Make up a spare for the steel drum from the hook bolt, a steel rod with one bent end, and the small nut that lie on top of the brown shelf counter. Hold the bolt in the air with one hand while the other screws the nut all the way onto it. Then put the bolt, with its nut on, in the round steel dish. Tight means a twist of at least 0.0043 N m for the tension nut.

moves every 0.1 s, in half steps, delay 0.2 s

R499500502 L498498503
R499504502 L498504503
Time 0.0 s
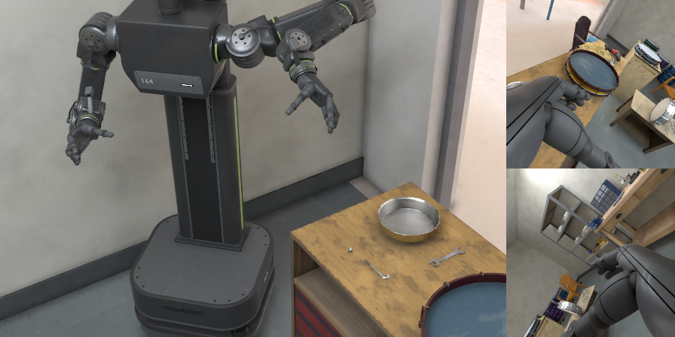C536 R391761635566489426426506433080t513490603i518589604m503590605r489590602l476588586e359811739 L521733613465541416407476527081t513510603i518411604m503411605r489410602l476412586e556712718

R499516502e500518500 L498516503e500518500
R498534503e499536502 L499534502e500536500
R498554503e501552503 L499552502e500552500
R499568502e502558508 L499566502e501560498
R499568502e502560508 L499566502e500560500
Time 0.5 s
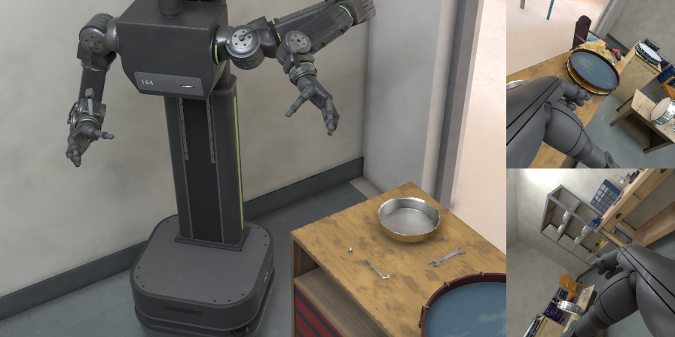C536 R391763635566489426426506433080t513490603i518589604m503590605r489590602l476588586e359812740 L521736613465541416407476527081t513510603i518411604m503411605r489410602l476412586e556714718

R499564502e501560505 L498562503e500560500
R498558503e502558501 L498558503e500558500
R496552502e499558497 L498552503e500556500
R497538501e495554488 L499538502e500552500
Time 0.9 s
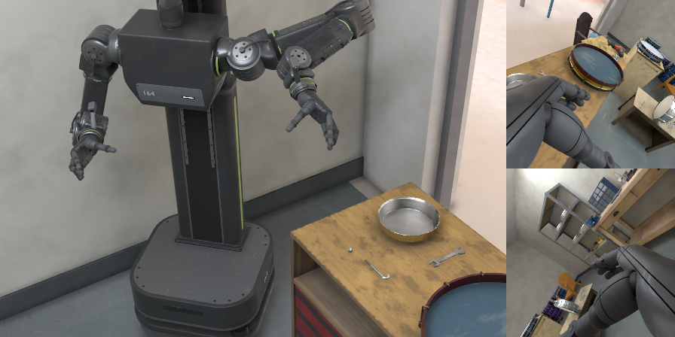C536 R391773635566489426426506433080t513490603i518589604m503590605r489590602l476588586e359822741 L521746613465541416407476527081t513510603i518411604m503411605r489410602l476412586e556723718

R499522502e495536488
hold
hold
hold
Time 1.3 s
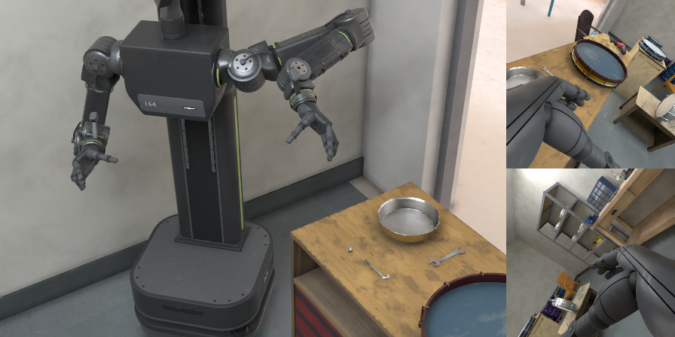C536 R390780635566489426426506433080t513490603i518589604m503590605r489590602l476588586e359830739 L521753613465541416407476527081t513510603i518411604m503411605r489410602l476412586e556731718

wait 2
Li499500500m500511500r500504501
Li497500500m500533492r500524499l501513505
Li496500500m501548473r501551481l504539502
Li496500500m502540461r502551460l506554482
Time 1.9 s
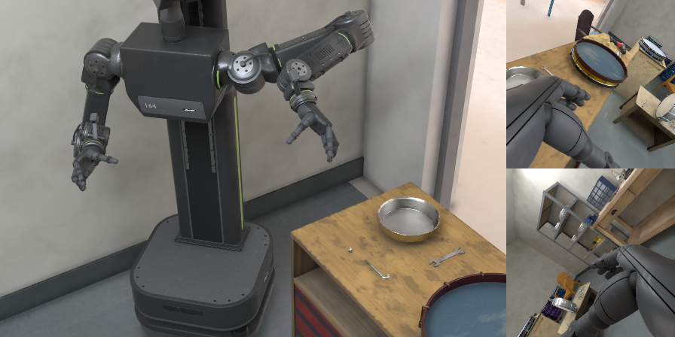C536 R391781635566489426426506433080t513490603i518589604m503590605r489590602l476588586e359831739 L521753613465541416407476527081t513510603i518411604m503412605r489410602l476412586e556732718

Lm502521465r503531456l504541462
Lm501506481r502508470l503518463
hold
Ll501500495
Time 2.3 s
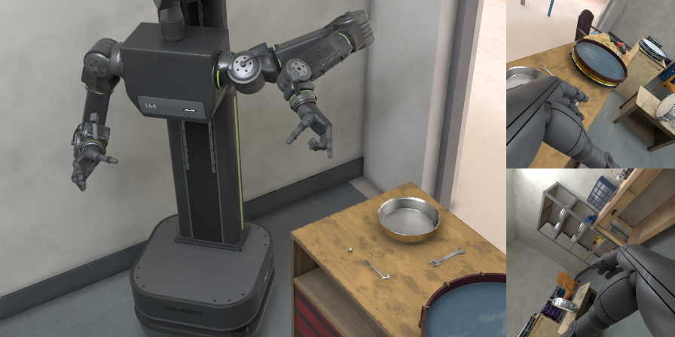C536 R391781635566489426426506433080t513490603i518589604m503590605r489590602l476588586e359831739 L521753613465541416407476527061t513510603i513412604m505462569r492466568l482466572e556732718

Ll500499498
Ri499500500m500489500r500496501 Ll500500499
Ri497500500m500467492r500476499l501487505
Ri496500500m501452473r501449481l504461502 Ll500500499
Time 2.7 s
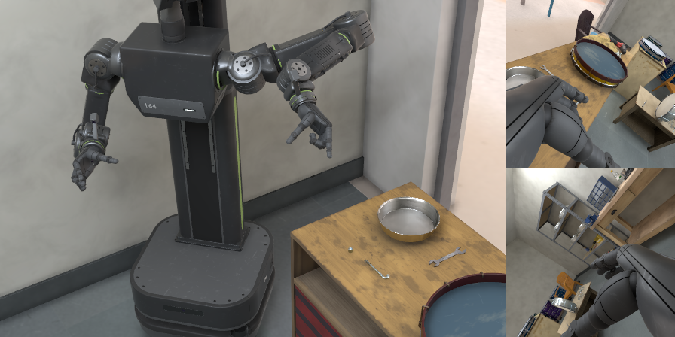C536 R391781635566489426426506433080t513490603i518589604m503589605r489590602l476588586e359831739 L521753613465541416407476527060t513511603i513412604m505463563r492466556l482467551e556732718

Ri496500500m502459461r502450459l506446481
Rm502479465r503469456l504459462
Rm501494481l503482463
hold
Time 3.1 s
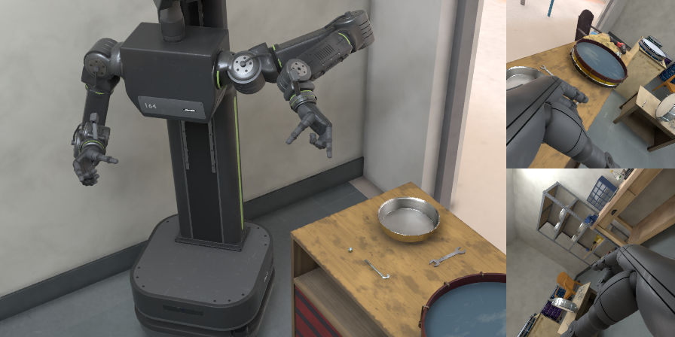C536 R391781635566489426426506433061t513490603i514589604m505539575r491536575l481540581e359831739 L521753613465541416407476527060t513511603i513412604m505463563r492466556l482467550e556732718

Rm500500498r500501497
R500498500r500500499
R515496497496492500500r500500499l500500499
R546488492489478503500r500500499e499500481
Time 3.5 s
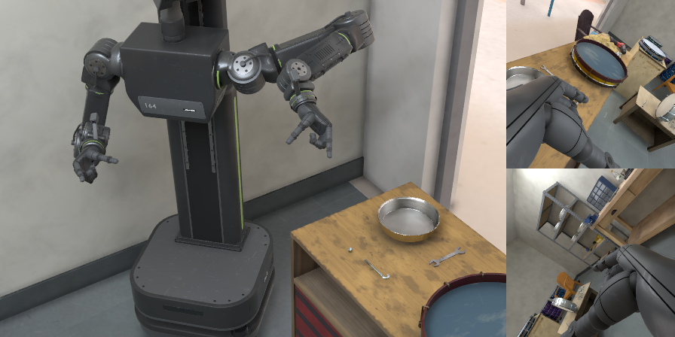C536 R391781635566489426426506433060t513489603i513588604m505537563r492534557l482532551e359831739 L521753613465541416407476527060t513511603i513412604m505463563r492466556l482467550e556732718

R588476489477460503500e499498462
R626460491464442502500e499496439
R653442500450430498500e495490418
R661426511438426491500e492482400
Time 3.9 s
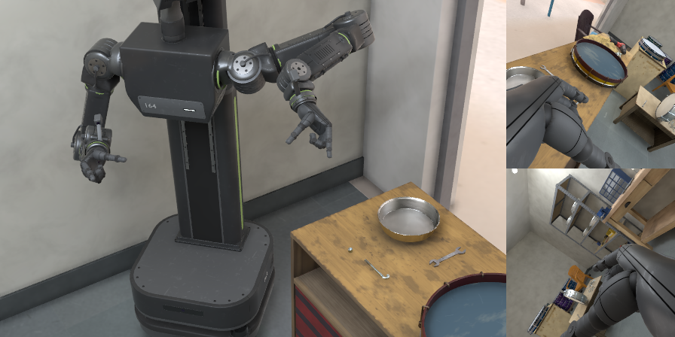C536 R399778634575485436435501424060t513489603i513588604m505537562r492534556l482532550e359831736 L521753613465541416407476527060t513511603i513412604m505463563r492466556l482467550e556732718

R649418518429432479500e490472387
R619416514429446467500e487462376
R584424496436466455500e487450372
R545442466451492448500e488440370
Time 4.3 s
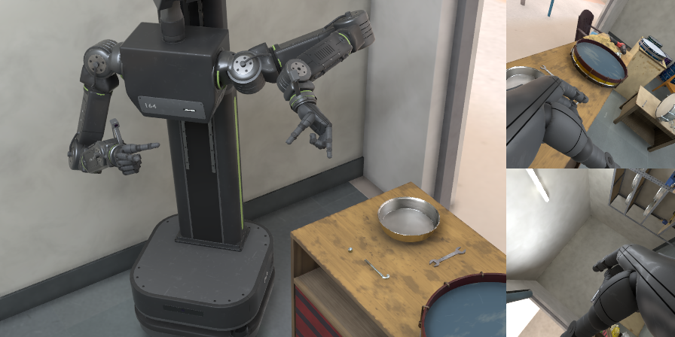C536 R425767636591466476467475409060t513489603i513588604m505537562r492534556l482532550e359829723 L521753613465541416407476527060t513511603i513412604m505463563r492466556l482467550e556732718

R512468433472520449500e490432376
R488496405490542457500e494430388
R471520388507558469500e498430401 L498498503
R461534384518566481500e500434417
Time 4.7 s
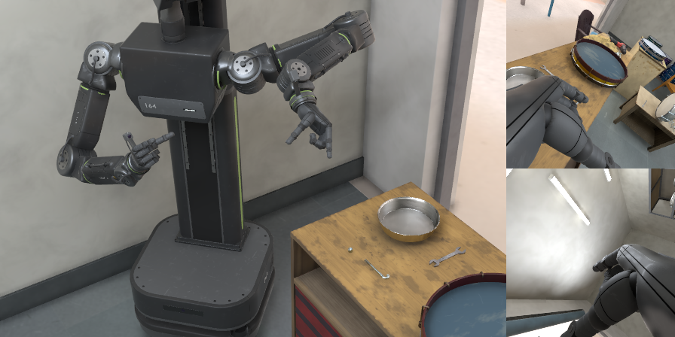C536 R433757632579439494463460416060t513489603i513587604m505537562r492534556l482532550e358821703 L521753613465541416407476527060t513511603i513412604m505463563r492466556l482467550e556732718

R455540395522566490500e503442432
R457538415523558497500e503452448
R466528443518544501500e503466467
R479516469e502480480
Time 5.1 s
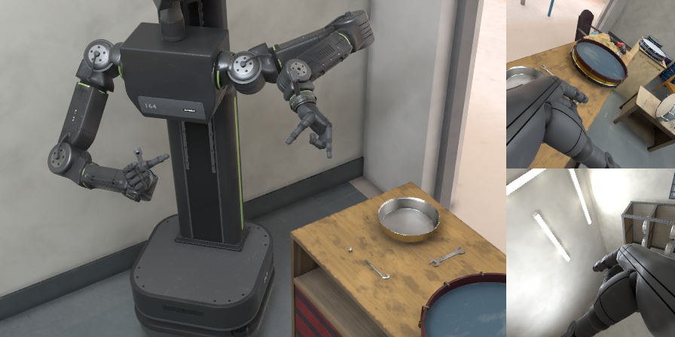C536 R427762613565432465434471431060t513489603i513587604m505537562r492534556l482532550e357810689 L521753613465541416407476527060t513511603i513412604m505463563r492466556l482467550e556732718

hold
hold
hold
hold
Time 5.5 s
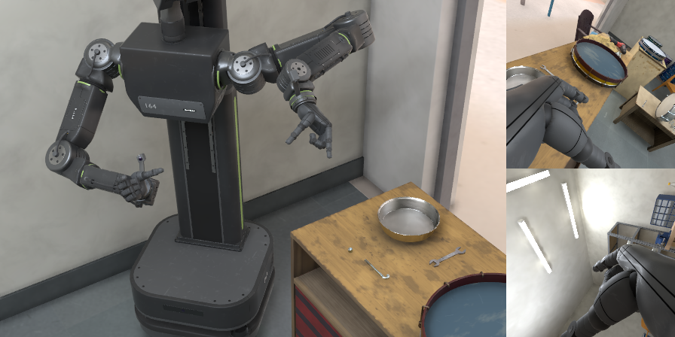C536 R423765607560435452424475440060t513489603i513587604m505537562r492534556l482532550e357806685 L521753613465541416407476527060t513511603i513412604m505463563r492466556l482467550e556732718

hold
hold
hold
R497498505
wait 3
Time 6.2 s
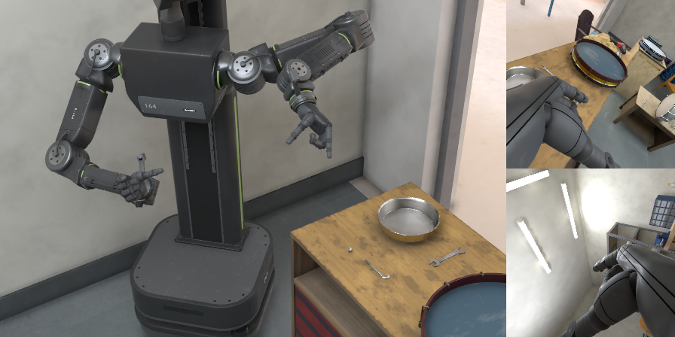C536 R423765607559436452424475440060t513489603i513587604m505537562r492534556l482532550e357806685 L521753613465541416407476527060t513511603i513412604m505463563r492466556l482467550e556732718

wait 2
L496504502501500503500
L495512501505500508500
L490524501512502514500
L485538503520502521500
L479552504527502530500
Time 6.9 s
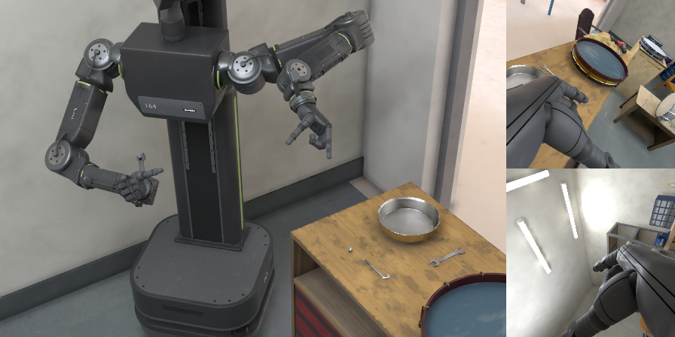C536 R423765608559436452424475440060t513489603i513587604m505537562r492534556l482532550e357806685 L521754613464541416407474527060t513511603i513412604m505463563r492466556l482467550e556732718

L473564507532502540500
L463572508537502547500
L451570508540504558500
L439556501537506571500
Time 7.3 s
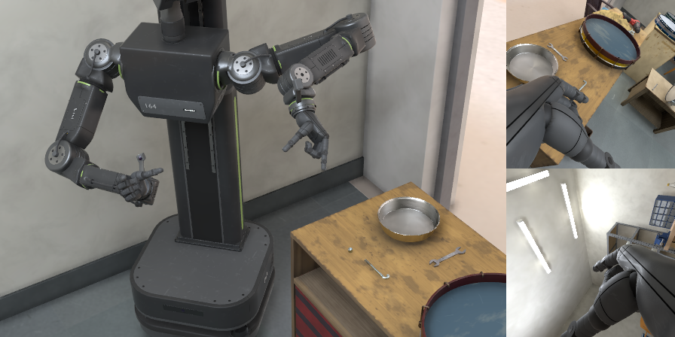C536 R423765607559436452424475440060t513489603i513587604m505537562r492534556l482532550e357806685 L518762613457545422412458523060t513511603i513412604m505463563r492466556l482467550e557733716

L428530488531508585500
L422498471522508601500e508534463
L425466454513504612500
L434436438505498621500
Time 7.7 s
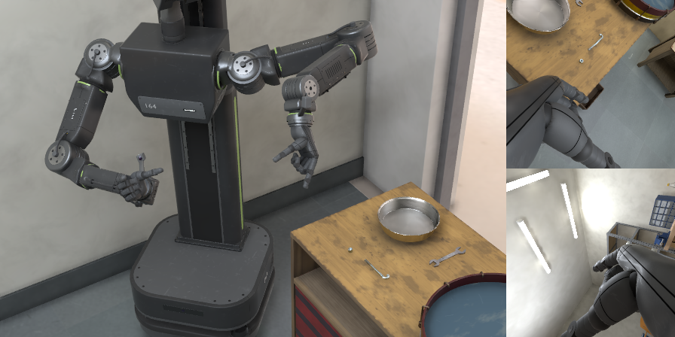C536 R423765607559436452424475440060t513489603i513587604m505537562r492534556l482532550e357806685 L509771614440542432434426514060t513511603i513412604m505463563r492466556l482467550e558737711

L453410422501488628500
L480394407498480633500
L514386390499468636500e497544442
L551390377499456636500
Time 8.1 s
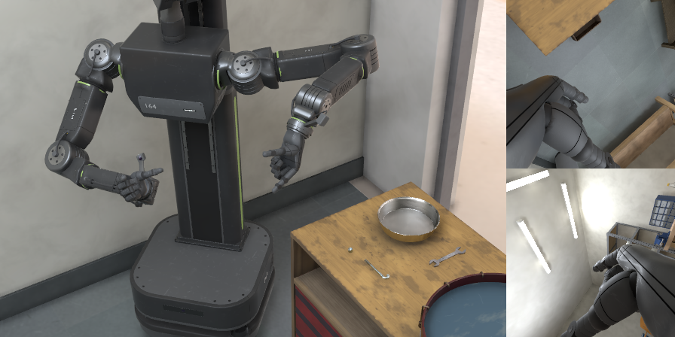C536 R423765607559436452424475440060t513489603i513587604m505537562r492534556l482532550e357806685 L497763605425502434490401509060t513511603i513412604m505463563r492466556l482467550e559744704

L588404366504444635500
L620432359513434633500
L640468360523428627500
L652510364534424620500
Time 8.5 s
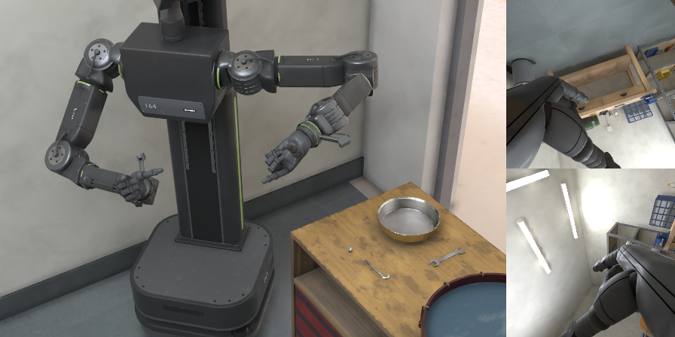C536 R423765607559436452424475440060t513489603i513587604m505537562r492534556l482532550e357806685 L503745587456456422556419514060t513511603i513412604m505463563r492466556l482467550e558751695

L651552378547424613500
L637590393557428608500e467524425
L612618413568434602500e466522427
L579642433577444594500
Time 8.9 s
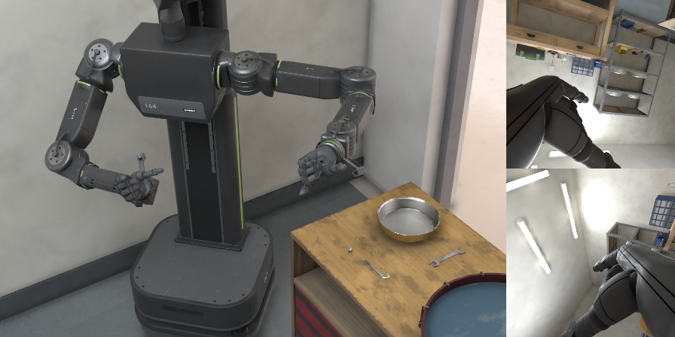C536 R423765607559436452424475440060t513489603i513587604m505537562r492534556l482532550e357806685 L528744564519461410588465534060t513511603i513412604m505463563r492466556l482467550e556757684

L541652454582454590500
L504650474583466584500
L480640495583474579500
L487628518585478573500e464492446
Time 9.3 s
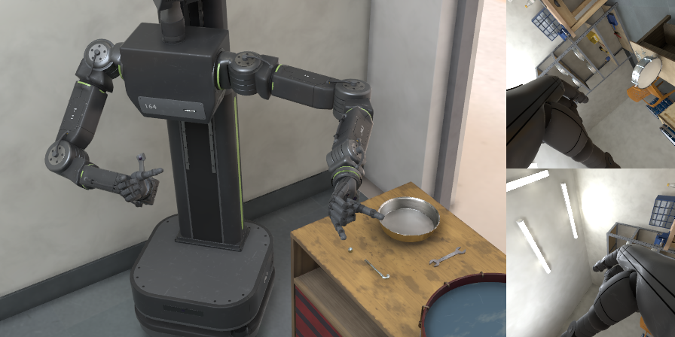C536 R423765607559436452424475440060t513489603i513587604m505537562r492534556l482532550e357806685 L544765552555515418583495555060t513511603i513412604m505463563r492466556l482467550e550760674

L520612544584476566500e472482460
Re504498498 L551586567581474559500e478472471
Re503500499 L565558580574474555500e483472478
L560528584562478553500e485472482
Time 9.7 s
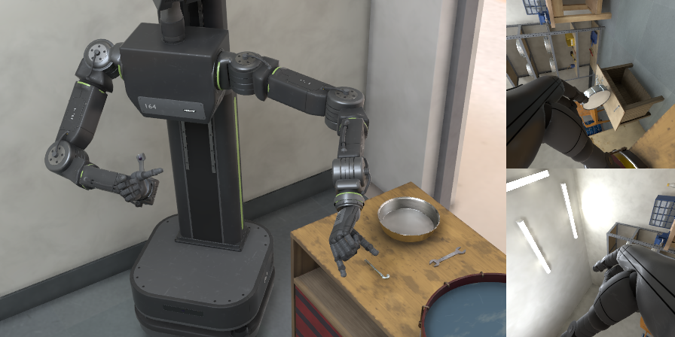C536 R423765607559436452424475440060t513489603i513587604m505537562r492534556l482532550e357806685 L544789553548568445575500566060t513511603i513412604m505463563r492466556l482467550e545759665

L548502579550482550500e489474487
L537484571538488546500e489474491
L529472561529492542500e488476488
L522468550521494535500e488482488
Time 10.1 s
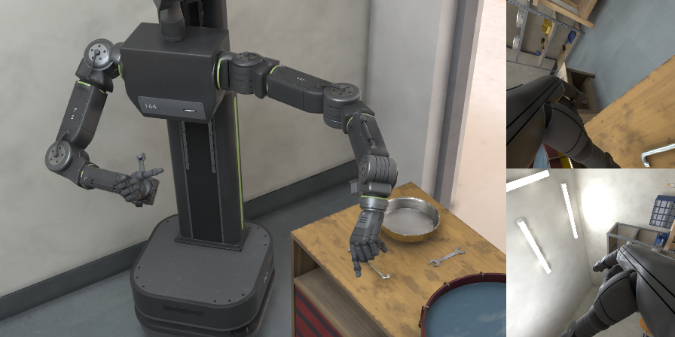C536 R423765607559436452424475440060t513489603i513587604m505537562r492534556l482532550e357806685 L553798566529594480567495574060t513511603i513412604m505463563r492466556l482467550e543755663

L516468540513496529500e491484492
L511472529508498521500
L506478522505498515500
hold
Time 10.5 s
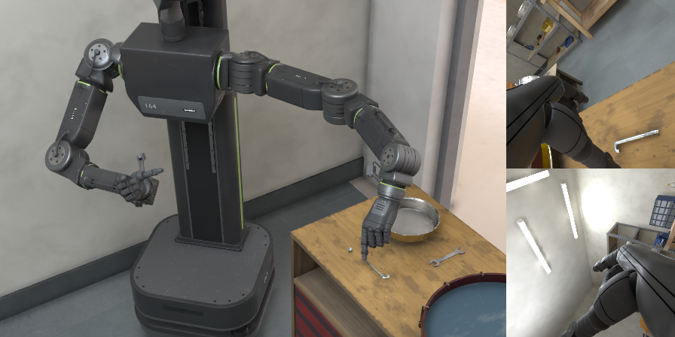C536 R423765607559436452424475440060t513489603i513587604m505537562r492534556l482532550e357806685 L556794575509599493565499576060t513511603i513412604m505463563r492466556l482467550e543752663

hold
hold
hold
hold
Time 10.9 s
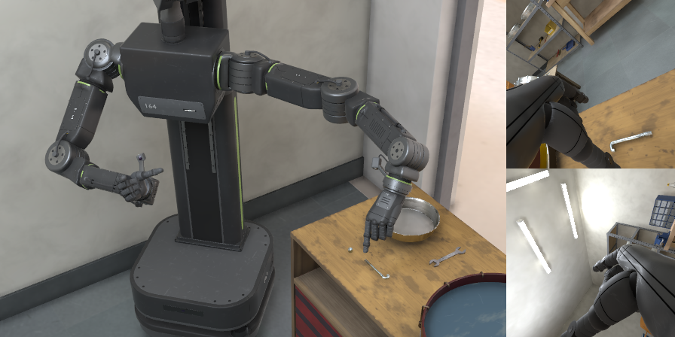C536 R423765607559436452424475440060t513489603i513587604m505537562r492534556l482532550e357806685 L557792577502600496564502577060t513511603i513412604m505463563r492466556l482467550e542751662

hold
hold
L496496507
hold
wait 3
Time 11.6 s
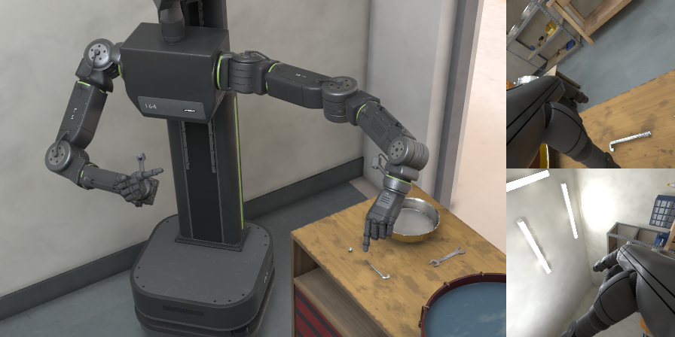C536 R423765607559436452424475440060t513489603i513587604m505537562r492534556l482532550e357806685 L557791578502600496564502577060t513511603i513412604m505463563r492466556l482467550e543751663

Rt500501500i500499500 L498502503t500499500i500501500
Rt500506501i500493500 L498508503t500494501i500507500
Rt500509499i500488493 L498516503t500491499i500512493
Rt500512495i500489491 L499524502t500488495i500511491
Rt500513488i500490487 L499528502t500487488i500510487
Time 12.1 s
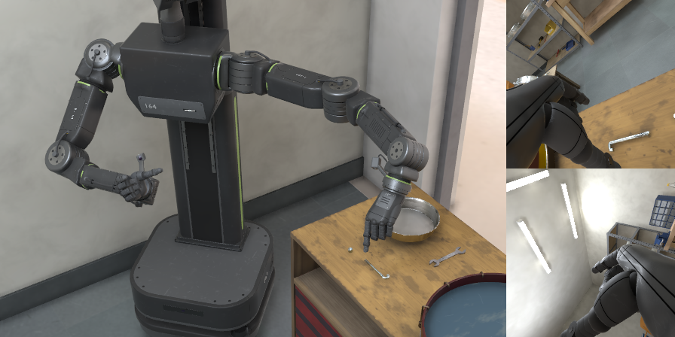C536 R423765607559436452424475440054t513493604i513582606m505537562r492534556l482532550e357806685 L557792578502600496564502577054t513507604i513418606m505463563r492466556l482467550e543751663

Rt500511488i500490492 L497530501t500489488i500510492
Rt500511491i501490495 L497530501t500489491i501510495
Rt501511496i501490498 L496532502t501489496i501510498
Rt501510499i501490500 L499532502t501490499i501510500
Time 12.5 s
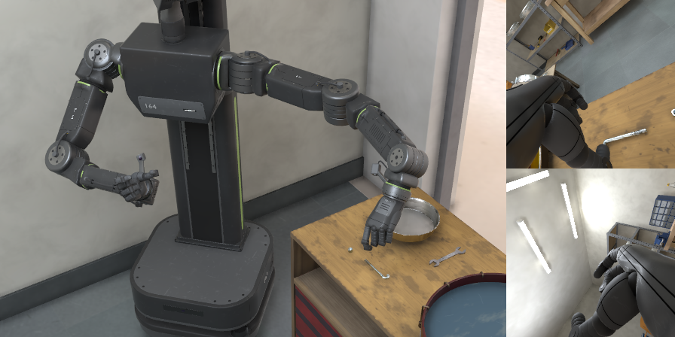C536 R423765607559436452424475440031t513508593i513567592m505537562r492534556l482532550e357806685 L557797577502600496564502577031t513492593i513433592m505463563r492466556l482467550e543753663

Rt501511500i500495500 L499532502t501489500i500505500
Rt501508500i501495500 L499532502t501492500i501505500
Rt500500499i501496498r500500499l501501499 L496532502t500500499i501504498m500500499r500500499
Rt499494500i500498500r500501500l501500500 L496532502t499506500i500502500
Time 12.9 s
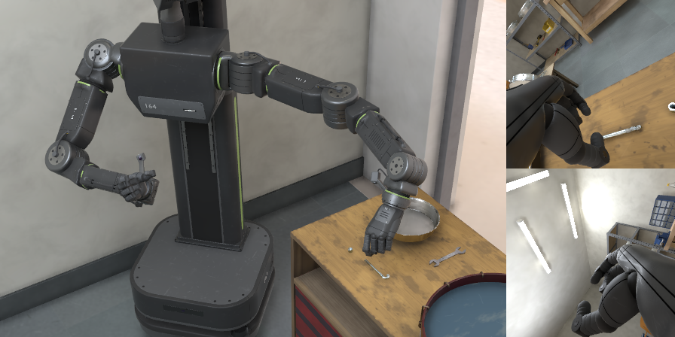C536 R423765607559436452424475440014t514521591i514557592m505537562r492534556l482532550e357806685 L557802577502600496564502577014t514479591i514443592m505464563r492466556l482467550e543755663

Rt500499499i500499500r500500501 L498530503t500501499i500501500
Rt501503500r500500501 L499526502t501497500
Rt501504500 L499520502t501496500
Rt500502499i500497499r500500499 Lt500498499i500503499
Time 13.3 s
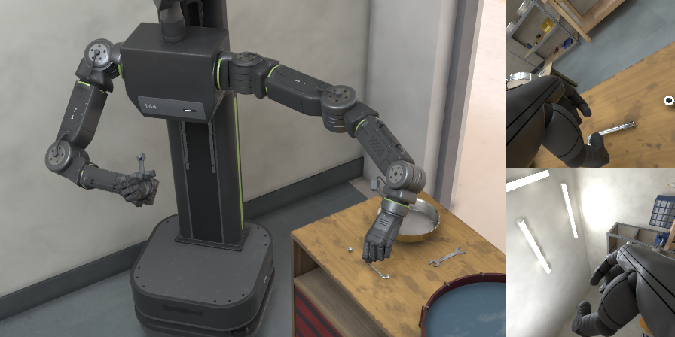C536 R423765607559436452424475440013t514520591i515555591m505537562r492534556l482533550e357806685 L557808577502600496564502577013t514480591i515445591m505464562r492466555l482467550e542757662

Rt500509497i501490496m500500498r500500498l500500498 Lt501491497i502510496m500500498r500500498l501500498
Rt500501500i500499500m500499500r500500499l500500499 Lt500499500i500501500m500500501r500500501l501500500
Rt500500501i499503501m500500501 Lt500500501i500497501m500500501r500500501
Ri499506502r500500501l500500501 Li499494502l500500501
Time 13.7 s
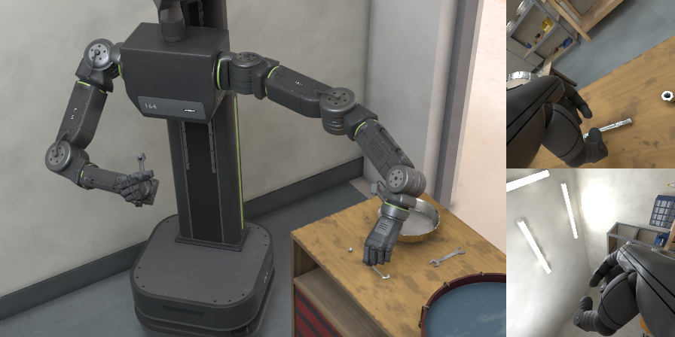C536 R423765607559436452424475440004t514526589i515549590m505537561r492534555l482532550e357806685 L557810577502600496564502577004t515474589i516451589m505464561r492466554l482467549e542758661

hold
L498498503
L497504505
L497510505
L497520505
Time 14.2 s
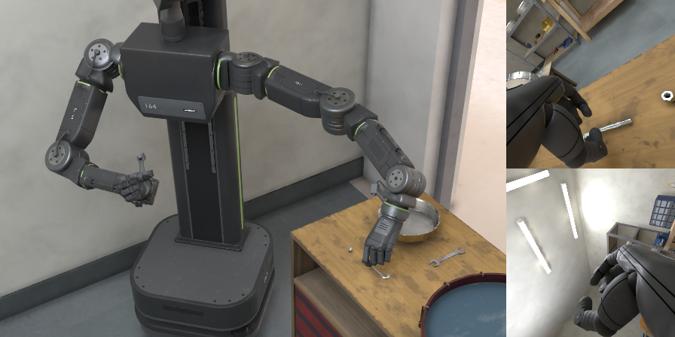C536 R423765607559436452424475440009t514524591i515555591m505537563r492534555l482532550e357806685 L557810577502600496564502577009t515476591i515445591m505464562r492466556l482467550e542759661

L496526507
L497528505
L497524505
L498518503
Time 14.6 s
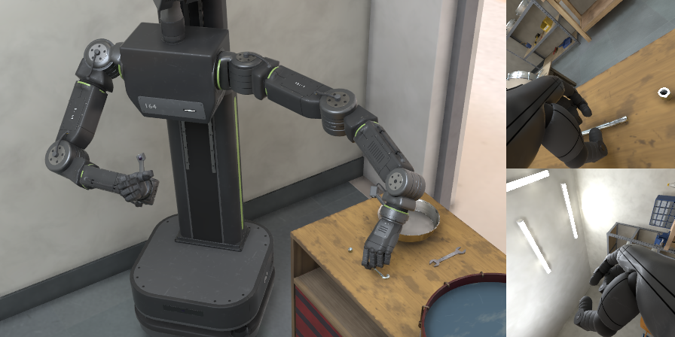C536 R423765607559436452424475440009t514524591i515555591m505537563r492534555l482532550e357806685 L557813577502600496564502577009t515476591i515445591m505464562r492466556l482467550e542760662

L498514503
hold
hold
hold
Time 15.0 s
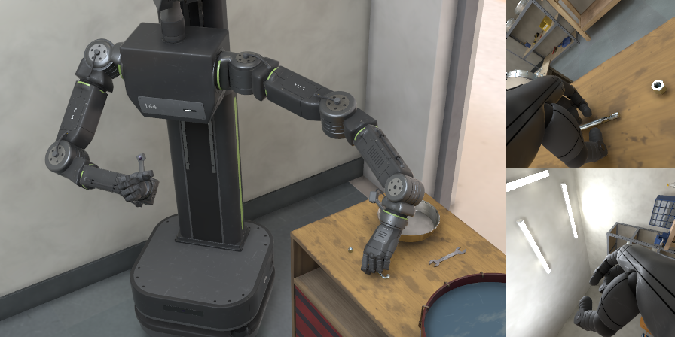C536 R423765607559436452424475440009t514524591i515555591m505537563r492534555l482532550e357806685 L557817577502600496564502577009t515476591i515445591m505464562r492466556l482467550e541761661

hold
Lt500495500i500504500
hold
hold
Li500504500
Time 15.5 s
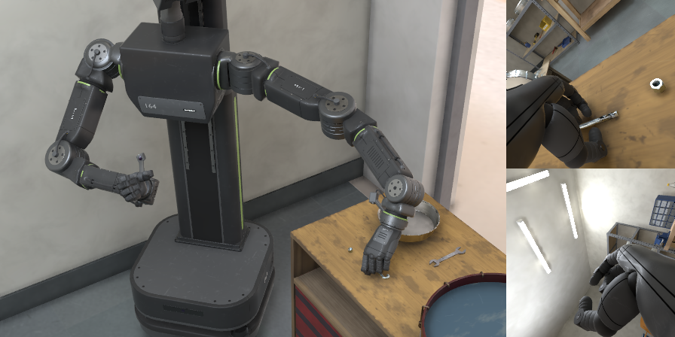C536 R423765608559436452424475440009t514524591i515555591m505537563r492534555l482532550e357806685 L557817577502600496564502577008t515475590i515446591m505464562r492466556l482467550e541762661

Li500504501
Li500504501
Lt500498501i500504501
Lt500497500i500504500
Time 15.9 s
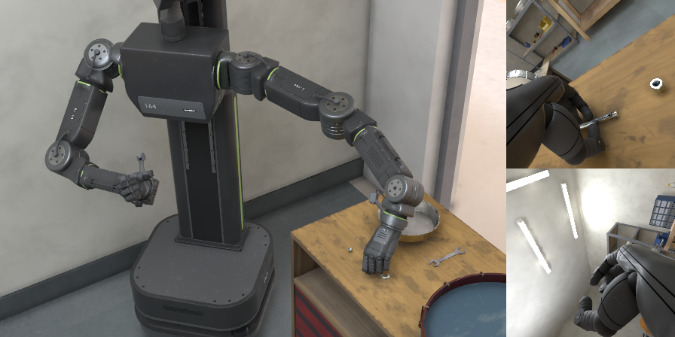C536 R423765608559436452424475440009t514524591i515555591m505537563r492534555l482532550e357806685 L557817577502600496564502577001t515471590i515451591m505464562r492466556l482467550e541762661

Lt500496500i501504500
Lt500499499i500501499
Lt501497498i501503498m500500498r500500498l500500499
Lm500500497l500500498
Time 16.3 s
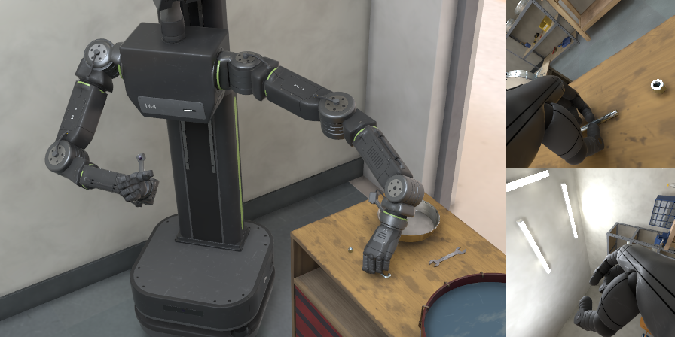C536 R423765608559436452424475440009t514524591i515555591m505537563r492534555l482532550e357806685 L557817577502600496564502577000t514469591i516454592m505464562r492466556l482467550e541762661

Li501504498r500500497
Lt500497499i500504499m500500497l501500498
Lm500500497r500500498l501500498
Lr500500498
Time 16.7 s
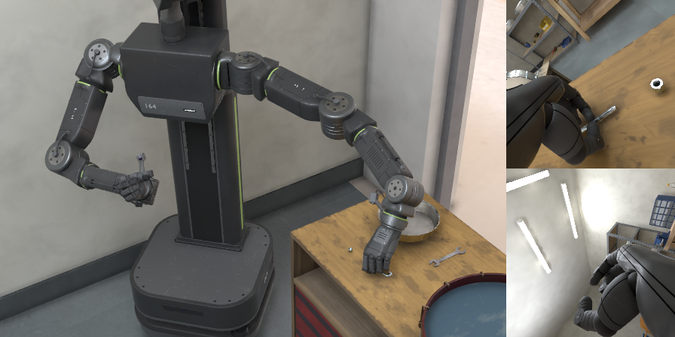C536 R423765607559436452424475440009t514524591i515555591m505537563r492534555l482532550e357806685 L557817577502600496564502577000t515468590i516454591m505464560r492466554l482467548e541762661

Lm500500497r500500498l500500498
hold
Lr500500498
L498498503
L498494503m500499499r499499499l500499499
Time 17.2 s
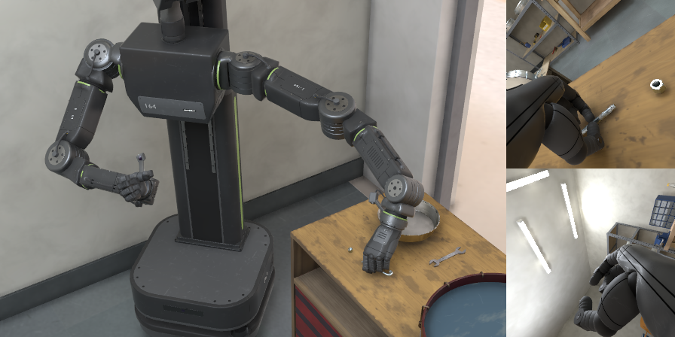C536 R423765608559436452424475440009t514524591i515555591m505537563r492534555l482532550e357806685 L557817577502600496564502577000t515469590i516455591m505463555r492466551l482467546e541762661

L500488504
L500482504
L497472505t500496499i501504498r500499499l500499499
L492464505499500502500e504480500
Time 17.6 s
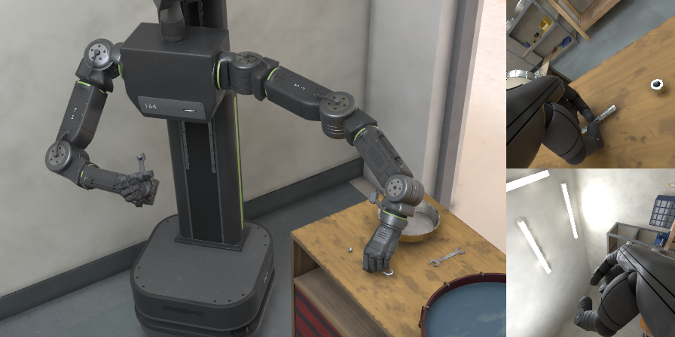C536 R423765607559436452424475440009t514524591i515555591m505537563r492534555l482532550e357806685 L557816577502600496564502577000t515469590i516455592m505463554r491466549l482466545e541761661

Re504498498 L487450506501502505500
L479434508504502509500
L471420511505504515500
Re502502497 L463410511506504517500e501466503
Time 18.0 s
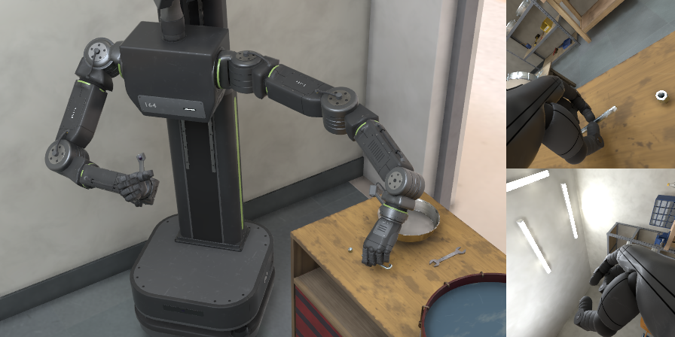C536 R423765608559436452424475440009t514524591i515555591m505537563r492534555l482532550e357805685 L556811578501600496564502577000t515468591i516455592m505463554r492465548l482465544e543759662

L460404513508506518500
L457400514508506518500
L454400515508506521500
L451402516508504521500
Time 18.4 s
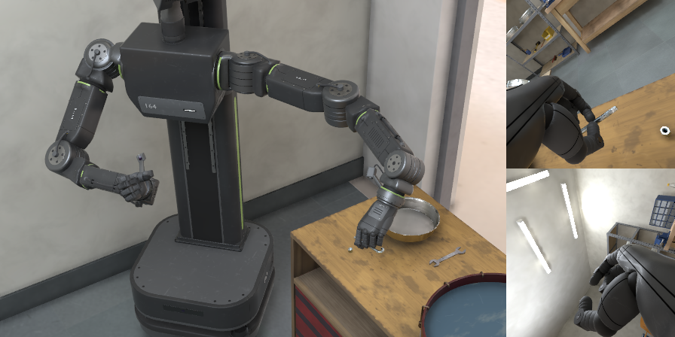C536 R423765607559436452424475440009t514524591i515555591m505537563r492534555l482532550e357806685 L550797579492600499566506575000t515468591i516455592m505463554r492465548l482465544e543754663

L440412518508504521500
L422426522508506521500
L406444526508506521500
L393458528508506521500
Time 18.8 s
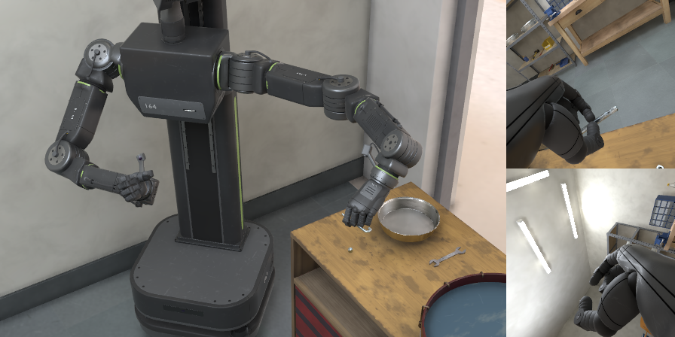C536 R423765607559436452424475440009t514524591i515555591m505537563r492534555l482532550e357806685 L542783581481598504567510574000t515468591i516455592m505463554r492465548l482465544e543750664

L386466528508506521500i501505497
L383470529507506523500e514500520
L382472528507506523500
L382474528507504523500
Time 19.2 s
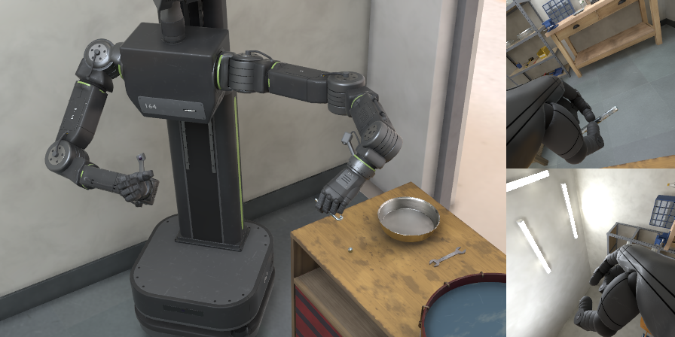C536 R423765607559436452424475440009t514524591i515555591m505537563r492534555l482532550e357806685 L526776585471595509568514572000t515468591i516455592m505463554r492465548l482465544e546749668

L382476528509504524500
L382476528509506524500
L382476528508506521500
L382474528508506521500
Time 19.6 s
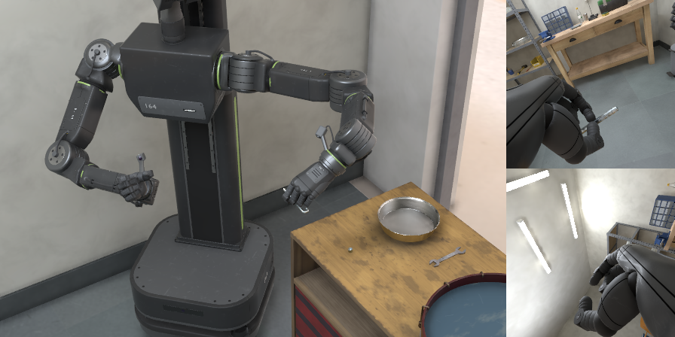C536 R423765607559436452424475440009t514524591i515555591m505537563r492534555l482532550e357806685 L507772588461591514568519571000t515468591i516455592m505463554r492465548l482465544e548749670

L380474527508504521500e491494488
L380476527507504523500e489492484
L380476527507504523500
L382476528507506523500
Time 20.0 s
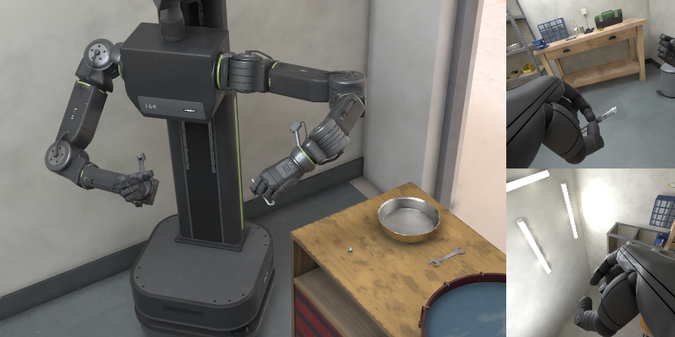C536 R423765607559436452424475440009t514524591i515555591m505537563r492534555l482532550e357806685 L489768592451585519568523570000t515468591i516455592m505462554r492465548l482465544e547749669

L382476528508506521500
L382476528508506521500
L382476528508504521500
L382476528507504523500
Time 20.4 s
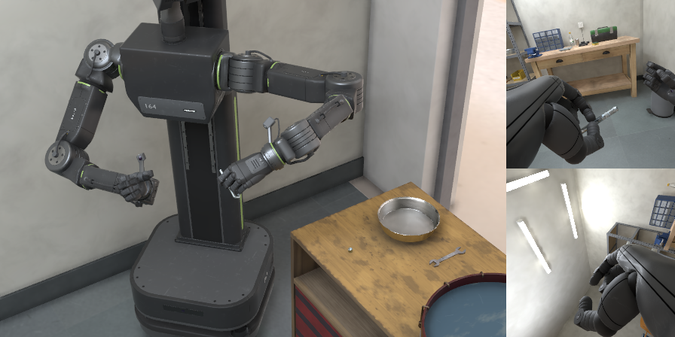C536 R423765607559436452424475440009t514524591i515555591m505537563r492534555l482532550e357806685 L470764596443579524567528569000t515468591i516455592m505462554r492465548l482465544e545748667

L382474528507504523500
L382474528507504523500e463510457
L382476528508504521500e461522456
L382476528508504521500e456528453
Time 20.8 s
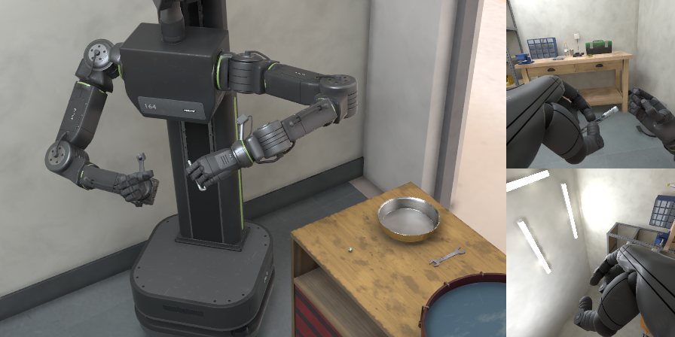C536 R423765607559436452424475440009t514524591i515555591m505537563r492534555l482532550e357806685 L452760600435570529565532569000t515468591i516455592m505462554r492465548l482465544e541748662

L393478525507504520500e453528454
L408480522506504517500
L434486517504502514500
L461490512502502508500
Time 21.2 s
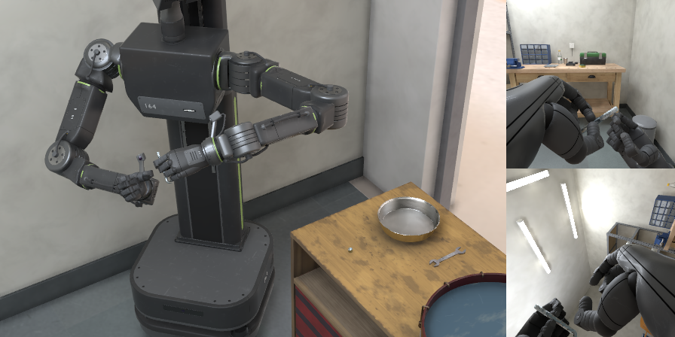C536 R423765607559436452424475440009t514524591i515555591m505537563r492534555l482532550e357806685 L434757604429562533563536569000t515468591i516455592m505462554r492465548l482465544e535751655

hold
hold
hold
hold
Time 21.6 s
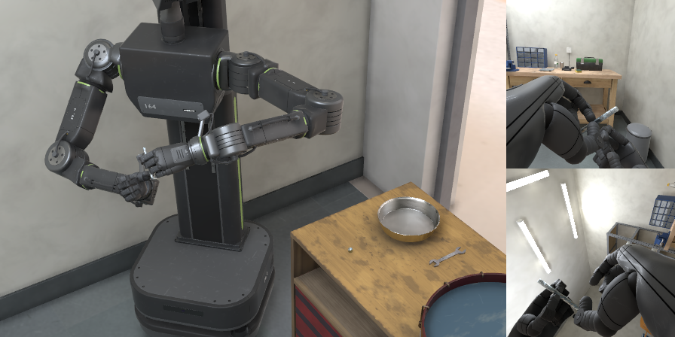C536 R423765607559436452424475440009t514524591i515555591m505537563r492534555l482532550e357806685 L427755605427558535563538568000t515468591i516455592m505462554r492465548l482465544e531752651

R504492498497502498500
R510486492492502498500
R518476485486502496500
R522470478481502496500
R525466477480502495500
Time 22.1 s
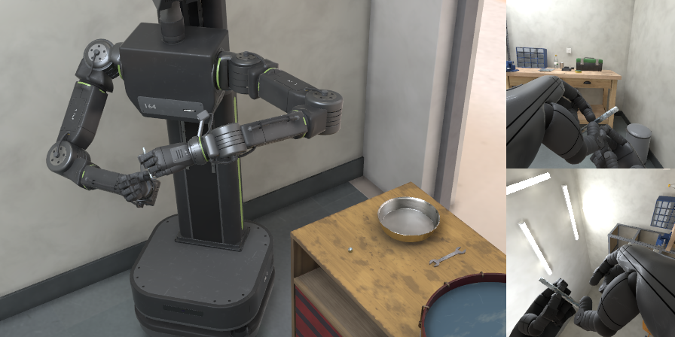C536 R424764607559434453424474441009t514524591i515555591m505537563r492534555l482532550e358806684 L427755605426558535562538568000t515468591i516455592m505462554r492465548l482465544e531752651

R525464477482502494500
R522470483
R517474487494500499500
R511482493
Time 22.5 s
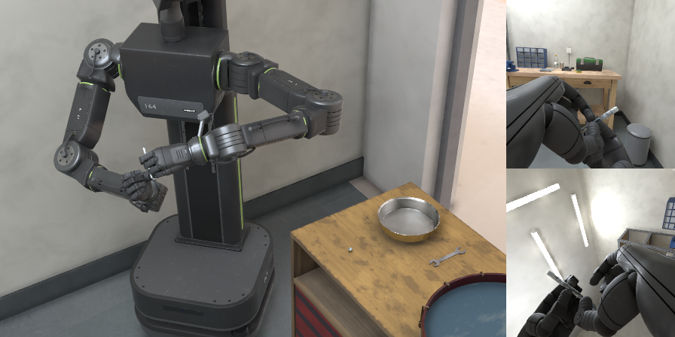C536 R428759603556428459422470445009t514524591i515555591m505537563r492534555l482532550e365803679 L427755605426558535562538568000t515468591i516455592m505462554r492465548l482465544e531752651

R508486495
hold
R502494501
hold
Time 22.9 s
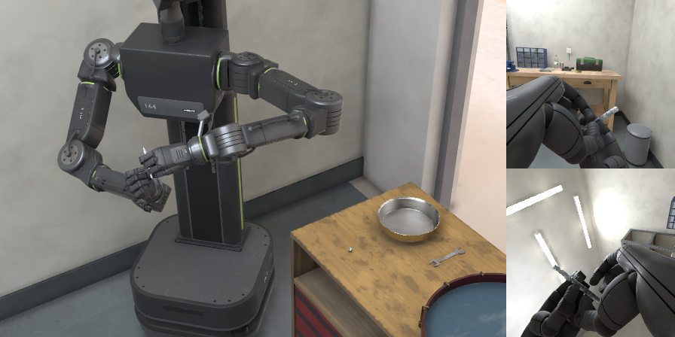C536 R430756601556427461422470445009t514524591i515555591m505537563r492534555l482532550e368801677 L427755605426558535562538568000t515468591i516455592m505462554r492465548l482465544e531752651

hold
hold
Rt500505500i500495500
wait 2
Ri501495500
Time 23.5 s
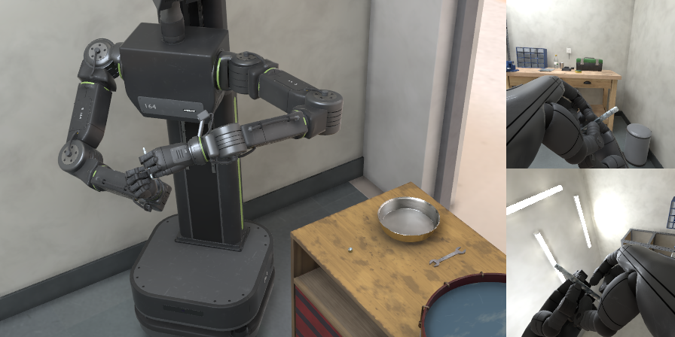C536 R430755601556427461422470445008t514525591i515554591m505537563r492534555l482532550e369801677 L427755605426558535562538568000t515468591i516455592m505462554r492465548l482465544e531752651

Ri501495500
Rt500501500
Rt500503500i500495500
Rt500500499i500499500
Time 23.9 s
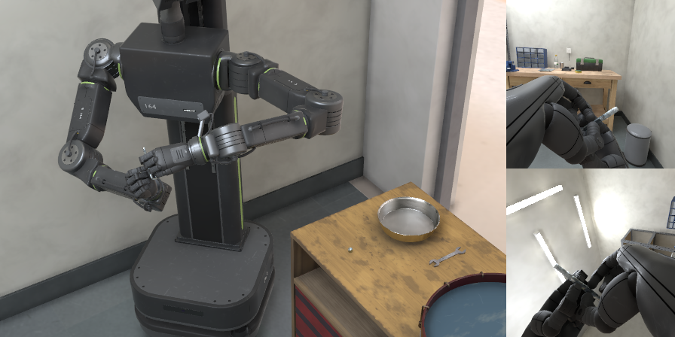C536 R430755601556427461422470445001t514529591i516548592m505537563r492534555l482532550e369801677 L427755605426558535562538568000t515468591i516455592m505462554r492465548l482465544e531752651

Rt500502498i500498498m500500499r500500499l500500499
Rt501503497i501497497m500500497r500500497l501500498
Rt501505498i501496498
Rm500500497l501500498
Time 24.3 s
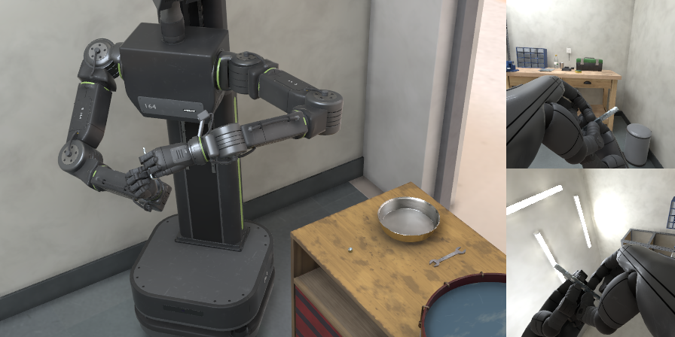C536 R430755601556427461422470445000t514529590i516545592m505537563r492534555l482532550e369801677 L427755605426558535562538568000t515468591i516455592m505462554r492465548l482465544e531752651

Rm500500497r500500498l500500498
Rr500500498l500500498
Rm500500497r500500498l500500498
Rr500500498l500500498
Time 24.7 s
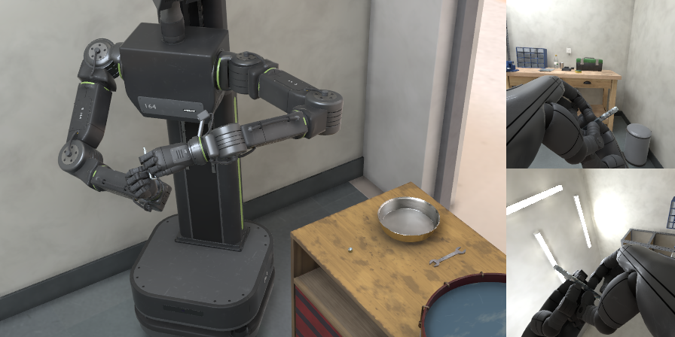C536 R430755601556427461422470445000t515530590i516545591m505537558r492534552l483533547e369801677 L427755605426558535562538568000t515468591i516455592m505462554r492465548l482465544e531752651

hold
Rm500500498r500501498l500501499 Lt501499499i500503498
Lt499500500i500501500
Lt500501500i500499500
Lt500502500i500498500
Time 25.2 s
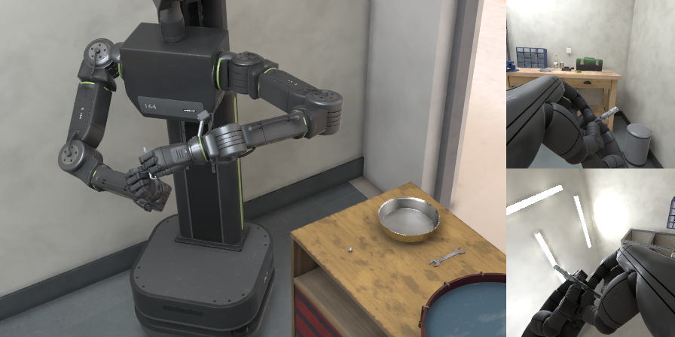C536 R430755601556427461422470445000t515530590i516545591m505537555r492534549l482533545e369801677 L427755605426558535562538568000t515469591i516455592m505462554r492465548l482465544e531752651

Lt500503500i500497500
Rt500503499i500496498r499501499l500501499 Lt500503500i500496500
Lt500508500i499491500m500501503r500500502l500501502
Lt500506500m500500505r500500503l500501503
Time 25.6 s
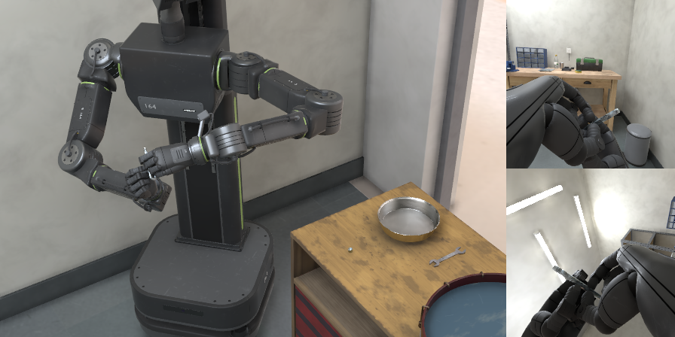C536 R430755601556427461422470445000t515531590i516545591m505537554r492534549l482534545e369801677 L427755605426558535562538568001t515471591i516453592m505462554r492465548l482465544e531752651

Lm500500505r500501503
Li499497500m500500505r500500502
Lr500500502l500500501
Lr500500502l500500501
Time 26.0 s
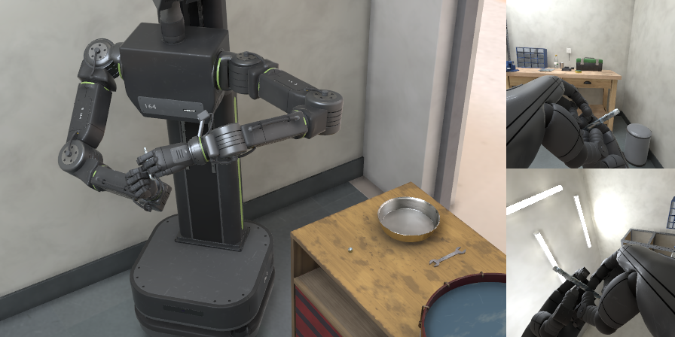C536 R430755601556427461422470445000t514530590i516545591m505537554r491535548l482535544e369801677 L427755605426558535562538568011t515477591i515444592m505463559r492466551l482466547e531752651

Lm500500501l500500501
Lr500500502l500500501
Ll501500501
Ll501500501
Lr500501501
L504496500l500500501
L512488495
L525478489
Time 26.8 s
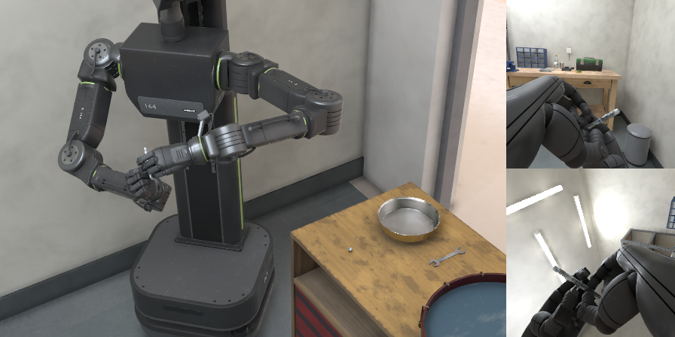C536 R430755601556427461422470445000t514530590i516545591m505537554r491535548l482535544e369801677 L427755605426558535562538568011t515477591i515443592m505463562r492466555l482467549e531752651

L540468484
L560470482499498495500
L583480481497494489500
R494502506502502501500 L602498484495492481500
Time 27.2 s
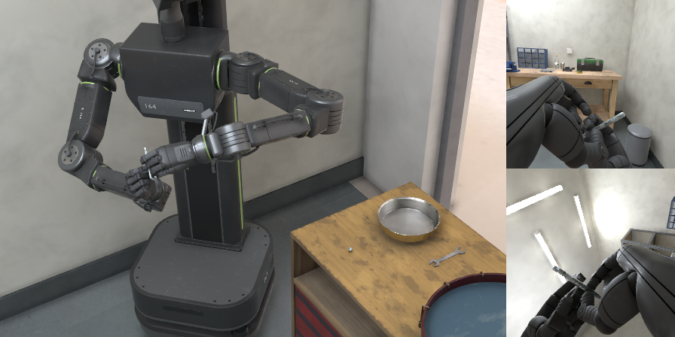C536 R430755601556427461422470445000t514530590i516545591m505537554r491535548l482535544e369801677 L430753604426558535562538568011t515477591i515443592m505463562r492466555l482467549e532752652

R487510513504504505500 L617518487493488473500e547490546
R478522522511506509500e463514520 L623534491491488467500e549490552
R466534531517508515500e444520532 L627542493491486464500
R456544539521510519500e432524544 L629546494492486463500
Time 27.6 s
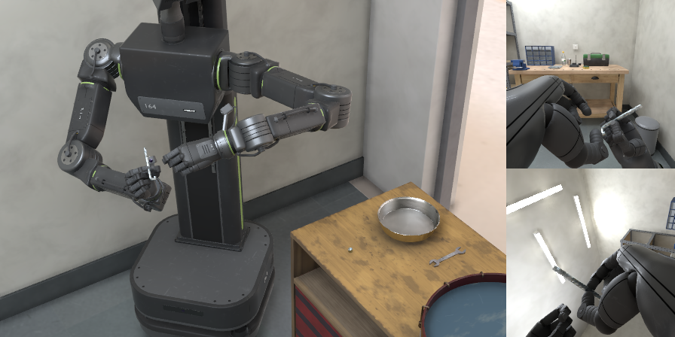C536 R429756601556428459422470445000t514530590i516545591m505537554r491535548l482535544e368801677 L445752600430564531563534570011t515477591i515443592m505463562r492466555l482467549e537751657

R451550543524512523500e427526552 L630546495492486463500
R451550543524512523500e430524556 L630548495493486461500
R453552544524514523500e433520556 L631548494492486463500
R453552544525514524500 L631550494490486462500
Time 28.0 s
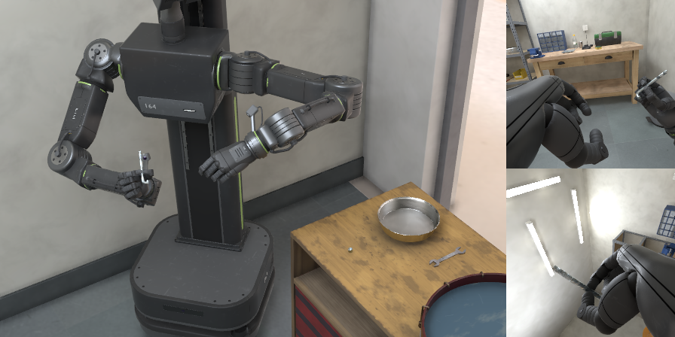C536 R424763606560438449422468446000t514530590i516544591m505537554r491535548l482535544e358805683 L465759599441578523563526573011t515477591i515443592m505463562r492466555l482467549e545751666

R453552544525514524500 L629552494492486463500
R451550543526512522500 L626558495492486463500
R451550543525512521500 L620566494492488465500
R451550543525512521500 L617574494493490468500
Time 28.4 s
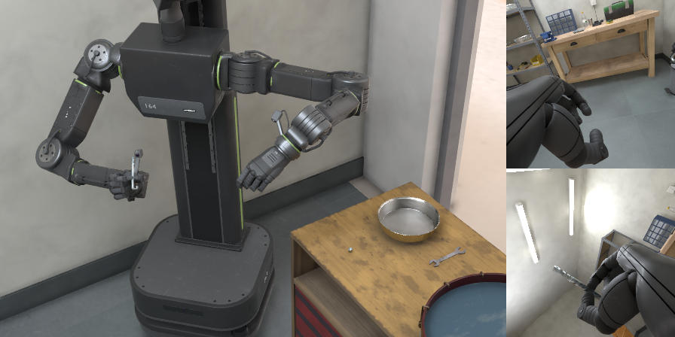C536 R417772612563454437422465447000t514530590i516544591m505537554r491535548l482535544e347808692 L487768597456589515561517577011t515477591i515443592m505463562r492466555l482467549e550752674

R451552543524514523500 L612582494493490473500
R452552542525514524500 L611584496493490473500
R454550543525514524500e448486549 L610586495495490474500
R454550543525512524500 L610586495495490474500
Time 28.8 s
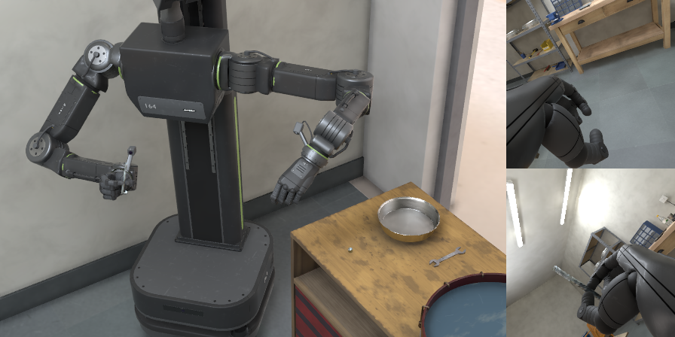C536 R409780618563472428423463448000t514530590i516544591m505537554r491535548l482535544e338809702 L506779596471595509558510581011t515477591i515443592m505463562r492466555l482467549e553754680

R454550543525512524500 L610586495495490474500
R452552542526514522500 L610588495493490473500
R452552542526514522500 L609588497493490473500
R457548537523512520500 L602580497494490475500
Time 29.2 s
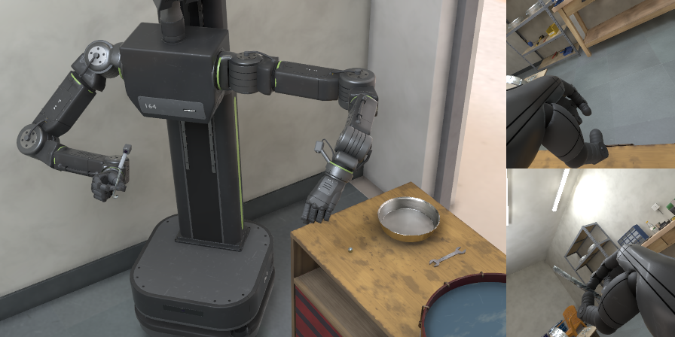C536 R402789624560490421424461448000t514530590i516544591m505537554r491535548l482535544e330806709 L524793594483598505555505583011t515477591i515443592m505463562r492466555l482467549e555756684

R465538533519510518500 L585566497493492480500
R474528524513508513500 L561546499495494485500
L535526500
L515510502499498495500
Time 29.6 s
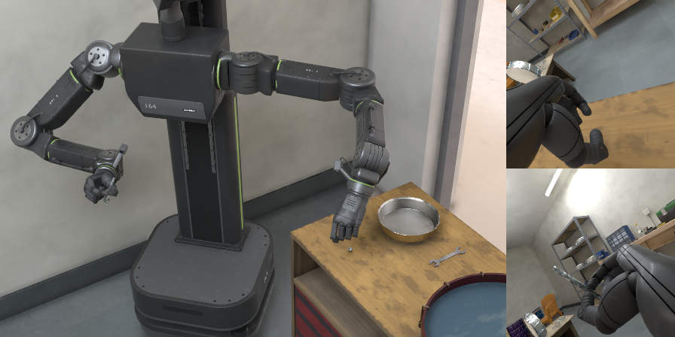C536 R395797630554508416425459448000t514530590i516544591m505537554r491535548l482535544e325804717 L540806594496600501551501586011t515477591i515443592m505463562r492466555l482467549e556758686

L504502500
hold
hold
hold
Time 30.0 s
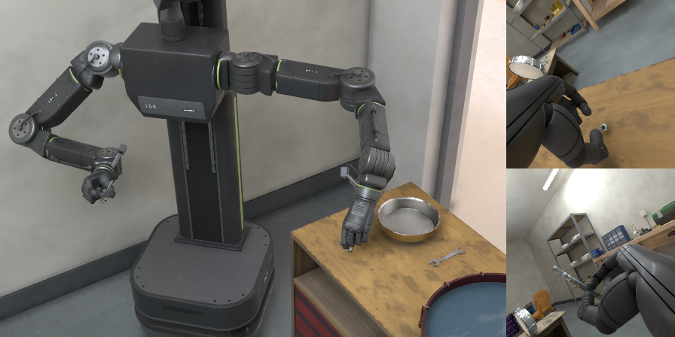C536 R393800632552512416426458448000t514530590i516544591m505537554r491535548l482535544e324803718 L545810593500600500550500587011t515477591i515443592m505463562r492466555l482467549e556758686

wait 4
L497504501
L497512501
L499522502
L498530503
L498530503
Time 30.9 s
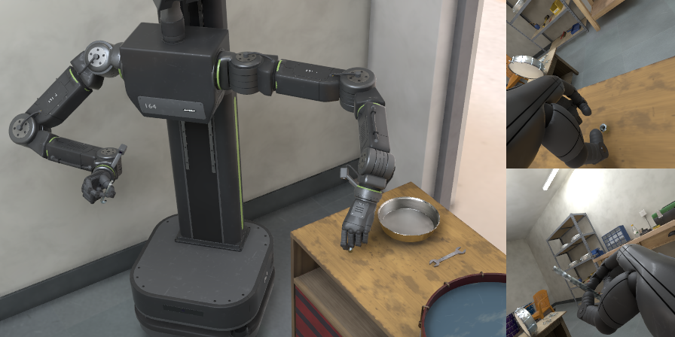C536 R393800632552512416426458448000t514530590i516544591m505537554r491535548l482535544e324803718 L545810593500600500550500587011t515477591i515443592m505463562r492466555l482467549e556758686

L498526503
L499518502
L499514502
hold
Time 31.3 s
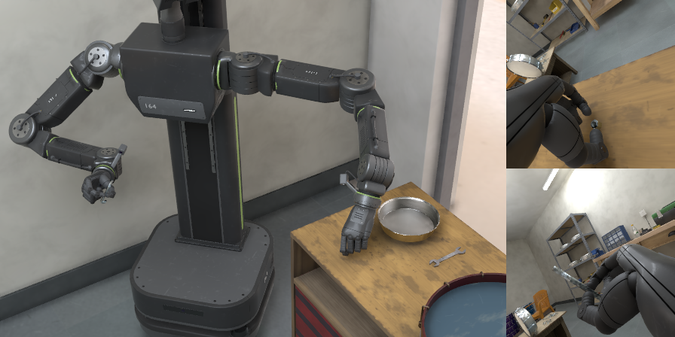C536 R393800632552512416426458448000t514530590i516544591m505537554r491535548l482535544e324803718 L545815593500600500550500587011t515477591i515443592m505463562r492466555l482467549e556758685

hold
hold
Lt500497500i500503500l500501501
Lt500495500i500505500
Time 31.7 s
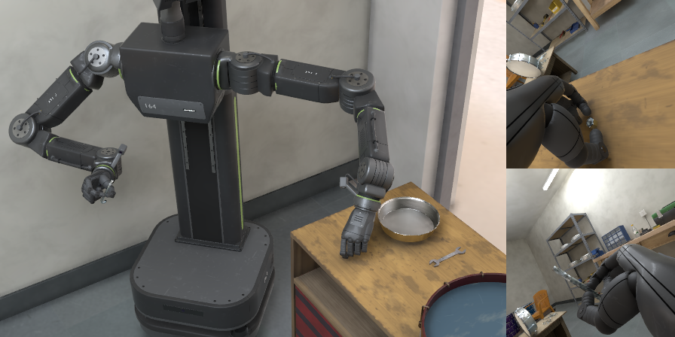C536 R393800632552512416426458448000t514530590i516544591m505537554r491535548l482535544e324803718 L545817593500600500550500587011t515477591i515443592m505463562r492466555l482467549e556759685

hold
Li500505501
Li501504501
Lt500499500i501505501
Lt500499500i501505500
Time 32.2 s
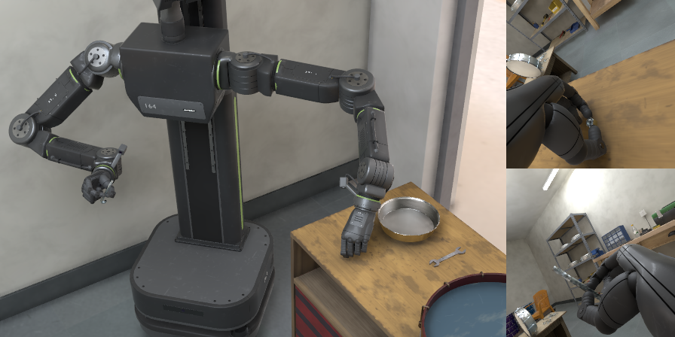C536 R393800632552512416426458448000t514530590i516544591m505537554r491535548l482535544e324803718 L545817593500600500550500587005t515473591i515448591m505463562r492467555l482468550e556759685

Lt500497500i500503500
Lt500499499i500501499
Lt500496498i500503498m500500498r500499498l501499498
Lt501495497i501505497m500500497r500500497
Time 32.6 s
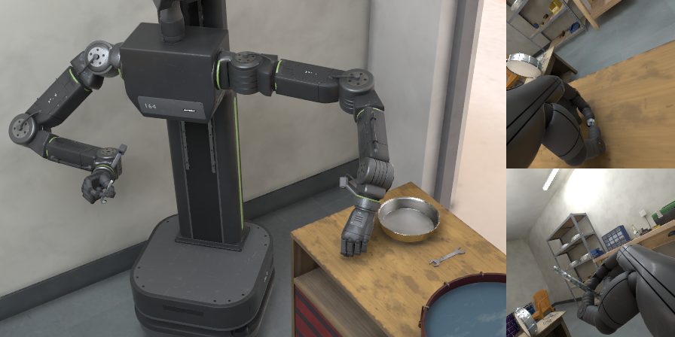C536 R393800632552512416426458448000t514530590i516544591m505537554r491535548l482535544e324803718 L544817593500600500550500587002t514472591i516453592m505463562r492467555l482468550e556759685

hold
Lt501495498i501506498m500500497r500500498l501500498
Lm500500497r500500498
Lr500500498l500500498
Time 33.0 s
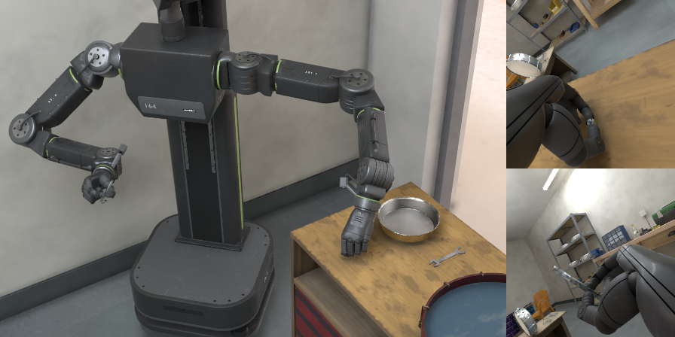C536 R393800632552512416426458448000t514530590i516544591m505537554r491535548l482535544e324803718 L545817593500600500550500587001t515471590i516453591m506463560r492466553l482467548e556759685

Lm500500497r500500498l500500498
hold
Ri501496497 Lm500500498r500500498l500500498
L499496502m500500498r500500498
L499492502
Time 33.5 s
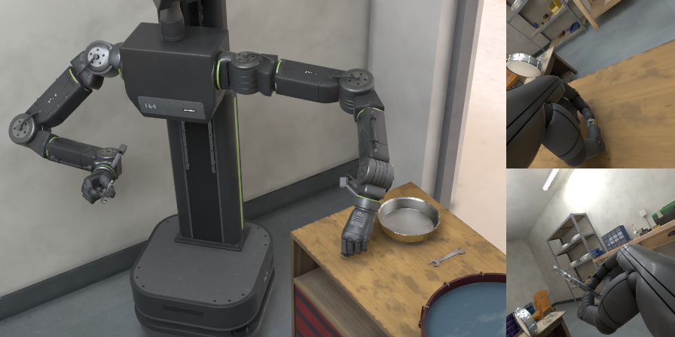C536 R393800632552512416426458448000t514530590i516544591m505537554r491535548l482535544e324803718 L545817593500600500550500587001t515472590i516453591m506463555r492466550l482467546e556759685

L499484502
L498476503t500494497m500499499r500499499l500499499
L492462505499500502500
L485446505
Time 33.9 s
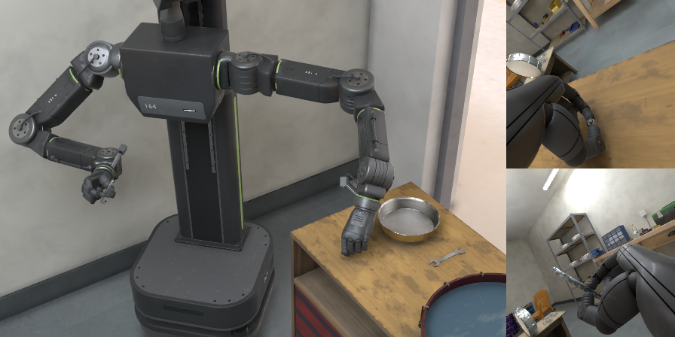C536 R393800631552512416426458448000t514530590i516544591m505537554r491535548l482535544e324803718 L545816593500600500550500587001t515472590i516453592m506463554r492466548l482467544e556759685

L474422508499498506500
L462400513498498508500i501506497r499499499l500499499
L453384517497498510500
L445378519497498512500
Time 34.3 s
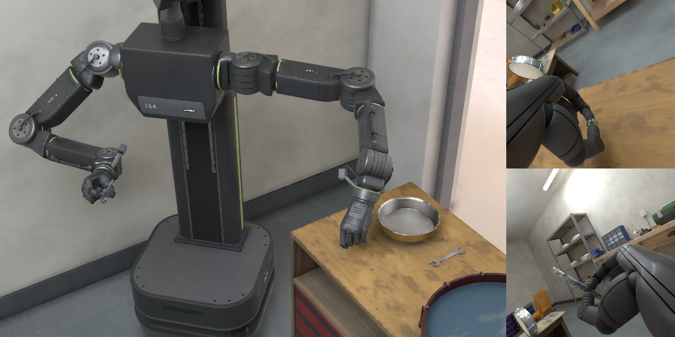C536 R393800632552512416426458448000t514530590i516544591m505537554r491535548l482535544e324803718 L543809593499600500549501587001t514471590i516453592m506462553r492466548l482466544e556758686

L428390525497498512500
R499500502 L411410529497498512500
L391438536497498512500
L377464539497498512500
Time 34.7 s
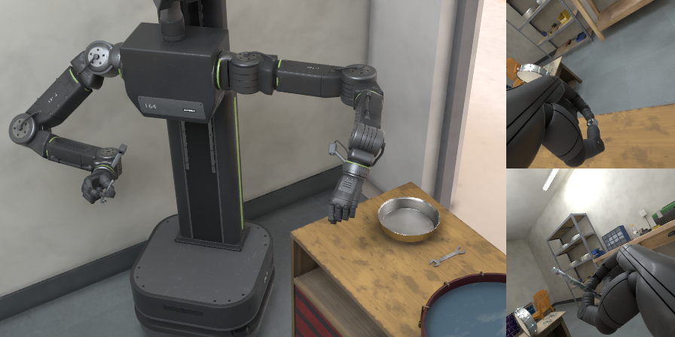C536 R393800632552512416426458448000t514530590i516544591m505537554r491535548l482535544e324803718 L535792596493600498548505587001t514471590i515453592m506462553r491465547l482465543e557757689

L368480543497498512500
L365488544497498512500
L364490546497498512500
L364492546497498512500
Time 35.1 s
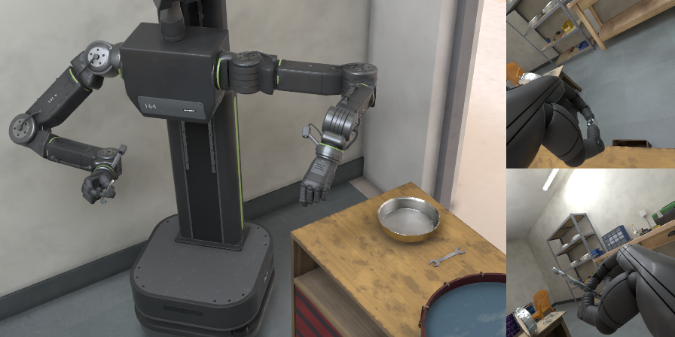C536 R393800631552512416426458448000t514530590i516544591m505537554r491535548l482535544e324803718 L517784601488599496546509588001t514471590i515453592m506462553r491465547l482465543e558756692

L364492546497498512500
L364492546499498513500
L364492546500500512500t501495498i501506496r500499500
L364490546497498512500
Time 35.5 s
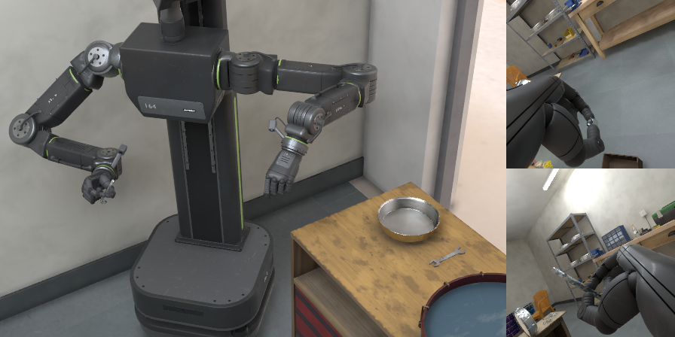C536 R393800631552512416426458448000t514530590i516544591m505537554r491535548l482535544e324803718 L496782607482598494544513589001t514471590i515453592m506462553r491465547l482465543e557756690

Re499500502 L366490547497498512500e474488438
L366490547497498512500
L367490545497498512500
L367492545498498511500
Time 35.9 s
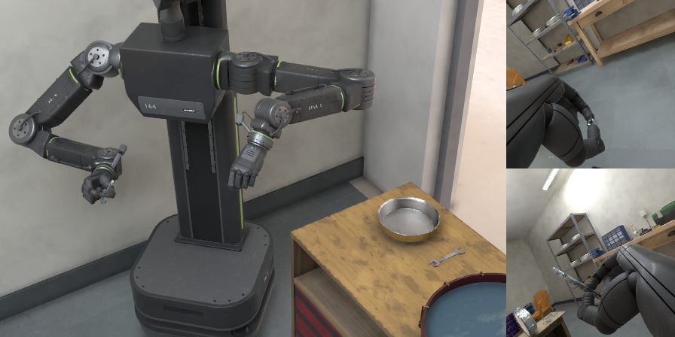C536 R393800631552512416426458448000t514530590i516544591m505537554r491535548l482535544e324803718 L474781614476597493542517589001t514471590i515453591m506462553r491464547l482465543e554756682

L367492545496498511500
L366490547496498511500
L366490547497498512500e413478400
L366490547497498512500e396478400
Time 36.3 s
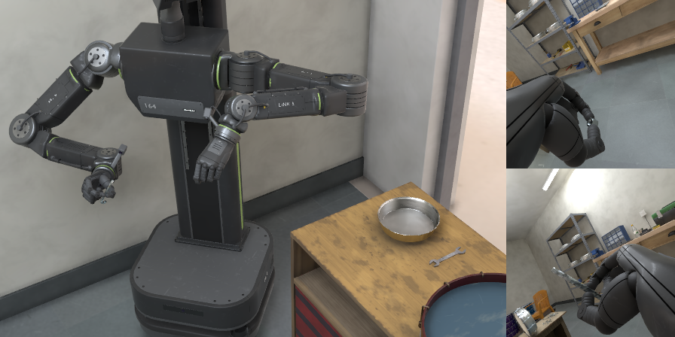C536 R393800631552512416426458448000t514530590i516544591m505537554r491535548l482535544e324803718 L454780620471595492540520589001t514471590i515453591m506462553r491464547l482465543e547752669

L367492545497498512500e385478404
L367492545497498512500
L366492547497498512500e364474420
Rt501504499i500497499 L367492545497498512500e362452435
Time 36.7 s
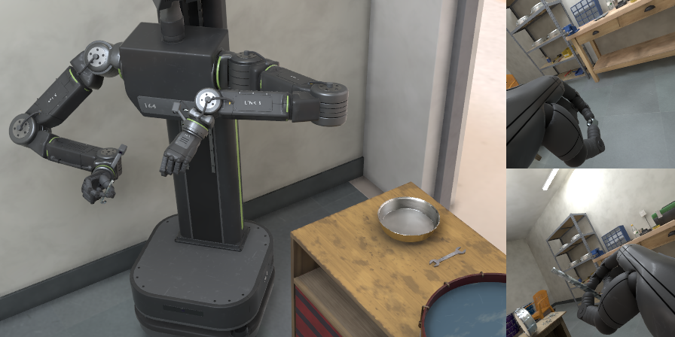C536 R393800632552512416425458448000t514530590i516544590m505537554r491535548l482535544e324803718 L433779627466593490538524590001t514471590i515453591m506462553r491464547l482465543e532749653

L377500539497498510500e365438453
L393512532497500510500e378442470
L419528520e405468479
L444540509498500503500
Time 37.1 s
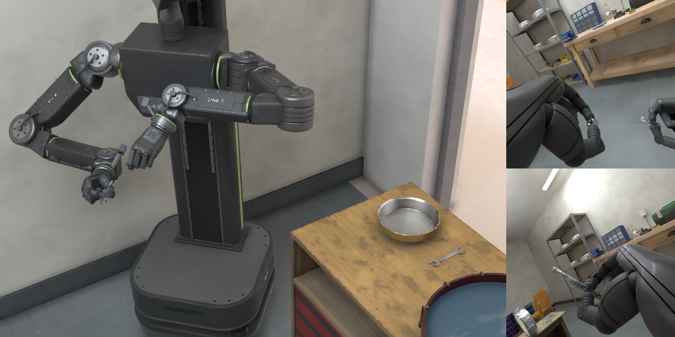C536 R393800631552512415425458448000t514530591i516544591m505537554r491535548l482535544e324803718 L412778633460591488535527590001t514471590i515453591m506462553r491464547l482465543e511743641

L468542500
L480536498
L489522498
hold
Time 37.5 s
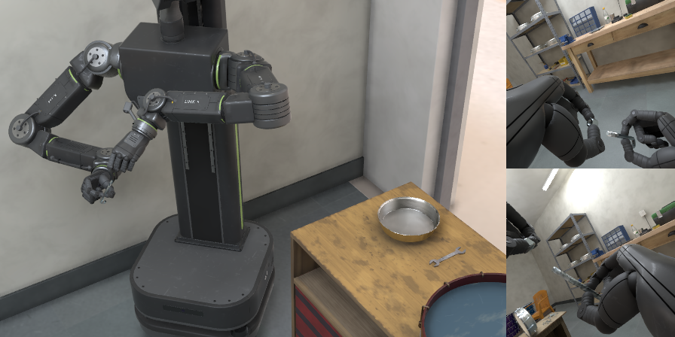C536 R393800632552512416425458448000t514530591i516544591m505537554r491535548l482535544e324803718 L400783635458590487534528590001t514471590i515453591m506462553r491464547l482465543e498740638

hold
hold
hold
hold
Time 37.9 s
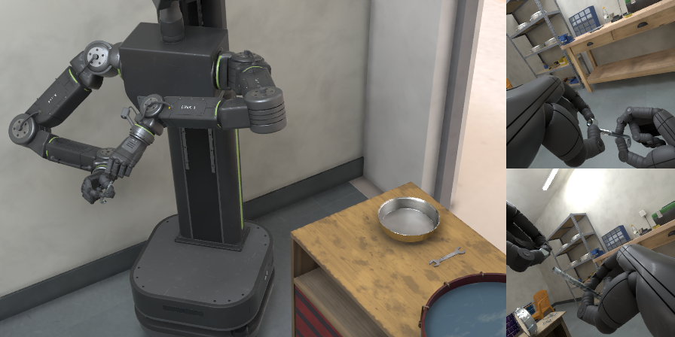C536 R393800632552512416426458448000t514530591i516544591m505537554r491535548l482535544e324803719 L399786634458590487534529589001t514471590i515453591m506462553r491464547l482465543e497742638

hold
L504500500
hold
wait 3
L501502503500500504500
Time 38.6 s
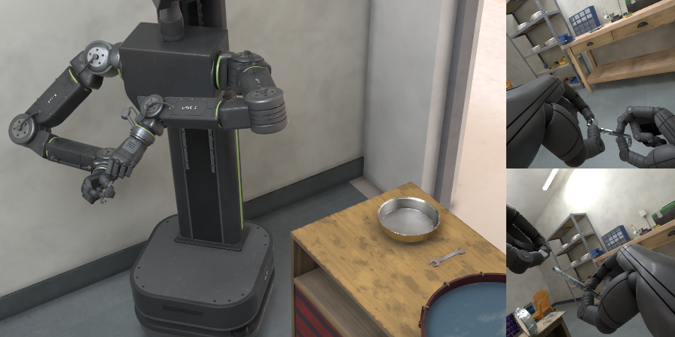C536 R393800632552512416426458448000t514530591i516544591m505537554r491535548l482535544e324803719 L399786634458590487534529589001t514472590i515453591m506462553r491464547l482465543e497742638

L501506503502502508500
L501510503502504513500
L501514503504504516500
L501514503503504518500
L501512503503504515500
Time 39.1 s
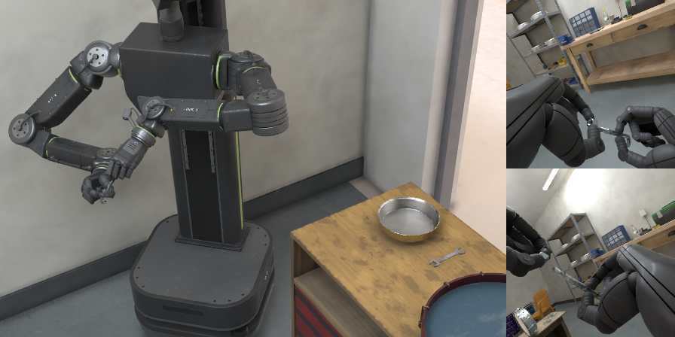C536 R393800632552512416426458448000t514530591i516544591m505537554r491535548l482535544e324803719 L399787634455589488534529589001t514471590i515453591m506462553r491464547l482465543e498744637

hold
hold
L501500503501500503500
hold
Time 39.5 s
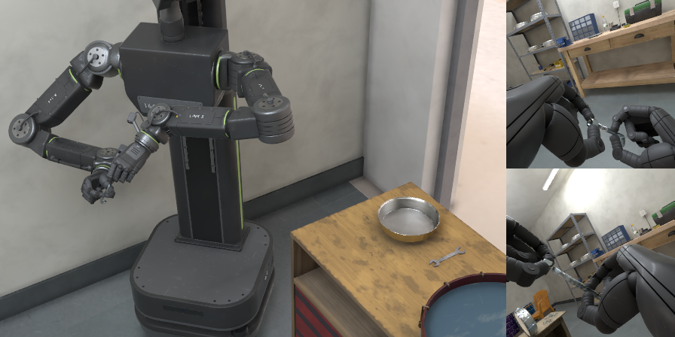C536 R393800632552512416426458448000t514530591i516544591m505537554r491535548l482535544e324803719 L399789634448585490533531589001t514471590i515453591m506462553r491464547l482465543e501748637

hold
hold
L502500501498498496500
L502500501497498494500
L499500502495496488500e480478498
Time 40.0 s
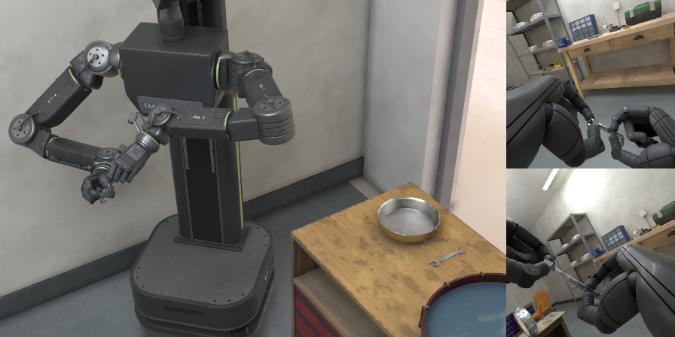C536 R393800632552512416426458448000t514530591i516544591m505537554r491535548l482535544e324803719 L399789635447584491533531589001t514471590i515453591m506462553r491464547l482465543e501749637

L499500502495496485500
L496502502495496488500
L497504501
L497504501
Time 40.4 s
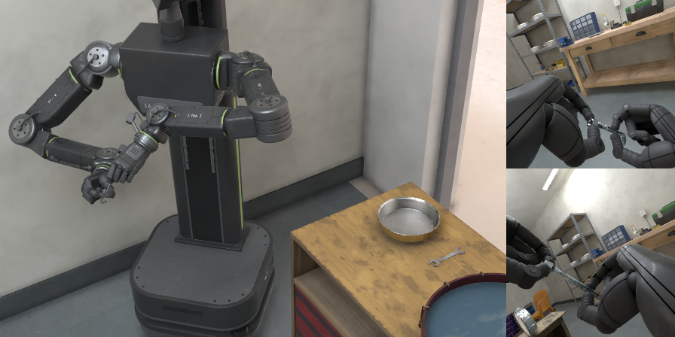C536 R393800632552512416426458448000t514530591i516544591m505537554r491535548l482535544e324804718 L399789634451587488533531589001t514471590i515453591m506462553r491464547l482465543e499747637

hold
L499502502
Lt502495498
hold
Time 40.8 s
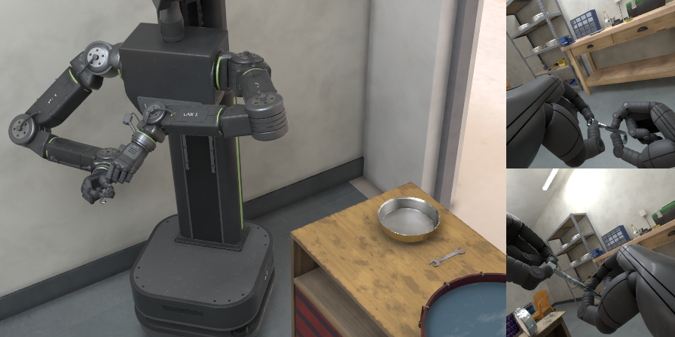C536 R393800632552512416426458448000t514530591i516545591m505537554r491535548l482535544e324804718 L398790634454588487533531589001t514472590i516453591m506462553r491464547l482465543e497746637

hold
hold
L503498502
L503496502
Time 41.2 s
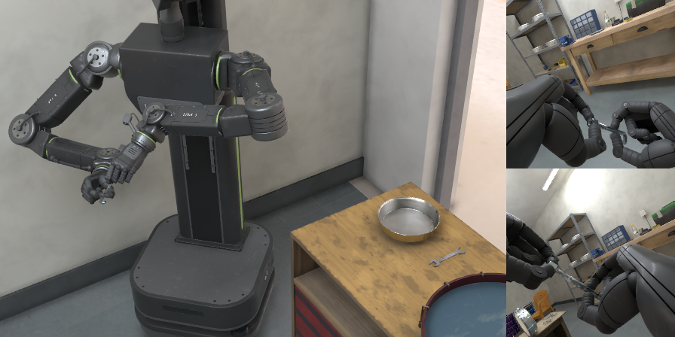C536 R393800632552512416426458448000t514530591i516545591m505537554r491535548l482535544e324804718 L398790634454588487533531589001t516472590i516453591m506462553r491464547l482465543e497746637

hold
L503496502
hold
hold
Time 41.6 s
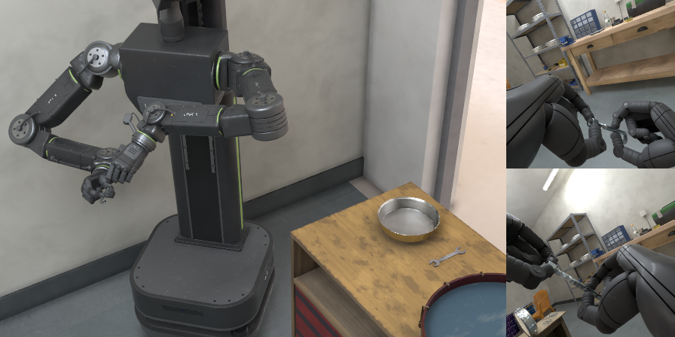C536 R393800632552512416426458448000t514530591i516544591m505537554r491535548l482535544e324804718 L399790634454588487533531589002t516472590i516453591m506462553r491464547l482465543e497746637

hold
L499496502
L495496501501500498500
L489494503500500496500
L486494504501500494500
L486494504501500494500
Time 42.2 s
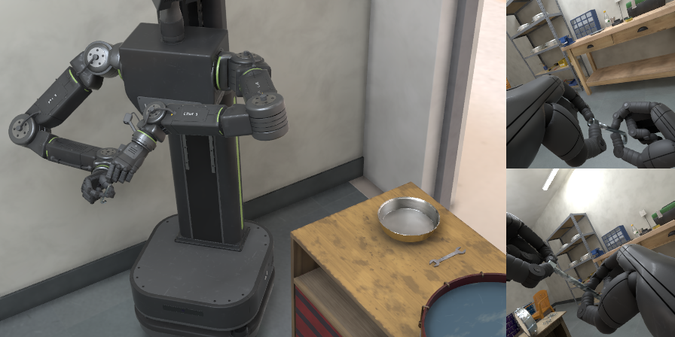C536 R393800632552512416426458448000t514530591i516545591m505537554r491535548l482535544e324804718 L398790634454588487533531589001t516472590i516453591m506462553r491464547l482465543e497746637

L489494503500500496500
L495496501500500496500
hold
hold
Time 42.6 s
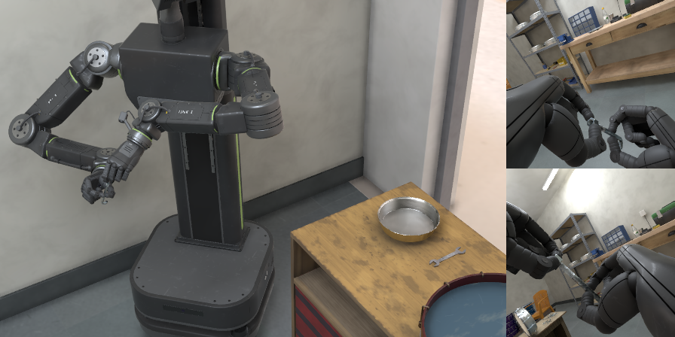C536 R393800632552512416425458448000t515530591i516545591m505537554r491535548l482535544e324804718 L396789635457589487534529589001t516472590i516453591m506462553r491464547l482465543e494744637

Lt499494498
hold
hold
L499500502480542495500e534494506
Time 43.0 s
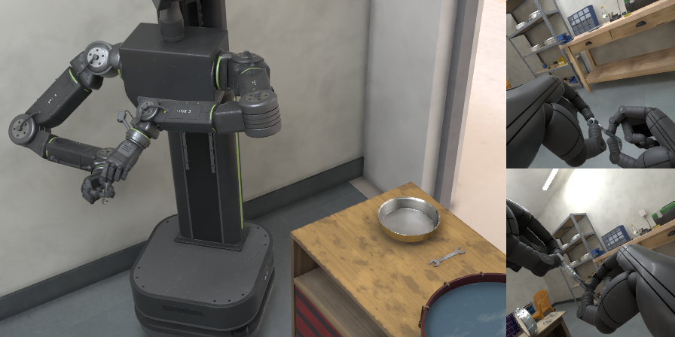C536 R393800632552512416425458448000t515530591i516545591m505537554r491535548l482535544e324804718 L396789634458590487534528589001t516472590i516453591m506462553r491464547l482465543e493744637

L497498501460584488500
L499498502445618484500e578476521
L501498503438632482500
L501498503436638483500
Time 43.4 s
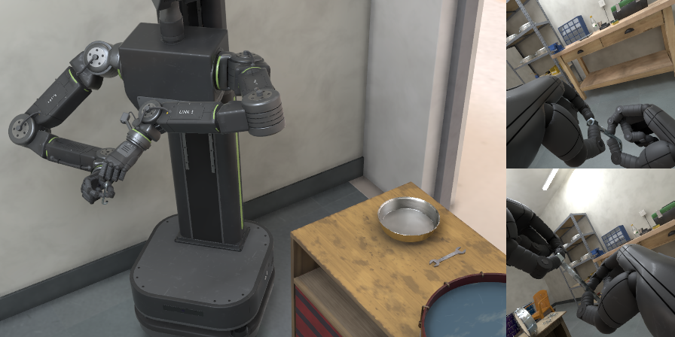C536 R392800632552512416425458448000t515530591i516545591m505537554r491535548l482535544e324803719 L395789634459590487549534580001t514472590i516453591m506462553r491464547l482465543e497743637

L498496503436640483500
L499494502435640485500e439374536
L502494501436640483500
L505496503435640480500
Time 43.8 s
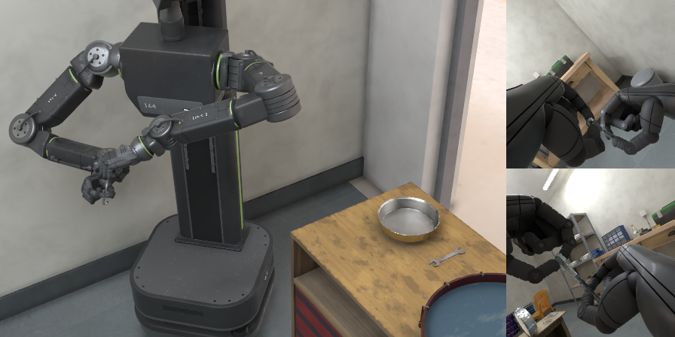C536 R393800631552512416426458448000t514530591i516545591m505537554r491535548l482535544e324803719 L395789635459590487589542514001t514471590i516453591m506462553r491464547l482465543e503733641

L507498504434640478500e397454514
L509500505435642476500e407490501
L509502505435640476500e411512494
L507504504434640475500e419530487
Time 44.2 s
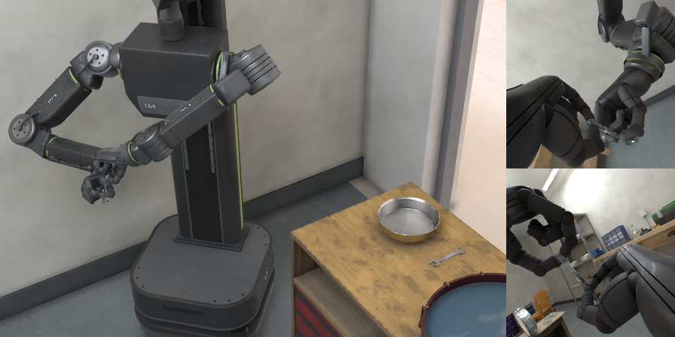C536 R393800632552512416425458448000t515530591i516545591m505537554r491535548l482535544e324803718 L394788635456589486573526437001t514471590i516453591m506462553r491464547l482465543e489718646

L508502502433640477500e425540486
L506502501433638477500e421528496
L505502499433638479500e416498516
L505500499433638479500
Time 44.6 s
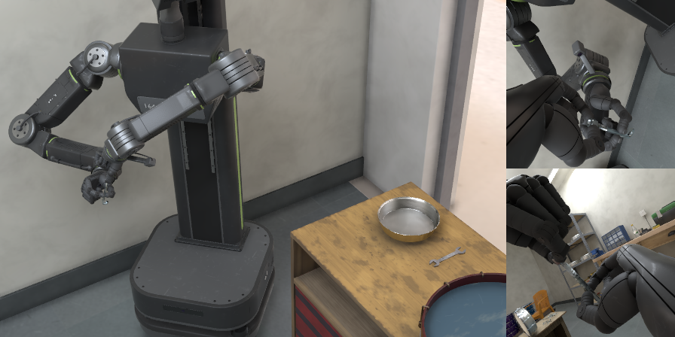C536 R393800632552512416425458448000t515530591i516545591m505537554r491535548l482535544e324803718 L395789637457589488508490401001t514471590i516453591m506462553r491464547l482465543e477721644

L504500500434638478500
L504500500433640477500
L504500500433640477500
L504498500433640479500e471450546
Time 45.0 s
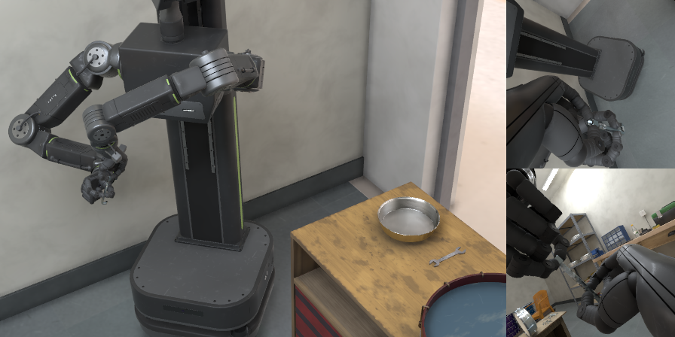C536 R393800632552512416425458448000t515530591i516545591m505537554r491535548l482535544e324803718 L395789636457589487439461431001t514472591i516454591m506462553r491464547l482465543e466719647

L503498499433640479500
L503498499433640479500
L504498498433640479500
L504498498434642478500e525466521
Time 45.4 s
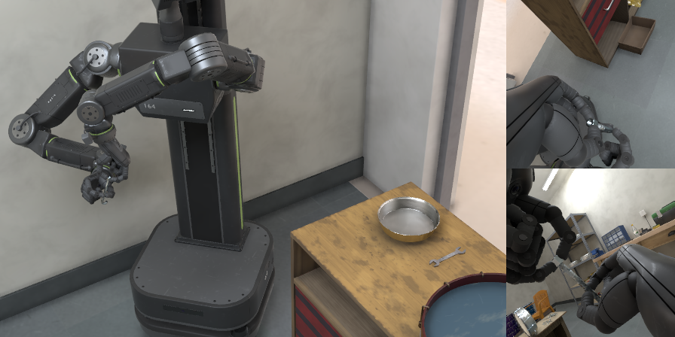C536 R393800632552512416425458448000t515530591i516545591m505537554r491535548l482535544e324803718 L396789636458590487409458506001t514472591i516454591m506462553r491464547l482465543e461712654

L503498499434642478500e545488494
L502498501435642480500e567516465
L498498503435642480500e590548437
L498498503436640483500e602558437
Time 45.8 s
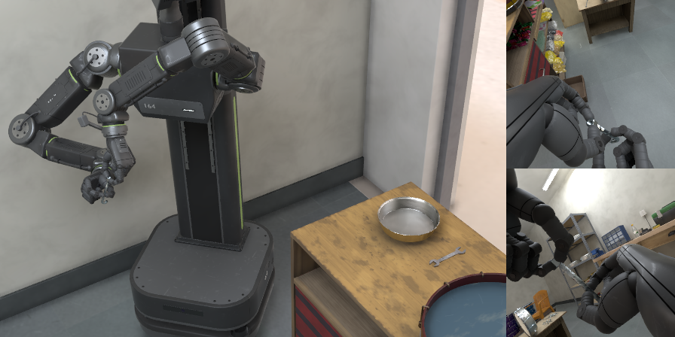C536 R393800632552512416426458448000t515530591i516545591m505537554r491535548l482535544e324803718 L396789635458590487439483578001t514472591i516454591m506462553r491464547l482465543e464706657

L498498503437634484500
L500498504453598489500
L501498505471558494500
hold
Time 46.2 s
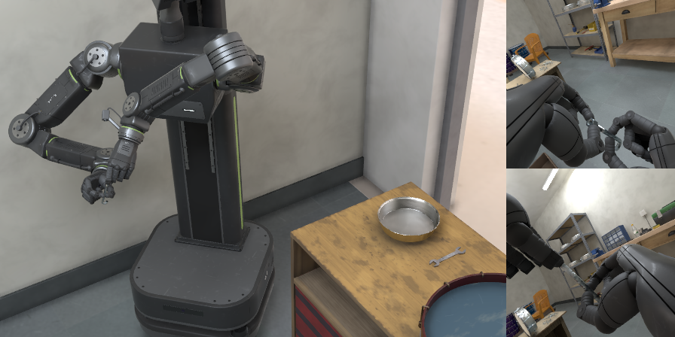C536 R393800631552512416426458448000t515530591i516545591m505537554r491535548l482535544e324803718 L396789634459590488509518598001t514472591i516454591m506462553r491464547l482465543e478713649

hold
hold
Lt502494497i501505498
Rt500503498i501497499
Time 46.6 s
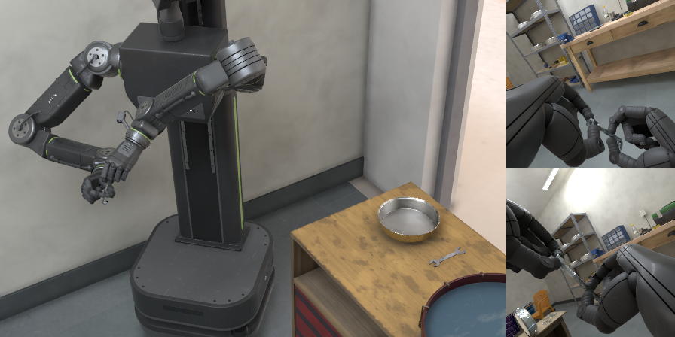C536 R393800632552512416426458448000t515530591i516545591m505537554r491535548l482535544e324803718 L396789634458590487534529590001t514472591i516454591m506462553r491464547l482465543e483715648

Rt500501500i500499500
Rt500499500i500501500
Rt500498500
Rt500498500i500502500
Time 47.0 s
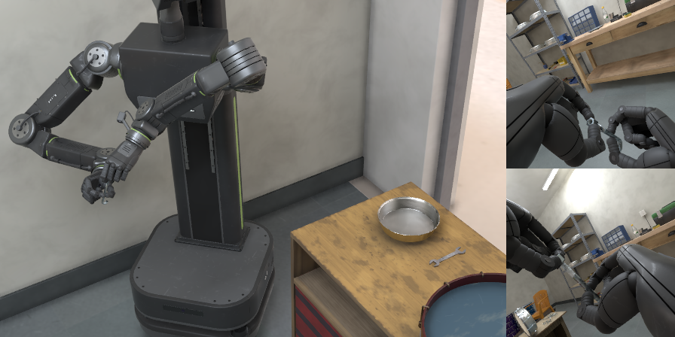C536 R393800632552512416426458448000t515530591i516545592m505537554r491535548l482535544e324803718 L396789634458590487534529589001t515471590i516453591m506462553r491464547l482465543e483715648

Rt500497500i499503500
Rt500495500i499507500m500500501r500500501l500500501
Ri499507500m500500504
Rt500498500m500500505r500499505l501498503
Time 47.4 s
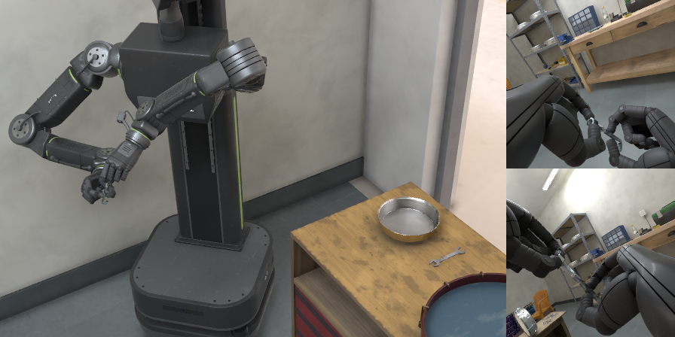C536 R393800632552512416426458448001t515528591i516547592m505537554r491535548l482535544e324803718 L396789634458590487534529590001t515471590i516453592m506462553r491464547l482465543e483715648

Rm500500505l501498503
Rm500500504
Rm500500503r500500503l500499502
hold
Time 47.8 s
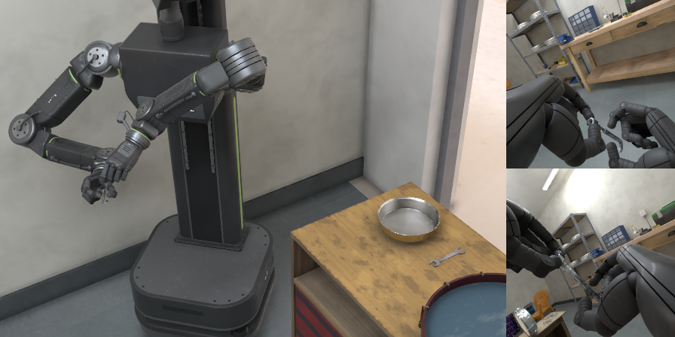C536 R393800632552512416426458448008t515524591i515554592m505537559r491534552l482533546e324803718 L396789634458590487534529590001t515471590i516453592m506462553r491464547l482465543e483715648

hold
Rr500500501l500500501
hold
R504498500
Rl501501501
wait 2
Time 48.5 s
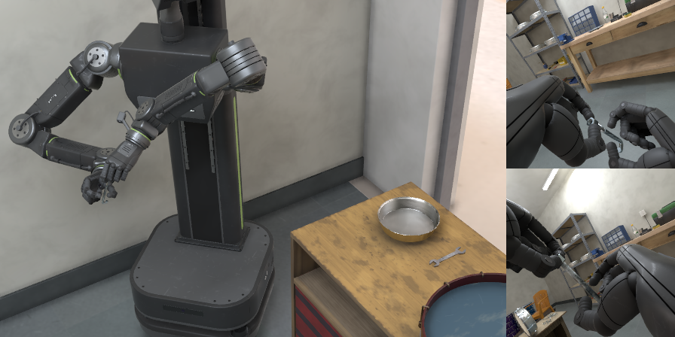C536 R393800632552512416426458448008t515524591i515554592m505537562r491534555l482532549e324803718 L396789634458590487534529590001t515471590i516453592m506462553r491464547l482465543e483715648

R502500501
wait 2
L502500504520458505500
L502500504540416512500
L503500506555384516500e424500507
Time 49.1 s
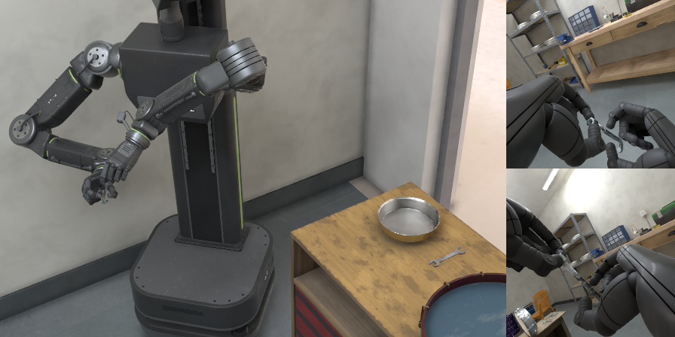C536 R393800631552512416426458448008t515524591i515554592m505537562r491534555l482533550e324804718 L396789634458590487534529590001t515471590i516453592m506462553r491464547l482465543e483715648

L504502509562368518500e413482526
L504502509564362517500t500495498i501506496e410470538
L503500511564360517500e415466545
L501498510564360517500e425472544
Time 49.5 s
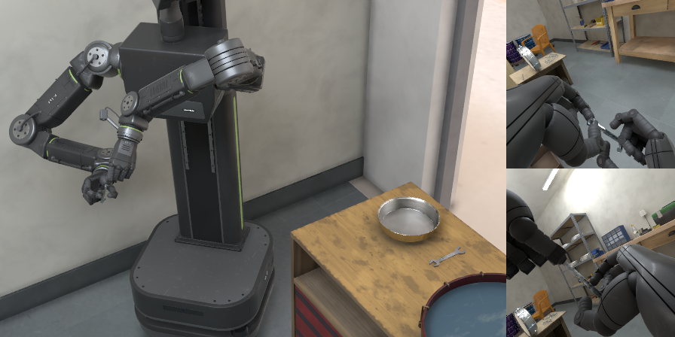C536 R393800631552512416425458448008t515524591i515554592m505537562r491534555l482533550e324804718 L396789634457590488484506599001t515471590i516453592m506462553r491464547l482465543e474714649

L498496511565360520500e445494523
L498496508565360520500e462512506
L498496508565360520500e478526490
L496496507565360520500e492532479
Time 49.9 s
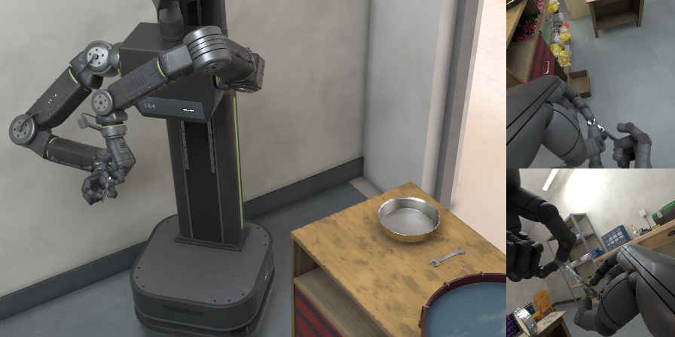C536 R393800631552512416425458448008t515524591i515554592m505537562r491534555l482533550e324804718 L396790635458590487423472557001t515472590i516453591m506462553r491464547l482465543e462710655

L496496507567360521500e507540469
L496496502567360521500e525544461
L497496501567360521500
L498496499567360521500
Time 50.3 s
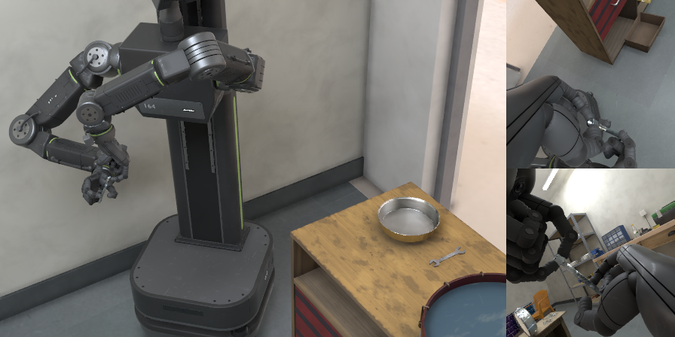C536 R393800631552512416425458448008t515524591i515554592m505537562r491534555l482533550e324804718 L396789636458590486413456479001t515472590i516453591m506462553r491464547l482465543e460714653

L499496497567360521500
L499496497567360521500e597554453
L500496496567360521500
L502496497568360522500
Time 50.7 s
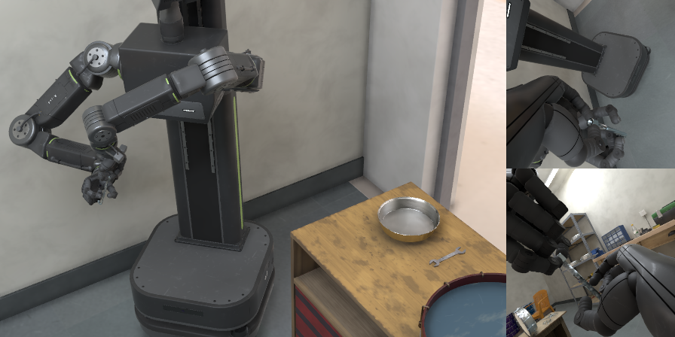C536 R393800631552512416425458448008t515524591i515554592m505537562r491534555l482533550e324804718 L395789636458590486460468414001t515472590i516454591m506462553r491464547l482465543e468720646

L502496497568360522500
L503496495568358522500
L505498496567358521500
L505498496567358521500
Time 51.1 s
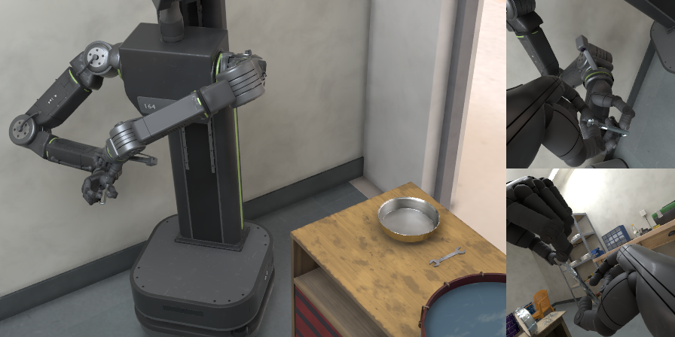C536 R393800631552512416426458448008t515524591i515554592m505537562r491534555l482533550e324804718 L394789636458590486534501406001t515472590i516454591m506462553r491464547l482465543e484726642

L506498497566360522500
L508500495566360522500
L509502496566358522500
L511504497565358520500
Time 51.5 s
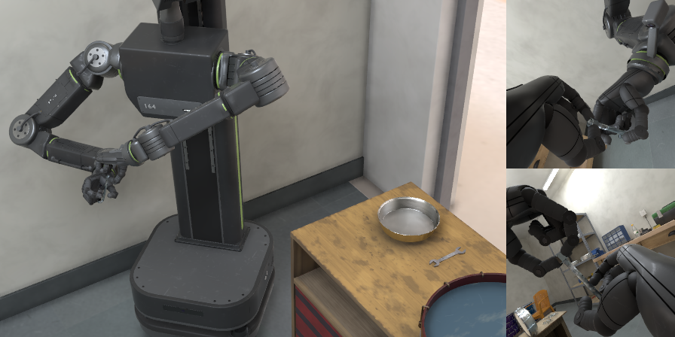C536 R393800631552512416426458448008t515524591i515554592m505537562r491534555l482533550e324804718 L394788635459590487585533460001t515472590i516454591m506462553r491464547l482465543e497725643

L513504498565358520500
Rm500500501 L512504500564358517500
L512504503560366517500e427510485
L511504504544402512500e436504490
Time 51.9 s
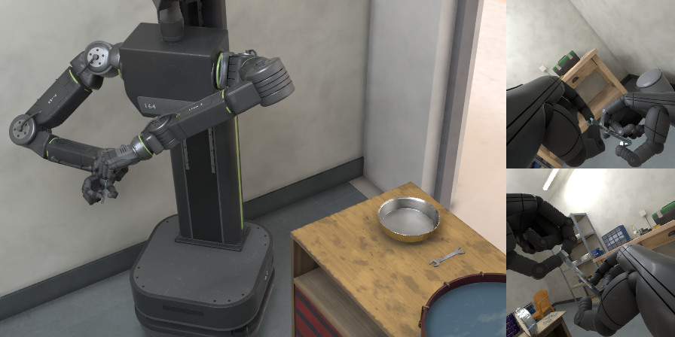C536 R393800631552512416426458448008t515524591i515554592m505537562r491534555l482533550e324804718 L394788634457590488580544541001t514471590i516453591m506462553r491464547l482465543e499726643

L509504505524442507500
hold
hold
hold
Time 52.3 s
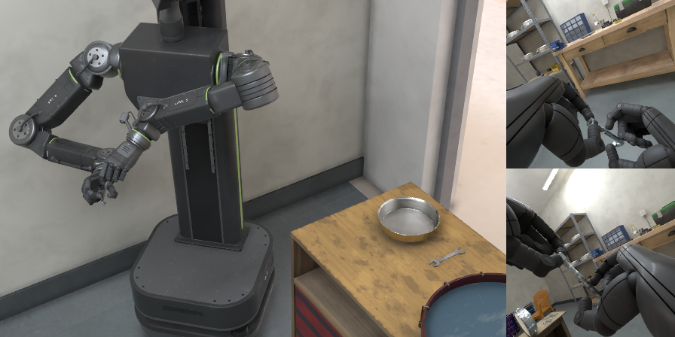C536 R393800631552512416425458448008t515524591i515554592m505537563r491534555l482533550e324804718 L396789634458590488538530587001t514472590i516453591m506462553r491464547l482465543e490727641

hold
R500498504
R499498506
R498498508
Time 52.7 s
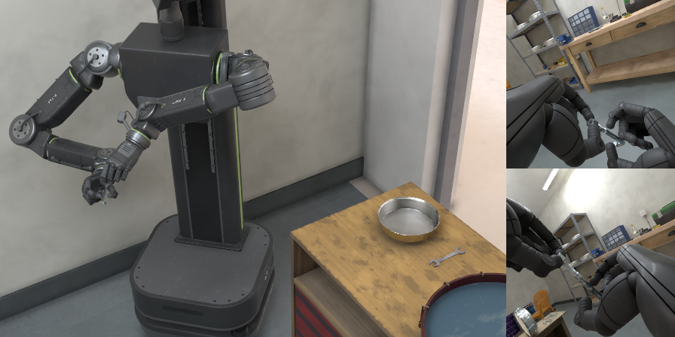C536 R393800631552512416426458448008t515524591i515554592m505537563r491534555l482533550e324804718 L396789634458590487534529589001t514472590i516453591m506462553r491464547l482465543e489727641

R497498510
R497498510
R497498510
hold
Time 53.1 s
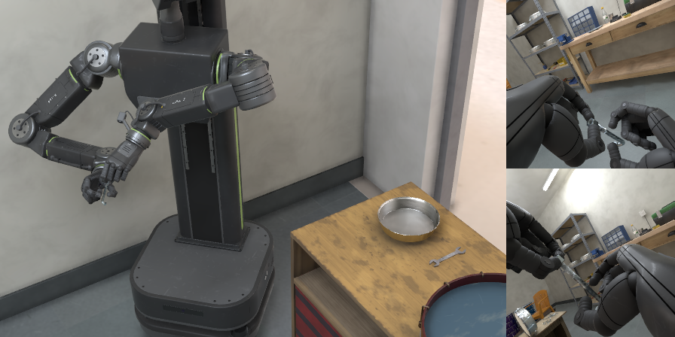C536 R393800632552512416426458448008t515524591i515554592m505537563r491534555l482533550e324803719 L396789634458590487534529589001t514472590i516453591m506462553r491464547l482465543e489727641

hold
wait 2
Rt500505500i501494500
hold
hold
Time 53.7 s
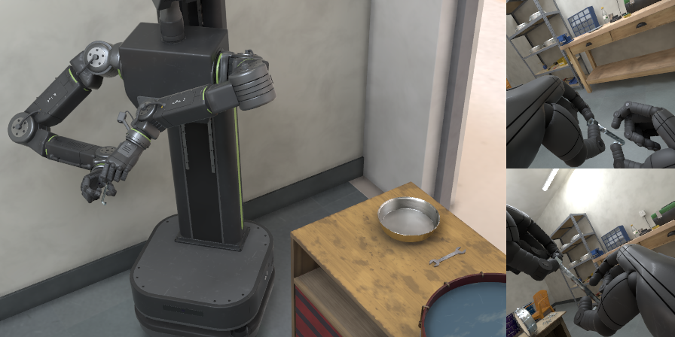C536 R392800633552512416426458448008t515524591i515554592m505537563r491534555l482533550e323803720 L396789634458590487534529589001t514472590i516453591m506462553r491464547l482465543e489727641

Ri500494500
Ri500495500
Rt500502499i501495499
Rt500499499i500499499
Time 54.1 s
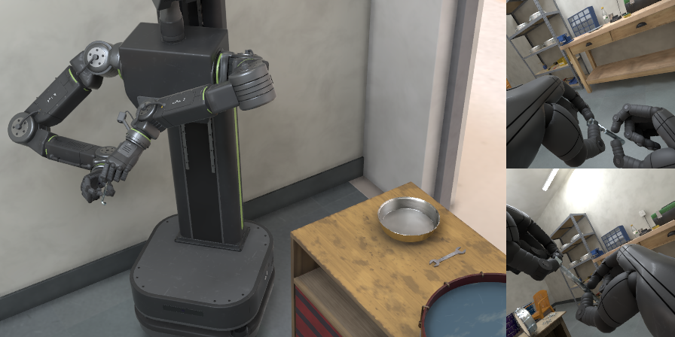C536 R392800633552512416426458448001t515529591i515548592m505537563r491534555l482533550e323803720 L396789634458590487534529589001t515472590i516453591m506462553r491464547l482465543e489727641

Rt500502498i500497498m500500499r500500499l500500499
Ri500497498m500500497r500500498l500500498
Rt500503499
Rm500500497r500500498l500500498
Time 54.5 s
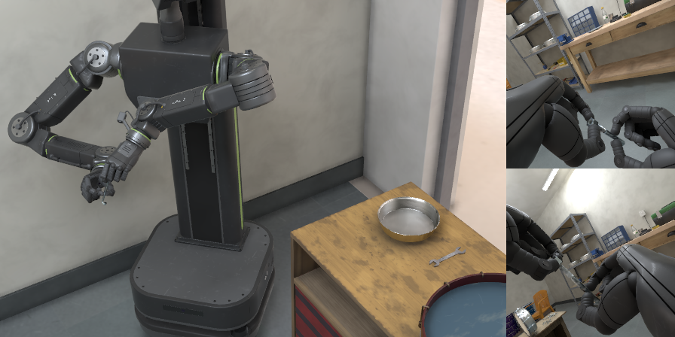C536 R392800633552512416426458448000t515529590i516545592m506537563r491534555l482533550e323803720 L396789634458590487534529589001t515472590i516453591m506462553r491464547l482465543e489727641

Rm500500497r500500498l500500498
Rr500500498
Rt500503499m500500498r500501498l500501498
hold
L499498502490522497500
L499498502473562491500e544502505
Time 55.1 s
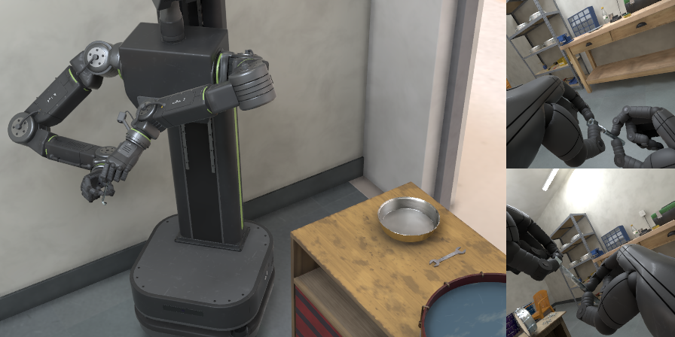C536 R392800633552512416426458448000t515530590i516544592m506537558r491534551l482533546e323803720 L396789634458590487534529589001t515472590i516453591m506462553r491464547l482465543e489727641

R502498501 L497496501453600486500
L499496502443624483500e569496513
L501496503437634481500
L502498504435640480500
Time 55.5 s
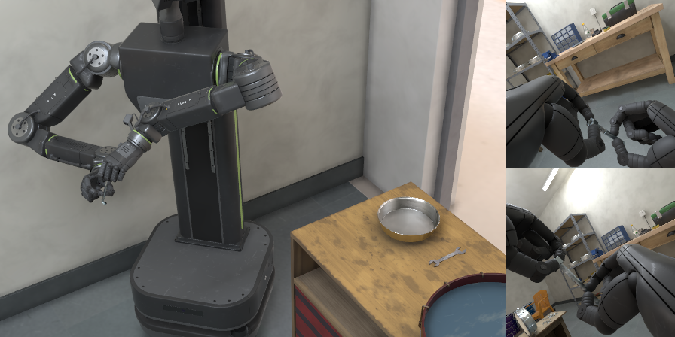C536 R392800633552512416426458448000t514530590i516544592m506537557r491535551l482534545e323803720 L395789634458590487556536575001t515472590i516453591m506462553r491464547l482465543e494727642

L501498505434642482500
L502500504435642480500
L504500505435642480500e458502492
L505502503433640479500
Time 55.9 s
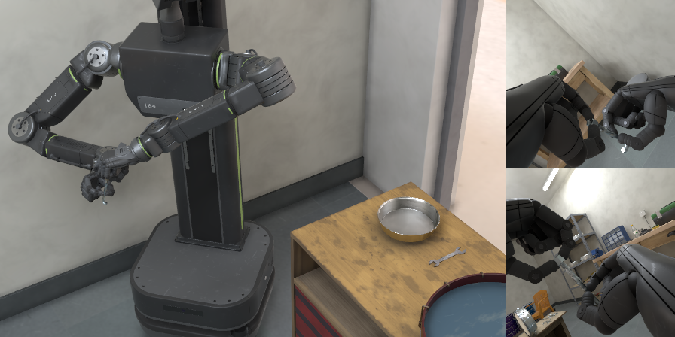C536 R392799633552512416426458448000t514530590i516545592m506537557r491535551l482534545e323803720 L394788635458590487590543504001t514471590i516453591m506462553r491464547l482465543e500726643

L507502504433640479500
L505502503434640478500i501505498
L504502505434640478500
L504500505436640479500
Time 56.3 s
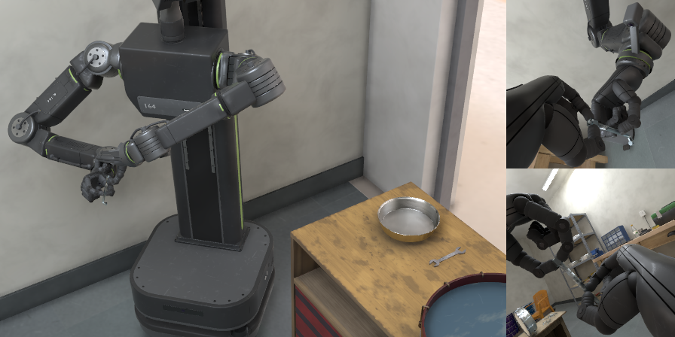C536 R392799633552512416425458448000t514530590i516545592m506537557r491535551l482534545e323803720 L394788635457589486567521429001t515472590i516454591m506462553r491464547l482465543e493726642

L504500505436640479500
L504500505434640478500e395476524
L502500504434640478500
L502500504434640478500
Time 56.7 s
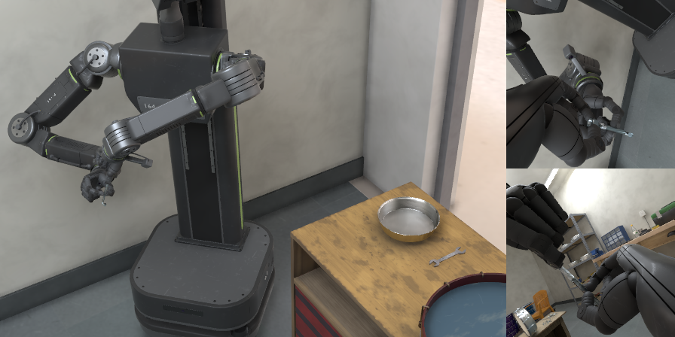C536 R392799633552512416425458448000t514530590i516544592m506537557r491535551l482534545e323803720 L395789636457589487500485401001t515472591i516453591m506462553r491464547l482465543e478725642

L503500502434640478500e426448551
L506500501434640478500
L506500501432640478500
L504498500432640478500
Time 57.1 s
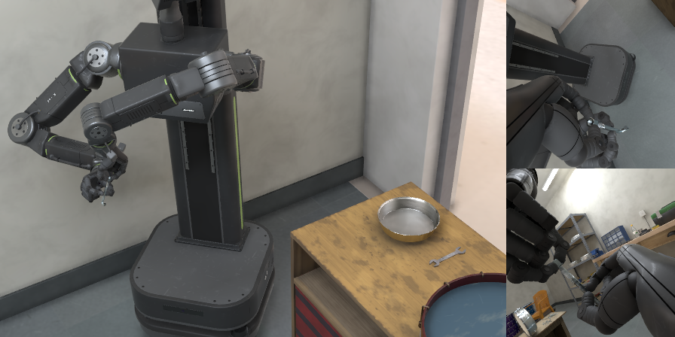C536 R392800633552512416425458448000t514530590i516544592m506537557r491535551l482534545e323803720 L395789636457589487433459438001t515472591i516454591m506462553r491464547l482465543e465720647

L504498498432640478500
L504498498433640479500
L503498499434640478500
L503498499434642478500e533476508
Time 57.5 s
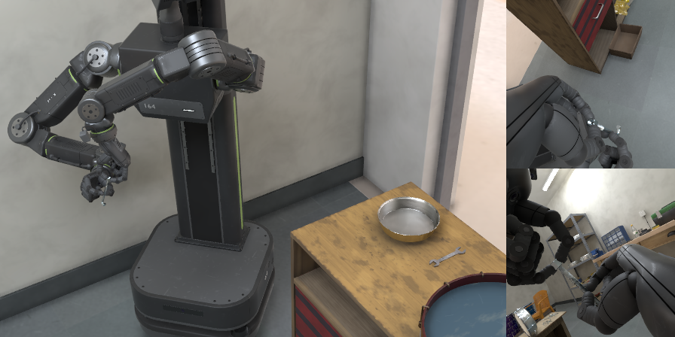C536 R392799633552512416425458448000t514530590i516544592m506537557r491535551l482534545e323803720 L396790636458590487410460516001t515472591i516454591m506462553r491464547l482465543e460711655

L502498501434642478500e555502477
L501498503435642480500e581534448
L498498503437642481500e600556433
L496496502436640483500
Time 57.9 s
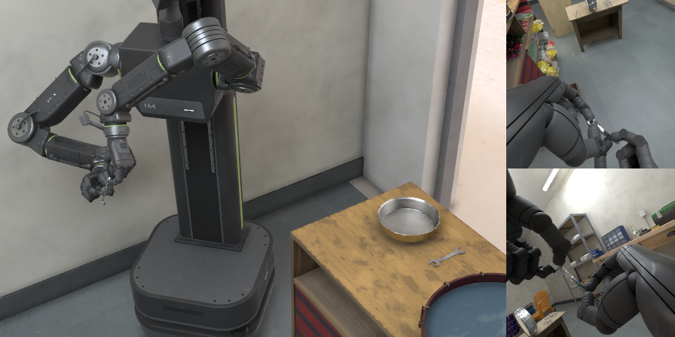C536 R392799633552512416426458448000t514530590i516544591m506537557r491535551l482534545e323803720 L396790634459590487447488584001t515472590i516453592m506462553r491464547l482465543e464707657

L498496503444618485500
L500498507461578491500
hold
L501500505
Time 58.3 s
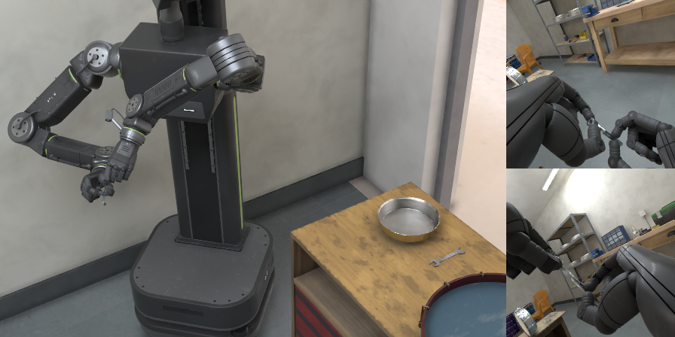C536 R392799633552512416426458448000t515530590i516544591m506537557r491535551l482534545e323803720 L396789634459590487517521596001t515472590i516453592m506462553r491464547l482465543e479713649

hold
hold
Rt501503499m500500499r500500499
Rt501501500i500499500
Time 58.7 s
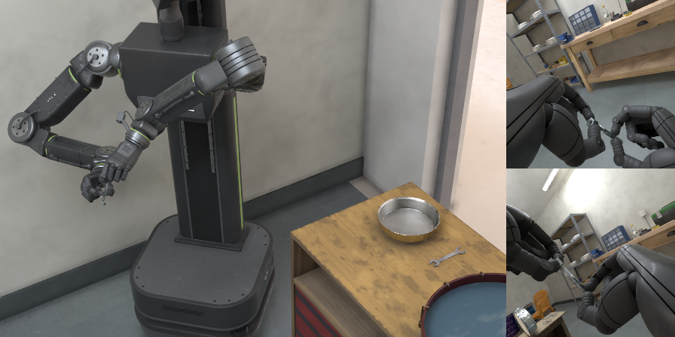C536 R392799633552512416426458448000t514530590i516544591m506537557r491535551l482534545e323803720 L396789635459590487534529590001t515472590i516453592m506462553r491464547l482465543e483714648

Rt499500500i500499500m500500501r500500501
Rt500499500i500501500m500500501r500500501
Rt500498500i500502500
Rt500497500i500503500
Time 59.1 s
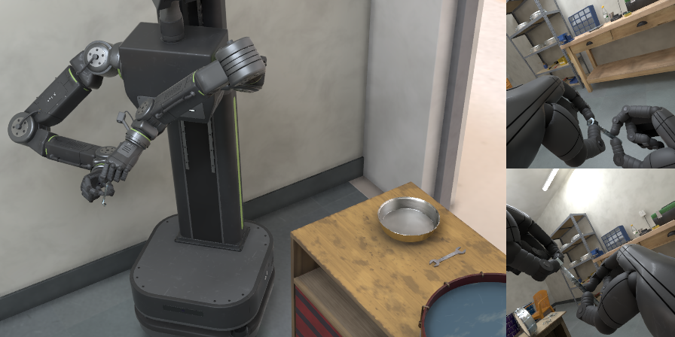C536 R392799633552512416426458448000t515530591i516544592m506537557r492535551l482534545e323803720 L396789635458590487534529590001t515472590i516453592m506462553r491464547l482465543e483714648

Rt500497500i499504500
Rt500494501i499508500m500500502r500500502l500500501
Rt500497500i499507500m500500503r500499503
Rm500500502l500500501
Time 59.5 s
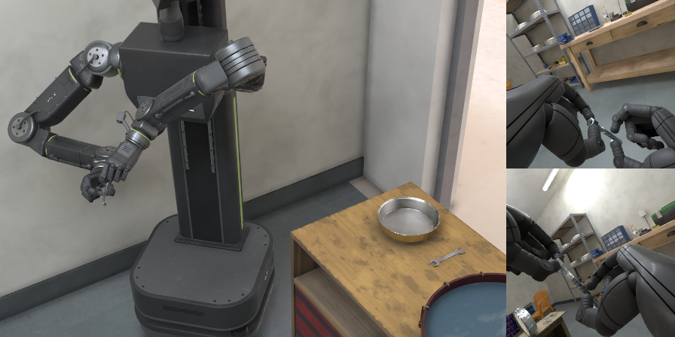C536 R392799633552512416426458448003t514527591i515548592m506537557r492535551l482534545e323803720 L396789635458590487534529590001t515472590i516453592m506462553r491464547l482465543e483714648

Rm500500503r500499502l500500501
Ri500501500r500500502l500500501
Rl500500501
Rl500500501
Rl500500501
Rl500500501
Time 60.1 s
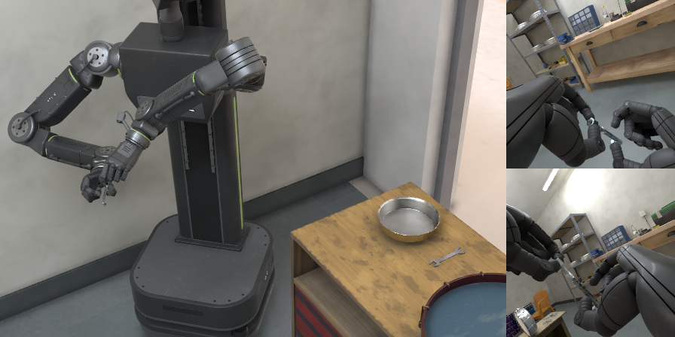C536 R392799633552512416426458448009t514524591i515555592m506537562r492534555l481534548e323803720 L396789634458590487534529590001t515472590i516453592m506462553r491464547l482465543e483714648

Rl501499502
hold
L502498501511478504500
L502500501529438510500
L502500504546400516500
L503502506557376517500e423496513
L504502509563366516500e413474534
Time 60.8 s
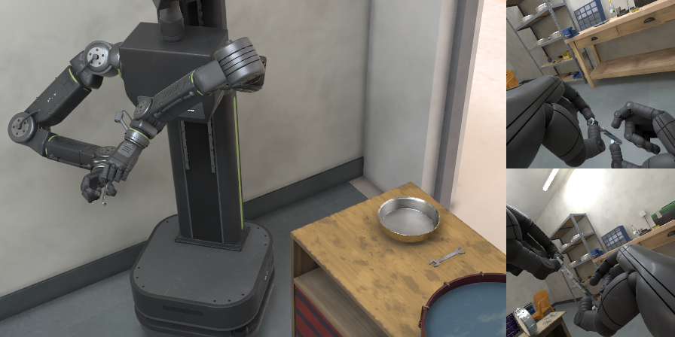C536 R392799633552512416426458448009t514524591i515555592m506537562r492534556l482533550e323803720 L396789634458590487524525594001t515472590i516453592m506462553r491464547l482465543e481714648

L503500511564362517500e414466544
L502498513564360517500e422468547
L500496512565360520500e436484534
L498496511565360520500e455504513
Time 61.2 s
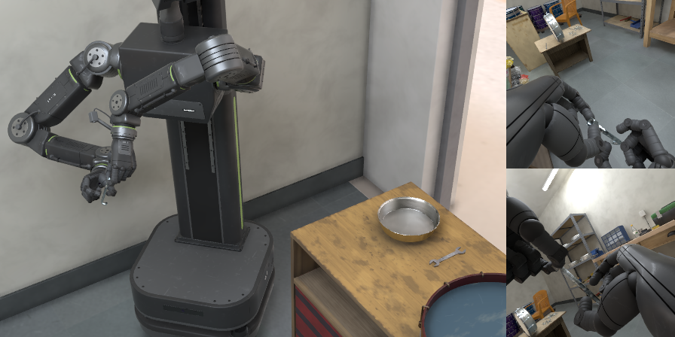C536 R392799633552512416425458448009t514524591i515555592m506537562r492534556l482533550e323803720 L396790634458590487457493590001t515472590i516453592m506462553r491464547l482465543e469712651

L498496508565360520500e471520494
L496498507565360520500e484528484
L497496505567360521500e499536474
L495496504567360521500
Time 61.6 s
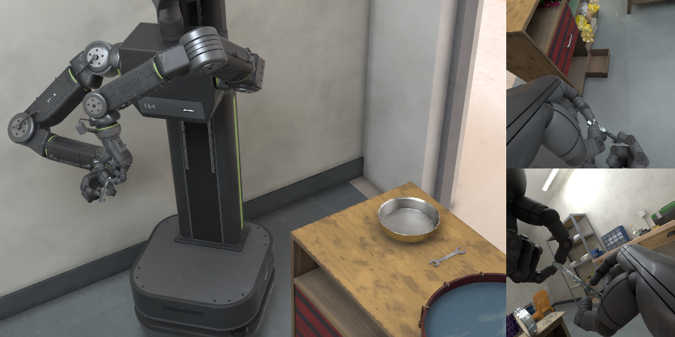C536 R392799633552512416425458448009t514524591i515555592m506537562r492534556l482533550e323803720 L396790636458590487412463530001t515472590i516453592m506462553r491464547l482465543e461711655

L496496502567360521500
L497496501567360521500
L498496499567360521500
L499496497567360521500e587548454
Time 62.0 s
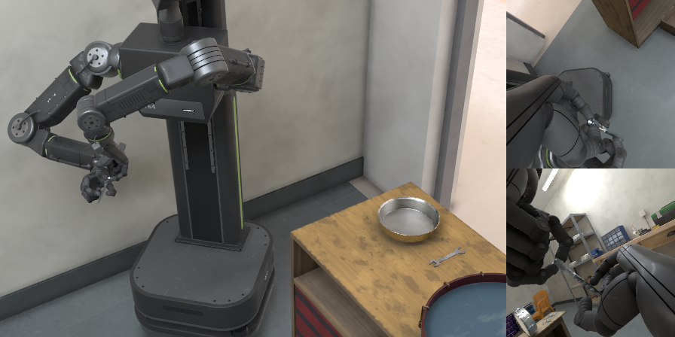C536 R392799633552512416425458448009t514524591i515555592m506537562r492534556l482533550e323803720 L395789636458590486425457450001t515472590i516453592m506462553r491464547l482465543e462717650

L500496496567360521500e604552457
L502496497567360521500
L503496495568360522500
L502496497568360522500
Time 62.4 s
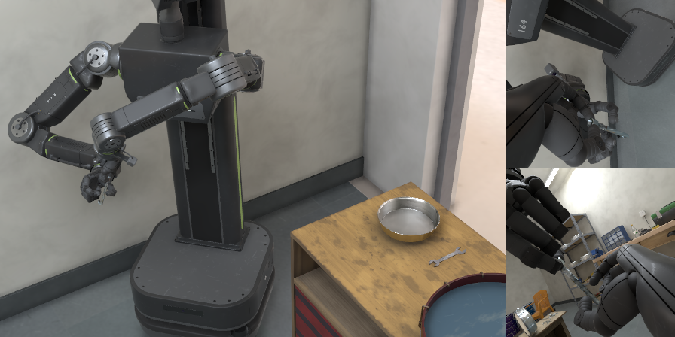C536 R392799633552512416426458448009t514524591i515555592m506537562r492534556l482533550e323803720 L394789636458590486487479403001t515472590i516453592m506462553r491464547l482465543e474723643

L503498495568360522500
L505498496567360521500
L505498496566358522500
L506500497566358522500
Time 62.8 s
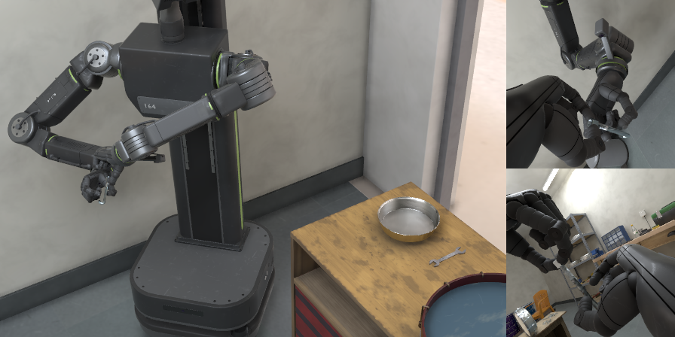C536 R392799633552512416426458448009t514524591i515555592m506537562r492534556l482533550e323803720 L394789635459590487558515420001t515472590i516453592m506462553r491464547l482465543e490727641

L509500496566358522500
L511502497565358520500e514508499
L511504497565358520500e489514491
L513506498564360517500e460516486
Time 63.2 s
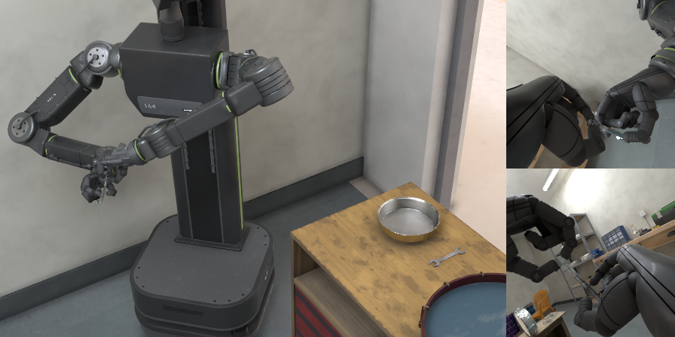C536 R392799633552512416426458448009t514524591i515555592m506537562r492534556l482533550e323803720 L394788635458590488591541491001t515472590i516453592m506462553r491464547l482465543e499726643

L513506501564360517500e432510486
L512504503552382514500e428504488
L510504506534420509500
hold
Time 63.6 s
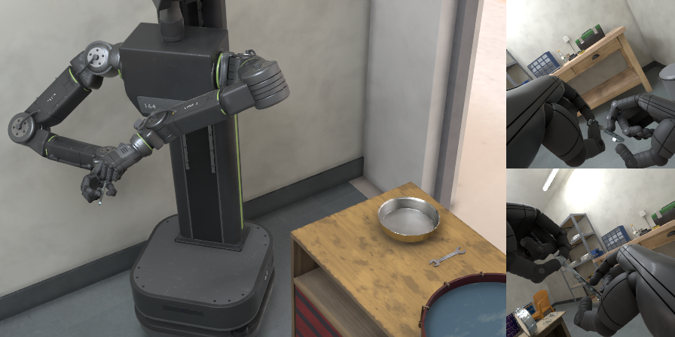C536 R392799633552512416426458448009t514524591i515555592m506537562r492534556l482533550e323803720 L395789634457590488563539567001t515472590i516453592m506462553r491464547l482465543e496727642

L505500503
hold
hold
hold
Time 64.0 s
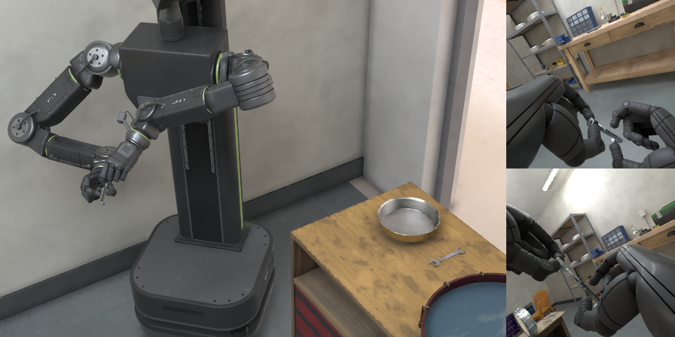C536 R392799633552512416425458448009t514524591i515555592m506537562r492534556l482533550e323803720 L396789635458590487535529589001t514472590i516453592m506462553r491464547l482465543e489727641

Rt500505500i500495500
hold
Ri500495500
Ri501495500
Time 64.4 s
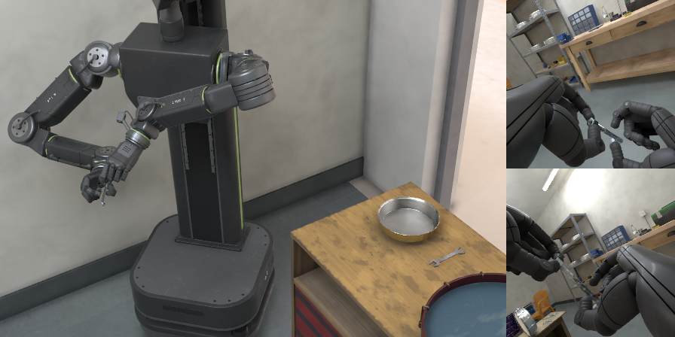C536 R392799633552512416426458448006t514526591i515553592m506537562r492534556l482533550e323803720 L396789635458590487534528590001t515472590i516453592m506462553r491464547l482465543e489727641

Ri501495500
Rt500501500i501495500
Rt500503500i500495500
Rt500504500i500496499
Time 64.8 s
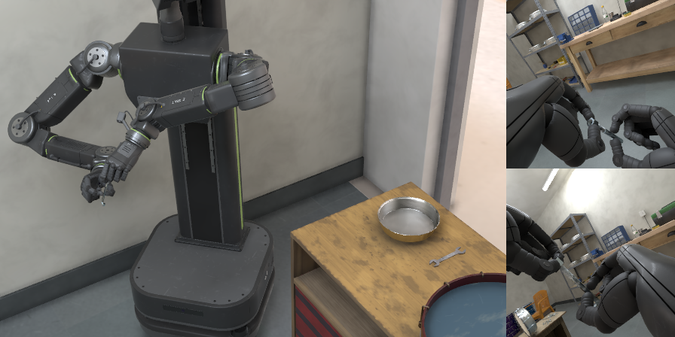C536 R392799633552512416426458448000t514529591i516546592m506537562r492534556l482533550e323803720 L396789635458590487534529590001t515472590i516453592m506462553r491464547l482465543e489727641

Rt500501499i500499499
Rt501502498i501497498m499500499r500500498l500500499
Ri501497498m500500497l500500498
Rt501504498i501496498r500500497
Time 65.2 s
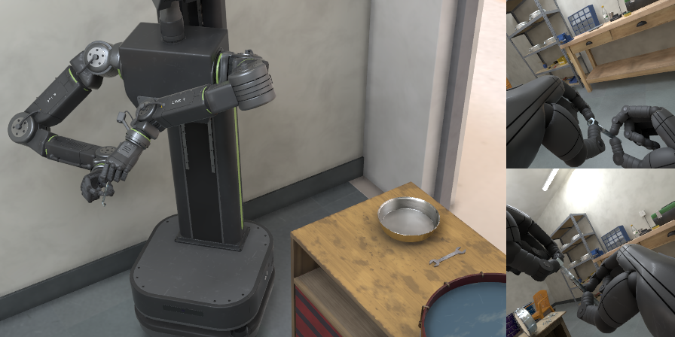C536 R392799633552512416426458448000t514530591i516545592m506537562r492534556l482533550e323803720 L396789635458590487534529590001t514472591i516453592m506462553r491464547l482465543e489727641

Rm500500497l500500498
Rm500500498r500500498
Rm500500498r500500498l500501498
Rt500504498r500501498
hold
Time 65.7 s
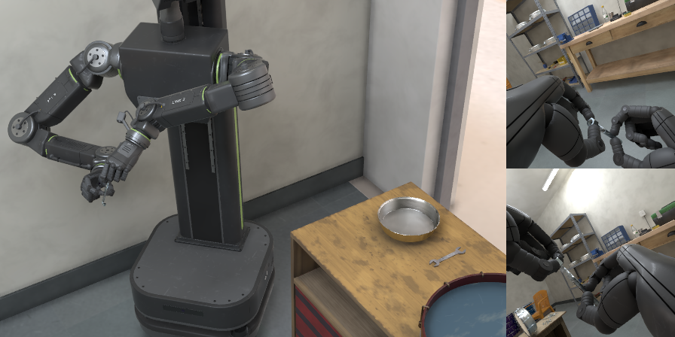C536 R392799633552512416425458448000t515530591i516544592m505537558r492534552l482533547e323803720 L396789635458590487534529590001t514472590i516453592m506462553r491464547l482465543e489727641

L500498500489522498500
L497498501470562492500e546502504
L497498501453600486500
L499498502441624482500e569496513
L501496503437636481500
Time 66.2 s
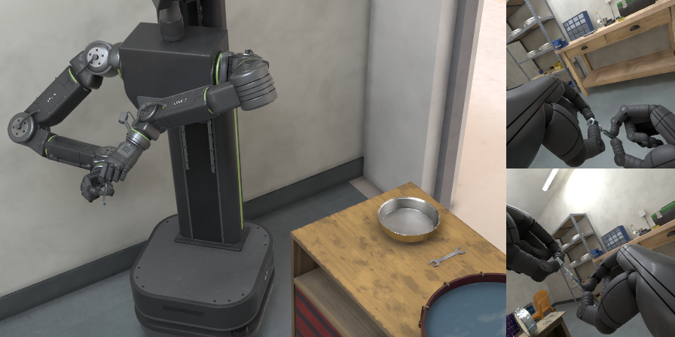C536 R392799633552512416425458448000t515530590i516544592m506537557r492535551l482534546e323803720 L395789634458590487543532584001t515472590i516453592m506462553r491464547l482465543e491728641

L501498505435640480500
L501498505435642480500i501506496
L504500505435642480500
L504500505435642480500e459504490
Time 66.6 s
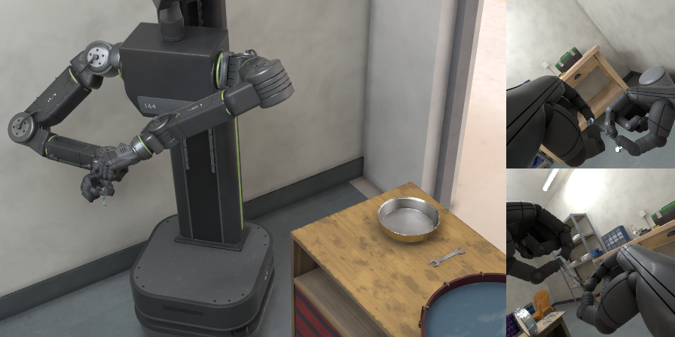C536 R392799633552512416426458448000t515530591i516544592m506537557r492535551l482534546e323803720 L394789635458590487586544525001t514471590i516453592m506462553r491464547l482465543e500726643

L504500505435640480500
L504502505434640478500
L504502505434640478500
L504502505434640478500
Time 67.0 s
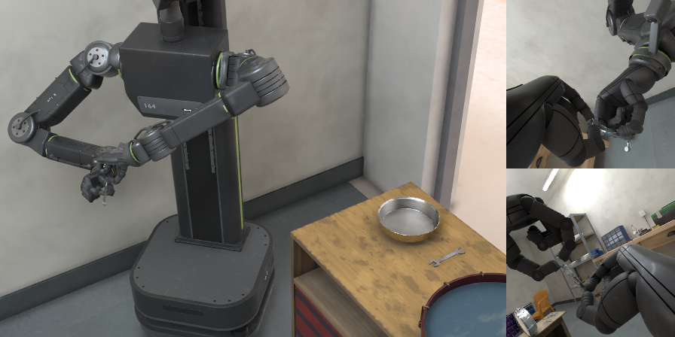C536 R392799633552512416425458448000t515530591i516544592m506537557r492535551l482534546e323803720 L394789635457589487578529445001t515472590i516454591m506462553r491464547l482465543e495726642

L504500505436640479500
L504500505436640479500e390482517
L504500505434640478500
L504500505434640478500
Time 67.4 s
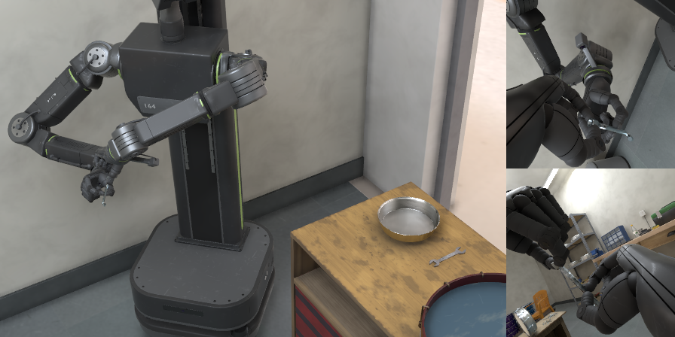C536 R392800633552512416425458448000t515530591i516544592m506537557r492535551l482534546e323803720 L395789636457589486519494402001t515472591i516454591m506462553r491464547l482465543e482726641

L504500505434640478500
L503500502434640478500e427450550
L503500502434640478500
L504498500433640477500
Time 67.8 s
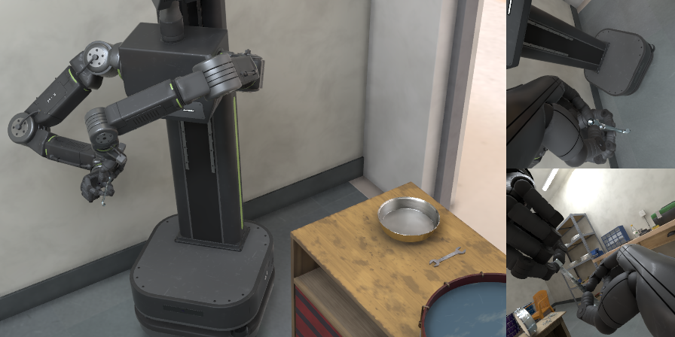C536 R392799633552512416425458448000t515530591i516544592m506537557r492535551l482534546e323803720 L395790636457589487447463424002t515472591i516454591m506462553r491464547l482465543e467722645

L504498500433640479500
L504498500433640479500e494458534
L503498499433640479500
L503498499433640479500
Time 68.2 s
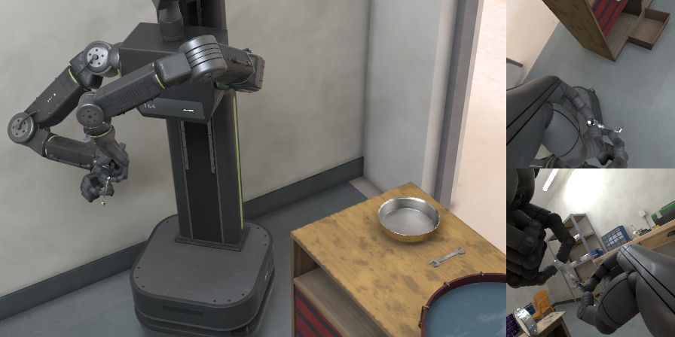C536 R392799633552512416425458448000t515530591i516544592m506537557r492535551l482534546e323803720 L396790636458590487410457496001t515472591i516454591m506462553r491464547l482465543e460713653

L502498501433642479500e530472513
L502498501434642478500e550498485
L501498503436642479500e576528457
L499498502435642480500e598554437
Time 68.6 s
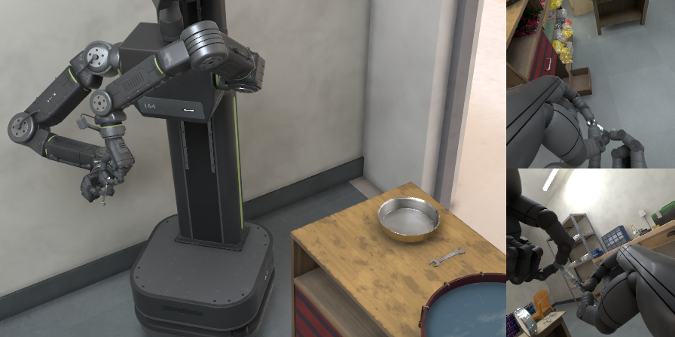C536 R392799633552512416425458448000t515530591i516544592m506537557r492535551l482534546e323803720 L396790635458590487432479571001t515472591i516454591m506462553r491464547l482465543e462707657

L498496503434640482500
L500496504444618485500
L500498507463578492500
hold
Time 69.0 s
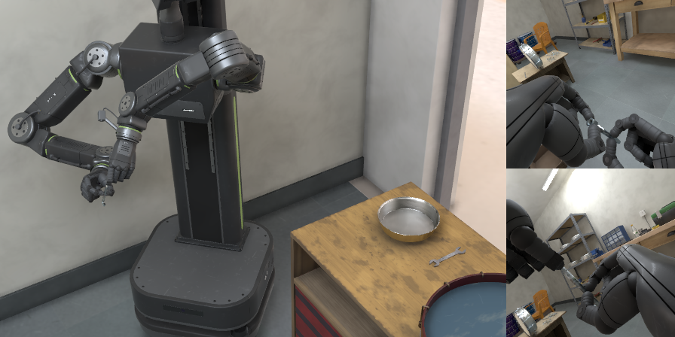C536 R392799633552512416426458448000t515530591i516544592m506537557r492535551l482534546e323803720 L396790634459590488501514599001t515472590i516454591m506462553r491464547l482465543e475712650

hold
hold
hold
hold
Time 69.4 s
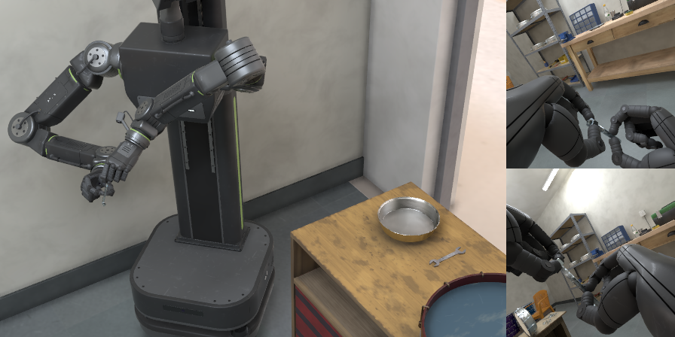C536 R392799633552512416426458448000t515530591i516544592m506537557r492535551l482534546e323803720 L396790635458590487533528590001t515472590i516454591m506462553r491464547l482465543e482714648

Rt500502499i500499499
Rt501500500i500499500
Rt500499500i500501500
Rt500498500i500502500 Li501505498
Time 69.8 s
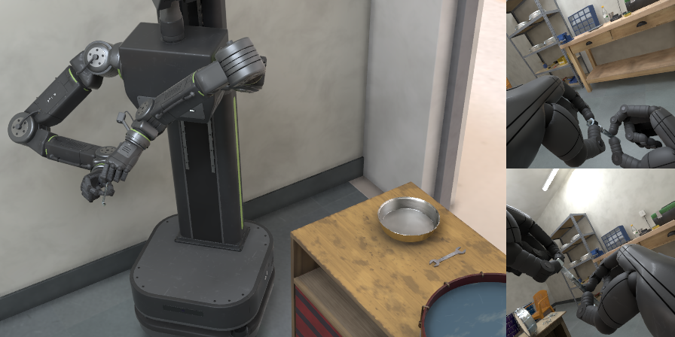C536 R392799633552512416426458448000t515530591i516544592m506537557r492535551l482534546e323803720 L396790635458590487534529590001t515472590i516454591m506462553r491464547l482465543e483715648

Rt500497500i500503500
Rt500497500i500503500
Rt500493500i499509500m500500502r500500502l500500501
Rt500496500m500500504r500499502l500499502
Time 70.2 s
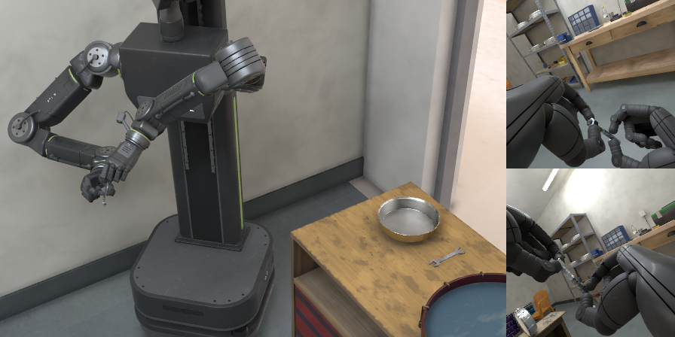C536 R392799633552512416426458448001t515528591i516546592m506537557r492535551l482534546e323803720 L396790635458590487534529590001t515472591i516453592m506462553r491464547l482465543e483715648

Rt500498500r500499503l501499503
Ri499502500m500500503
Rr500500502l500499502
Rm500500501r500500502l500500502
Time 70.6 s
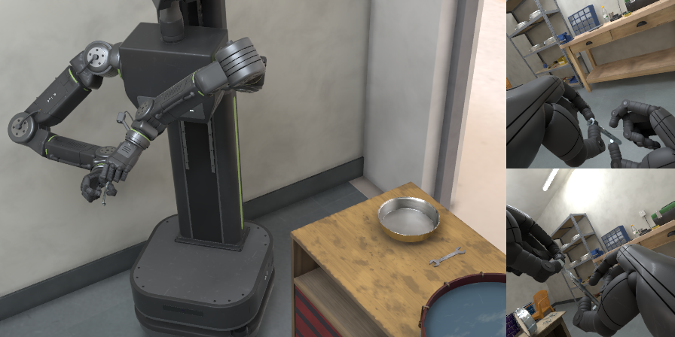C536 R392799633552512416426458448009t515524591i515554592m506537561r492534553l482533548e323803720 L396790635458590487534529590001t515472591i516453592m506462553r491464547l482465543e482715648

hold
Rm500500501
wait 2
L502498501519458507500
L503498502538416511500
L504500505554384515500e425498509
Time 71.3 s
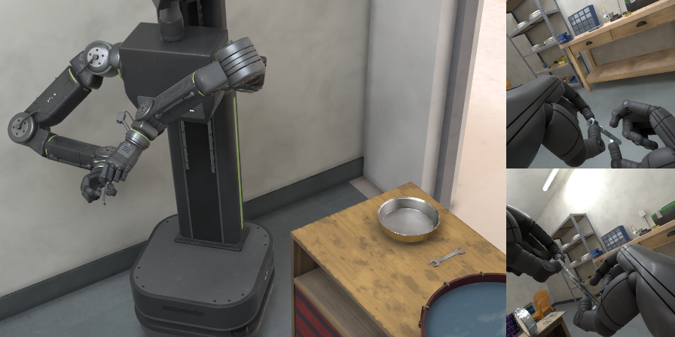C536 R392799633552512416426458448009t515524591i515554592m506536562r492534555l482533550e323803720 L396790635458590487533528590001t515472591i516453592m506462553r491464547l482465543e482715648

L504502509562370518500e413482526
L503502511564364517500e411470541
L503500511564360517500e415470545
L500498512564358517500e427476541
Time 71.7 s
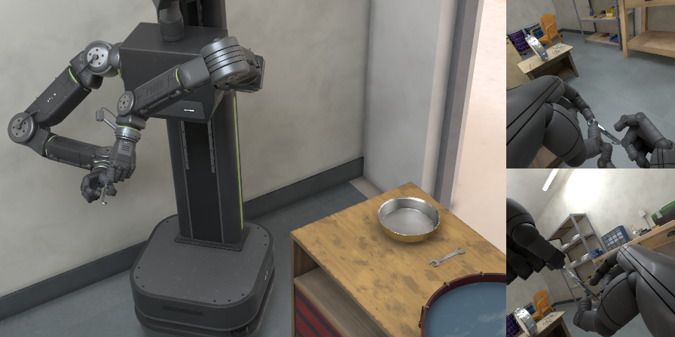C536 R392799633552512416425458448009t515524591i515554592m506536562r492534555l482533550e323803720 L396790635458590488475502597001t515472591i516453592m506462553r491464547l482465543e474714649

L498496511565358520500e447498520
L497496510565360520500e465518500
L498498508565360520500e479528488
L499498506567360521500e492532479
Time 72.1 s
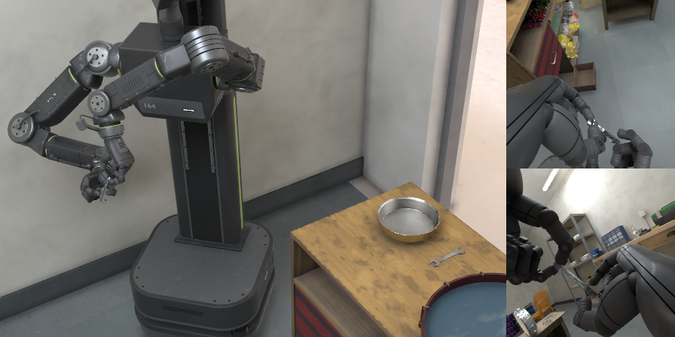C536 R392799633552512416425458448009t515524591i515554592m506536562r492534555l482533550e323803720 L396790636458590487418469548001t515472591i516454592m506462553r491464547l482465543e462710655

L497496505567360521500
L495496504567360521500
L497496501567360521500
L498496499567360521500
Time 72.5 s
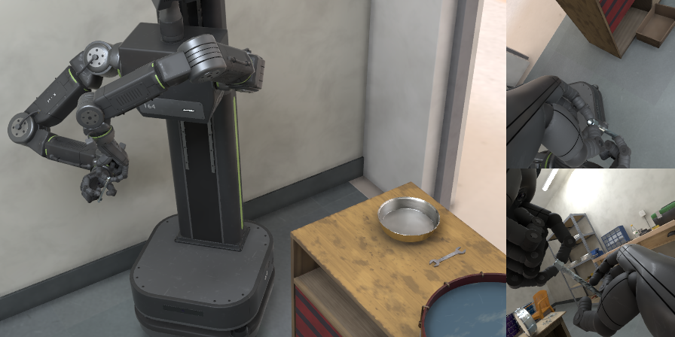C536 R392799633552512416425458448009t515524591i515554592m506536562r492534555l482533550e323803720 L395790637458590487416456468001t515472591i516454592m506462553r491464547l482465543e460714652

L499496497567360521500
L499496497567360521500e595552456
L499496497567360521500
L500496496567360521500
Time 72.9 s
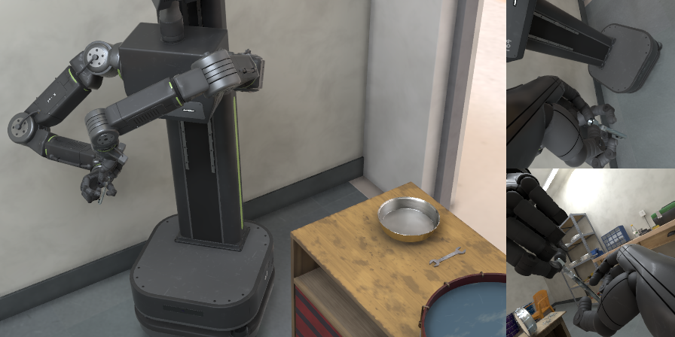C536 R392799633552512416426458448009t515524591i515554592m506536562r492534555l482533550e323803720 L394789637458590486469472409001t515472591i516454592m506462553r491464547l482465543e468721646

L503496495568360522500
L505496496568360522500
L505498496568360522500
L505498496567358521500
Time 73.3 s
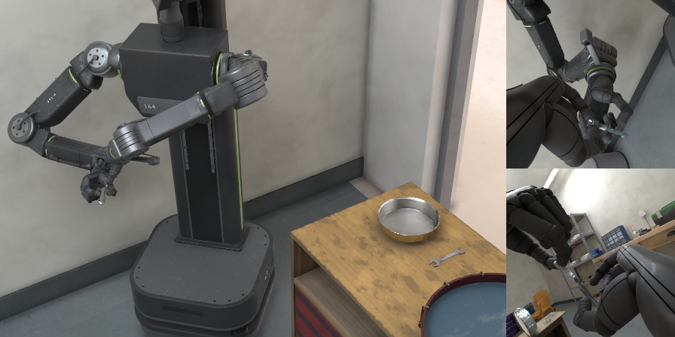C536 R392799633552512416426458448009t515524591i515554592m506536562r492534555l482533550e323803720 L394789636459590486543506410001t515472590i516454592m506462553r491464547l482465543e484726641

L505500496566358522500
L506500497566358522500
L509502496564358521500
L511502497565360520500
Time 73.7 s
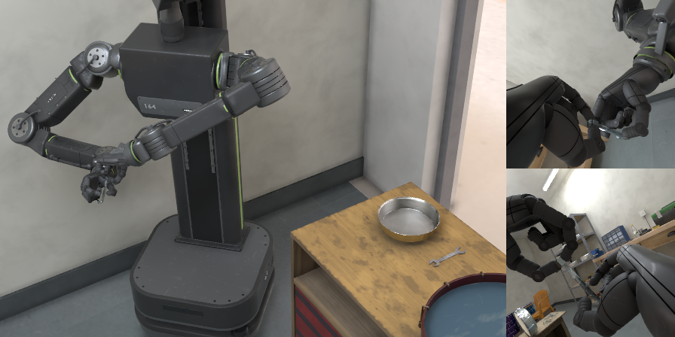C536 R392799633552512416426458448009t515524591i515554592m506536562r492534555l482533550e323803720 L394789635458590487588537470001t515472590i516454592m506462553r491464547l482465543e497726643

L513504498566360518500
L513504501566360518500e449514484
L512506503560366517500e426510484
L511504504542400511500e434504489
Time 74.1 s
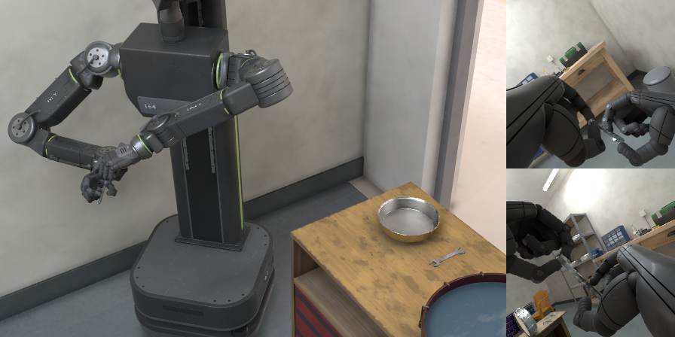C536 R392799633552512416426458448009t515524591i515554592m506536562r492534555l482533550e323803720 L394789635457590488575542551001t515472590i516454592m506462553r491464547l482465543e499727643

L509504505525440505500
hold
hold
L503500502500496500500
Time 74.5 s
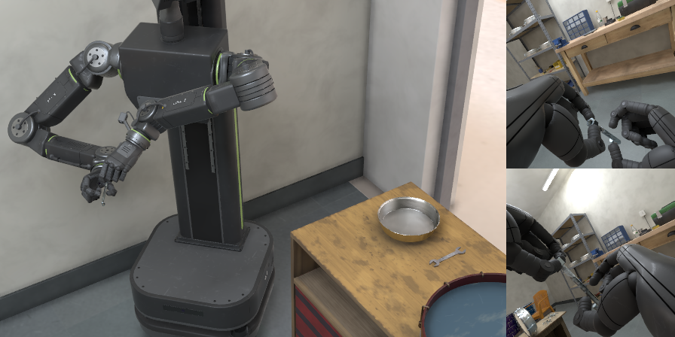C536 R392799633552512416425458448009t515524591i515554592m506536562r492534555l482533550e323803720 L395789635458590488537529588001t515472590i516454592m506462553r491464547l482465543e490728641

L502498501
hold
Rt500503500i500497500
R503500499t500505500i501495500
R504500498
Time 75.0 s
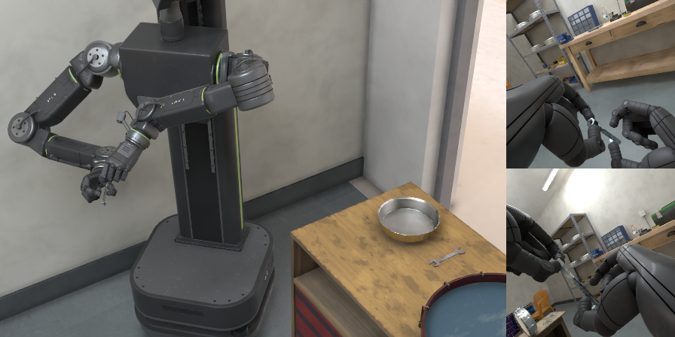C536 R392799633552512416425458448009t515524591i515554592m506536562r492534555l482533550e323803720 L396790635458590487534529590001t515472591i516454592m506462553r491464547l482465543e489728641

Ri501495500
Ri500495500
Rt500501500i500495500
Rt499503500i500495500
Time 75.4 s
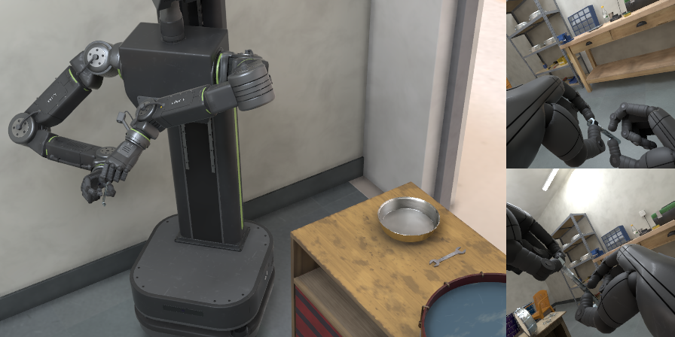C536 R392800633552512416426458448002t515528591i516549592m506537562r492534555l482533550e323803719 L396789635458590487534529590001t515472591i516453592m506462553r491464547l482465543e489728641

Rt500504500
Rt500501499i500499499
Rt501502498i501498498m500500498r500500498l500500498
Rm500500497
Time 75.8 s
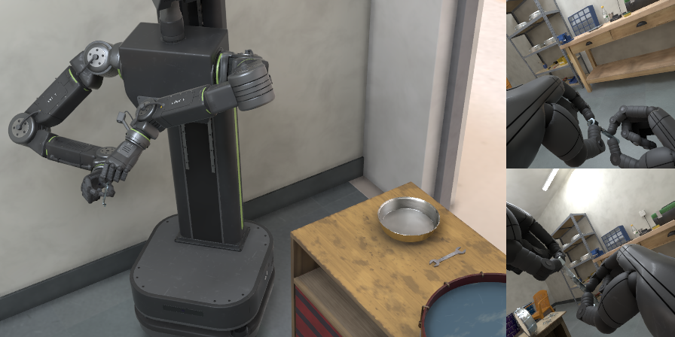C536 R392800633552512416426458448000t515530591i516545593m506537562r492534555l482533550e323803719 L396789635458590487534529590001t515472591i516453592m506462553r491464547l482465543e489728641

Rt500504498i501496498r500500497
Rm500500497l500500498
Rt500503499m500500497r500500498
Rr500501498l501501498
hold
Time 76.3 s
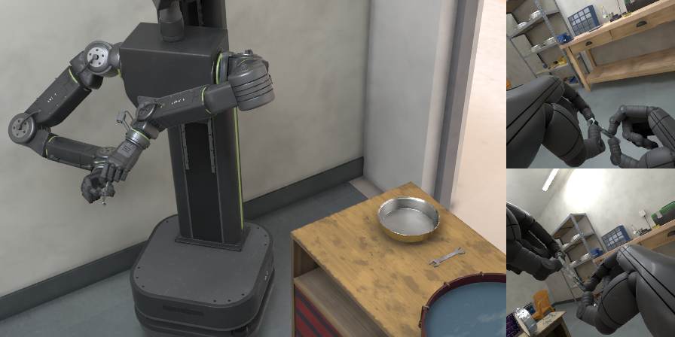C536 R392800633552512416426458448000t515530590i516544592m506537559r492534553l482533548e323803719 L396789635458590487534529590001t515472591i516453592m506462553r491464547l482465543e489728641

hold
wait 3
L499498502481542493500
L497498501460584488500e559500507
L497498501445618484500
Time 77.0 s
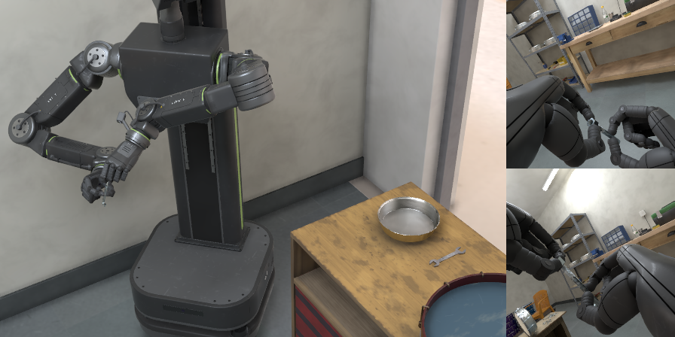C536 R392800633552512416426458448000t515530590i516544592m506537557r492535551l483534546e323803719 L396789635458590487534529590001t515472591i516453592m506462553r491464547l482465543e489728641

R503498502 L501496503438632482500
L502498504435638480500
L502498504434640482500
L502498504435642480500t501495498i501506496
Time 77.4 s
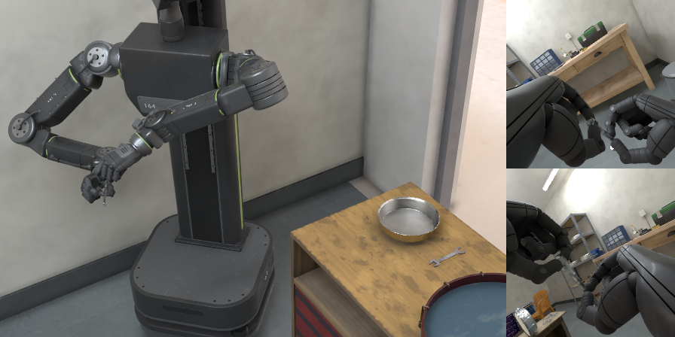C536 R392800633552512416426458448000t515530590i516544592m506537557r492535551l483534546e323803719 L394789635458590487574542553001t515472590i516454592m506462553r491464547l482465543e497727642

L504500505435642480500e471500494
L504500505435642480500
L505502503434642478500
L505502503434640478500
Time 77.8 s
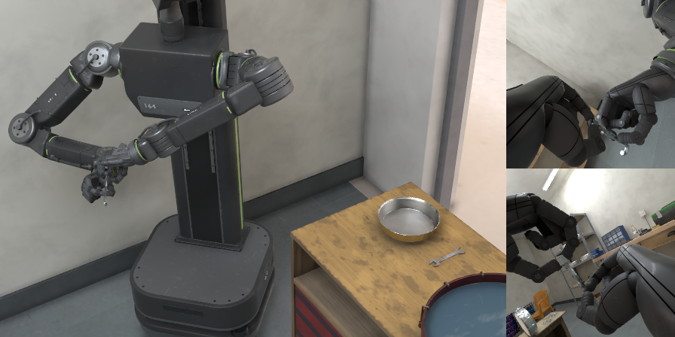C536 R392800633552512416426458448000t515530590i516544592m506537557r492535551l483534546e323803719 L394789635458590487589538473001t515472590i516454592m506462553r491464547l482465543e498726643

L505502503434640478500
L504500505434640478500
L504500505436640479500e391486512
L504500505434640478500
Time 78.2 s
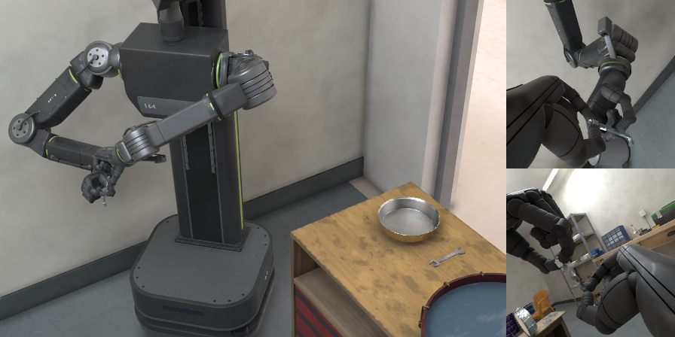C536 R392800633552512416425458448000t515530590i516544592m506537557r492535551l483534546e323803719 L394789636458590487545508411001t515472590i516454591m506462553r491464547l482465543e487727641

L504500505434640478500
L505500503434640478500
L506500501434640478500e425458542
L504500500434640478500e433442556
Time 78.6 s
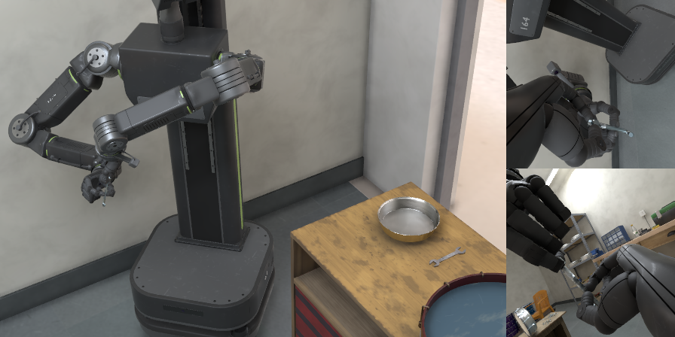C536 R392800633552512416425458448000t515530590i516544592m506537557r492535551l483534546e323803719 L395790636457589487472473408002t515472591i516454591m506462553r491464547l482465543e472724643

L504500500434640478500
L504500500433640477500
L505498499432640478500e489458535
L505498499433640479500
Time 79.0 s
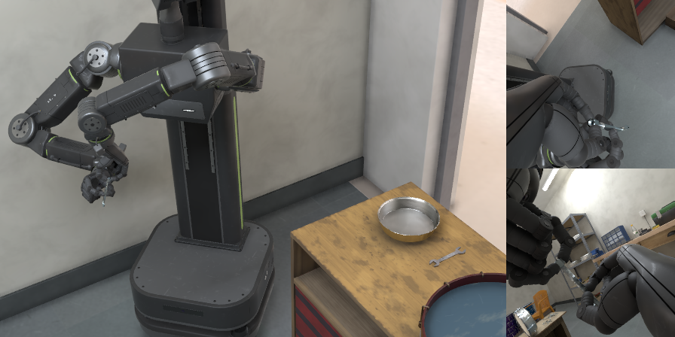C536 R392800633552512416425458448000t515530590i516544592m506537557r492535551l483534546e323803719 L395790636457590487417456465002t516472591i516454591m506462553r491464547l482465543e461716650

L504498498433642479500
L501498498433642479500
L502498501434642478500e539482500
L501498503436642479500e564510470
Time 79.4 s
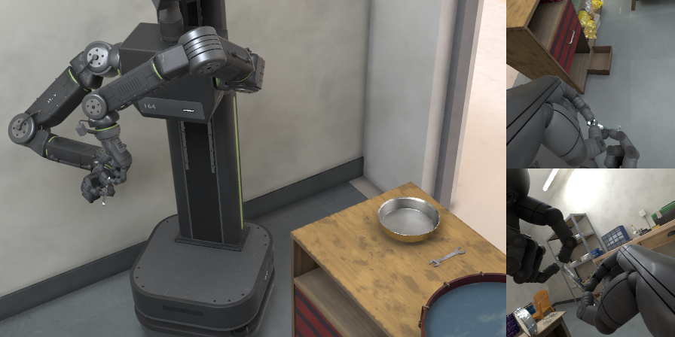C536 R392800633552512416426458448000t515530590i516544592m506537557r492535551l483534546e323803719 L396790635458590487417468546001t515472591i516454591m506462553r491464547l482465543e461710656

L501498503435642480500e589546439
L499496502434640482500e604556438
L498496503437632484500
L500496504453598489500
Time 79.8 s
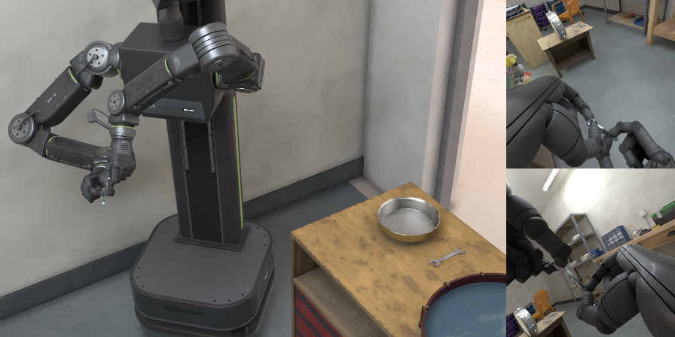C536 R392800633552512416426458448000t515530590i516544591m506537557r492535551l483534546e323803719 L396790635459590488473501596001t515472590i516454591m506462553r491464547l482465543e469709653

hold
L502498504488526497500
hold
hold
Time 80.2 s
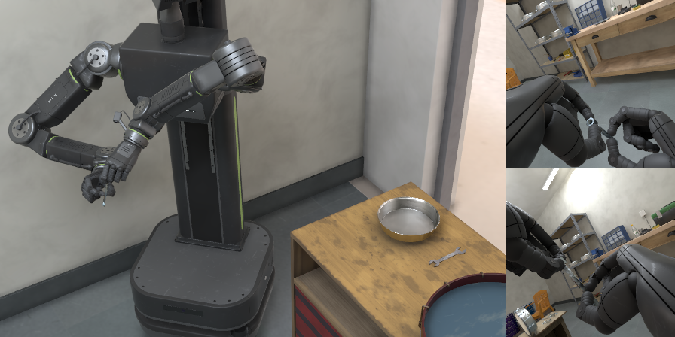C536 R393799633552512416426458448000t515530590i516544591m506537557r492535551l483534546e323803719 L395790635459590487530527591001t515472590i516454591m506462553r491464547l482465543e482715648

hold
Rt501503499i500498499 L501498503499500502500
Rt500501500i500499500
Rt500499500i500501500
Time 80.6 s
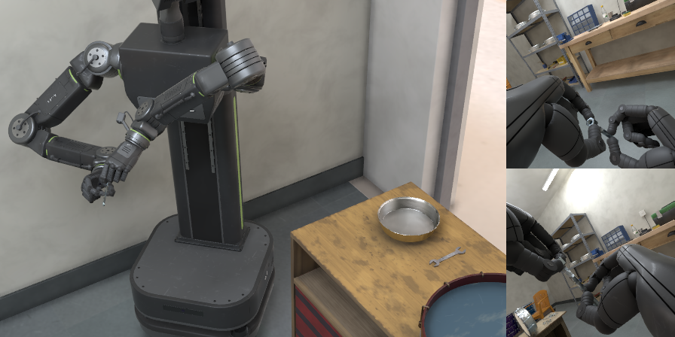C536 R392800633552512416426458448000t515530590i516544591m506537557r492535551l483534546e323803719 L396790635459590487534528589001t515472590i516454591m506462553r491464547l482465543e483715647

Rt500498500
Rt500497500i500502500
Rt500497500i500503500
Rt499494500i499508500m500500501r500500501l500500501
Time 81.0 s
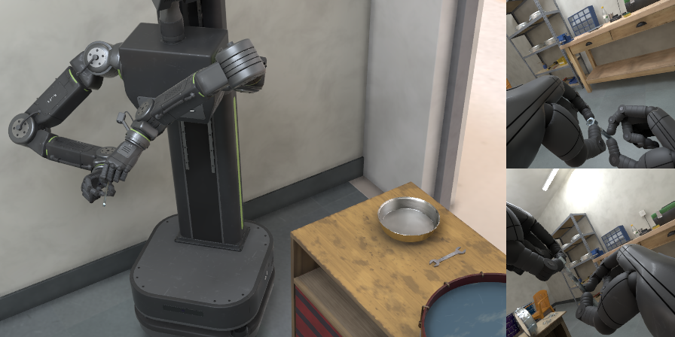C536 R392800633552512416426458448000t515529591i516545592m506537557r492535551l483534546e323803719 L395790635458590487534529589001t515472590i516454591m506462553r491464547l482465543e483715647

Ri499509500m500500503r500500502
Rt500498500m500500504
Ri499503500m500500504r500500502l500500501
Rt500501500l500500501
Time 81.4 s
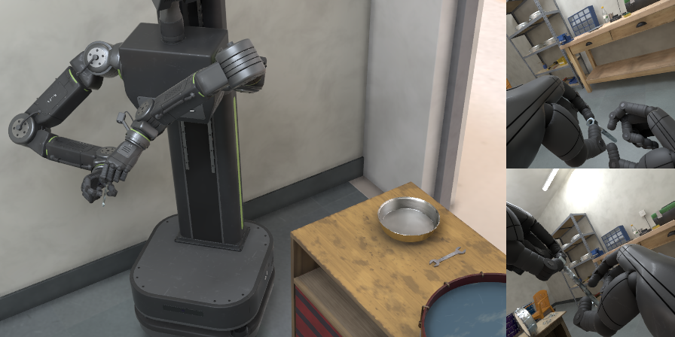C536 R392800633552512416426458448009t515523591i515553592m506536559r492534552l482534547e323803719 L395790635458590487534529589001t515472590i516454591m506462553r491464547l482465543e483715647

Rr500500502l500500501
Rl500500501
Rl500500501
Rr500499501
hold
Rl500499501
L502498501504494500500
L502500501520458505500
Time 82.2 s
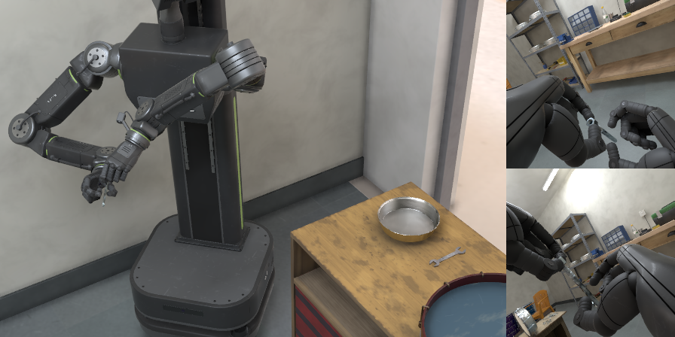C536 R392800633552512416426458448009t515524591i515554592m506536562r492534555l482534549e323803719 L395790635458590487534529589001t515472590i516454591m506462553r491464547l482465543e483715647

L503500502538418511500e444496504
L504500505554386515500e424496511
L505502508560370517500e413480526
L504502509563362519500e411470541
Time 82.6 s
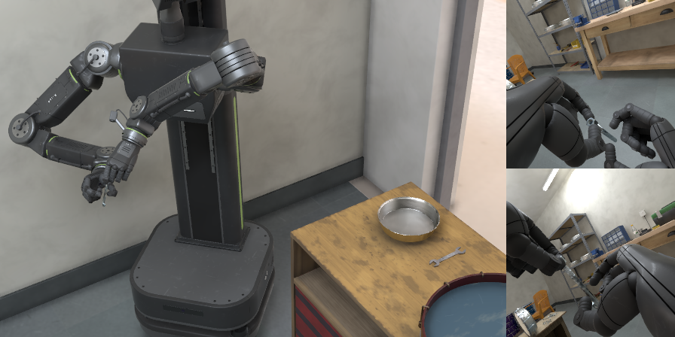C536 R393800633552512416426458448009t515524591i515554592m506536562r492533555l482533550e323803719 L396790635458590488510518598001t515472590i516454591m506462553r491464547l482465543e480715648

L503500511563360519500e416470544
L501498510563358519500e427476541
L498496511565358520500t499494498i501505497e447498520
L498496508565360520500e465516500
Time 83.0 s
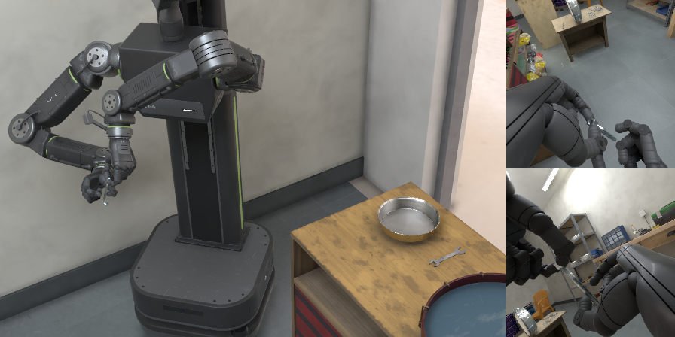C536 R392800633552512416425458448009t515524591i515554592m506536562r492533555l482533550e323803719 L396790635458590487442484580001t515472590i516454591m506462553r491464547l482465543e467712652

L498496508567360521500e479528488
L499496506567360521500e492532479
L497496505567360521500
L495494504567360521500
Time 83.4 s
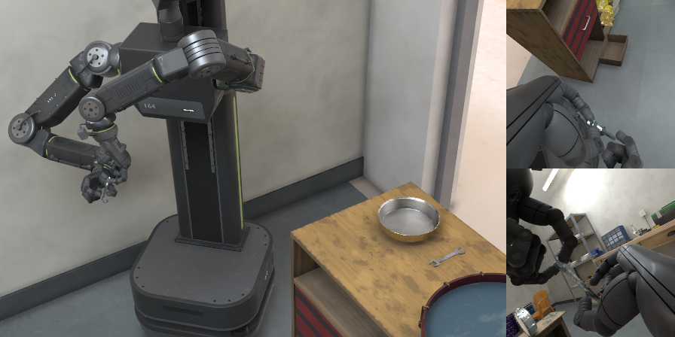C536 R392800633552512416425458448009t515524591i515554592m506536562r492533555l482533550e323803719 L396790636458590486409459509001t513472590i516454591m506462553r491464547l482465543e460712654

L497496501567360521500
L498496499567362521500
L499496497567360521500
L499496497567360521500
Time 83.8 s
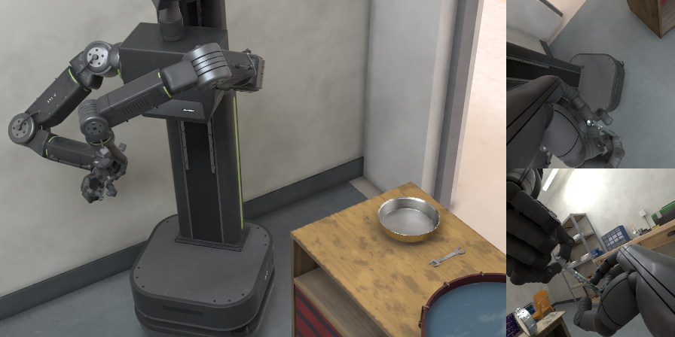C536 R392800633552512416425458448009t515524591i515554592m506536562r492533555l482533550e323803719 L395790637458590486437460433001t513472590i516454591m506462553r491464547l482465543e463718649

L499496497567360521500
L502496497568360522500
L502496497568360522500
L503496495568360522500
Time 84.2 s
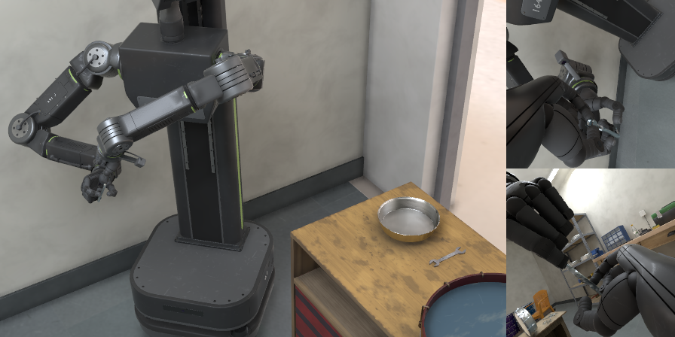C536 R392800633552512416426458448009t515524591i515554592m506536562r492533555l482533550e323803719 L394790636458590486506487401001t513472590i516454591m506462553r491464547l482465543e475723643

L505498496568360522500
L506498494567360521500
L508498495566358522500t502494497
L508500495566358522500
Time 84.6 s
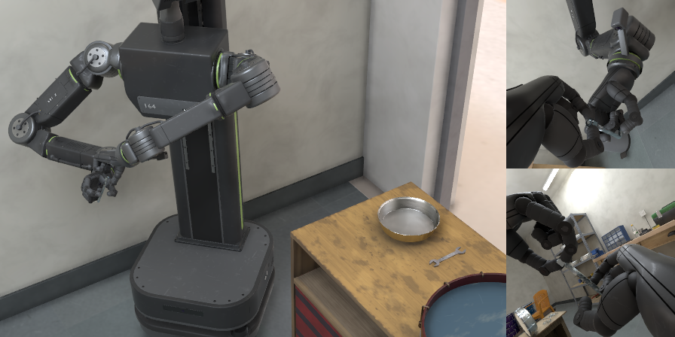C536 R392800633552512416426458448009t515524591i515554592m506536562r492533555l482533550e323803719 L394789636459590487571523434001t513472590i516454591m506462553r491464547l482465543e491726642

L509502496565358520500e533526496
L511504497565360520500e510536487
L512504500566360518500e483538481
L513504501564360517500e451530481
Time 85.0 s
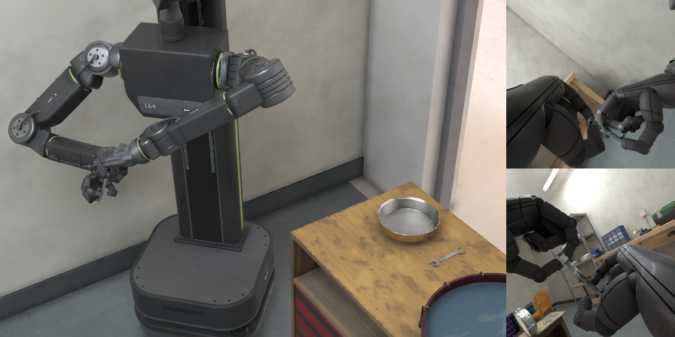C536 R393800633552512416426458448009t515524591i515554592m506536562r492533555l482533550e323803719 L394789635457590488589544511001t514471590i516454591m506462553r491464547l482465543e500727643

L511504504560366517500e423510485
L511504504544400512500e432494493
L509502505524440507500e453492498
hold
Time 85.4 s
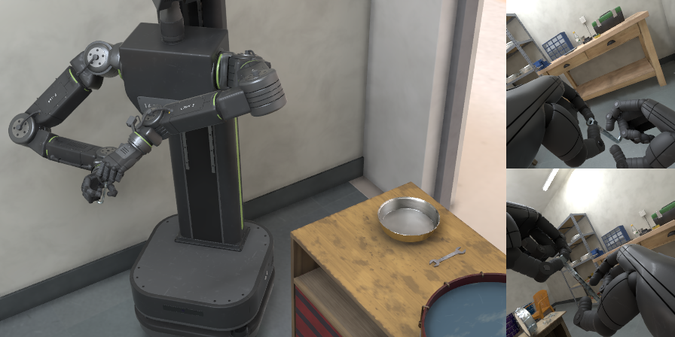C536 R393800633552512416426458448009t515524591i515554592m506536562r492533555l482533550e323803719 L395789634458590489550534580001t514471590i516454591m506462553r491464547l482465543e495731640

hold
hold
hold
R503500499t500503500i500497500
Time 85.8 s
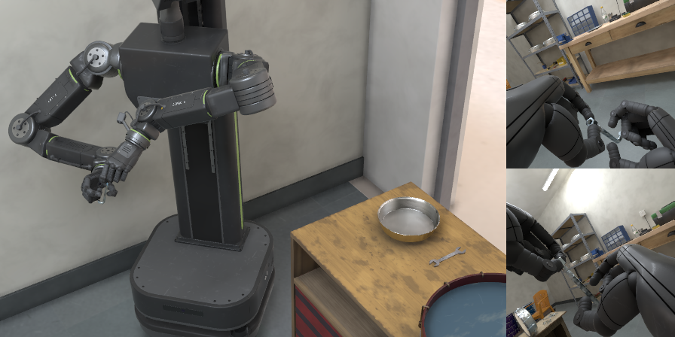C536 R392800633552512416426458448009t515524591i515554592m506536562r492533555l482533550e323803719 L396790635458590487534529589001t514471590i516454591m506462553r491464547l482465543e489730640

Rt500505500i501495500
R504500498
Ri501495500
Ri500495500
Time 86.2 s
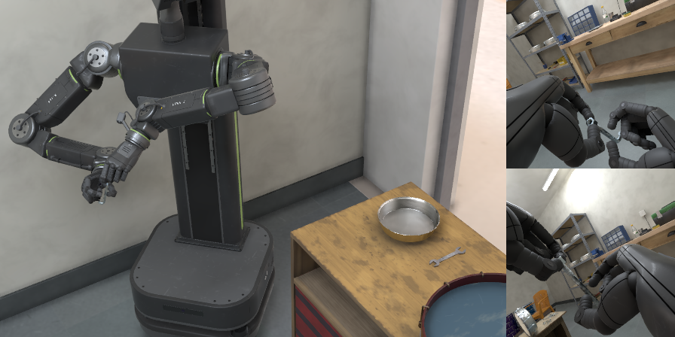C536 R393800633552512416426458448004t515527591i515551592m506536562r492533555l482533550e324804719 L396790635458590487534529589001t514471590i516454591m506462553r491464547l482465543e489730640

Rt500501500i500495500
Rt500503500i501495500 L501498503
Rt500504500
Rt500500499i500499499
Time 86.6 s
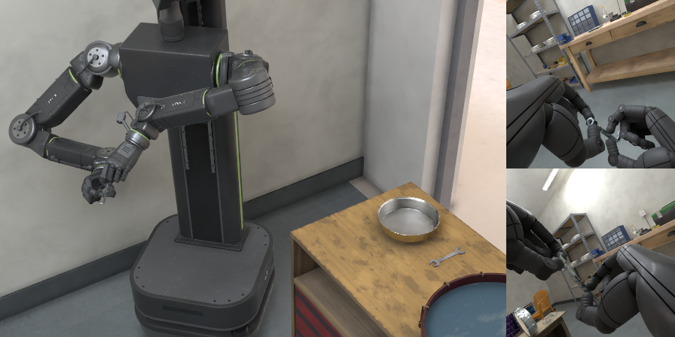C536 R393800632552512416426458448000t515529591i516546592m506536562r492533555l482533550e324804719 L396790635458590487534529589001t514471590i516454591m506462553r491464547l482465543e489730640

Rt500502498i500497498m500500499r500500499l500500499
Rm500500497r500500498l500500498
Rt500504498i500496498r500500497
Rm500500497l501500498
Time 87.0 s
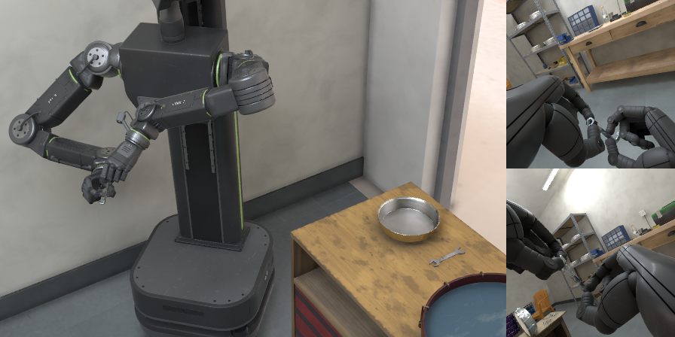C536 R393800632552512416426458448000t515530590i516545592m506536561r492533555l482533549e324804719 L396790635458590487534529589001t514471590i516454591m506462553r491464547l482465543e489730640

Rm500500498r500500498l501501498
Rm500500498r500501498
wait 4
L500498500480542495500
L497498501462584489500e560500508
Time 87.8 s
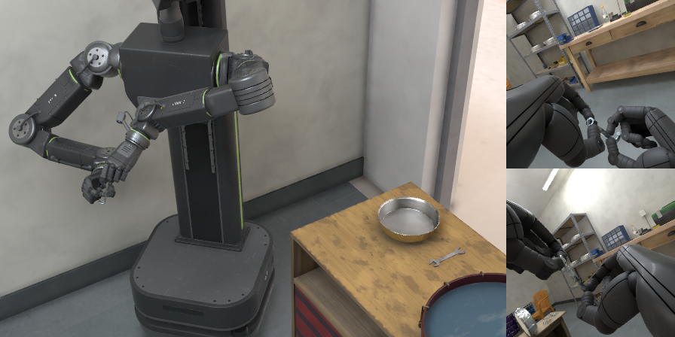C536 R393800632552512416426458448000t515530590i516544592m506537557r492534551l483534546e324804719 L396790635458590487534529589001t514471590i516454591m506462553r491464547l482465543e489730640

L498498499445618484500
L499496502438632482500
L501498503435638480500t501495499
L501498505434640482500
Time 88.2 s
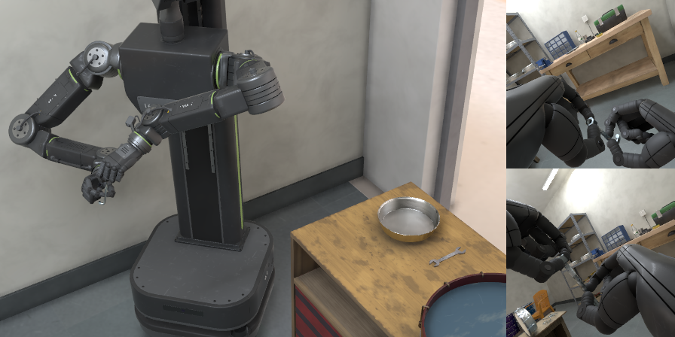C536 R393800632552512416426458448000t515530590i516544592m506537557r492534551l483534546e324804719 L395790635458590487562538569001t514471590i516454591m506462553r491464547l482465543e495730641

L502498504434642482500
L504498505435642480500e463484499
L504500505433642479500
L506502506434640478500
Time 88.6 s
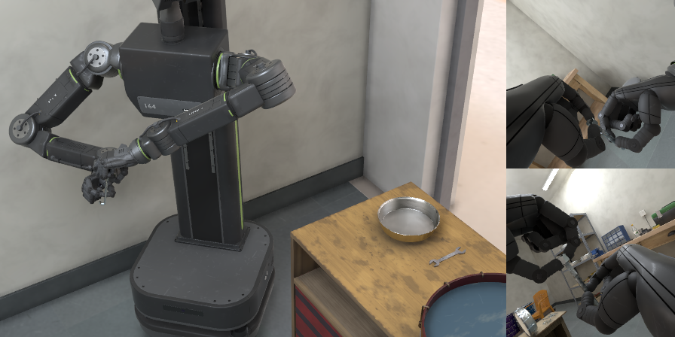C536 R393800632552512416426458448000t515530590i516544592m506537557r492534551l483534546e324804719 L394789635458590487591542494001t515471590i516453591m506462553r491464547l482465543e500727643

L507502504434640478500
L505502503434640478500
L504502505434640478500
L504500505434640478500e388486513
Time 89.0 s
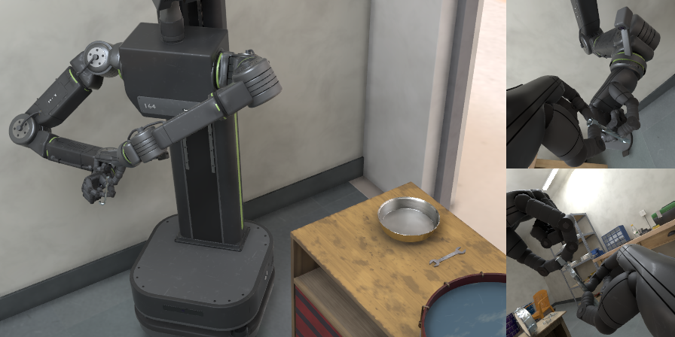C536 R393800632552512416425458448000t515530590i516544592m506537557r492534551l483534546e324804719 L394789636457589486561517422001t515471590i516453591m506462553r491464547l482465543e490726642

L504500505434640478500
L504500505434640478500
L503500502434640478500
L503500502434640478500e423462541
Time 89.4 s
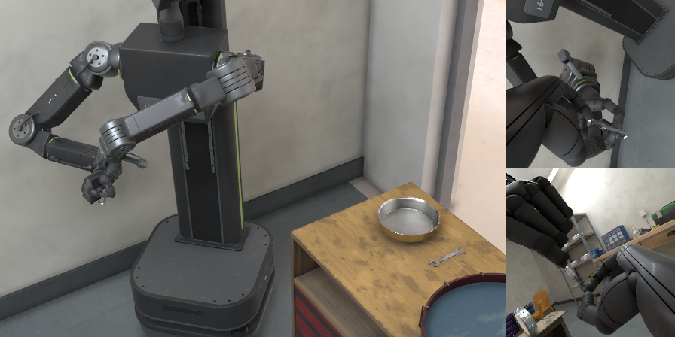C536 R393800632552512416425458448000t514530590i516544592m506537557r492534551l483534546e324804719 L395790636457589487490481402001t515472591i516454591m506462553r491464547l482465543e475724643

L504500500434640478500
L504500500433640477500
L505500499433640477500
L505498499433640479500
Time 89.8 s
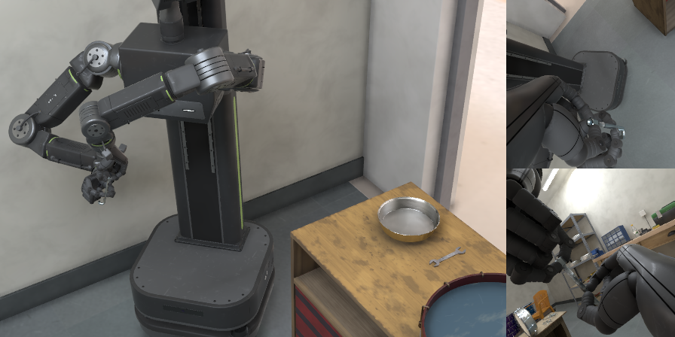C536 R393800632552512416425458448000t514530590i516544592m506537557r492534551l483534546e324804719 L395790636457589487427457447001t515472591i516454591m506462553r491464547l482465543e463719648

L504498498433640479500
L503498499433642479500e512460528
L503498499433642479500
L502498501434642478500e538482502
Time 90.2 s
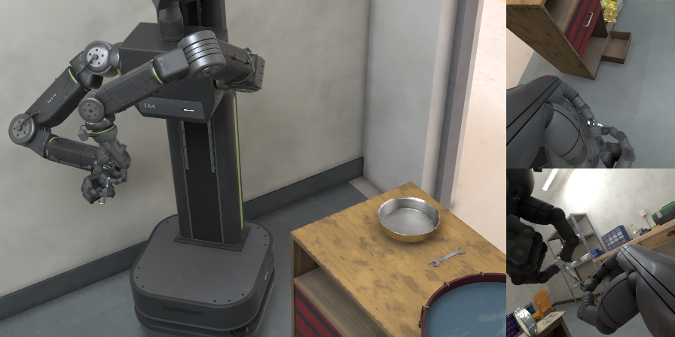C536 R393800632552512416425458448000t514530590i516544592m506537557r492534551l483534546e324804719 L396790636458590487411462526001t515472591i516454591m506462553r491464547l482465543e460711654

L502498501436640479500e561508475
L499498502435640480500e588546441
R502498501 L499498502434640482500e609566429
L498496503437632484500
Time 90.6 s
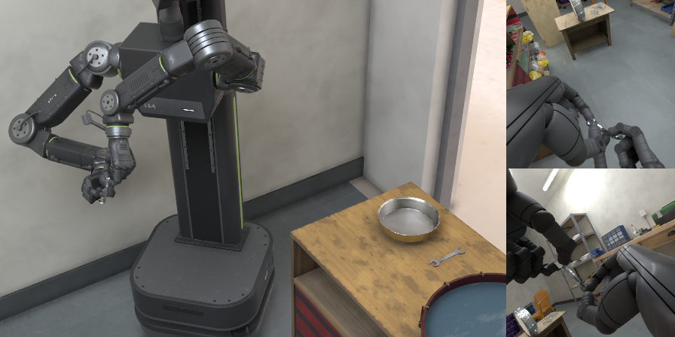C536 R393800632552512416426458448000t515530590i516544592m506537557r492534551l483534546e324804719 L396790635459590487455492589001t515472591i516454591m506462553r491464547l482465543e465708656

L500498504453598489500
L501498505
L502500504488526497500
hold
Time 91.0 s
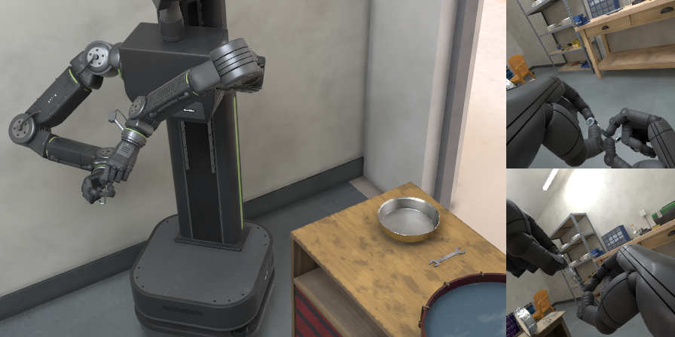C536 R393800632552512416426458448000t515530590i516544592m506537557r492534551l483534546e324803719 L395790635459590487524524594001t515472591i516454591m506462553r491464547l482465543e480715647

hold
Rt501503499r499501499l500500499
Rt501502499i501498499 Lt500494497i501505498
Rt500501500i500499500r500500499l500499500
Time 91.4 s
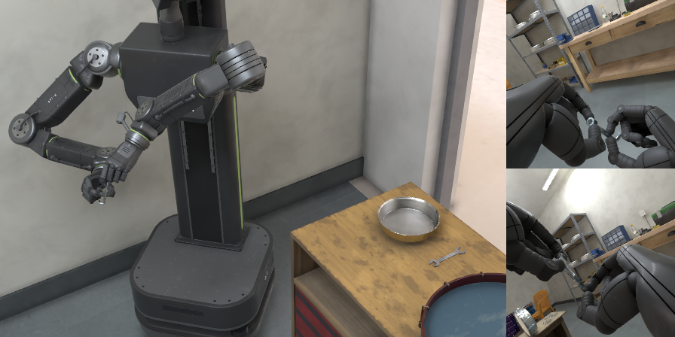C536 R393800632552512416426458448000t515530590i516544592m506537557r492534551l483534546e324803719 L395790635458590487535529589001t515472591i516454591m506462553r491464547l482465543e483716647

Rt500499500i500501500r501499501l500500501
hold
Rt500498500i500502500
Rt500497500i500503500
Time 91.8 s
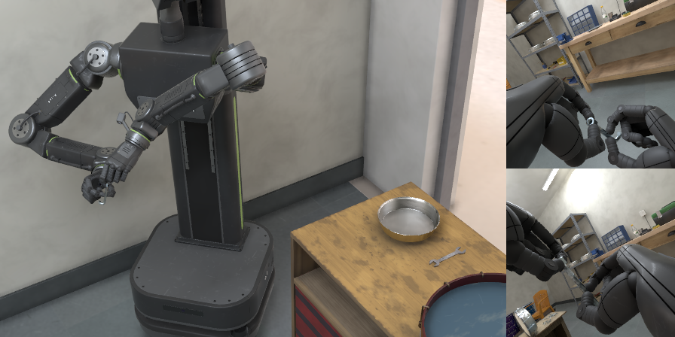C536 R393800632552512416426458448000t515530591i516544592m506537557r492534550l482533546e324803719 L396790635458590487534529589001t515471590i516453591m506462553r491464547l482465543e483716647

Rt500494500i499508500m500500501
Rt500493501i499508500m500500503r499500502l500500501
Rt500497500m500500504l500499502
hold
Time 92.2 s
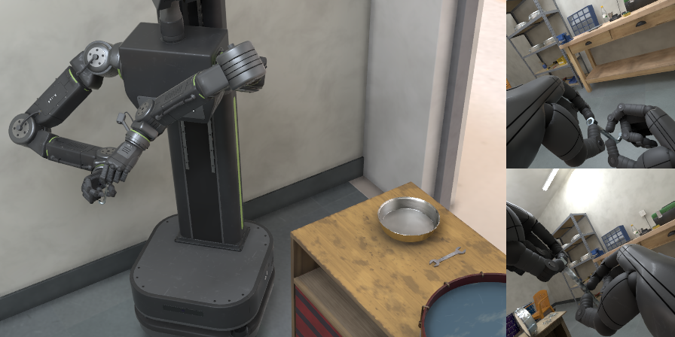C536 R393800632552512416426458448003t515526591i516548592m506537557r493534551l482534546e324803719 L395790635458590487534529589001t515471590i516453592m506462553r491464547l482465543e483716647

Rm499500503r500500502l500499502
Rt500501500
Rr500500502
Rl500500501
hold
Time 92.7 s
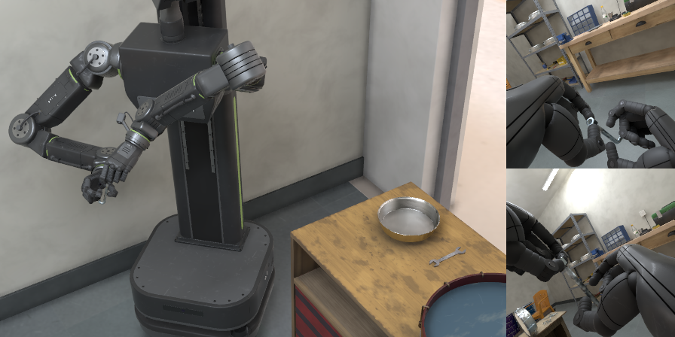C536 R393800632552512416426458448009t515524591i515554592m505536562r492534555l482533549e324803719 L395790635458590487534529589001t515471590i516453592m506462553r491464547l482465543e483716647

hold
L502498501519458507500
L501498503539416513500
L501500505555382516500e420492513
L504502509562368518500e407474531
L503502511564362517500e406462545
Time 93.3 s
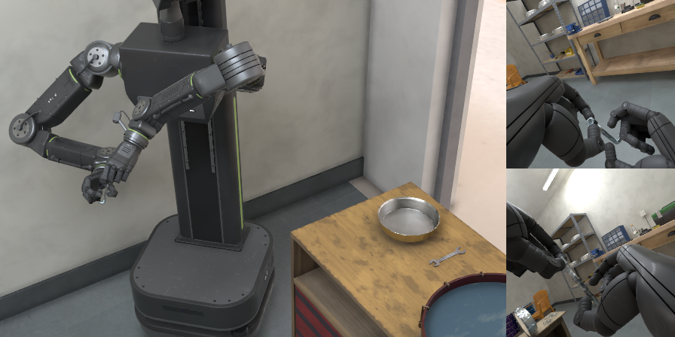C536 R393800632552512416426458448009t515524591i515554592m505536562r492534555l482533550e324803719 L395790634458590487518522596001t515471590i516453592m506462553r491464547l482465543e480716646

L503498511564360517500e414460552
L501498510564358517500e429474542
L499496509565358520500e447496522
L497496510565360520500e465516500
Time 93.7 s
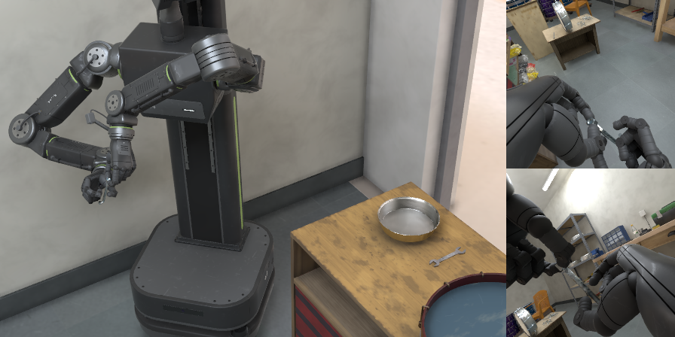C536 R393800632552512416425458448009t515524591i515554592m505536562r492534555l482533550e324804719 L396791635458590488449488585001t515471590i516453592m506462553r491464547l482465543e467712652

L498496508565360520500e481530484
L498496508565360520500e496540472
L497496505567360521500e511544465
L495494504567360521500
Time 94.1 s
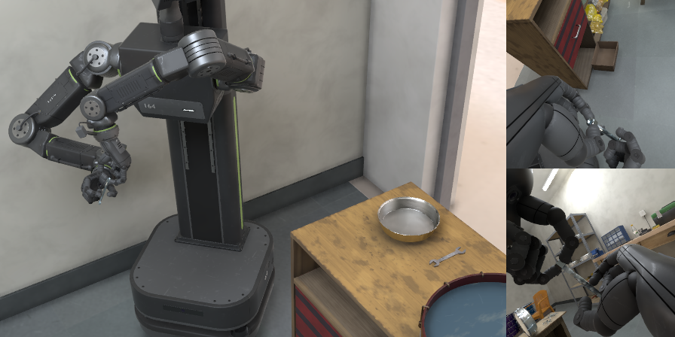C536 R393800632552512416425458448009t515524591i515554592m505536562r492534555l482533550e324804719 L396790636458590487410461520001t515471590i516453592m506462553r491464547l482465543e460712654

L497494501567360521500
L497496501567360521500
L498496499567360521500
L499496497567360521500
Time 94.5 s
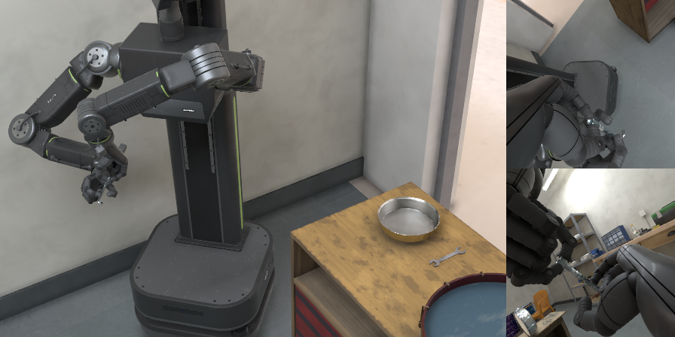C536 R393800632552512416425458448009t515524591i515554592m505536562r492534555l482533550e324804719 L395790637458590486431458441001t515471590i516453592m506462553r491464547l482465543e463719648

L501496498568360522500
L502496497568360522500
L502496497568360522500
L503496495568360522500
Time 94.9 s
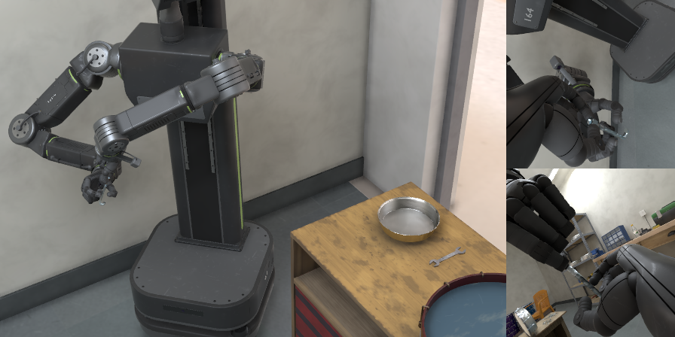C536 R393800632552512416426458448009t515524591i515554592m505536562r492534555l482533550e324803719 L394790636458590486497483401001t515471590i516453592m506462553r491464547l482465543e475724643

L503498495567360521500
L505498496567360521500
L506498497566360522500t501496498i501506496
L509500496566358522500
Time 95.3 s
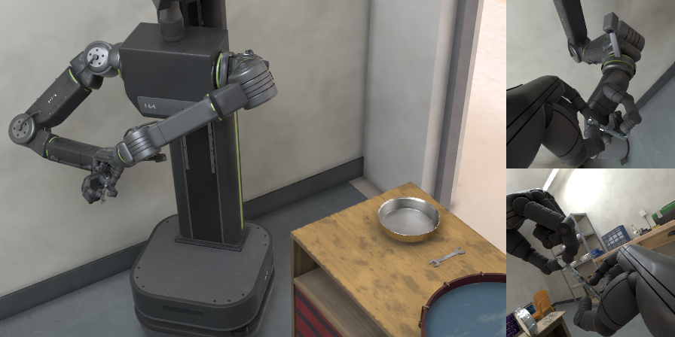C536 R393800632552512416426458448009t515524591i515554592m505536562r492534555l482533550e324803719 L394790636459590487565519427001t515471590i516453592m506462553r491464547l482465543e491726642

L509500496567358521500
L511502497565358520500
L512504500565358520500
L511506502563358519500
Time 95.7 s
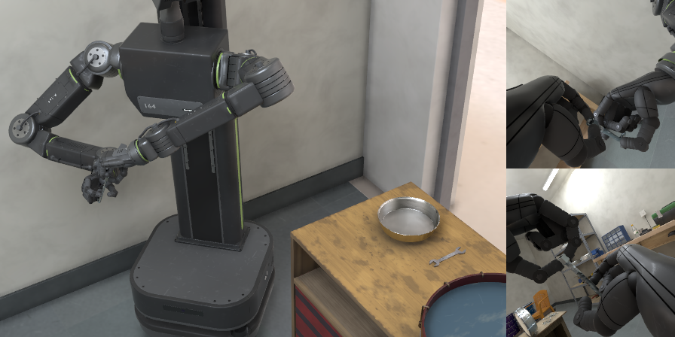C536 R393800632552512416426458448009t515524591i515554592m505536562r492534555l482533550e324803719 L394789635458590488590543501001t515472590i516454591m506462553r491464547l482465543e499726643

L512504503560366517500e428516484
L511504504544402512500e436506490
L509502505525442505500
hold
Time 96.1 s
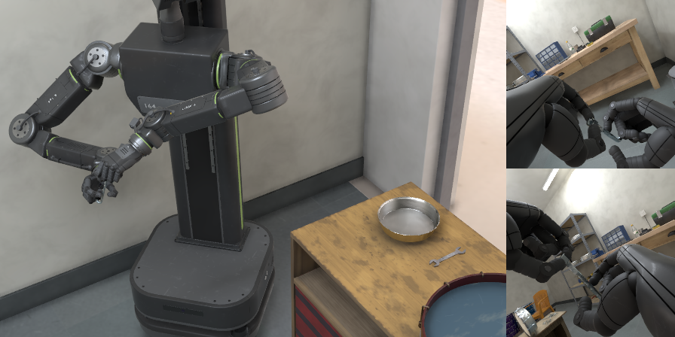C536 R393800632552512416426458448009t515524591i515554592m505536562r492534555l482533550e324804719 L394790634457590488556537574001t515472590i516454591m506462553r491464547l482465543e494730641

hold
hold
hold
Rt500503500i500497500
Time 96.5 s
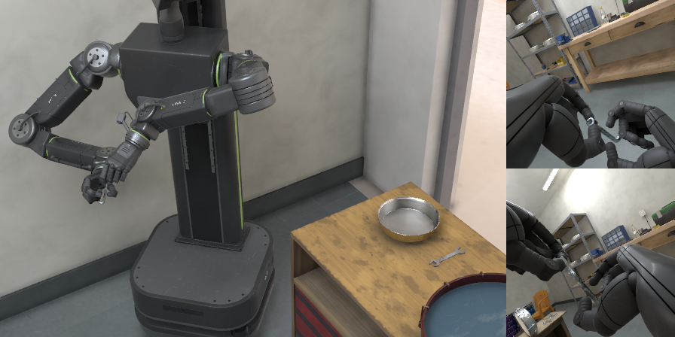C536 R393800632552512416426458448009t515524591i515554592m505536562r492534555l482533550e324804719 L395790635458590487535529589001t515472590i516454591m506462553r491464547l482465543e489730640

Rt500505500i501495500
Ri501495500
Ri501494500
Ri500494500
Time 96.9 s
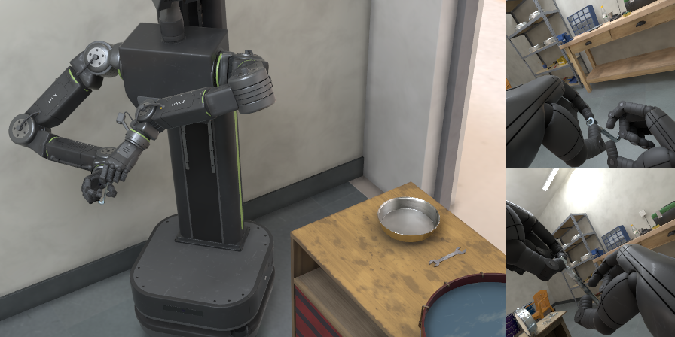C536 R393800632552512416426458448004t515527591i515551592m505536562r492534555l482533550e324804719 L395790635459590487534529589001t515472590i516454591m506462553r491464547l482465543e489729640

Rt500501500i500495500
Rt500503500i500495499
Rt500504500
Rt500501499i500498499
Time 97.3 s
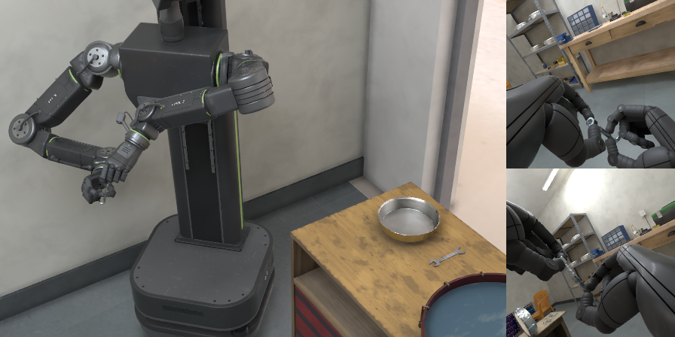C536 R393800632552512416426458448000t515529591i516545593m505536562r492534555l482533550e324804719 L395790635459590487534529589001t515472590i516454591m506462553r491464547l482465543e489729640

Rt500502498i501497498m500500498r500500498l501500498
Rm500500497
Rt500504498i501495498r500500497
Rm500500497l500500498
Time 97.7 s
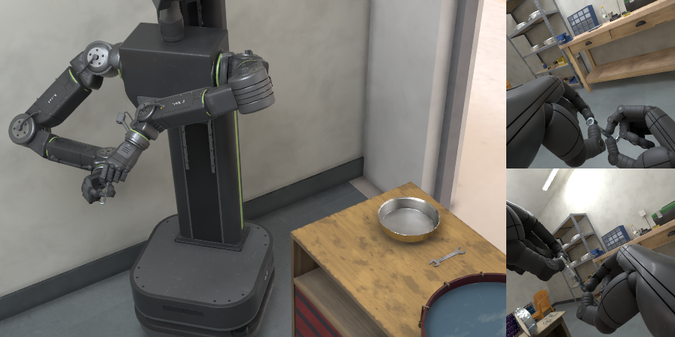C536 R393800632552512416426458448000t515530591i516544592m505536561r492534555l482533549e324804719 L395790635459590487534529589001t515472590i516454591m506462553r491464547l482465543e489729640

Ri500496498r500500498
Rm500500498r500501498
Rl500501499
hold
L501498503497506501500
L499498502481542496500
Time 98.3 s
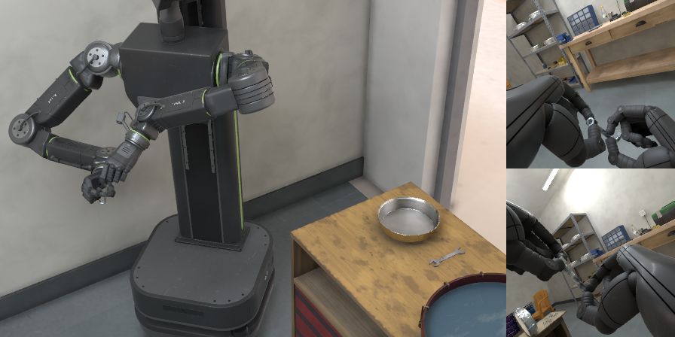C536 R393800632552512416426458448000t515530591i516544592m505536557r492535551l482533546e324804719 L395790635459590487534529589001t515472590i516454591m506462553r491464547l482465543e489729640

L497498501462582489500e559502507
L497496501446614485500
L499496502438630482500e563486516
L501496503435638480500
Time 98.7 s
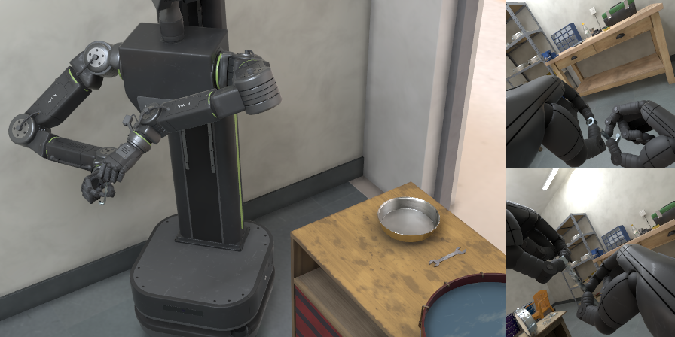C536 R393800632552512416425458448000t515530591i516544592m505536557r492535551l482534546e324804719 L395790635458590487556536575001t515472590i516454591m506462553r491464547l482465543e492730640

L502498504434640482500
L504500505435642480500
L504500505435642480500t499495499
L504500505433642479500
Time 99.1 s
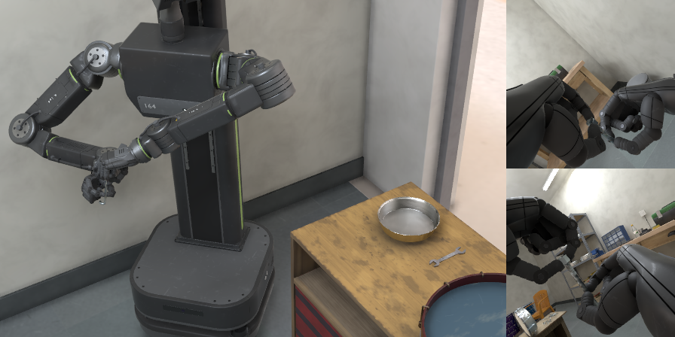C536 R393800632552512416426458448000t515530591i516544592m505536557r492535551l482534546e324803719 L394789635458590487590543505001t515472590i516454591m506462553r491464547l482465543e500727643

L504500505433642479500
L504500505434640478500
L504502505436640479500
L504500505436640479500
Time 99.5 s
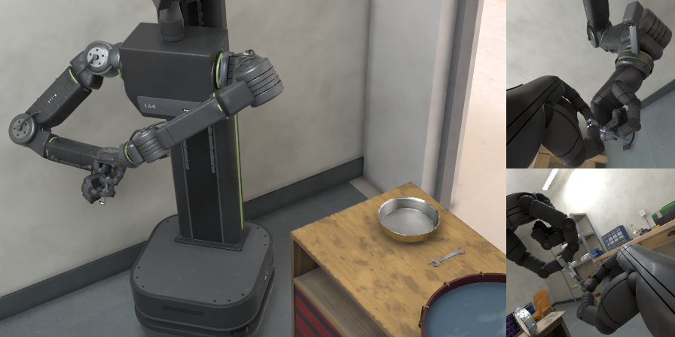C536 R393800632552512416425458448000t515530591i516544592m505536557r492535551l482534546e324804719 L394789636457589486567521429001t514472590i516454591m506462553r491464547l482465543e493725642

L504500505434640478500
L504500505434640478500
L504500505434640478500
L505500503434640478500
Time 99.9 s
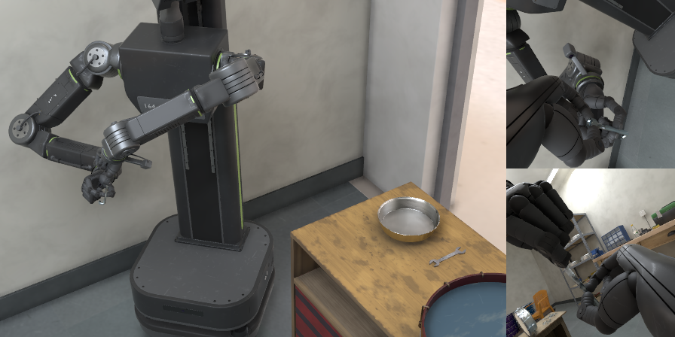C536 R393800632552512416425458448000t515530591i516544592m505536557r492535551l482534546e324804719 L394790636457589487500485401001t514472591i516454591m506462553r491464547l482465543e479725642

L503500502434640478500
L503500502434640478500e438454547
L503500502434640478500t501494497i501505498
L504498500432640478500
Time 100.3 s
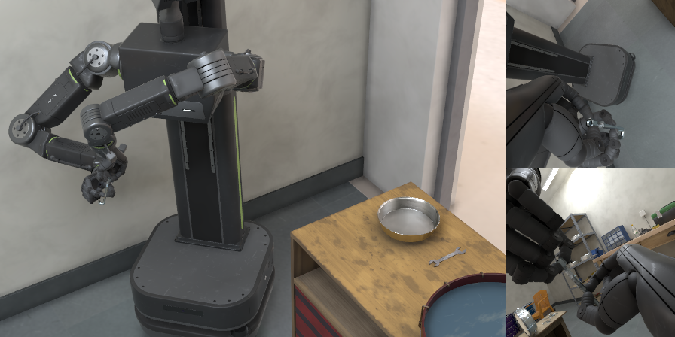C536 R393800632552512416425458448000t514530591i516544592m505536557r492535551l482534546e324804719 L395790636457589487433459438001t514472591i516454590m506462553r491464547l482465543e466721646

L505498499432640478500e488456537
L505498499433640479500
L503498499433640479500
L501498498433640479500e522468518
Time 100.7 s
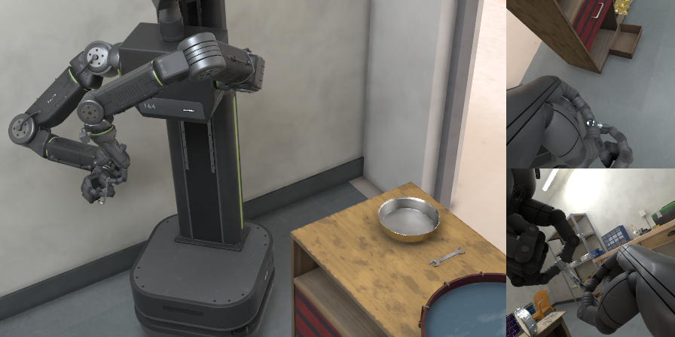C536 R392800632552512416425458448000t514530591i516544592m505536557r492535551l482534546e324804719 L396791636458590487410460516001t514472591i516454591m506462553r491464547l482465543e460713653

L500498500434642478500e537482501
L501498503436642479500e560508473
L501498503435642480500e582534451
L498498503437640481500e607562433
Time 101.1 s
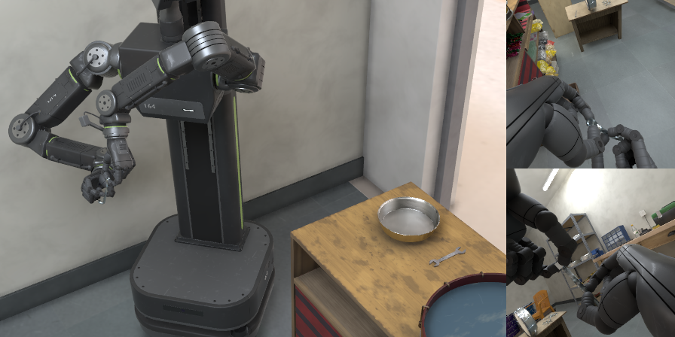C536 R392800632552512416426458448000t514530591i516544592m505536557r492535551l482534546e324804719 L396790635458590487447488584001t514472590i516454591m506462553r491464547l482465543e463708656

L498498503437634484500
L500498504453598489500
L501498505471558494500
hold
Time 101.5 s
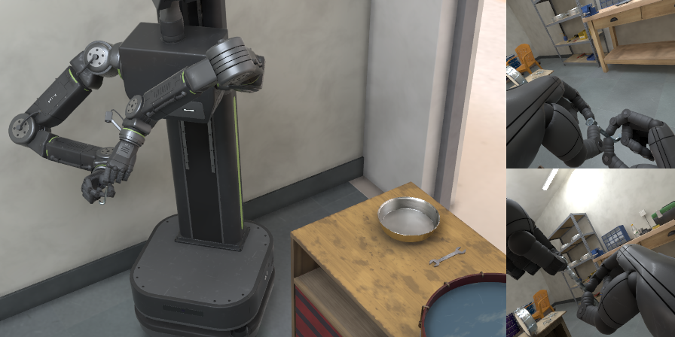C536 R393800632552512416426458448000t515530591i516544592m505536557r492535551l482534546e324803719 L395790634459590488518521596001t514472590i516454591m506462553r491464547l482465543e477714648

hold
hold
hold
Rt501503499i500498499
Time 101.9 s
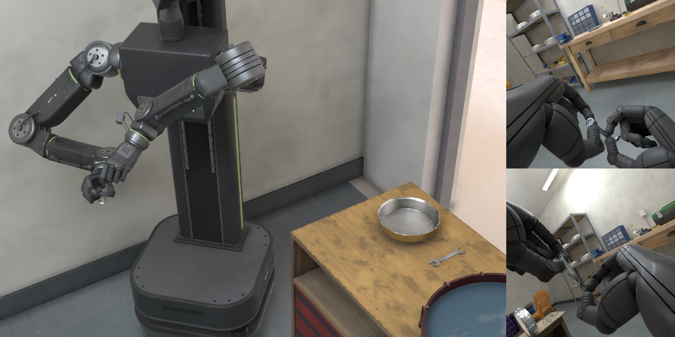C536 R393800632552512416426458448000t515530591i516544592m505536557r492535551l482534546e324803719 L395790635458590487534529589001t514472590i516454591m506462553r491464547l482465543e483716646

Rt500501500i500499500
Rt500499500i500501500
Rt500499500i500501500
Rt500498500i500502500
Rt500497500i500503500
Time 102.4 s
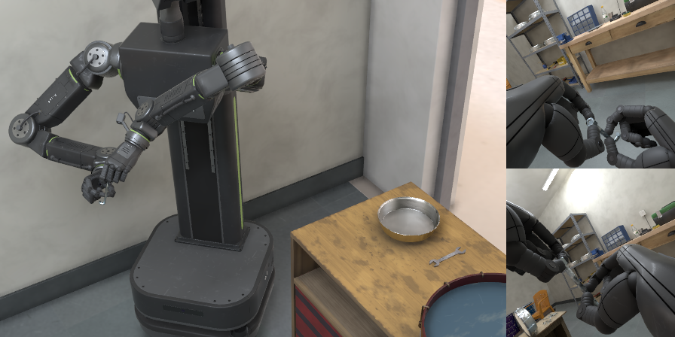C536 R393800632552512416426458448000t515529591i516544592m505536557r492535551l482534546e324803719 L395790635458590487534529589001t514472590i516454591m506462553r491464547l482465543e483717646

Rt500494500i499507500m500500501r500500501l500500501
Ri499509499m500500502r500500502
Rt500498499m500501503r500499503 Lt502494498
Rm500501503l500500501
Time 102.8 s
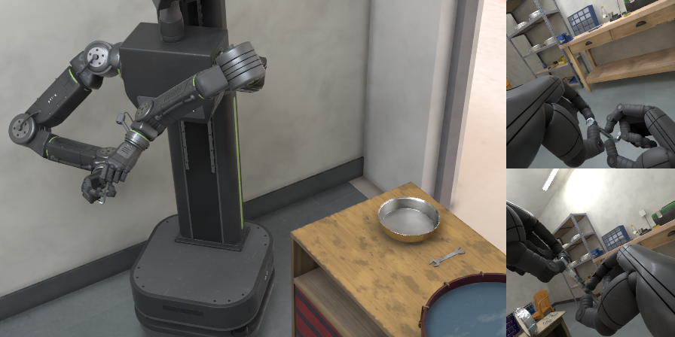C536 R393800632552512416426458448003t515526591i516548592m505536557r492535551l482534546e324803719 L395790635458590487534529589001t514472590i516454591m506462553r491464547l482465543e483717646

Rt500501500m500500503r500499502l500500501
Rr500500502l500500501
Rl501499502
Rm500500501
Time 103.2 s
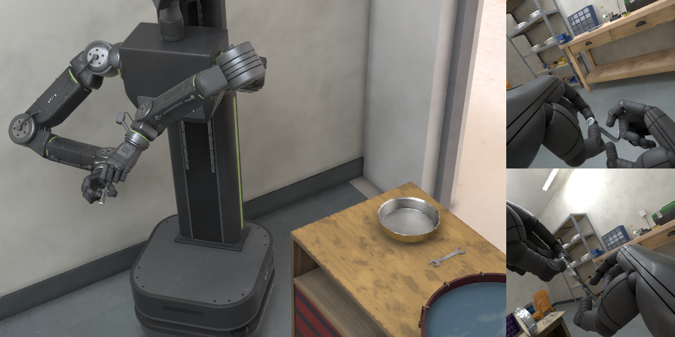C536 R393800632552512416426458448009t515524590i515555591m505537561r492534554l482534548e324803719 L395790635458590487534529589001t515471590i516454591m506462553r491464547l482465543e483717646

Rl500500501
Rl500500501
hold
L502498501503492502500
L502498501519458507500
L503500502538418511500
L504500505554386515500e423494513
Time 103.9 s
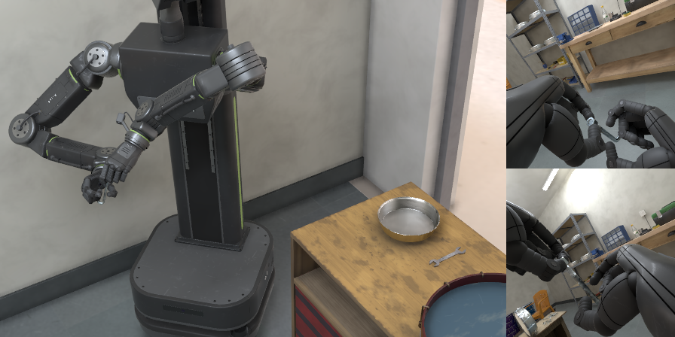C536 R393800632552512416426458448009t515524591i515555591m505536562r492534555l482533550e324803719 L395790635458590487534528590001t515471590i516454591m506462553r491464547l482465543e483717646

L504502509562370518500e408470534
L504502509563362519500e406458549
L503500511563360519500e415462550
L501498510563360519500e429478537
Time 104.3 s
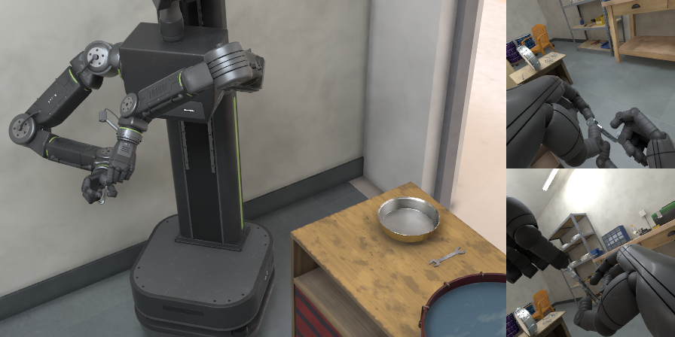C536 R393800632552512416425458448009t515524591i515555591m505536562r492534555l482533550e324804719 L396791634458590488484506599001t515472591i516454591m506462553r491464547l482465543e474716648

L498496511565360520500e448500518
L498496508565360520500e464516502
L498496508567360521500e478526490
L496496507568360519500e489528484
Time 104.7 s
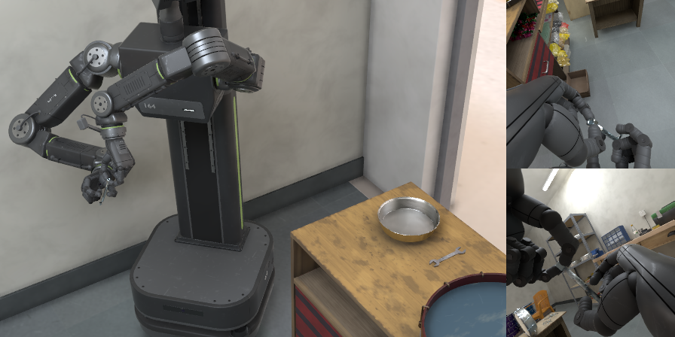C536 R393800632552512416425458448009t515524591i515555591m505536562r492534555l482533550e324803719 L396791635458590487423472558001t515472591i516454591m506462553r491464547l482465543e462711654

L497496505567360521500e503530476
L495494504567360521500
L496494502567360521500
L498494499567360521500
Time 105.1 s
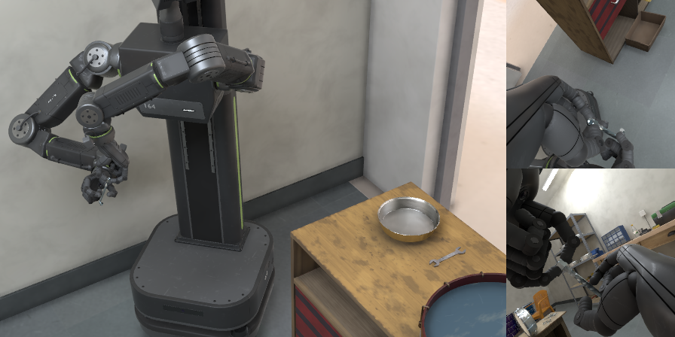C536 R393800632552512416425458448009t515524591i515555591m505536562r492534555l482533550e324804719 L395791636458590487413456478001t515472591i516454591m506462553r491464547l482465543e460715652

L499496497567360521500
L499498497567360521500e597554453
L500496496567360521500
L500496496567360521500
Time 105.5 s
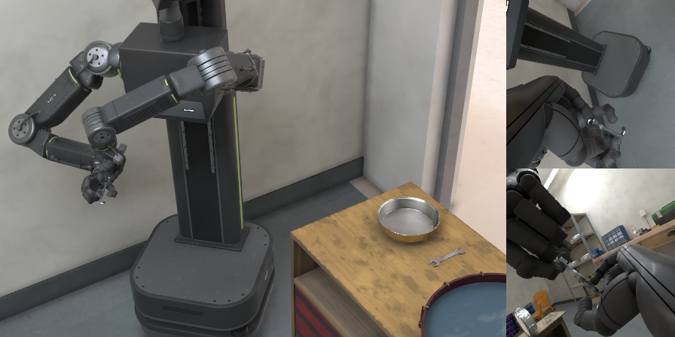C536 R393800632552512416426458448009t515524591i515555591m505536562r492534555l482533550e324803719 L394790637458590486461468414001t515471591i516454591m506462553r491464547l482465543e467720646

L503496495568360522500
L503498495568360522500
L505498496567360523500
L505498496566360522500
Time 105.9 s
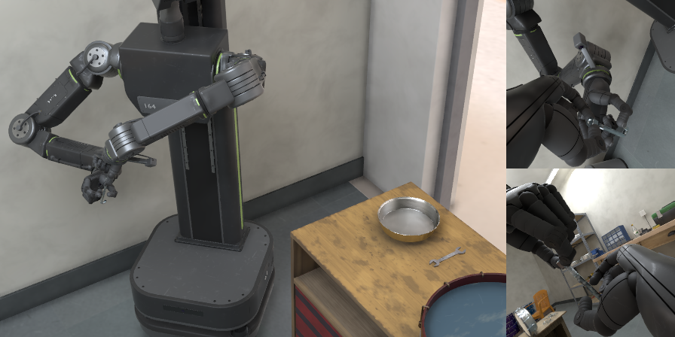C536 R393800632552512416426458448009t515524591i515555591m505536562r492534555l482533550e324803719 L394790636459590486534501406001t515471591i516453591m506462553r491464547l482465543e484726641

L506498497566358522500
L508500495567358521500
L509500496567358521500
L511504497565360520500
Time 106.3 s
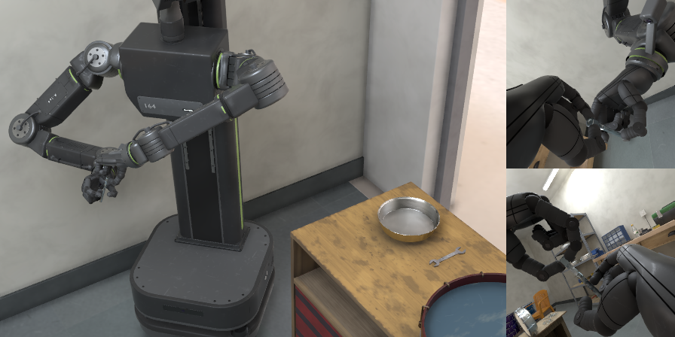C536 R393800632552512416426458448009t515524591i515555591m505536562r492534555l482533550e324803719 L393790635458590487585534460001t515471591i516453591m506462553r491464547l482465543e497726642

L513504498563360519500
L513506501564360517500e450522482
L512504503562366518500e428516484
L510504506544400512500
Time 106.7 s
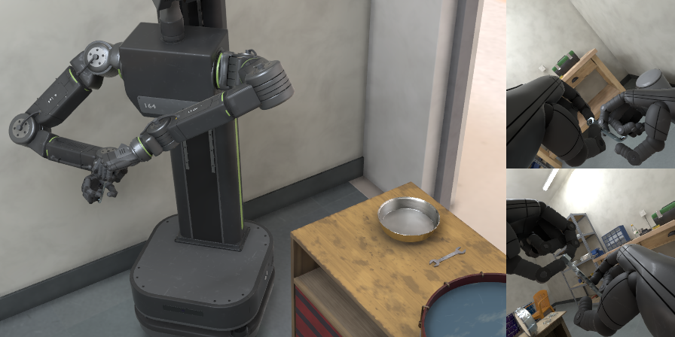C536 R393800632552512416426458448009t515524591i515555591m505536562r492534555l482533550e324803719 L394789635457590488580544541001t515471591i516453591m506462553r491464547l482465543e499728642

hold
hold
L503500502503490499500
hold
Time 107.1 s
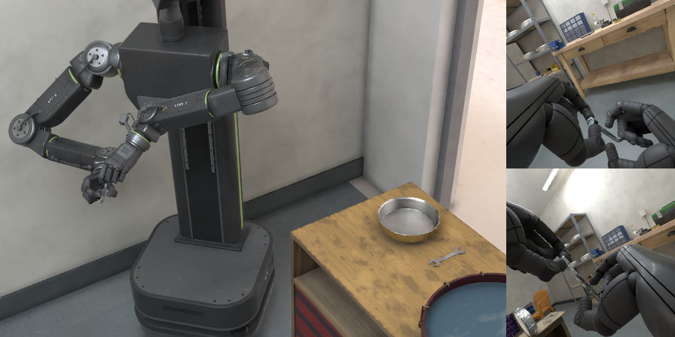C536 R393800632552512416425458448009t515524591i515555591m505536562r492534555l482533550e324803719 L395790635458590488538530587001t515471591i516453591m506462553r491464547l482465543e490730640

hold
L502498501
Rt500502500i500497500
Rt500504500i500495500
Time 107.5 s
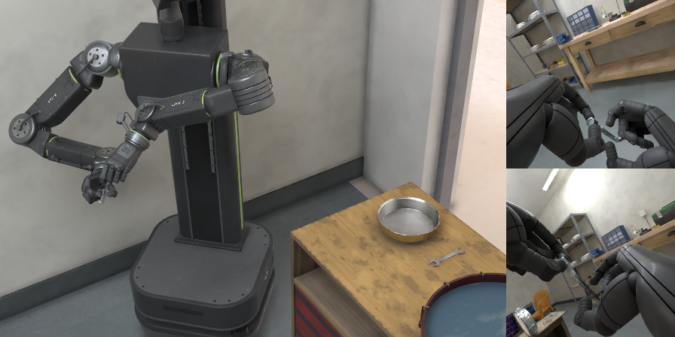C536 R393800632552512416426458448009t515524591i515555591m505536562r492534555l482533550e324803719 L395790635458590487535529589001t515471591i516453591m506462553r491464547l482465543e489730640

Rt500504500
Ri501495500
Rt500502500i501495500
Ri501495500
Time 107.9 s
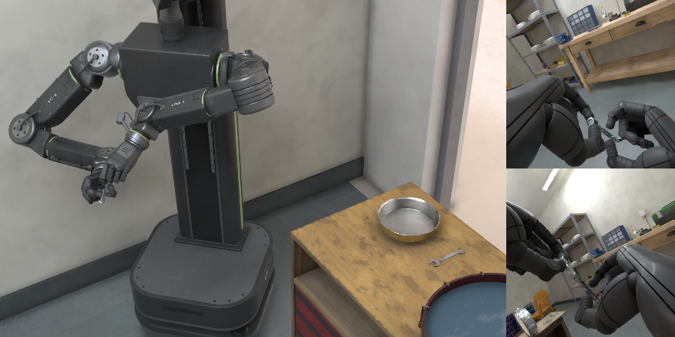C536 R393800632552512416426458448004t515527591i515551592m505536562r492534555l482533550e324803719 L395790635458590487535529589001t515471591i516453591m506462553r491464547l482465543e489730640

Rt500502500i500495500
Rt500503500i500495500
Rt500500499i500499499
Rt500502498i500498498m500500499r500500499l500500499
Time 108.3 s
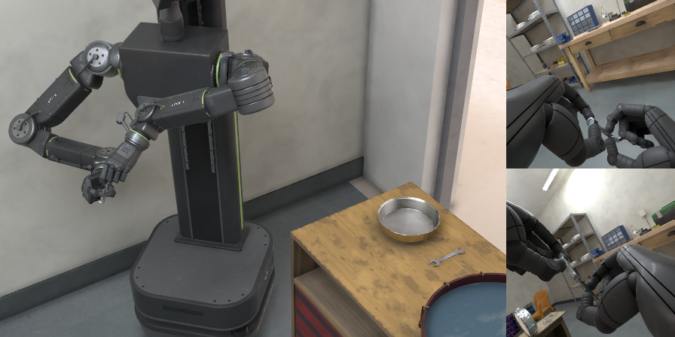C536 R393800632552512416426458448000t515529591i516546592m505536562r492534555l482533550e324803719 L395790635458590487535529589001t515471591i516453591m506462553r491464547l482465543e489730640

Rm500500497r500500497l500500498
Rt500504499i500497499
Rt500503499m500500497l500500498
Rm500500497r500500498l500500498
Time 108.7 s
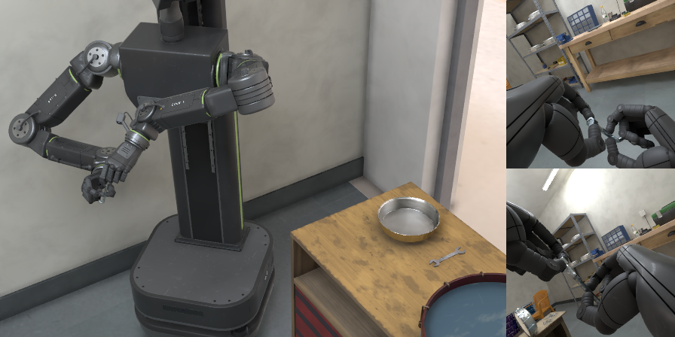C536 R393800632552512416426458448000t515530590i516545591m505536561r492534555l482533549e324803719 L395790635458590487535529589001t515471591i516453591m506462553r491464547l482465543e489730640

Ri501497498
Rr500501498l500501498
hold
L502498501497506501500
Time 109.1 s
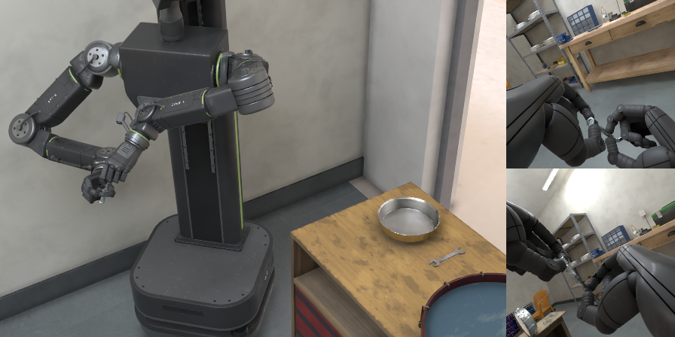C536 R393800632552512416425458448000t515530590i516545592m505537557r492534551l482533547e324803719 L395790635458590487535529589001t515471591i516453591m506462553r491464547l482465543e489730640

L500498500480540495500
L497498501462582489500e556502507
L497498501446614485500t500494497
L499496502438632482500e564486517
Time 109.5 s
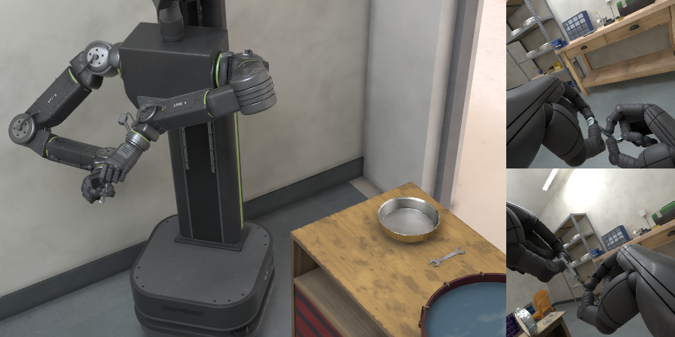C536 R393800632552512416425458448000t515530590i516545592m505537557r492535550l482534545e324803719 L395790635458590487544532584001t515471591i516453591m506462553r491464547l482465543e490730640

L501496503435638480500
L502498504435640480500
L504498505435642480500
L504500505435642480500
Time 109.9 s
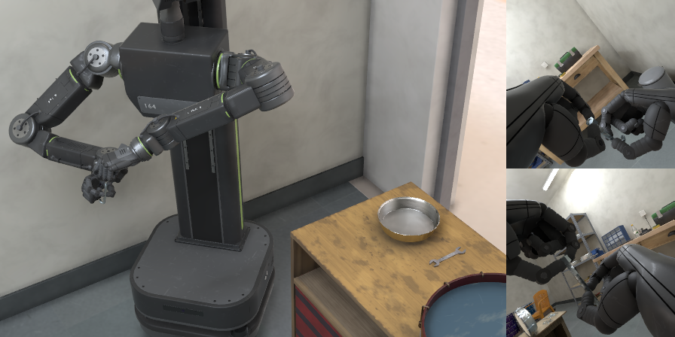C536 R393800632552512416426458448000t515530590i516545592m505537557r492535550l482534545e324804719 L394790635458590487586544525001t515471590i516453592m506462553r491464547l482465543e499728642

L504500505435642480500t500495498
L504500505435640480500
L504500505434640478500
L504500505434640478500
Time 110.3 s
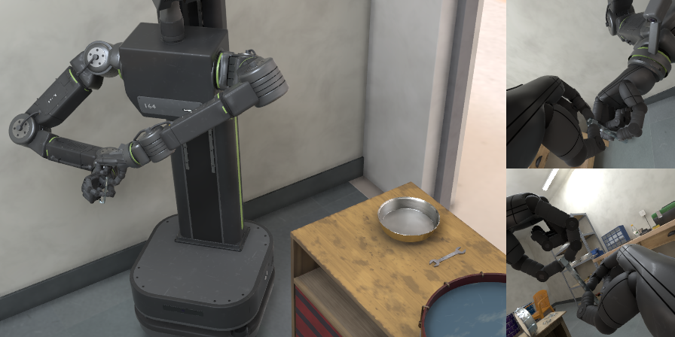C536 R393800632552512416426458448000t515530590i516545592m505537557r492535550l482534545e324804719 L394790635458590487578529445001t515471590i516453592m506462553r491464547l482465543e496726643

L504500505434640478500
L504500505434640478500
L504500505434640478500
L504500505434640478500
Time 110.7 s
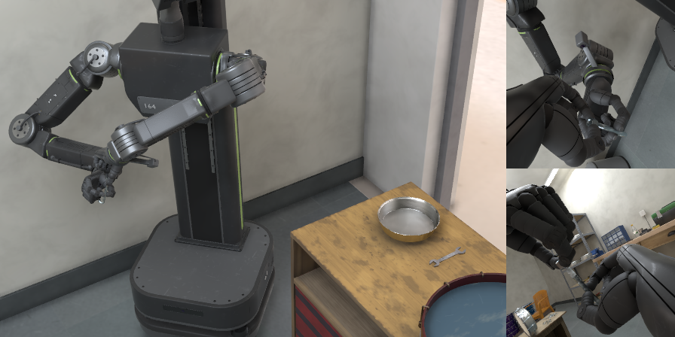C536 R393800632552512416425458448000t515530590i516545592m505537557r492535550l482534545e324804719 L394790636457589486519494402001t515471590i516453591m506462553r491464547l482465543e482725642

L503500502434640478500
L503500502434640478500
L503500502434640478500e435452548
L504498500434640478500
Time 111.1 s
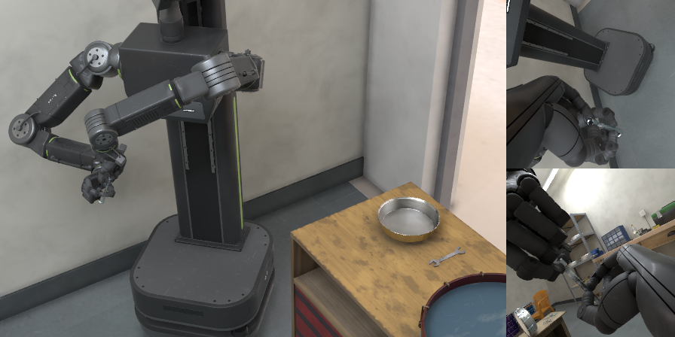C536 R393800632552512416425458448000t514530590i516545592m505537557r492535550l482534545e324804719 L395790636457589487447463424001t515471590i516454591m506462553r491464547l482465543e468722645

L505498499433640477500
L505498499433640479500e490460533
L504498498433640479500
L503498499433642479500
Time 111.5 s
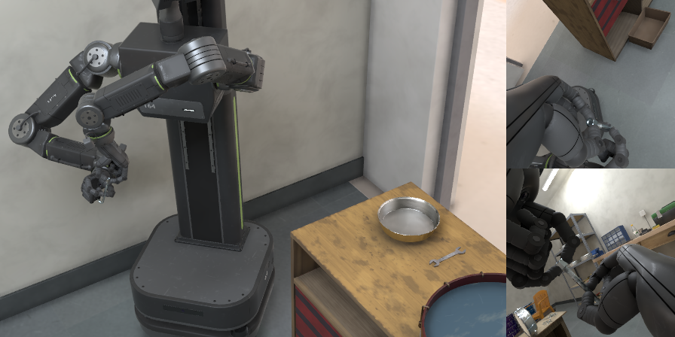C536 R392800632552512416425458448000t514530590i516545592m505537557r492535550l482534545e324803719 L395791636458590487410457495001t514472590i516454591m506462553r491464547l482465543e460715652

L500498500433642479500e522468518
L502498501433642479500e538482502
L501498503435642480500e559508474
L501498503435640480500e582534451
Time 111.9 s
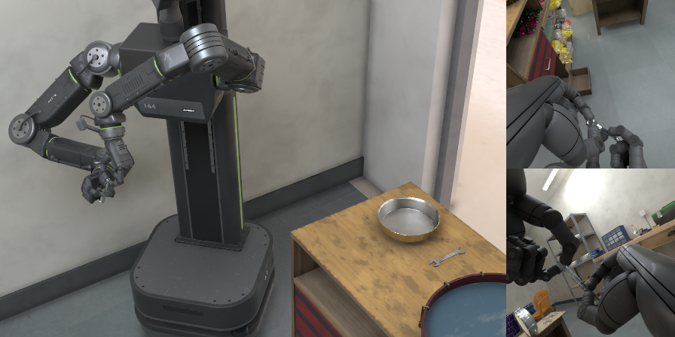C536 R393800632552512416426458448000t514530590i516545592m505537557r492535550l482534545e324804719 L396791635458590487433479571001t514472590i516454591m506462553r491464547l482465543e461709656

L498498503435640480500e604562434
L498496503437634484500
L500496504453598489500
L501498505471558494500
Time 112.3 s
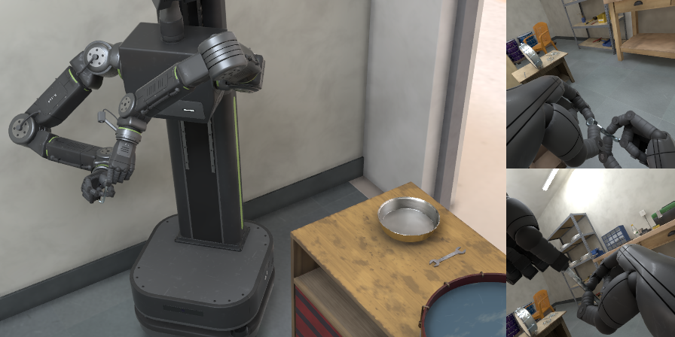C536 R393800632552512416426458448000t514530590i516545592m505537557r492535550l482534545e324803719 L395791634459590488501514599001t514472590i516454591m506462553r491464547l482465543e472712650

hold
hold
hold
hold
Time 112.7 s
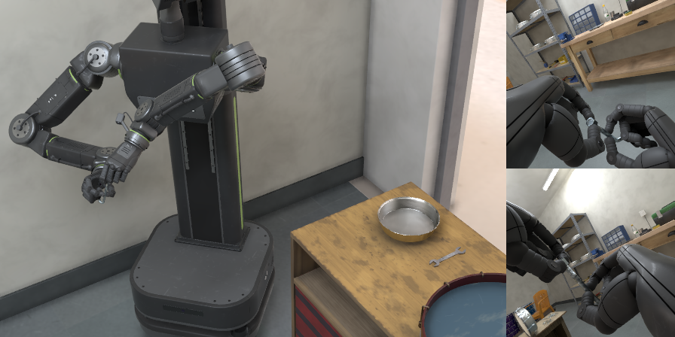C536 R393800632552512416426458448000t515530590i516545591m505537557r492535550l482534545e324803719 L395790635458590487534529590001t514472590i516454591m506462553r491464547l482465543e482716646

Rt501502499i500498499 L502498501
Rt500501500i500499500
Rt500499500i500501500
hold
Rt500498500i500502500
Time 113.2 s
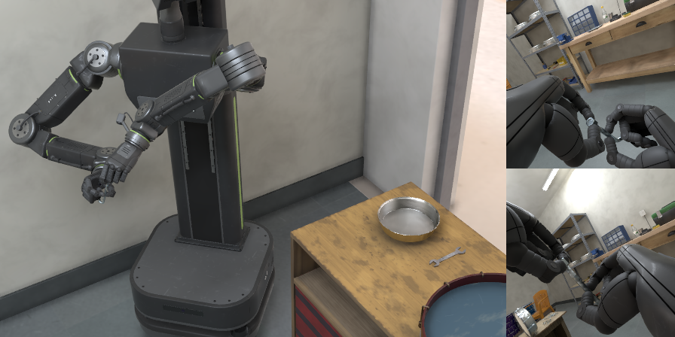C536 R393800632552512416426458448000t515530591i516545592m505537557r492535550l482534545e324804719 L395790635458590487534529589001t514472590i516454591m506462553r491464547l482465543e483717646

Rt500497500i500503500
Rt500494500i499508500m500500501r500500501l500500501
Rt500495500m500500503r500500502l500499502
Rt500498500m500500504
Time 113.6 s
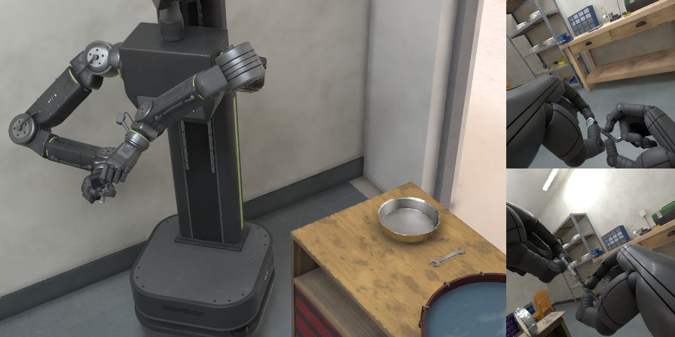C536 R393800632552512416426458448002t515527590i516548592m505537557r492535550l482534545e324804719 L395790635458590487534529589001t514472590i516454591m506462553r491464547l482465543e483717646

Ri499502500l501499503
Rm500500502r500500502
hold
Rm500500501l500500501
Rr500500501l500500501
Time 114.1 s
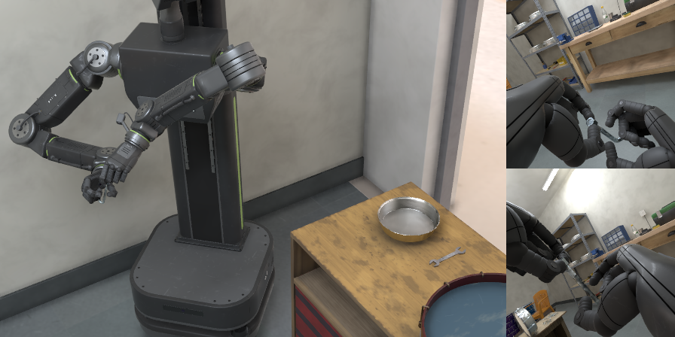C536 R393800632552512416426458448008t515524590i515555592m505536561r492535553l482533549e324804719 L395790635458590487534529589001t514472590i516454591m506462553r491464547l482465543e483717646

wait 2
Rr500499501 L502500501519458507500
L503500502540416512500
L504500505555382516500e421494512
L504502509562368518500e408470534
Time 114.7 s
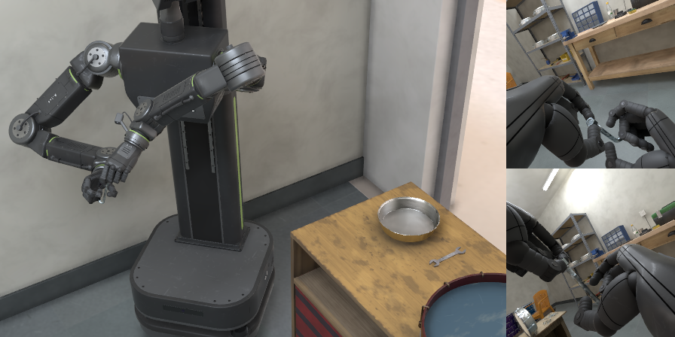C536 R393800632552512416426458448008t515524590i514555592m505536562r492534555l482533550e324804719 L395790635458590487525525593001t514472590i516454591m506462553r491464547l482465543e482717646

L503500511564362517500e406456549
L503500511564360517500e412456555
L501496510565358520500e431478538
L498496511565358520500e450502517
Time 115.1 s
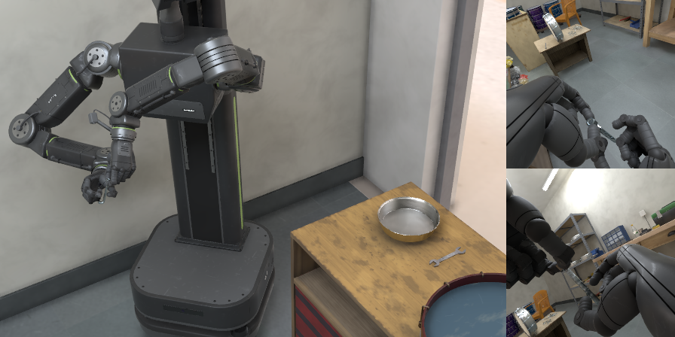C536 R393800632552512416425458448008t515524590i514555592m505536562r492534555l482533550e324804719 L396791635458590488458493590001t514472590i516454591m506462553r491464547l482465543e470714650

L497496510565360520500e466518499
L498498508567360521500e480528486
L498496508567360521500e489526484
L497496505567360521500e504530477
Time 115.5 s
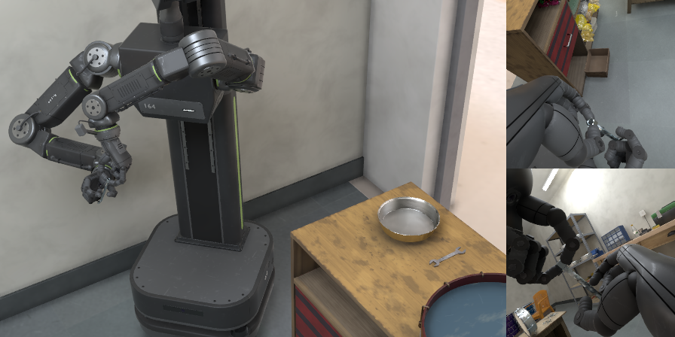C536 R393800632552512416425458448008t515524590i514555592m505536562r492534555l482533550e324804719 L396791636458590487412463530001t514472590i516454591m506462553r491464547l482465543e461712654

L495494504567360521500
L495494501567360521500
L496496500567360521500
L498496499567360521500
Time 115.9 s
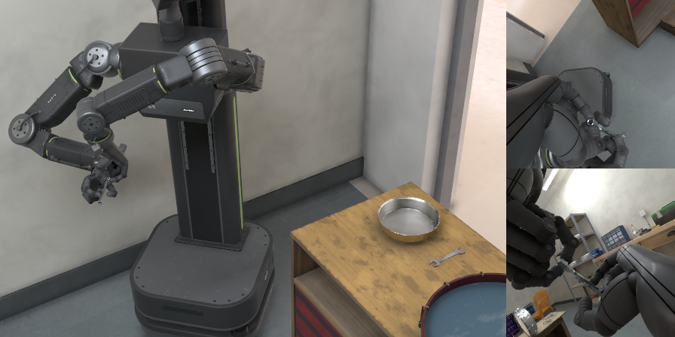C536 R392800632552512416425458448008t515524590i514555592m505536562r492534555l482533550e324804719 L395791637458590486425457450001t514472590i516454591m506462553r491464547l482465543e460716651

L499496497567360521500e597554453
L502496497567360521500
L502496497568360522500
L502496497568360522500
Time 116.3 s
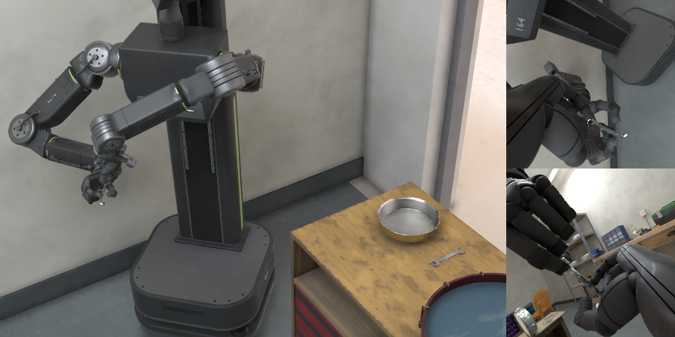C536 R393800632552512416426458448008t515524590i514555592m505536562r492534555l482533550e324804719 L394790636458590486487479403001t514472590i516454591m506462553r491464547l482465543e471722644

L502496497568360522500
L503496495568358522500
L505498496568358522500
L506498497567358523500
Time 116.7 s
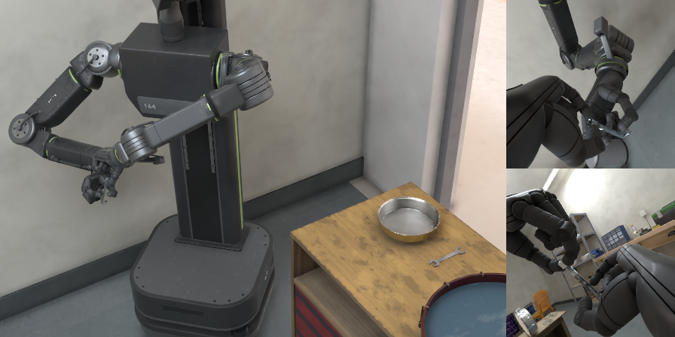C536 R393800632552512416426458448008t515524590i514555592m505536562r492534555l482533550e324804719 L393790636459590486558515420001t514472590i516454591m506462553r491464547l482465543e488727641

L508500495566358522500
L509500496565360520500
L511504497565360520500
L512504500566360518500
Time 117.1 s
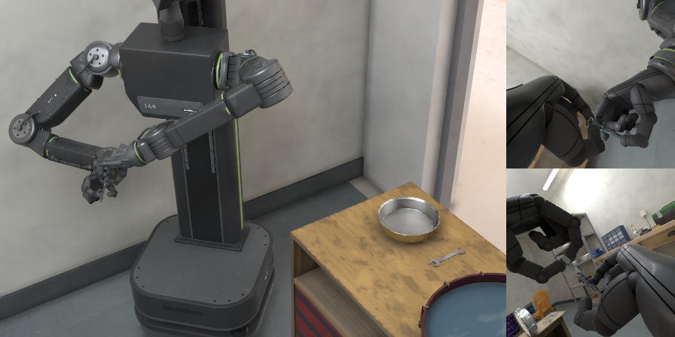C536 R393800632552512416426458448008t515524590i514555592m505536562r492534555l482533550e324804719 L393790635458590487591541491001t514472590i516454591m506462553r491464547l482465543e498727643

L513504501566358518500
L512504503562366518500e428514484
L511504504544400512500e434508489
hold
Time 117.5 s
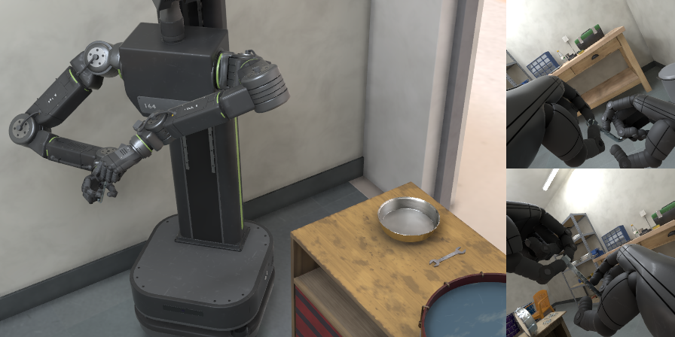C536 R393800632552512416426458448008t515524590i514555592m505536562r492534555l482533550e324804719 L394790634457590489563539567001t514472590i516454591m506462553r491464547l482465543e497729641

hold
L503500502503490499500
hold
hold
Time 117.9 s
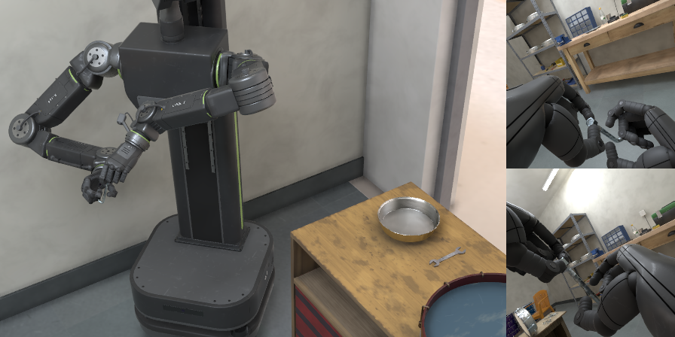C536 R393800632552512416425458448008t515524590i514555592m505536562r492534555l482533550e324803719 L395790635458590488535529589001t514472590i516454591m506462553r491464547l482465543e489730640

hold
Rt500502500i500497500 Lt502495498
Rt500505500i501495500
Rt500504500i501495500
Rt500503500i501495500 L501498503
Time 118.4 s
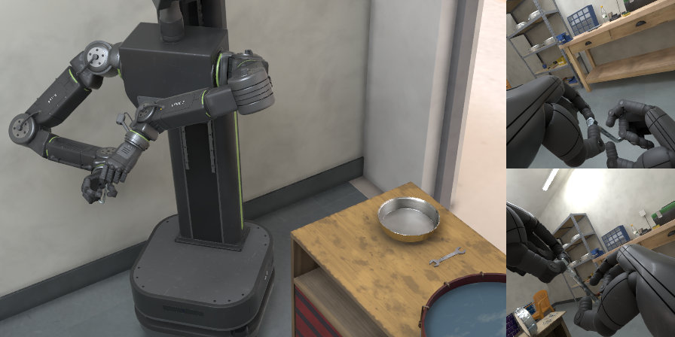C536 R393800632552512416426458448008t515525590i515554592m505536562r492534555l482533550e324803719 L395790635458590487535529589001t514472590i516454591m506462553r491464547l482465543e489730640

Ri500495500
Rt500501500i500495500
Rt500502500i501495500
Rt500504500i501495499
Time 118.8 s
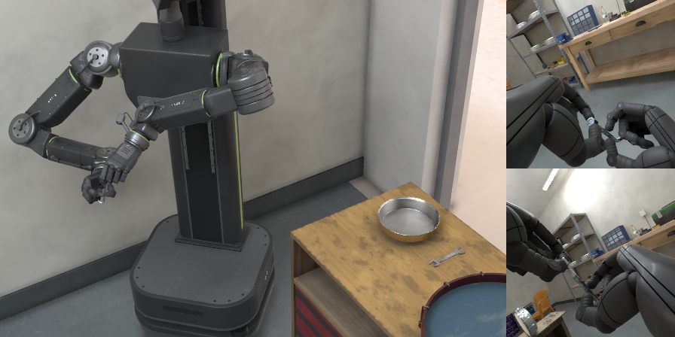C536 R393800632552512416426458448001t515529591i516548592m505536562r492534555l482533550e324803719 L395790635458590487535529589001t516472590i516454591m506462553r491464547l482465543e488730640

Rt500500499i500498499
Rt500502498i500497498m500500498r500500498l500500499
Rm500500497l500500498
Rt501504498i501496498r500500497
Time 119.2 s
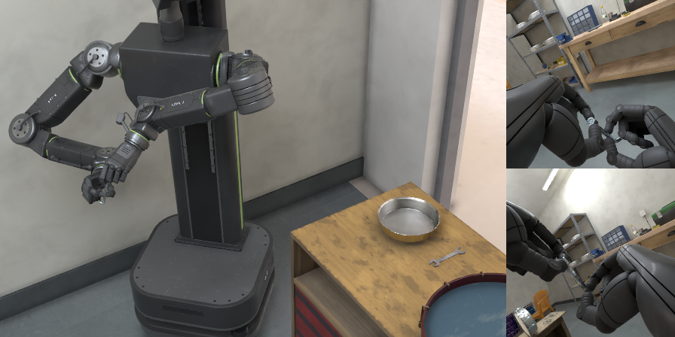C536 R393800632552512416426458448000t515530591i516545593m505536562r492534555l482533550e324803719 L395790635458590487535529589001t516472590i516454591m506462553r491464547l482465543e488730640

Rm500500497l500500498
Rt500504499r500500498l500500498
Rm500500498
Rr499501498l500501499
hold
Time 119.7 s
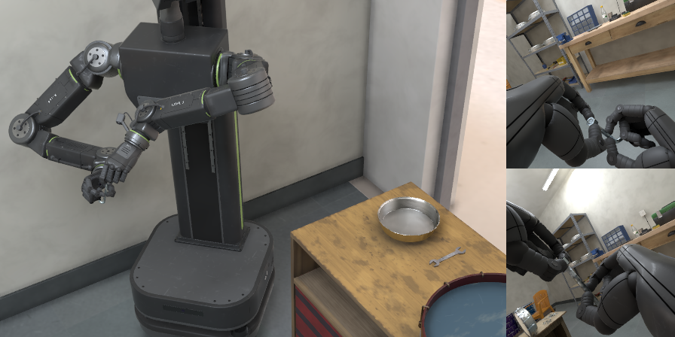C536 R393800632552512416426458448000t515530590i516544592m505537558r492534552l482533547e324803719 L395790635458590487535529589001t516472590i516454591m506462553r491464547l482465543e488730640

L502500501497506501500
L500498500480540495500
L498498499462582489500e559500507
L497496501446614485500
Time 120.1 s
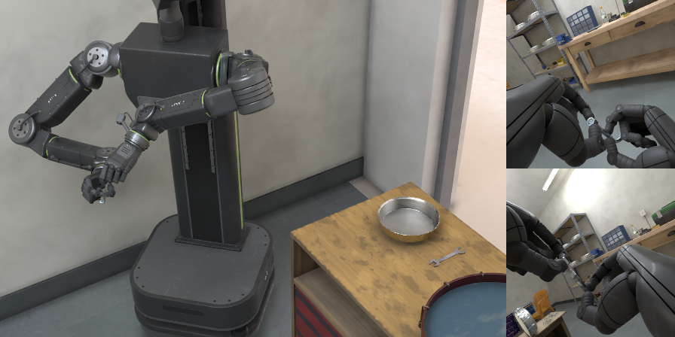C536 R393800632552512416425458448000t515530590i516544592m505536557r491534550l482534546e324803719 L395790635458590487536529588001t516472590i516454591m506462553r491464547l482465543e489730640

L499496502438632482500
L502496504435638480500t499495498
L502498504434640482500
L502498504435642480500
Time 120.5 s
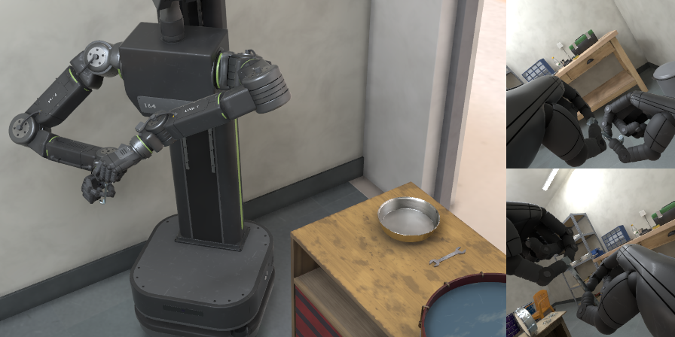C536 R393800632552512416426458448000t515530590i516544592m505536557r491534550l482534546e324803719 L394790635458590487579543544001t516472590i516454591m506462553r491464547l482465543e497729641

L502500504435642480500e464492498
L504500505435642480500
L506502506434640478500
L507502504434640478500
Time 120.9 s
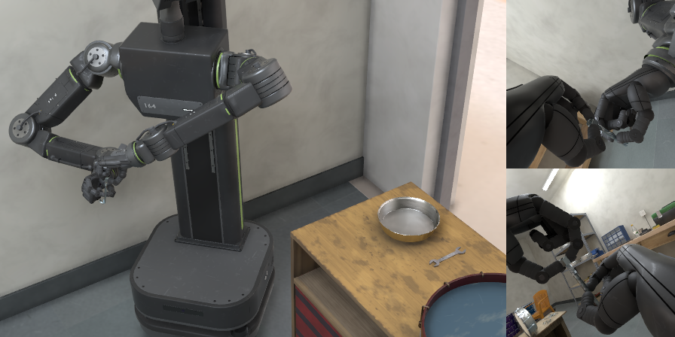C536 R393800632552512416426458448000t515530590i516544592m505536557r491534550l482534546e324803719 L393790635457589487586535463001t515471590i516453592m506462553r491464547l482465543e498726643

L504500505434640478500
L504500505434640478500
L504500505436640479500
L504500505436640479500e393480521
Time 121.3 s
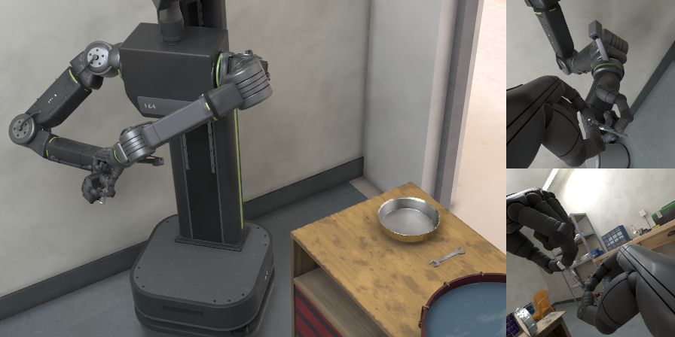C536 R393800632552512416425458448000t515530590i516544592m505536557r491534550l482534546e324804719 L394790636457589486537503407001t515472590i516453591m506462553r491464547l482465543e487727641

L502500504434640478500
L502500504434640478500
L503500502434640478500
L504498500434640478500e437450549
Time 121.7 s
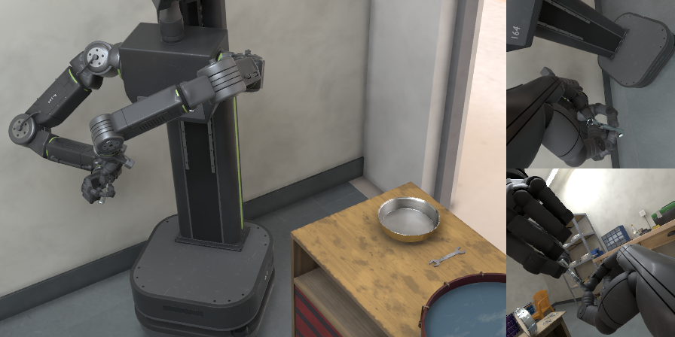C536 R393800632552512416425458448000t514530590i516544592m505536557r491534550l482534546e324804719 L394791636457589487463470412001t515472590i516454591m506462553r491464547l482465543e471724643

L504498500433640479500
L505498499432640478500
L505498499432640478500e490460533
L503498499433640479500
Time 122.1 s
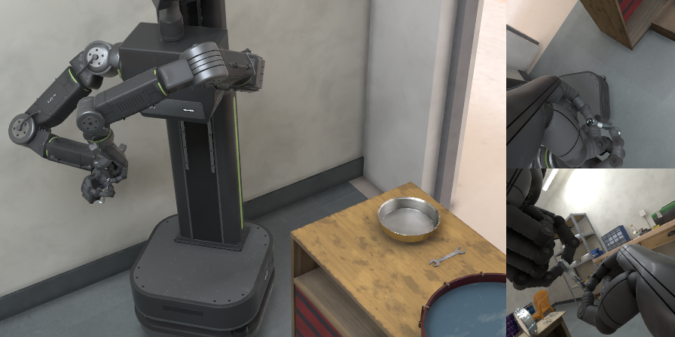C536 R392800632552512416425458448000t514530590i516544592m505536557r491534550l482534546e324803719 L395791636457590487414455475001t515472591i516454591m506462553r491464547l482465543e461717650

L503498499433640479500
Rt501503499l500500499 L501498498433640479500e522466518
L502498501433640479500e538480502
L501498503436642479500e559506474
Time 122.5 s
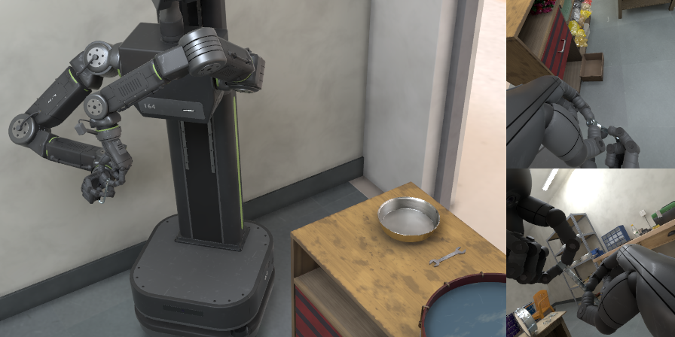C536 R393800632552512416426458448000t514530590i516544592m505536557r491534550l482534546e324804719 L396791635458590487422471555001t515472591i516454591m506462553r491464547l482465543e461711655

L501498503436642479500e584534452
L499498502435640480500e606562435
L498498503437632484500
L500498504453598489500
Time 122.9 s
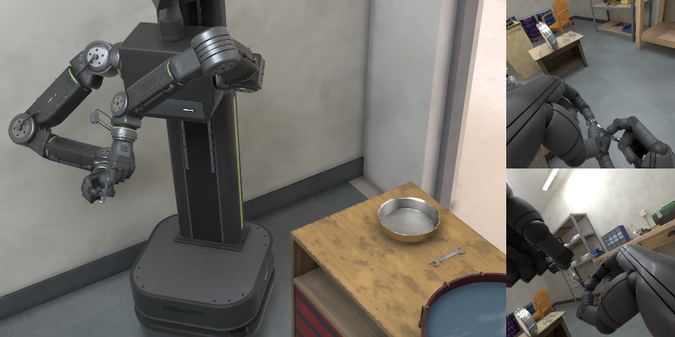C536 R393800632552512416426458448000t515530591i516544592m505536557r491534550l482534545e324803719 L395791634459590488482505598001t514472591i516454591m506462553r491464547l482465543e468710653

L501498505
hold
hold
hold
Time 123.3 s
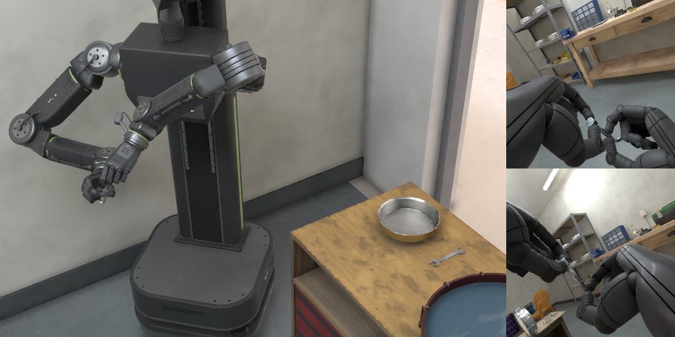C536 R393800632552512416426458448000t515530591i516544592m505536557r491534550l482534545e324804719 L395791635459590487532528591001t514472590i516454591m506462553r491464547l482465543e481716647

L502498501499502502500
hold
hold
hold
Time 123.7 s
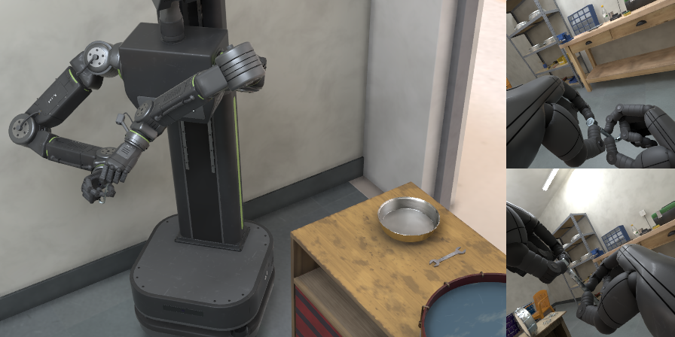C536 R393800632552512416426458448000t515530591i516544592m505536557r491534550l482534545e324804719 L395791635458590487534529590001t514472590i516454591m506462553r491464547l482465543e482717646

Rt501503499i500497498
Rt500501500i500499500
Rt500499500i500501500
Rt500499500
Rt500498500i500502500
Rt500497500i500503500
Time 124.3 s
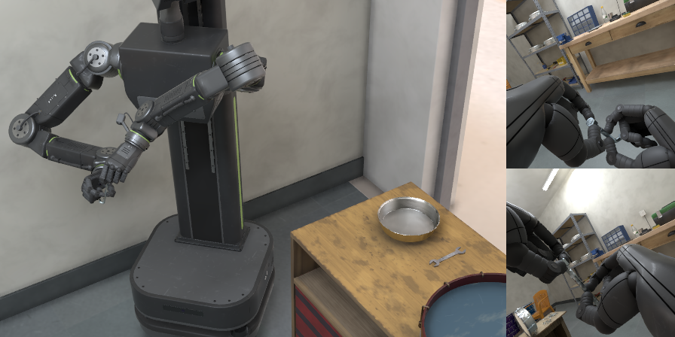C536 R393800632552512416426458448000t515529591i516545593m505536557r491534550l482534545e324804719 L395791635458590487534529589001t514472590i516454591m506462553r491464547l482465543e483717646

Rt500494500i500507499m500500501r500500501l500500501
Ri499508499m500500503r500500502
Rt500498500m500500504r500500503l500500502
Rm500500504l500500502
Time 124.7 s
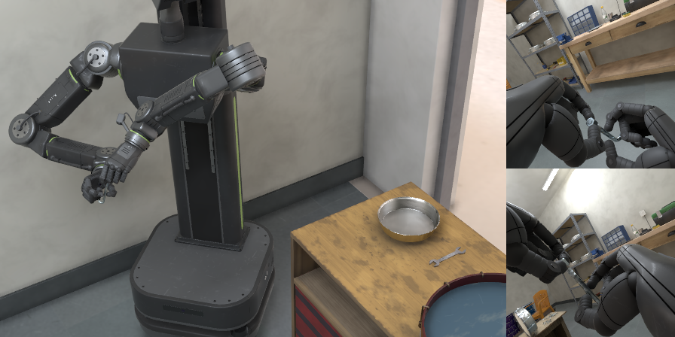C536 R393800632552512416426458448006t515525591i516550592m505536557r491534551l481534546e324804719 L395791635458590487534529589001t514472590i516454591m506462553r491464547l482465543e483717646

hold
Rr500500502l501500501
Rl501500501
hold
Rl500500501
Rr500499501
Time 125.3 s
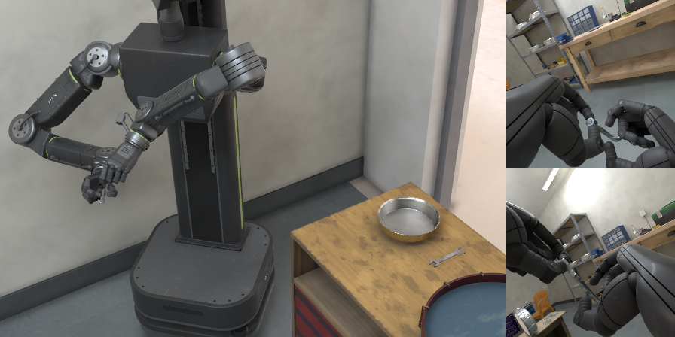C536 R393800632552512416426458448009t515524591i515555592m505536562r491534555l482534549e324804719 L395791635458590487534529589001t514472590i516454591m506462553r491464547l482465543e483717646

hold
L502500501504492500500
L502500501519458507500
L502500501538418511500
L501500505554386515500e424496511
L502502508562370518500e409472532
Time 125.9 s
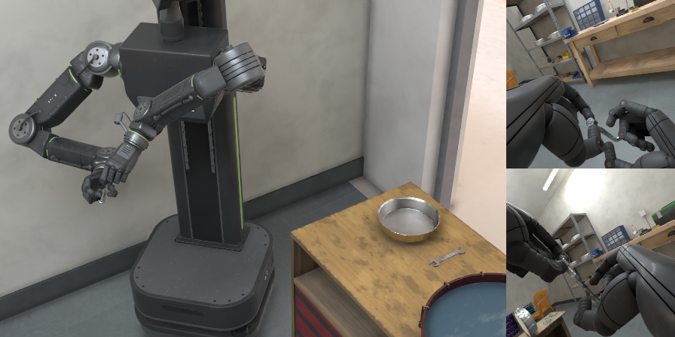C536 R393800632552512416426458448009t515524591i515555592m505536562r491533556l482534549e324804719 L395791634458590487524525594001t514472590i516454591m506462553r491464547l482465543e482717646

L503500511563362519500e406458549
L503498511563360519500e413456553
L503498511563358519500e429474542
L499496509565358520500t501494497e449500516
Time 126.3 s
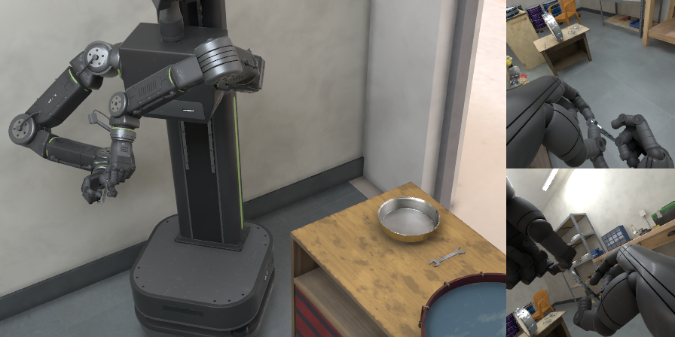C536 R393800632552512416425458448009t515524591i515555592m505536562r491533556l482534549e324804719 L395791635458590488458492590001t514472590i516454591m506462553r491464547l482465543e470714649

L498496508565360520500e466518499
L498496508568360519500e480528486
L498496508568360519500e490528485
L496496507567360521500e504532477
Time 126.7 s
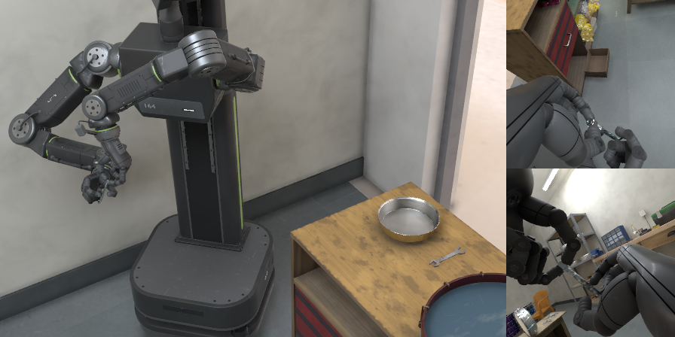C536 R393800632552512416425458448009t515524591i515555592m505536562r491533556l482534549e324804719 L395791636458590486412463530001t515472590i516454591m506462553r491464547l482465543e460712654

L495496504567360521500e522538467
L497496501567360521500
L497494498567360521500
L499496497567360521500
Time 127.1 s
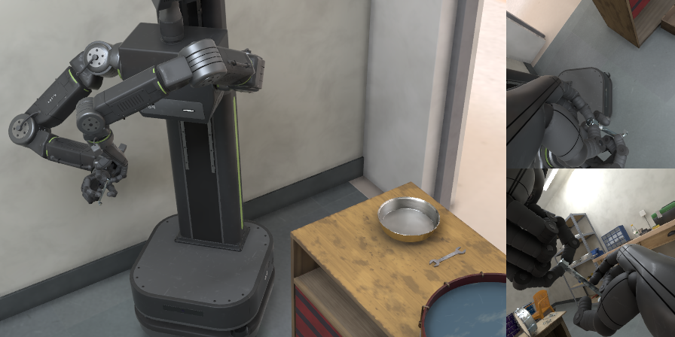C536 R392800632552512416425458448009t515524591i515555592m505536562r491533556l482534549e324804719 L395791637458590487425457449001t515472590i516454591m506462553r491464547l482465543e460716651

L499496497567360521500e597554453
L500496496567360521500
L500496496567360521500
L503496495567360521500
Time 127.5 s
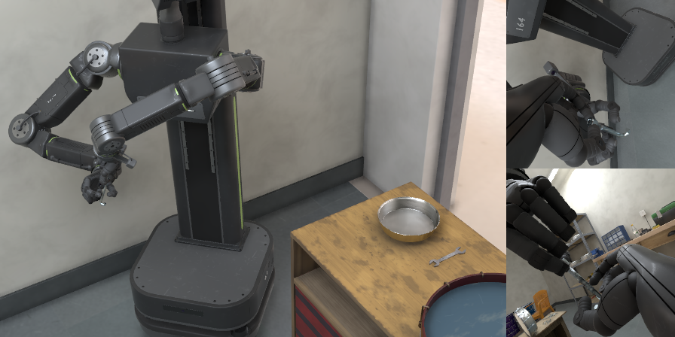C536 R393800632552512416426458448009t515524591i515555592m505536562r491533556l482534549e324804719 L394791636458590486487479403001t515472590i516454591m506462553r491464547l482465543e471723644

L503496495567360521500
L505496496567358523500
L505498496567358523500
L506498497567358523500
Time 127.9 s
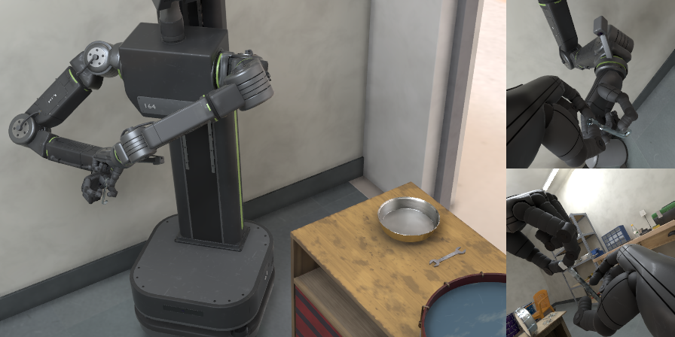C536 R393800632552512416426458448009t515524591i515555592m505536562r491533556l482534549e324804719 L393790636459590486558515420001t515471590i516454591m506462553r491464547l482465543e487727641

L506500497567360521500
L509500496565360520500
L511504497565358520500
L513504498563358519500
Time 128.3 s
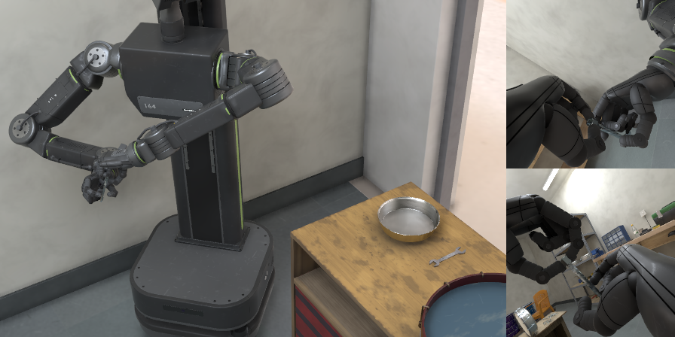C536 R393800632552512416426458448009t515524591i515555592m505536562r491533556l482534549e324804719 L393790635458590488591541491001t515471590i516454591m506462553r491464547l482465543e498727643

L512504500564358517500e447520483
L512504503560366517500e426516484
L511504504544400512500e436506490
hold
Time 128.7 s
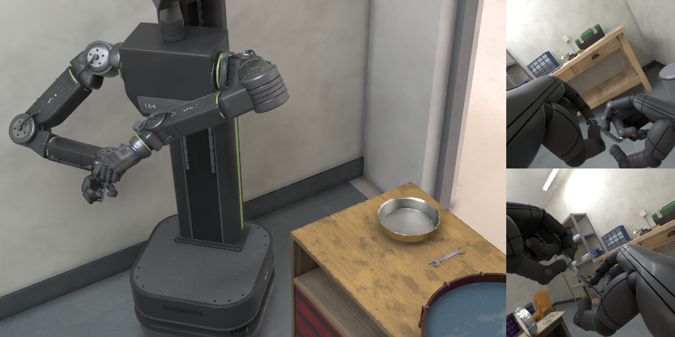C536 R393800632552512416426458448009t515524591i515555592m505536562r491533556l482534549e324804719 L394790634458590488563539567001t515471590i516454591m506462553r491464547l482465543e496729641

hold
hold
hold
hold
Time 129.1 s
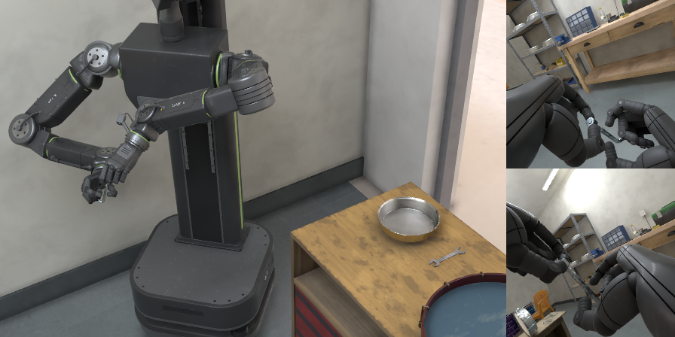C536 R393800632552512416426458448009t515524591i515555592m505536562r491533556l482534549e324804719 L395791635458590487535529589001t515471590i516454591m506462553r491464547l482465543e489730640

R501498503t500503500i500497500l501499501
R500498504t499505500i500495500
hold
Rt500503500i501495500
Ri500495500
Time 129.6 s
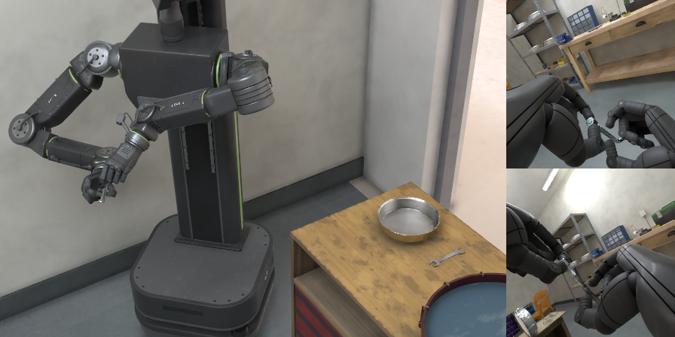C536 R393800633552512416426458448004t515527591i515552592m505536562r491533556l482533550e324804719 L395791635458590487534529589001t515471590i516454591m506462553r491464547l482465543e488730640

Ri500495500
Rt500502500i501495500
Rt500504500i501495500
Rt500501499i500499499
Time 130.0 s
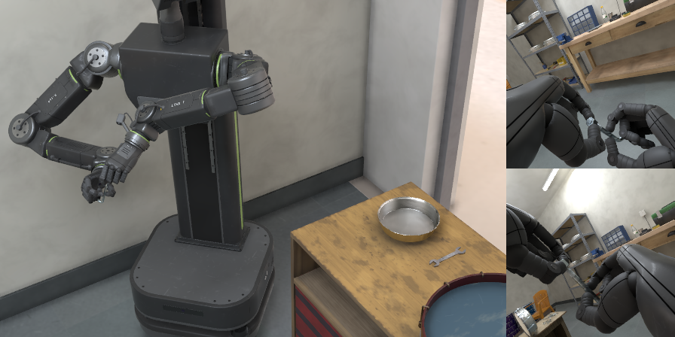C536 R392800633552512416426458448000t515529591i515546592m505536562r491533556l482533550e323803719 L395791635458590487534529589001t515471590i516454591m506462553r491464547l482465543e488730640

Rt500502498i500498498m500500499r500501498l500500498
Rm500500497r500500497
Rt501504498i501496498
Rm500500497r500500498l500500498
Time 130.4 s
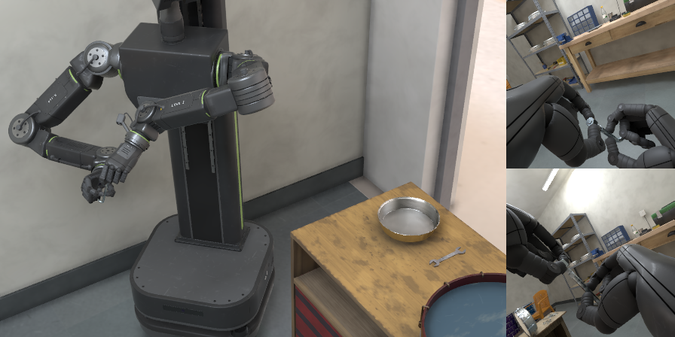C536 R392800633552512416426458448000t515530591i516545592m505536561r491534555l482533549e323803719 L395791635458590487534529589001t515471590i516454591m506462553r491464547l482465543e488730640

Rm500500498r500500498
Rt500504499m500500498
Rr500501498l500501499
hold
hold
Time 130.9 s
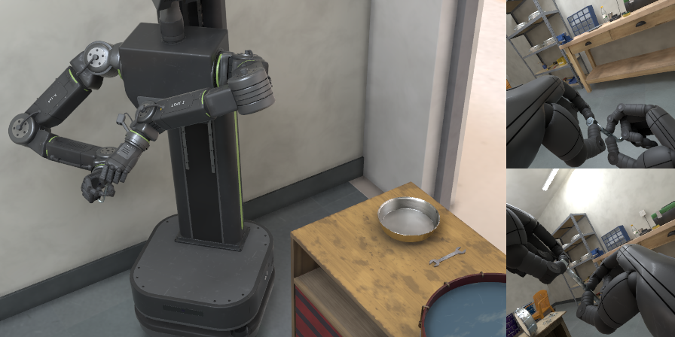C536 R392800633552512416425458448000t515530590i516545592m506536558r492533552l482533547e323803719 L395791635458590487534529589001t515471590i516454591m506462553r491464547l482465543e488730640

hold
L499498502482540494500
L497498501462582489500e559500507
L497496501445618484500
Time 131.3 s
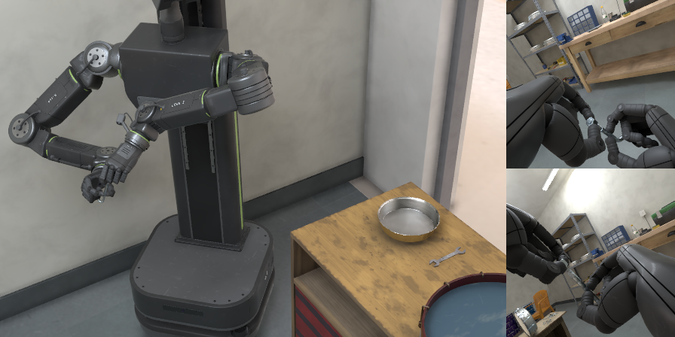C536 R392800633552512416425458448000t515530591i516545592m506536557r492534551l482534546e323803719 L395791635458590487535529589001t515471590i516454591m506462553r491464547l482465543e488730640

L499496502437634481500
L501498503435638480500t500495499
L502498504434640482500
L502498504435642480500
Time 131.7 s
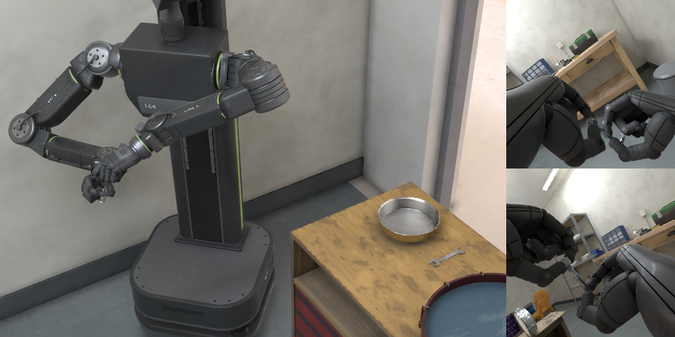C536 R393800633552512416426458448000t515530591i516545592m506536557r492534551l482534546e323804719 L394790635459590487579543544001t515471590i516453591m506462553r491464547l482465543e497729641

L504500505435642480500e468494495
L504500505435642480500
L507502504434640478500
L507502504434640478500
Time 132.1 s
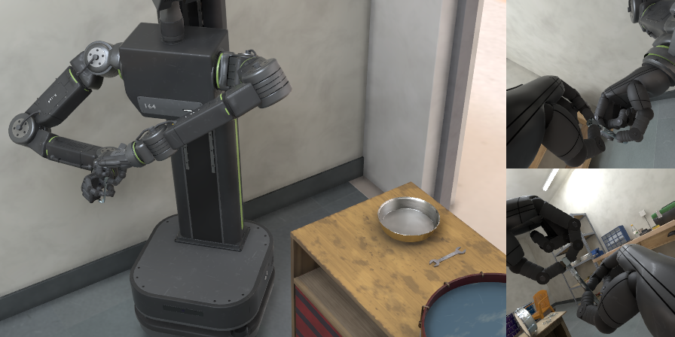C536 R393799633552512416425458448000t515531591i516545592m506536557r492534551l482534546e323803719 L393790635457589487586535463001t515472590i516453592m506462553r491464547l482465543e498726643

L505502503434640478500
L504502505436640479500
L504502505436640479500e388486513
L504500505434640478500
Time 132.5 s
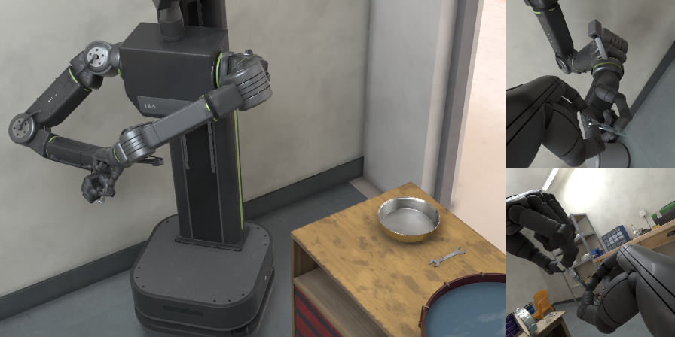C536 R393800633552512416425458448000t515531591i516545592m506536557r492534551l482534546e324803719 L394790636457589486537503407001t515472591i516454591m506462553r491464547l482465543e487727641

L504500505434640478500
L504498505434640478500
L503500502434640478500
L504500500433640477500e434450549
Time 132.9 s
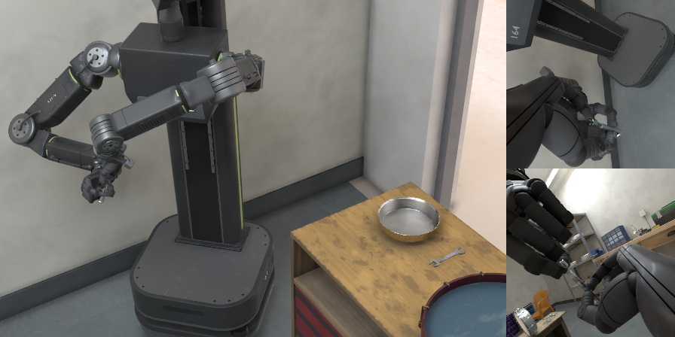C536 R392800633552512416425458448000t515531591i516545592m506536557r492534551l482534546e324803719 L394791636457589487463470412001t515472591i516454591m506462553r491464547l482465543e471724643

L504500500433640477500
L505500499432640478500
L505500499433640479500e489460531
L504498498433640479500
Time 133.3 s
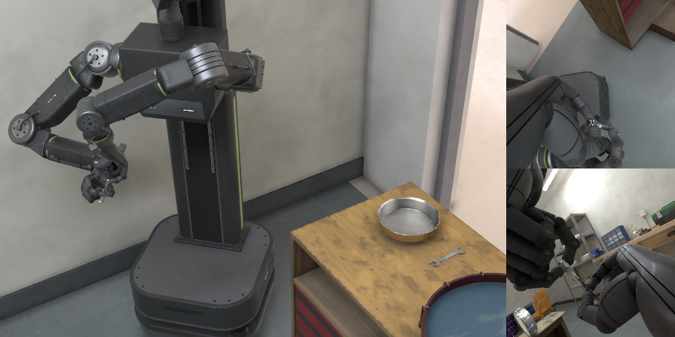C536 R392800633552512416425458448000t515531591i516545592m506536557r492534551l482534546e324803719 L395791636458590487414456475001t514472591i516454591m506462553r491464547l482465543e461718650

L503498499434640478500
L501498498433640479500e522468518
L502498501433642479500e534476509
L502498501436642479500t501494497e561506475
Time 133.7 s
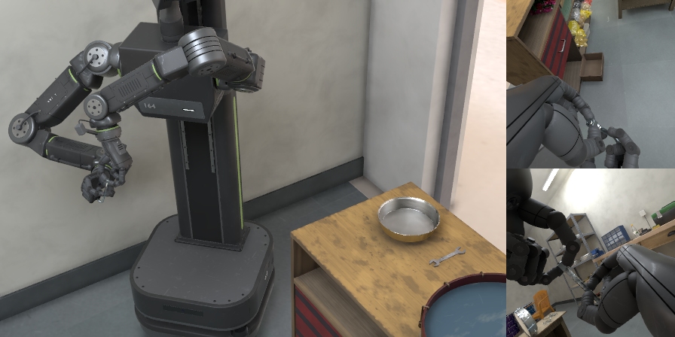C536 R392800633552512416426458448000t515531591i516545592m506536557r492534551l482534546e324803719 L395791635458590487421471555001t514472591i516454591m506462553r491464547l482465543e460711654

L501498503436640479500e582536451
L499498502435640480500e608566431
L499498502437632484500
L501498503453598489500
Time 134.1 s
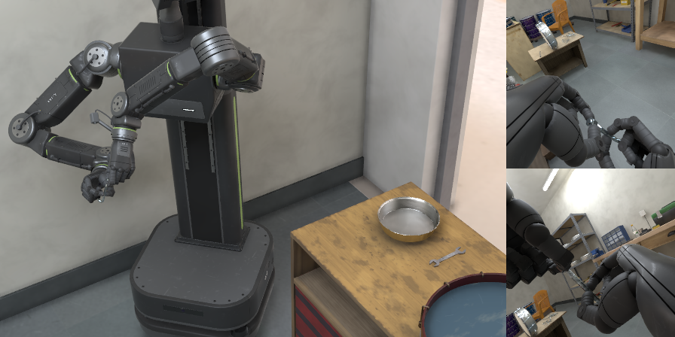C536 R392800633552512416426458448000t515531591i516545592m506536557r492534551l482534546e324803719 L395791635459590488482505598001t515472591i516454591m506462553r491464547l482465543e468710653

hold
hold
hold
hold
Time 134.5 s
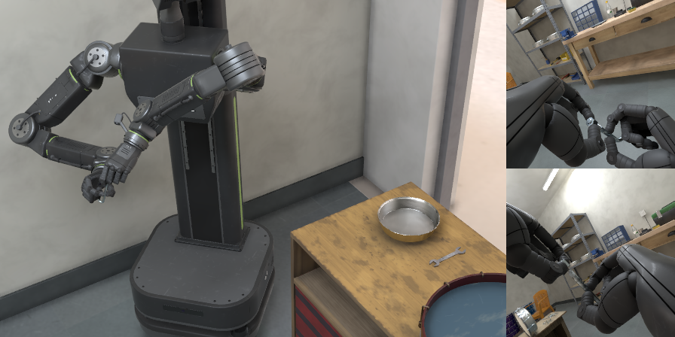C536 R393800633552512416426458448000t515531591i516545592m506536557r492534551l482534546e323803719 L395791635459590487532528591001t515472590i516454591m506462553r491464547l482465543e481717646

hold
Rt501502499
Rt500501500i500499500
Rt500499500i500501500
Rt500499500i500502500
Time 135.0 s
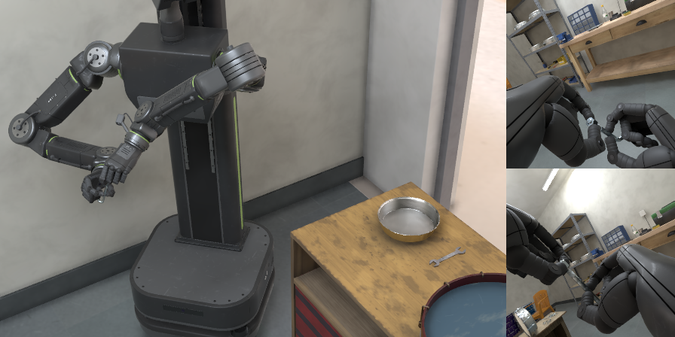C536 R392800633552512416426458448000t515530591i516545592m506536557r492534551l482534546e323803719 L395791635459590487534528590001t515472590i516454591m506462553r491464547l482465543e482717646

Rt500498500
Rt500497500i500502500 L501498503
Rt500494500i499507500m500500501r500500501l500500501
Rt500495500i499508500m500500503r500500502l500499502
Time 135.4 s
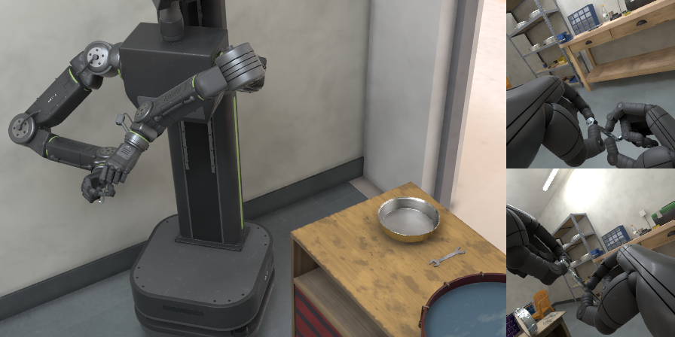C536 R392800633552512416426458448000t515529591i516547592m506536557r492534551l482534546e324803719 L395791635459590487534528590001t515472590i516454591m506462553r491464547l482465543e482717646

Rt500498499m500500504r500499504l501499502
Rm500500504r500499503l501499502
Rr500500502
Rr500500501l500500501
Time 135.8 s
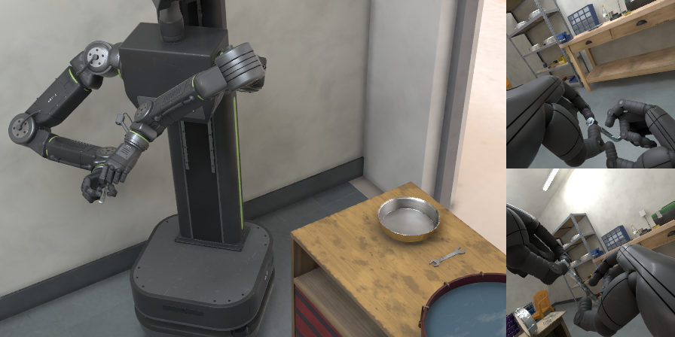C536 R392800633552512416426458448009t515524591i515554592m506536559r492534553l482533548e323803719 L395791635459590487534528590001t515472590i516454591m506462553r491464547l482465543e482717646

Rr500500501l500500501
Rl500500501
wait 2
L502500501519458507500
L503500502539416513500
L502500504554384518500e425498509
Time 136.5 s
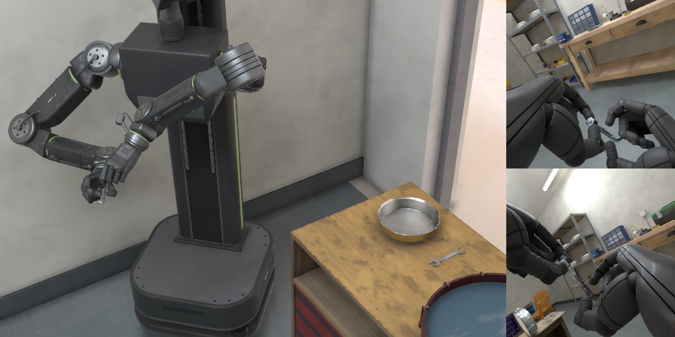C536 R392800633552512416426458448008t515525590i515555592m506536562r492534555l482533550e323803719 L395791635459590487534528590001t515472590i516454591m506462553r491464547l482465543e482717646

L503502506562370518500e409474532
L504500509564362517500e406458549
L503498511564360517500e412456555
L500496512563358519500e427474541
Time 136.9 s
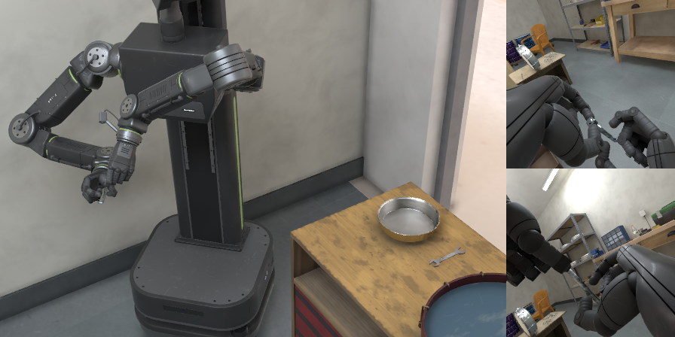C536 R392800633552512416425458448008t515525590i515555592m506536562r492534555l482533550e324803719 L395791634457590488484506599001t515472590i516454591m506462553r491464547l482465543e473716647

L498496511563358519500e449500516
L497496510565360520500e466518499
L498496508567360521500e480528486
L498496508567360521500e491528483
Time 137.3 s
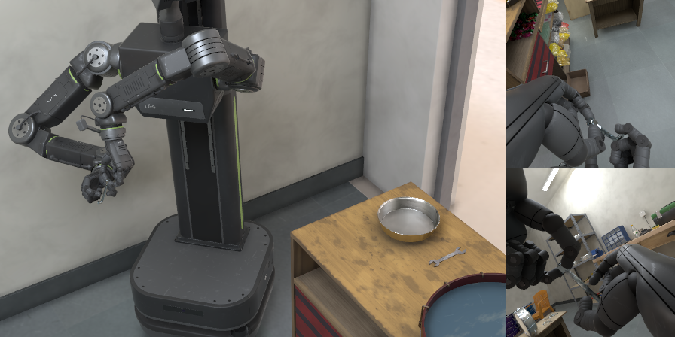C536 R392799633552512416425458448008t515525590i515555592m506536562r492534555l482533550e324803719 L395791635458590487423472557001t515472591i516454591m506462553r491464547l482465543e462712654

L497496505567360521500e504532477
L495496504567360521500
L496494500567360521500
L497494498567360521500
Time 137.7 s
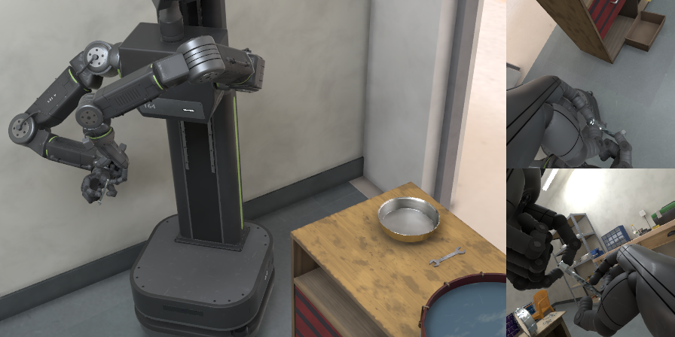C536 R392800633552512416425458448008t515525590i515555592m506536562r492534555l482533550e324803719 L395791636458590487413456478001t515472591i516454591m506462553r491464547l482465543e460715652

L498494499567360521500
L499496497567360521500e596552455
L499496497567360521500
L502496497567360521500
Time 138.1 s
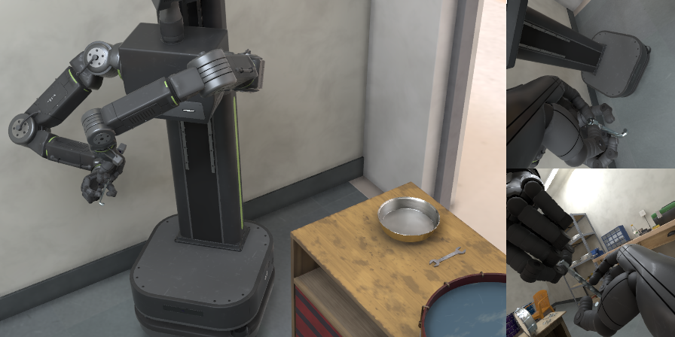C536 R392800633552512416426458448008t515525590i515555592m506536562r492534555l482533550e323804719 L394791636458590486460468414001t515472591i516454591m506462553r491464547l482465543e467721646

L503496495568360522500
L503496495568360522500
L503496495567360523500
L505496496566358522500
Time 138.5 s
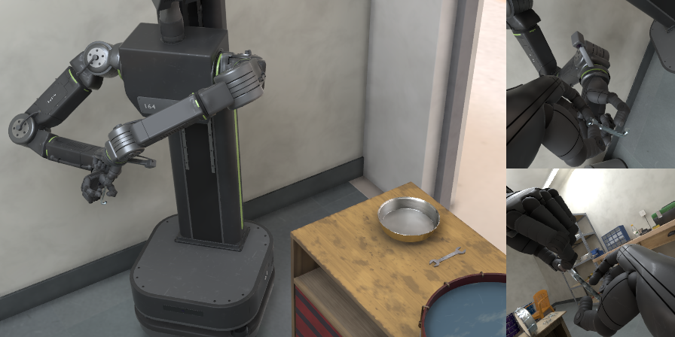C536 R392800633552512416426458448008t515525590i515555592m506536562r492534555l482533550e323804719 L393791636459590486534501406001t515472591i516454591m506462553r491464547l482465543e483727641

L506498497566358522500
L506500497567358521500
L509500496567360521500
L511504497565360520500
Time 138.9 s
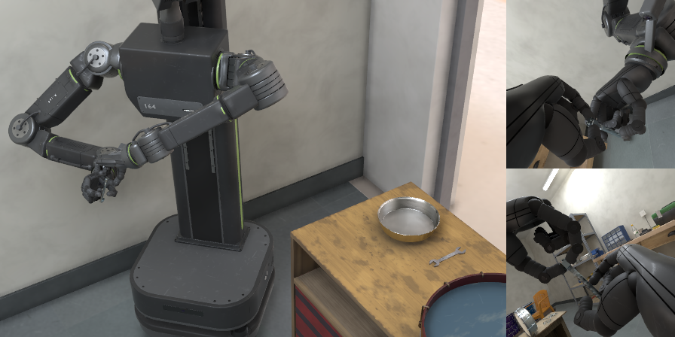C536 R393800633552512416426458448008t515525590i515555592m506536562r492534555l482533550e323804719 L393790635458590487585534460001t515472591i516454591m506462553r491464547l482465543e497727642

L513504498565358520500
L512504500564358517500e447518483
L512504503560366517500e426512484
L510504506544400512500e434506489
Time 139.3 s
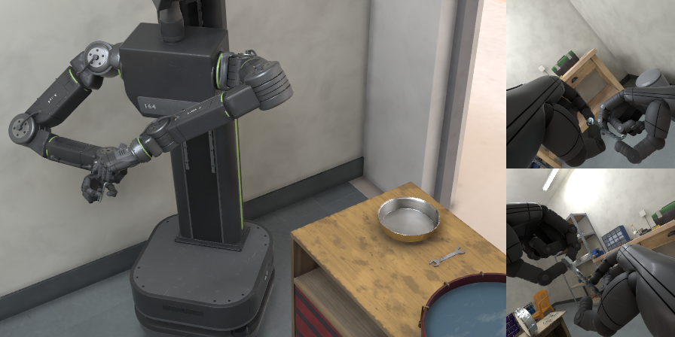C536 R393800633552512416426458448008t515525590i515555592m506536562r492534555l482533550e323804719 L394790634457590488580543541001t515472591i516454591m506462553r491464547l482465543e498728642

hold
hold
hold
hold
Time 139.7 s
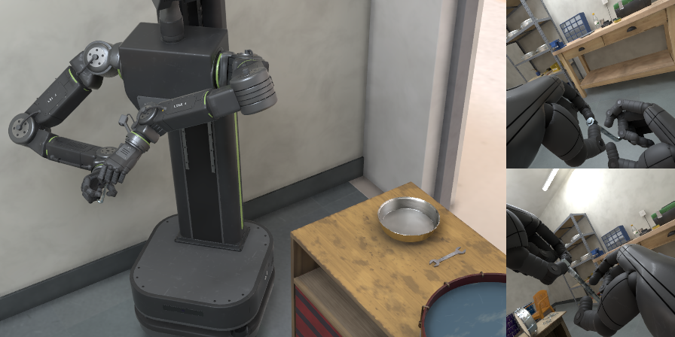C536 R392800633552512416425458448008t515525590i515555592m506536562r492534555l482533550e324803719 L395791635458590488538530587001t515472591i516454591m506462553r491464547l482465543e489730640

L502498501
Rt500502500i500496499
Rt500504500i500494499
hold
Ri501495500
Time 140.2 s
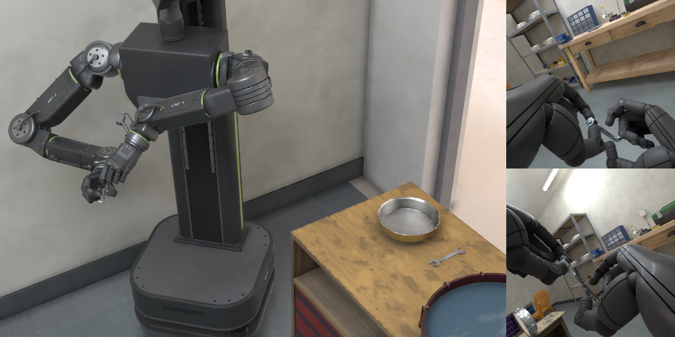C536 R392800633552512416426458448008t515525590i515555592m506536562r492534555l482533550e324803719 L395791635458590487534529589001t515472591i516454591m506462553r491464547l482465543e488730640

Ri501495500
Rt500501500
Rt500502500i500495500
Rt500503501i500496500
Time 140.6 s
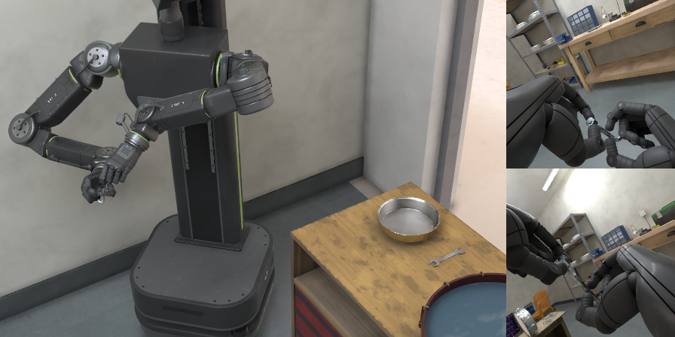C536 R392800633552512416426458448001t515529590i516548592m506536562r492534555l482533550e324803719 L395791635458590487534529589001t515472591i516454591m506462553r491464547l482465543e488730640

Rt500504500i499500500
Rt500501499i500498499
Rt500502498i500497498m500500498r500500498l500501498
Rt500502498i501495497m500500497l501500498
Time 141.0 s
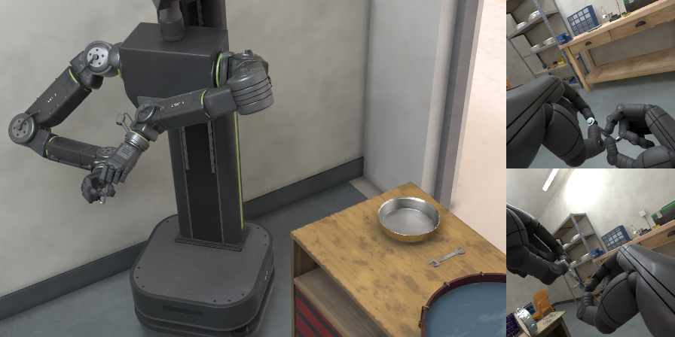C536 R392800633552512416426458448000t515530591i516545592m506536562r492534555l482533550e324803719 L395791635458590487534529589001t515472591i516454591m506462553r491464547l482465543e488730640

Ri501496498r500500497
Rm500500497l500500498
Rr500500498
Rt500503499r500501498
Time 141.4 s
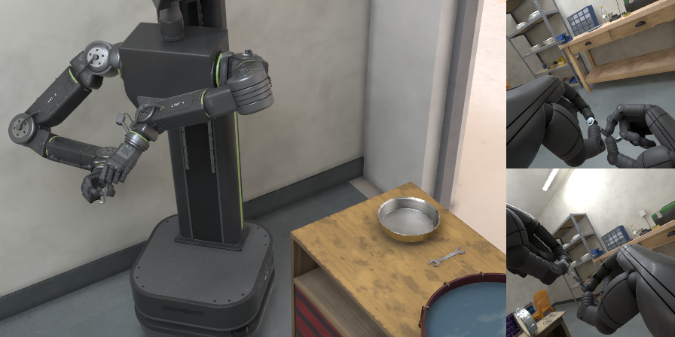C536 R392800633552512416425458448000t514530590i516544591m506536559r492533553l483533548e324803719 L395791635458590487534529589001t515472591i516454591m506462553r491464547l482465543e488730640

hold
L502498501497506498500
L500498500481540493500
L498498499462582489500e556498507
L497498501446614485500
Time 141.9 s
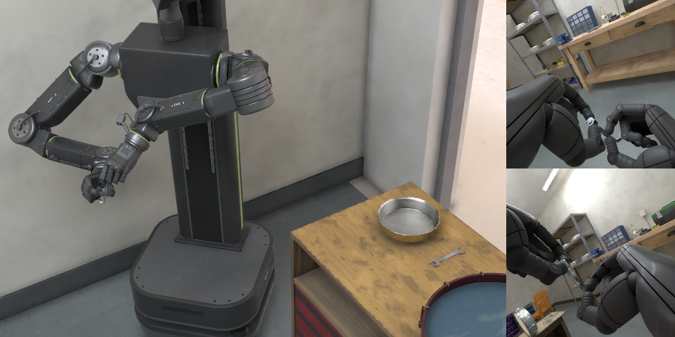C536 R392800633552512416425458448000t515530590i516544592m506536557r492534551l482533546e323803719 L395791635458590487536529588001t515472591i516454591m506462553r491464547l482465543e488730640

L499496502438632482500
L501498503435638480500
L502498504435640480500
L504498505435642480500
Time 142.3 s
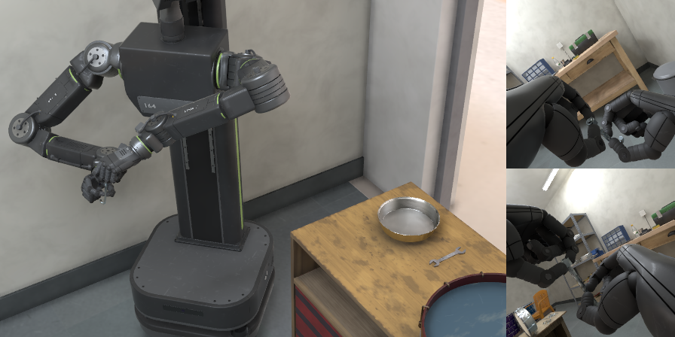C536 R393800633552512416426458448000t515530591i516544592m506536557r492534551l482533546e323803719 L394790635458590487579543544001t515471590i516453592m506462553r491464547l482465543e497729641

L504500505435642480500e470496496
L504500505435642480500
L504502505436640479500
L505502503434640478500
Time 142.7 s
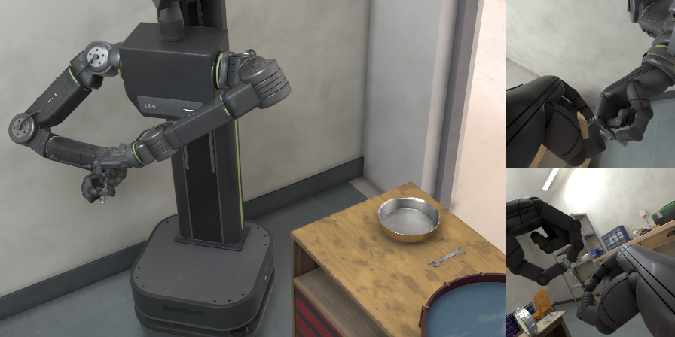C536 R393800633552512416425458448000t515530591i516544592m506536557r492534551l482533546e323803719 L393790635458590487586535463001t515471590i516453592m506462553r491464547l482465543e498727642

L504502505434640478500
L504500505434640478500
L504500505436640479500
L504500505436640479500
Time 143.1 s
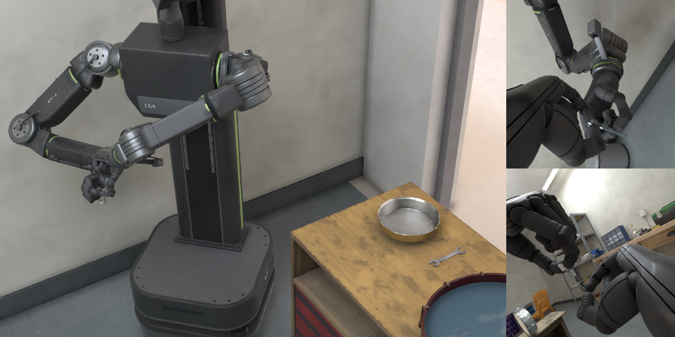C536 R393800633552512416425458448000t514530591i516544592m506536557r492534551l482533546e324803719 L394791636458590486537503407001t515471590i516453592m506462553r491464547l482465543e486727641

L505500503434640478500e399472529
L505500503434640478500
L503498502434640478500
Rt501504498i500498499m500501499l500501499 L503500502434640478500e436450550
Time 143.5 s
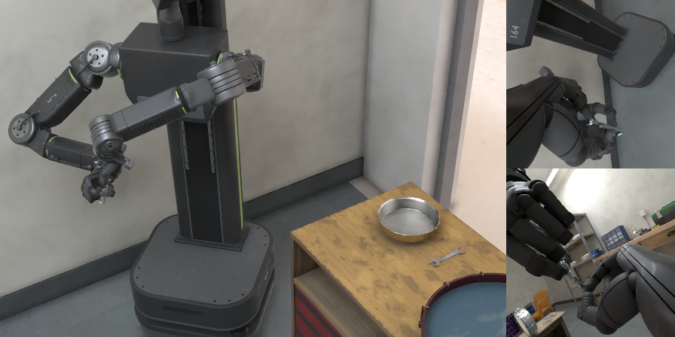C536 R392800633552512416425458448000t514530591i516544592m506536557r492534551l482533546e324803719 L394791636457589487463470412001t515471591i516454591m506462553r491464547l482465543e471725643

L504500500433640479500
L505498499433640479500
L505498499432640478500e488460532
L505498499432640478500
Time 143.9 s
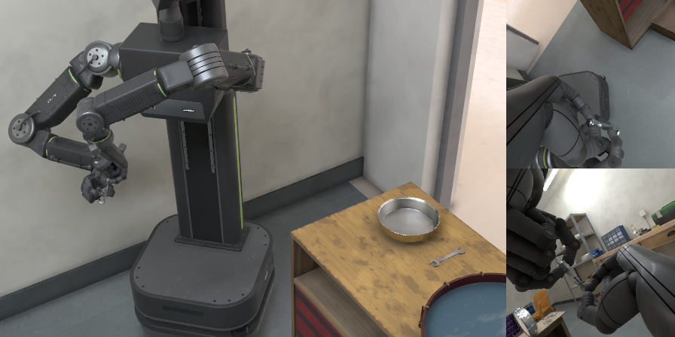C536 R392800633552512416425458448000t515530590i516544592m506537557r492534551l482534546e324803719 L395791636457589487414455475001t515472591i516454591m506462553r491464547l482465543e461718649

L503498499433640479500
L501498498433640479500e522468518
L500498500434642478500e533476508
L501498503434642478500e554498483
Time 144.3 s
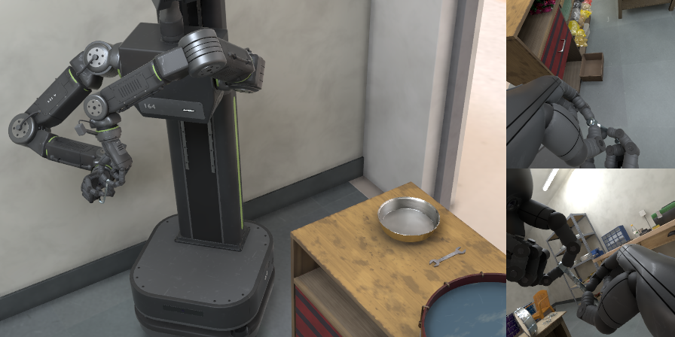C536 R392800633552512416426458448000t515530590i516544592m506537556r492534551l482534546e323803719 L395791635458590487421471555001t515472591i516454591m506462553r491464547l482465543e461711654

L501498503436642479500e582534451
L500498504437640481500e609566429
L498498503437634484500
L501498503452598491500e585548462
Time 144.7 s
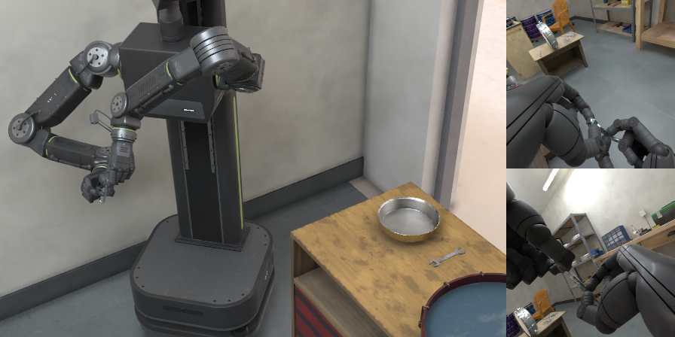C536 R392800633552512416426458448000t515530590i516544592m506537556r492534551l482534546e323803719 L395791634459591488482505598001t515472591i516454591m506462553r491464547l482465543e468710653

L501498505471558494500
hold
hold
hold
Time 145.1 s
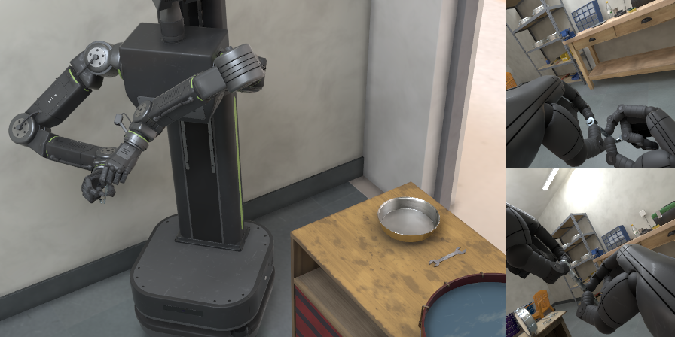C536 R393800633552512416426458448000t515530590i516544592m506537556r492534551l482534546e323803719 L395791635458590487532528590001t515472591i516454591m506462553r491464547l482465543e481717646

hold
Rt500502499
Rt500501500i500499500
Rt500499500i500501500
Rt500499500i500502500
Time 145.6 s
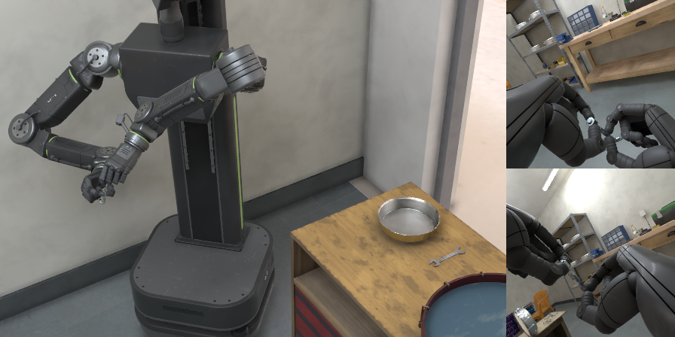C536 R392800633552512416426458448000t515530590i516544592m506537556r492534551l482534546e323804719 L395791635458590487534529589001t515472591i516454591m506462553r491464547l482465543e483718646

Rt500498500i500502500
Rt500497500i500503500
Rt500494500i499507500m500500501r500500501l500500501
Ri499508500m500499503r500500502l500499502
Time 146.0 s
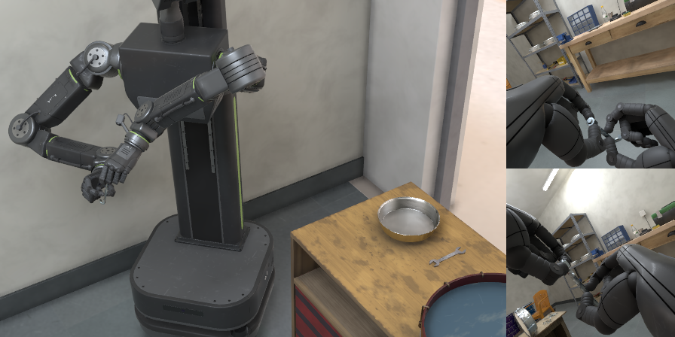C536 R392800633552512416426458448000t515529591i516546592m506537556r492534551l482534546e323804719 L395791635458590487534529589001t515472591i516454591m506462553r491464547l482465543e483718646

Rt500497500m500499504r500500503
Rm500500504l501499502
Rl501499502
Rm500500502r500500502l500500501
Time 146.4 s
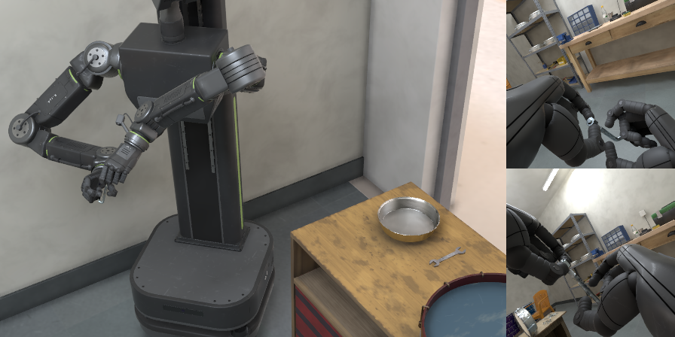C536 R392800633552512416426458448009t515524591i515554592m506536559r492534552l482533547e323804719 L395791635458590487534529589001t515472591i516454591m506462553r491464547l482465543e483718646

Rl500500502
hold
hold
L502500501519458507500
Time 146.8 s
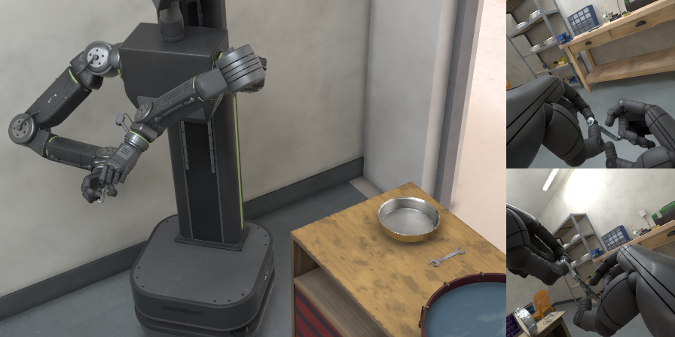C536 R392800633552512416426458448009t515524591i515555592m506537562r492534555l482533549e323804719 L395791635458590487534529589001t515472591i516454591m506462553r491464547l482465543e483718646

L503500502540416512500
L504500505555382516500e421492512
L503500506562368518500e406468533
L504500509564362517500e403454550
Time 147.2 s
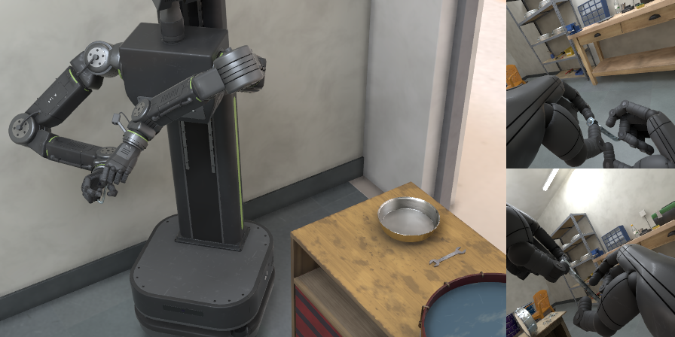C536 R393800633552512416426458448009t515524591i515555592m506536562r492534555l482533550e323804719 L395791634458590487518522596001t515472591i516454591m506462553r491464547l482465543e480718645

L503500511564360517500e412454555
L501498510563360519500e429474542
L499496509563358519500e449500519
L498496508565358520500e465518500
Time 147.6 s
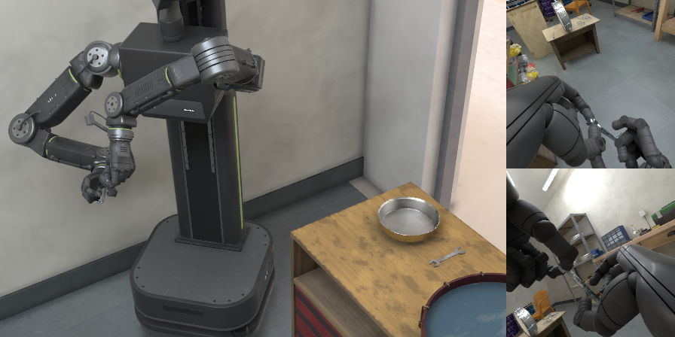C536 R392800633552512416425458448009t515524591i515555592m506536562r492534555l482533550e324803719 L395792635458590488449488585001t515472591i516454591m506462553r491464547l482465543e466713651

L498496508567360521500e480528486
L498496508567360521500e491528483
L497496505567360521500e505532475
L495496504567360521500
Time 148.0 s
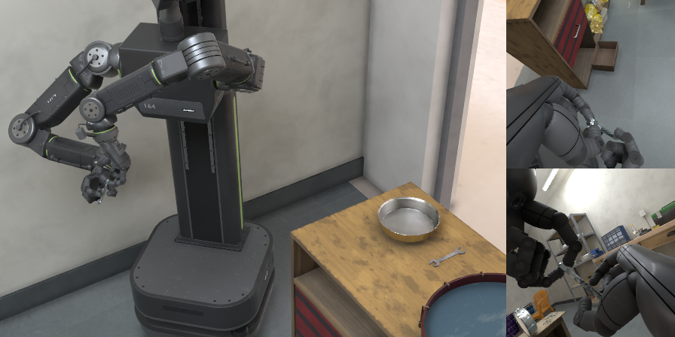C536 R392800633552512416425458448009t515524591i515555592m506536562r492534555l482533550e324804719 L395792636458590487410461519001t515472591i516454591m506462553r491464547l482465543e460714653

L495494501567360521500
L498494499567360521500
L499496497567360521500
L499496497567360521500e596552455
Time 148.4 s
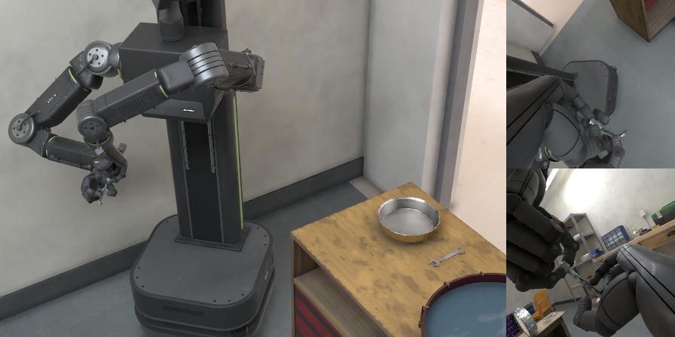C536 R392800633552512416425458448009t515524591i515555592m506536562r492534555l482533550e323803719 L394791637458590486431459441001t515472591i516454591m506462553r491464547l482465543e462719649

L500496496567360521500
L502496497568360522500
L502496497568360522500
L503496495568360522500
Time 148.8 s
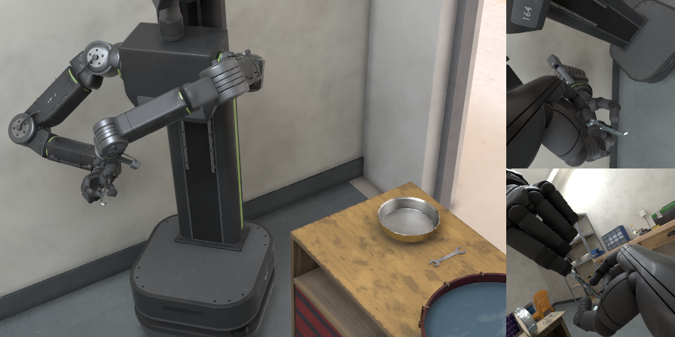C536 R392800633552512416426458448009t515524591i515555592m506536562r492534555l482533550e323803719 L393791636458590486497483401001t515472591i516454591m506462553r491464547l482465543e475725642

L503496495567360521500
L506498494567358521500
L505498496566358522500
L506498497566358522500
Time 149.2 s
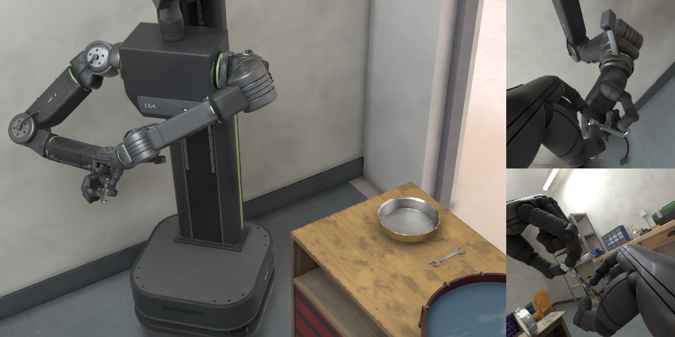C536 R393800633552512416426458448009t515524591i515555592m506536562r492534555l482533550e323803719 L393791636459590487565519427001t515472591i516454591m506462553r491464547l482465543e491728641

L509500496566358522500
L512502495565358520500
L513504498565360520500
L512504500564360517500e446516485
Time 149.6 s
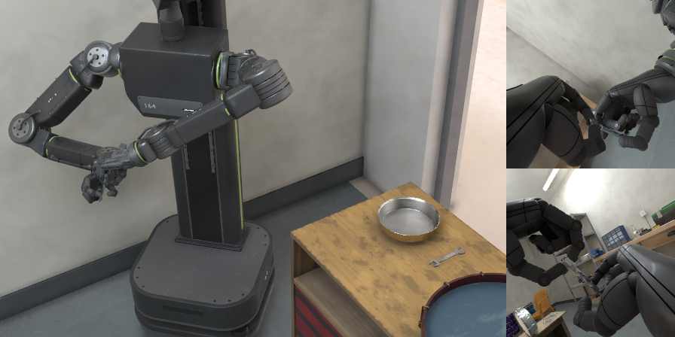C536 R393800633552512416426458448009t515524591i515555592m506536562r492534555l482533550e324803719 L393790635458590488590543501001t515472591i516454591m506462553r491464547l482465543e499727643

L512506503560366517500e427512485
L511504504544400512500
L509504505525440505500
hold
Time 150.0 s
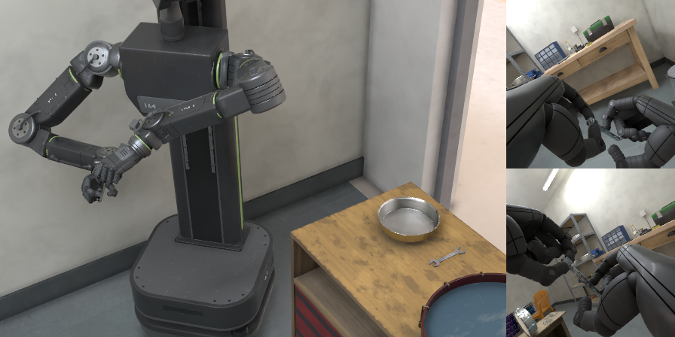C536 R393800633552512416426458448009t515524591i515555592m506536562r492534555l482533550e324803719 L394791634457590488556536574001t515472591i516454591m506462553r491464547l482465543e493729641

hold
hold
hold
Rt500503500i500497500
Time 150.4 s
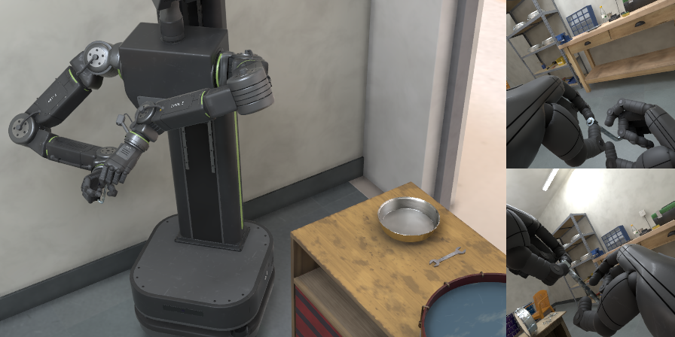C536 R393800633552512416426458448009t515524591i515555592m506536562r492534555l482533550e324803719 L395791635458590487535529589001t515472591i516454591m506462553r491464547l482465543e488730640

Rt500505500i501494500
hold
Ri501494500
Ri500494500
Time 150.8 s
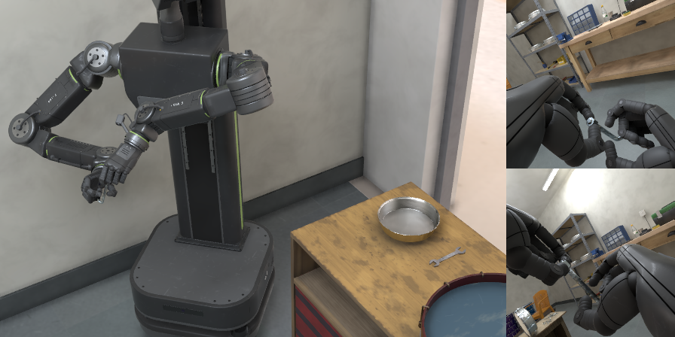C536 R392800633552512416426458448006t515526591i515552592m506536562r492534555l482533550e324803719 L395791635458590487534529590001t515472591i516454591m506462553r491464547l482465543e488730640

Ri500494500
Rt499503500i500495499
Rt499504500i500499499
Rt500502499i501497498l500500499
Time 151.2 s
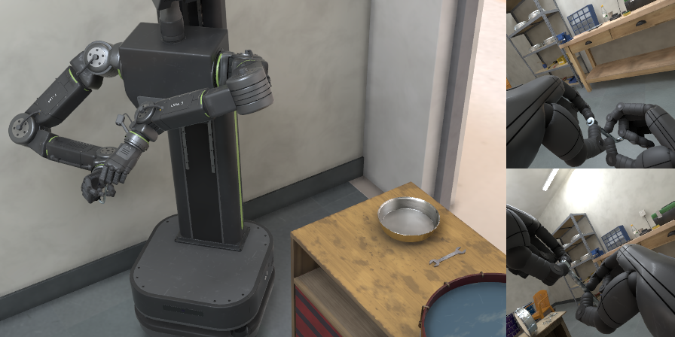C536 R392800633552512416426458448000t515529591i516545593m506536562r492534555l482533550e324803719 L395791635458590487534529590001t515472591i516454591m506462553r491464547l482465543e488730640

Rt501502498m500500498r500500498l500500498
Rt501502498i501495497m500500497
Rr500500498l501500498
Rm500500497r500500498l501500498
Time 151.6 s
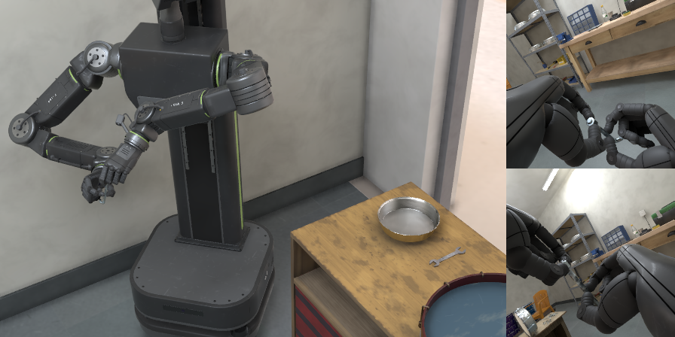C536 R392800633552512416426458448000t515530591i516544592m506536562r492534555l482533549e324803719 L395791635458590487534529590001t515472591i516454591m506462553r491464547l482465543e488730640

hold
Rt500503499i501497499m500500498r500500498
hold
hold
L500498500480542495500
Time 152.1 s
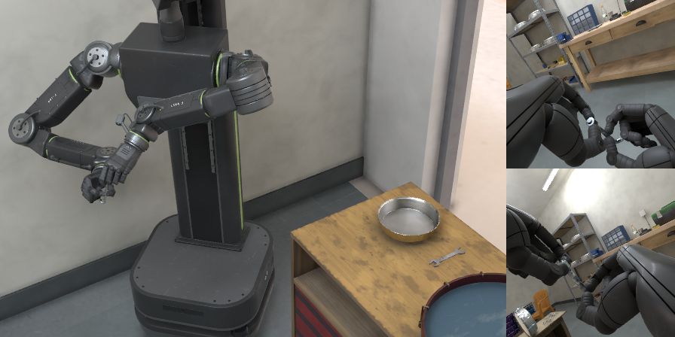C536 R392800633552512416426458448000t515530590i516544592m506537557r492534552l483533547e324803719 L395791635458590487534529590001t515472591i516454591m506462553r491464547l482465543e488730640

Ri500496498m500500499r500501499l500501499 L497496501460584488500e559498507
L497496501445618484500
L501496503438632482500e565488515
L502496504434638482500
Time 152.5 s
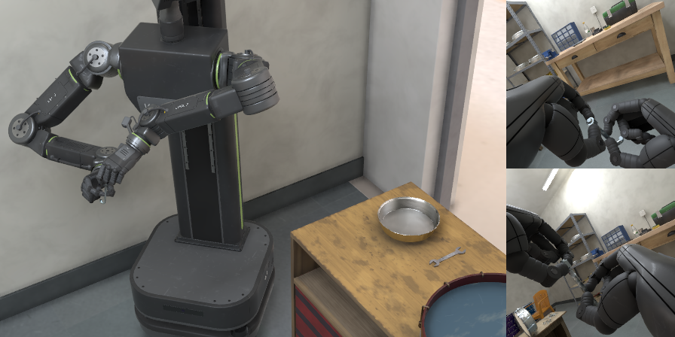C536 R392800633552512416425458448000t515530591i516544592m506537557r492535551l482533546e323803719 L394791634458590487555536575001t515471590i516453591m506462553r491464547l482465543e491730640

L502498504434640482500
L502500504435642480500
L505500503433642479500
L505500503434642478500
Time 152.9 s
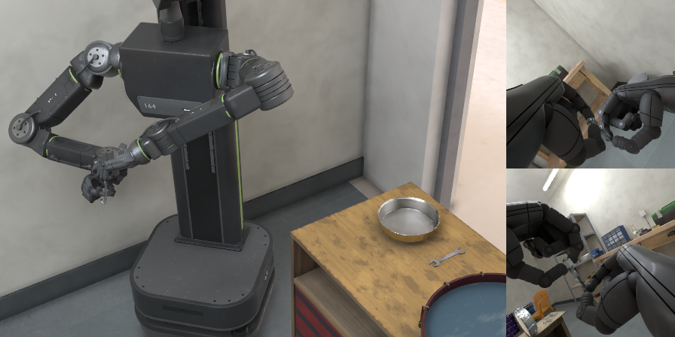C536 R393799633552512416426458448000t515529591i516544592m506537556r492535550l482534546e323803719 L393790635458590487590543505001t515471590i516453592m506462553r491464547l482465543e499728642

L505500503434640478500
L504500505434640478500
L504500505436640479500
L504500505436640479500
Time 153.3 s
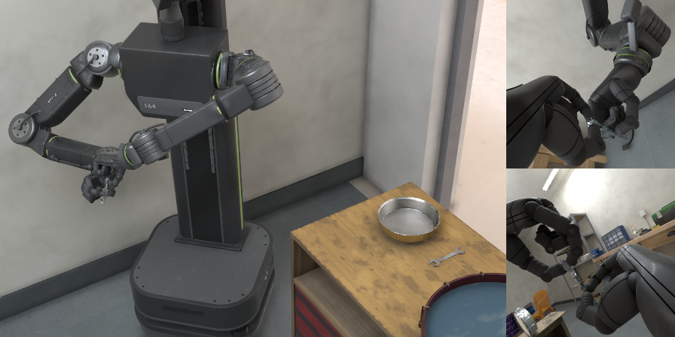C536 R393800633552512416425458448000t515529591i516543592m506537556r492535550l482534546e324803719 L393791635458590486567521429001t515471590i516453592m506462553r491464547l482465543e493727642

L505500503436640479500
L505500503434640478500
L505500503434640478500
L505500503434640478500
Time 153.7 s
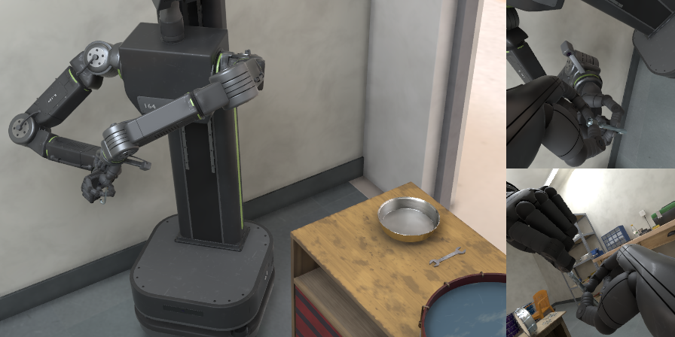C536 R392800633552512416425458448000t515529591i516543592m506537556r492535550l482534546e324803719 L394791636457589487500485401001t515471590i516453591m506462553r491464547l482465543e478727641

L505500503434640478500t499494497e424458543
L503498502434640478500
L504498500434640478500
L505498499432640478500
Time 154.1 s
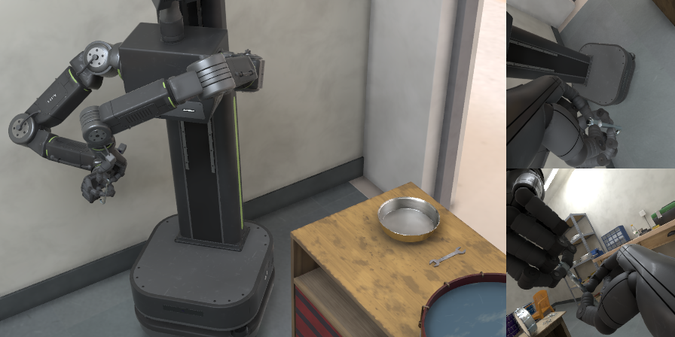C536 R392800633552512416425458448000t515529591i516543592m506537556r492535550l482534546e324803719 L394792636457589487433459438001t515472591i516454591m506462553r491464547l482465543e465723645

L505498499433640479500
L504498498433642479500
L504498498433642479500
L503498499433642479500
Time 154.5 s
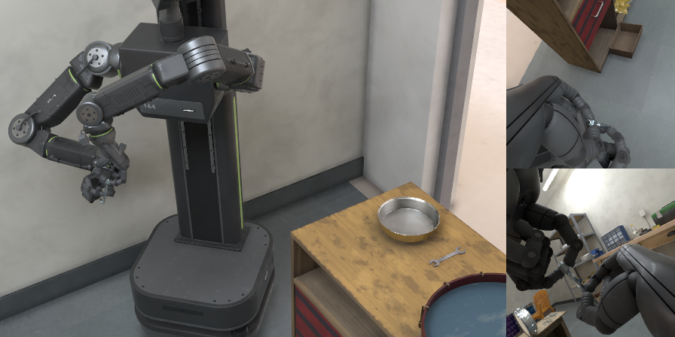C536 R392800633552512416425458448000t515530591i516543592m506537556r492535550l482534546e323804719 L395792636457590487410460516001t514472591i516454591m506462553r491464547l482465543e460715652

L503498499433640479500e536476505
L502498501433640479500e558506476
Re496492495 L499498502435640480500e587542442
L499498502435642480500e611572426
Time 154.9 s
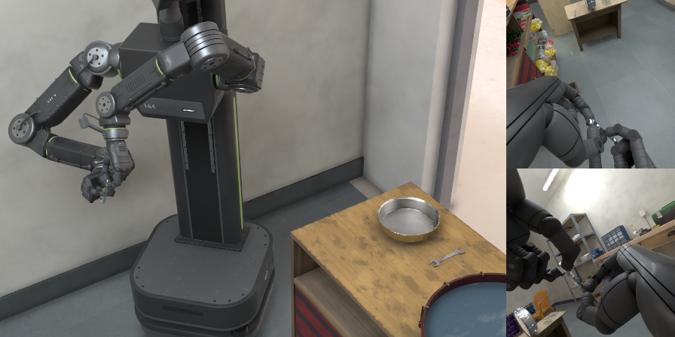C536 R392799633552512416426458448000t515529591i516543592m506537556r492535550l482534546e323803719 L395792635458590487447487584001t513472590i516454591m506462553r491464547l482465543e462708656

L498496503438634482500
L501496503453598489500
L501496505471558494500
hold
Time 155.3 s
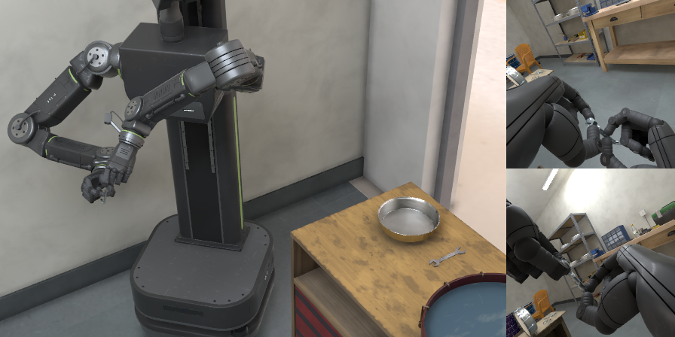C536 R393800633552512416426458448000t515529591i516543592m506537556r492535550l482534546e323803719 L395792634459590488518521596001t513471590i516454591m506462553r491464547l482465543e476715648

Rt500504498i500498499
L502500501
hold
hold
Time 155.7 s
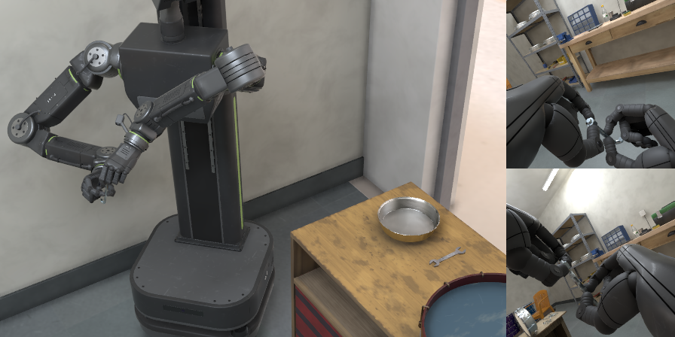C536 R392800633552512416426458448000t515530591i516543592m506537556r492535550l482534546e323803719 L395791635458590487534529590001t513471590i516453591m506462553r491464547l482465543e482718646

Rt500503499
Rt500501500i500499500 Lt502494497i501505497
Rt500499500i500501500
Rt500498500
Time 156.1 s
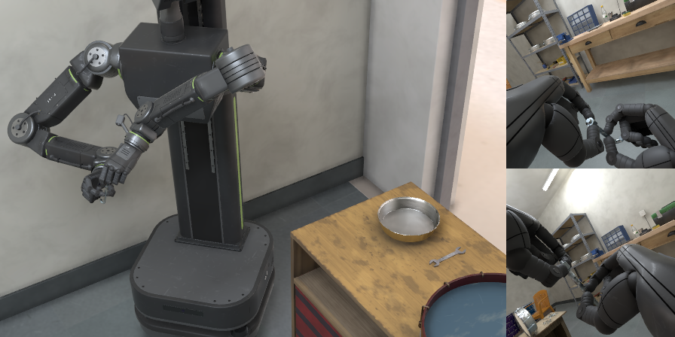C536 R392800633552512416426458448000t515530591i516544592m506537556r492535550l482534546e323803719 L395791635458590487534529589001t513471590i516453591m506462553r491464547l482465543e482718646

Rt500498500i500502500
Rt500497500i500503500
Rt500494500i499507500m500500501r500500501l500500501
Ri499509499m500500503r500500502
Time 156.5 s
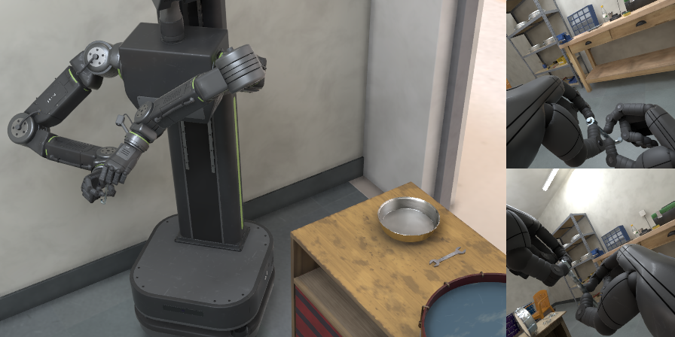C536 R392800633552512416426458448001t515528591i516545593m506537556r492535550l482534546e323803719 L395791635458590487534529589001t515471590i516453591m506462553r491464547l482465543e482718646

Rt500497499m500500505l500500502
Rt500501500l500500502
Rm499500503r499500502
Rl500500501
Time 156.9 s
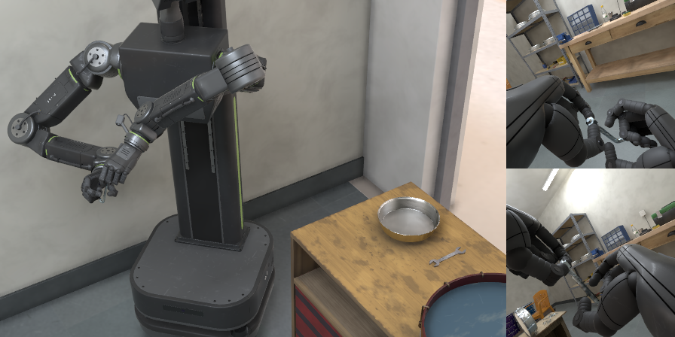C536 R392800633552512416426458448010t515523590i515554592m506536560r492535552l482534547e323803719 L395791635458590487534529589001t515471590i516453591m506462553r491464547l482465543e482718646

Rl500500501
Rm500500501r500500501
Rl500500501
hold
Rr500499501
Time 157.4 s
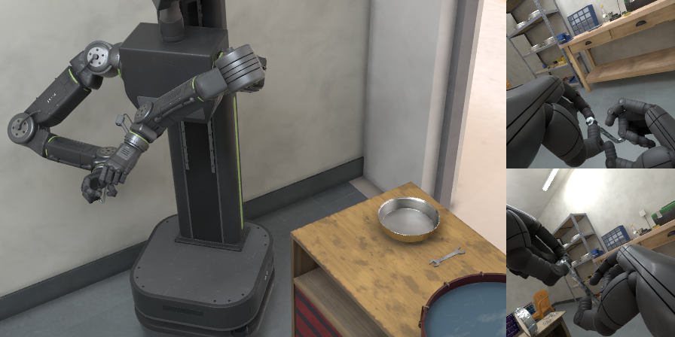C536 R392800633552512416426458448008t515524591i515555592m505536562r491535554l482534549e323803719 L395791635458590487534529589001t515471590i516453591m506462553r491464547l482465543e482718646

L501498503503494502500
Rl501499500 L502498501519458507500
L503500502538418511500
L504500505554386515500e424496511
Rl500500501 L502502508560370517500e405468535
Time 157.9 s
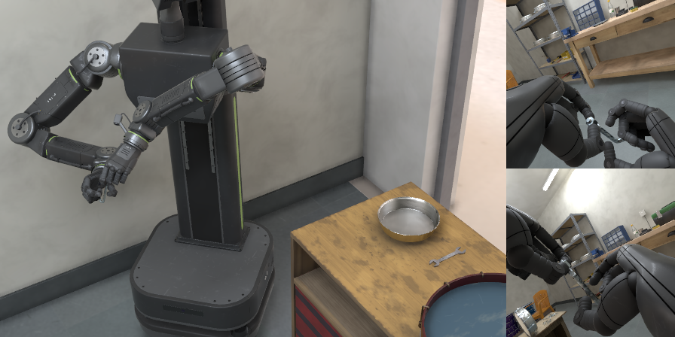C536 R393800633552512416426458448008t515524591i515555592m505536562r491534555l482533550e323803719 L395791634458590487524525594001t515471590i516453591m506462553r491464547l482465543e482718646

L504500509563362519500e403456550
L503498511563360519500e413456553
L501496510563358519500t501495498e430474540
L499496509565358520500e450502517
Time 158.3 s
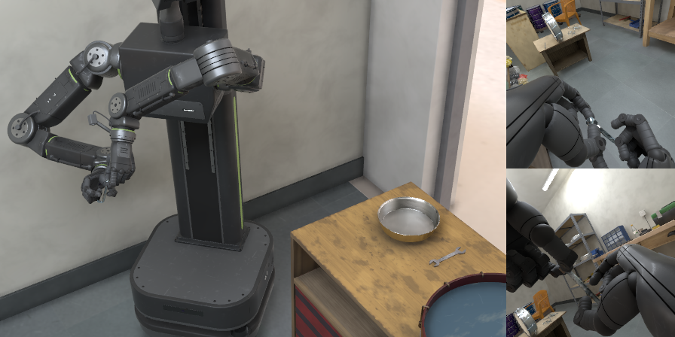C536 R392800633552512416425458448008t515524591i515555592m505536562r491534555l482533550e323803719 L395792635458590488458493590001t515471590i516453591m506462553r491464547l482465543e469715649

L498496508565360520500e466520499
L498496508567360521500e481530484
L496496507567360521500e491528483
L497496505567360521500e505532475
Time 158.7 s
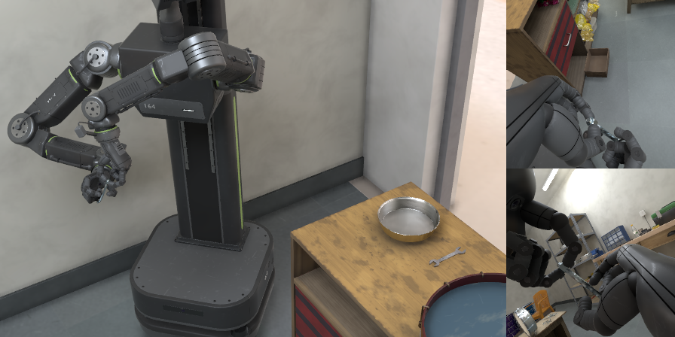C536 R392800633552512416425458448008t515524591i515555592m505536562r491534555l482533550e323803719 L395792636458590486412463530001t515471590i516453591m506462553r491464547l482465543e460713653

L495496504567360521500
L496494502567360521500
L498494499567360521500
L499496497567360521500
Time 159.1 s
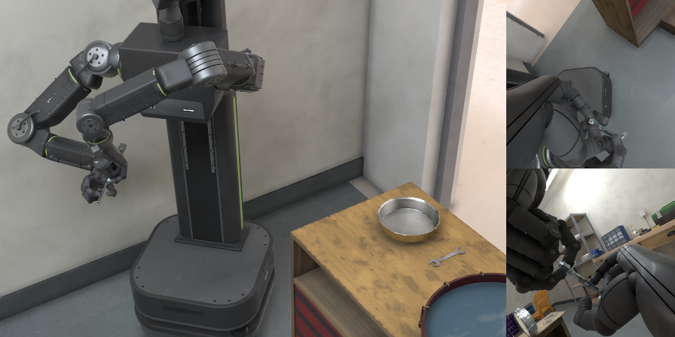C536 R392800633552512416425458448008t515524591i515555592m505536562r491534555l482533550e323803719 L394792637458590486425457450001t515471590i516453591m506462553r491464547l482465543e460717650

L500496496567360521500
L500496496567360521500
L500496496567360521500
L500496496568360522500
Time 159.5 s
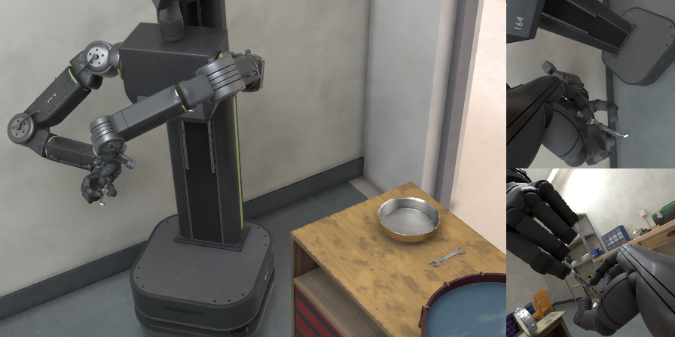C536 R392800633552512416426458448008t515524591i515555592m505536562r491534555l482533550e323803719 L394791636458590486487479403001t515471590i516453591m506462553r491464547l482465543e471723644

L503496495568360522500
L504498493567358523500
L506498494566358522500
L506498494566358522500
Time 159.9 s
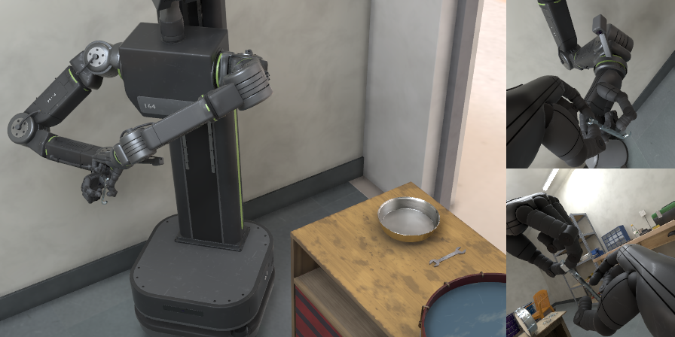C536 R393800633552512416426458448008t515524591i515555592m505536562r491534555l482533550e323803719 L393791636459590487558515420001t515471590i516453591m506462553r491464547l482465543e487727641

L508498495567358521500
L509500496565358520500e533526496
L511502497565360520500e512536488
L513504498564360517500e482538483
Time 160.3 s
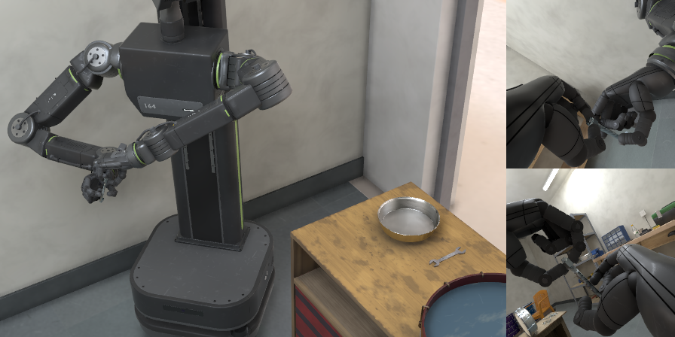C536 R393800633552512416426458448008t515524591i515555592m505536562r491534555l482533550e323803719 L393790635458590488591541491001t515471590i516453591m506462553r491464547l482465543e498727642

L513506501564360517500e451532481
L512504503562366518500e427510485
L511504504544400512500e431500492
L507500504524440507500
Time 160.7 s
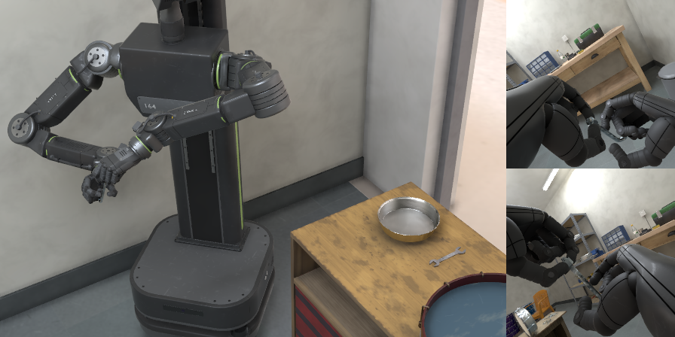C536 R393800633552512416426458448008t515524591i515555592m505536562r491534555l482533550e323803719 L394791634458590489564538567001t515471590i516453591m506462553r491464547l482465543e497732640

L505500503
hold
hold
hold
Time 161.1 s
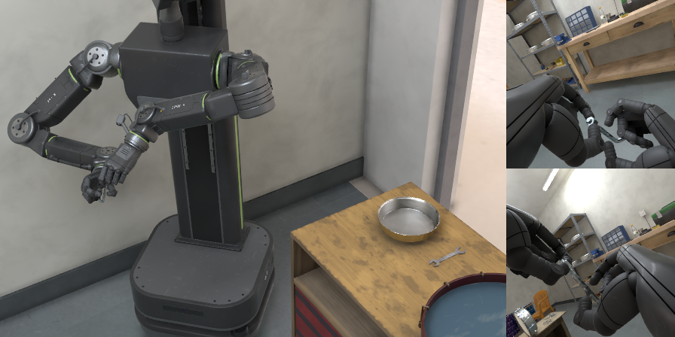C536 R392800633552512416426458448008t515524591i515555592m505536562r491534555l482533550e323803719 L395791635458590488535529589001t515471590i516453591m506462553r491464547l482465543e489732639

Rt500502500i500497500
Rt500504500i501495500
hold
Rt500503500i501495500
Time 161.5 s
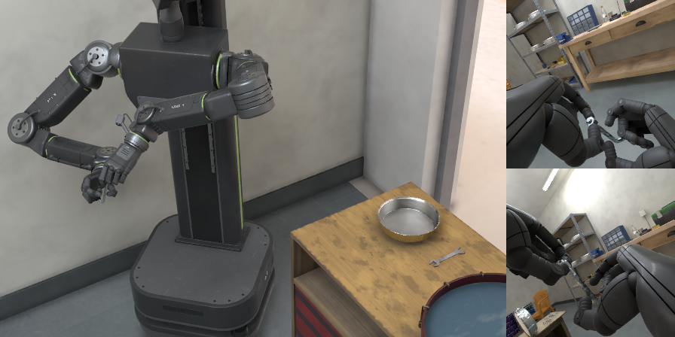C536 R392800633552512416426458448007t515525591i515554592m505536562r491534555l482533550e323803719 L395791635458590487534529589001t515471590i516453591m506462553r491464547l482465543e488732639

Ri500495500
Ri500495500
Rt499503500i500495500
Rt500504500i501495500
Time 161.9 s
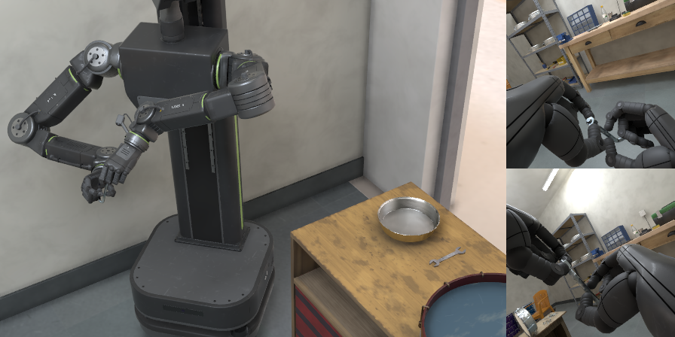C536 R392800633552512416426458448001t515529591i516548592m505536562r491534555l482533550e323803719 L395791635458590487534529589001t515471590i516453591m506462553r491464547l482465543e488732639

Rt500500499i500499499
Rt501502497i501497497m500500498r500500499l500500499
Rm500500497r500500497l501500498
Rt500504498i500496498
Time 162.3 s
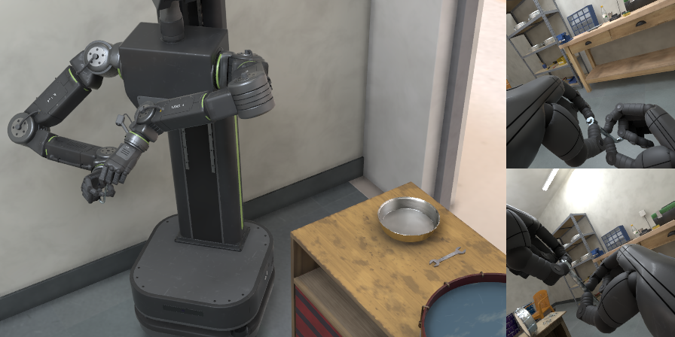C536 R392800633552512416426458448000t515529591i516545592m505536562r491534555l482533550e323803719 L395791635458590487534529589001t515471590i516453591m506462553r491464547l482465543e488732639

Ri500497499m500500497l501500498
Rr500500498l500500498
Rm500500498
hold
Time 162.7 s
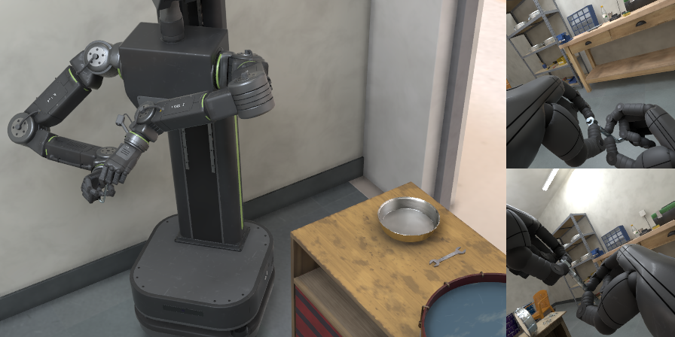C536 R392800633552512416426458448000t515530590i516545592m505536559r492534553l482533548e323803719 L395791635458590487534529589001t515471590i516453591m506462553r491464547l482465543e488732639

hold
Rt500503499m500501499r500501499l500501499 L500498500480542495500t500495499i501506496
L497498501460584488500e558496508
L499498502445618484500
L501496503438632482500
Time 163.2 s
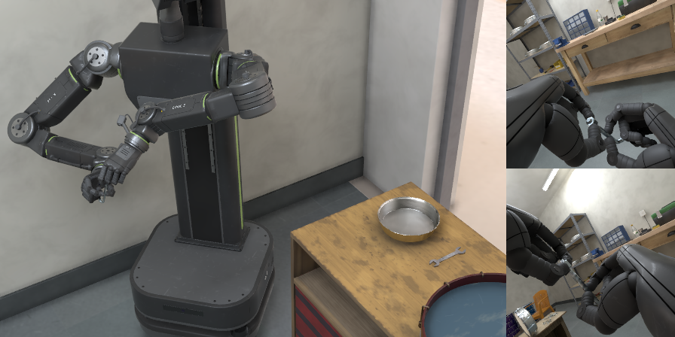C536 R392800633552512416425458448000t515530590i516545592m505537557r492534551l482534546e323803719 L394791634458590487543532584001t515472590i516453591m506462553r491464547l482465543e489732639

L501496503435638480500
L501498503434640482500
L502498504435642480500
L504498505435642480500e465484500
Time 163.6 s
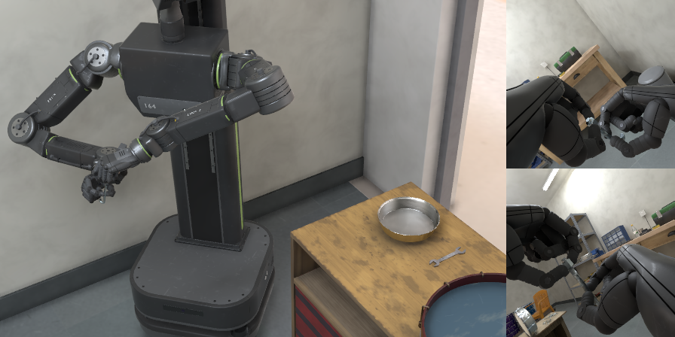C536 R393800633552512416426458448000t515530590i516545592m505537557r492535550l482534546e323803719 L393791635458590487587544525001t515472591i516454591m506462553r491464547l482465543e499730641

L504500505435642480500
L507502504434640478500
L505502503434640478500
L505500503434640478500
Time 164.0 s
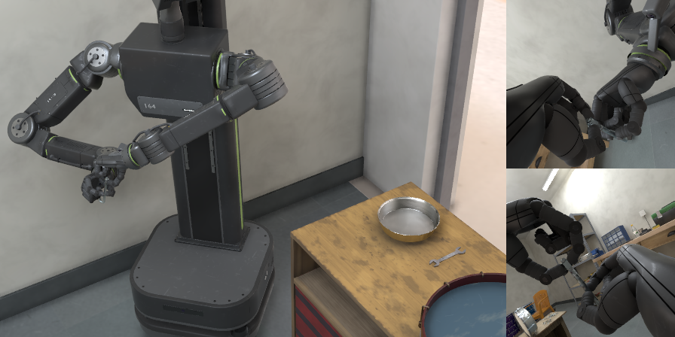C536 R393800633552512416425458448000t515530590i516545592m505537557r492535550l482534546e323803719 L393791635457589487578529445001t515472591i516454591m506462553r491464547l482465543e495727642

L504500505434640478500
L504500505434640478500e390486514
L504500505434640478500
L505500503434640478500
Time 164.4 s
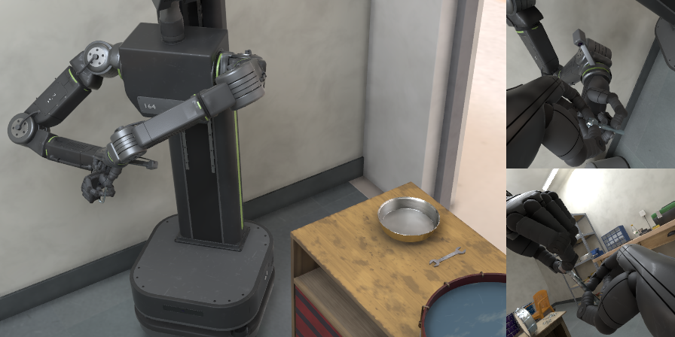C536 R393800633552512416425458448000t515530590i516545592m505537557r492535550l482534546e323803719 L394791636457589487519494402001t515472591i516454591m506462553r491464547l482465543e482727641

L505500503434640478500e411468536
L503500502434640478500
L504500500434640478500t500494497i500505498
L504500500434640478500
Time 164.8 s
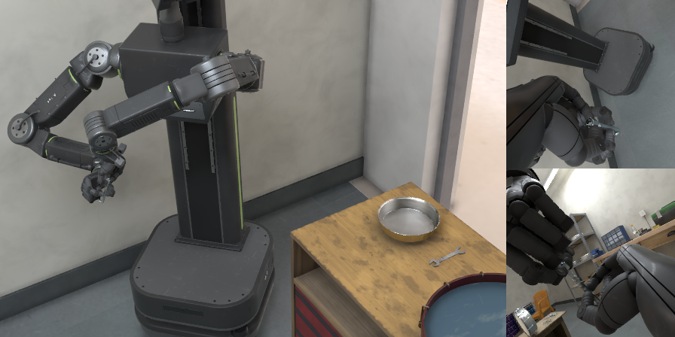C536 R392800633552512416425458448000t515530590i516545592m505537557r492535550l482534546e323803719 L394792636457589487447463424001t515472591i516454590m506462553r491464547l482465543e467723645

L504498500434640478500
L505498499434640478500e490462529
L505498499433640479500
L503498499433642479500
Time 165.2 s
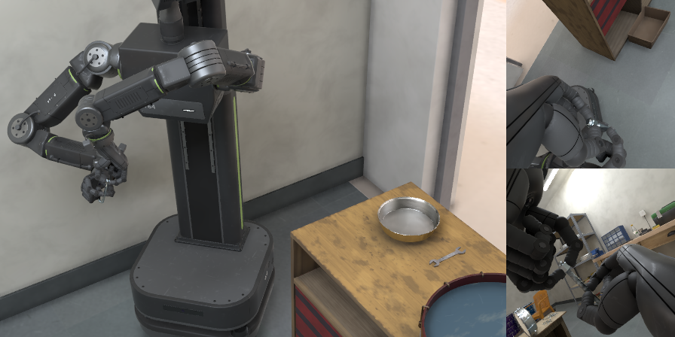C536 R392800633552512416425458448000t515530590i516545592m505537557r492535550l482534546e323803719 L395792636457590487410457496001t515472591i516454591m506462553r491464547l482465543e460717651

L503498499433642479500
L502498501433640479500e531472511
L502498501435640480500e556502480
L499498502435640480500e583538449
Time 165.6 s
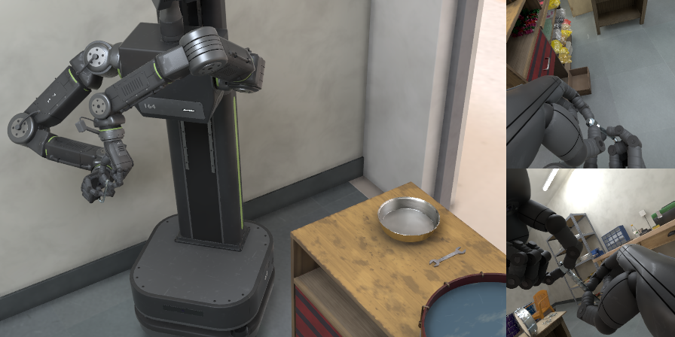C536 R392800633552512416426458448000t515530590i516545592m505537557r492535550l482534546e323803719 L395792635458590487433479571001t514472591i516454591m506462553r491464547l482465543e461711655

L499498502435640480500e606560435
L499496502437634484500
Rt501502500i501496498 L501496503453598489500
L501498505471558494500
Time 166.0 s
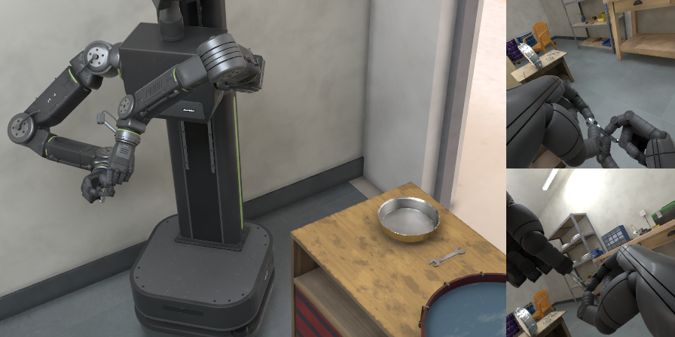C536 R392800633552512416426458448000t515530590i516545592m505537557r492535550l482534546e323803719 L395792634459590488501514599001t514472591i516453591m506462553r491464547l482465543e472713650

hold
L501500503
hold
hold
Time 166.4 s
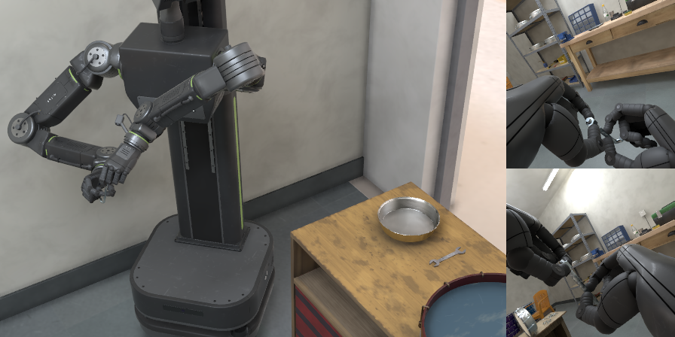C536 R392800633552512416426458448000t515529591i516544592m505537557r492535550l482534546e323803719 L395791635458590487534529590001t514472591i516453591m506462553r491464547l482465543e481717646

Ri500498499
Rt500501500i500499500
Rt500499500i500501500
Rt500498500i500501500
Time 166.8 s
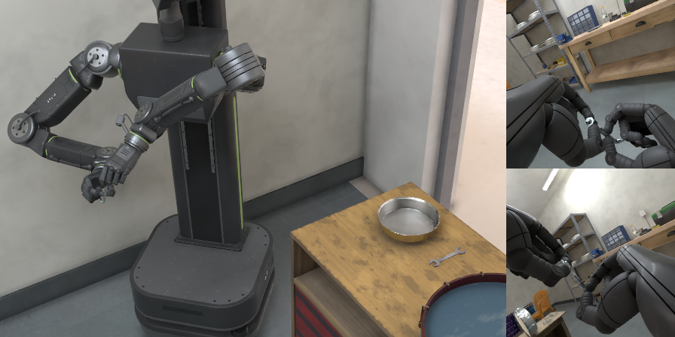C536 R392800633552512416426458448000t515529591i516544592m505537557r492535550l482534546e323803719 L395792635458590487534529589001t514472591i516453591m506462553r491464547l482465543e482717646

Rt500498500i500502500
Rt500497500i500503500
Rt500495500i499507500m500500501r500500501l500500501
Ri499508499m500499503r500500502
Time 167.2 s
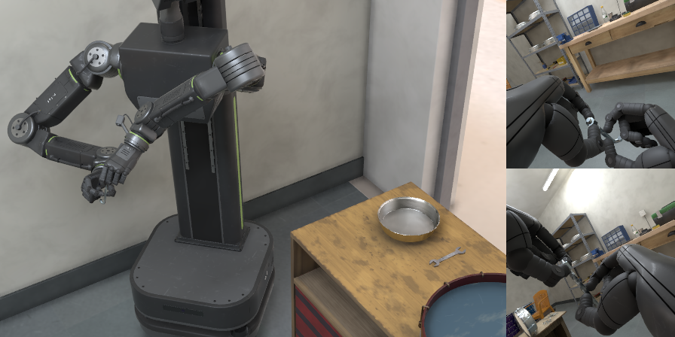C536 R392800633552512416426458448001t515527591i516546592m505537557r492535550l482534546e323803719 L395792635458590487534529589001t514472591i516453591m506462553r491464547l482465543e482717646

Rt500498499m500499504
Ri499503500m500500504r500500502l500500501
Rm500500503l500500501
Rr500500502l500500501
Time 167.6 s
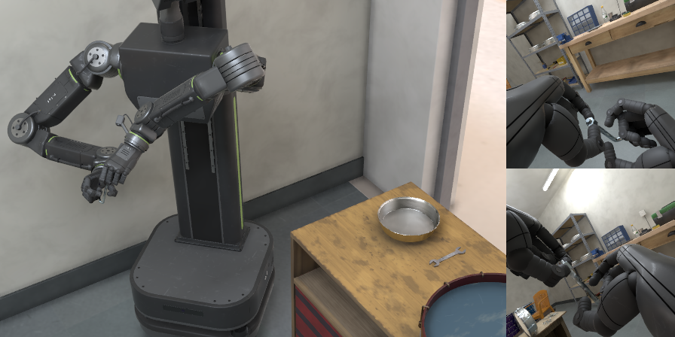C536 R392800633552512416426458448009t515523591i515554591m505536560r492535552l482534547e323803719 L395792635458590487534529589001t514472591i516453591m506462553r491464547l482465543e482717646

Rl500500501
hold
Rr500500501
Rl501500501
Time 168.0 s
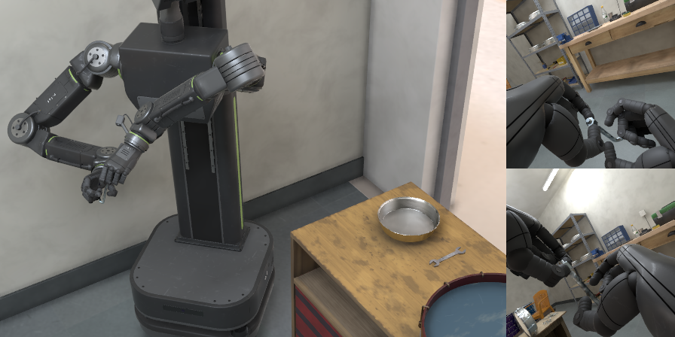C536 R392800633552512416426458448009t515524590i514555592m505536562r492534554l481534548e323803719 L395792635458590487534529589001t514472591i516453591m506462553r491464547l482465543e482717646

hold
Rr500499501 L502498501503492499500
Rl500499501 L503498502520458505500
L503500502538418511500
L502500504553386517500e429502507
L503502506560370517500e411478529
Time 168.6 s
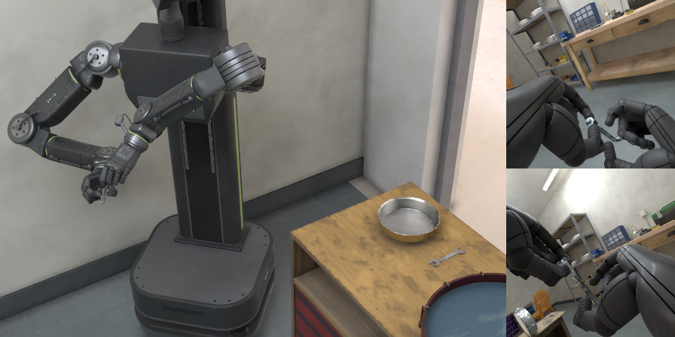C536 R393800633552512416426458448009t515524590i514555592m505536562r492534556l482534549e323803719 L395791634458590487529527592001t514472591i516453591m506462553r491464547l482465543e481717646

L504502509563362519500e408462546
L503500511564360517500e413456553
L500496512565360520500e430476540
L498494511565360520500e452504514
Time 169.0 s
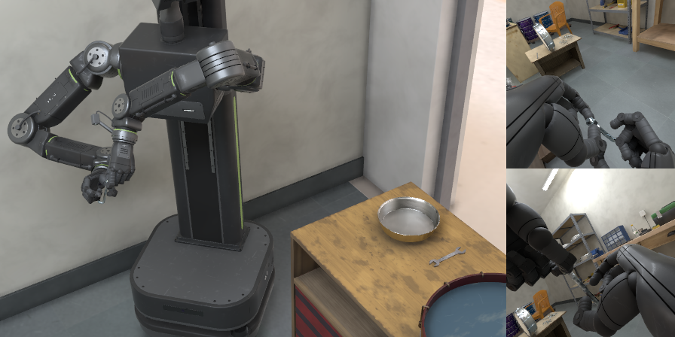C536 R392800633552512416425458448009t515524590i514555592m505536562r492533556l482533550e323803719 L395792634458590488466497594001t514472591i516453591m506462553r491464547l482465543e469715649

L497496510565360520500e468524495
L498496508565360520500e481532484
L496496507565360520500e494536478
L497496505567360521500e508540470
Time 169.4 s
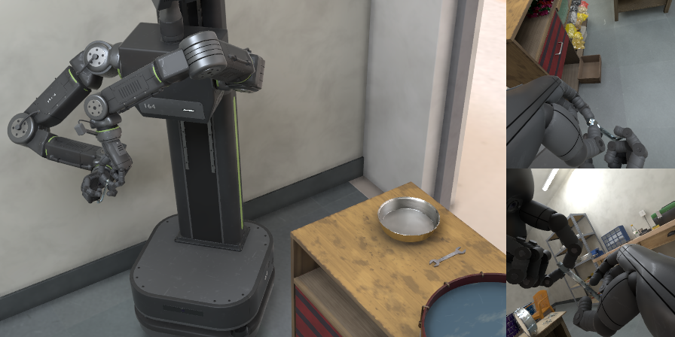C536 R392800633552512416425458448009t515524590i514555592m505536562r492533556l482533550e323803719 L395792635458590487415466539001t514472591i516453591m506462553r491464547l482465543e460713653

L496496502567360521500
L497496501567360521500
L498496499567360521500
L498496499567360521500
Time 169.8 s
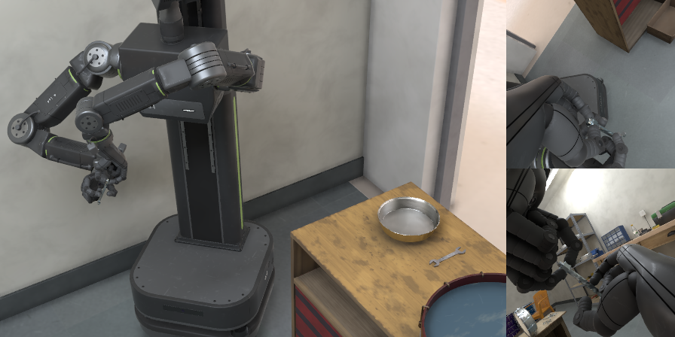C536 R392800633552512416425458448009t515524590i514555592m505536562r492533556l482533550e323803719 L394792636458590486420456459001t514472591i516453591m506462553r491464547l482465543e461719649

L499496497567360521500
L500496496567360521500
L500496496568360522500
L500496496568360522500
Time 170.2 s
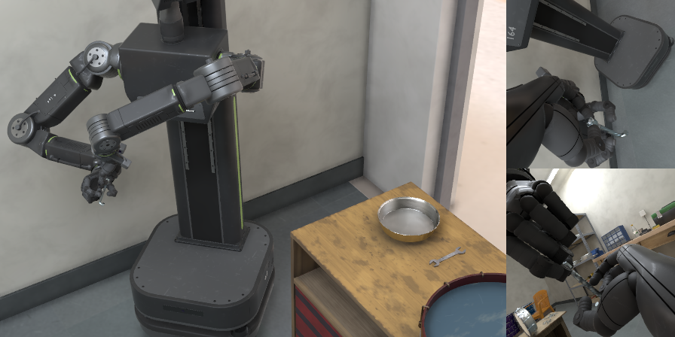C536 R392800633552512416426458448009t515524590i514555592m505536562r492533556l482533550e323803719 L393792636458590486478475406001t514472591i516453591m506462553r491464547l482465543e471725643

L503496495568360522500
L506498494567358521500
L506498494567358521500
L506498494566358522500
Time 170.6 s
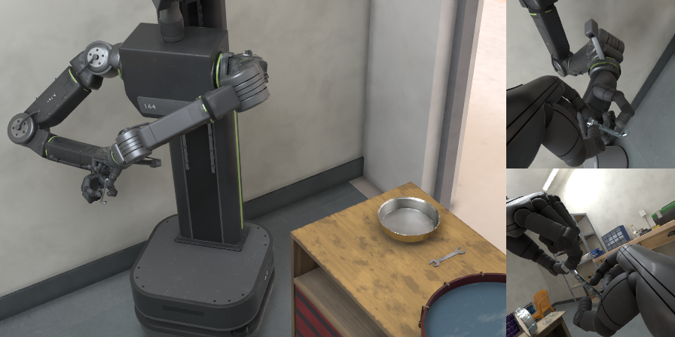C536 R393800633552512416426458448009t515524590i514555592m505536562r492533556l482533550e323803719 L393791636459590487551511414001t514472591i516453591m506462553r491464547l482465543e487728641

L506498497566358522500
L508500498564360521500
L511502497565360520500
L513504498565360520500
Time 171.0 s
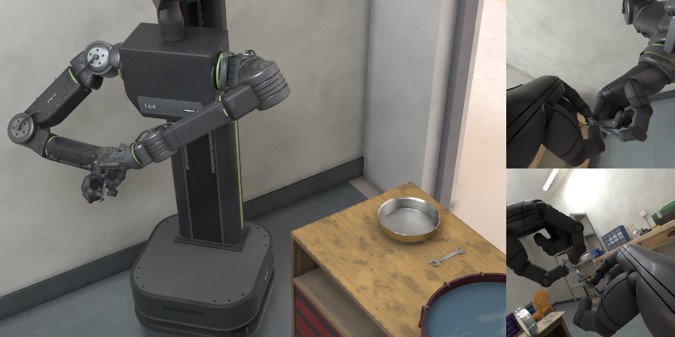C536 R393800633552512416426458448009t515524590i514555592m505536562r492533556l482533550e323803719 L393791635458590488590539480001t514472591i516453591m506462553r491464547l482465543e498727642

L512504500564358517500
L512506503560366517500e427518483
L511504504544400512500
hold
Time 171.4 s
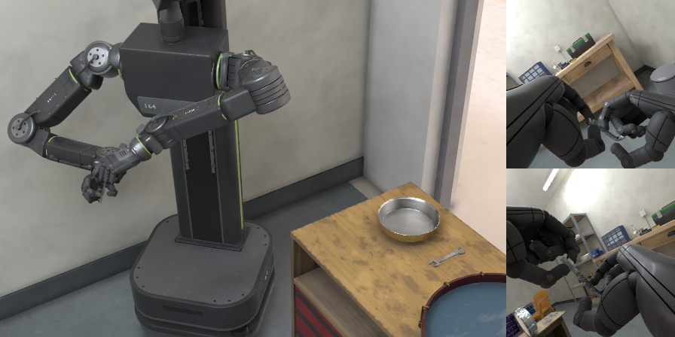C536 R393800633552512416426458448009t515524590i514555592m505536562r492533556l482533550e323803719 L393791634457590488569541559001t514472591i516453591m506462553r491464547l482465543e496730641

hold
L503500502503490499500
hold
hold
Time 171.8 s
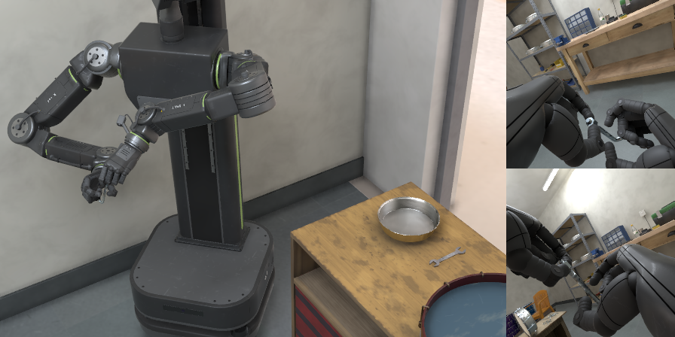C536 R392800633552512416426458448009t515524590i514555592m505536562r492533556l482533550e323803719 L395791635458590487536529589001t514472591i516453591m506462553r491464547l482465543e489732639

hold
Rt499503500i500497500
Rt500505500i501495500
Ri501495500
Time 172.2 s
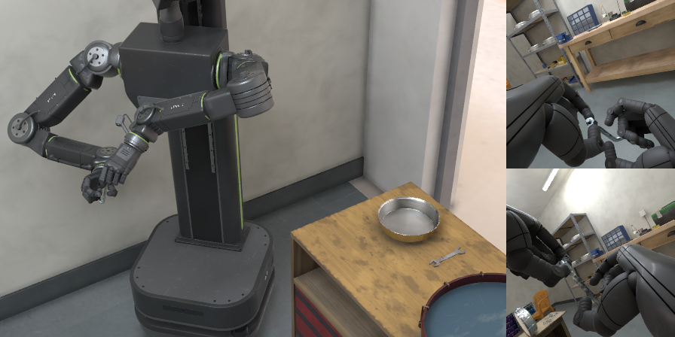C536 R392800633552512416426458448009t515524590i514555592m505536562r492533556l482533550e323803719 L395792635458590487534529590001t514472591i516453591m506462553r491464547l482465543e488731639

Rt500503500i501495500
Ri501495500
Ri501495500
Rt500502500i500495499
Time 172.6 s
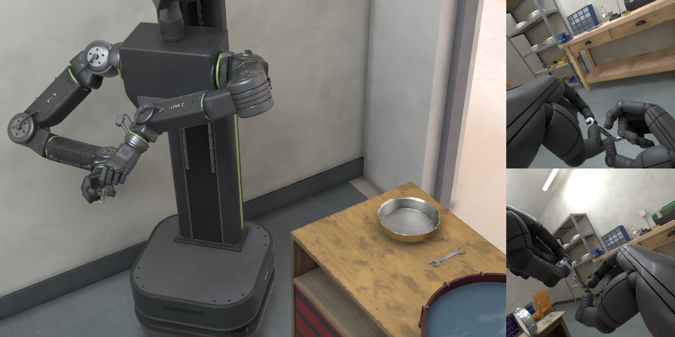C536 R392800633552512416426458448002t515528590i515550592m505536562r492533556l482533550e323803719 L395792635458590487534529589001t514472591i516453591m506462553r491464547l482465543e488731639

Rt500503500i500496499
Rt500504500
Rt500501499r500500499
Rt500502498i500497498m500500498r500500498l501500498
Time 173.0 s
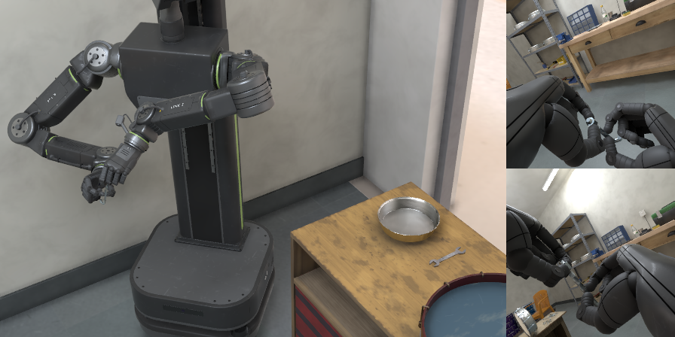C536 R392800633552512416426458448000t515530591i516544592m505536562r492533556l482533550e323803719 L395792635458590487534529589001t514472591i516453591m506462553r491464547l482465543e488731639

Rt500503498i501496498m500500497r500500497
hold
Rm500500497r500500498l500500498
Rt500504498r500500498
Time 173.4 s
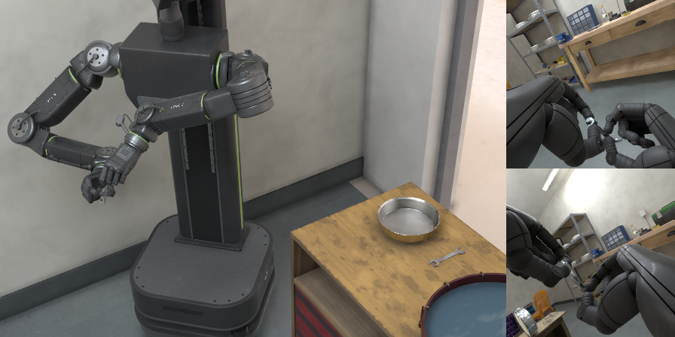C536 R392800633552512416425458448000t515530591i516544592m505536560r492533554l482533549e323803719 L395792635458590487534529589001t514472591i516453591m506462553r491464547l482465543e488731639

Rm500500498
Lt501494497i501505498
Rr500501499l500501499 L502498501496506500500
L499498502480542495500
L497498501462582489500e556500507
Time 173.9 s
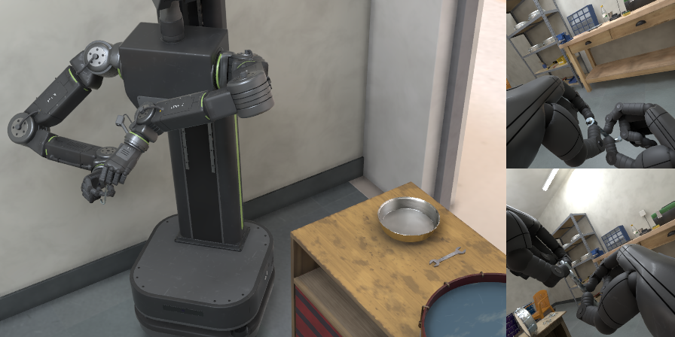C536 R392800633552512416425458448000t515530591i516544592m505536557r492533551l482533547e323803719 L395792635458590487534529589001t514471590i516453591m506462553r491464547l482465543e488731639

L497496501446614485500
L499496502438630482500e563484516
L501496503435638480500
L502498504435640480500
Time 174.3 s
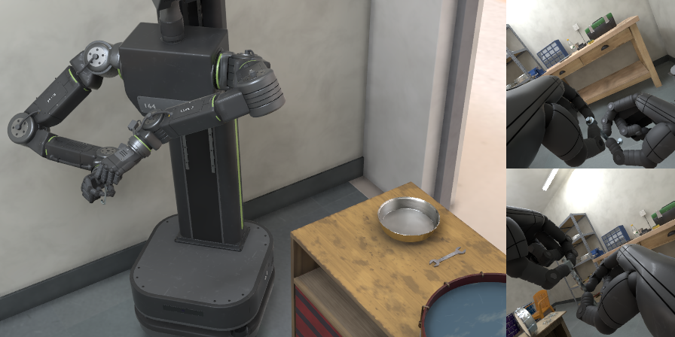C536 R392800633552512416426458448000t515530591i516544592m505536557r492534551l482534546e323803719 L394791634458590487568540561001t515471590i516453592m506462553r491464547l482465543e494731640

L504498505435642480500
L504500505435642480500
L504500505435642480500
L504500505434640478500
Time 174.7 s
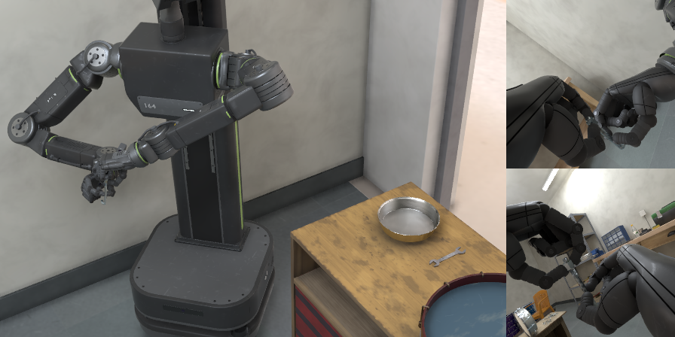C536 R392800633552512416425458448000t515530591i516544592m505536557r492534551l482534546e323803719 L393791635458590487590540483001t515471590i515453592m506462553r491464547l482465543e499728642

L504500505434640478500
L504500505434640478500
L504500505436640479500
L502500504436640479500
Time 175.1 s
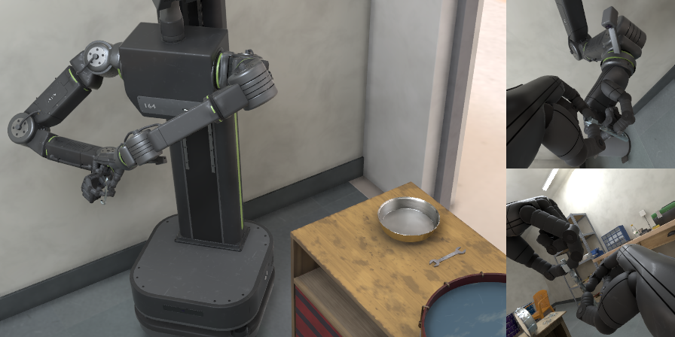C536 R393800633552512416425458448000t515530591i516544592m505536557r492534551l482534546e323803719 L393791636458590486553512416001t515471590i515453592m506462553r491464547l482465543e489727641

L503500502434640478500
L503500502434640478500
L505498503434640478500
L505498503434640478500e425462542
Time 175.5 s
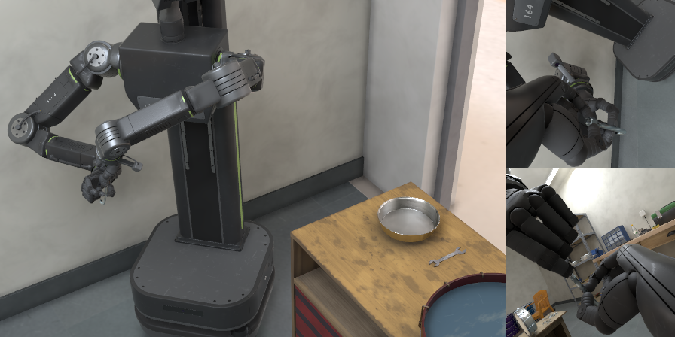C536 R392800633552512416425458448000t514530591i516544592m505536557r492534551l482534546e323803719 L394792636457589487481477405001t515471590i516453592m506462553r491464547l482465543e474726642

L504498500433640479500
L504500500433640479500
L504500500433640479500
L503498499433640479500
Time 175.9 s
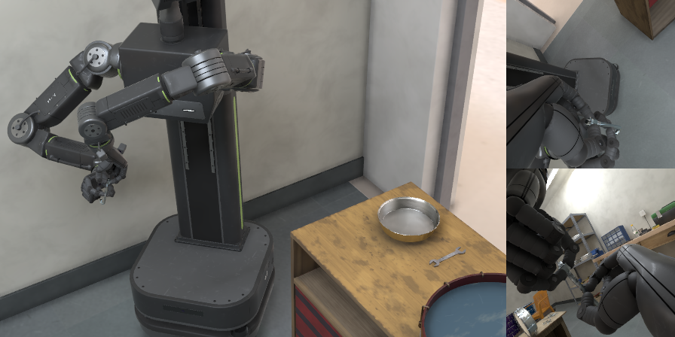C536 R392800633552512416425458448000t514530591i516544592m505536557r492534551l482534546e323803719 L394792636457589487421456456001t515471590i516453592m506462553r491464547l482465543e463720647

L503498499433640479500
L501498498433640479500e507458527
L501498498433640479500
L500498500433640479500e536480502
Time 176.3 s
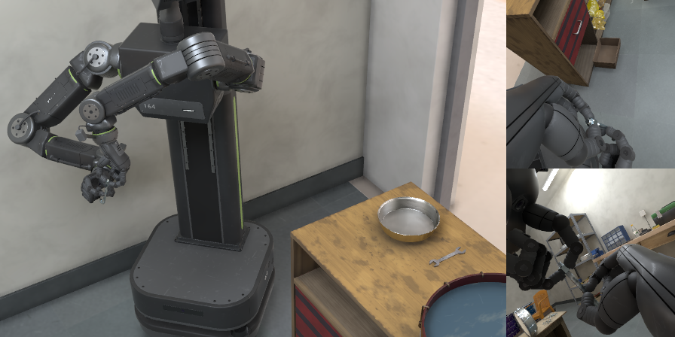C536 R392800633552512416425458448000t514530591i516544592m505536557r492534551l482534546e323803719 L395792635458590487414464536001t515471591i516453591m506462553r491464547l482465543e460713653

L501498503433640479500t499495498i501506497e558506476
L500498504435642480500e586544444
L499496502435640480500e608564431
L499496502438632482500
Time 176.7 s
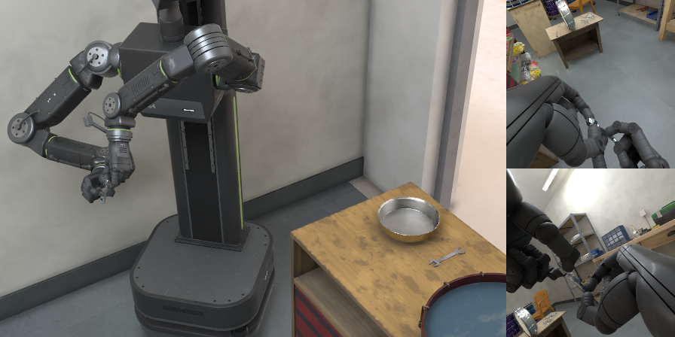C536 R392800633552512416426458448000t514530591i516544592m505536557r492534551l482534546e323803719 L395792634459590487464497593001t514471591i515453592m506462553r491464547l482465543e464709655

L500498504453598489500
L501498505
hold
hold
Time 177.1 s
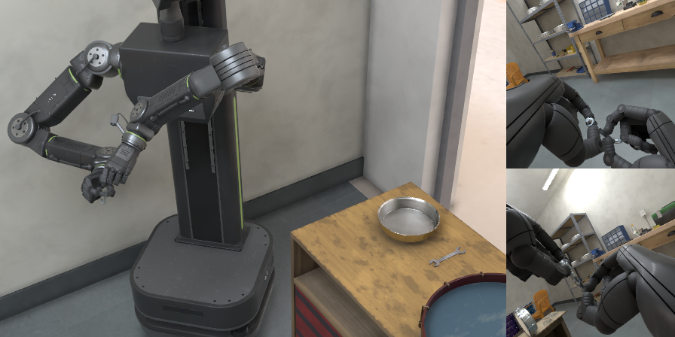C536 R393800633552512416426458448000t515530591i516544592m505536557r492534551l482534546e323803719 L395792634459590487528526592001t514472591i516453592m506462553r491464547l482465543e479717646

hold
hold
Ri500498499
Rt500501500i500499500
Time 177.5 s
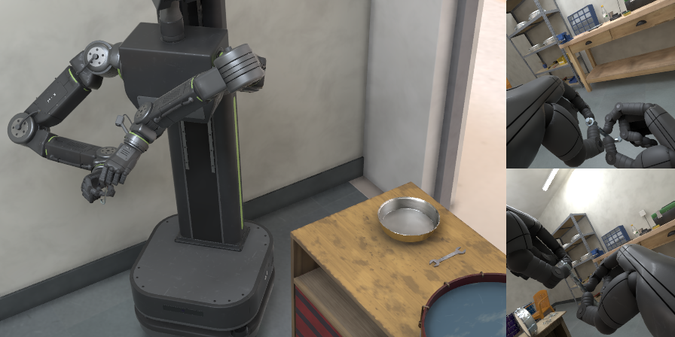C536 R392800633552512416425458448000t515530591i516544592m505536557r492534551l482534546e323803719 L395792635458590487534529590001t514472591i516453592m506462553r491464547l482465543e482718646

Rt500499500i500501500
Rt500498500
Rt500497500i500502500
Rt500497500i500503500
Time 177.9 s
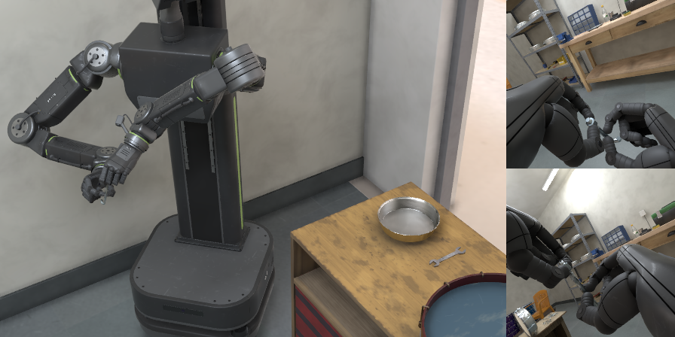C536 R392800633552512416426458448000t515529591i516544592m505536557r492534551l482534546e323803719 L395792635458590487534529590001t514472591i516453592m506462553r491464547l482465543e482718646

Rt500494500i499508500m500500501r500500501l500500501
Ri499509500m500500503r500500502
Rt500498500m500500504r500500503
Ri499503500m500500504r500500503l500500501
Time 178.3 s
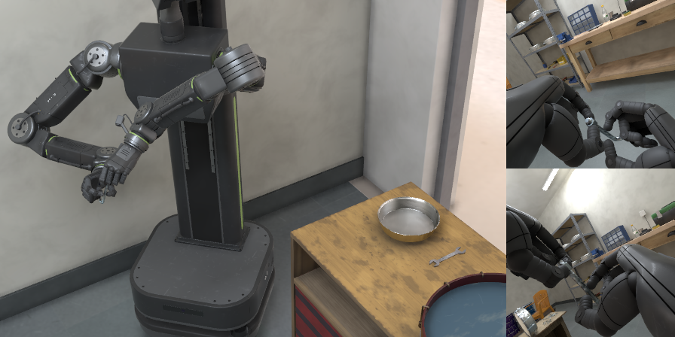C536 R392800633552512416426458448006t515525591i516550592m505536557r492534551l482534546e323803719 L395792635458590487534529590001t514472591i516453592m506462553r491464547l482465543e482718646

Rl500500501
Rr500500502l500500501 Lt501494498
Rl501499503
hold
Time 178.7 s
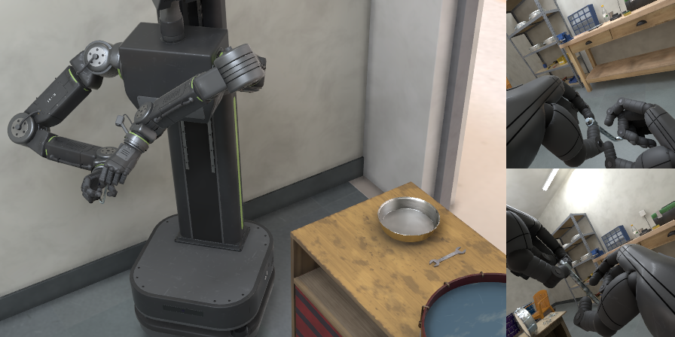C536 R392800633552512416426458448009t514524591i515555592m505536562r492534554l482534547e323803719 L395792635458590487534529590001t514472591i516453592m506462553r491464547l482465543e482718646

hold
L502500501519458507500
L502500501539416513500
L501500505555384516500e422492514
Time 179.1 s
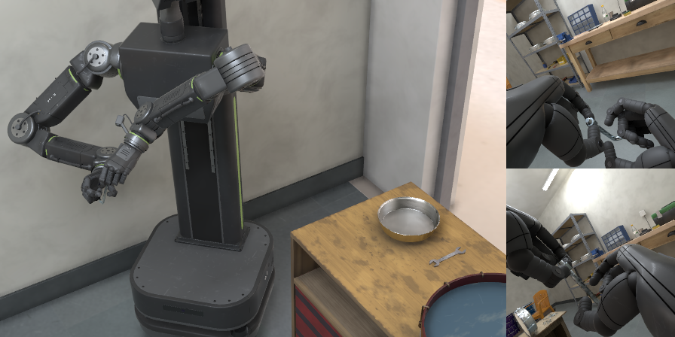C536 R392800633552512416426458448009t514524591i515554592m505536562r492534556l482533550e323803719 L395792635458590487533528590001t514472591i516453592m506462553r491464547l482465543e482718646

L502500508562370518500e409472532
L503500511564364517500e405454551
L503498511564360517500e414460552
L501498510563358519500e432480537
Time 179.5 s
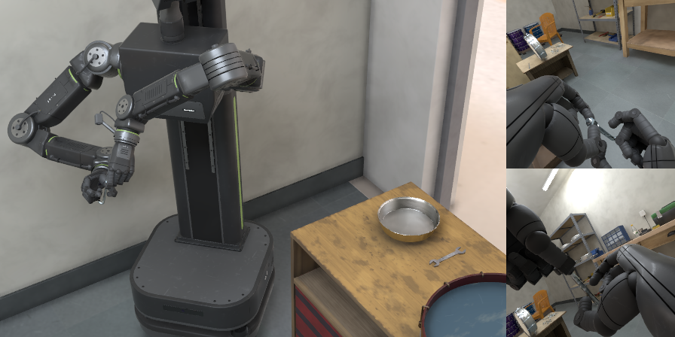C536 R392800633552512416425458448009t514524591i515554592m505536562r492534556l482533550e323803719 L395792634458590488475501597001t514472591i516453592m506462553r491464547l482465543e472717647

L498496511565358520500e452508511
L498496508565358520500e468524495
L498496508567360521500e480530486
L496496507567360521500t502494497i501505497e494534478
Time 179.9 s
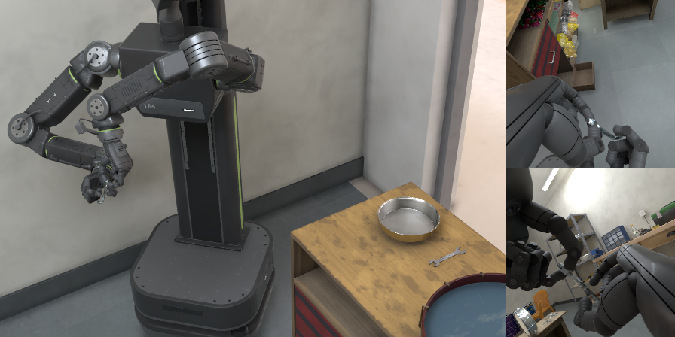C536 R392800633552512416425458448009t514524591i515554592m505536562r492534556l482533550e323803719 L395792635458590487418469549001t514472591i516453592m506462553r491464547l482465543e461713653

L496496507567360521500e511542469
L495494504567360521500e527546462
L497496501567360521500
L498496499567360521500
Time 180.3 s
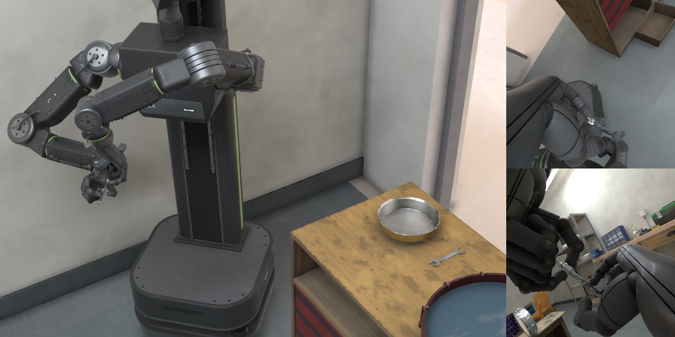C536 R392800633552512416425458448009t514524591i515554592m505536562r492534556l482533550e323803719 L394792636458590486416456468001t515471591i516453591m506462553r491464547l482465543e460717650

L499496497567360521500
L499494497567360521500
L500494496567360521500
L500496496567360521500
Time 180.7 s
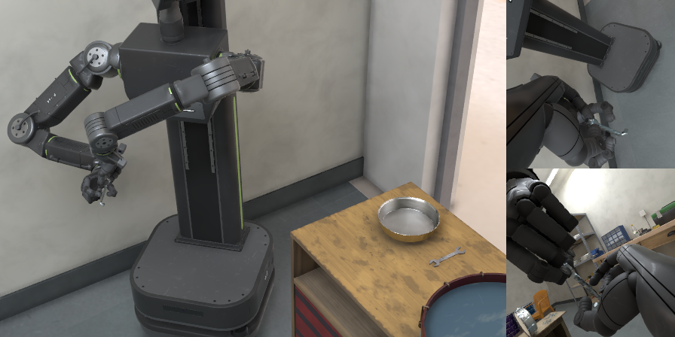C536 R392800633552512416426458448009t514524591i515554592m505536562r492534556l482533550e323803719 L393792636458590486469471409001t515471591i516453591m506462553r491464547l482465543e468724644

L500496496568360522500
L503496495568360522500
L505496496568360522500
L505498496566358522500
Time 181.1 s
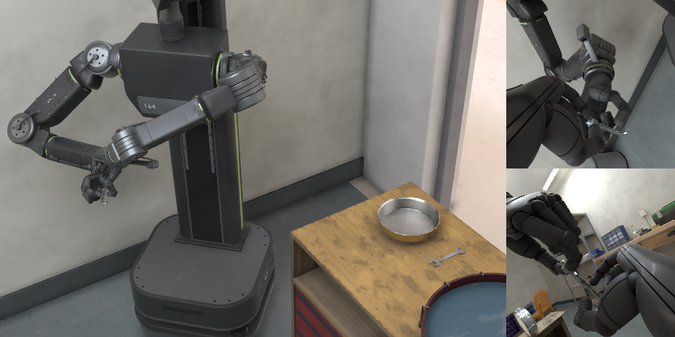C536 R392800633552512416426458448009t514524591i515554592m505536562r492534556l482533550e323803719 L393791636459590486543506410001t515471591i516453591m506462553r491464547l482465543e483728641

L505498496566358522500
L508498495566358522500
L509500496567358521500
L511502497565358520500
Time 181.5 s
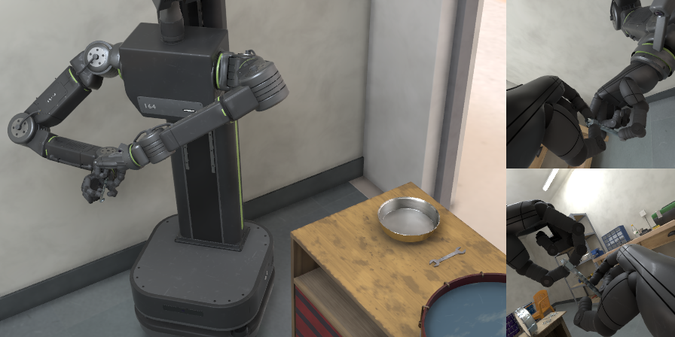C536 R393800633552512416426458448009t514524591i515554592m505536562r492534556l482533550e323803719 L393791635458590487588537470001t515471591i516453591m506462553r491464547l482465543e496728642

L510504499565360520500
L512504500563360519500
L512504503560366517500t499495497e428518484
L511504504544400512500e436508490
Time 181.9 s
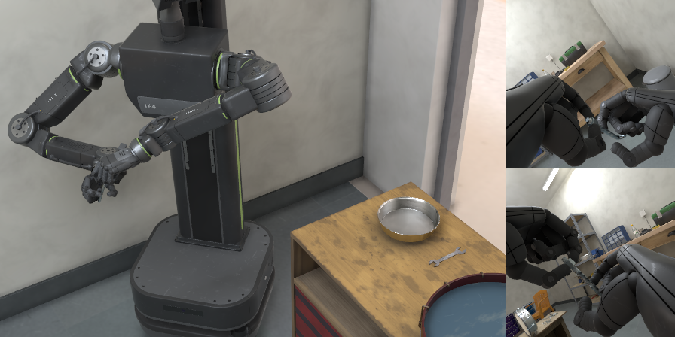C536 R393800633552512416426458448009t514524591i515554592m505536562r492534556l482533550e323803719 L393791634457590488575542551001t515471591i516453591m506462553r491464547l482465543e498729642

L509502505525440505500
hold
hold
hold
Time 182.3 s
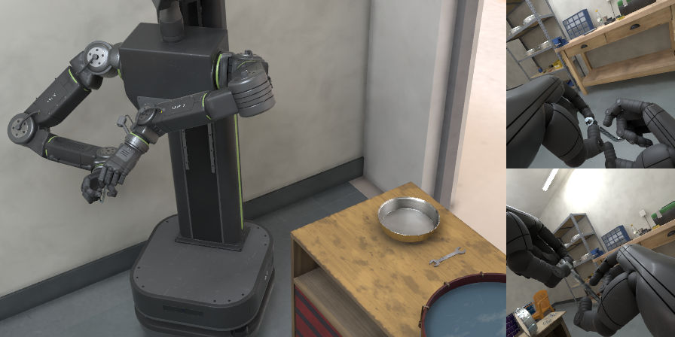C536 R392800633552512416425458448009t514524591i515554592m505536562r492534556l482533550e323803719 L394792635458590488536529588001t514471590i516453591m506462553r491464547l482465543e489731640

hold
Rt500503500i500497500
Rt500505500i501495500
Ri501495500
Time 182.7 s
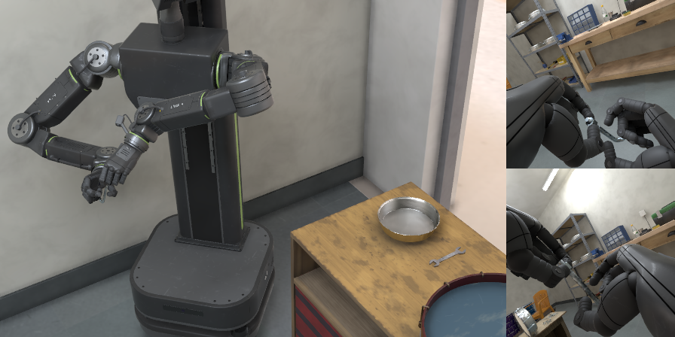C536 R393800633552512416426458448009t514524591i515554592m505536562r492534556l482533550e323803719 L395792635458590487534529590001t514471590i516453591m506462553r491464547l482465543e488731640

Ri501495500
Ri500495500
Rt500501500i500495500
Rt500503499i500495499
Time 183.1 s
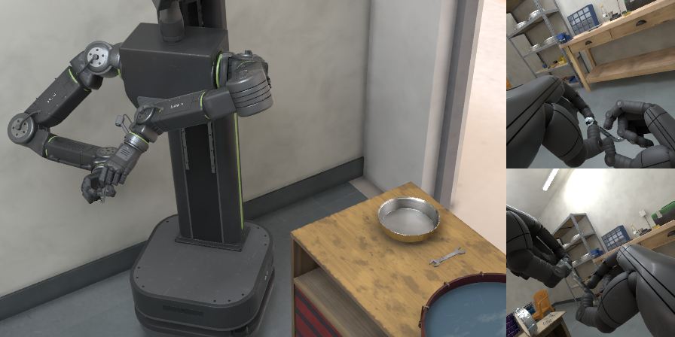C536 R392800633552512416426458448001t515529591i516549592m505536562r492534556l482533550e323803719 L395792635458590487534529590001t514471590i516453591m506462553r491464547l482465543e488731640

Rt500504499i501496499
Rt500501499i500498499
Rt501502498i501497498m500500498r500500498l500500498
Rm500500497
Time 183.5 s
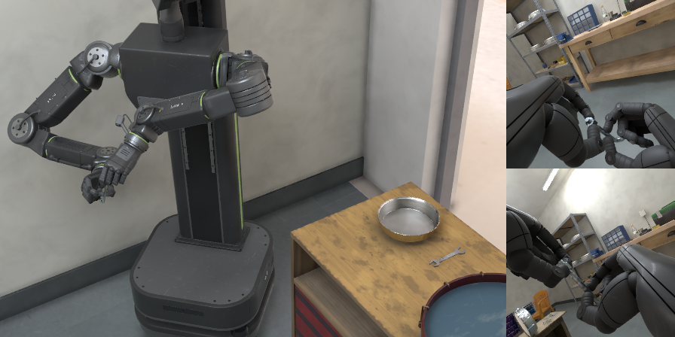C536 R392800633552512416426458448000t514530591i516545592m505536562r492534556l482533550e323803719 L395792635458590487534529590001t514471590i516453591m506462553r491464547l482465543e488731640

Rt501503498i501496498r500500497l500500498
Rt500503499m500500497l500500498
Rr500500498l500500498
Rm500500498r500500498
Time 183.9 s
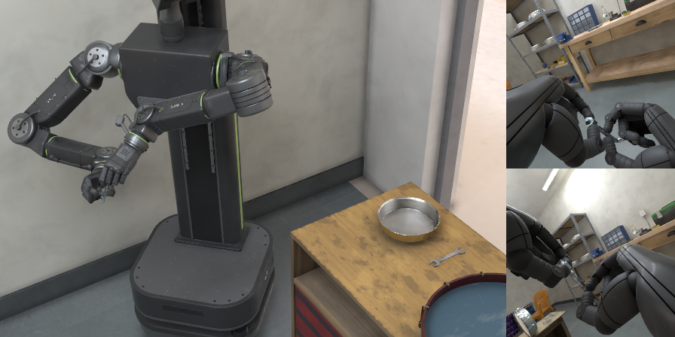C536 R392800633552512416426458448000t515530590i516544592m506536559r492534553l482533548e323803719 L395792635458590487534529590001t514471590i516453591m506462553r491464547l482465543e488731640

hold
hold
L500498500480542495500
L497498501460584488500e557500506
Rr499501499l500501499 L498496499445618484500
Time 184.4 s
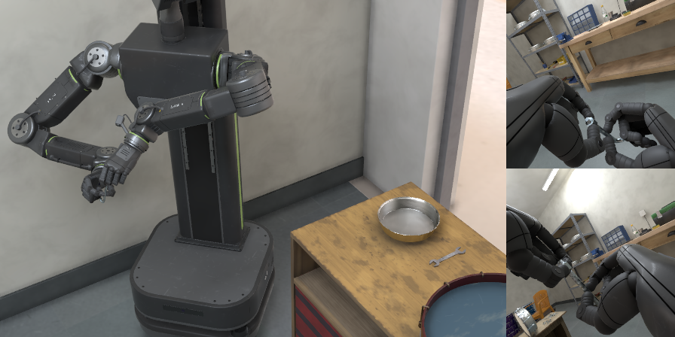C536 R392800633552512416425458448000t515530590i516544592m506536557r492534551l482533546e323803719 L395792635458590487535529589001t514471590i516453591m506462553r491464547l482465543e488731640

L499496502438632482500e565486515
L501498503437638481500
L502498504435640480500
L504500505435642480500
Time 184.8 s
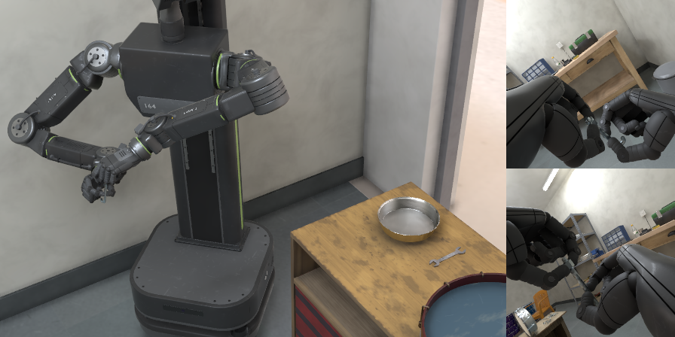C536 R393800633552512416426458448000t515530590i516544592m506536557r491535550l482534545e323803719 L393791634458590487579543544001t514471590i516453592m506462553r491464547l482465543e496730641

L504500505435642480500t501495499i501506496
L505500503433642479500
L505500503433640479500
L505500503433640479500
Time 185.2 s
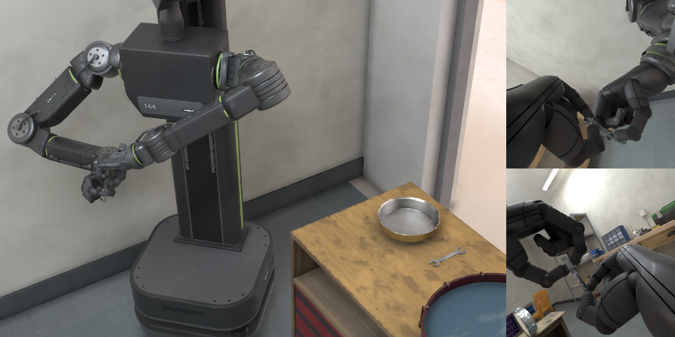C536 R393800633552512416426458448000t515530590i516544592m506536557r491535550l482534545e323803719 L393791635458590487586535463001t514471590i515453591m506462553r491464547l482465543e497728642

L504500505436640479500
L504500505436640479500
L504500505434640478500
L504500505434640478500
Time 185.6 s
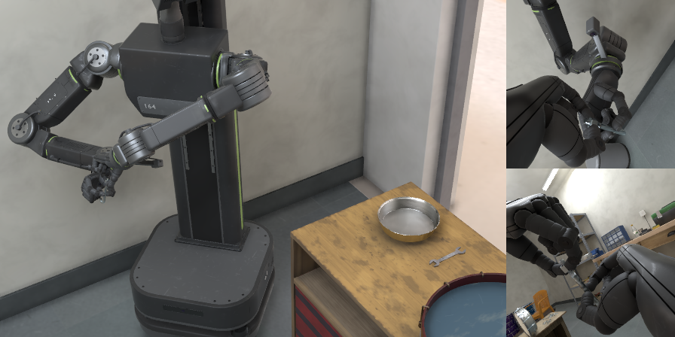C536 R393800633552512416425458448000t515530590i516544592m506536557r491535550l482534545e323803719 L393791636457589486537503407001t515472590i516454591m506462553r491464547l482465543e486727641

L505500503434640478500
L503500502434640478500
L504500500434640478500e424462539
L504500500434640478500e435450548
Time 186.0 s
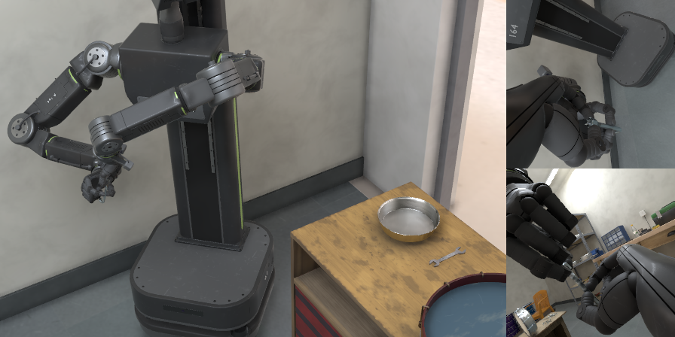C536 R392800633552512416425458448000t515530590i516544592m506536557r491535550l482534545e323803719 L394792636457589487463469412001t515472591i516454591m506462553r491464547l482465543e471725643

L504498500434640478500
L505498499433640477500e473458538
L505498499433640479500
L504498498433640479500
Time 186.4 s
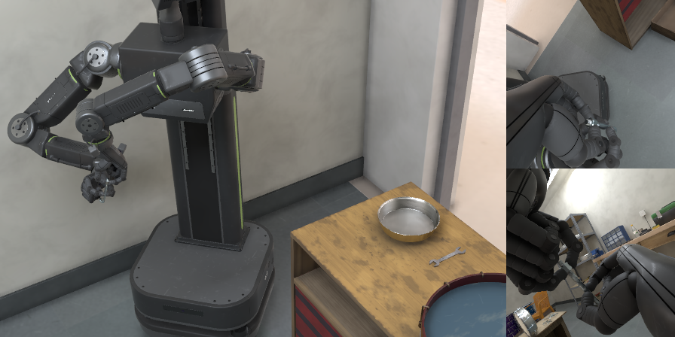C536 R392800633552512416425458448000t515530590i516544592m506536557r491535550l482534545e323803719 L394792636457590488414456475001t515472591i516454590m506462553r491464547l482465543e461719649

L503498499433640479500i501504498
L503498499433640479500e520462521
L502498501433640479500e536478502
L502498501435640480500e559506474
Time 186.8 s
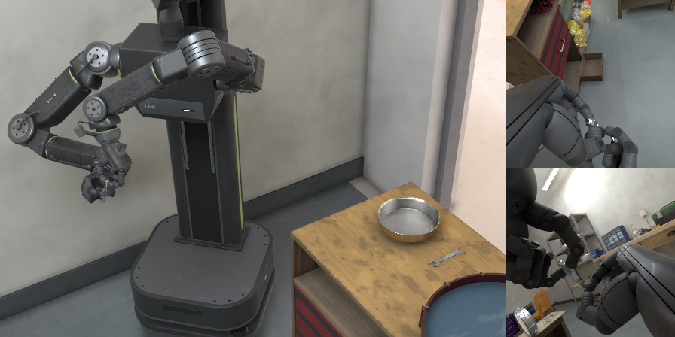C536 R392800633552512416426458448000t515530590i516544592m506536557r491535550l482534545e323803719 L395792635458590487422471555001t515472591i516454590m506462553r491464547l482465543e460712654

L500498500435640480500e581532453
L499498502437640481500e606560435
L498498503438632482500
L501498503453598489500e582544463
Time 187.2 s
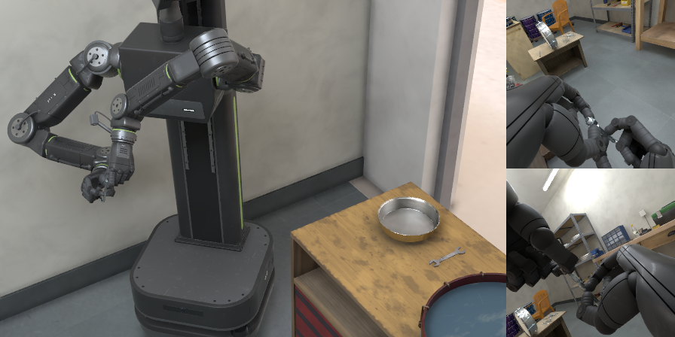C536 R392800633552512416426458448000t515530590i516544592m506536557r491535550l482534545e323803719 L395792634459590487482506598001t515472591i516454591m506462553r491464547l482465543e467711652

L502498504
hold
hold
hold
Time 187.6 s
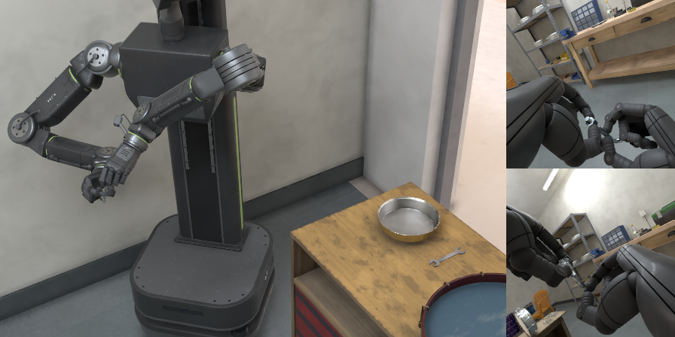C536 R393800633552512416426458448000t515530590i516544592m506536557r491535550l482534545e323803719 L395792635458590487532528590001t515472590i516454591m506462553r491464547l482465543e481718646

hold
Rt500502499i500497498
Rt500501500i500499500
Rt500499500i500501500
Rt500499500i500502500
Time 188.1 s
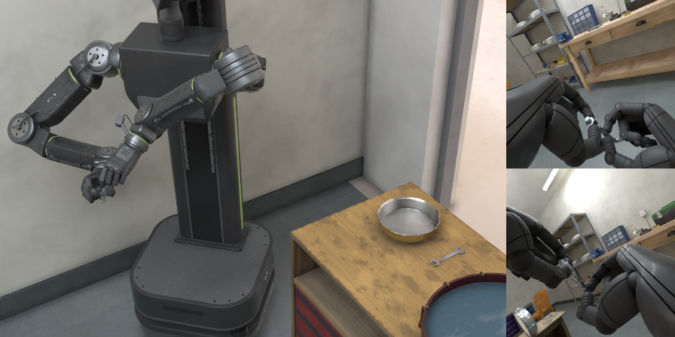C536 R392800633552512416426458448000t515530590i516544592m506536557r491535550l482534545e323803719 L394792635458590487534529590001t515472590i516454591m506462553r491464547l482465543e482718645

Rt500498500i500502500
Rt500497500i500502500
Rt500494500i500507500m500500501r500500501l500500501
Rt500495500i499508499m500500503r500499502
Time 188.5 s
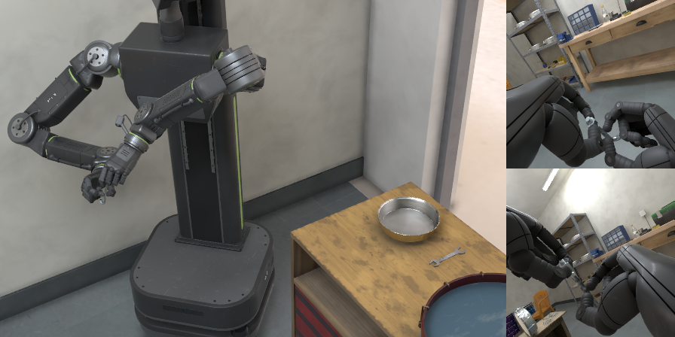C536 R392800633552512416426458448001t515528591i516546592m506536557r491535550l482534545e323803719 L394792635458590487534529590001t515472591i516454591m506462553r491464547l482465543e482718645

Rt500498500m500500504r500499503l500500502
Rm500500504
hold
Rr500500502l500500501
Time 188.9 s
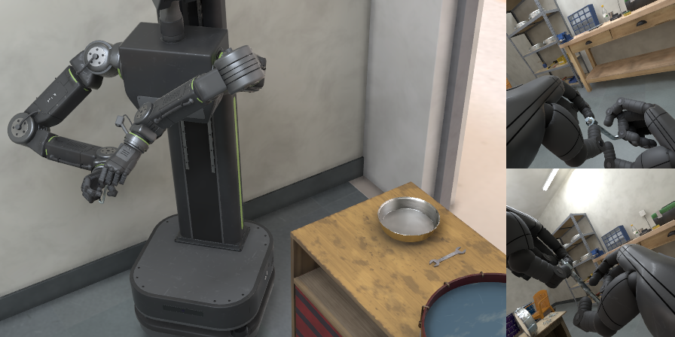C536 R392800633552512416426458448009t515524591i515554591m506536560r491534552l481534547e323803719 L394792635458590487534529590001t515472591i516454591m506462553r491464547l482465543e482718645

Rl500500501
hold
Rr500500501
Rl501500501 Lt501494497i501504498
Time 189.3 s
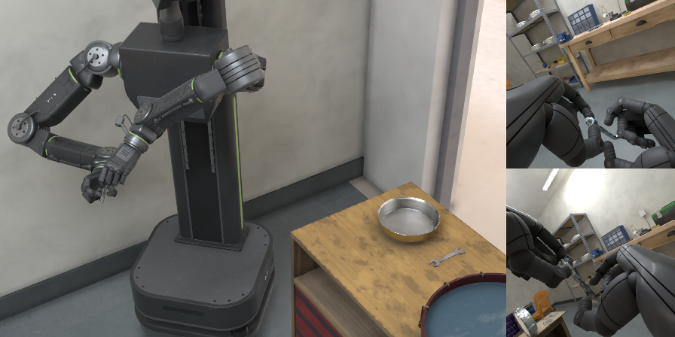C536 R392800633552512416426458448009t515524590i515555591m506536562r491534554l481534548e323803719 L394792635458590487534529590001t515472591i516454591m506462553r491464547l482465543e482718645

hold
Rm500500501 L502498501502494501500
Rl500499500 L502500501519458507500
L502500504538418511500
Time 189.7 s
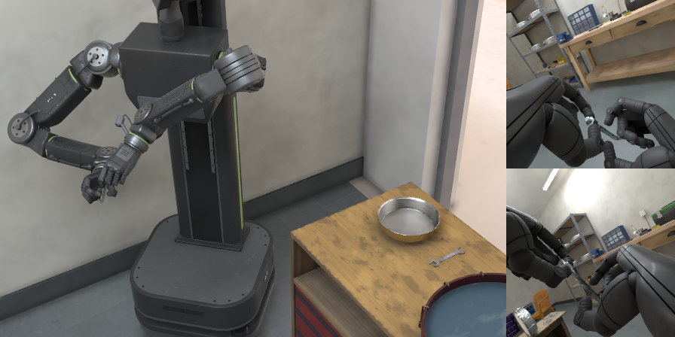C536 R392800633552512416426458448009t515524590i515555591m506536562r491534555l482534549e323803719 L394792635458590487534529590001t515471590i517453591m506462553r491464547l482465543e482718645

Rl500499500 L502500504554386515500e422492514
Rl500500501 L502502508560370517500e407468536
L504500509563364519500e405456551
Rl501500501 L503498511563360519500e415456554
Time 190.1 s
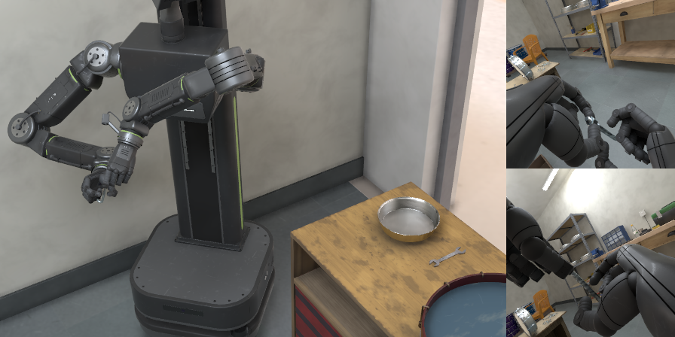C536 R393800633552512416425458448009t515524590i515555591m506536563r491533555l482533549e323803719 L395792634458590488493510599001t515471590i517453591m506462553r491464547l482465543e476719645

L501496510565358520500e430476540
L498496511565358520500e450502517
L497496510565360520500e469526493
L498496508567360521500e482534483
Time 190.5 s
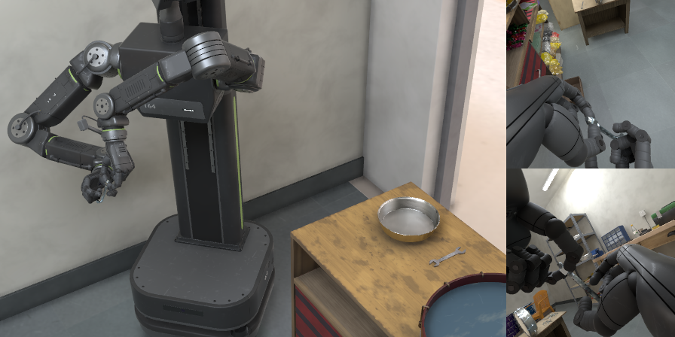C536 R392800633552512416425458448009t515524590i515555591m506536563r491534555l482533550e323803719 L395793635458590487428476566001t515471590i517453591m506462553r491464547l482465543e463712653

L499496506568360519500e492530482
L497496505567360521500e503528479
L495496504567360521500
L495496501567360521500
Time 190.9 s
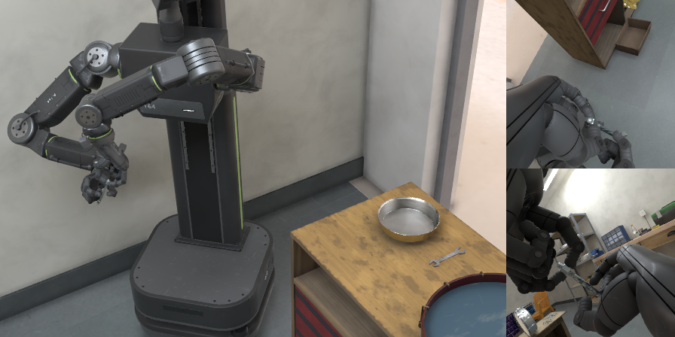C536 R392800633552512416425458448009t515524590i515555591m506536563r491534555l482533550e323803719 L395792636458590487411457488001t515471590i517453591m506462553r491464547l482465543e459716652

L497496498567360521500
L499496497567360521500
L499496497567360521500e595552456
L500496496567360521500
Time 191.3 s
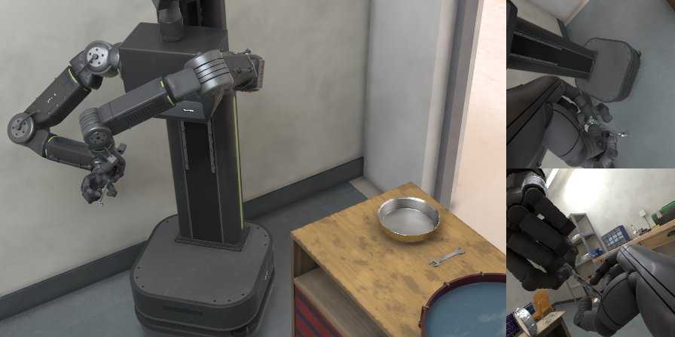C536 R392800633552512416425458448009t515524590i515555591m506536563r491534555l482533550e323803719 L393792636458590486452465419001t515471590i517453591m506462553r491464547l482465543e464721647

L500496496567360521500
L503496495568360522500
L503496495568360522500
L505496496568360522500
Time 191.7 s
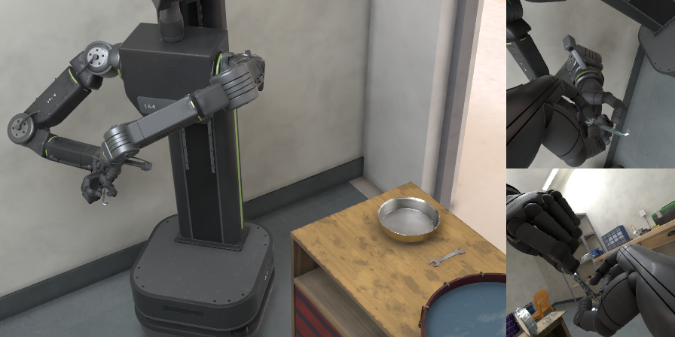C536 R392800633552512416426458448009t515524590i515555591m506536563r491534555l482533550e323803719 L393792636459590486525497403001t515471590i517453591m506462553r491464547l482465543e479727641

L505498496567358521500
L505498496566358522500
L508498495566358522500
L509500496564358521500
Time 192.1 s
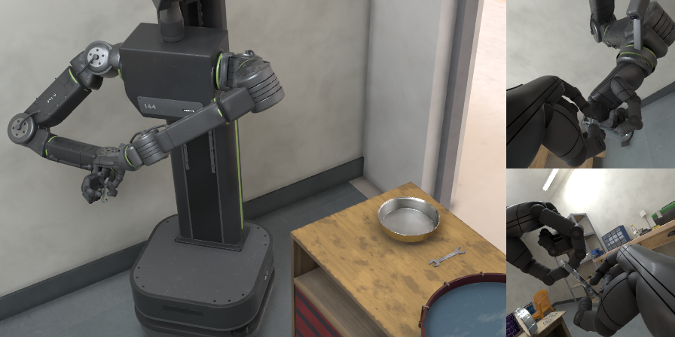C536 R393800633552512416426458448009t515524590i515555591m506536563r491534555l482533550e323803719 L393791635459590487582531451001t515471590i517453591m506462553r491464547l482465543e494729641

L511502497565358520500
L512504500566360518500
L512506500564360517500e447518483
L512506503560366517500e428514484
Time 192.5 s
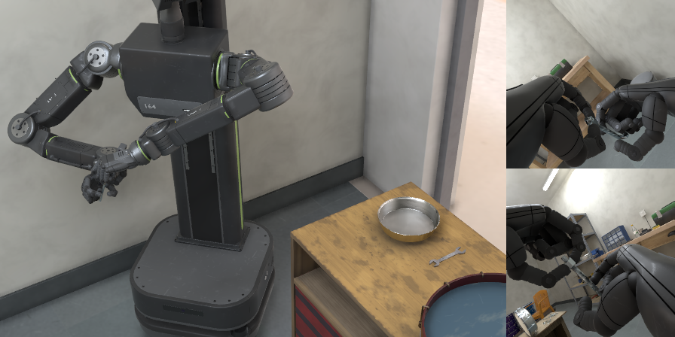C536 R393800633552512416426458448009t515524590i515555591m506536563r491534555l482533550e323803719 L393791634457590488584544532001t515471590i517453591m506462553r491464547l482465543e498728642

L511504504542400511500e437508489
L509502505524440507500e456504495
L505500503
hold
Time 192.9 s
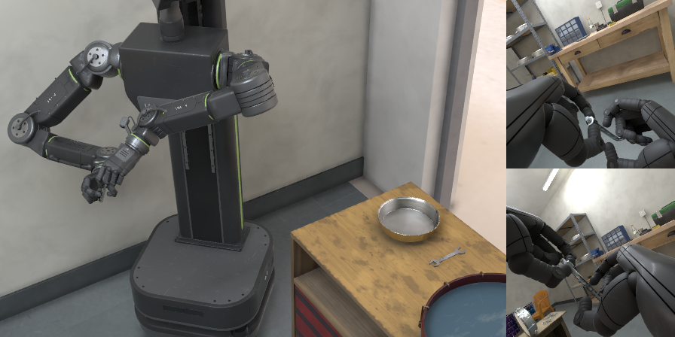C536 R392800633552512416425458448009t515524590i515555591m506536563r491534555l482533550e323803719 L394792634458590488541531586001t515471590i517453591m506462553r491464547l482465543e490731640

hold
hold
R499498502t500503500i500498500
R497498501t500505500i500496500
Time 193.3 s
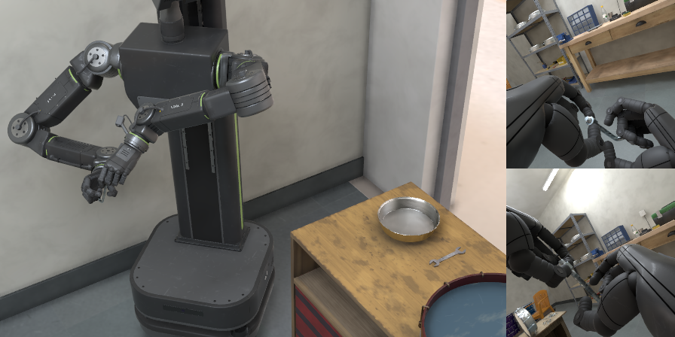C536 R393800633552512416426458448009t515524590i515555591m506536563r491534555l482533550e323803719 L394792634458590487534529589001t515471590i517453591m506462553r491464547l482465543e488731640

Ri500496500
R499498502i501495500
Ri501495500
Rt500501500
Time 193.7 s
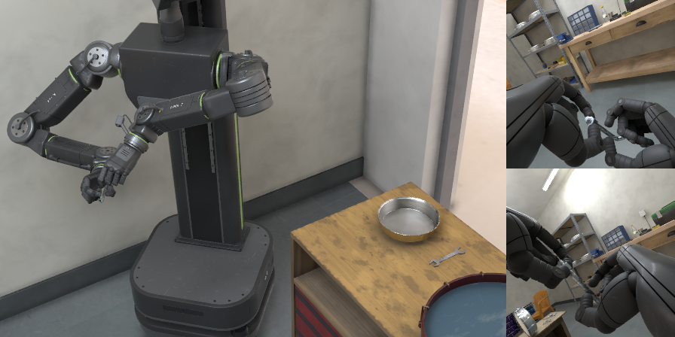C536 R392799633552512416426458448003t515528591i515551591m506536563r491534555l482533550e323802719 L394792634458590487534529589001t515471590i517453591m506462553r491464547l482465543e487731640

Rt500502500i500495500
Rt500503500i500496500
Rt500504500i500495500
Rt500501499i500499499m500500499
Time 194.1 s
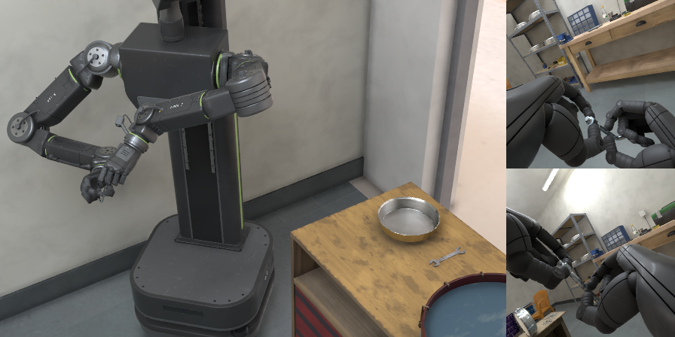C536 R392799633552512416426458448000t515530591i516546592m506536563r491534555l482533550e323802719 L394792634458590487534529589001t515471590i517453591m506462553r491464547l482465543e487731640

Rt501504497i501497497m500500498r500500498l500500498
Ri501496496m500500497
Rt500506497i501495497r500500497
Rt500505498m500500497l501500498
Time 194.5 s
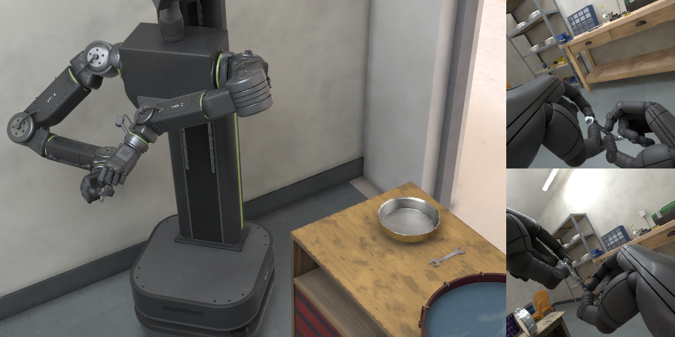C536 R392799633552512416426458448000t515531590i516545591m506536561r491533555l482533549e323802719 L394792634458590487534529589001t515471590i517453591m506462553r491464547l482465543e487731640

Rm500500497r500500498
Rr500500498l501500498
Rm500500497r500500498l500500498
hold
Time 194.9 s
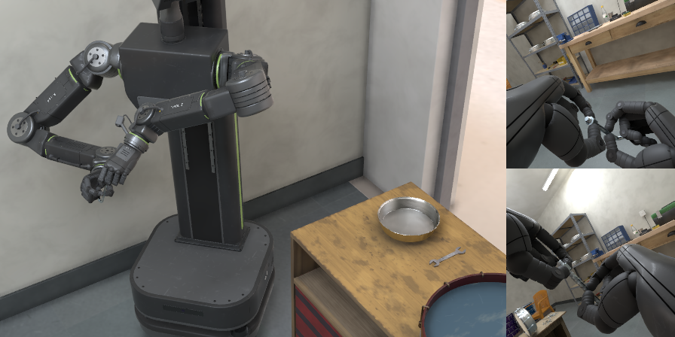C536 R392799633552512416426458448000t515531590i516545591m506536557r492533552l483533547e323802719 L394792634458590487534529589001t515471590i517453591m506462553r491464547l482465543e487731640

Rm500500497r500500498l500500498
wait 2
Rm500501499r500501498l500501499 L500498500481542493500
L497498501460584488500e559498507
R502498501 L499496502445618484500
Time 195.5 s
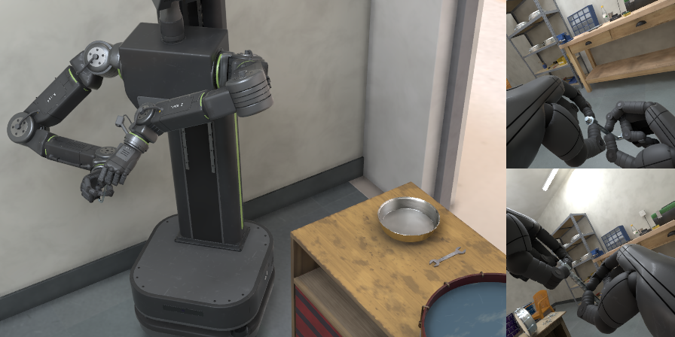C536 R392799633552512416425458448000t515531590i516545591m506536554r492533549l482533544e323802719 L394792634458590487535529589001t515471590i517453591m506462553r491464547l482465543e487731640

L501498503438632482500
L501498503435638480500t502495498i500505497
L502498504435640480500
L502498504435642480500
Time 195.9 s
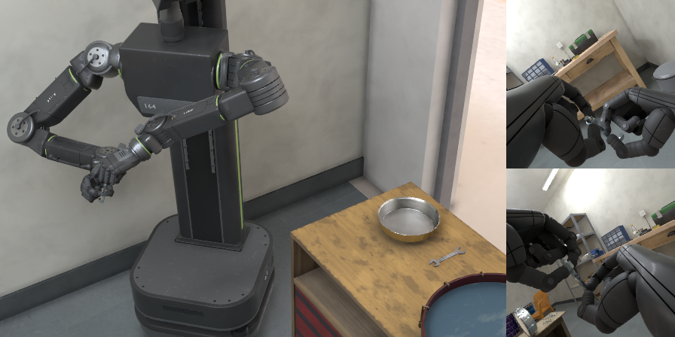C536 R392799633552512416426458448000t515531590i516545591m506537553r492534548l482534544e323802719 L393792635458590487579543544001t515471590i517453591m506462553r491464547l482465543e496730641

L504500505435642480500e470494496
L504500505435642480500
L505502503433640479500
L505502503434640478500
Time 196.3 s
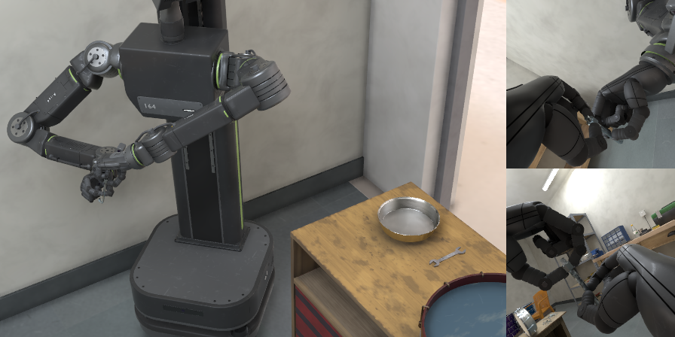C536 R392799633552512416426458448000t515531590i516545591m506537553r492534548l482534544e323802719 L392791635458590487586535463001t517471590i516453591m506462553r491464547l482465543e497728642

L505502503434640478500
L505500503434640478500
L505500503434640478500
L505500503434640478500
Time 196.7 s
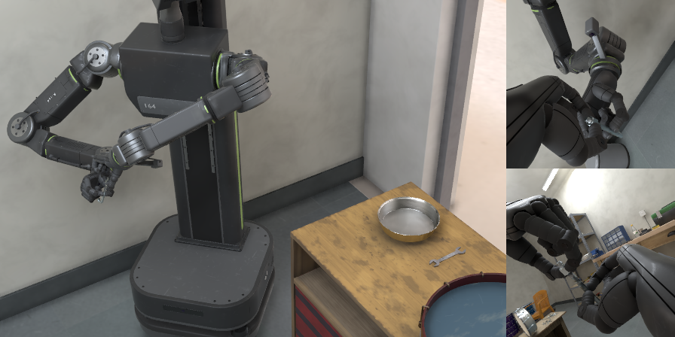C536 R392799633552512416425458448000t515531590i516545591m506537553r492534548l482534544e323802719 L393792636458590487537503407001t517471590i516453591m506462553r491464547l482465543e486728641

L505500503434640478500t499495499
L505500503434640478500
L503500502434640478500e422458542
L504500500434640478500e434448549
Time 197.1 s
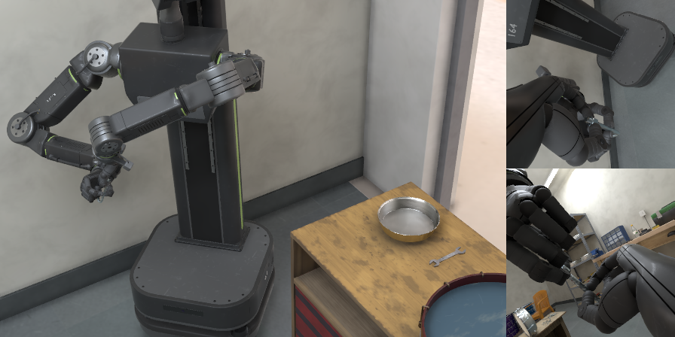C536 R392799633552512416425458448000t514531590i516545591m506537553r492534548l482534544e323802719 L394792636457589487463469412001t517471590i516453591m506462553r491464547l482465543e471726643

L504500500438632480500
L504498500454598484500e473468530
L504498500472558488500
L503498499487526495500
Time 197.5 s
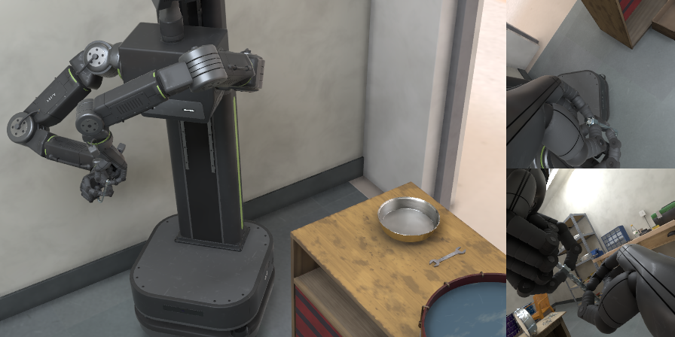C536 R392799633552512416425458448000t514531590i516545591m506537553r492534548l482534544e323802719 L394792636457589487415455473001t516472591i516453591m506462553r491464547l482465543e461719649

Lt500494497i501505498
hold
hold
L503500502480542495500e500494504
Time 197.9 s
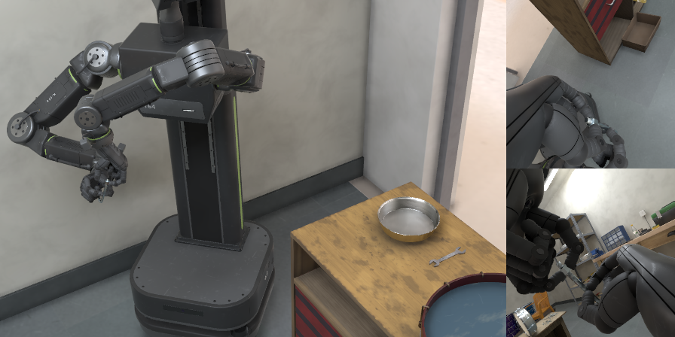C536 R392799633552512416425458448000t514531590i516545591m506537553r492534548l482534544e323802719 L394792636458590487410457492001t516471591i516453591m506462553r491464547l482465543e459717651

L504500500460584488500
L505500499445618484500
L504498498437632481500
L503498499435636480500e522466518
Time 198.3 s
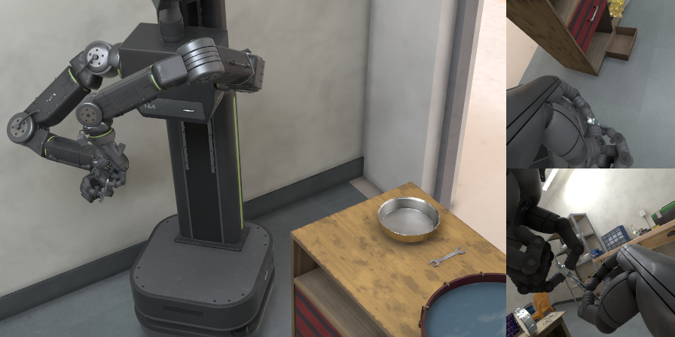C536 R392799633552512416425458448000t514531590i516545591m506537553r492534548l482534544e323802719 L395793636458590487410461519001t516471591i516453591m506462553r491464547l482465543e459716652

L503498499436638479500
L500498500436640479500e554498483
L500498500436640479500e582534451
L499498502437640481500e610568428
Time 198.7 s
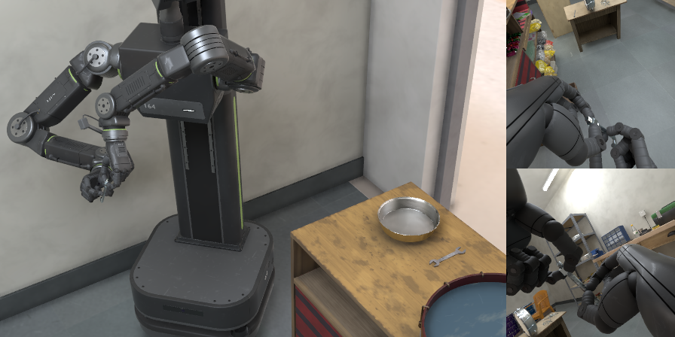C536 R392799633552512416426458448000t515531590i516545591m506537553r492534548l482534544e323802719 L395792635458590487447488584001t516471590i516453591m506462553r491464547l482465543e462710655

L499498502437632484500
L501498503453596489500
L502498504471556494500
hold
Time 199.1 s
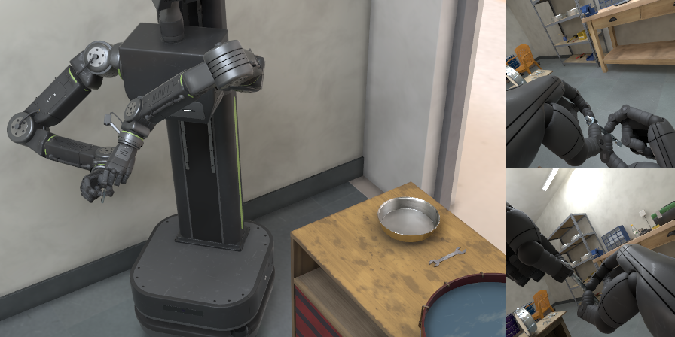C536 R392799633552512416426458448000t515531590i516545591m506537553r492534548l482534544e323802719 L394792634459590488518521596001t516471590i516453591m506462553r491464547l482465543e475716647

hold
hold
hold
Rt501503498i501497498m500500499r500501500l500501499
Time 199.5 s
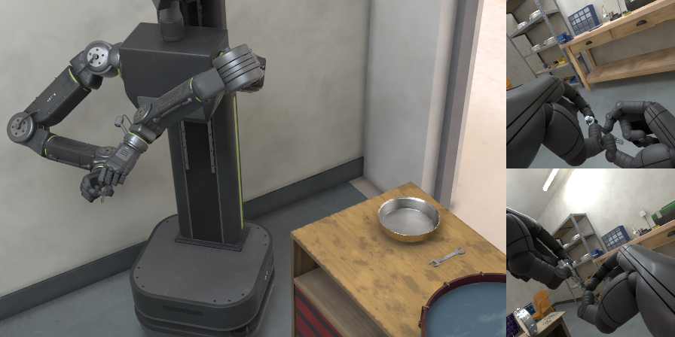C536 R392799633552512416425458448000t515531590i516545591m506537553r492534548l482534544e323802719 L394792635458590487534529589001t516471590i516453591m506462553r491464547l482465543e481718646

Rt500501500i500499500m500500499l500500499
Rt500499500i500501500m500500501r500499500l500500501 Lt499495497
Rt500499500m500500501r500499500l500499501
Rt500498500i500502500
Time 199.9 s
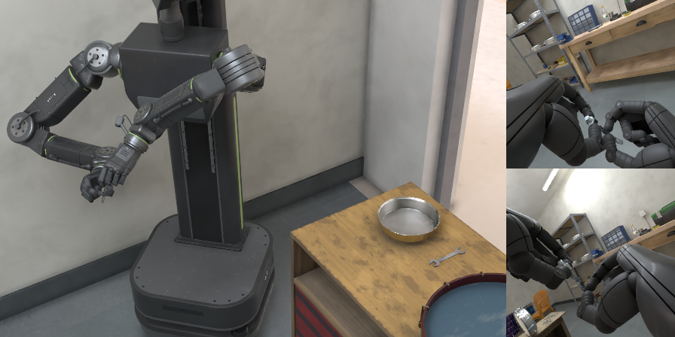C536 R392799633552512416425458448000t515531591i516545591m506537553r492535548l482535543e323802719 L394792634458590487534529589001t516471590i516453591m506462553r491464547l482465543e481718646

Rt500497500i500503500
Rt500494500i499507500m500500501r500500501l500500501
Rt499492500i498509500m500499504r500500502l501499503
Rt500495500m500499506r500500504
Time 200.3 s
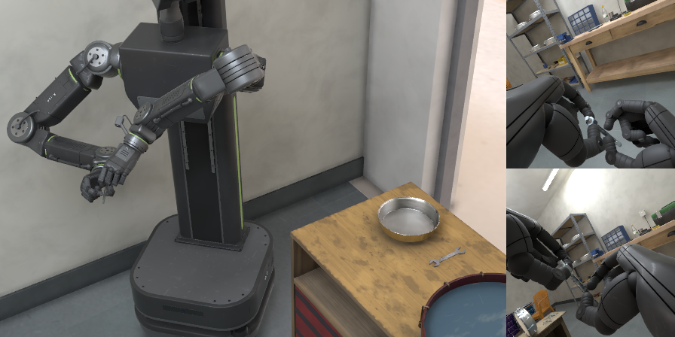C536 R392799633552512416426458448001t515528591i516547591m506537554r492534548l481534544e323802719 L394792634458590487534529590001t515471590i516453591m506462553r491464547l482465543e481718646

Rm500499506
Ri500502500m499500505l500500501
Rr500500502l500500501
Rl500500501
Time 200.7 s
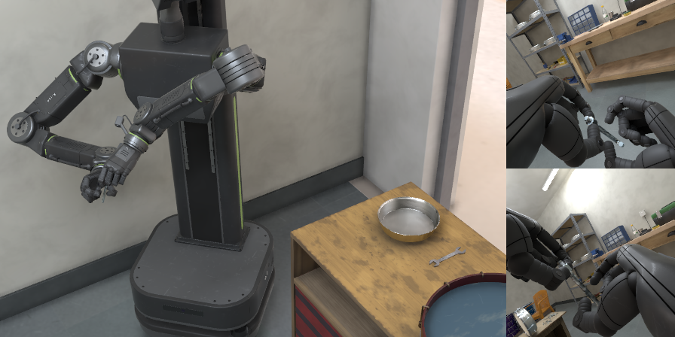C536 R392799633552512416426458448011t515522591i514556591m506536560r492533552l482533547e323802719 L394792634458590487534529590001t515471590i516453591m506462553r491464547l482465543e481718646

Rr500500502l500500501
Rr500500502l500500501
Rl500500501
Rl500500501
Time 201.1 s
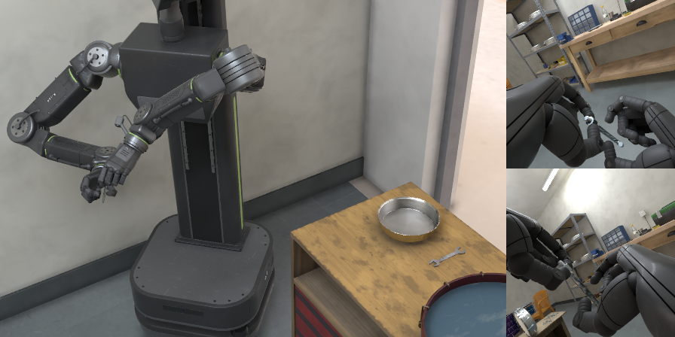C536 R392799633552512416426458448011t515523591i515556591m505536562r492533553l482533548e323802719 L394792634458590487534529590001t515471590i516453591m506462553r491464547l482465543e481718646

R501498503r500500501l500500501
R497498510
R491496520l501500501
R482494534
R474492545
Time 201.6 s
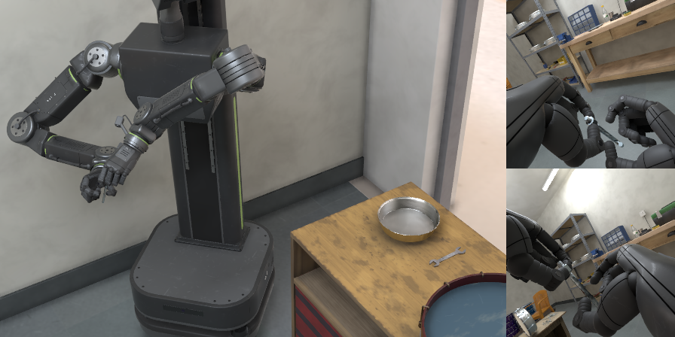C536 R392799633552512416426458448011t515522591i515556591m505536562r492533555l482533549e323802719 L394792634458590487534529590001t515471590i516453591m506462553r491464547l482465543e481718646

R465492551
R460492553 L502498501503494502500
R455492553 L502498501519458507500
R449492551 L502498501540418512500
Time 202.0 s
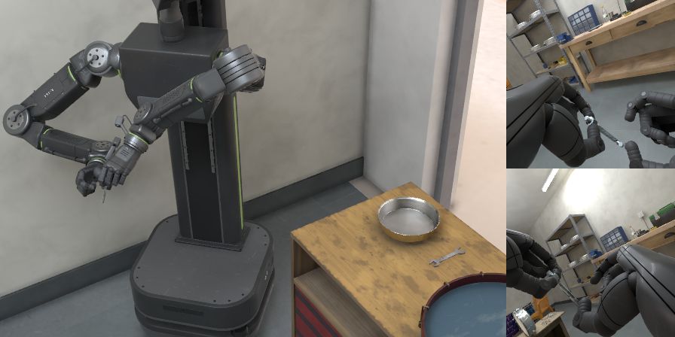C536 R387798640552512416426458448011t515522591i515556591m505536562r492533555l483533550e319799725 L394792634458590487534529590001t515471590i516453591m506462553r491464547l482465543e481718646

R445492551 L501500503554386515500e425498509
R444492548 L501500505562370518500e410474531
R451494543 L501500505563364519500e407460548
R462494533 L501498505563360519500e414458552
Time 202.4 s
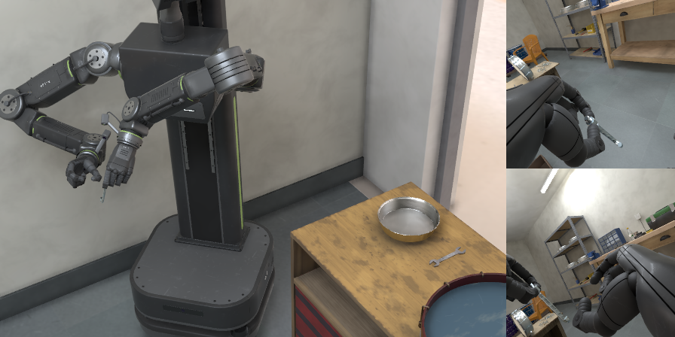C536 R379797648552512416425458448011t515522591i515556591m505536562r492533555l483533550e313791734 L394792634458590488493510599001t515471590i516453591m506462553r491464547l482465543e476719646

R476496521 L501496505563358519500e430476540
L501496505565358520500e450502517
R497498505 L500496504565360520500
L500498504567360521500e483536481
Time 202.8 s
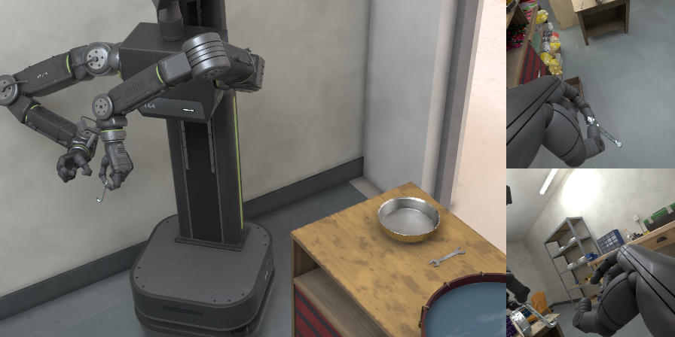C536 R373797653552512416426458448011t515522591i515556591m505536562r492533555l483533550e309783742 L395793634458590487428476565001t514471590i516453591m506462553r491464547l482465543e463713652

L500496504567360521500t501495499
L501496503567360521500
L501498503567360521500
L502498501567360521500
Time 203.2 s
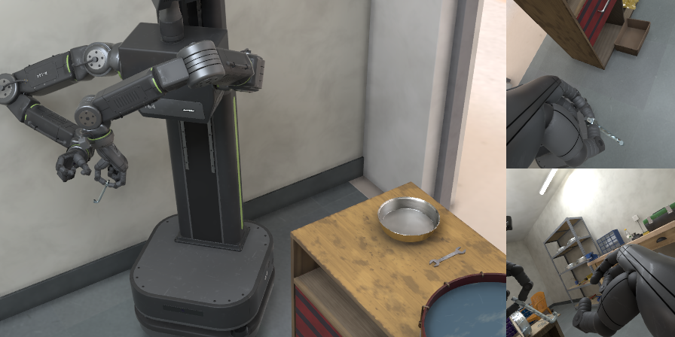C536 R372797653552512416425458448011t515522591i515556591m505536562r492533555l483533550e309782742 L394792635458590486411456488001t515471590i516453591m506462553r491464547l482465543e459717651

L503498499567362521500
L503498499567362521500
L503498499567360521500
L503498499565366520500
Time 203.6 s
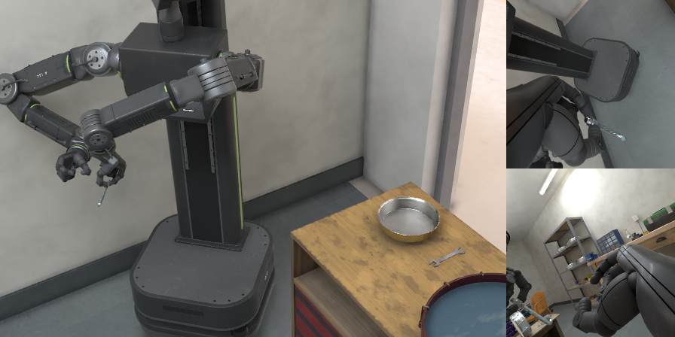C536 R372797653552512416426458448011t515522591i515556591m505536562r492533555l483533550e309782742 L394792635458590486452465419001t515471591i516453591m506462553r491464547l482465543e466724644

L503498499549400515500
hold
hold
hold
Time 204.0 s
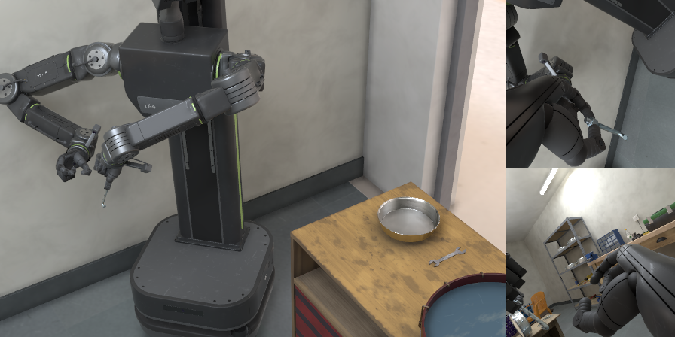C536 R372797653552512416426458448011t515522591i515556591m505536562r492533555l483533550e309782742 L394792634458590486515492401001t515471591i516453591m506462553r491464547l482465543e479729640

hold
hold
L524496498500492500500
L548492493500486500500
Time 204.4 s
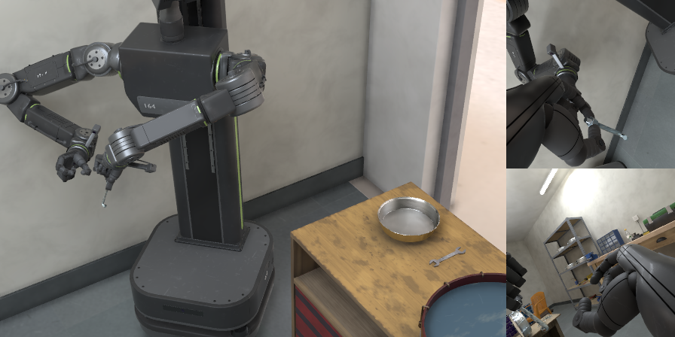C536 R372797653552512416425458448011t515522591i515556591m505536562r492533555l483533550e309782742 L394792634458590487522496402001t515471591i516453591m506462553r491464547l482465543e482730640

L583488489499474502500e588472517
L611484484499466502500
L629482481499458502500
L637480481499456502500
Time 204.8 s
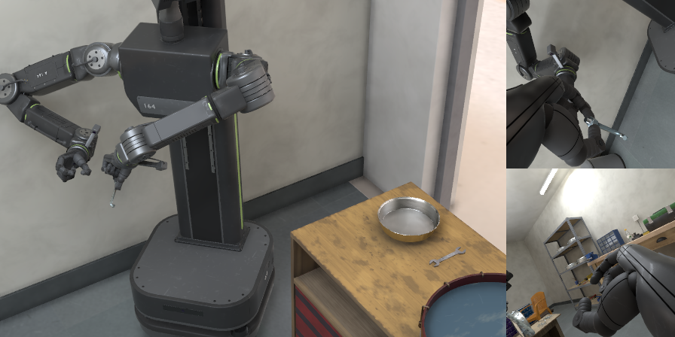C536 R372797653552512416426458448011t515522591i515556591m505536562r492533555l483533550e309782742 L402791633459590483530496405001t515471591i516453591m506462553r491464547l482465543e488729641

L638480482499454502500e641492555
L638480482500454500500e646516560
L638482482500454500500e645540564
L639482480500456500500e642562570
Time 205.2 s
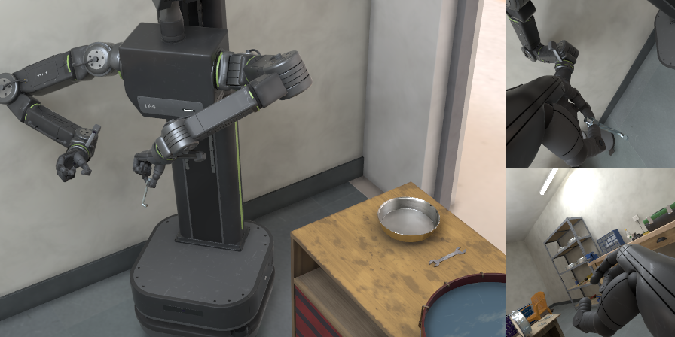C536 R372797653552512416426458448011t515522591i515556591m505536562r492533555l483533550e309782742 L423788629463589473552495415001t515471591i516453591m506462553r491464547l482465543e510724647

L639482477500456500500e634576576
L639482477500454500500e622578585
L639482477498452499500e607578591
L639482477498452499500e593578594
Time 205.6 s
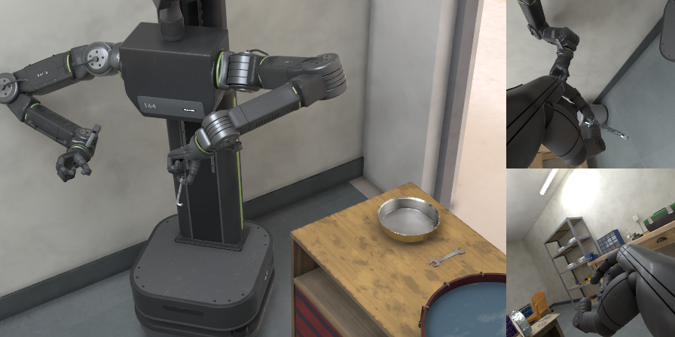C536 R372797653552512416426458448011t515522591i515556591m505536562r492533555l483533550e309782742 L444785626470588465571496430001t515471591i516453591m506462553r491464547l482465543e533732658

L641482476498454499500
L640482475498454499500
L639484477500454500500
L635486480500454500500
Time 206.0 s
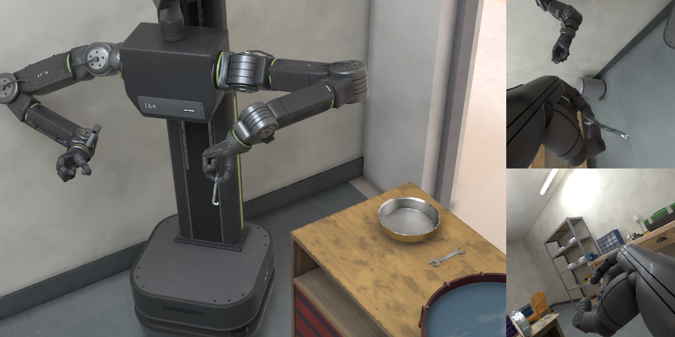C536 R373797653552512416426458448011t515522591i515556591m505536562r492533555l483533550e309782742 L466783622479588457586496449001t515471591i516453591m506462553r491464547l482465543e549744673

L630492484500456500500
L625496485498458499500
L618502488498460499500
L614506491499462497500
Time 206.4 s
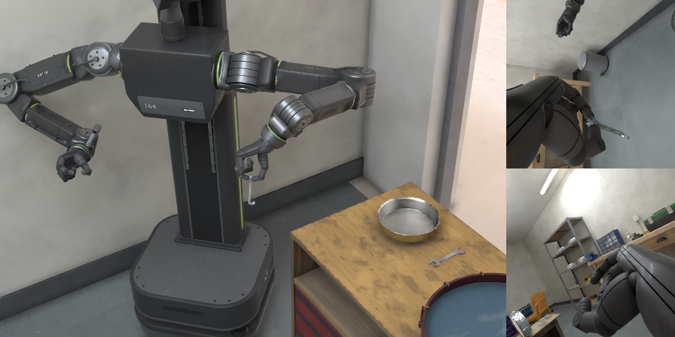C536 R373797653552512416426458448011t515522591i515556591m505536562r492533555l483533550e309782742 L487781619488588453596497471001t515471591i516453591m506462553r491464547l482465543e556756686

L611510493501464498500
L611510493501464498500
L609510492500464500500
L609510492498464499500e505518547
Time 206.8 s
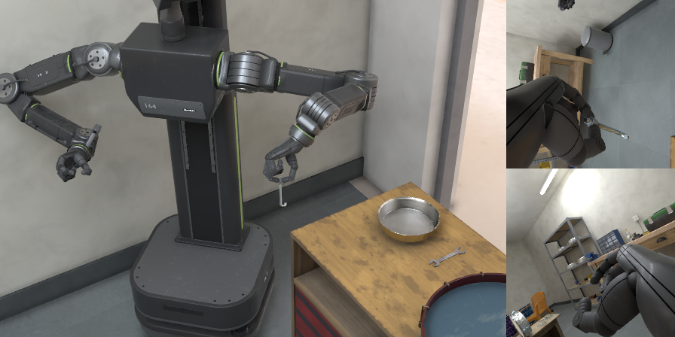C536 R373797653552512416426458448011t515522591i515556591m505536562r492533555l483533550e309782742 L505782617498587451600497491001t515471591i516453591m506462553r491464547l482465543e558764695

L608510494498464499500e505508547
L608510494498464499500e505498542
L608510494498464499500e503502534
L608510494500464500500e502506529
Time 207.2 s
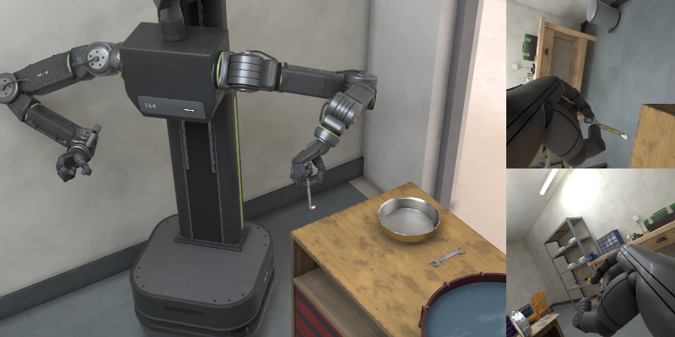C536 R373797653552512416426458448011t515522591i515556591m505536562r492533555l483533550e309782742 L522784615506587451600498510001t515471591i516453591m506462553r491464547l482465543e559768703

L608508494500466500500e500508523
L608510494500466500500e500508521
L606510493498466499500t501494497e499508513
L606510493498464499500
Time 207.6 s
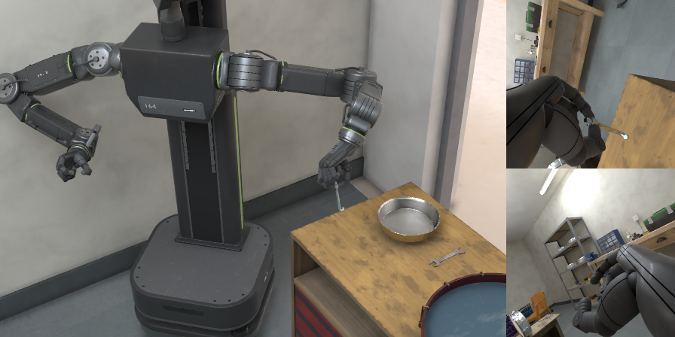C536 R373797653552512416426458448011t515522591i515556591m505536562r492533555l483533550e309782742 L539786614515587453596499528001t515471591i516453591m506462553r491464547l482465543e560769708

L606510493498464499500
L606508493498464499500
L606508493498464499500
L606508493498464499500e500496496
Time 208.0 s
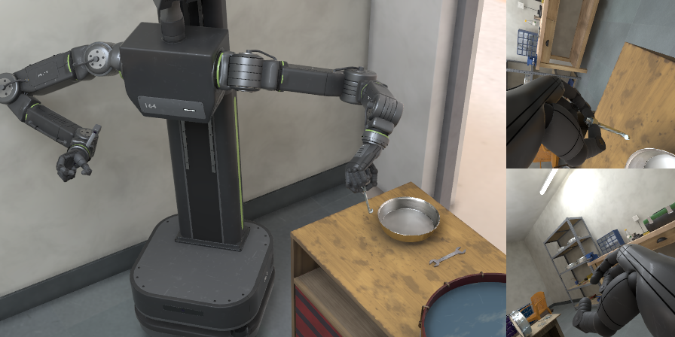C536 R373797653552512416426458448011t515522591i515556591m505536562r492533555l483533550e309782742 L556788613523587456589499545001t515471590i516453591m506462553r491464547l482465543e560770710

L606510493500464500500e500498488
L602508493498466499500
L589508494498470499500
L570506495498476499500
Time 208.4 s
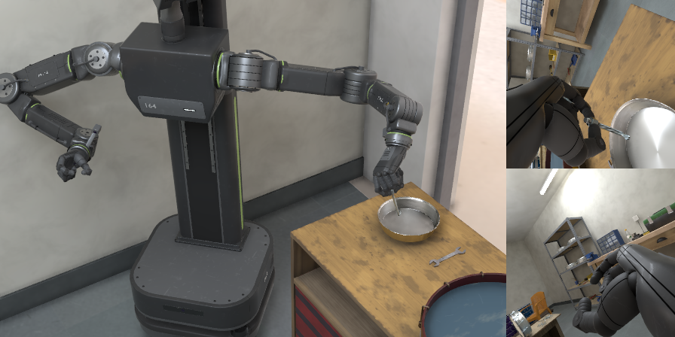C536 R373797653552512416426458448011t515522591i515556591m505536562r492533555l483533550e309782742 L573789612530587461579500561001t515471590i516453591m506462553r491464547l482465543e560769710

R499500502 L546502497
L523500500501492498500
hold
hold
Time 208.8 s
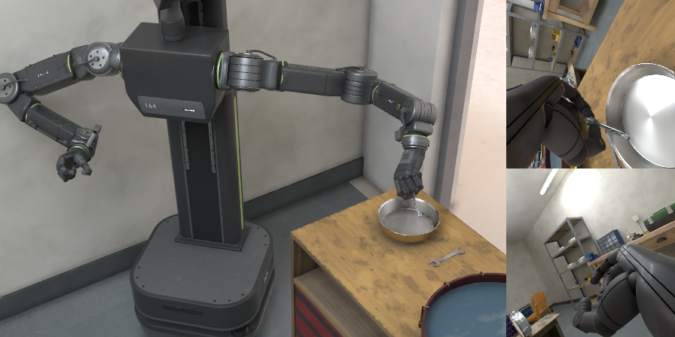C536 R373797653552512416426458448011t515522591i515556591m505536562r492533555l483533550e309782742 L584791611534587464571501570001t515471590i516453591m506462553r491464547l482465543e560768708

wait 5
L496496502
hold
hold
hold
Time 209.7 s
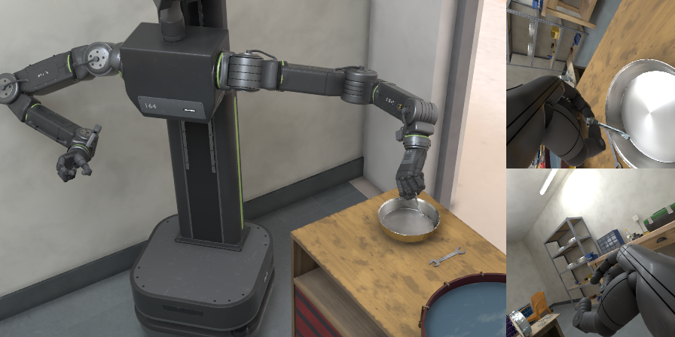C536 R373797653552512416426458448011t515522591i515556591m505536562r492533555l483533550e309782742 L584790611535587465570500571001t515471590i516453591m506462553r491464547l482465543e560767707

L497504501
L498514499
L497526498
L497536498
L497540498
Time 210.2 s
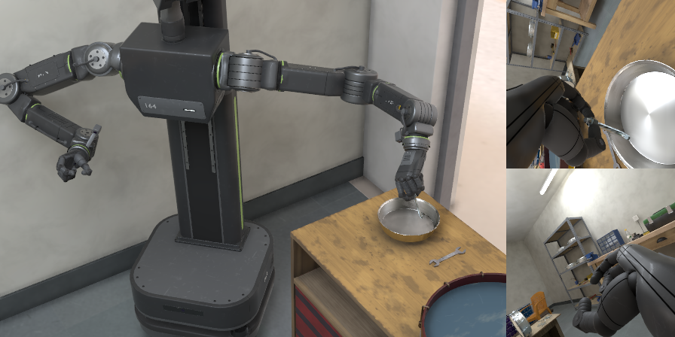C536 R373797653552512416426458448011t515522591i515556591m505536562r492533555l483533550e309782742 L584792611535587465570500571001t515471590i516453591m506462553r491464547l482465543e560767707

L495540501e498514508
L490534506
L486526512
L482520515
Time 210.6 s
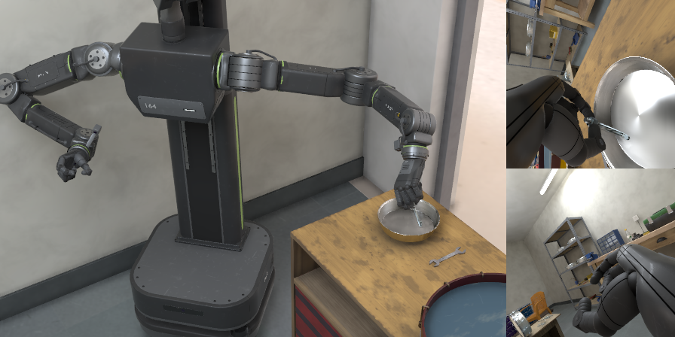C536 R373797653552512416426458448011t515522591i515556591m505536562r492533555l483533550e309782742 L584798610535587465570500571001t515471590i516453591m506462553r491464547l482465543e560768708

L483520518
L484520516
L484522516
L486524515
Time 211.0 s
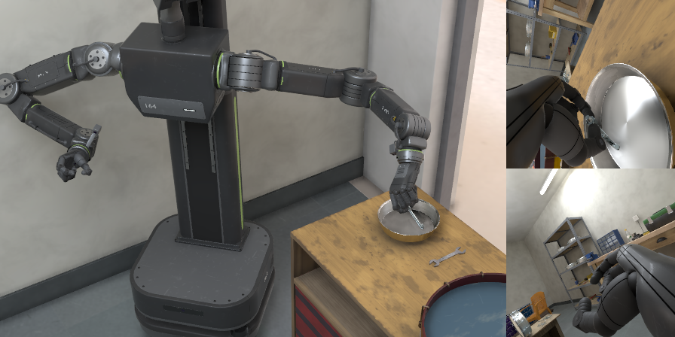C536 R373797653552512416426458448011t515522591i515556591m505536562r492533555l483533550e309782742 L581802612536587465570500571001t515471590i516453591m506462553r491464547l482465543e559770711

L487524513
L490524513
L491524511
L492524509
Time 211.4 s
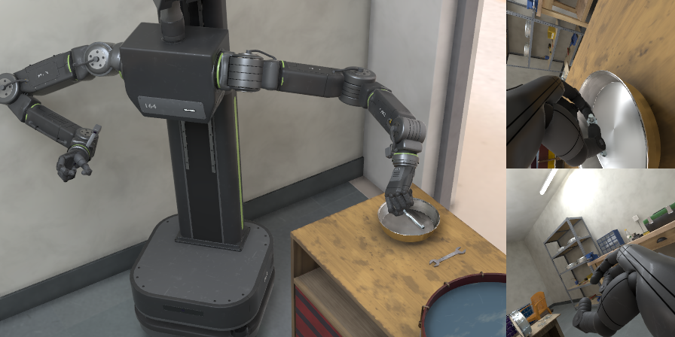C536 R373797653552512416426458448011t515522591i515556591m505536562r492533555l483533550e309782742 L579806614536587465570500571001t515471590i516453591m506462553r491464547l482465543e559772714

L493522508
L495520504
L495518504
L496514502
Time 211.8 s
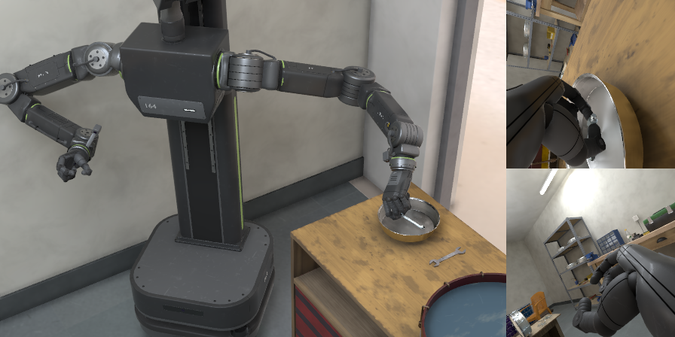C536 R373797653552512416426458448011t515522591i515556591m505536562r492533555l483533550e309782742 L578810615535587465570500571001t515471590i516453591m506462553r491464547l482465543e559773716

L498510503e497508505
Le497510501
hold
hold
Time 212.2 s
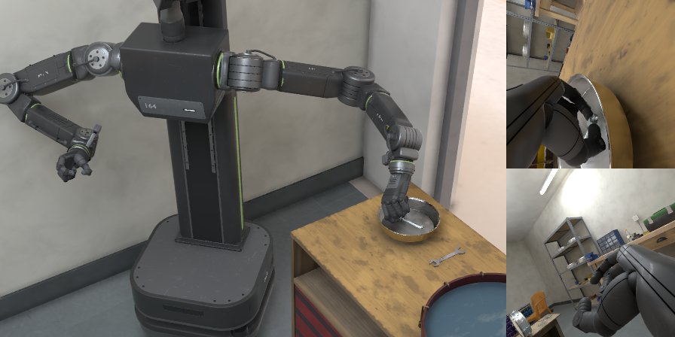C536 R373797653552512416426458448011t515522591i515556591m505536562r492533555l483533550e309782742 L578812616535587465570500571001t515471590i516453591m506462553r491464547l482465543e559773716

hold
hold
Lt500496498i500504498
Lt500499499i500502499
Lt500501500i500499500
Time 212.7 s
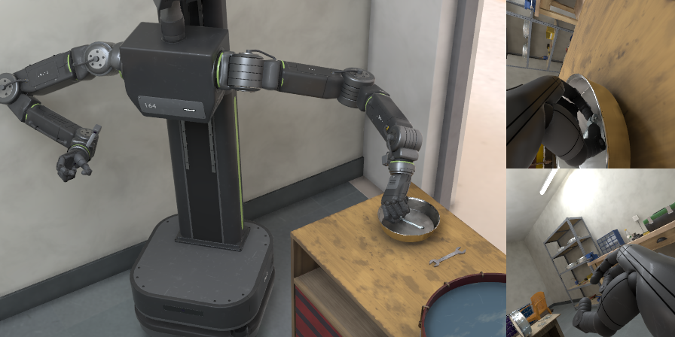C536 R373797653552512416426458448011t515522591i515556591m505536562r492533555l483533550e309782742 L578812616535587465570500571001t515471590i516453591m506462553r491464547l482465543e559774716

Lt500501500
Lt500502500i500498500
Lt500502500i500498500
Lt500506501i500493500m500500501r500501501l500501501
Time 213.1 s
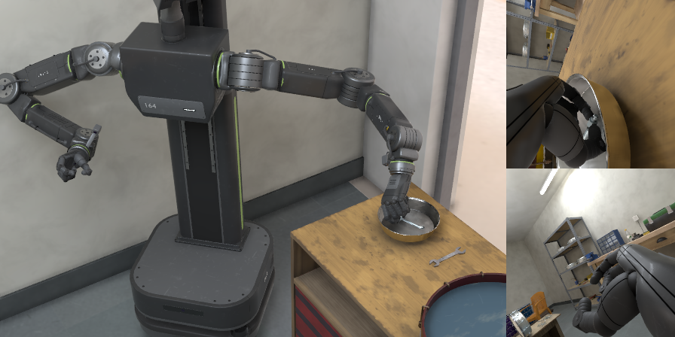C536 R373797653552512416426458448011t515522591i515556591m505536562r492533555l483533550e309782742 L578812616535587465570500571003t515473590i516452592m506462553r491464547l482465543e559774716

Lt499506501i499492500m500501505
Lt500504500m500502506r500502505l501502504
Lm500501506r500501504l500501503
Li499499500m500500505l501501505
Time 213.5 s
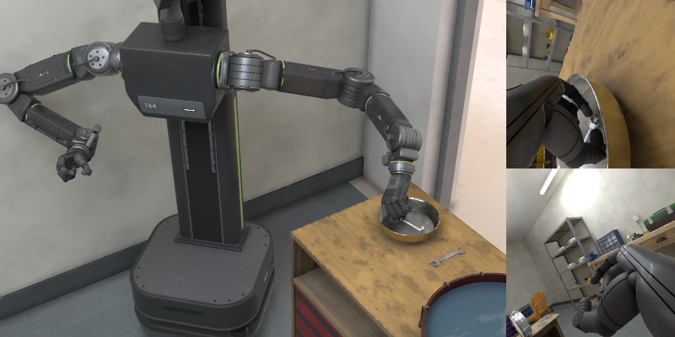C536 R373797653552512416426458448011t515522591i515556591m505536562r492533555l483533550e309782742 L578812616535587465570500571012t515478591i515445592m506463556r491465548l481466543e559774716

Lt499500500r500499503
Lt499500500l501500503
Lr500500502
Lr500500502l500500501
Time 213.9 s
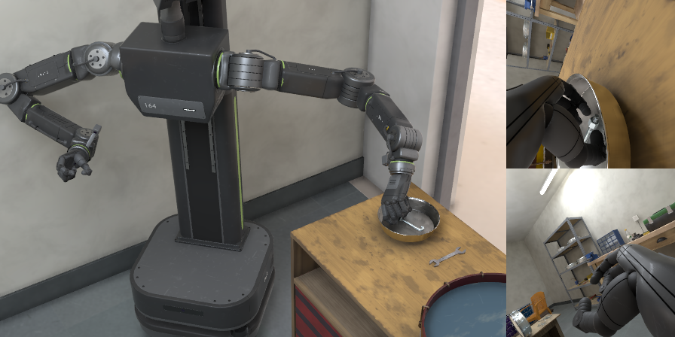C536 R373797653552512416426458448011t515522591i515556591m505536562r492533555l483533550e309782742 L578812616535587465570500571013t514479591i514443592m506463561r492465553l482467548e559774716

Lm500500501
Lr500501501
hold
L498488503
L495476504
L494460506
L492446509
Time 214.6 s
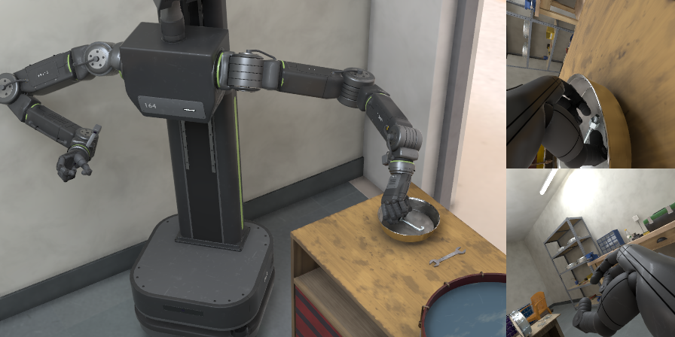C536 R373797653552512416426458448011t515522591i515556591m505536562r492533555l483533550e309782742 L578812616535587465570500571013t514479591i514443592m506463563r492466555l482467550e559774716

L491436511497500498500
L486428515496500495500
L480420518491500492500e497502524
L473412526487500487500e495508532
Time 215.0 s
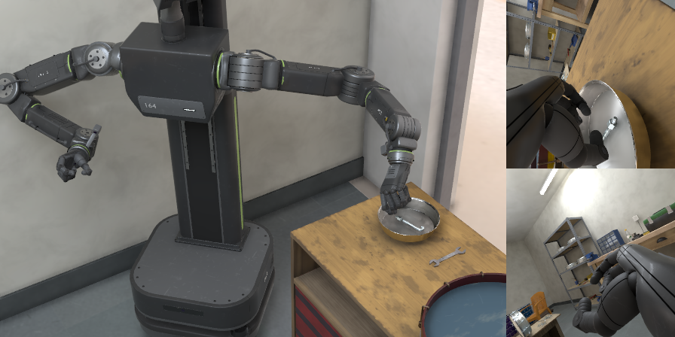C536 R373797653552512416426458448011t515522591i515556591m505536562r492533555l483533550e309782742 L577804617536586465570500571013t514479591i514443592m506463563r492466555l482467550e559773717

L466404534481500482500e493512544
L462398540476500474500e489514549
L459396543472500472500e487516553
L458398545471500471500e486516552
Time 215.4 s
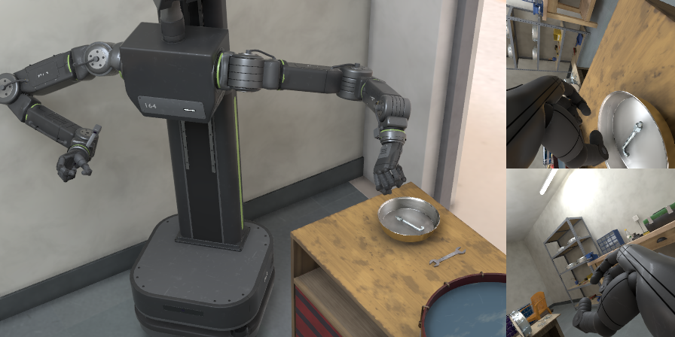C536 R373797653552512416426458448011t515522591i515556591m505536562r492533555l483533550e309782742 L573790620542581458570500571013t514479591i514443592m506463563r492466555l482467550e558773722

L461410539473500475500e487514541
L469428533478500478500e489512531
L481454521
hold
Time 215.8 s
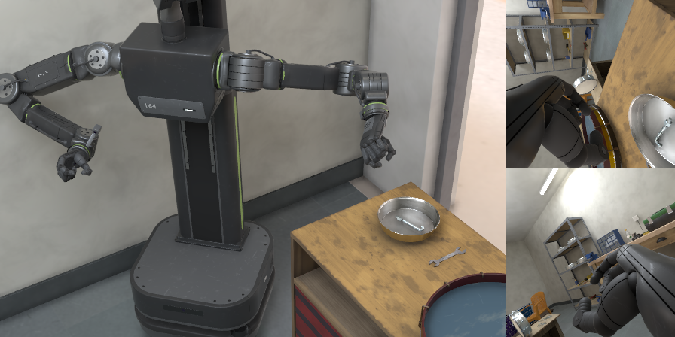C536 R373797653552512416426458448011t515522591i515556591m505536562r492533555l483533550e309782742 L567774626553566447570500571013t514479591i514443592m506463563r492466555l482467550e556775730

L495490504
hold
hold
hold
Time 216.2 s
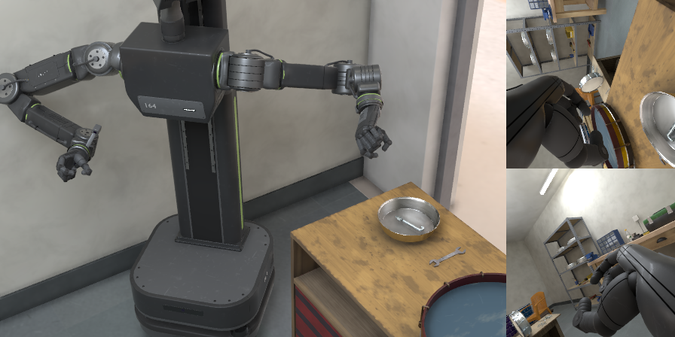C536 R373797653552512416426458448011t515522591i515556591m505536562r492533555l483533550e309782742 L565770628556562445570500571013t514479591i514443592m506463563r492466555l482467550e555776732

hold
hold
hold
hold
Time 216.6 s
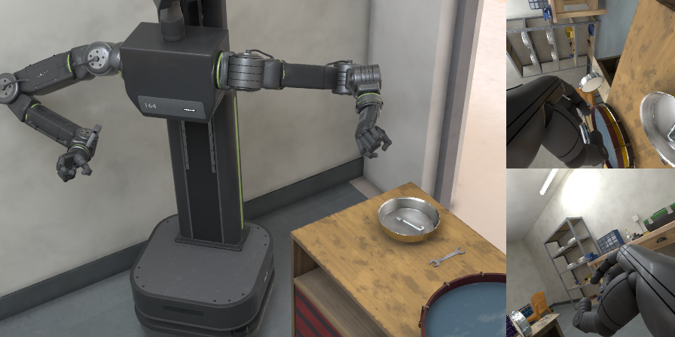C536 R373797653552512416426458448011t515522591i515556591m505536562r492533555l483533550e309782742 L565770628556562445570500571013t514479591i514443592m506463563r492466555l482467550e555776732

hold
hold
hold
hold
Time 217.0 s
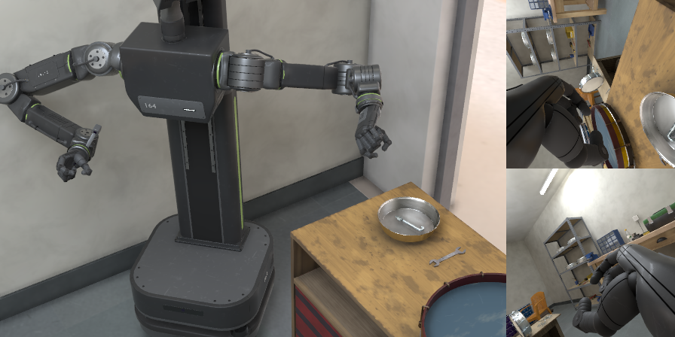C536 R373797653552512416426458448011t515522591i515556591m505536562r492533555l483533550e309782742 L565770628556562445570500571013t514479591i514443592m506463563r492466555l482467550e555776732

done
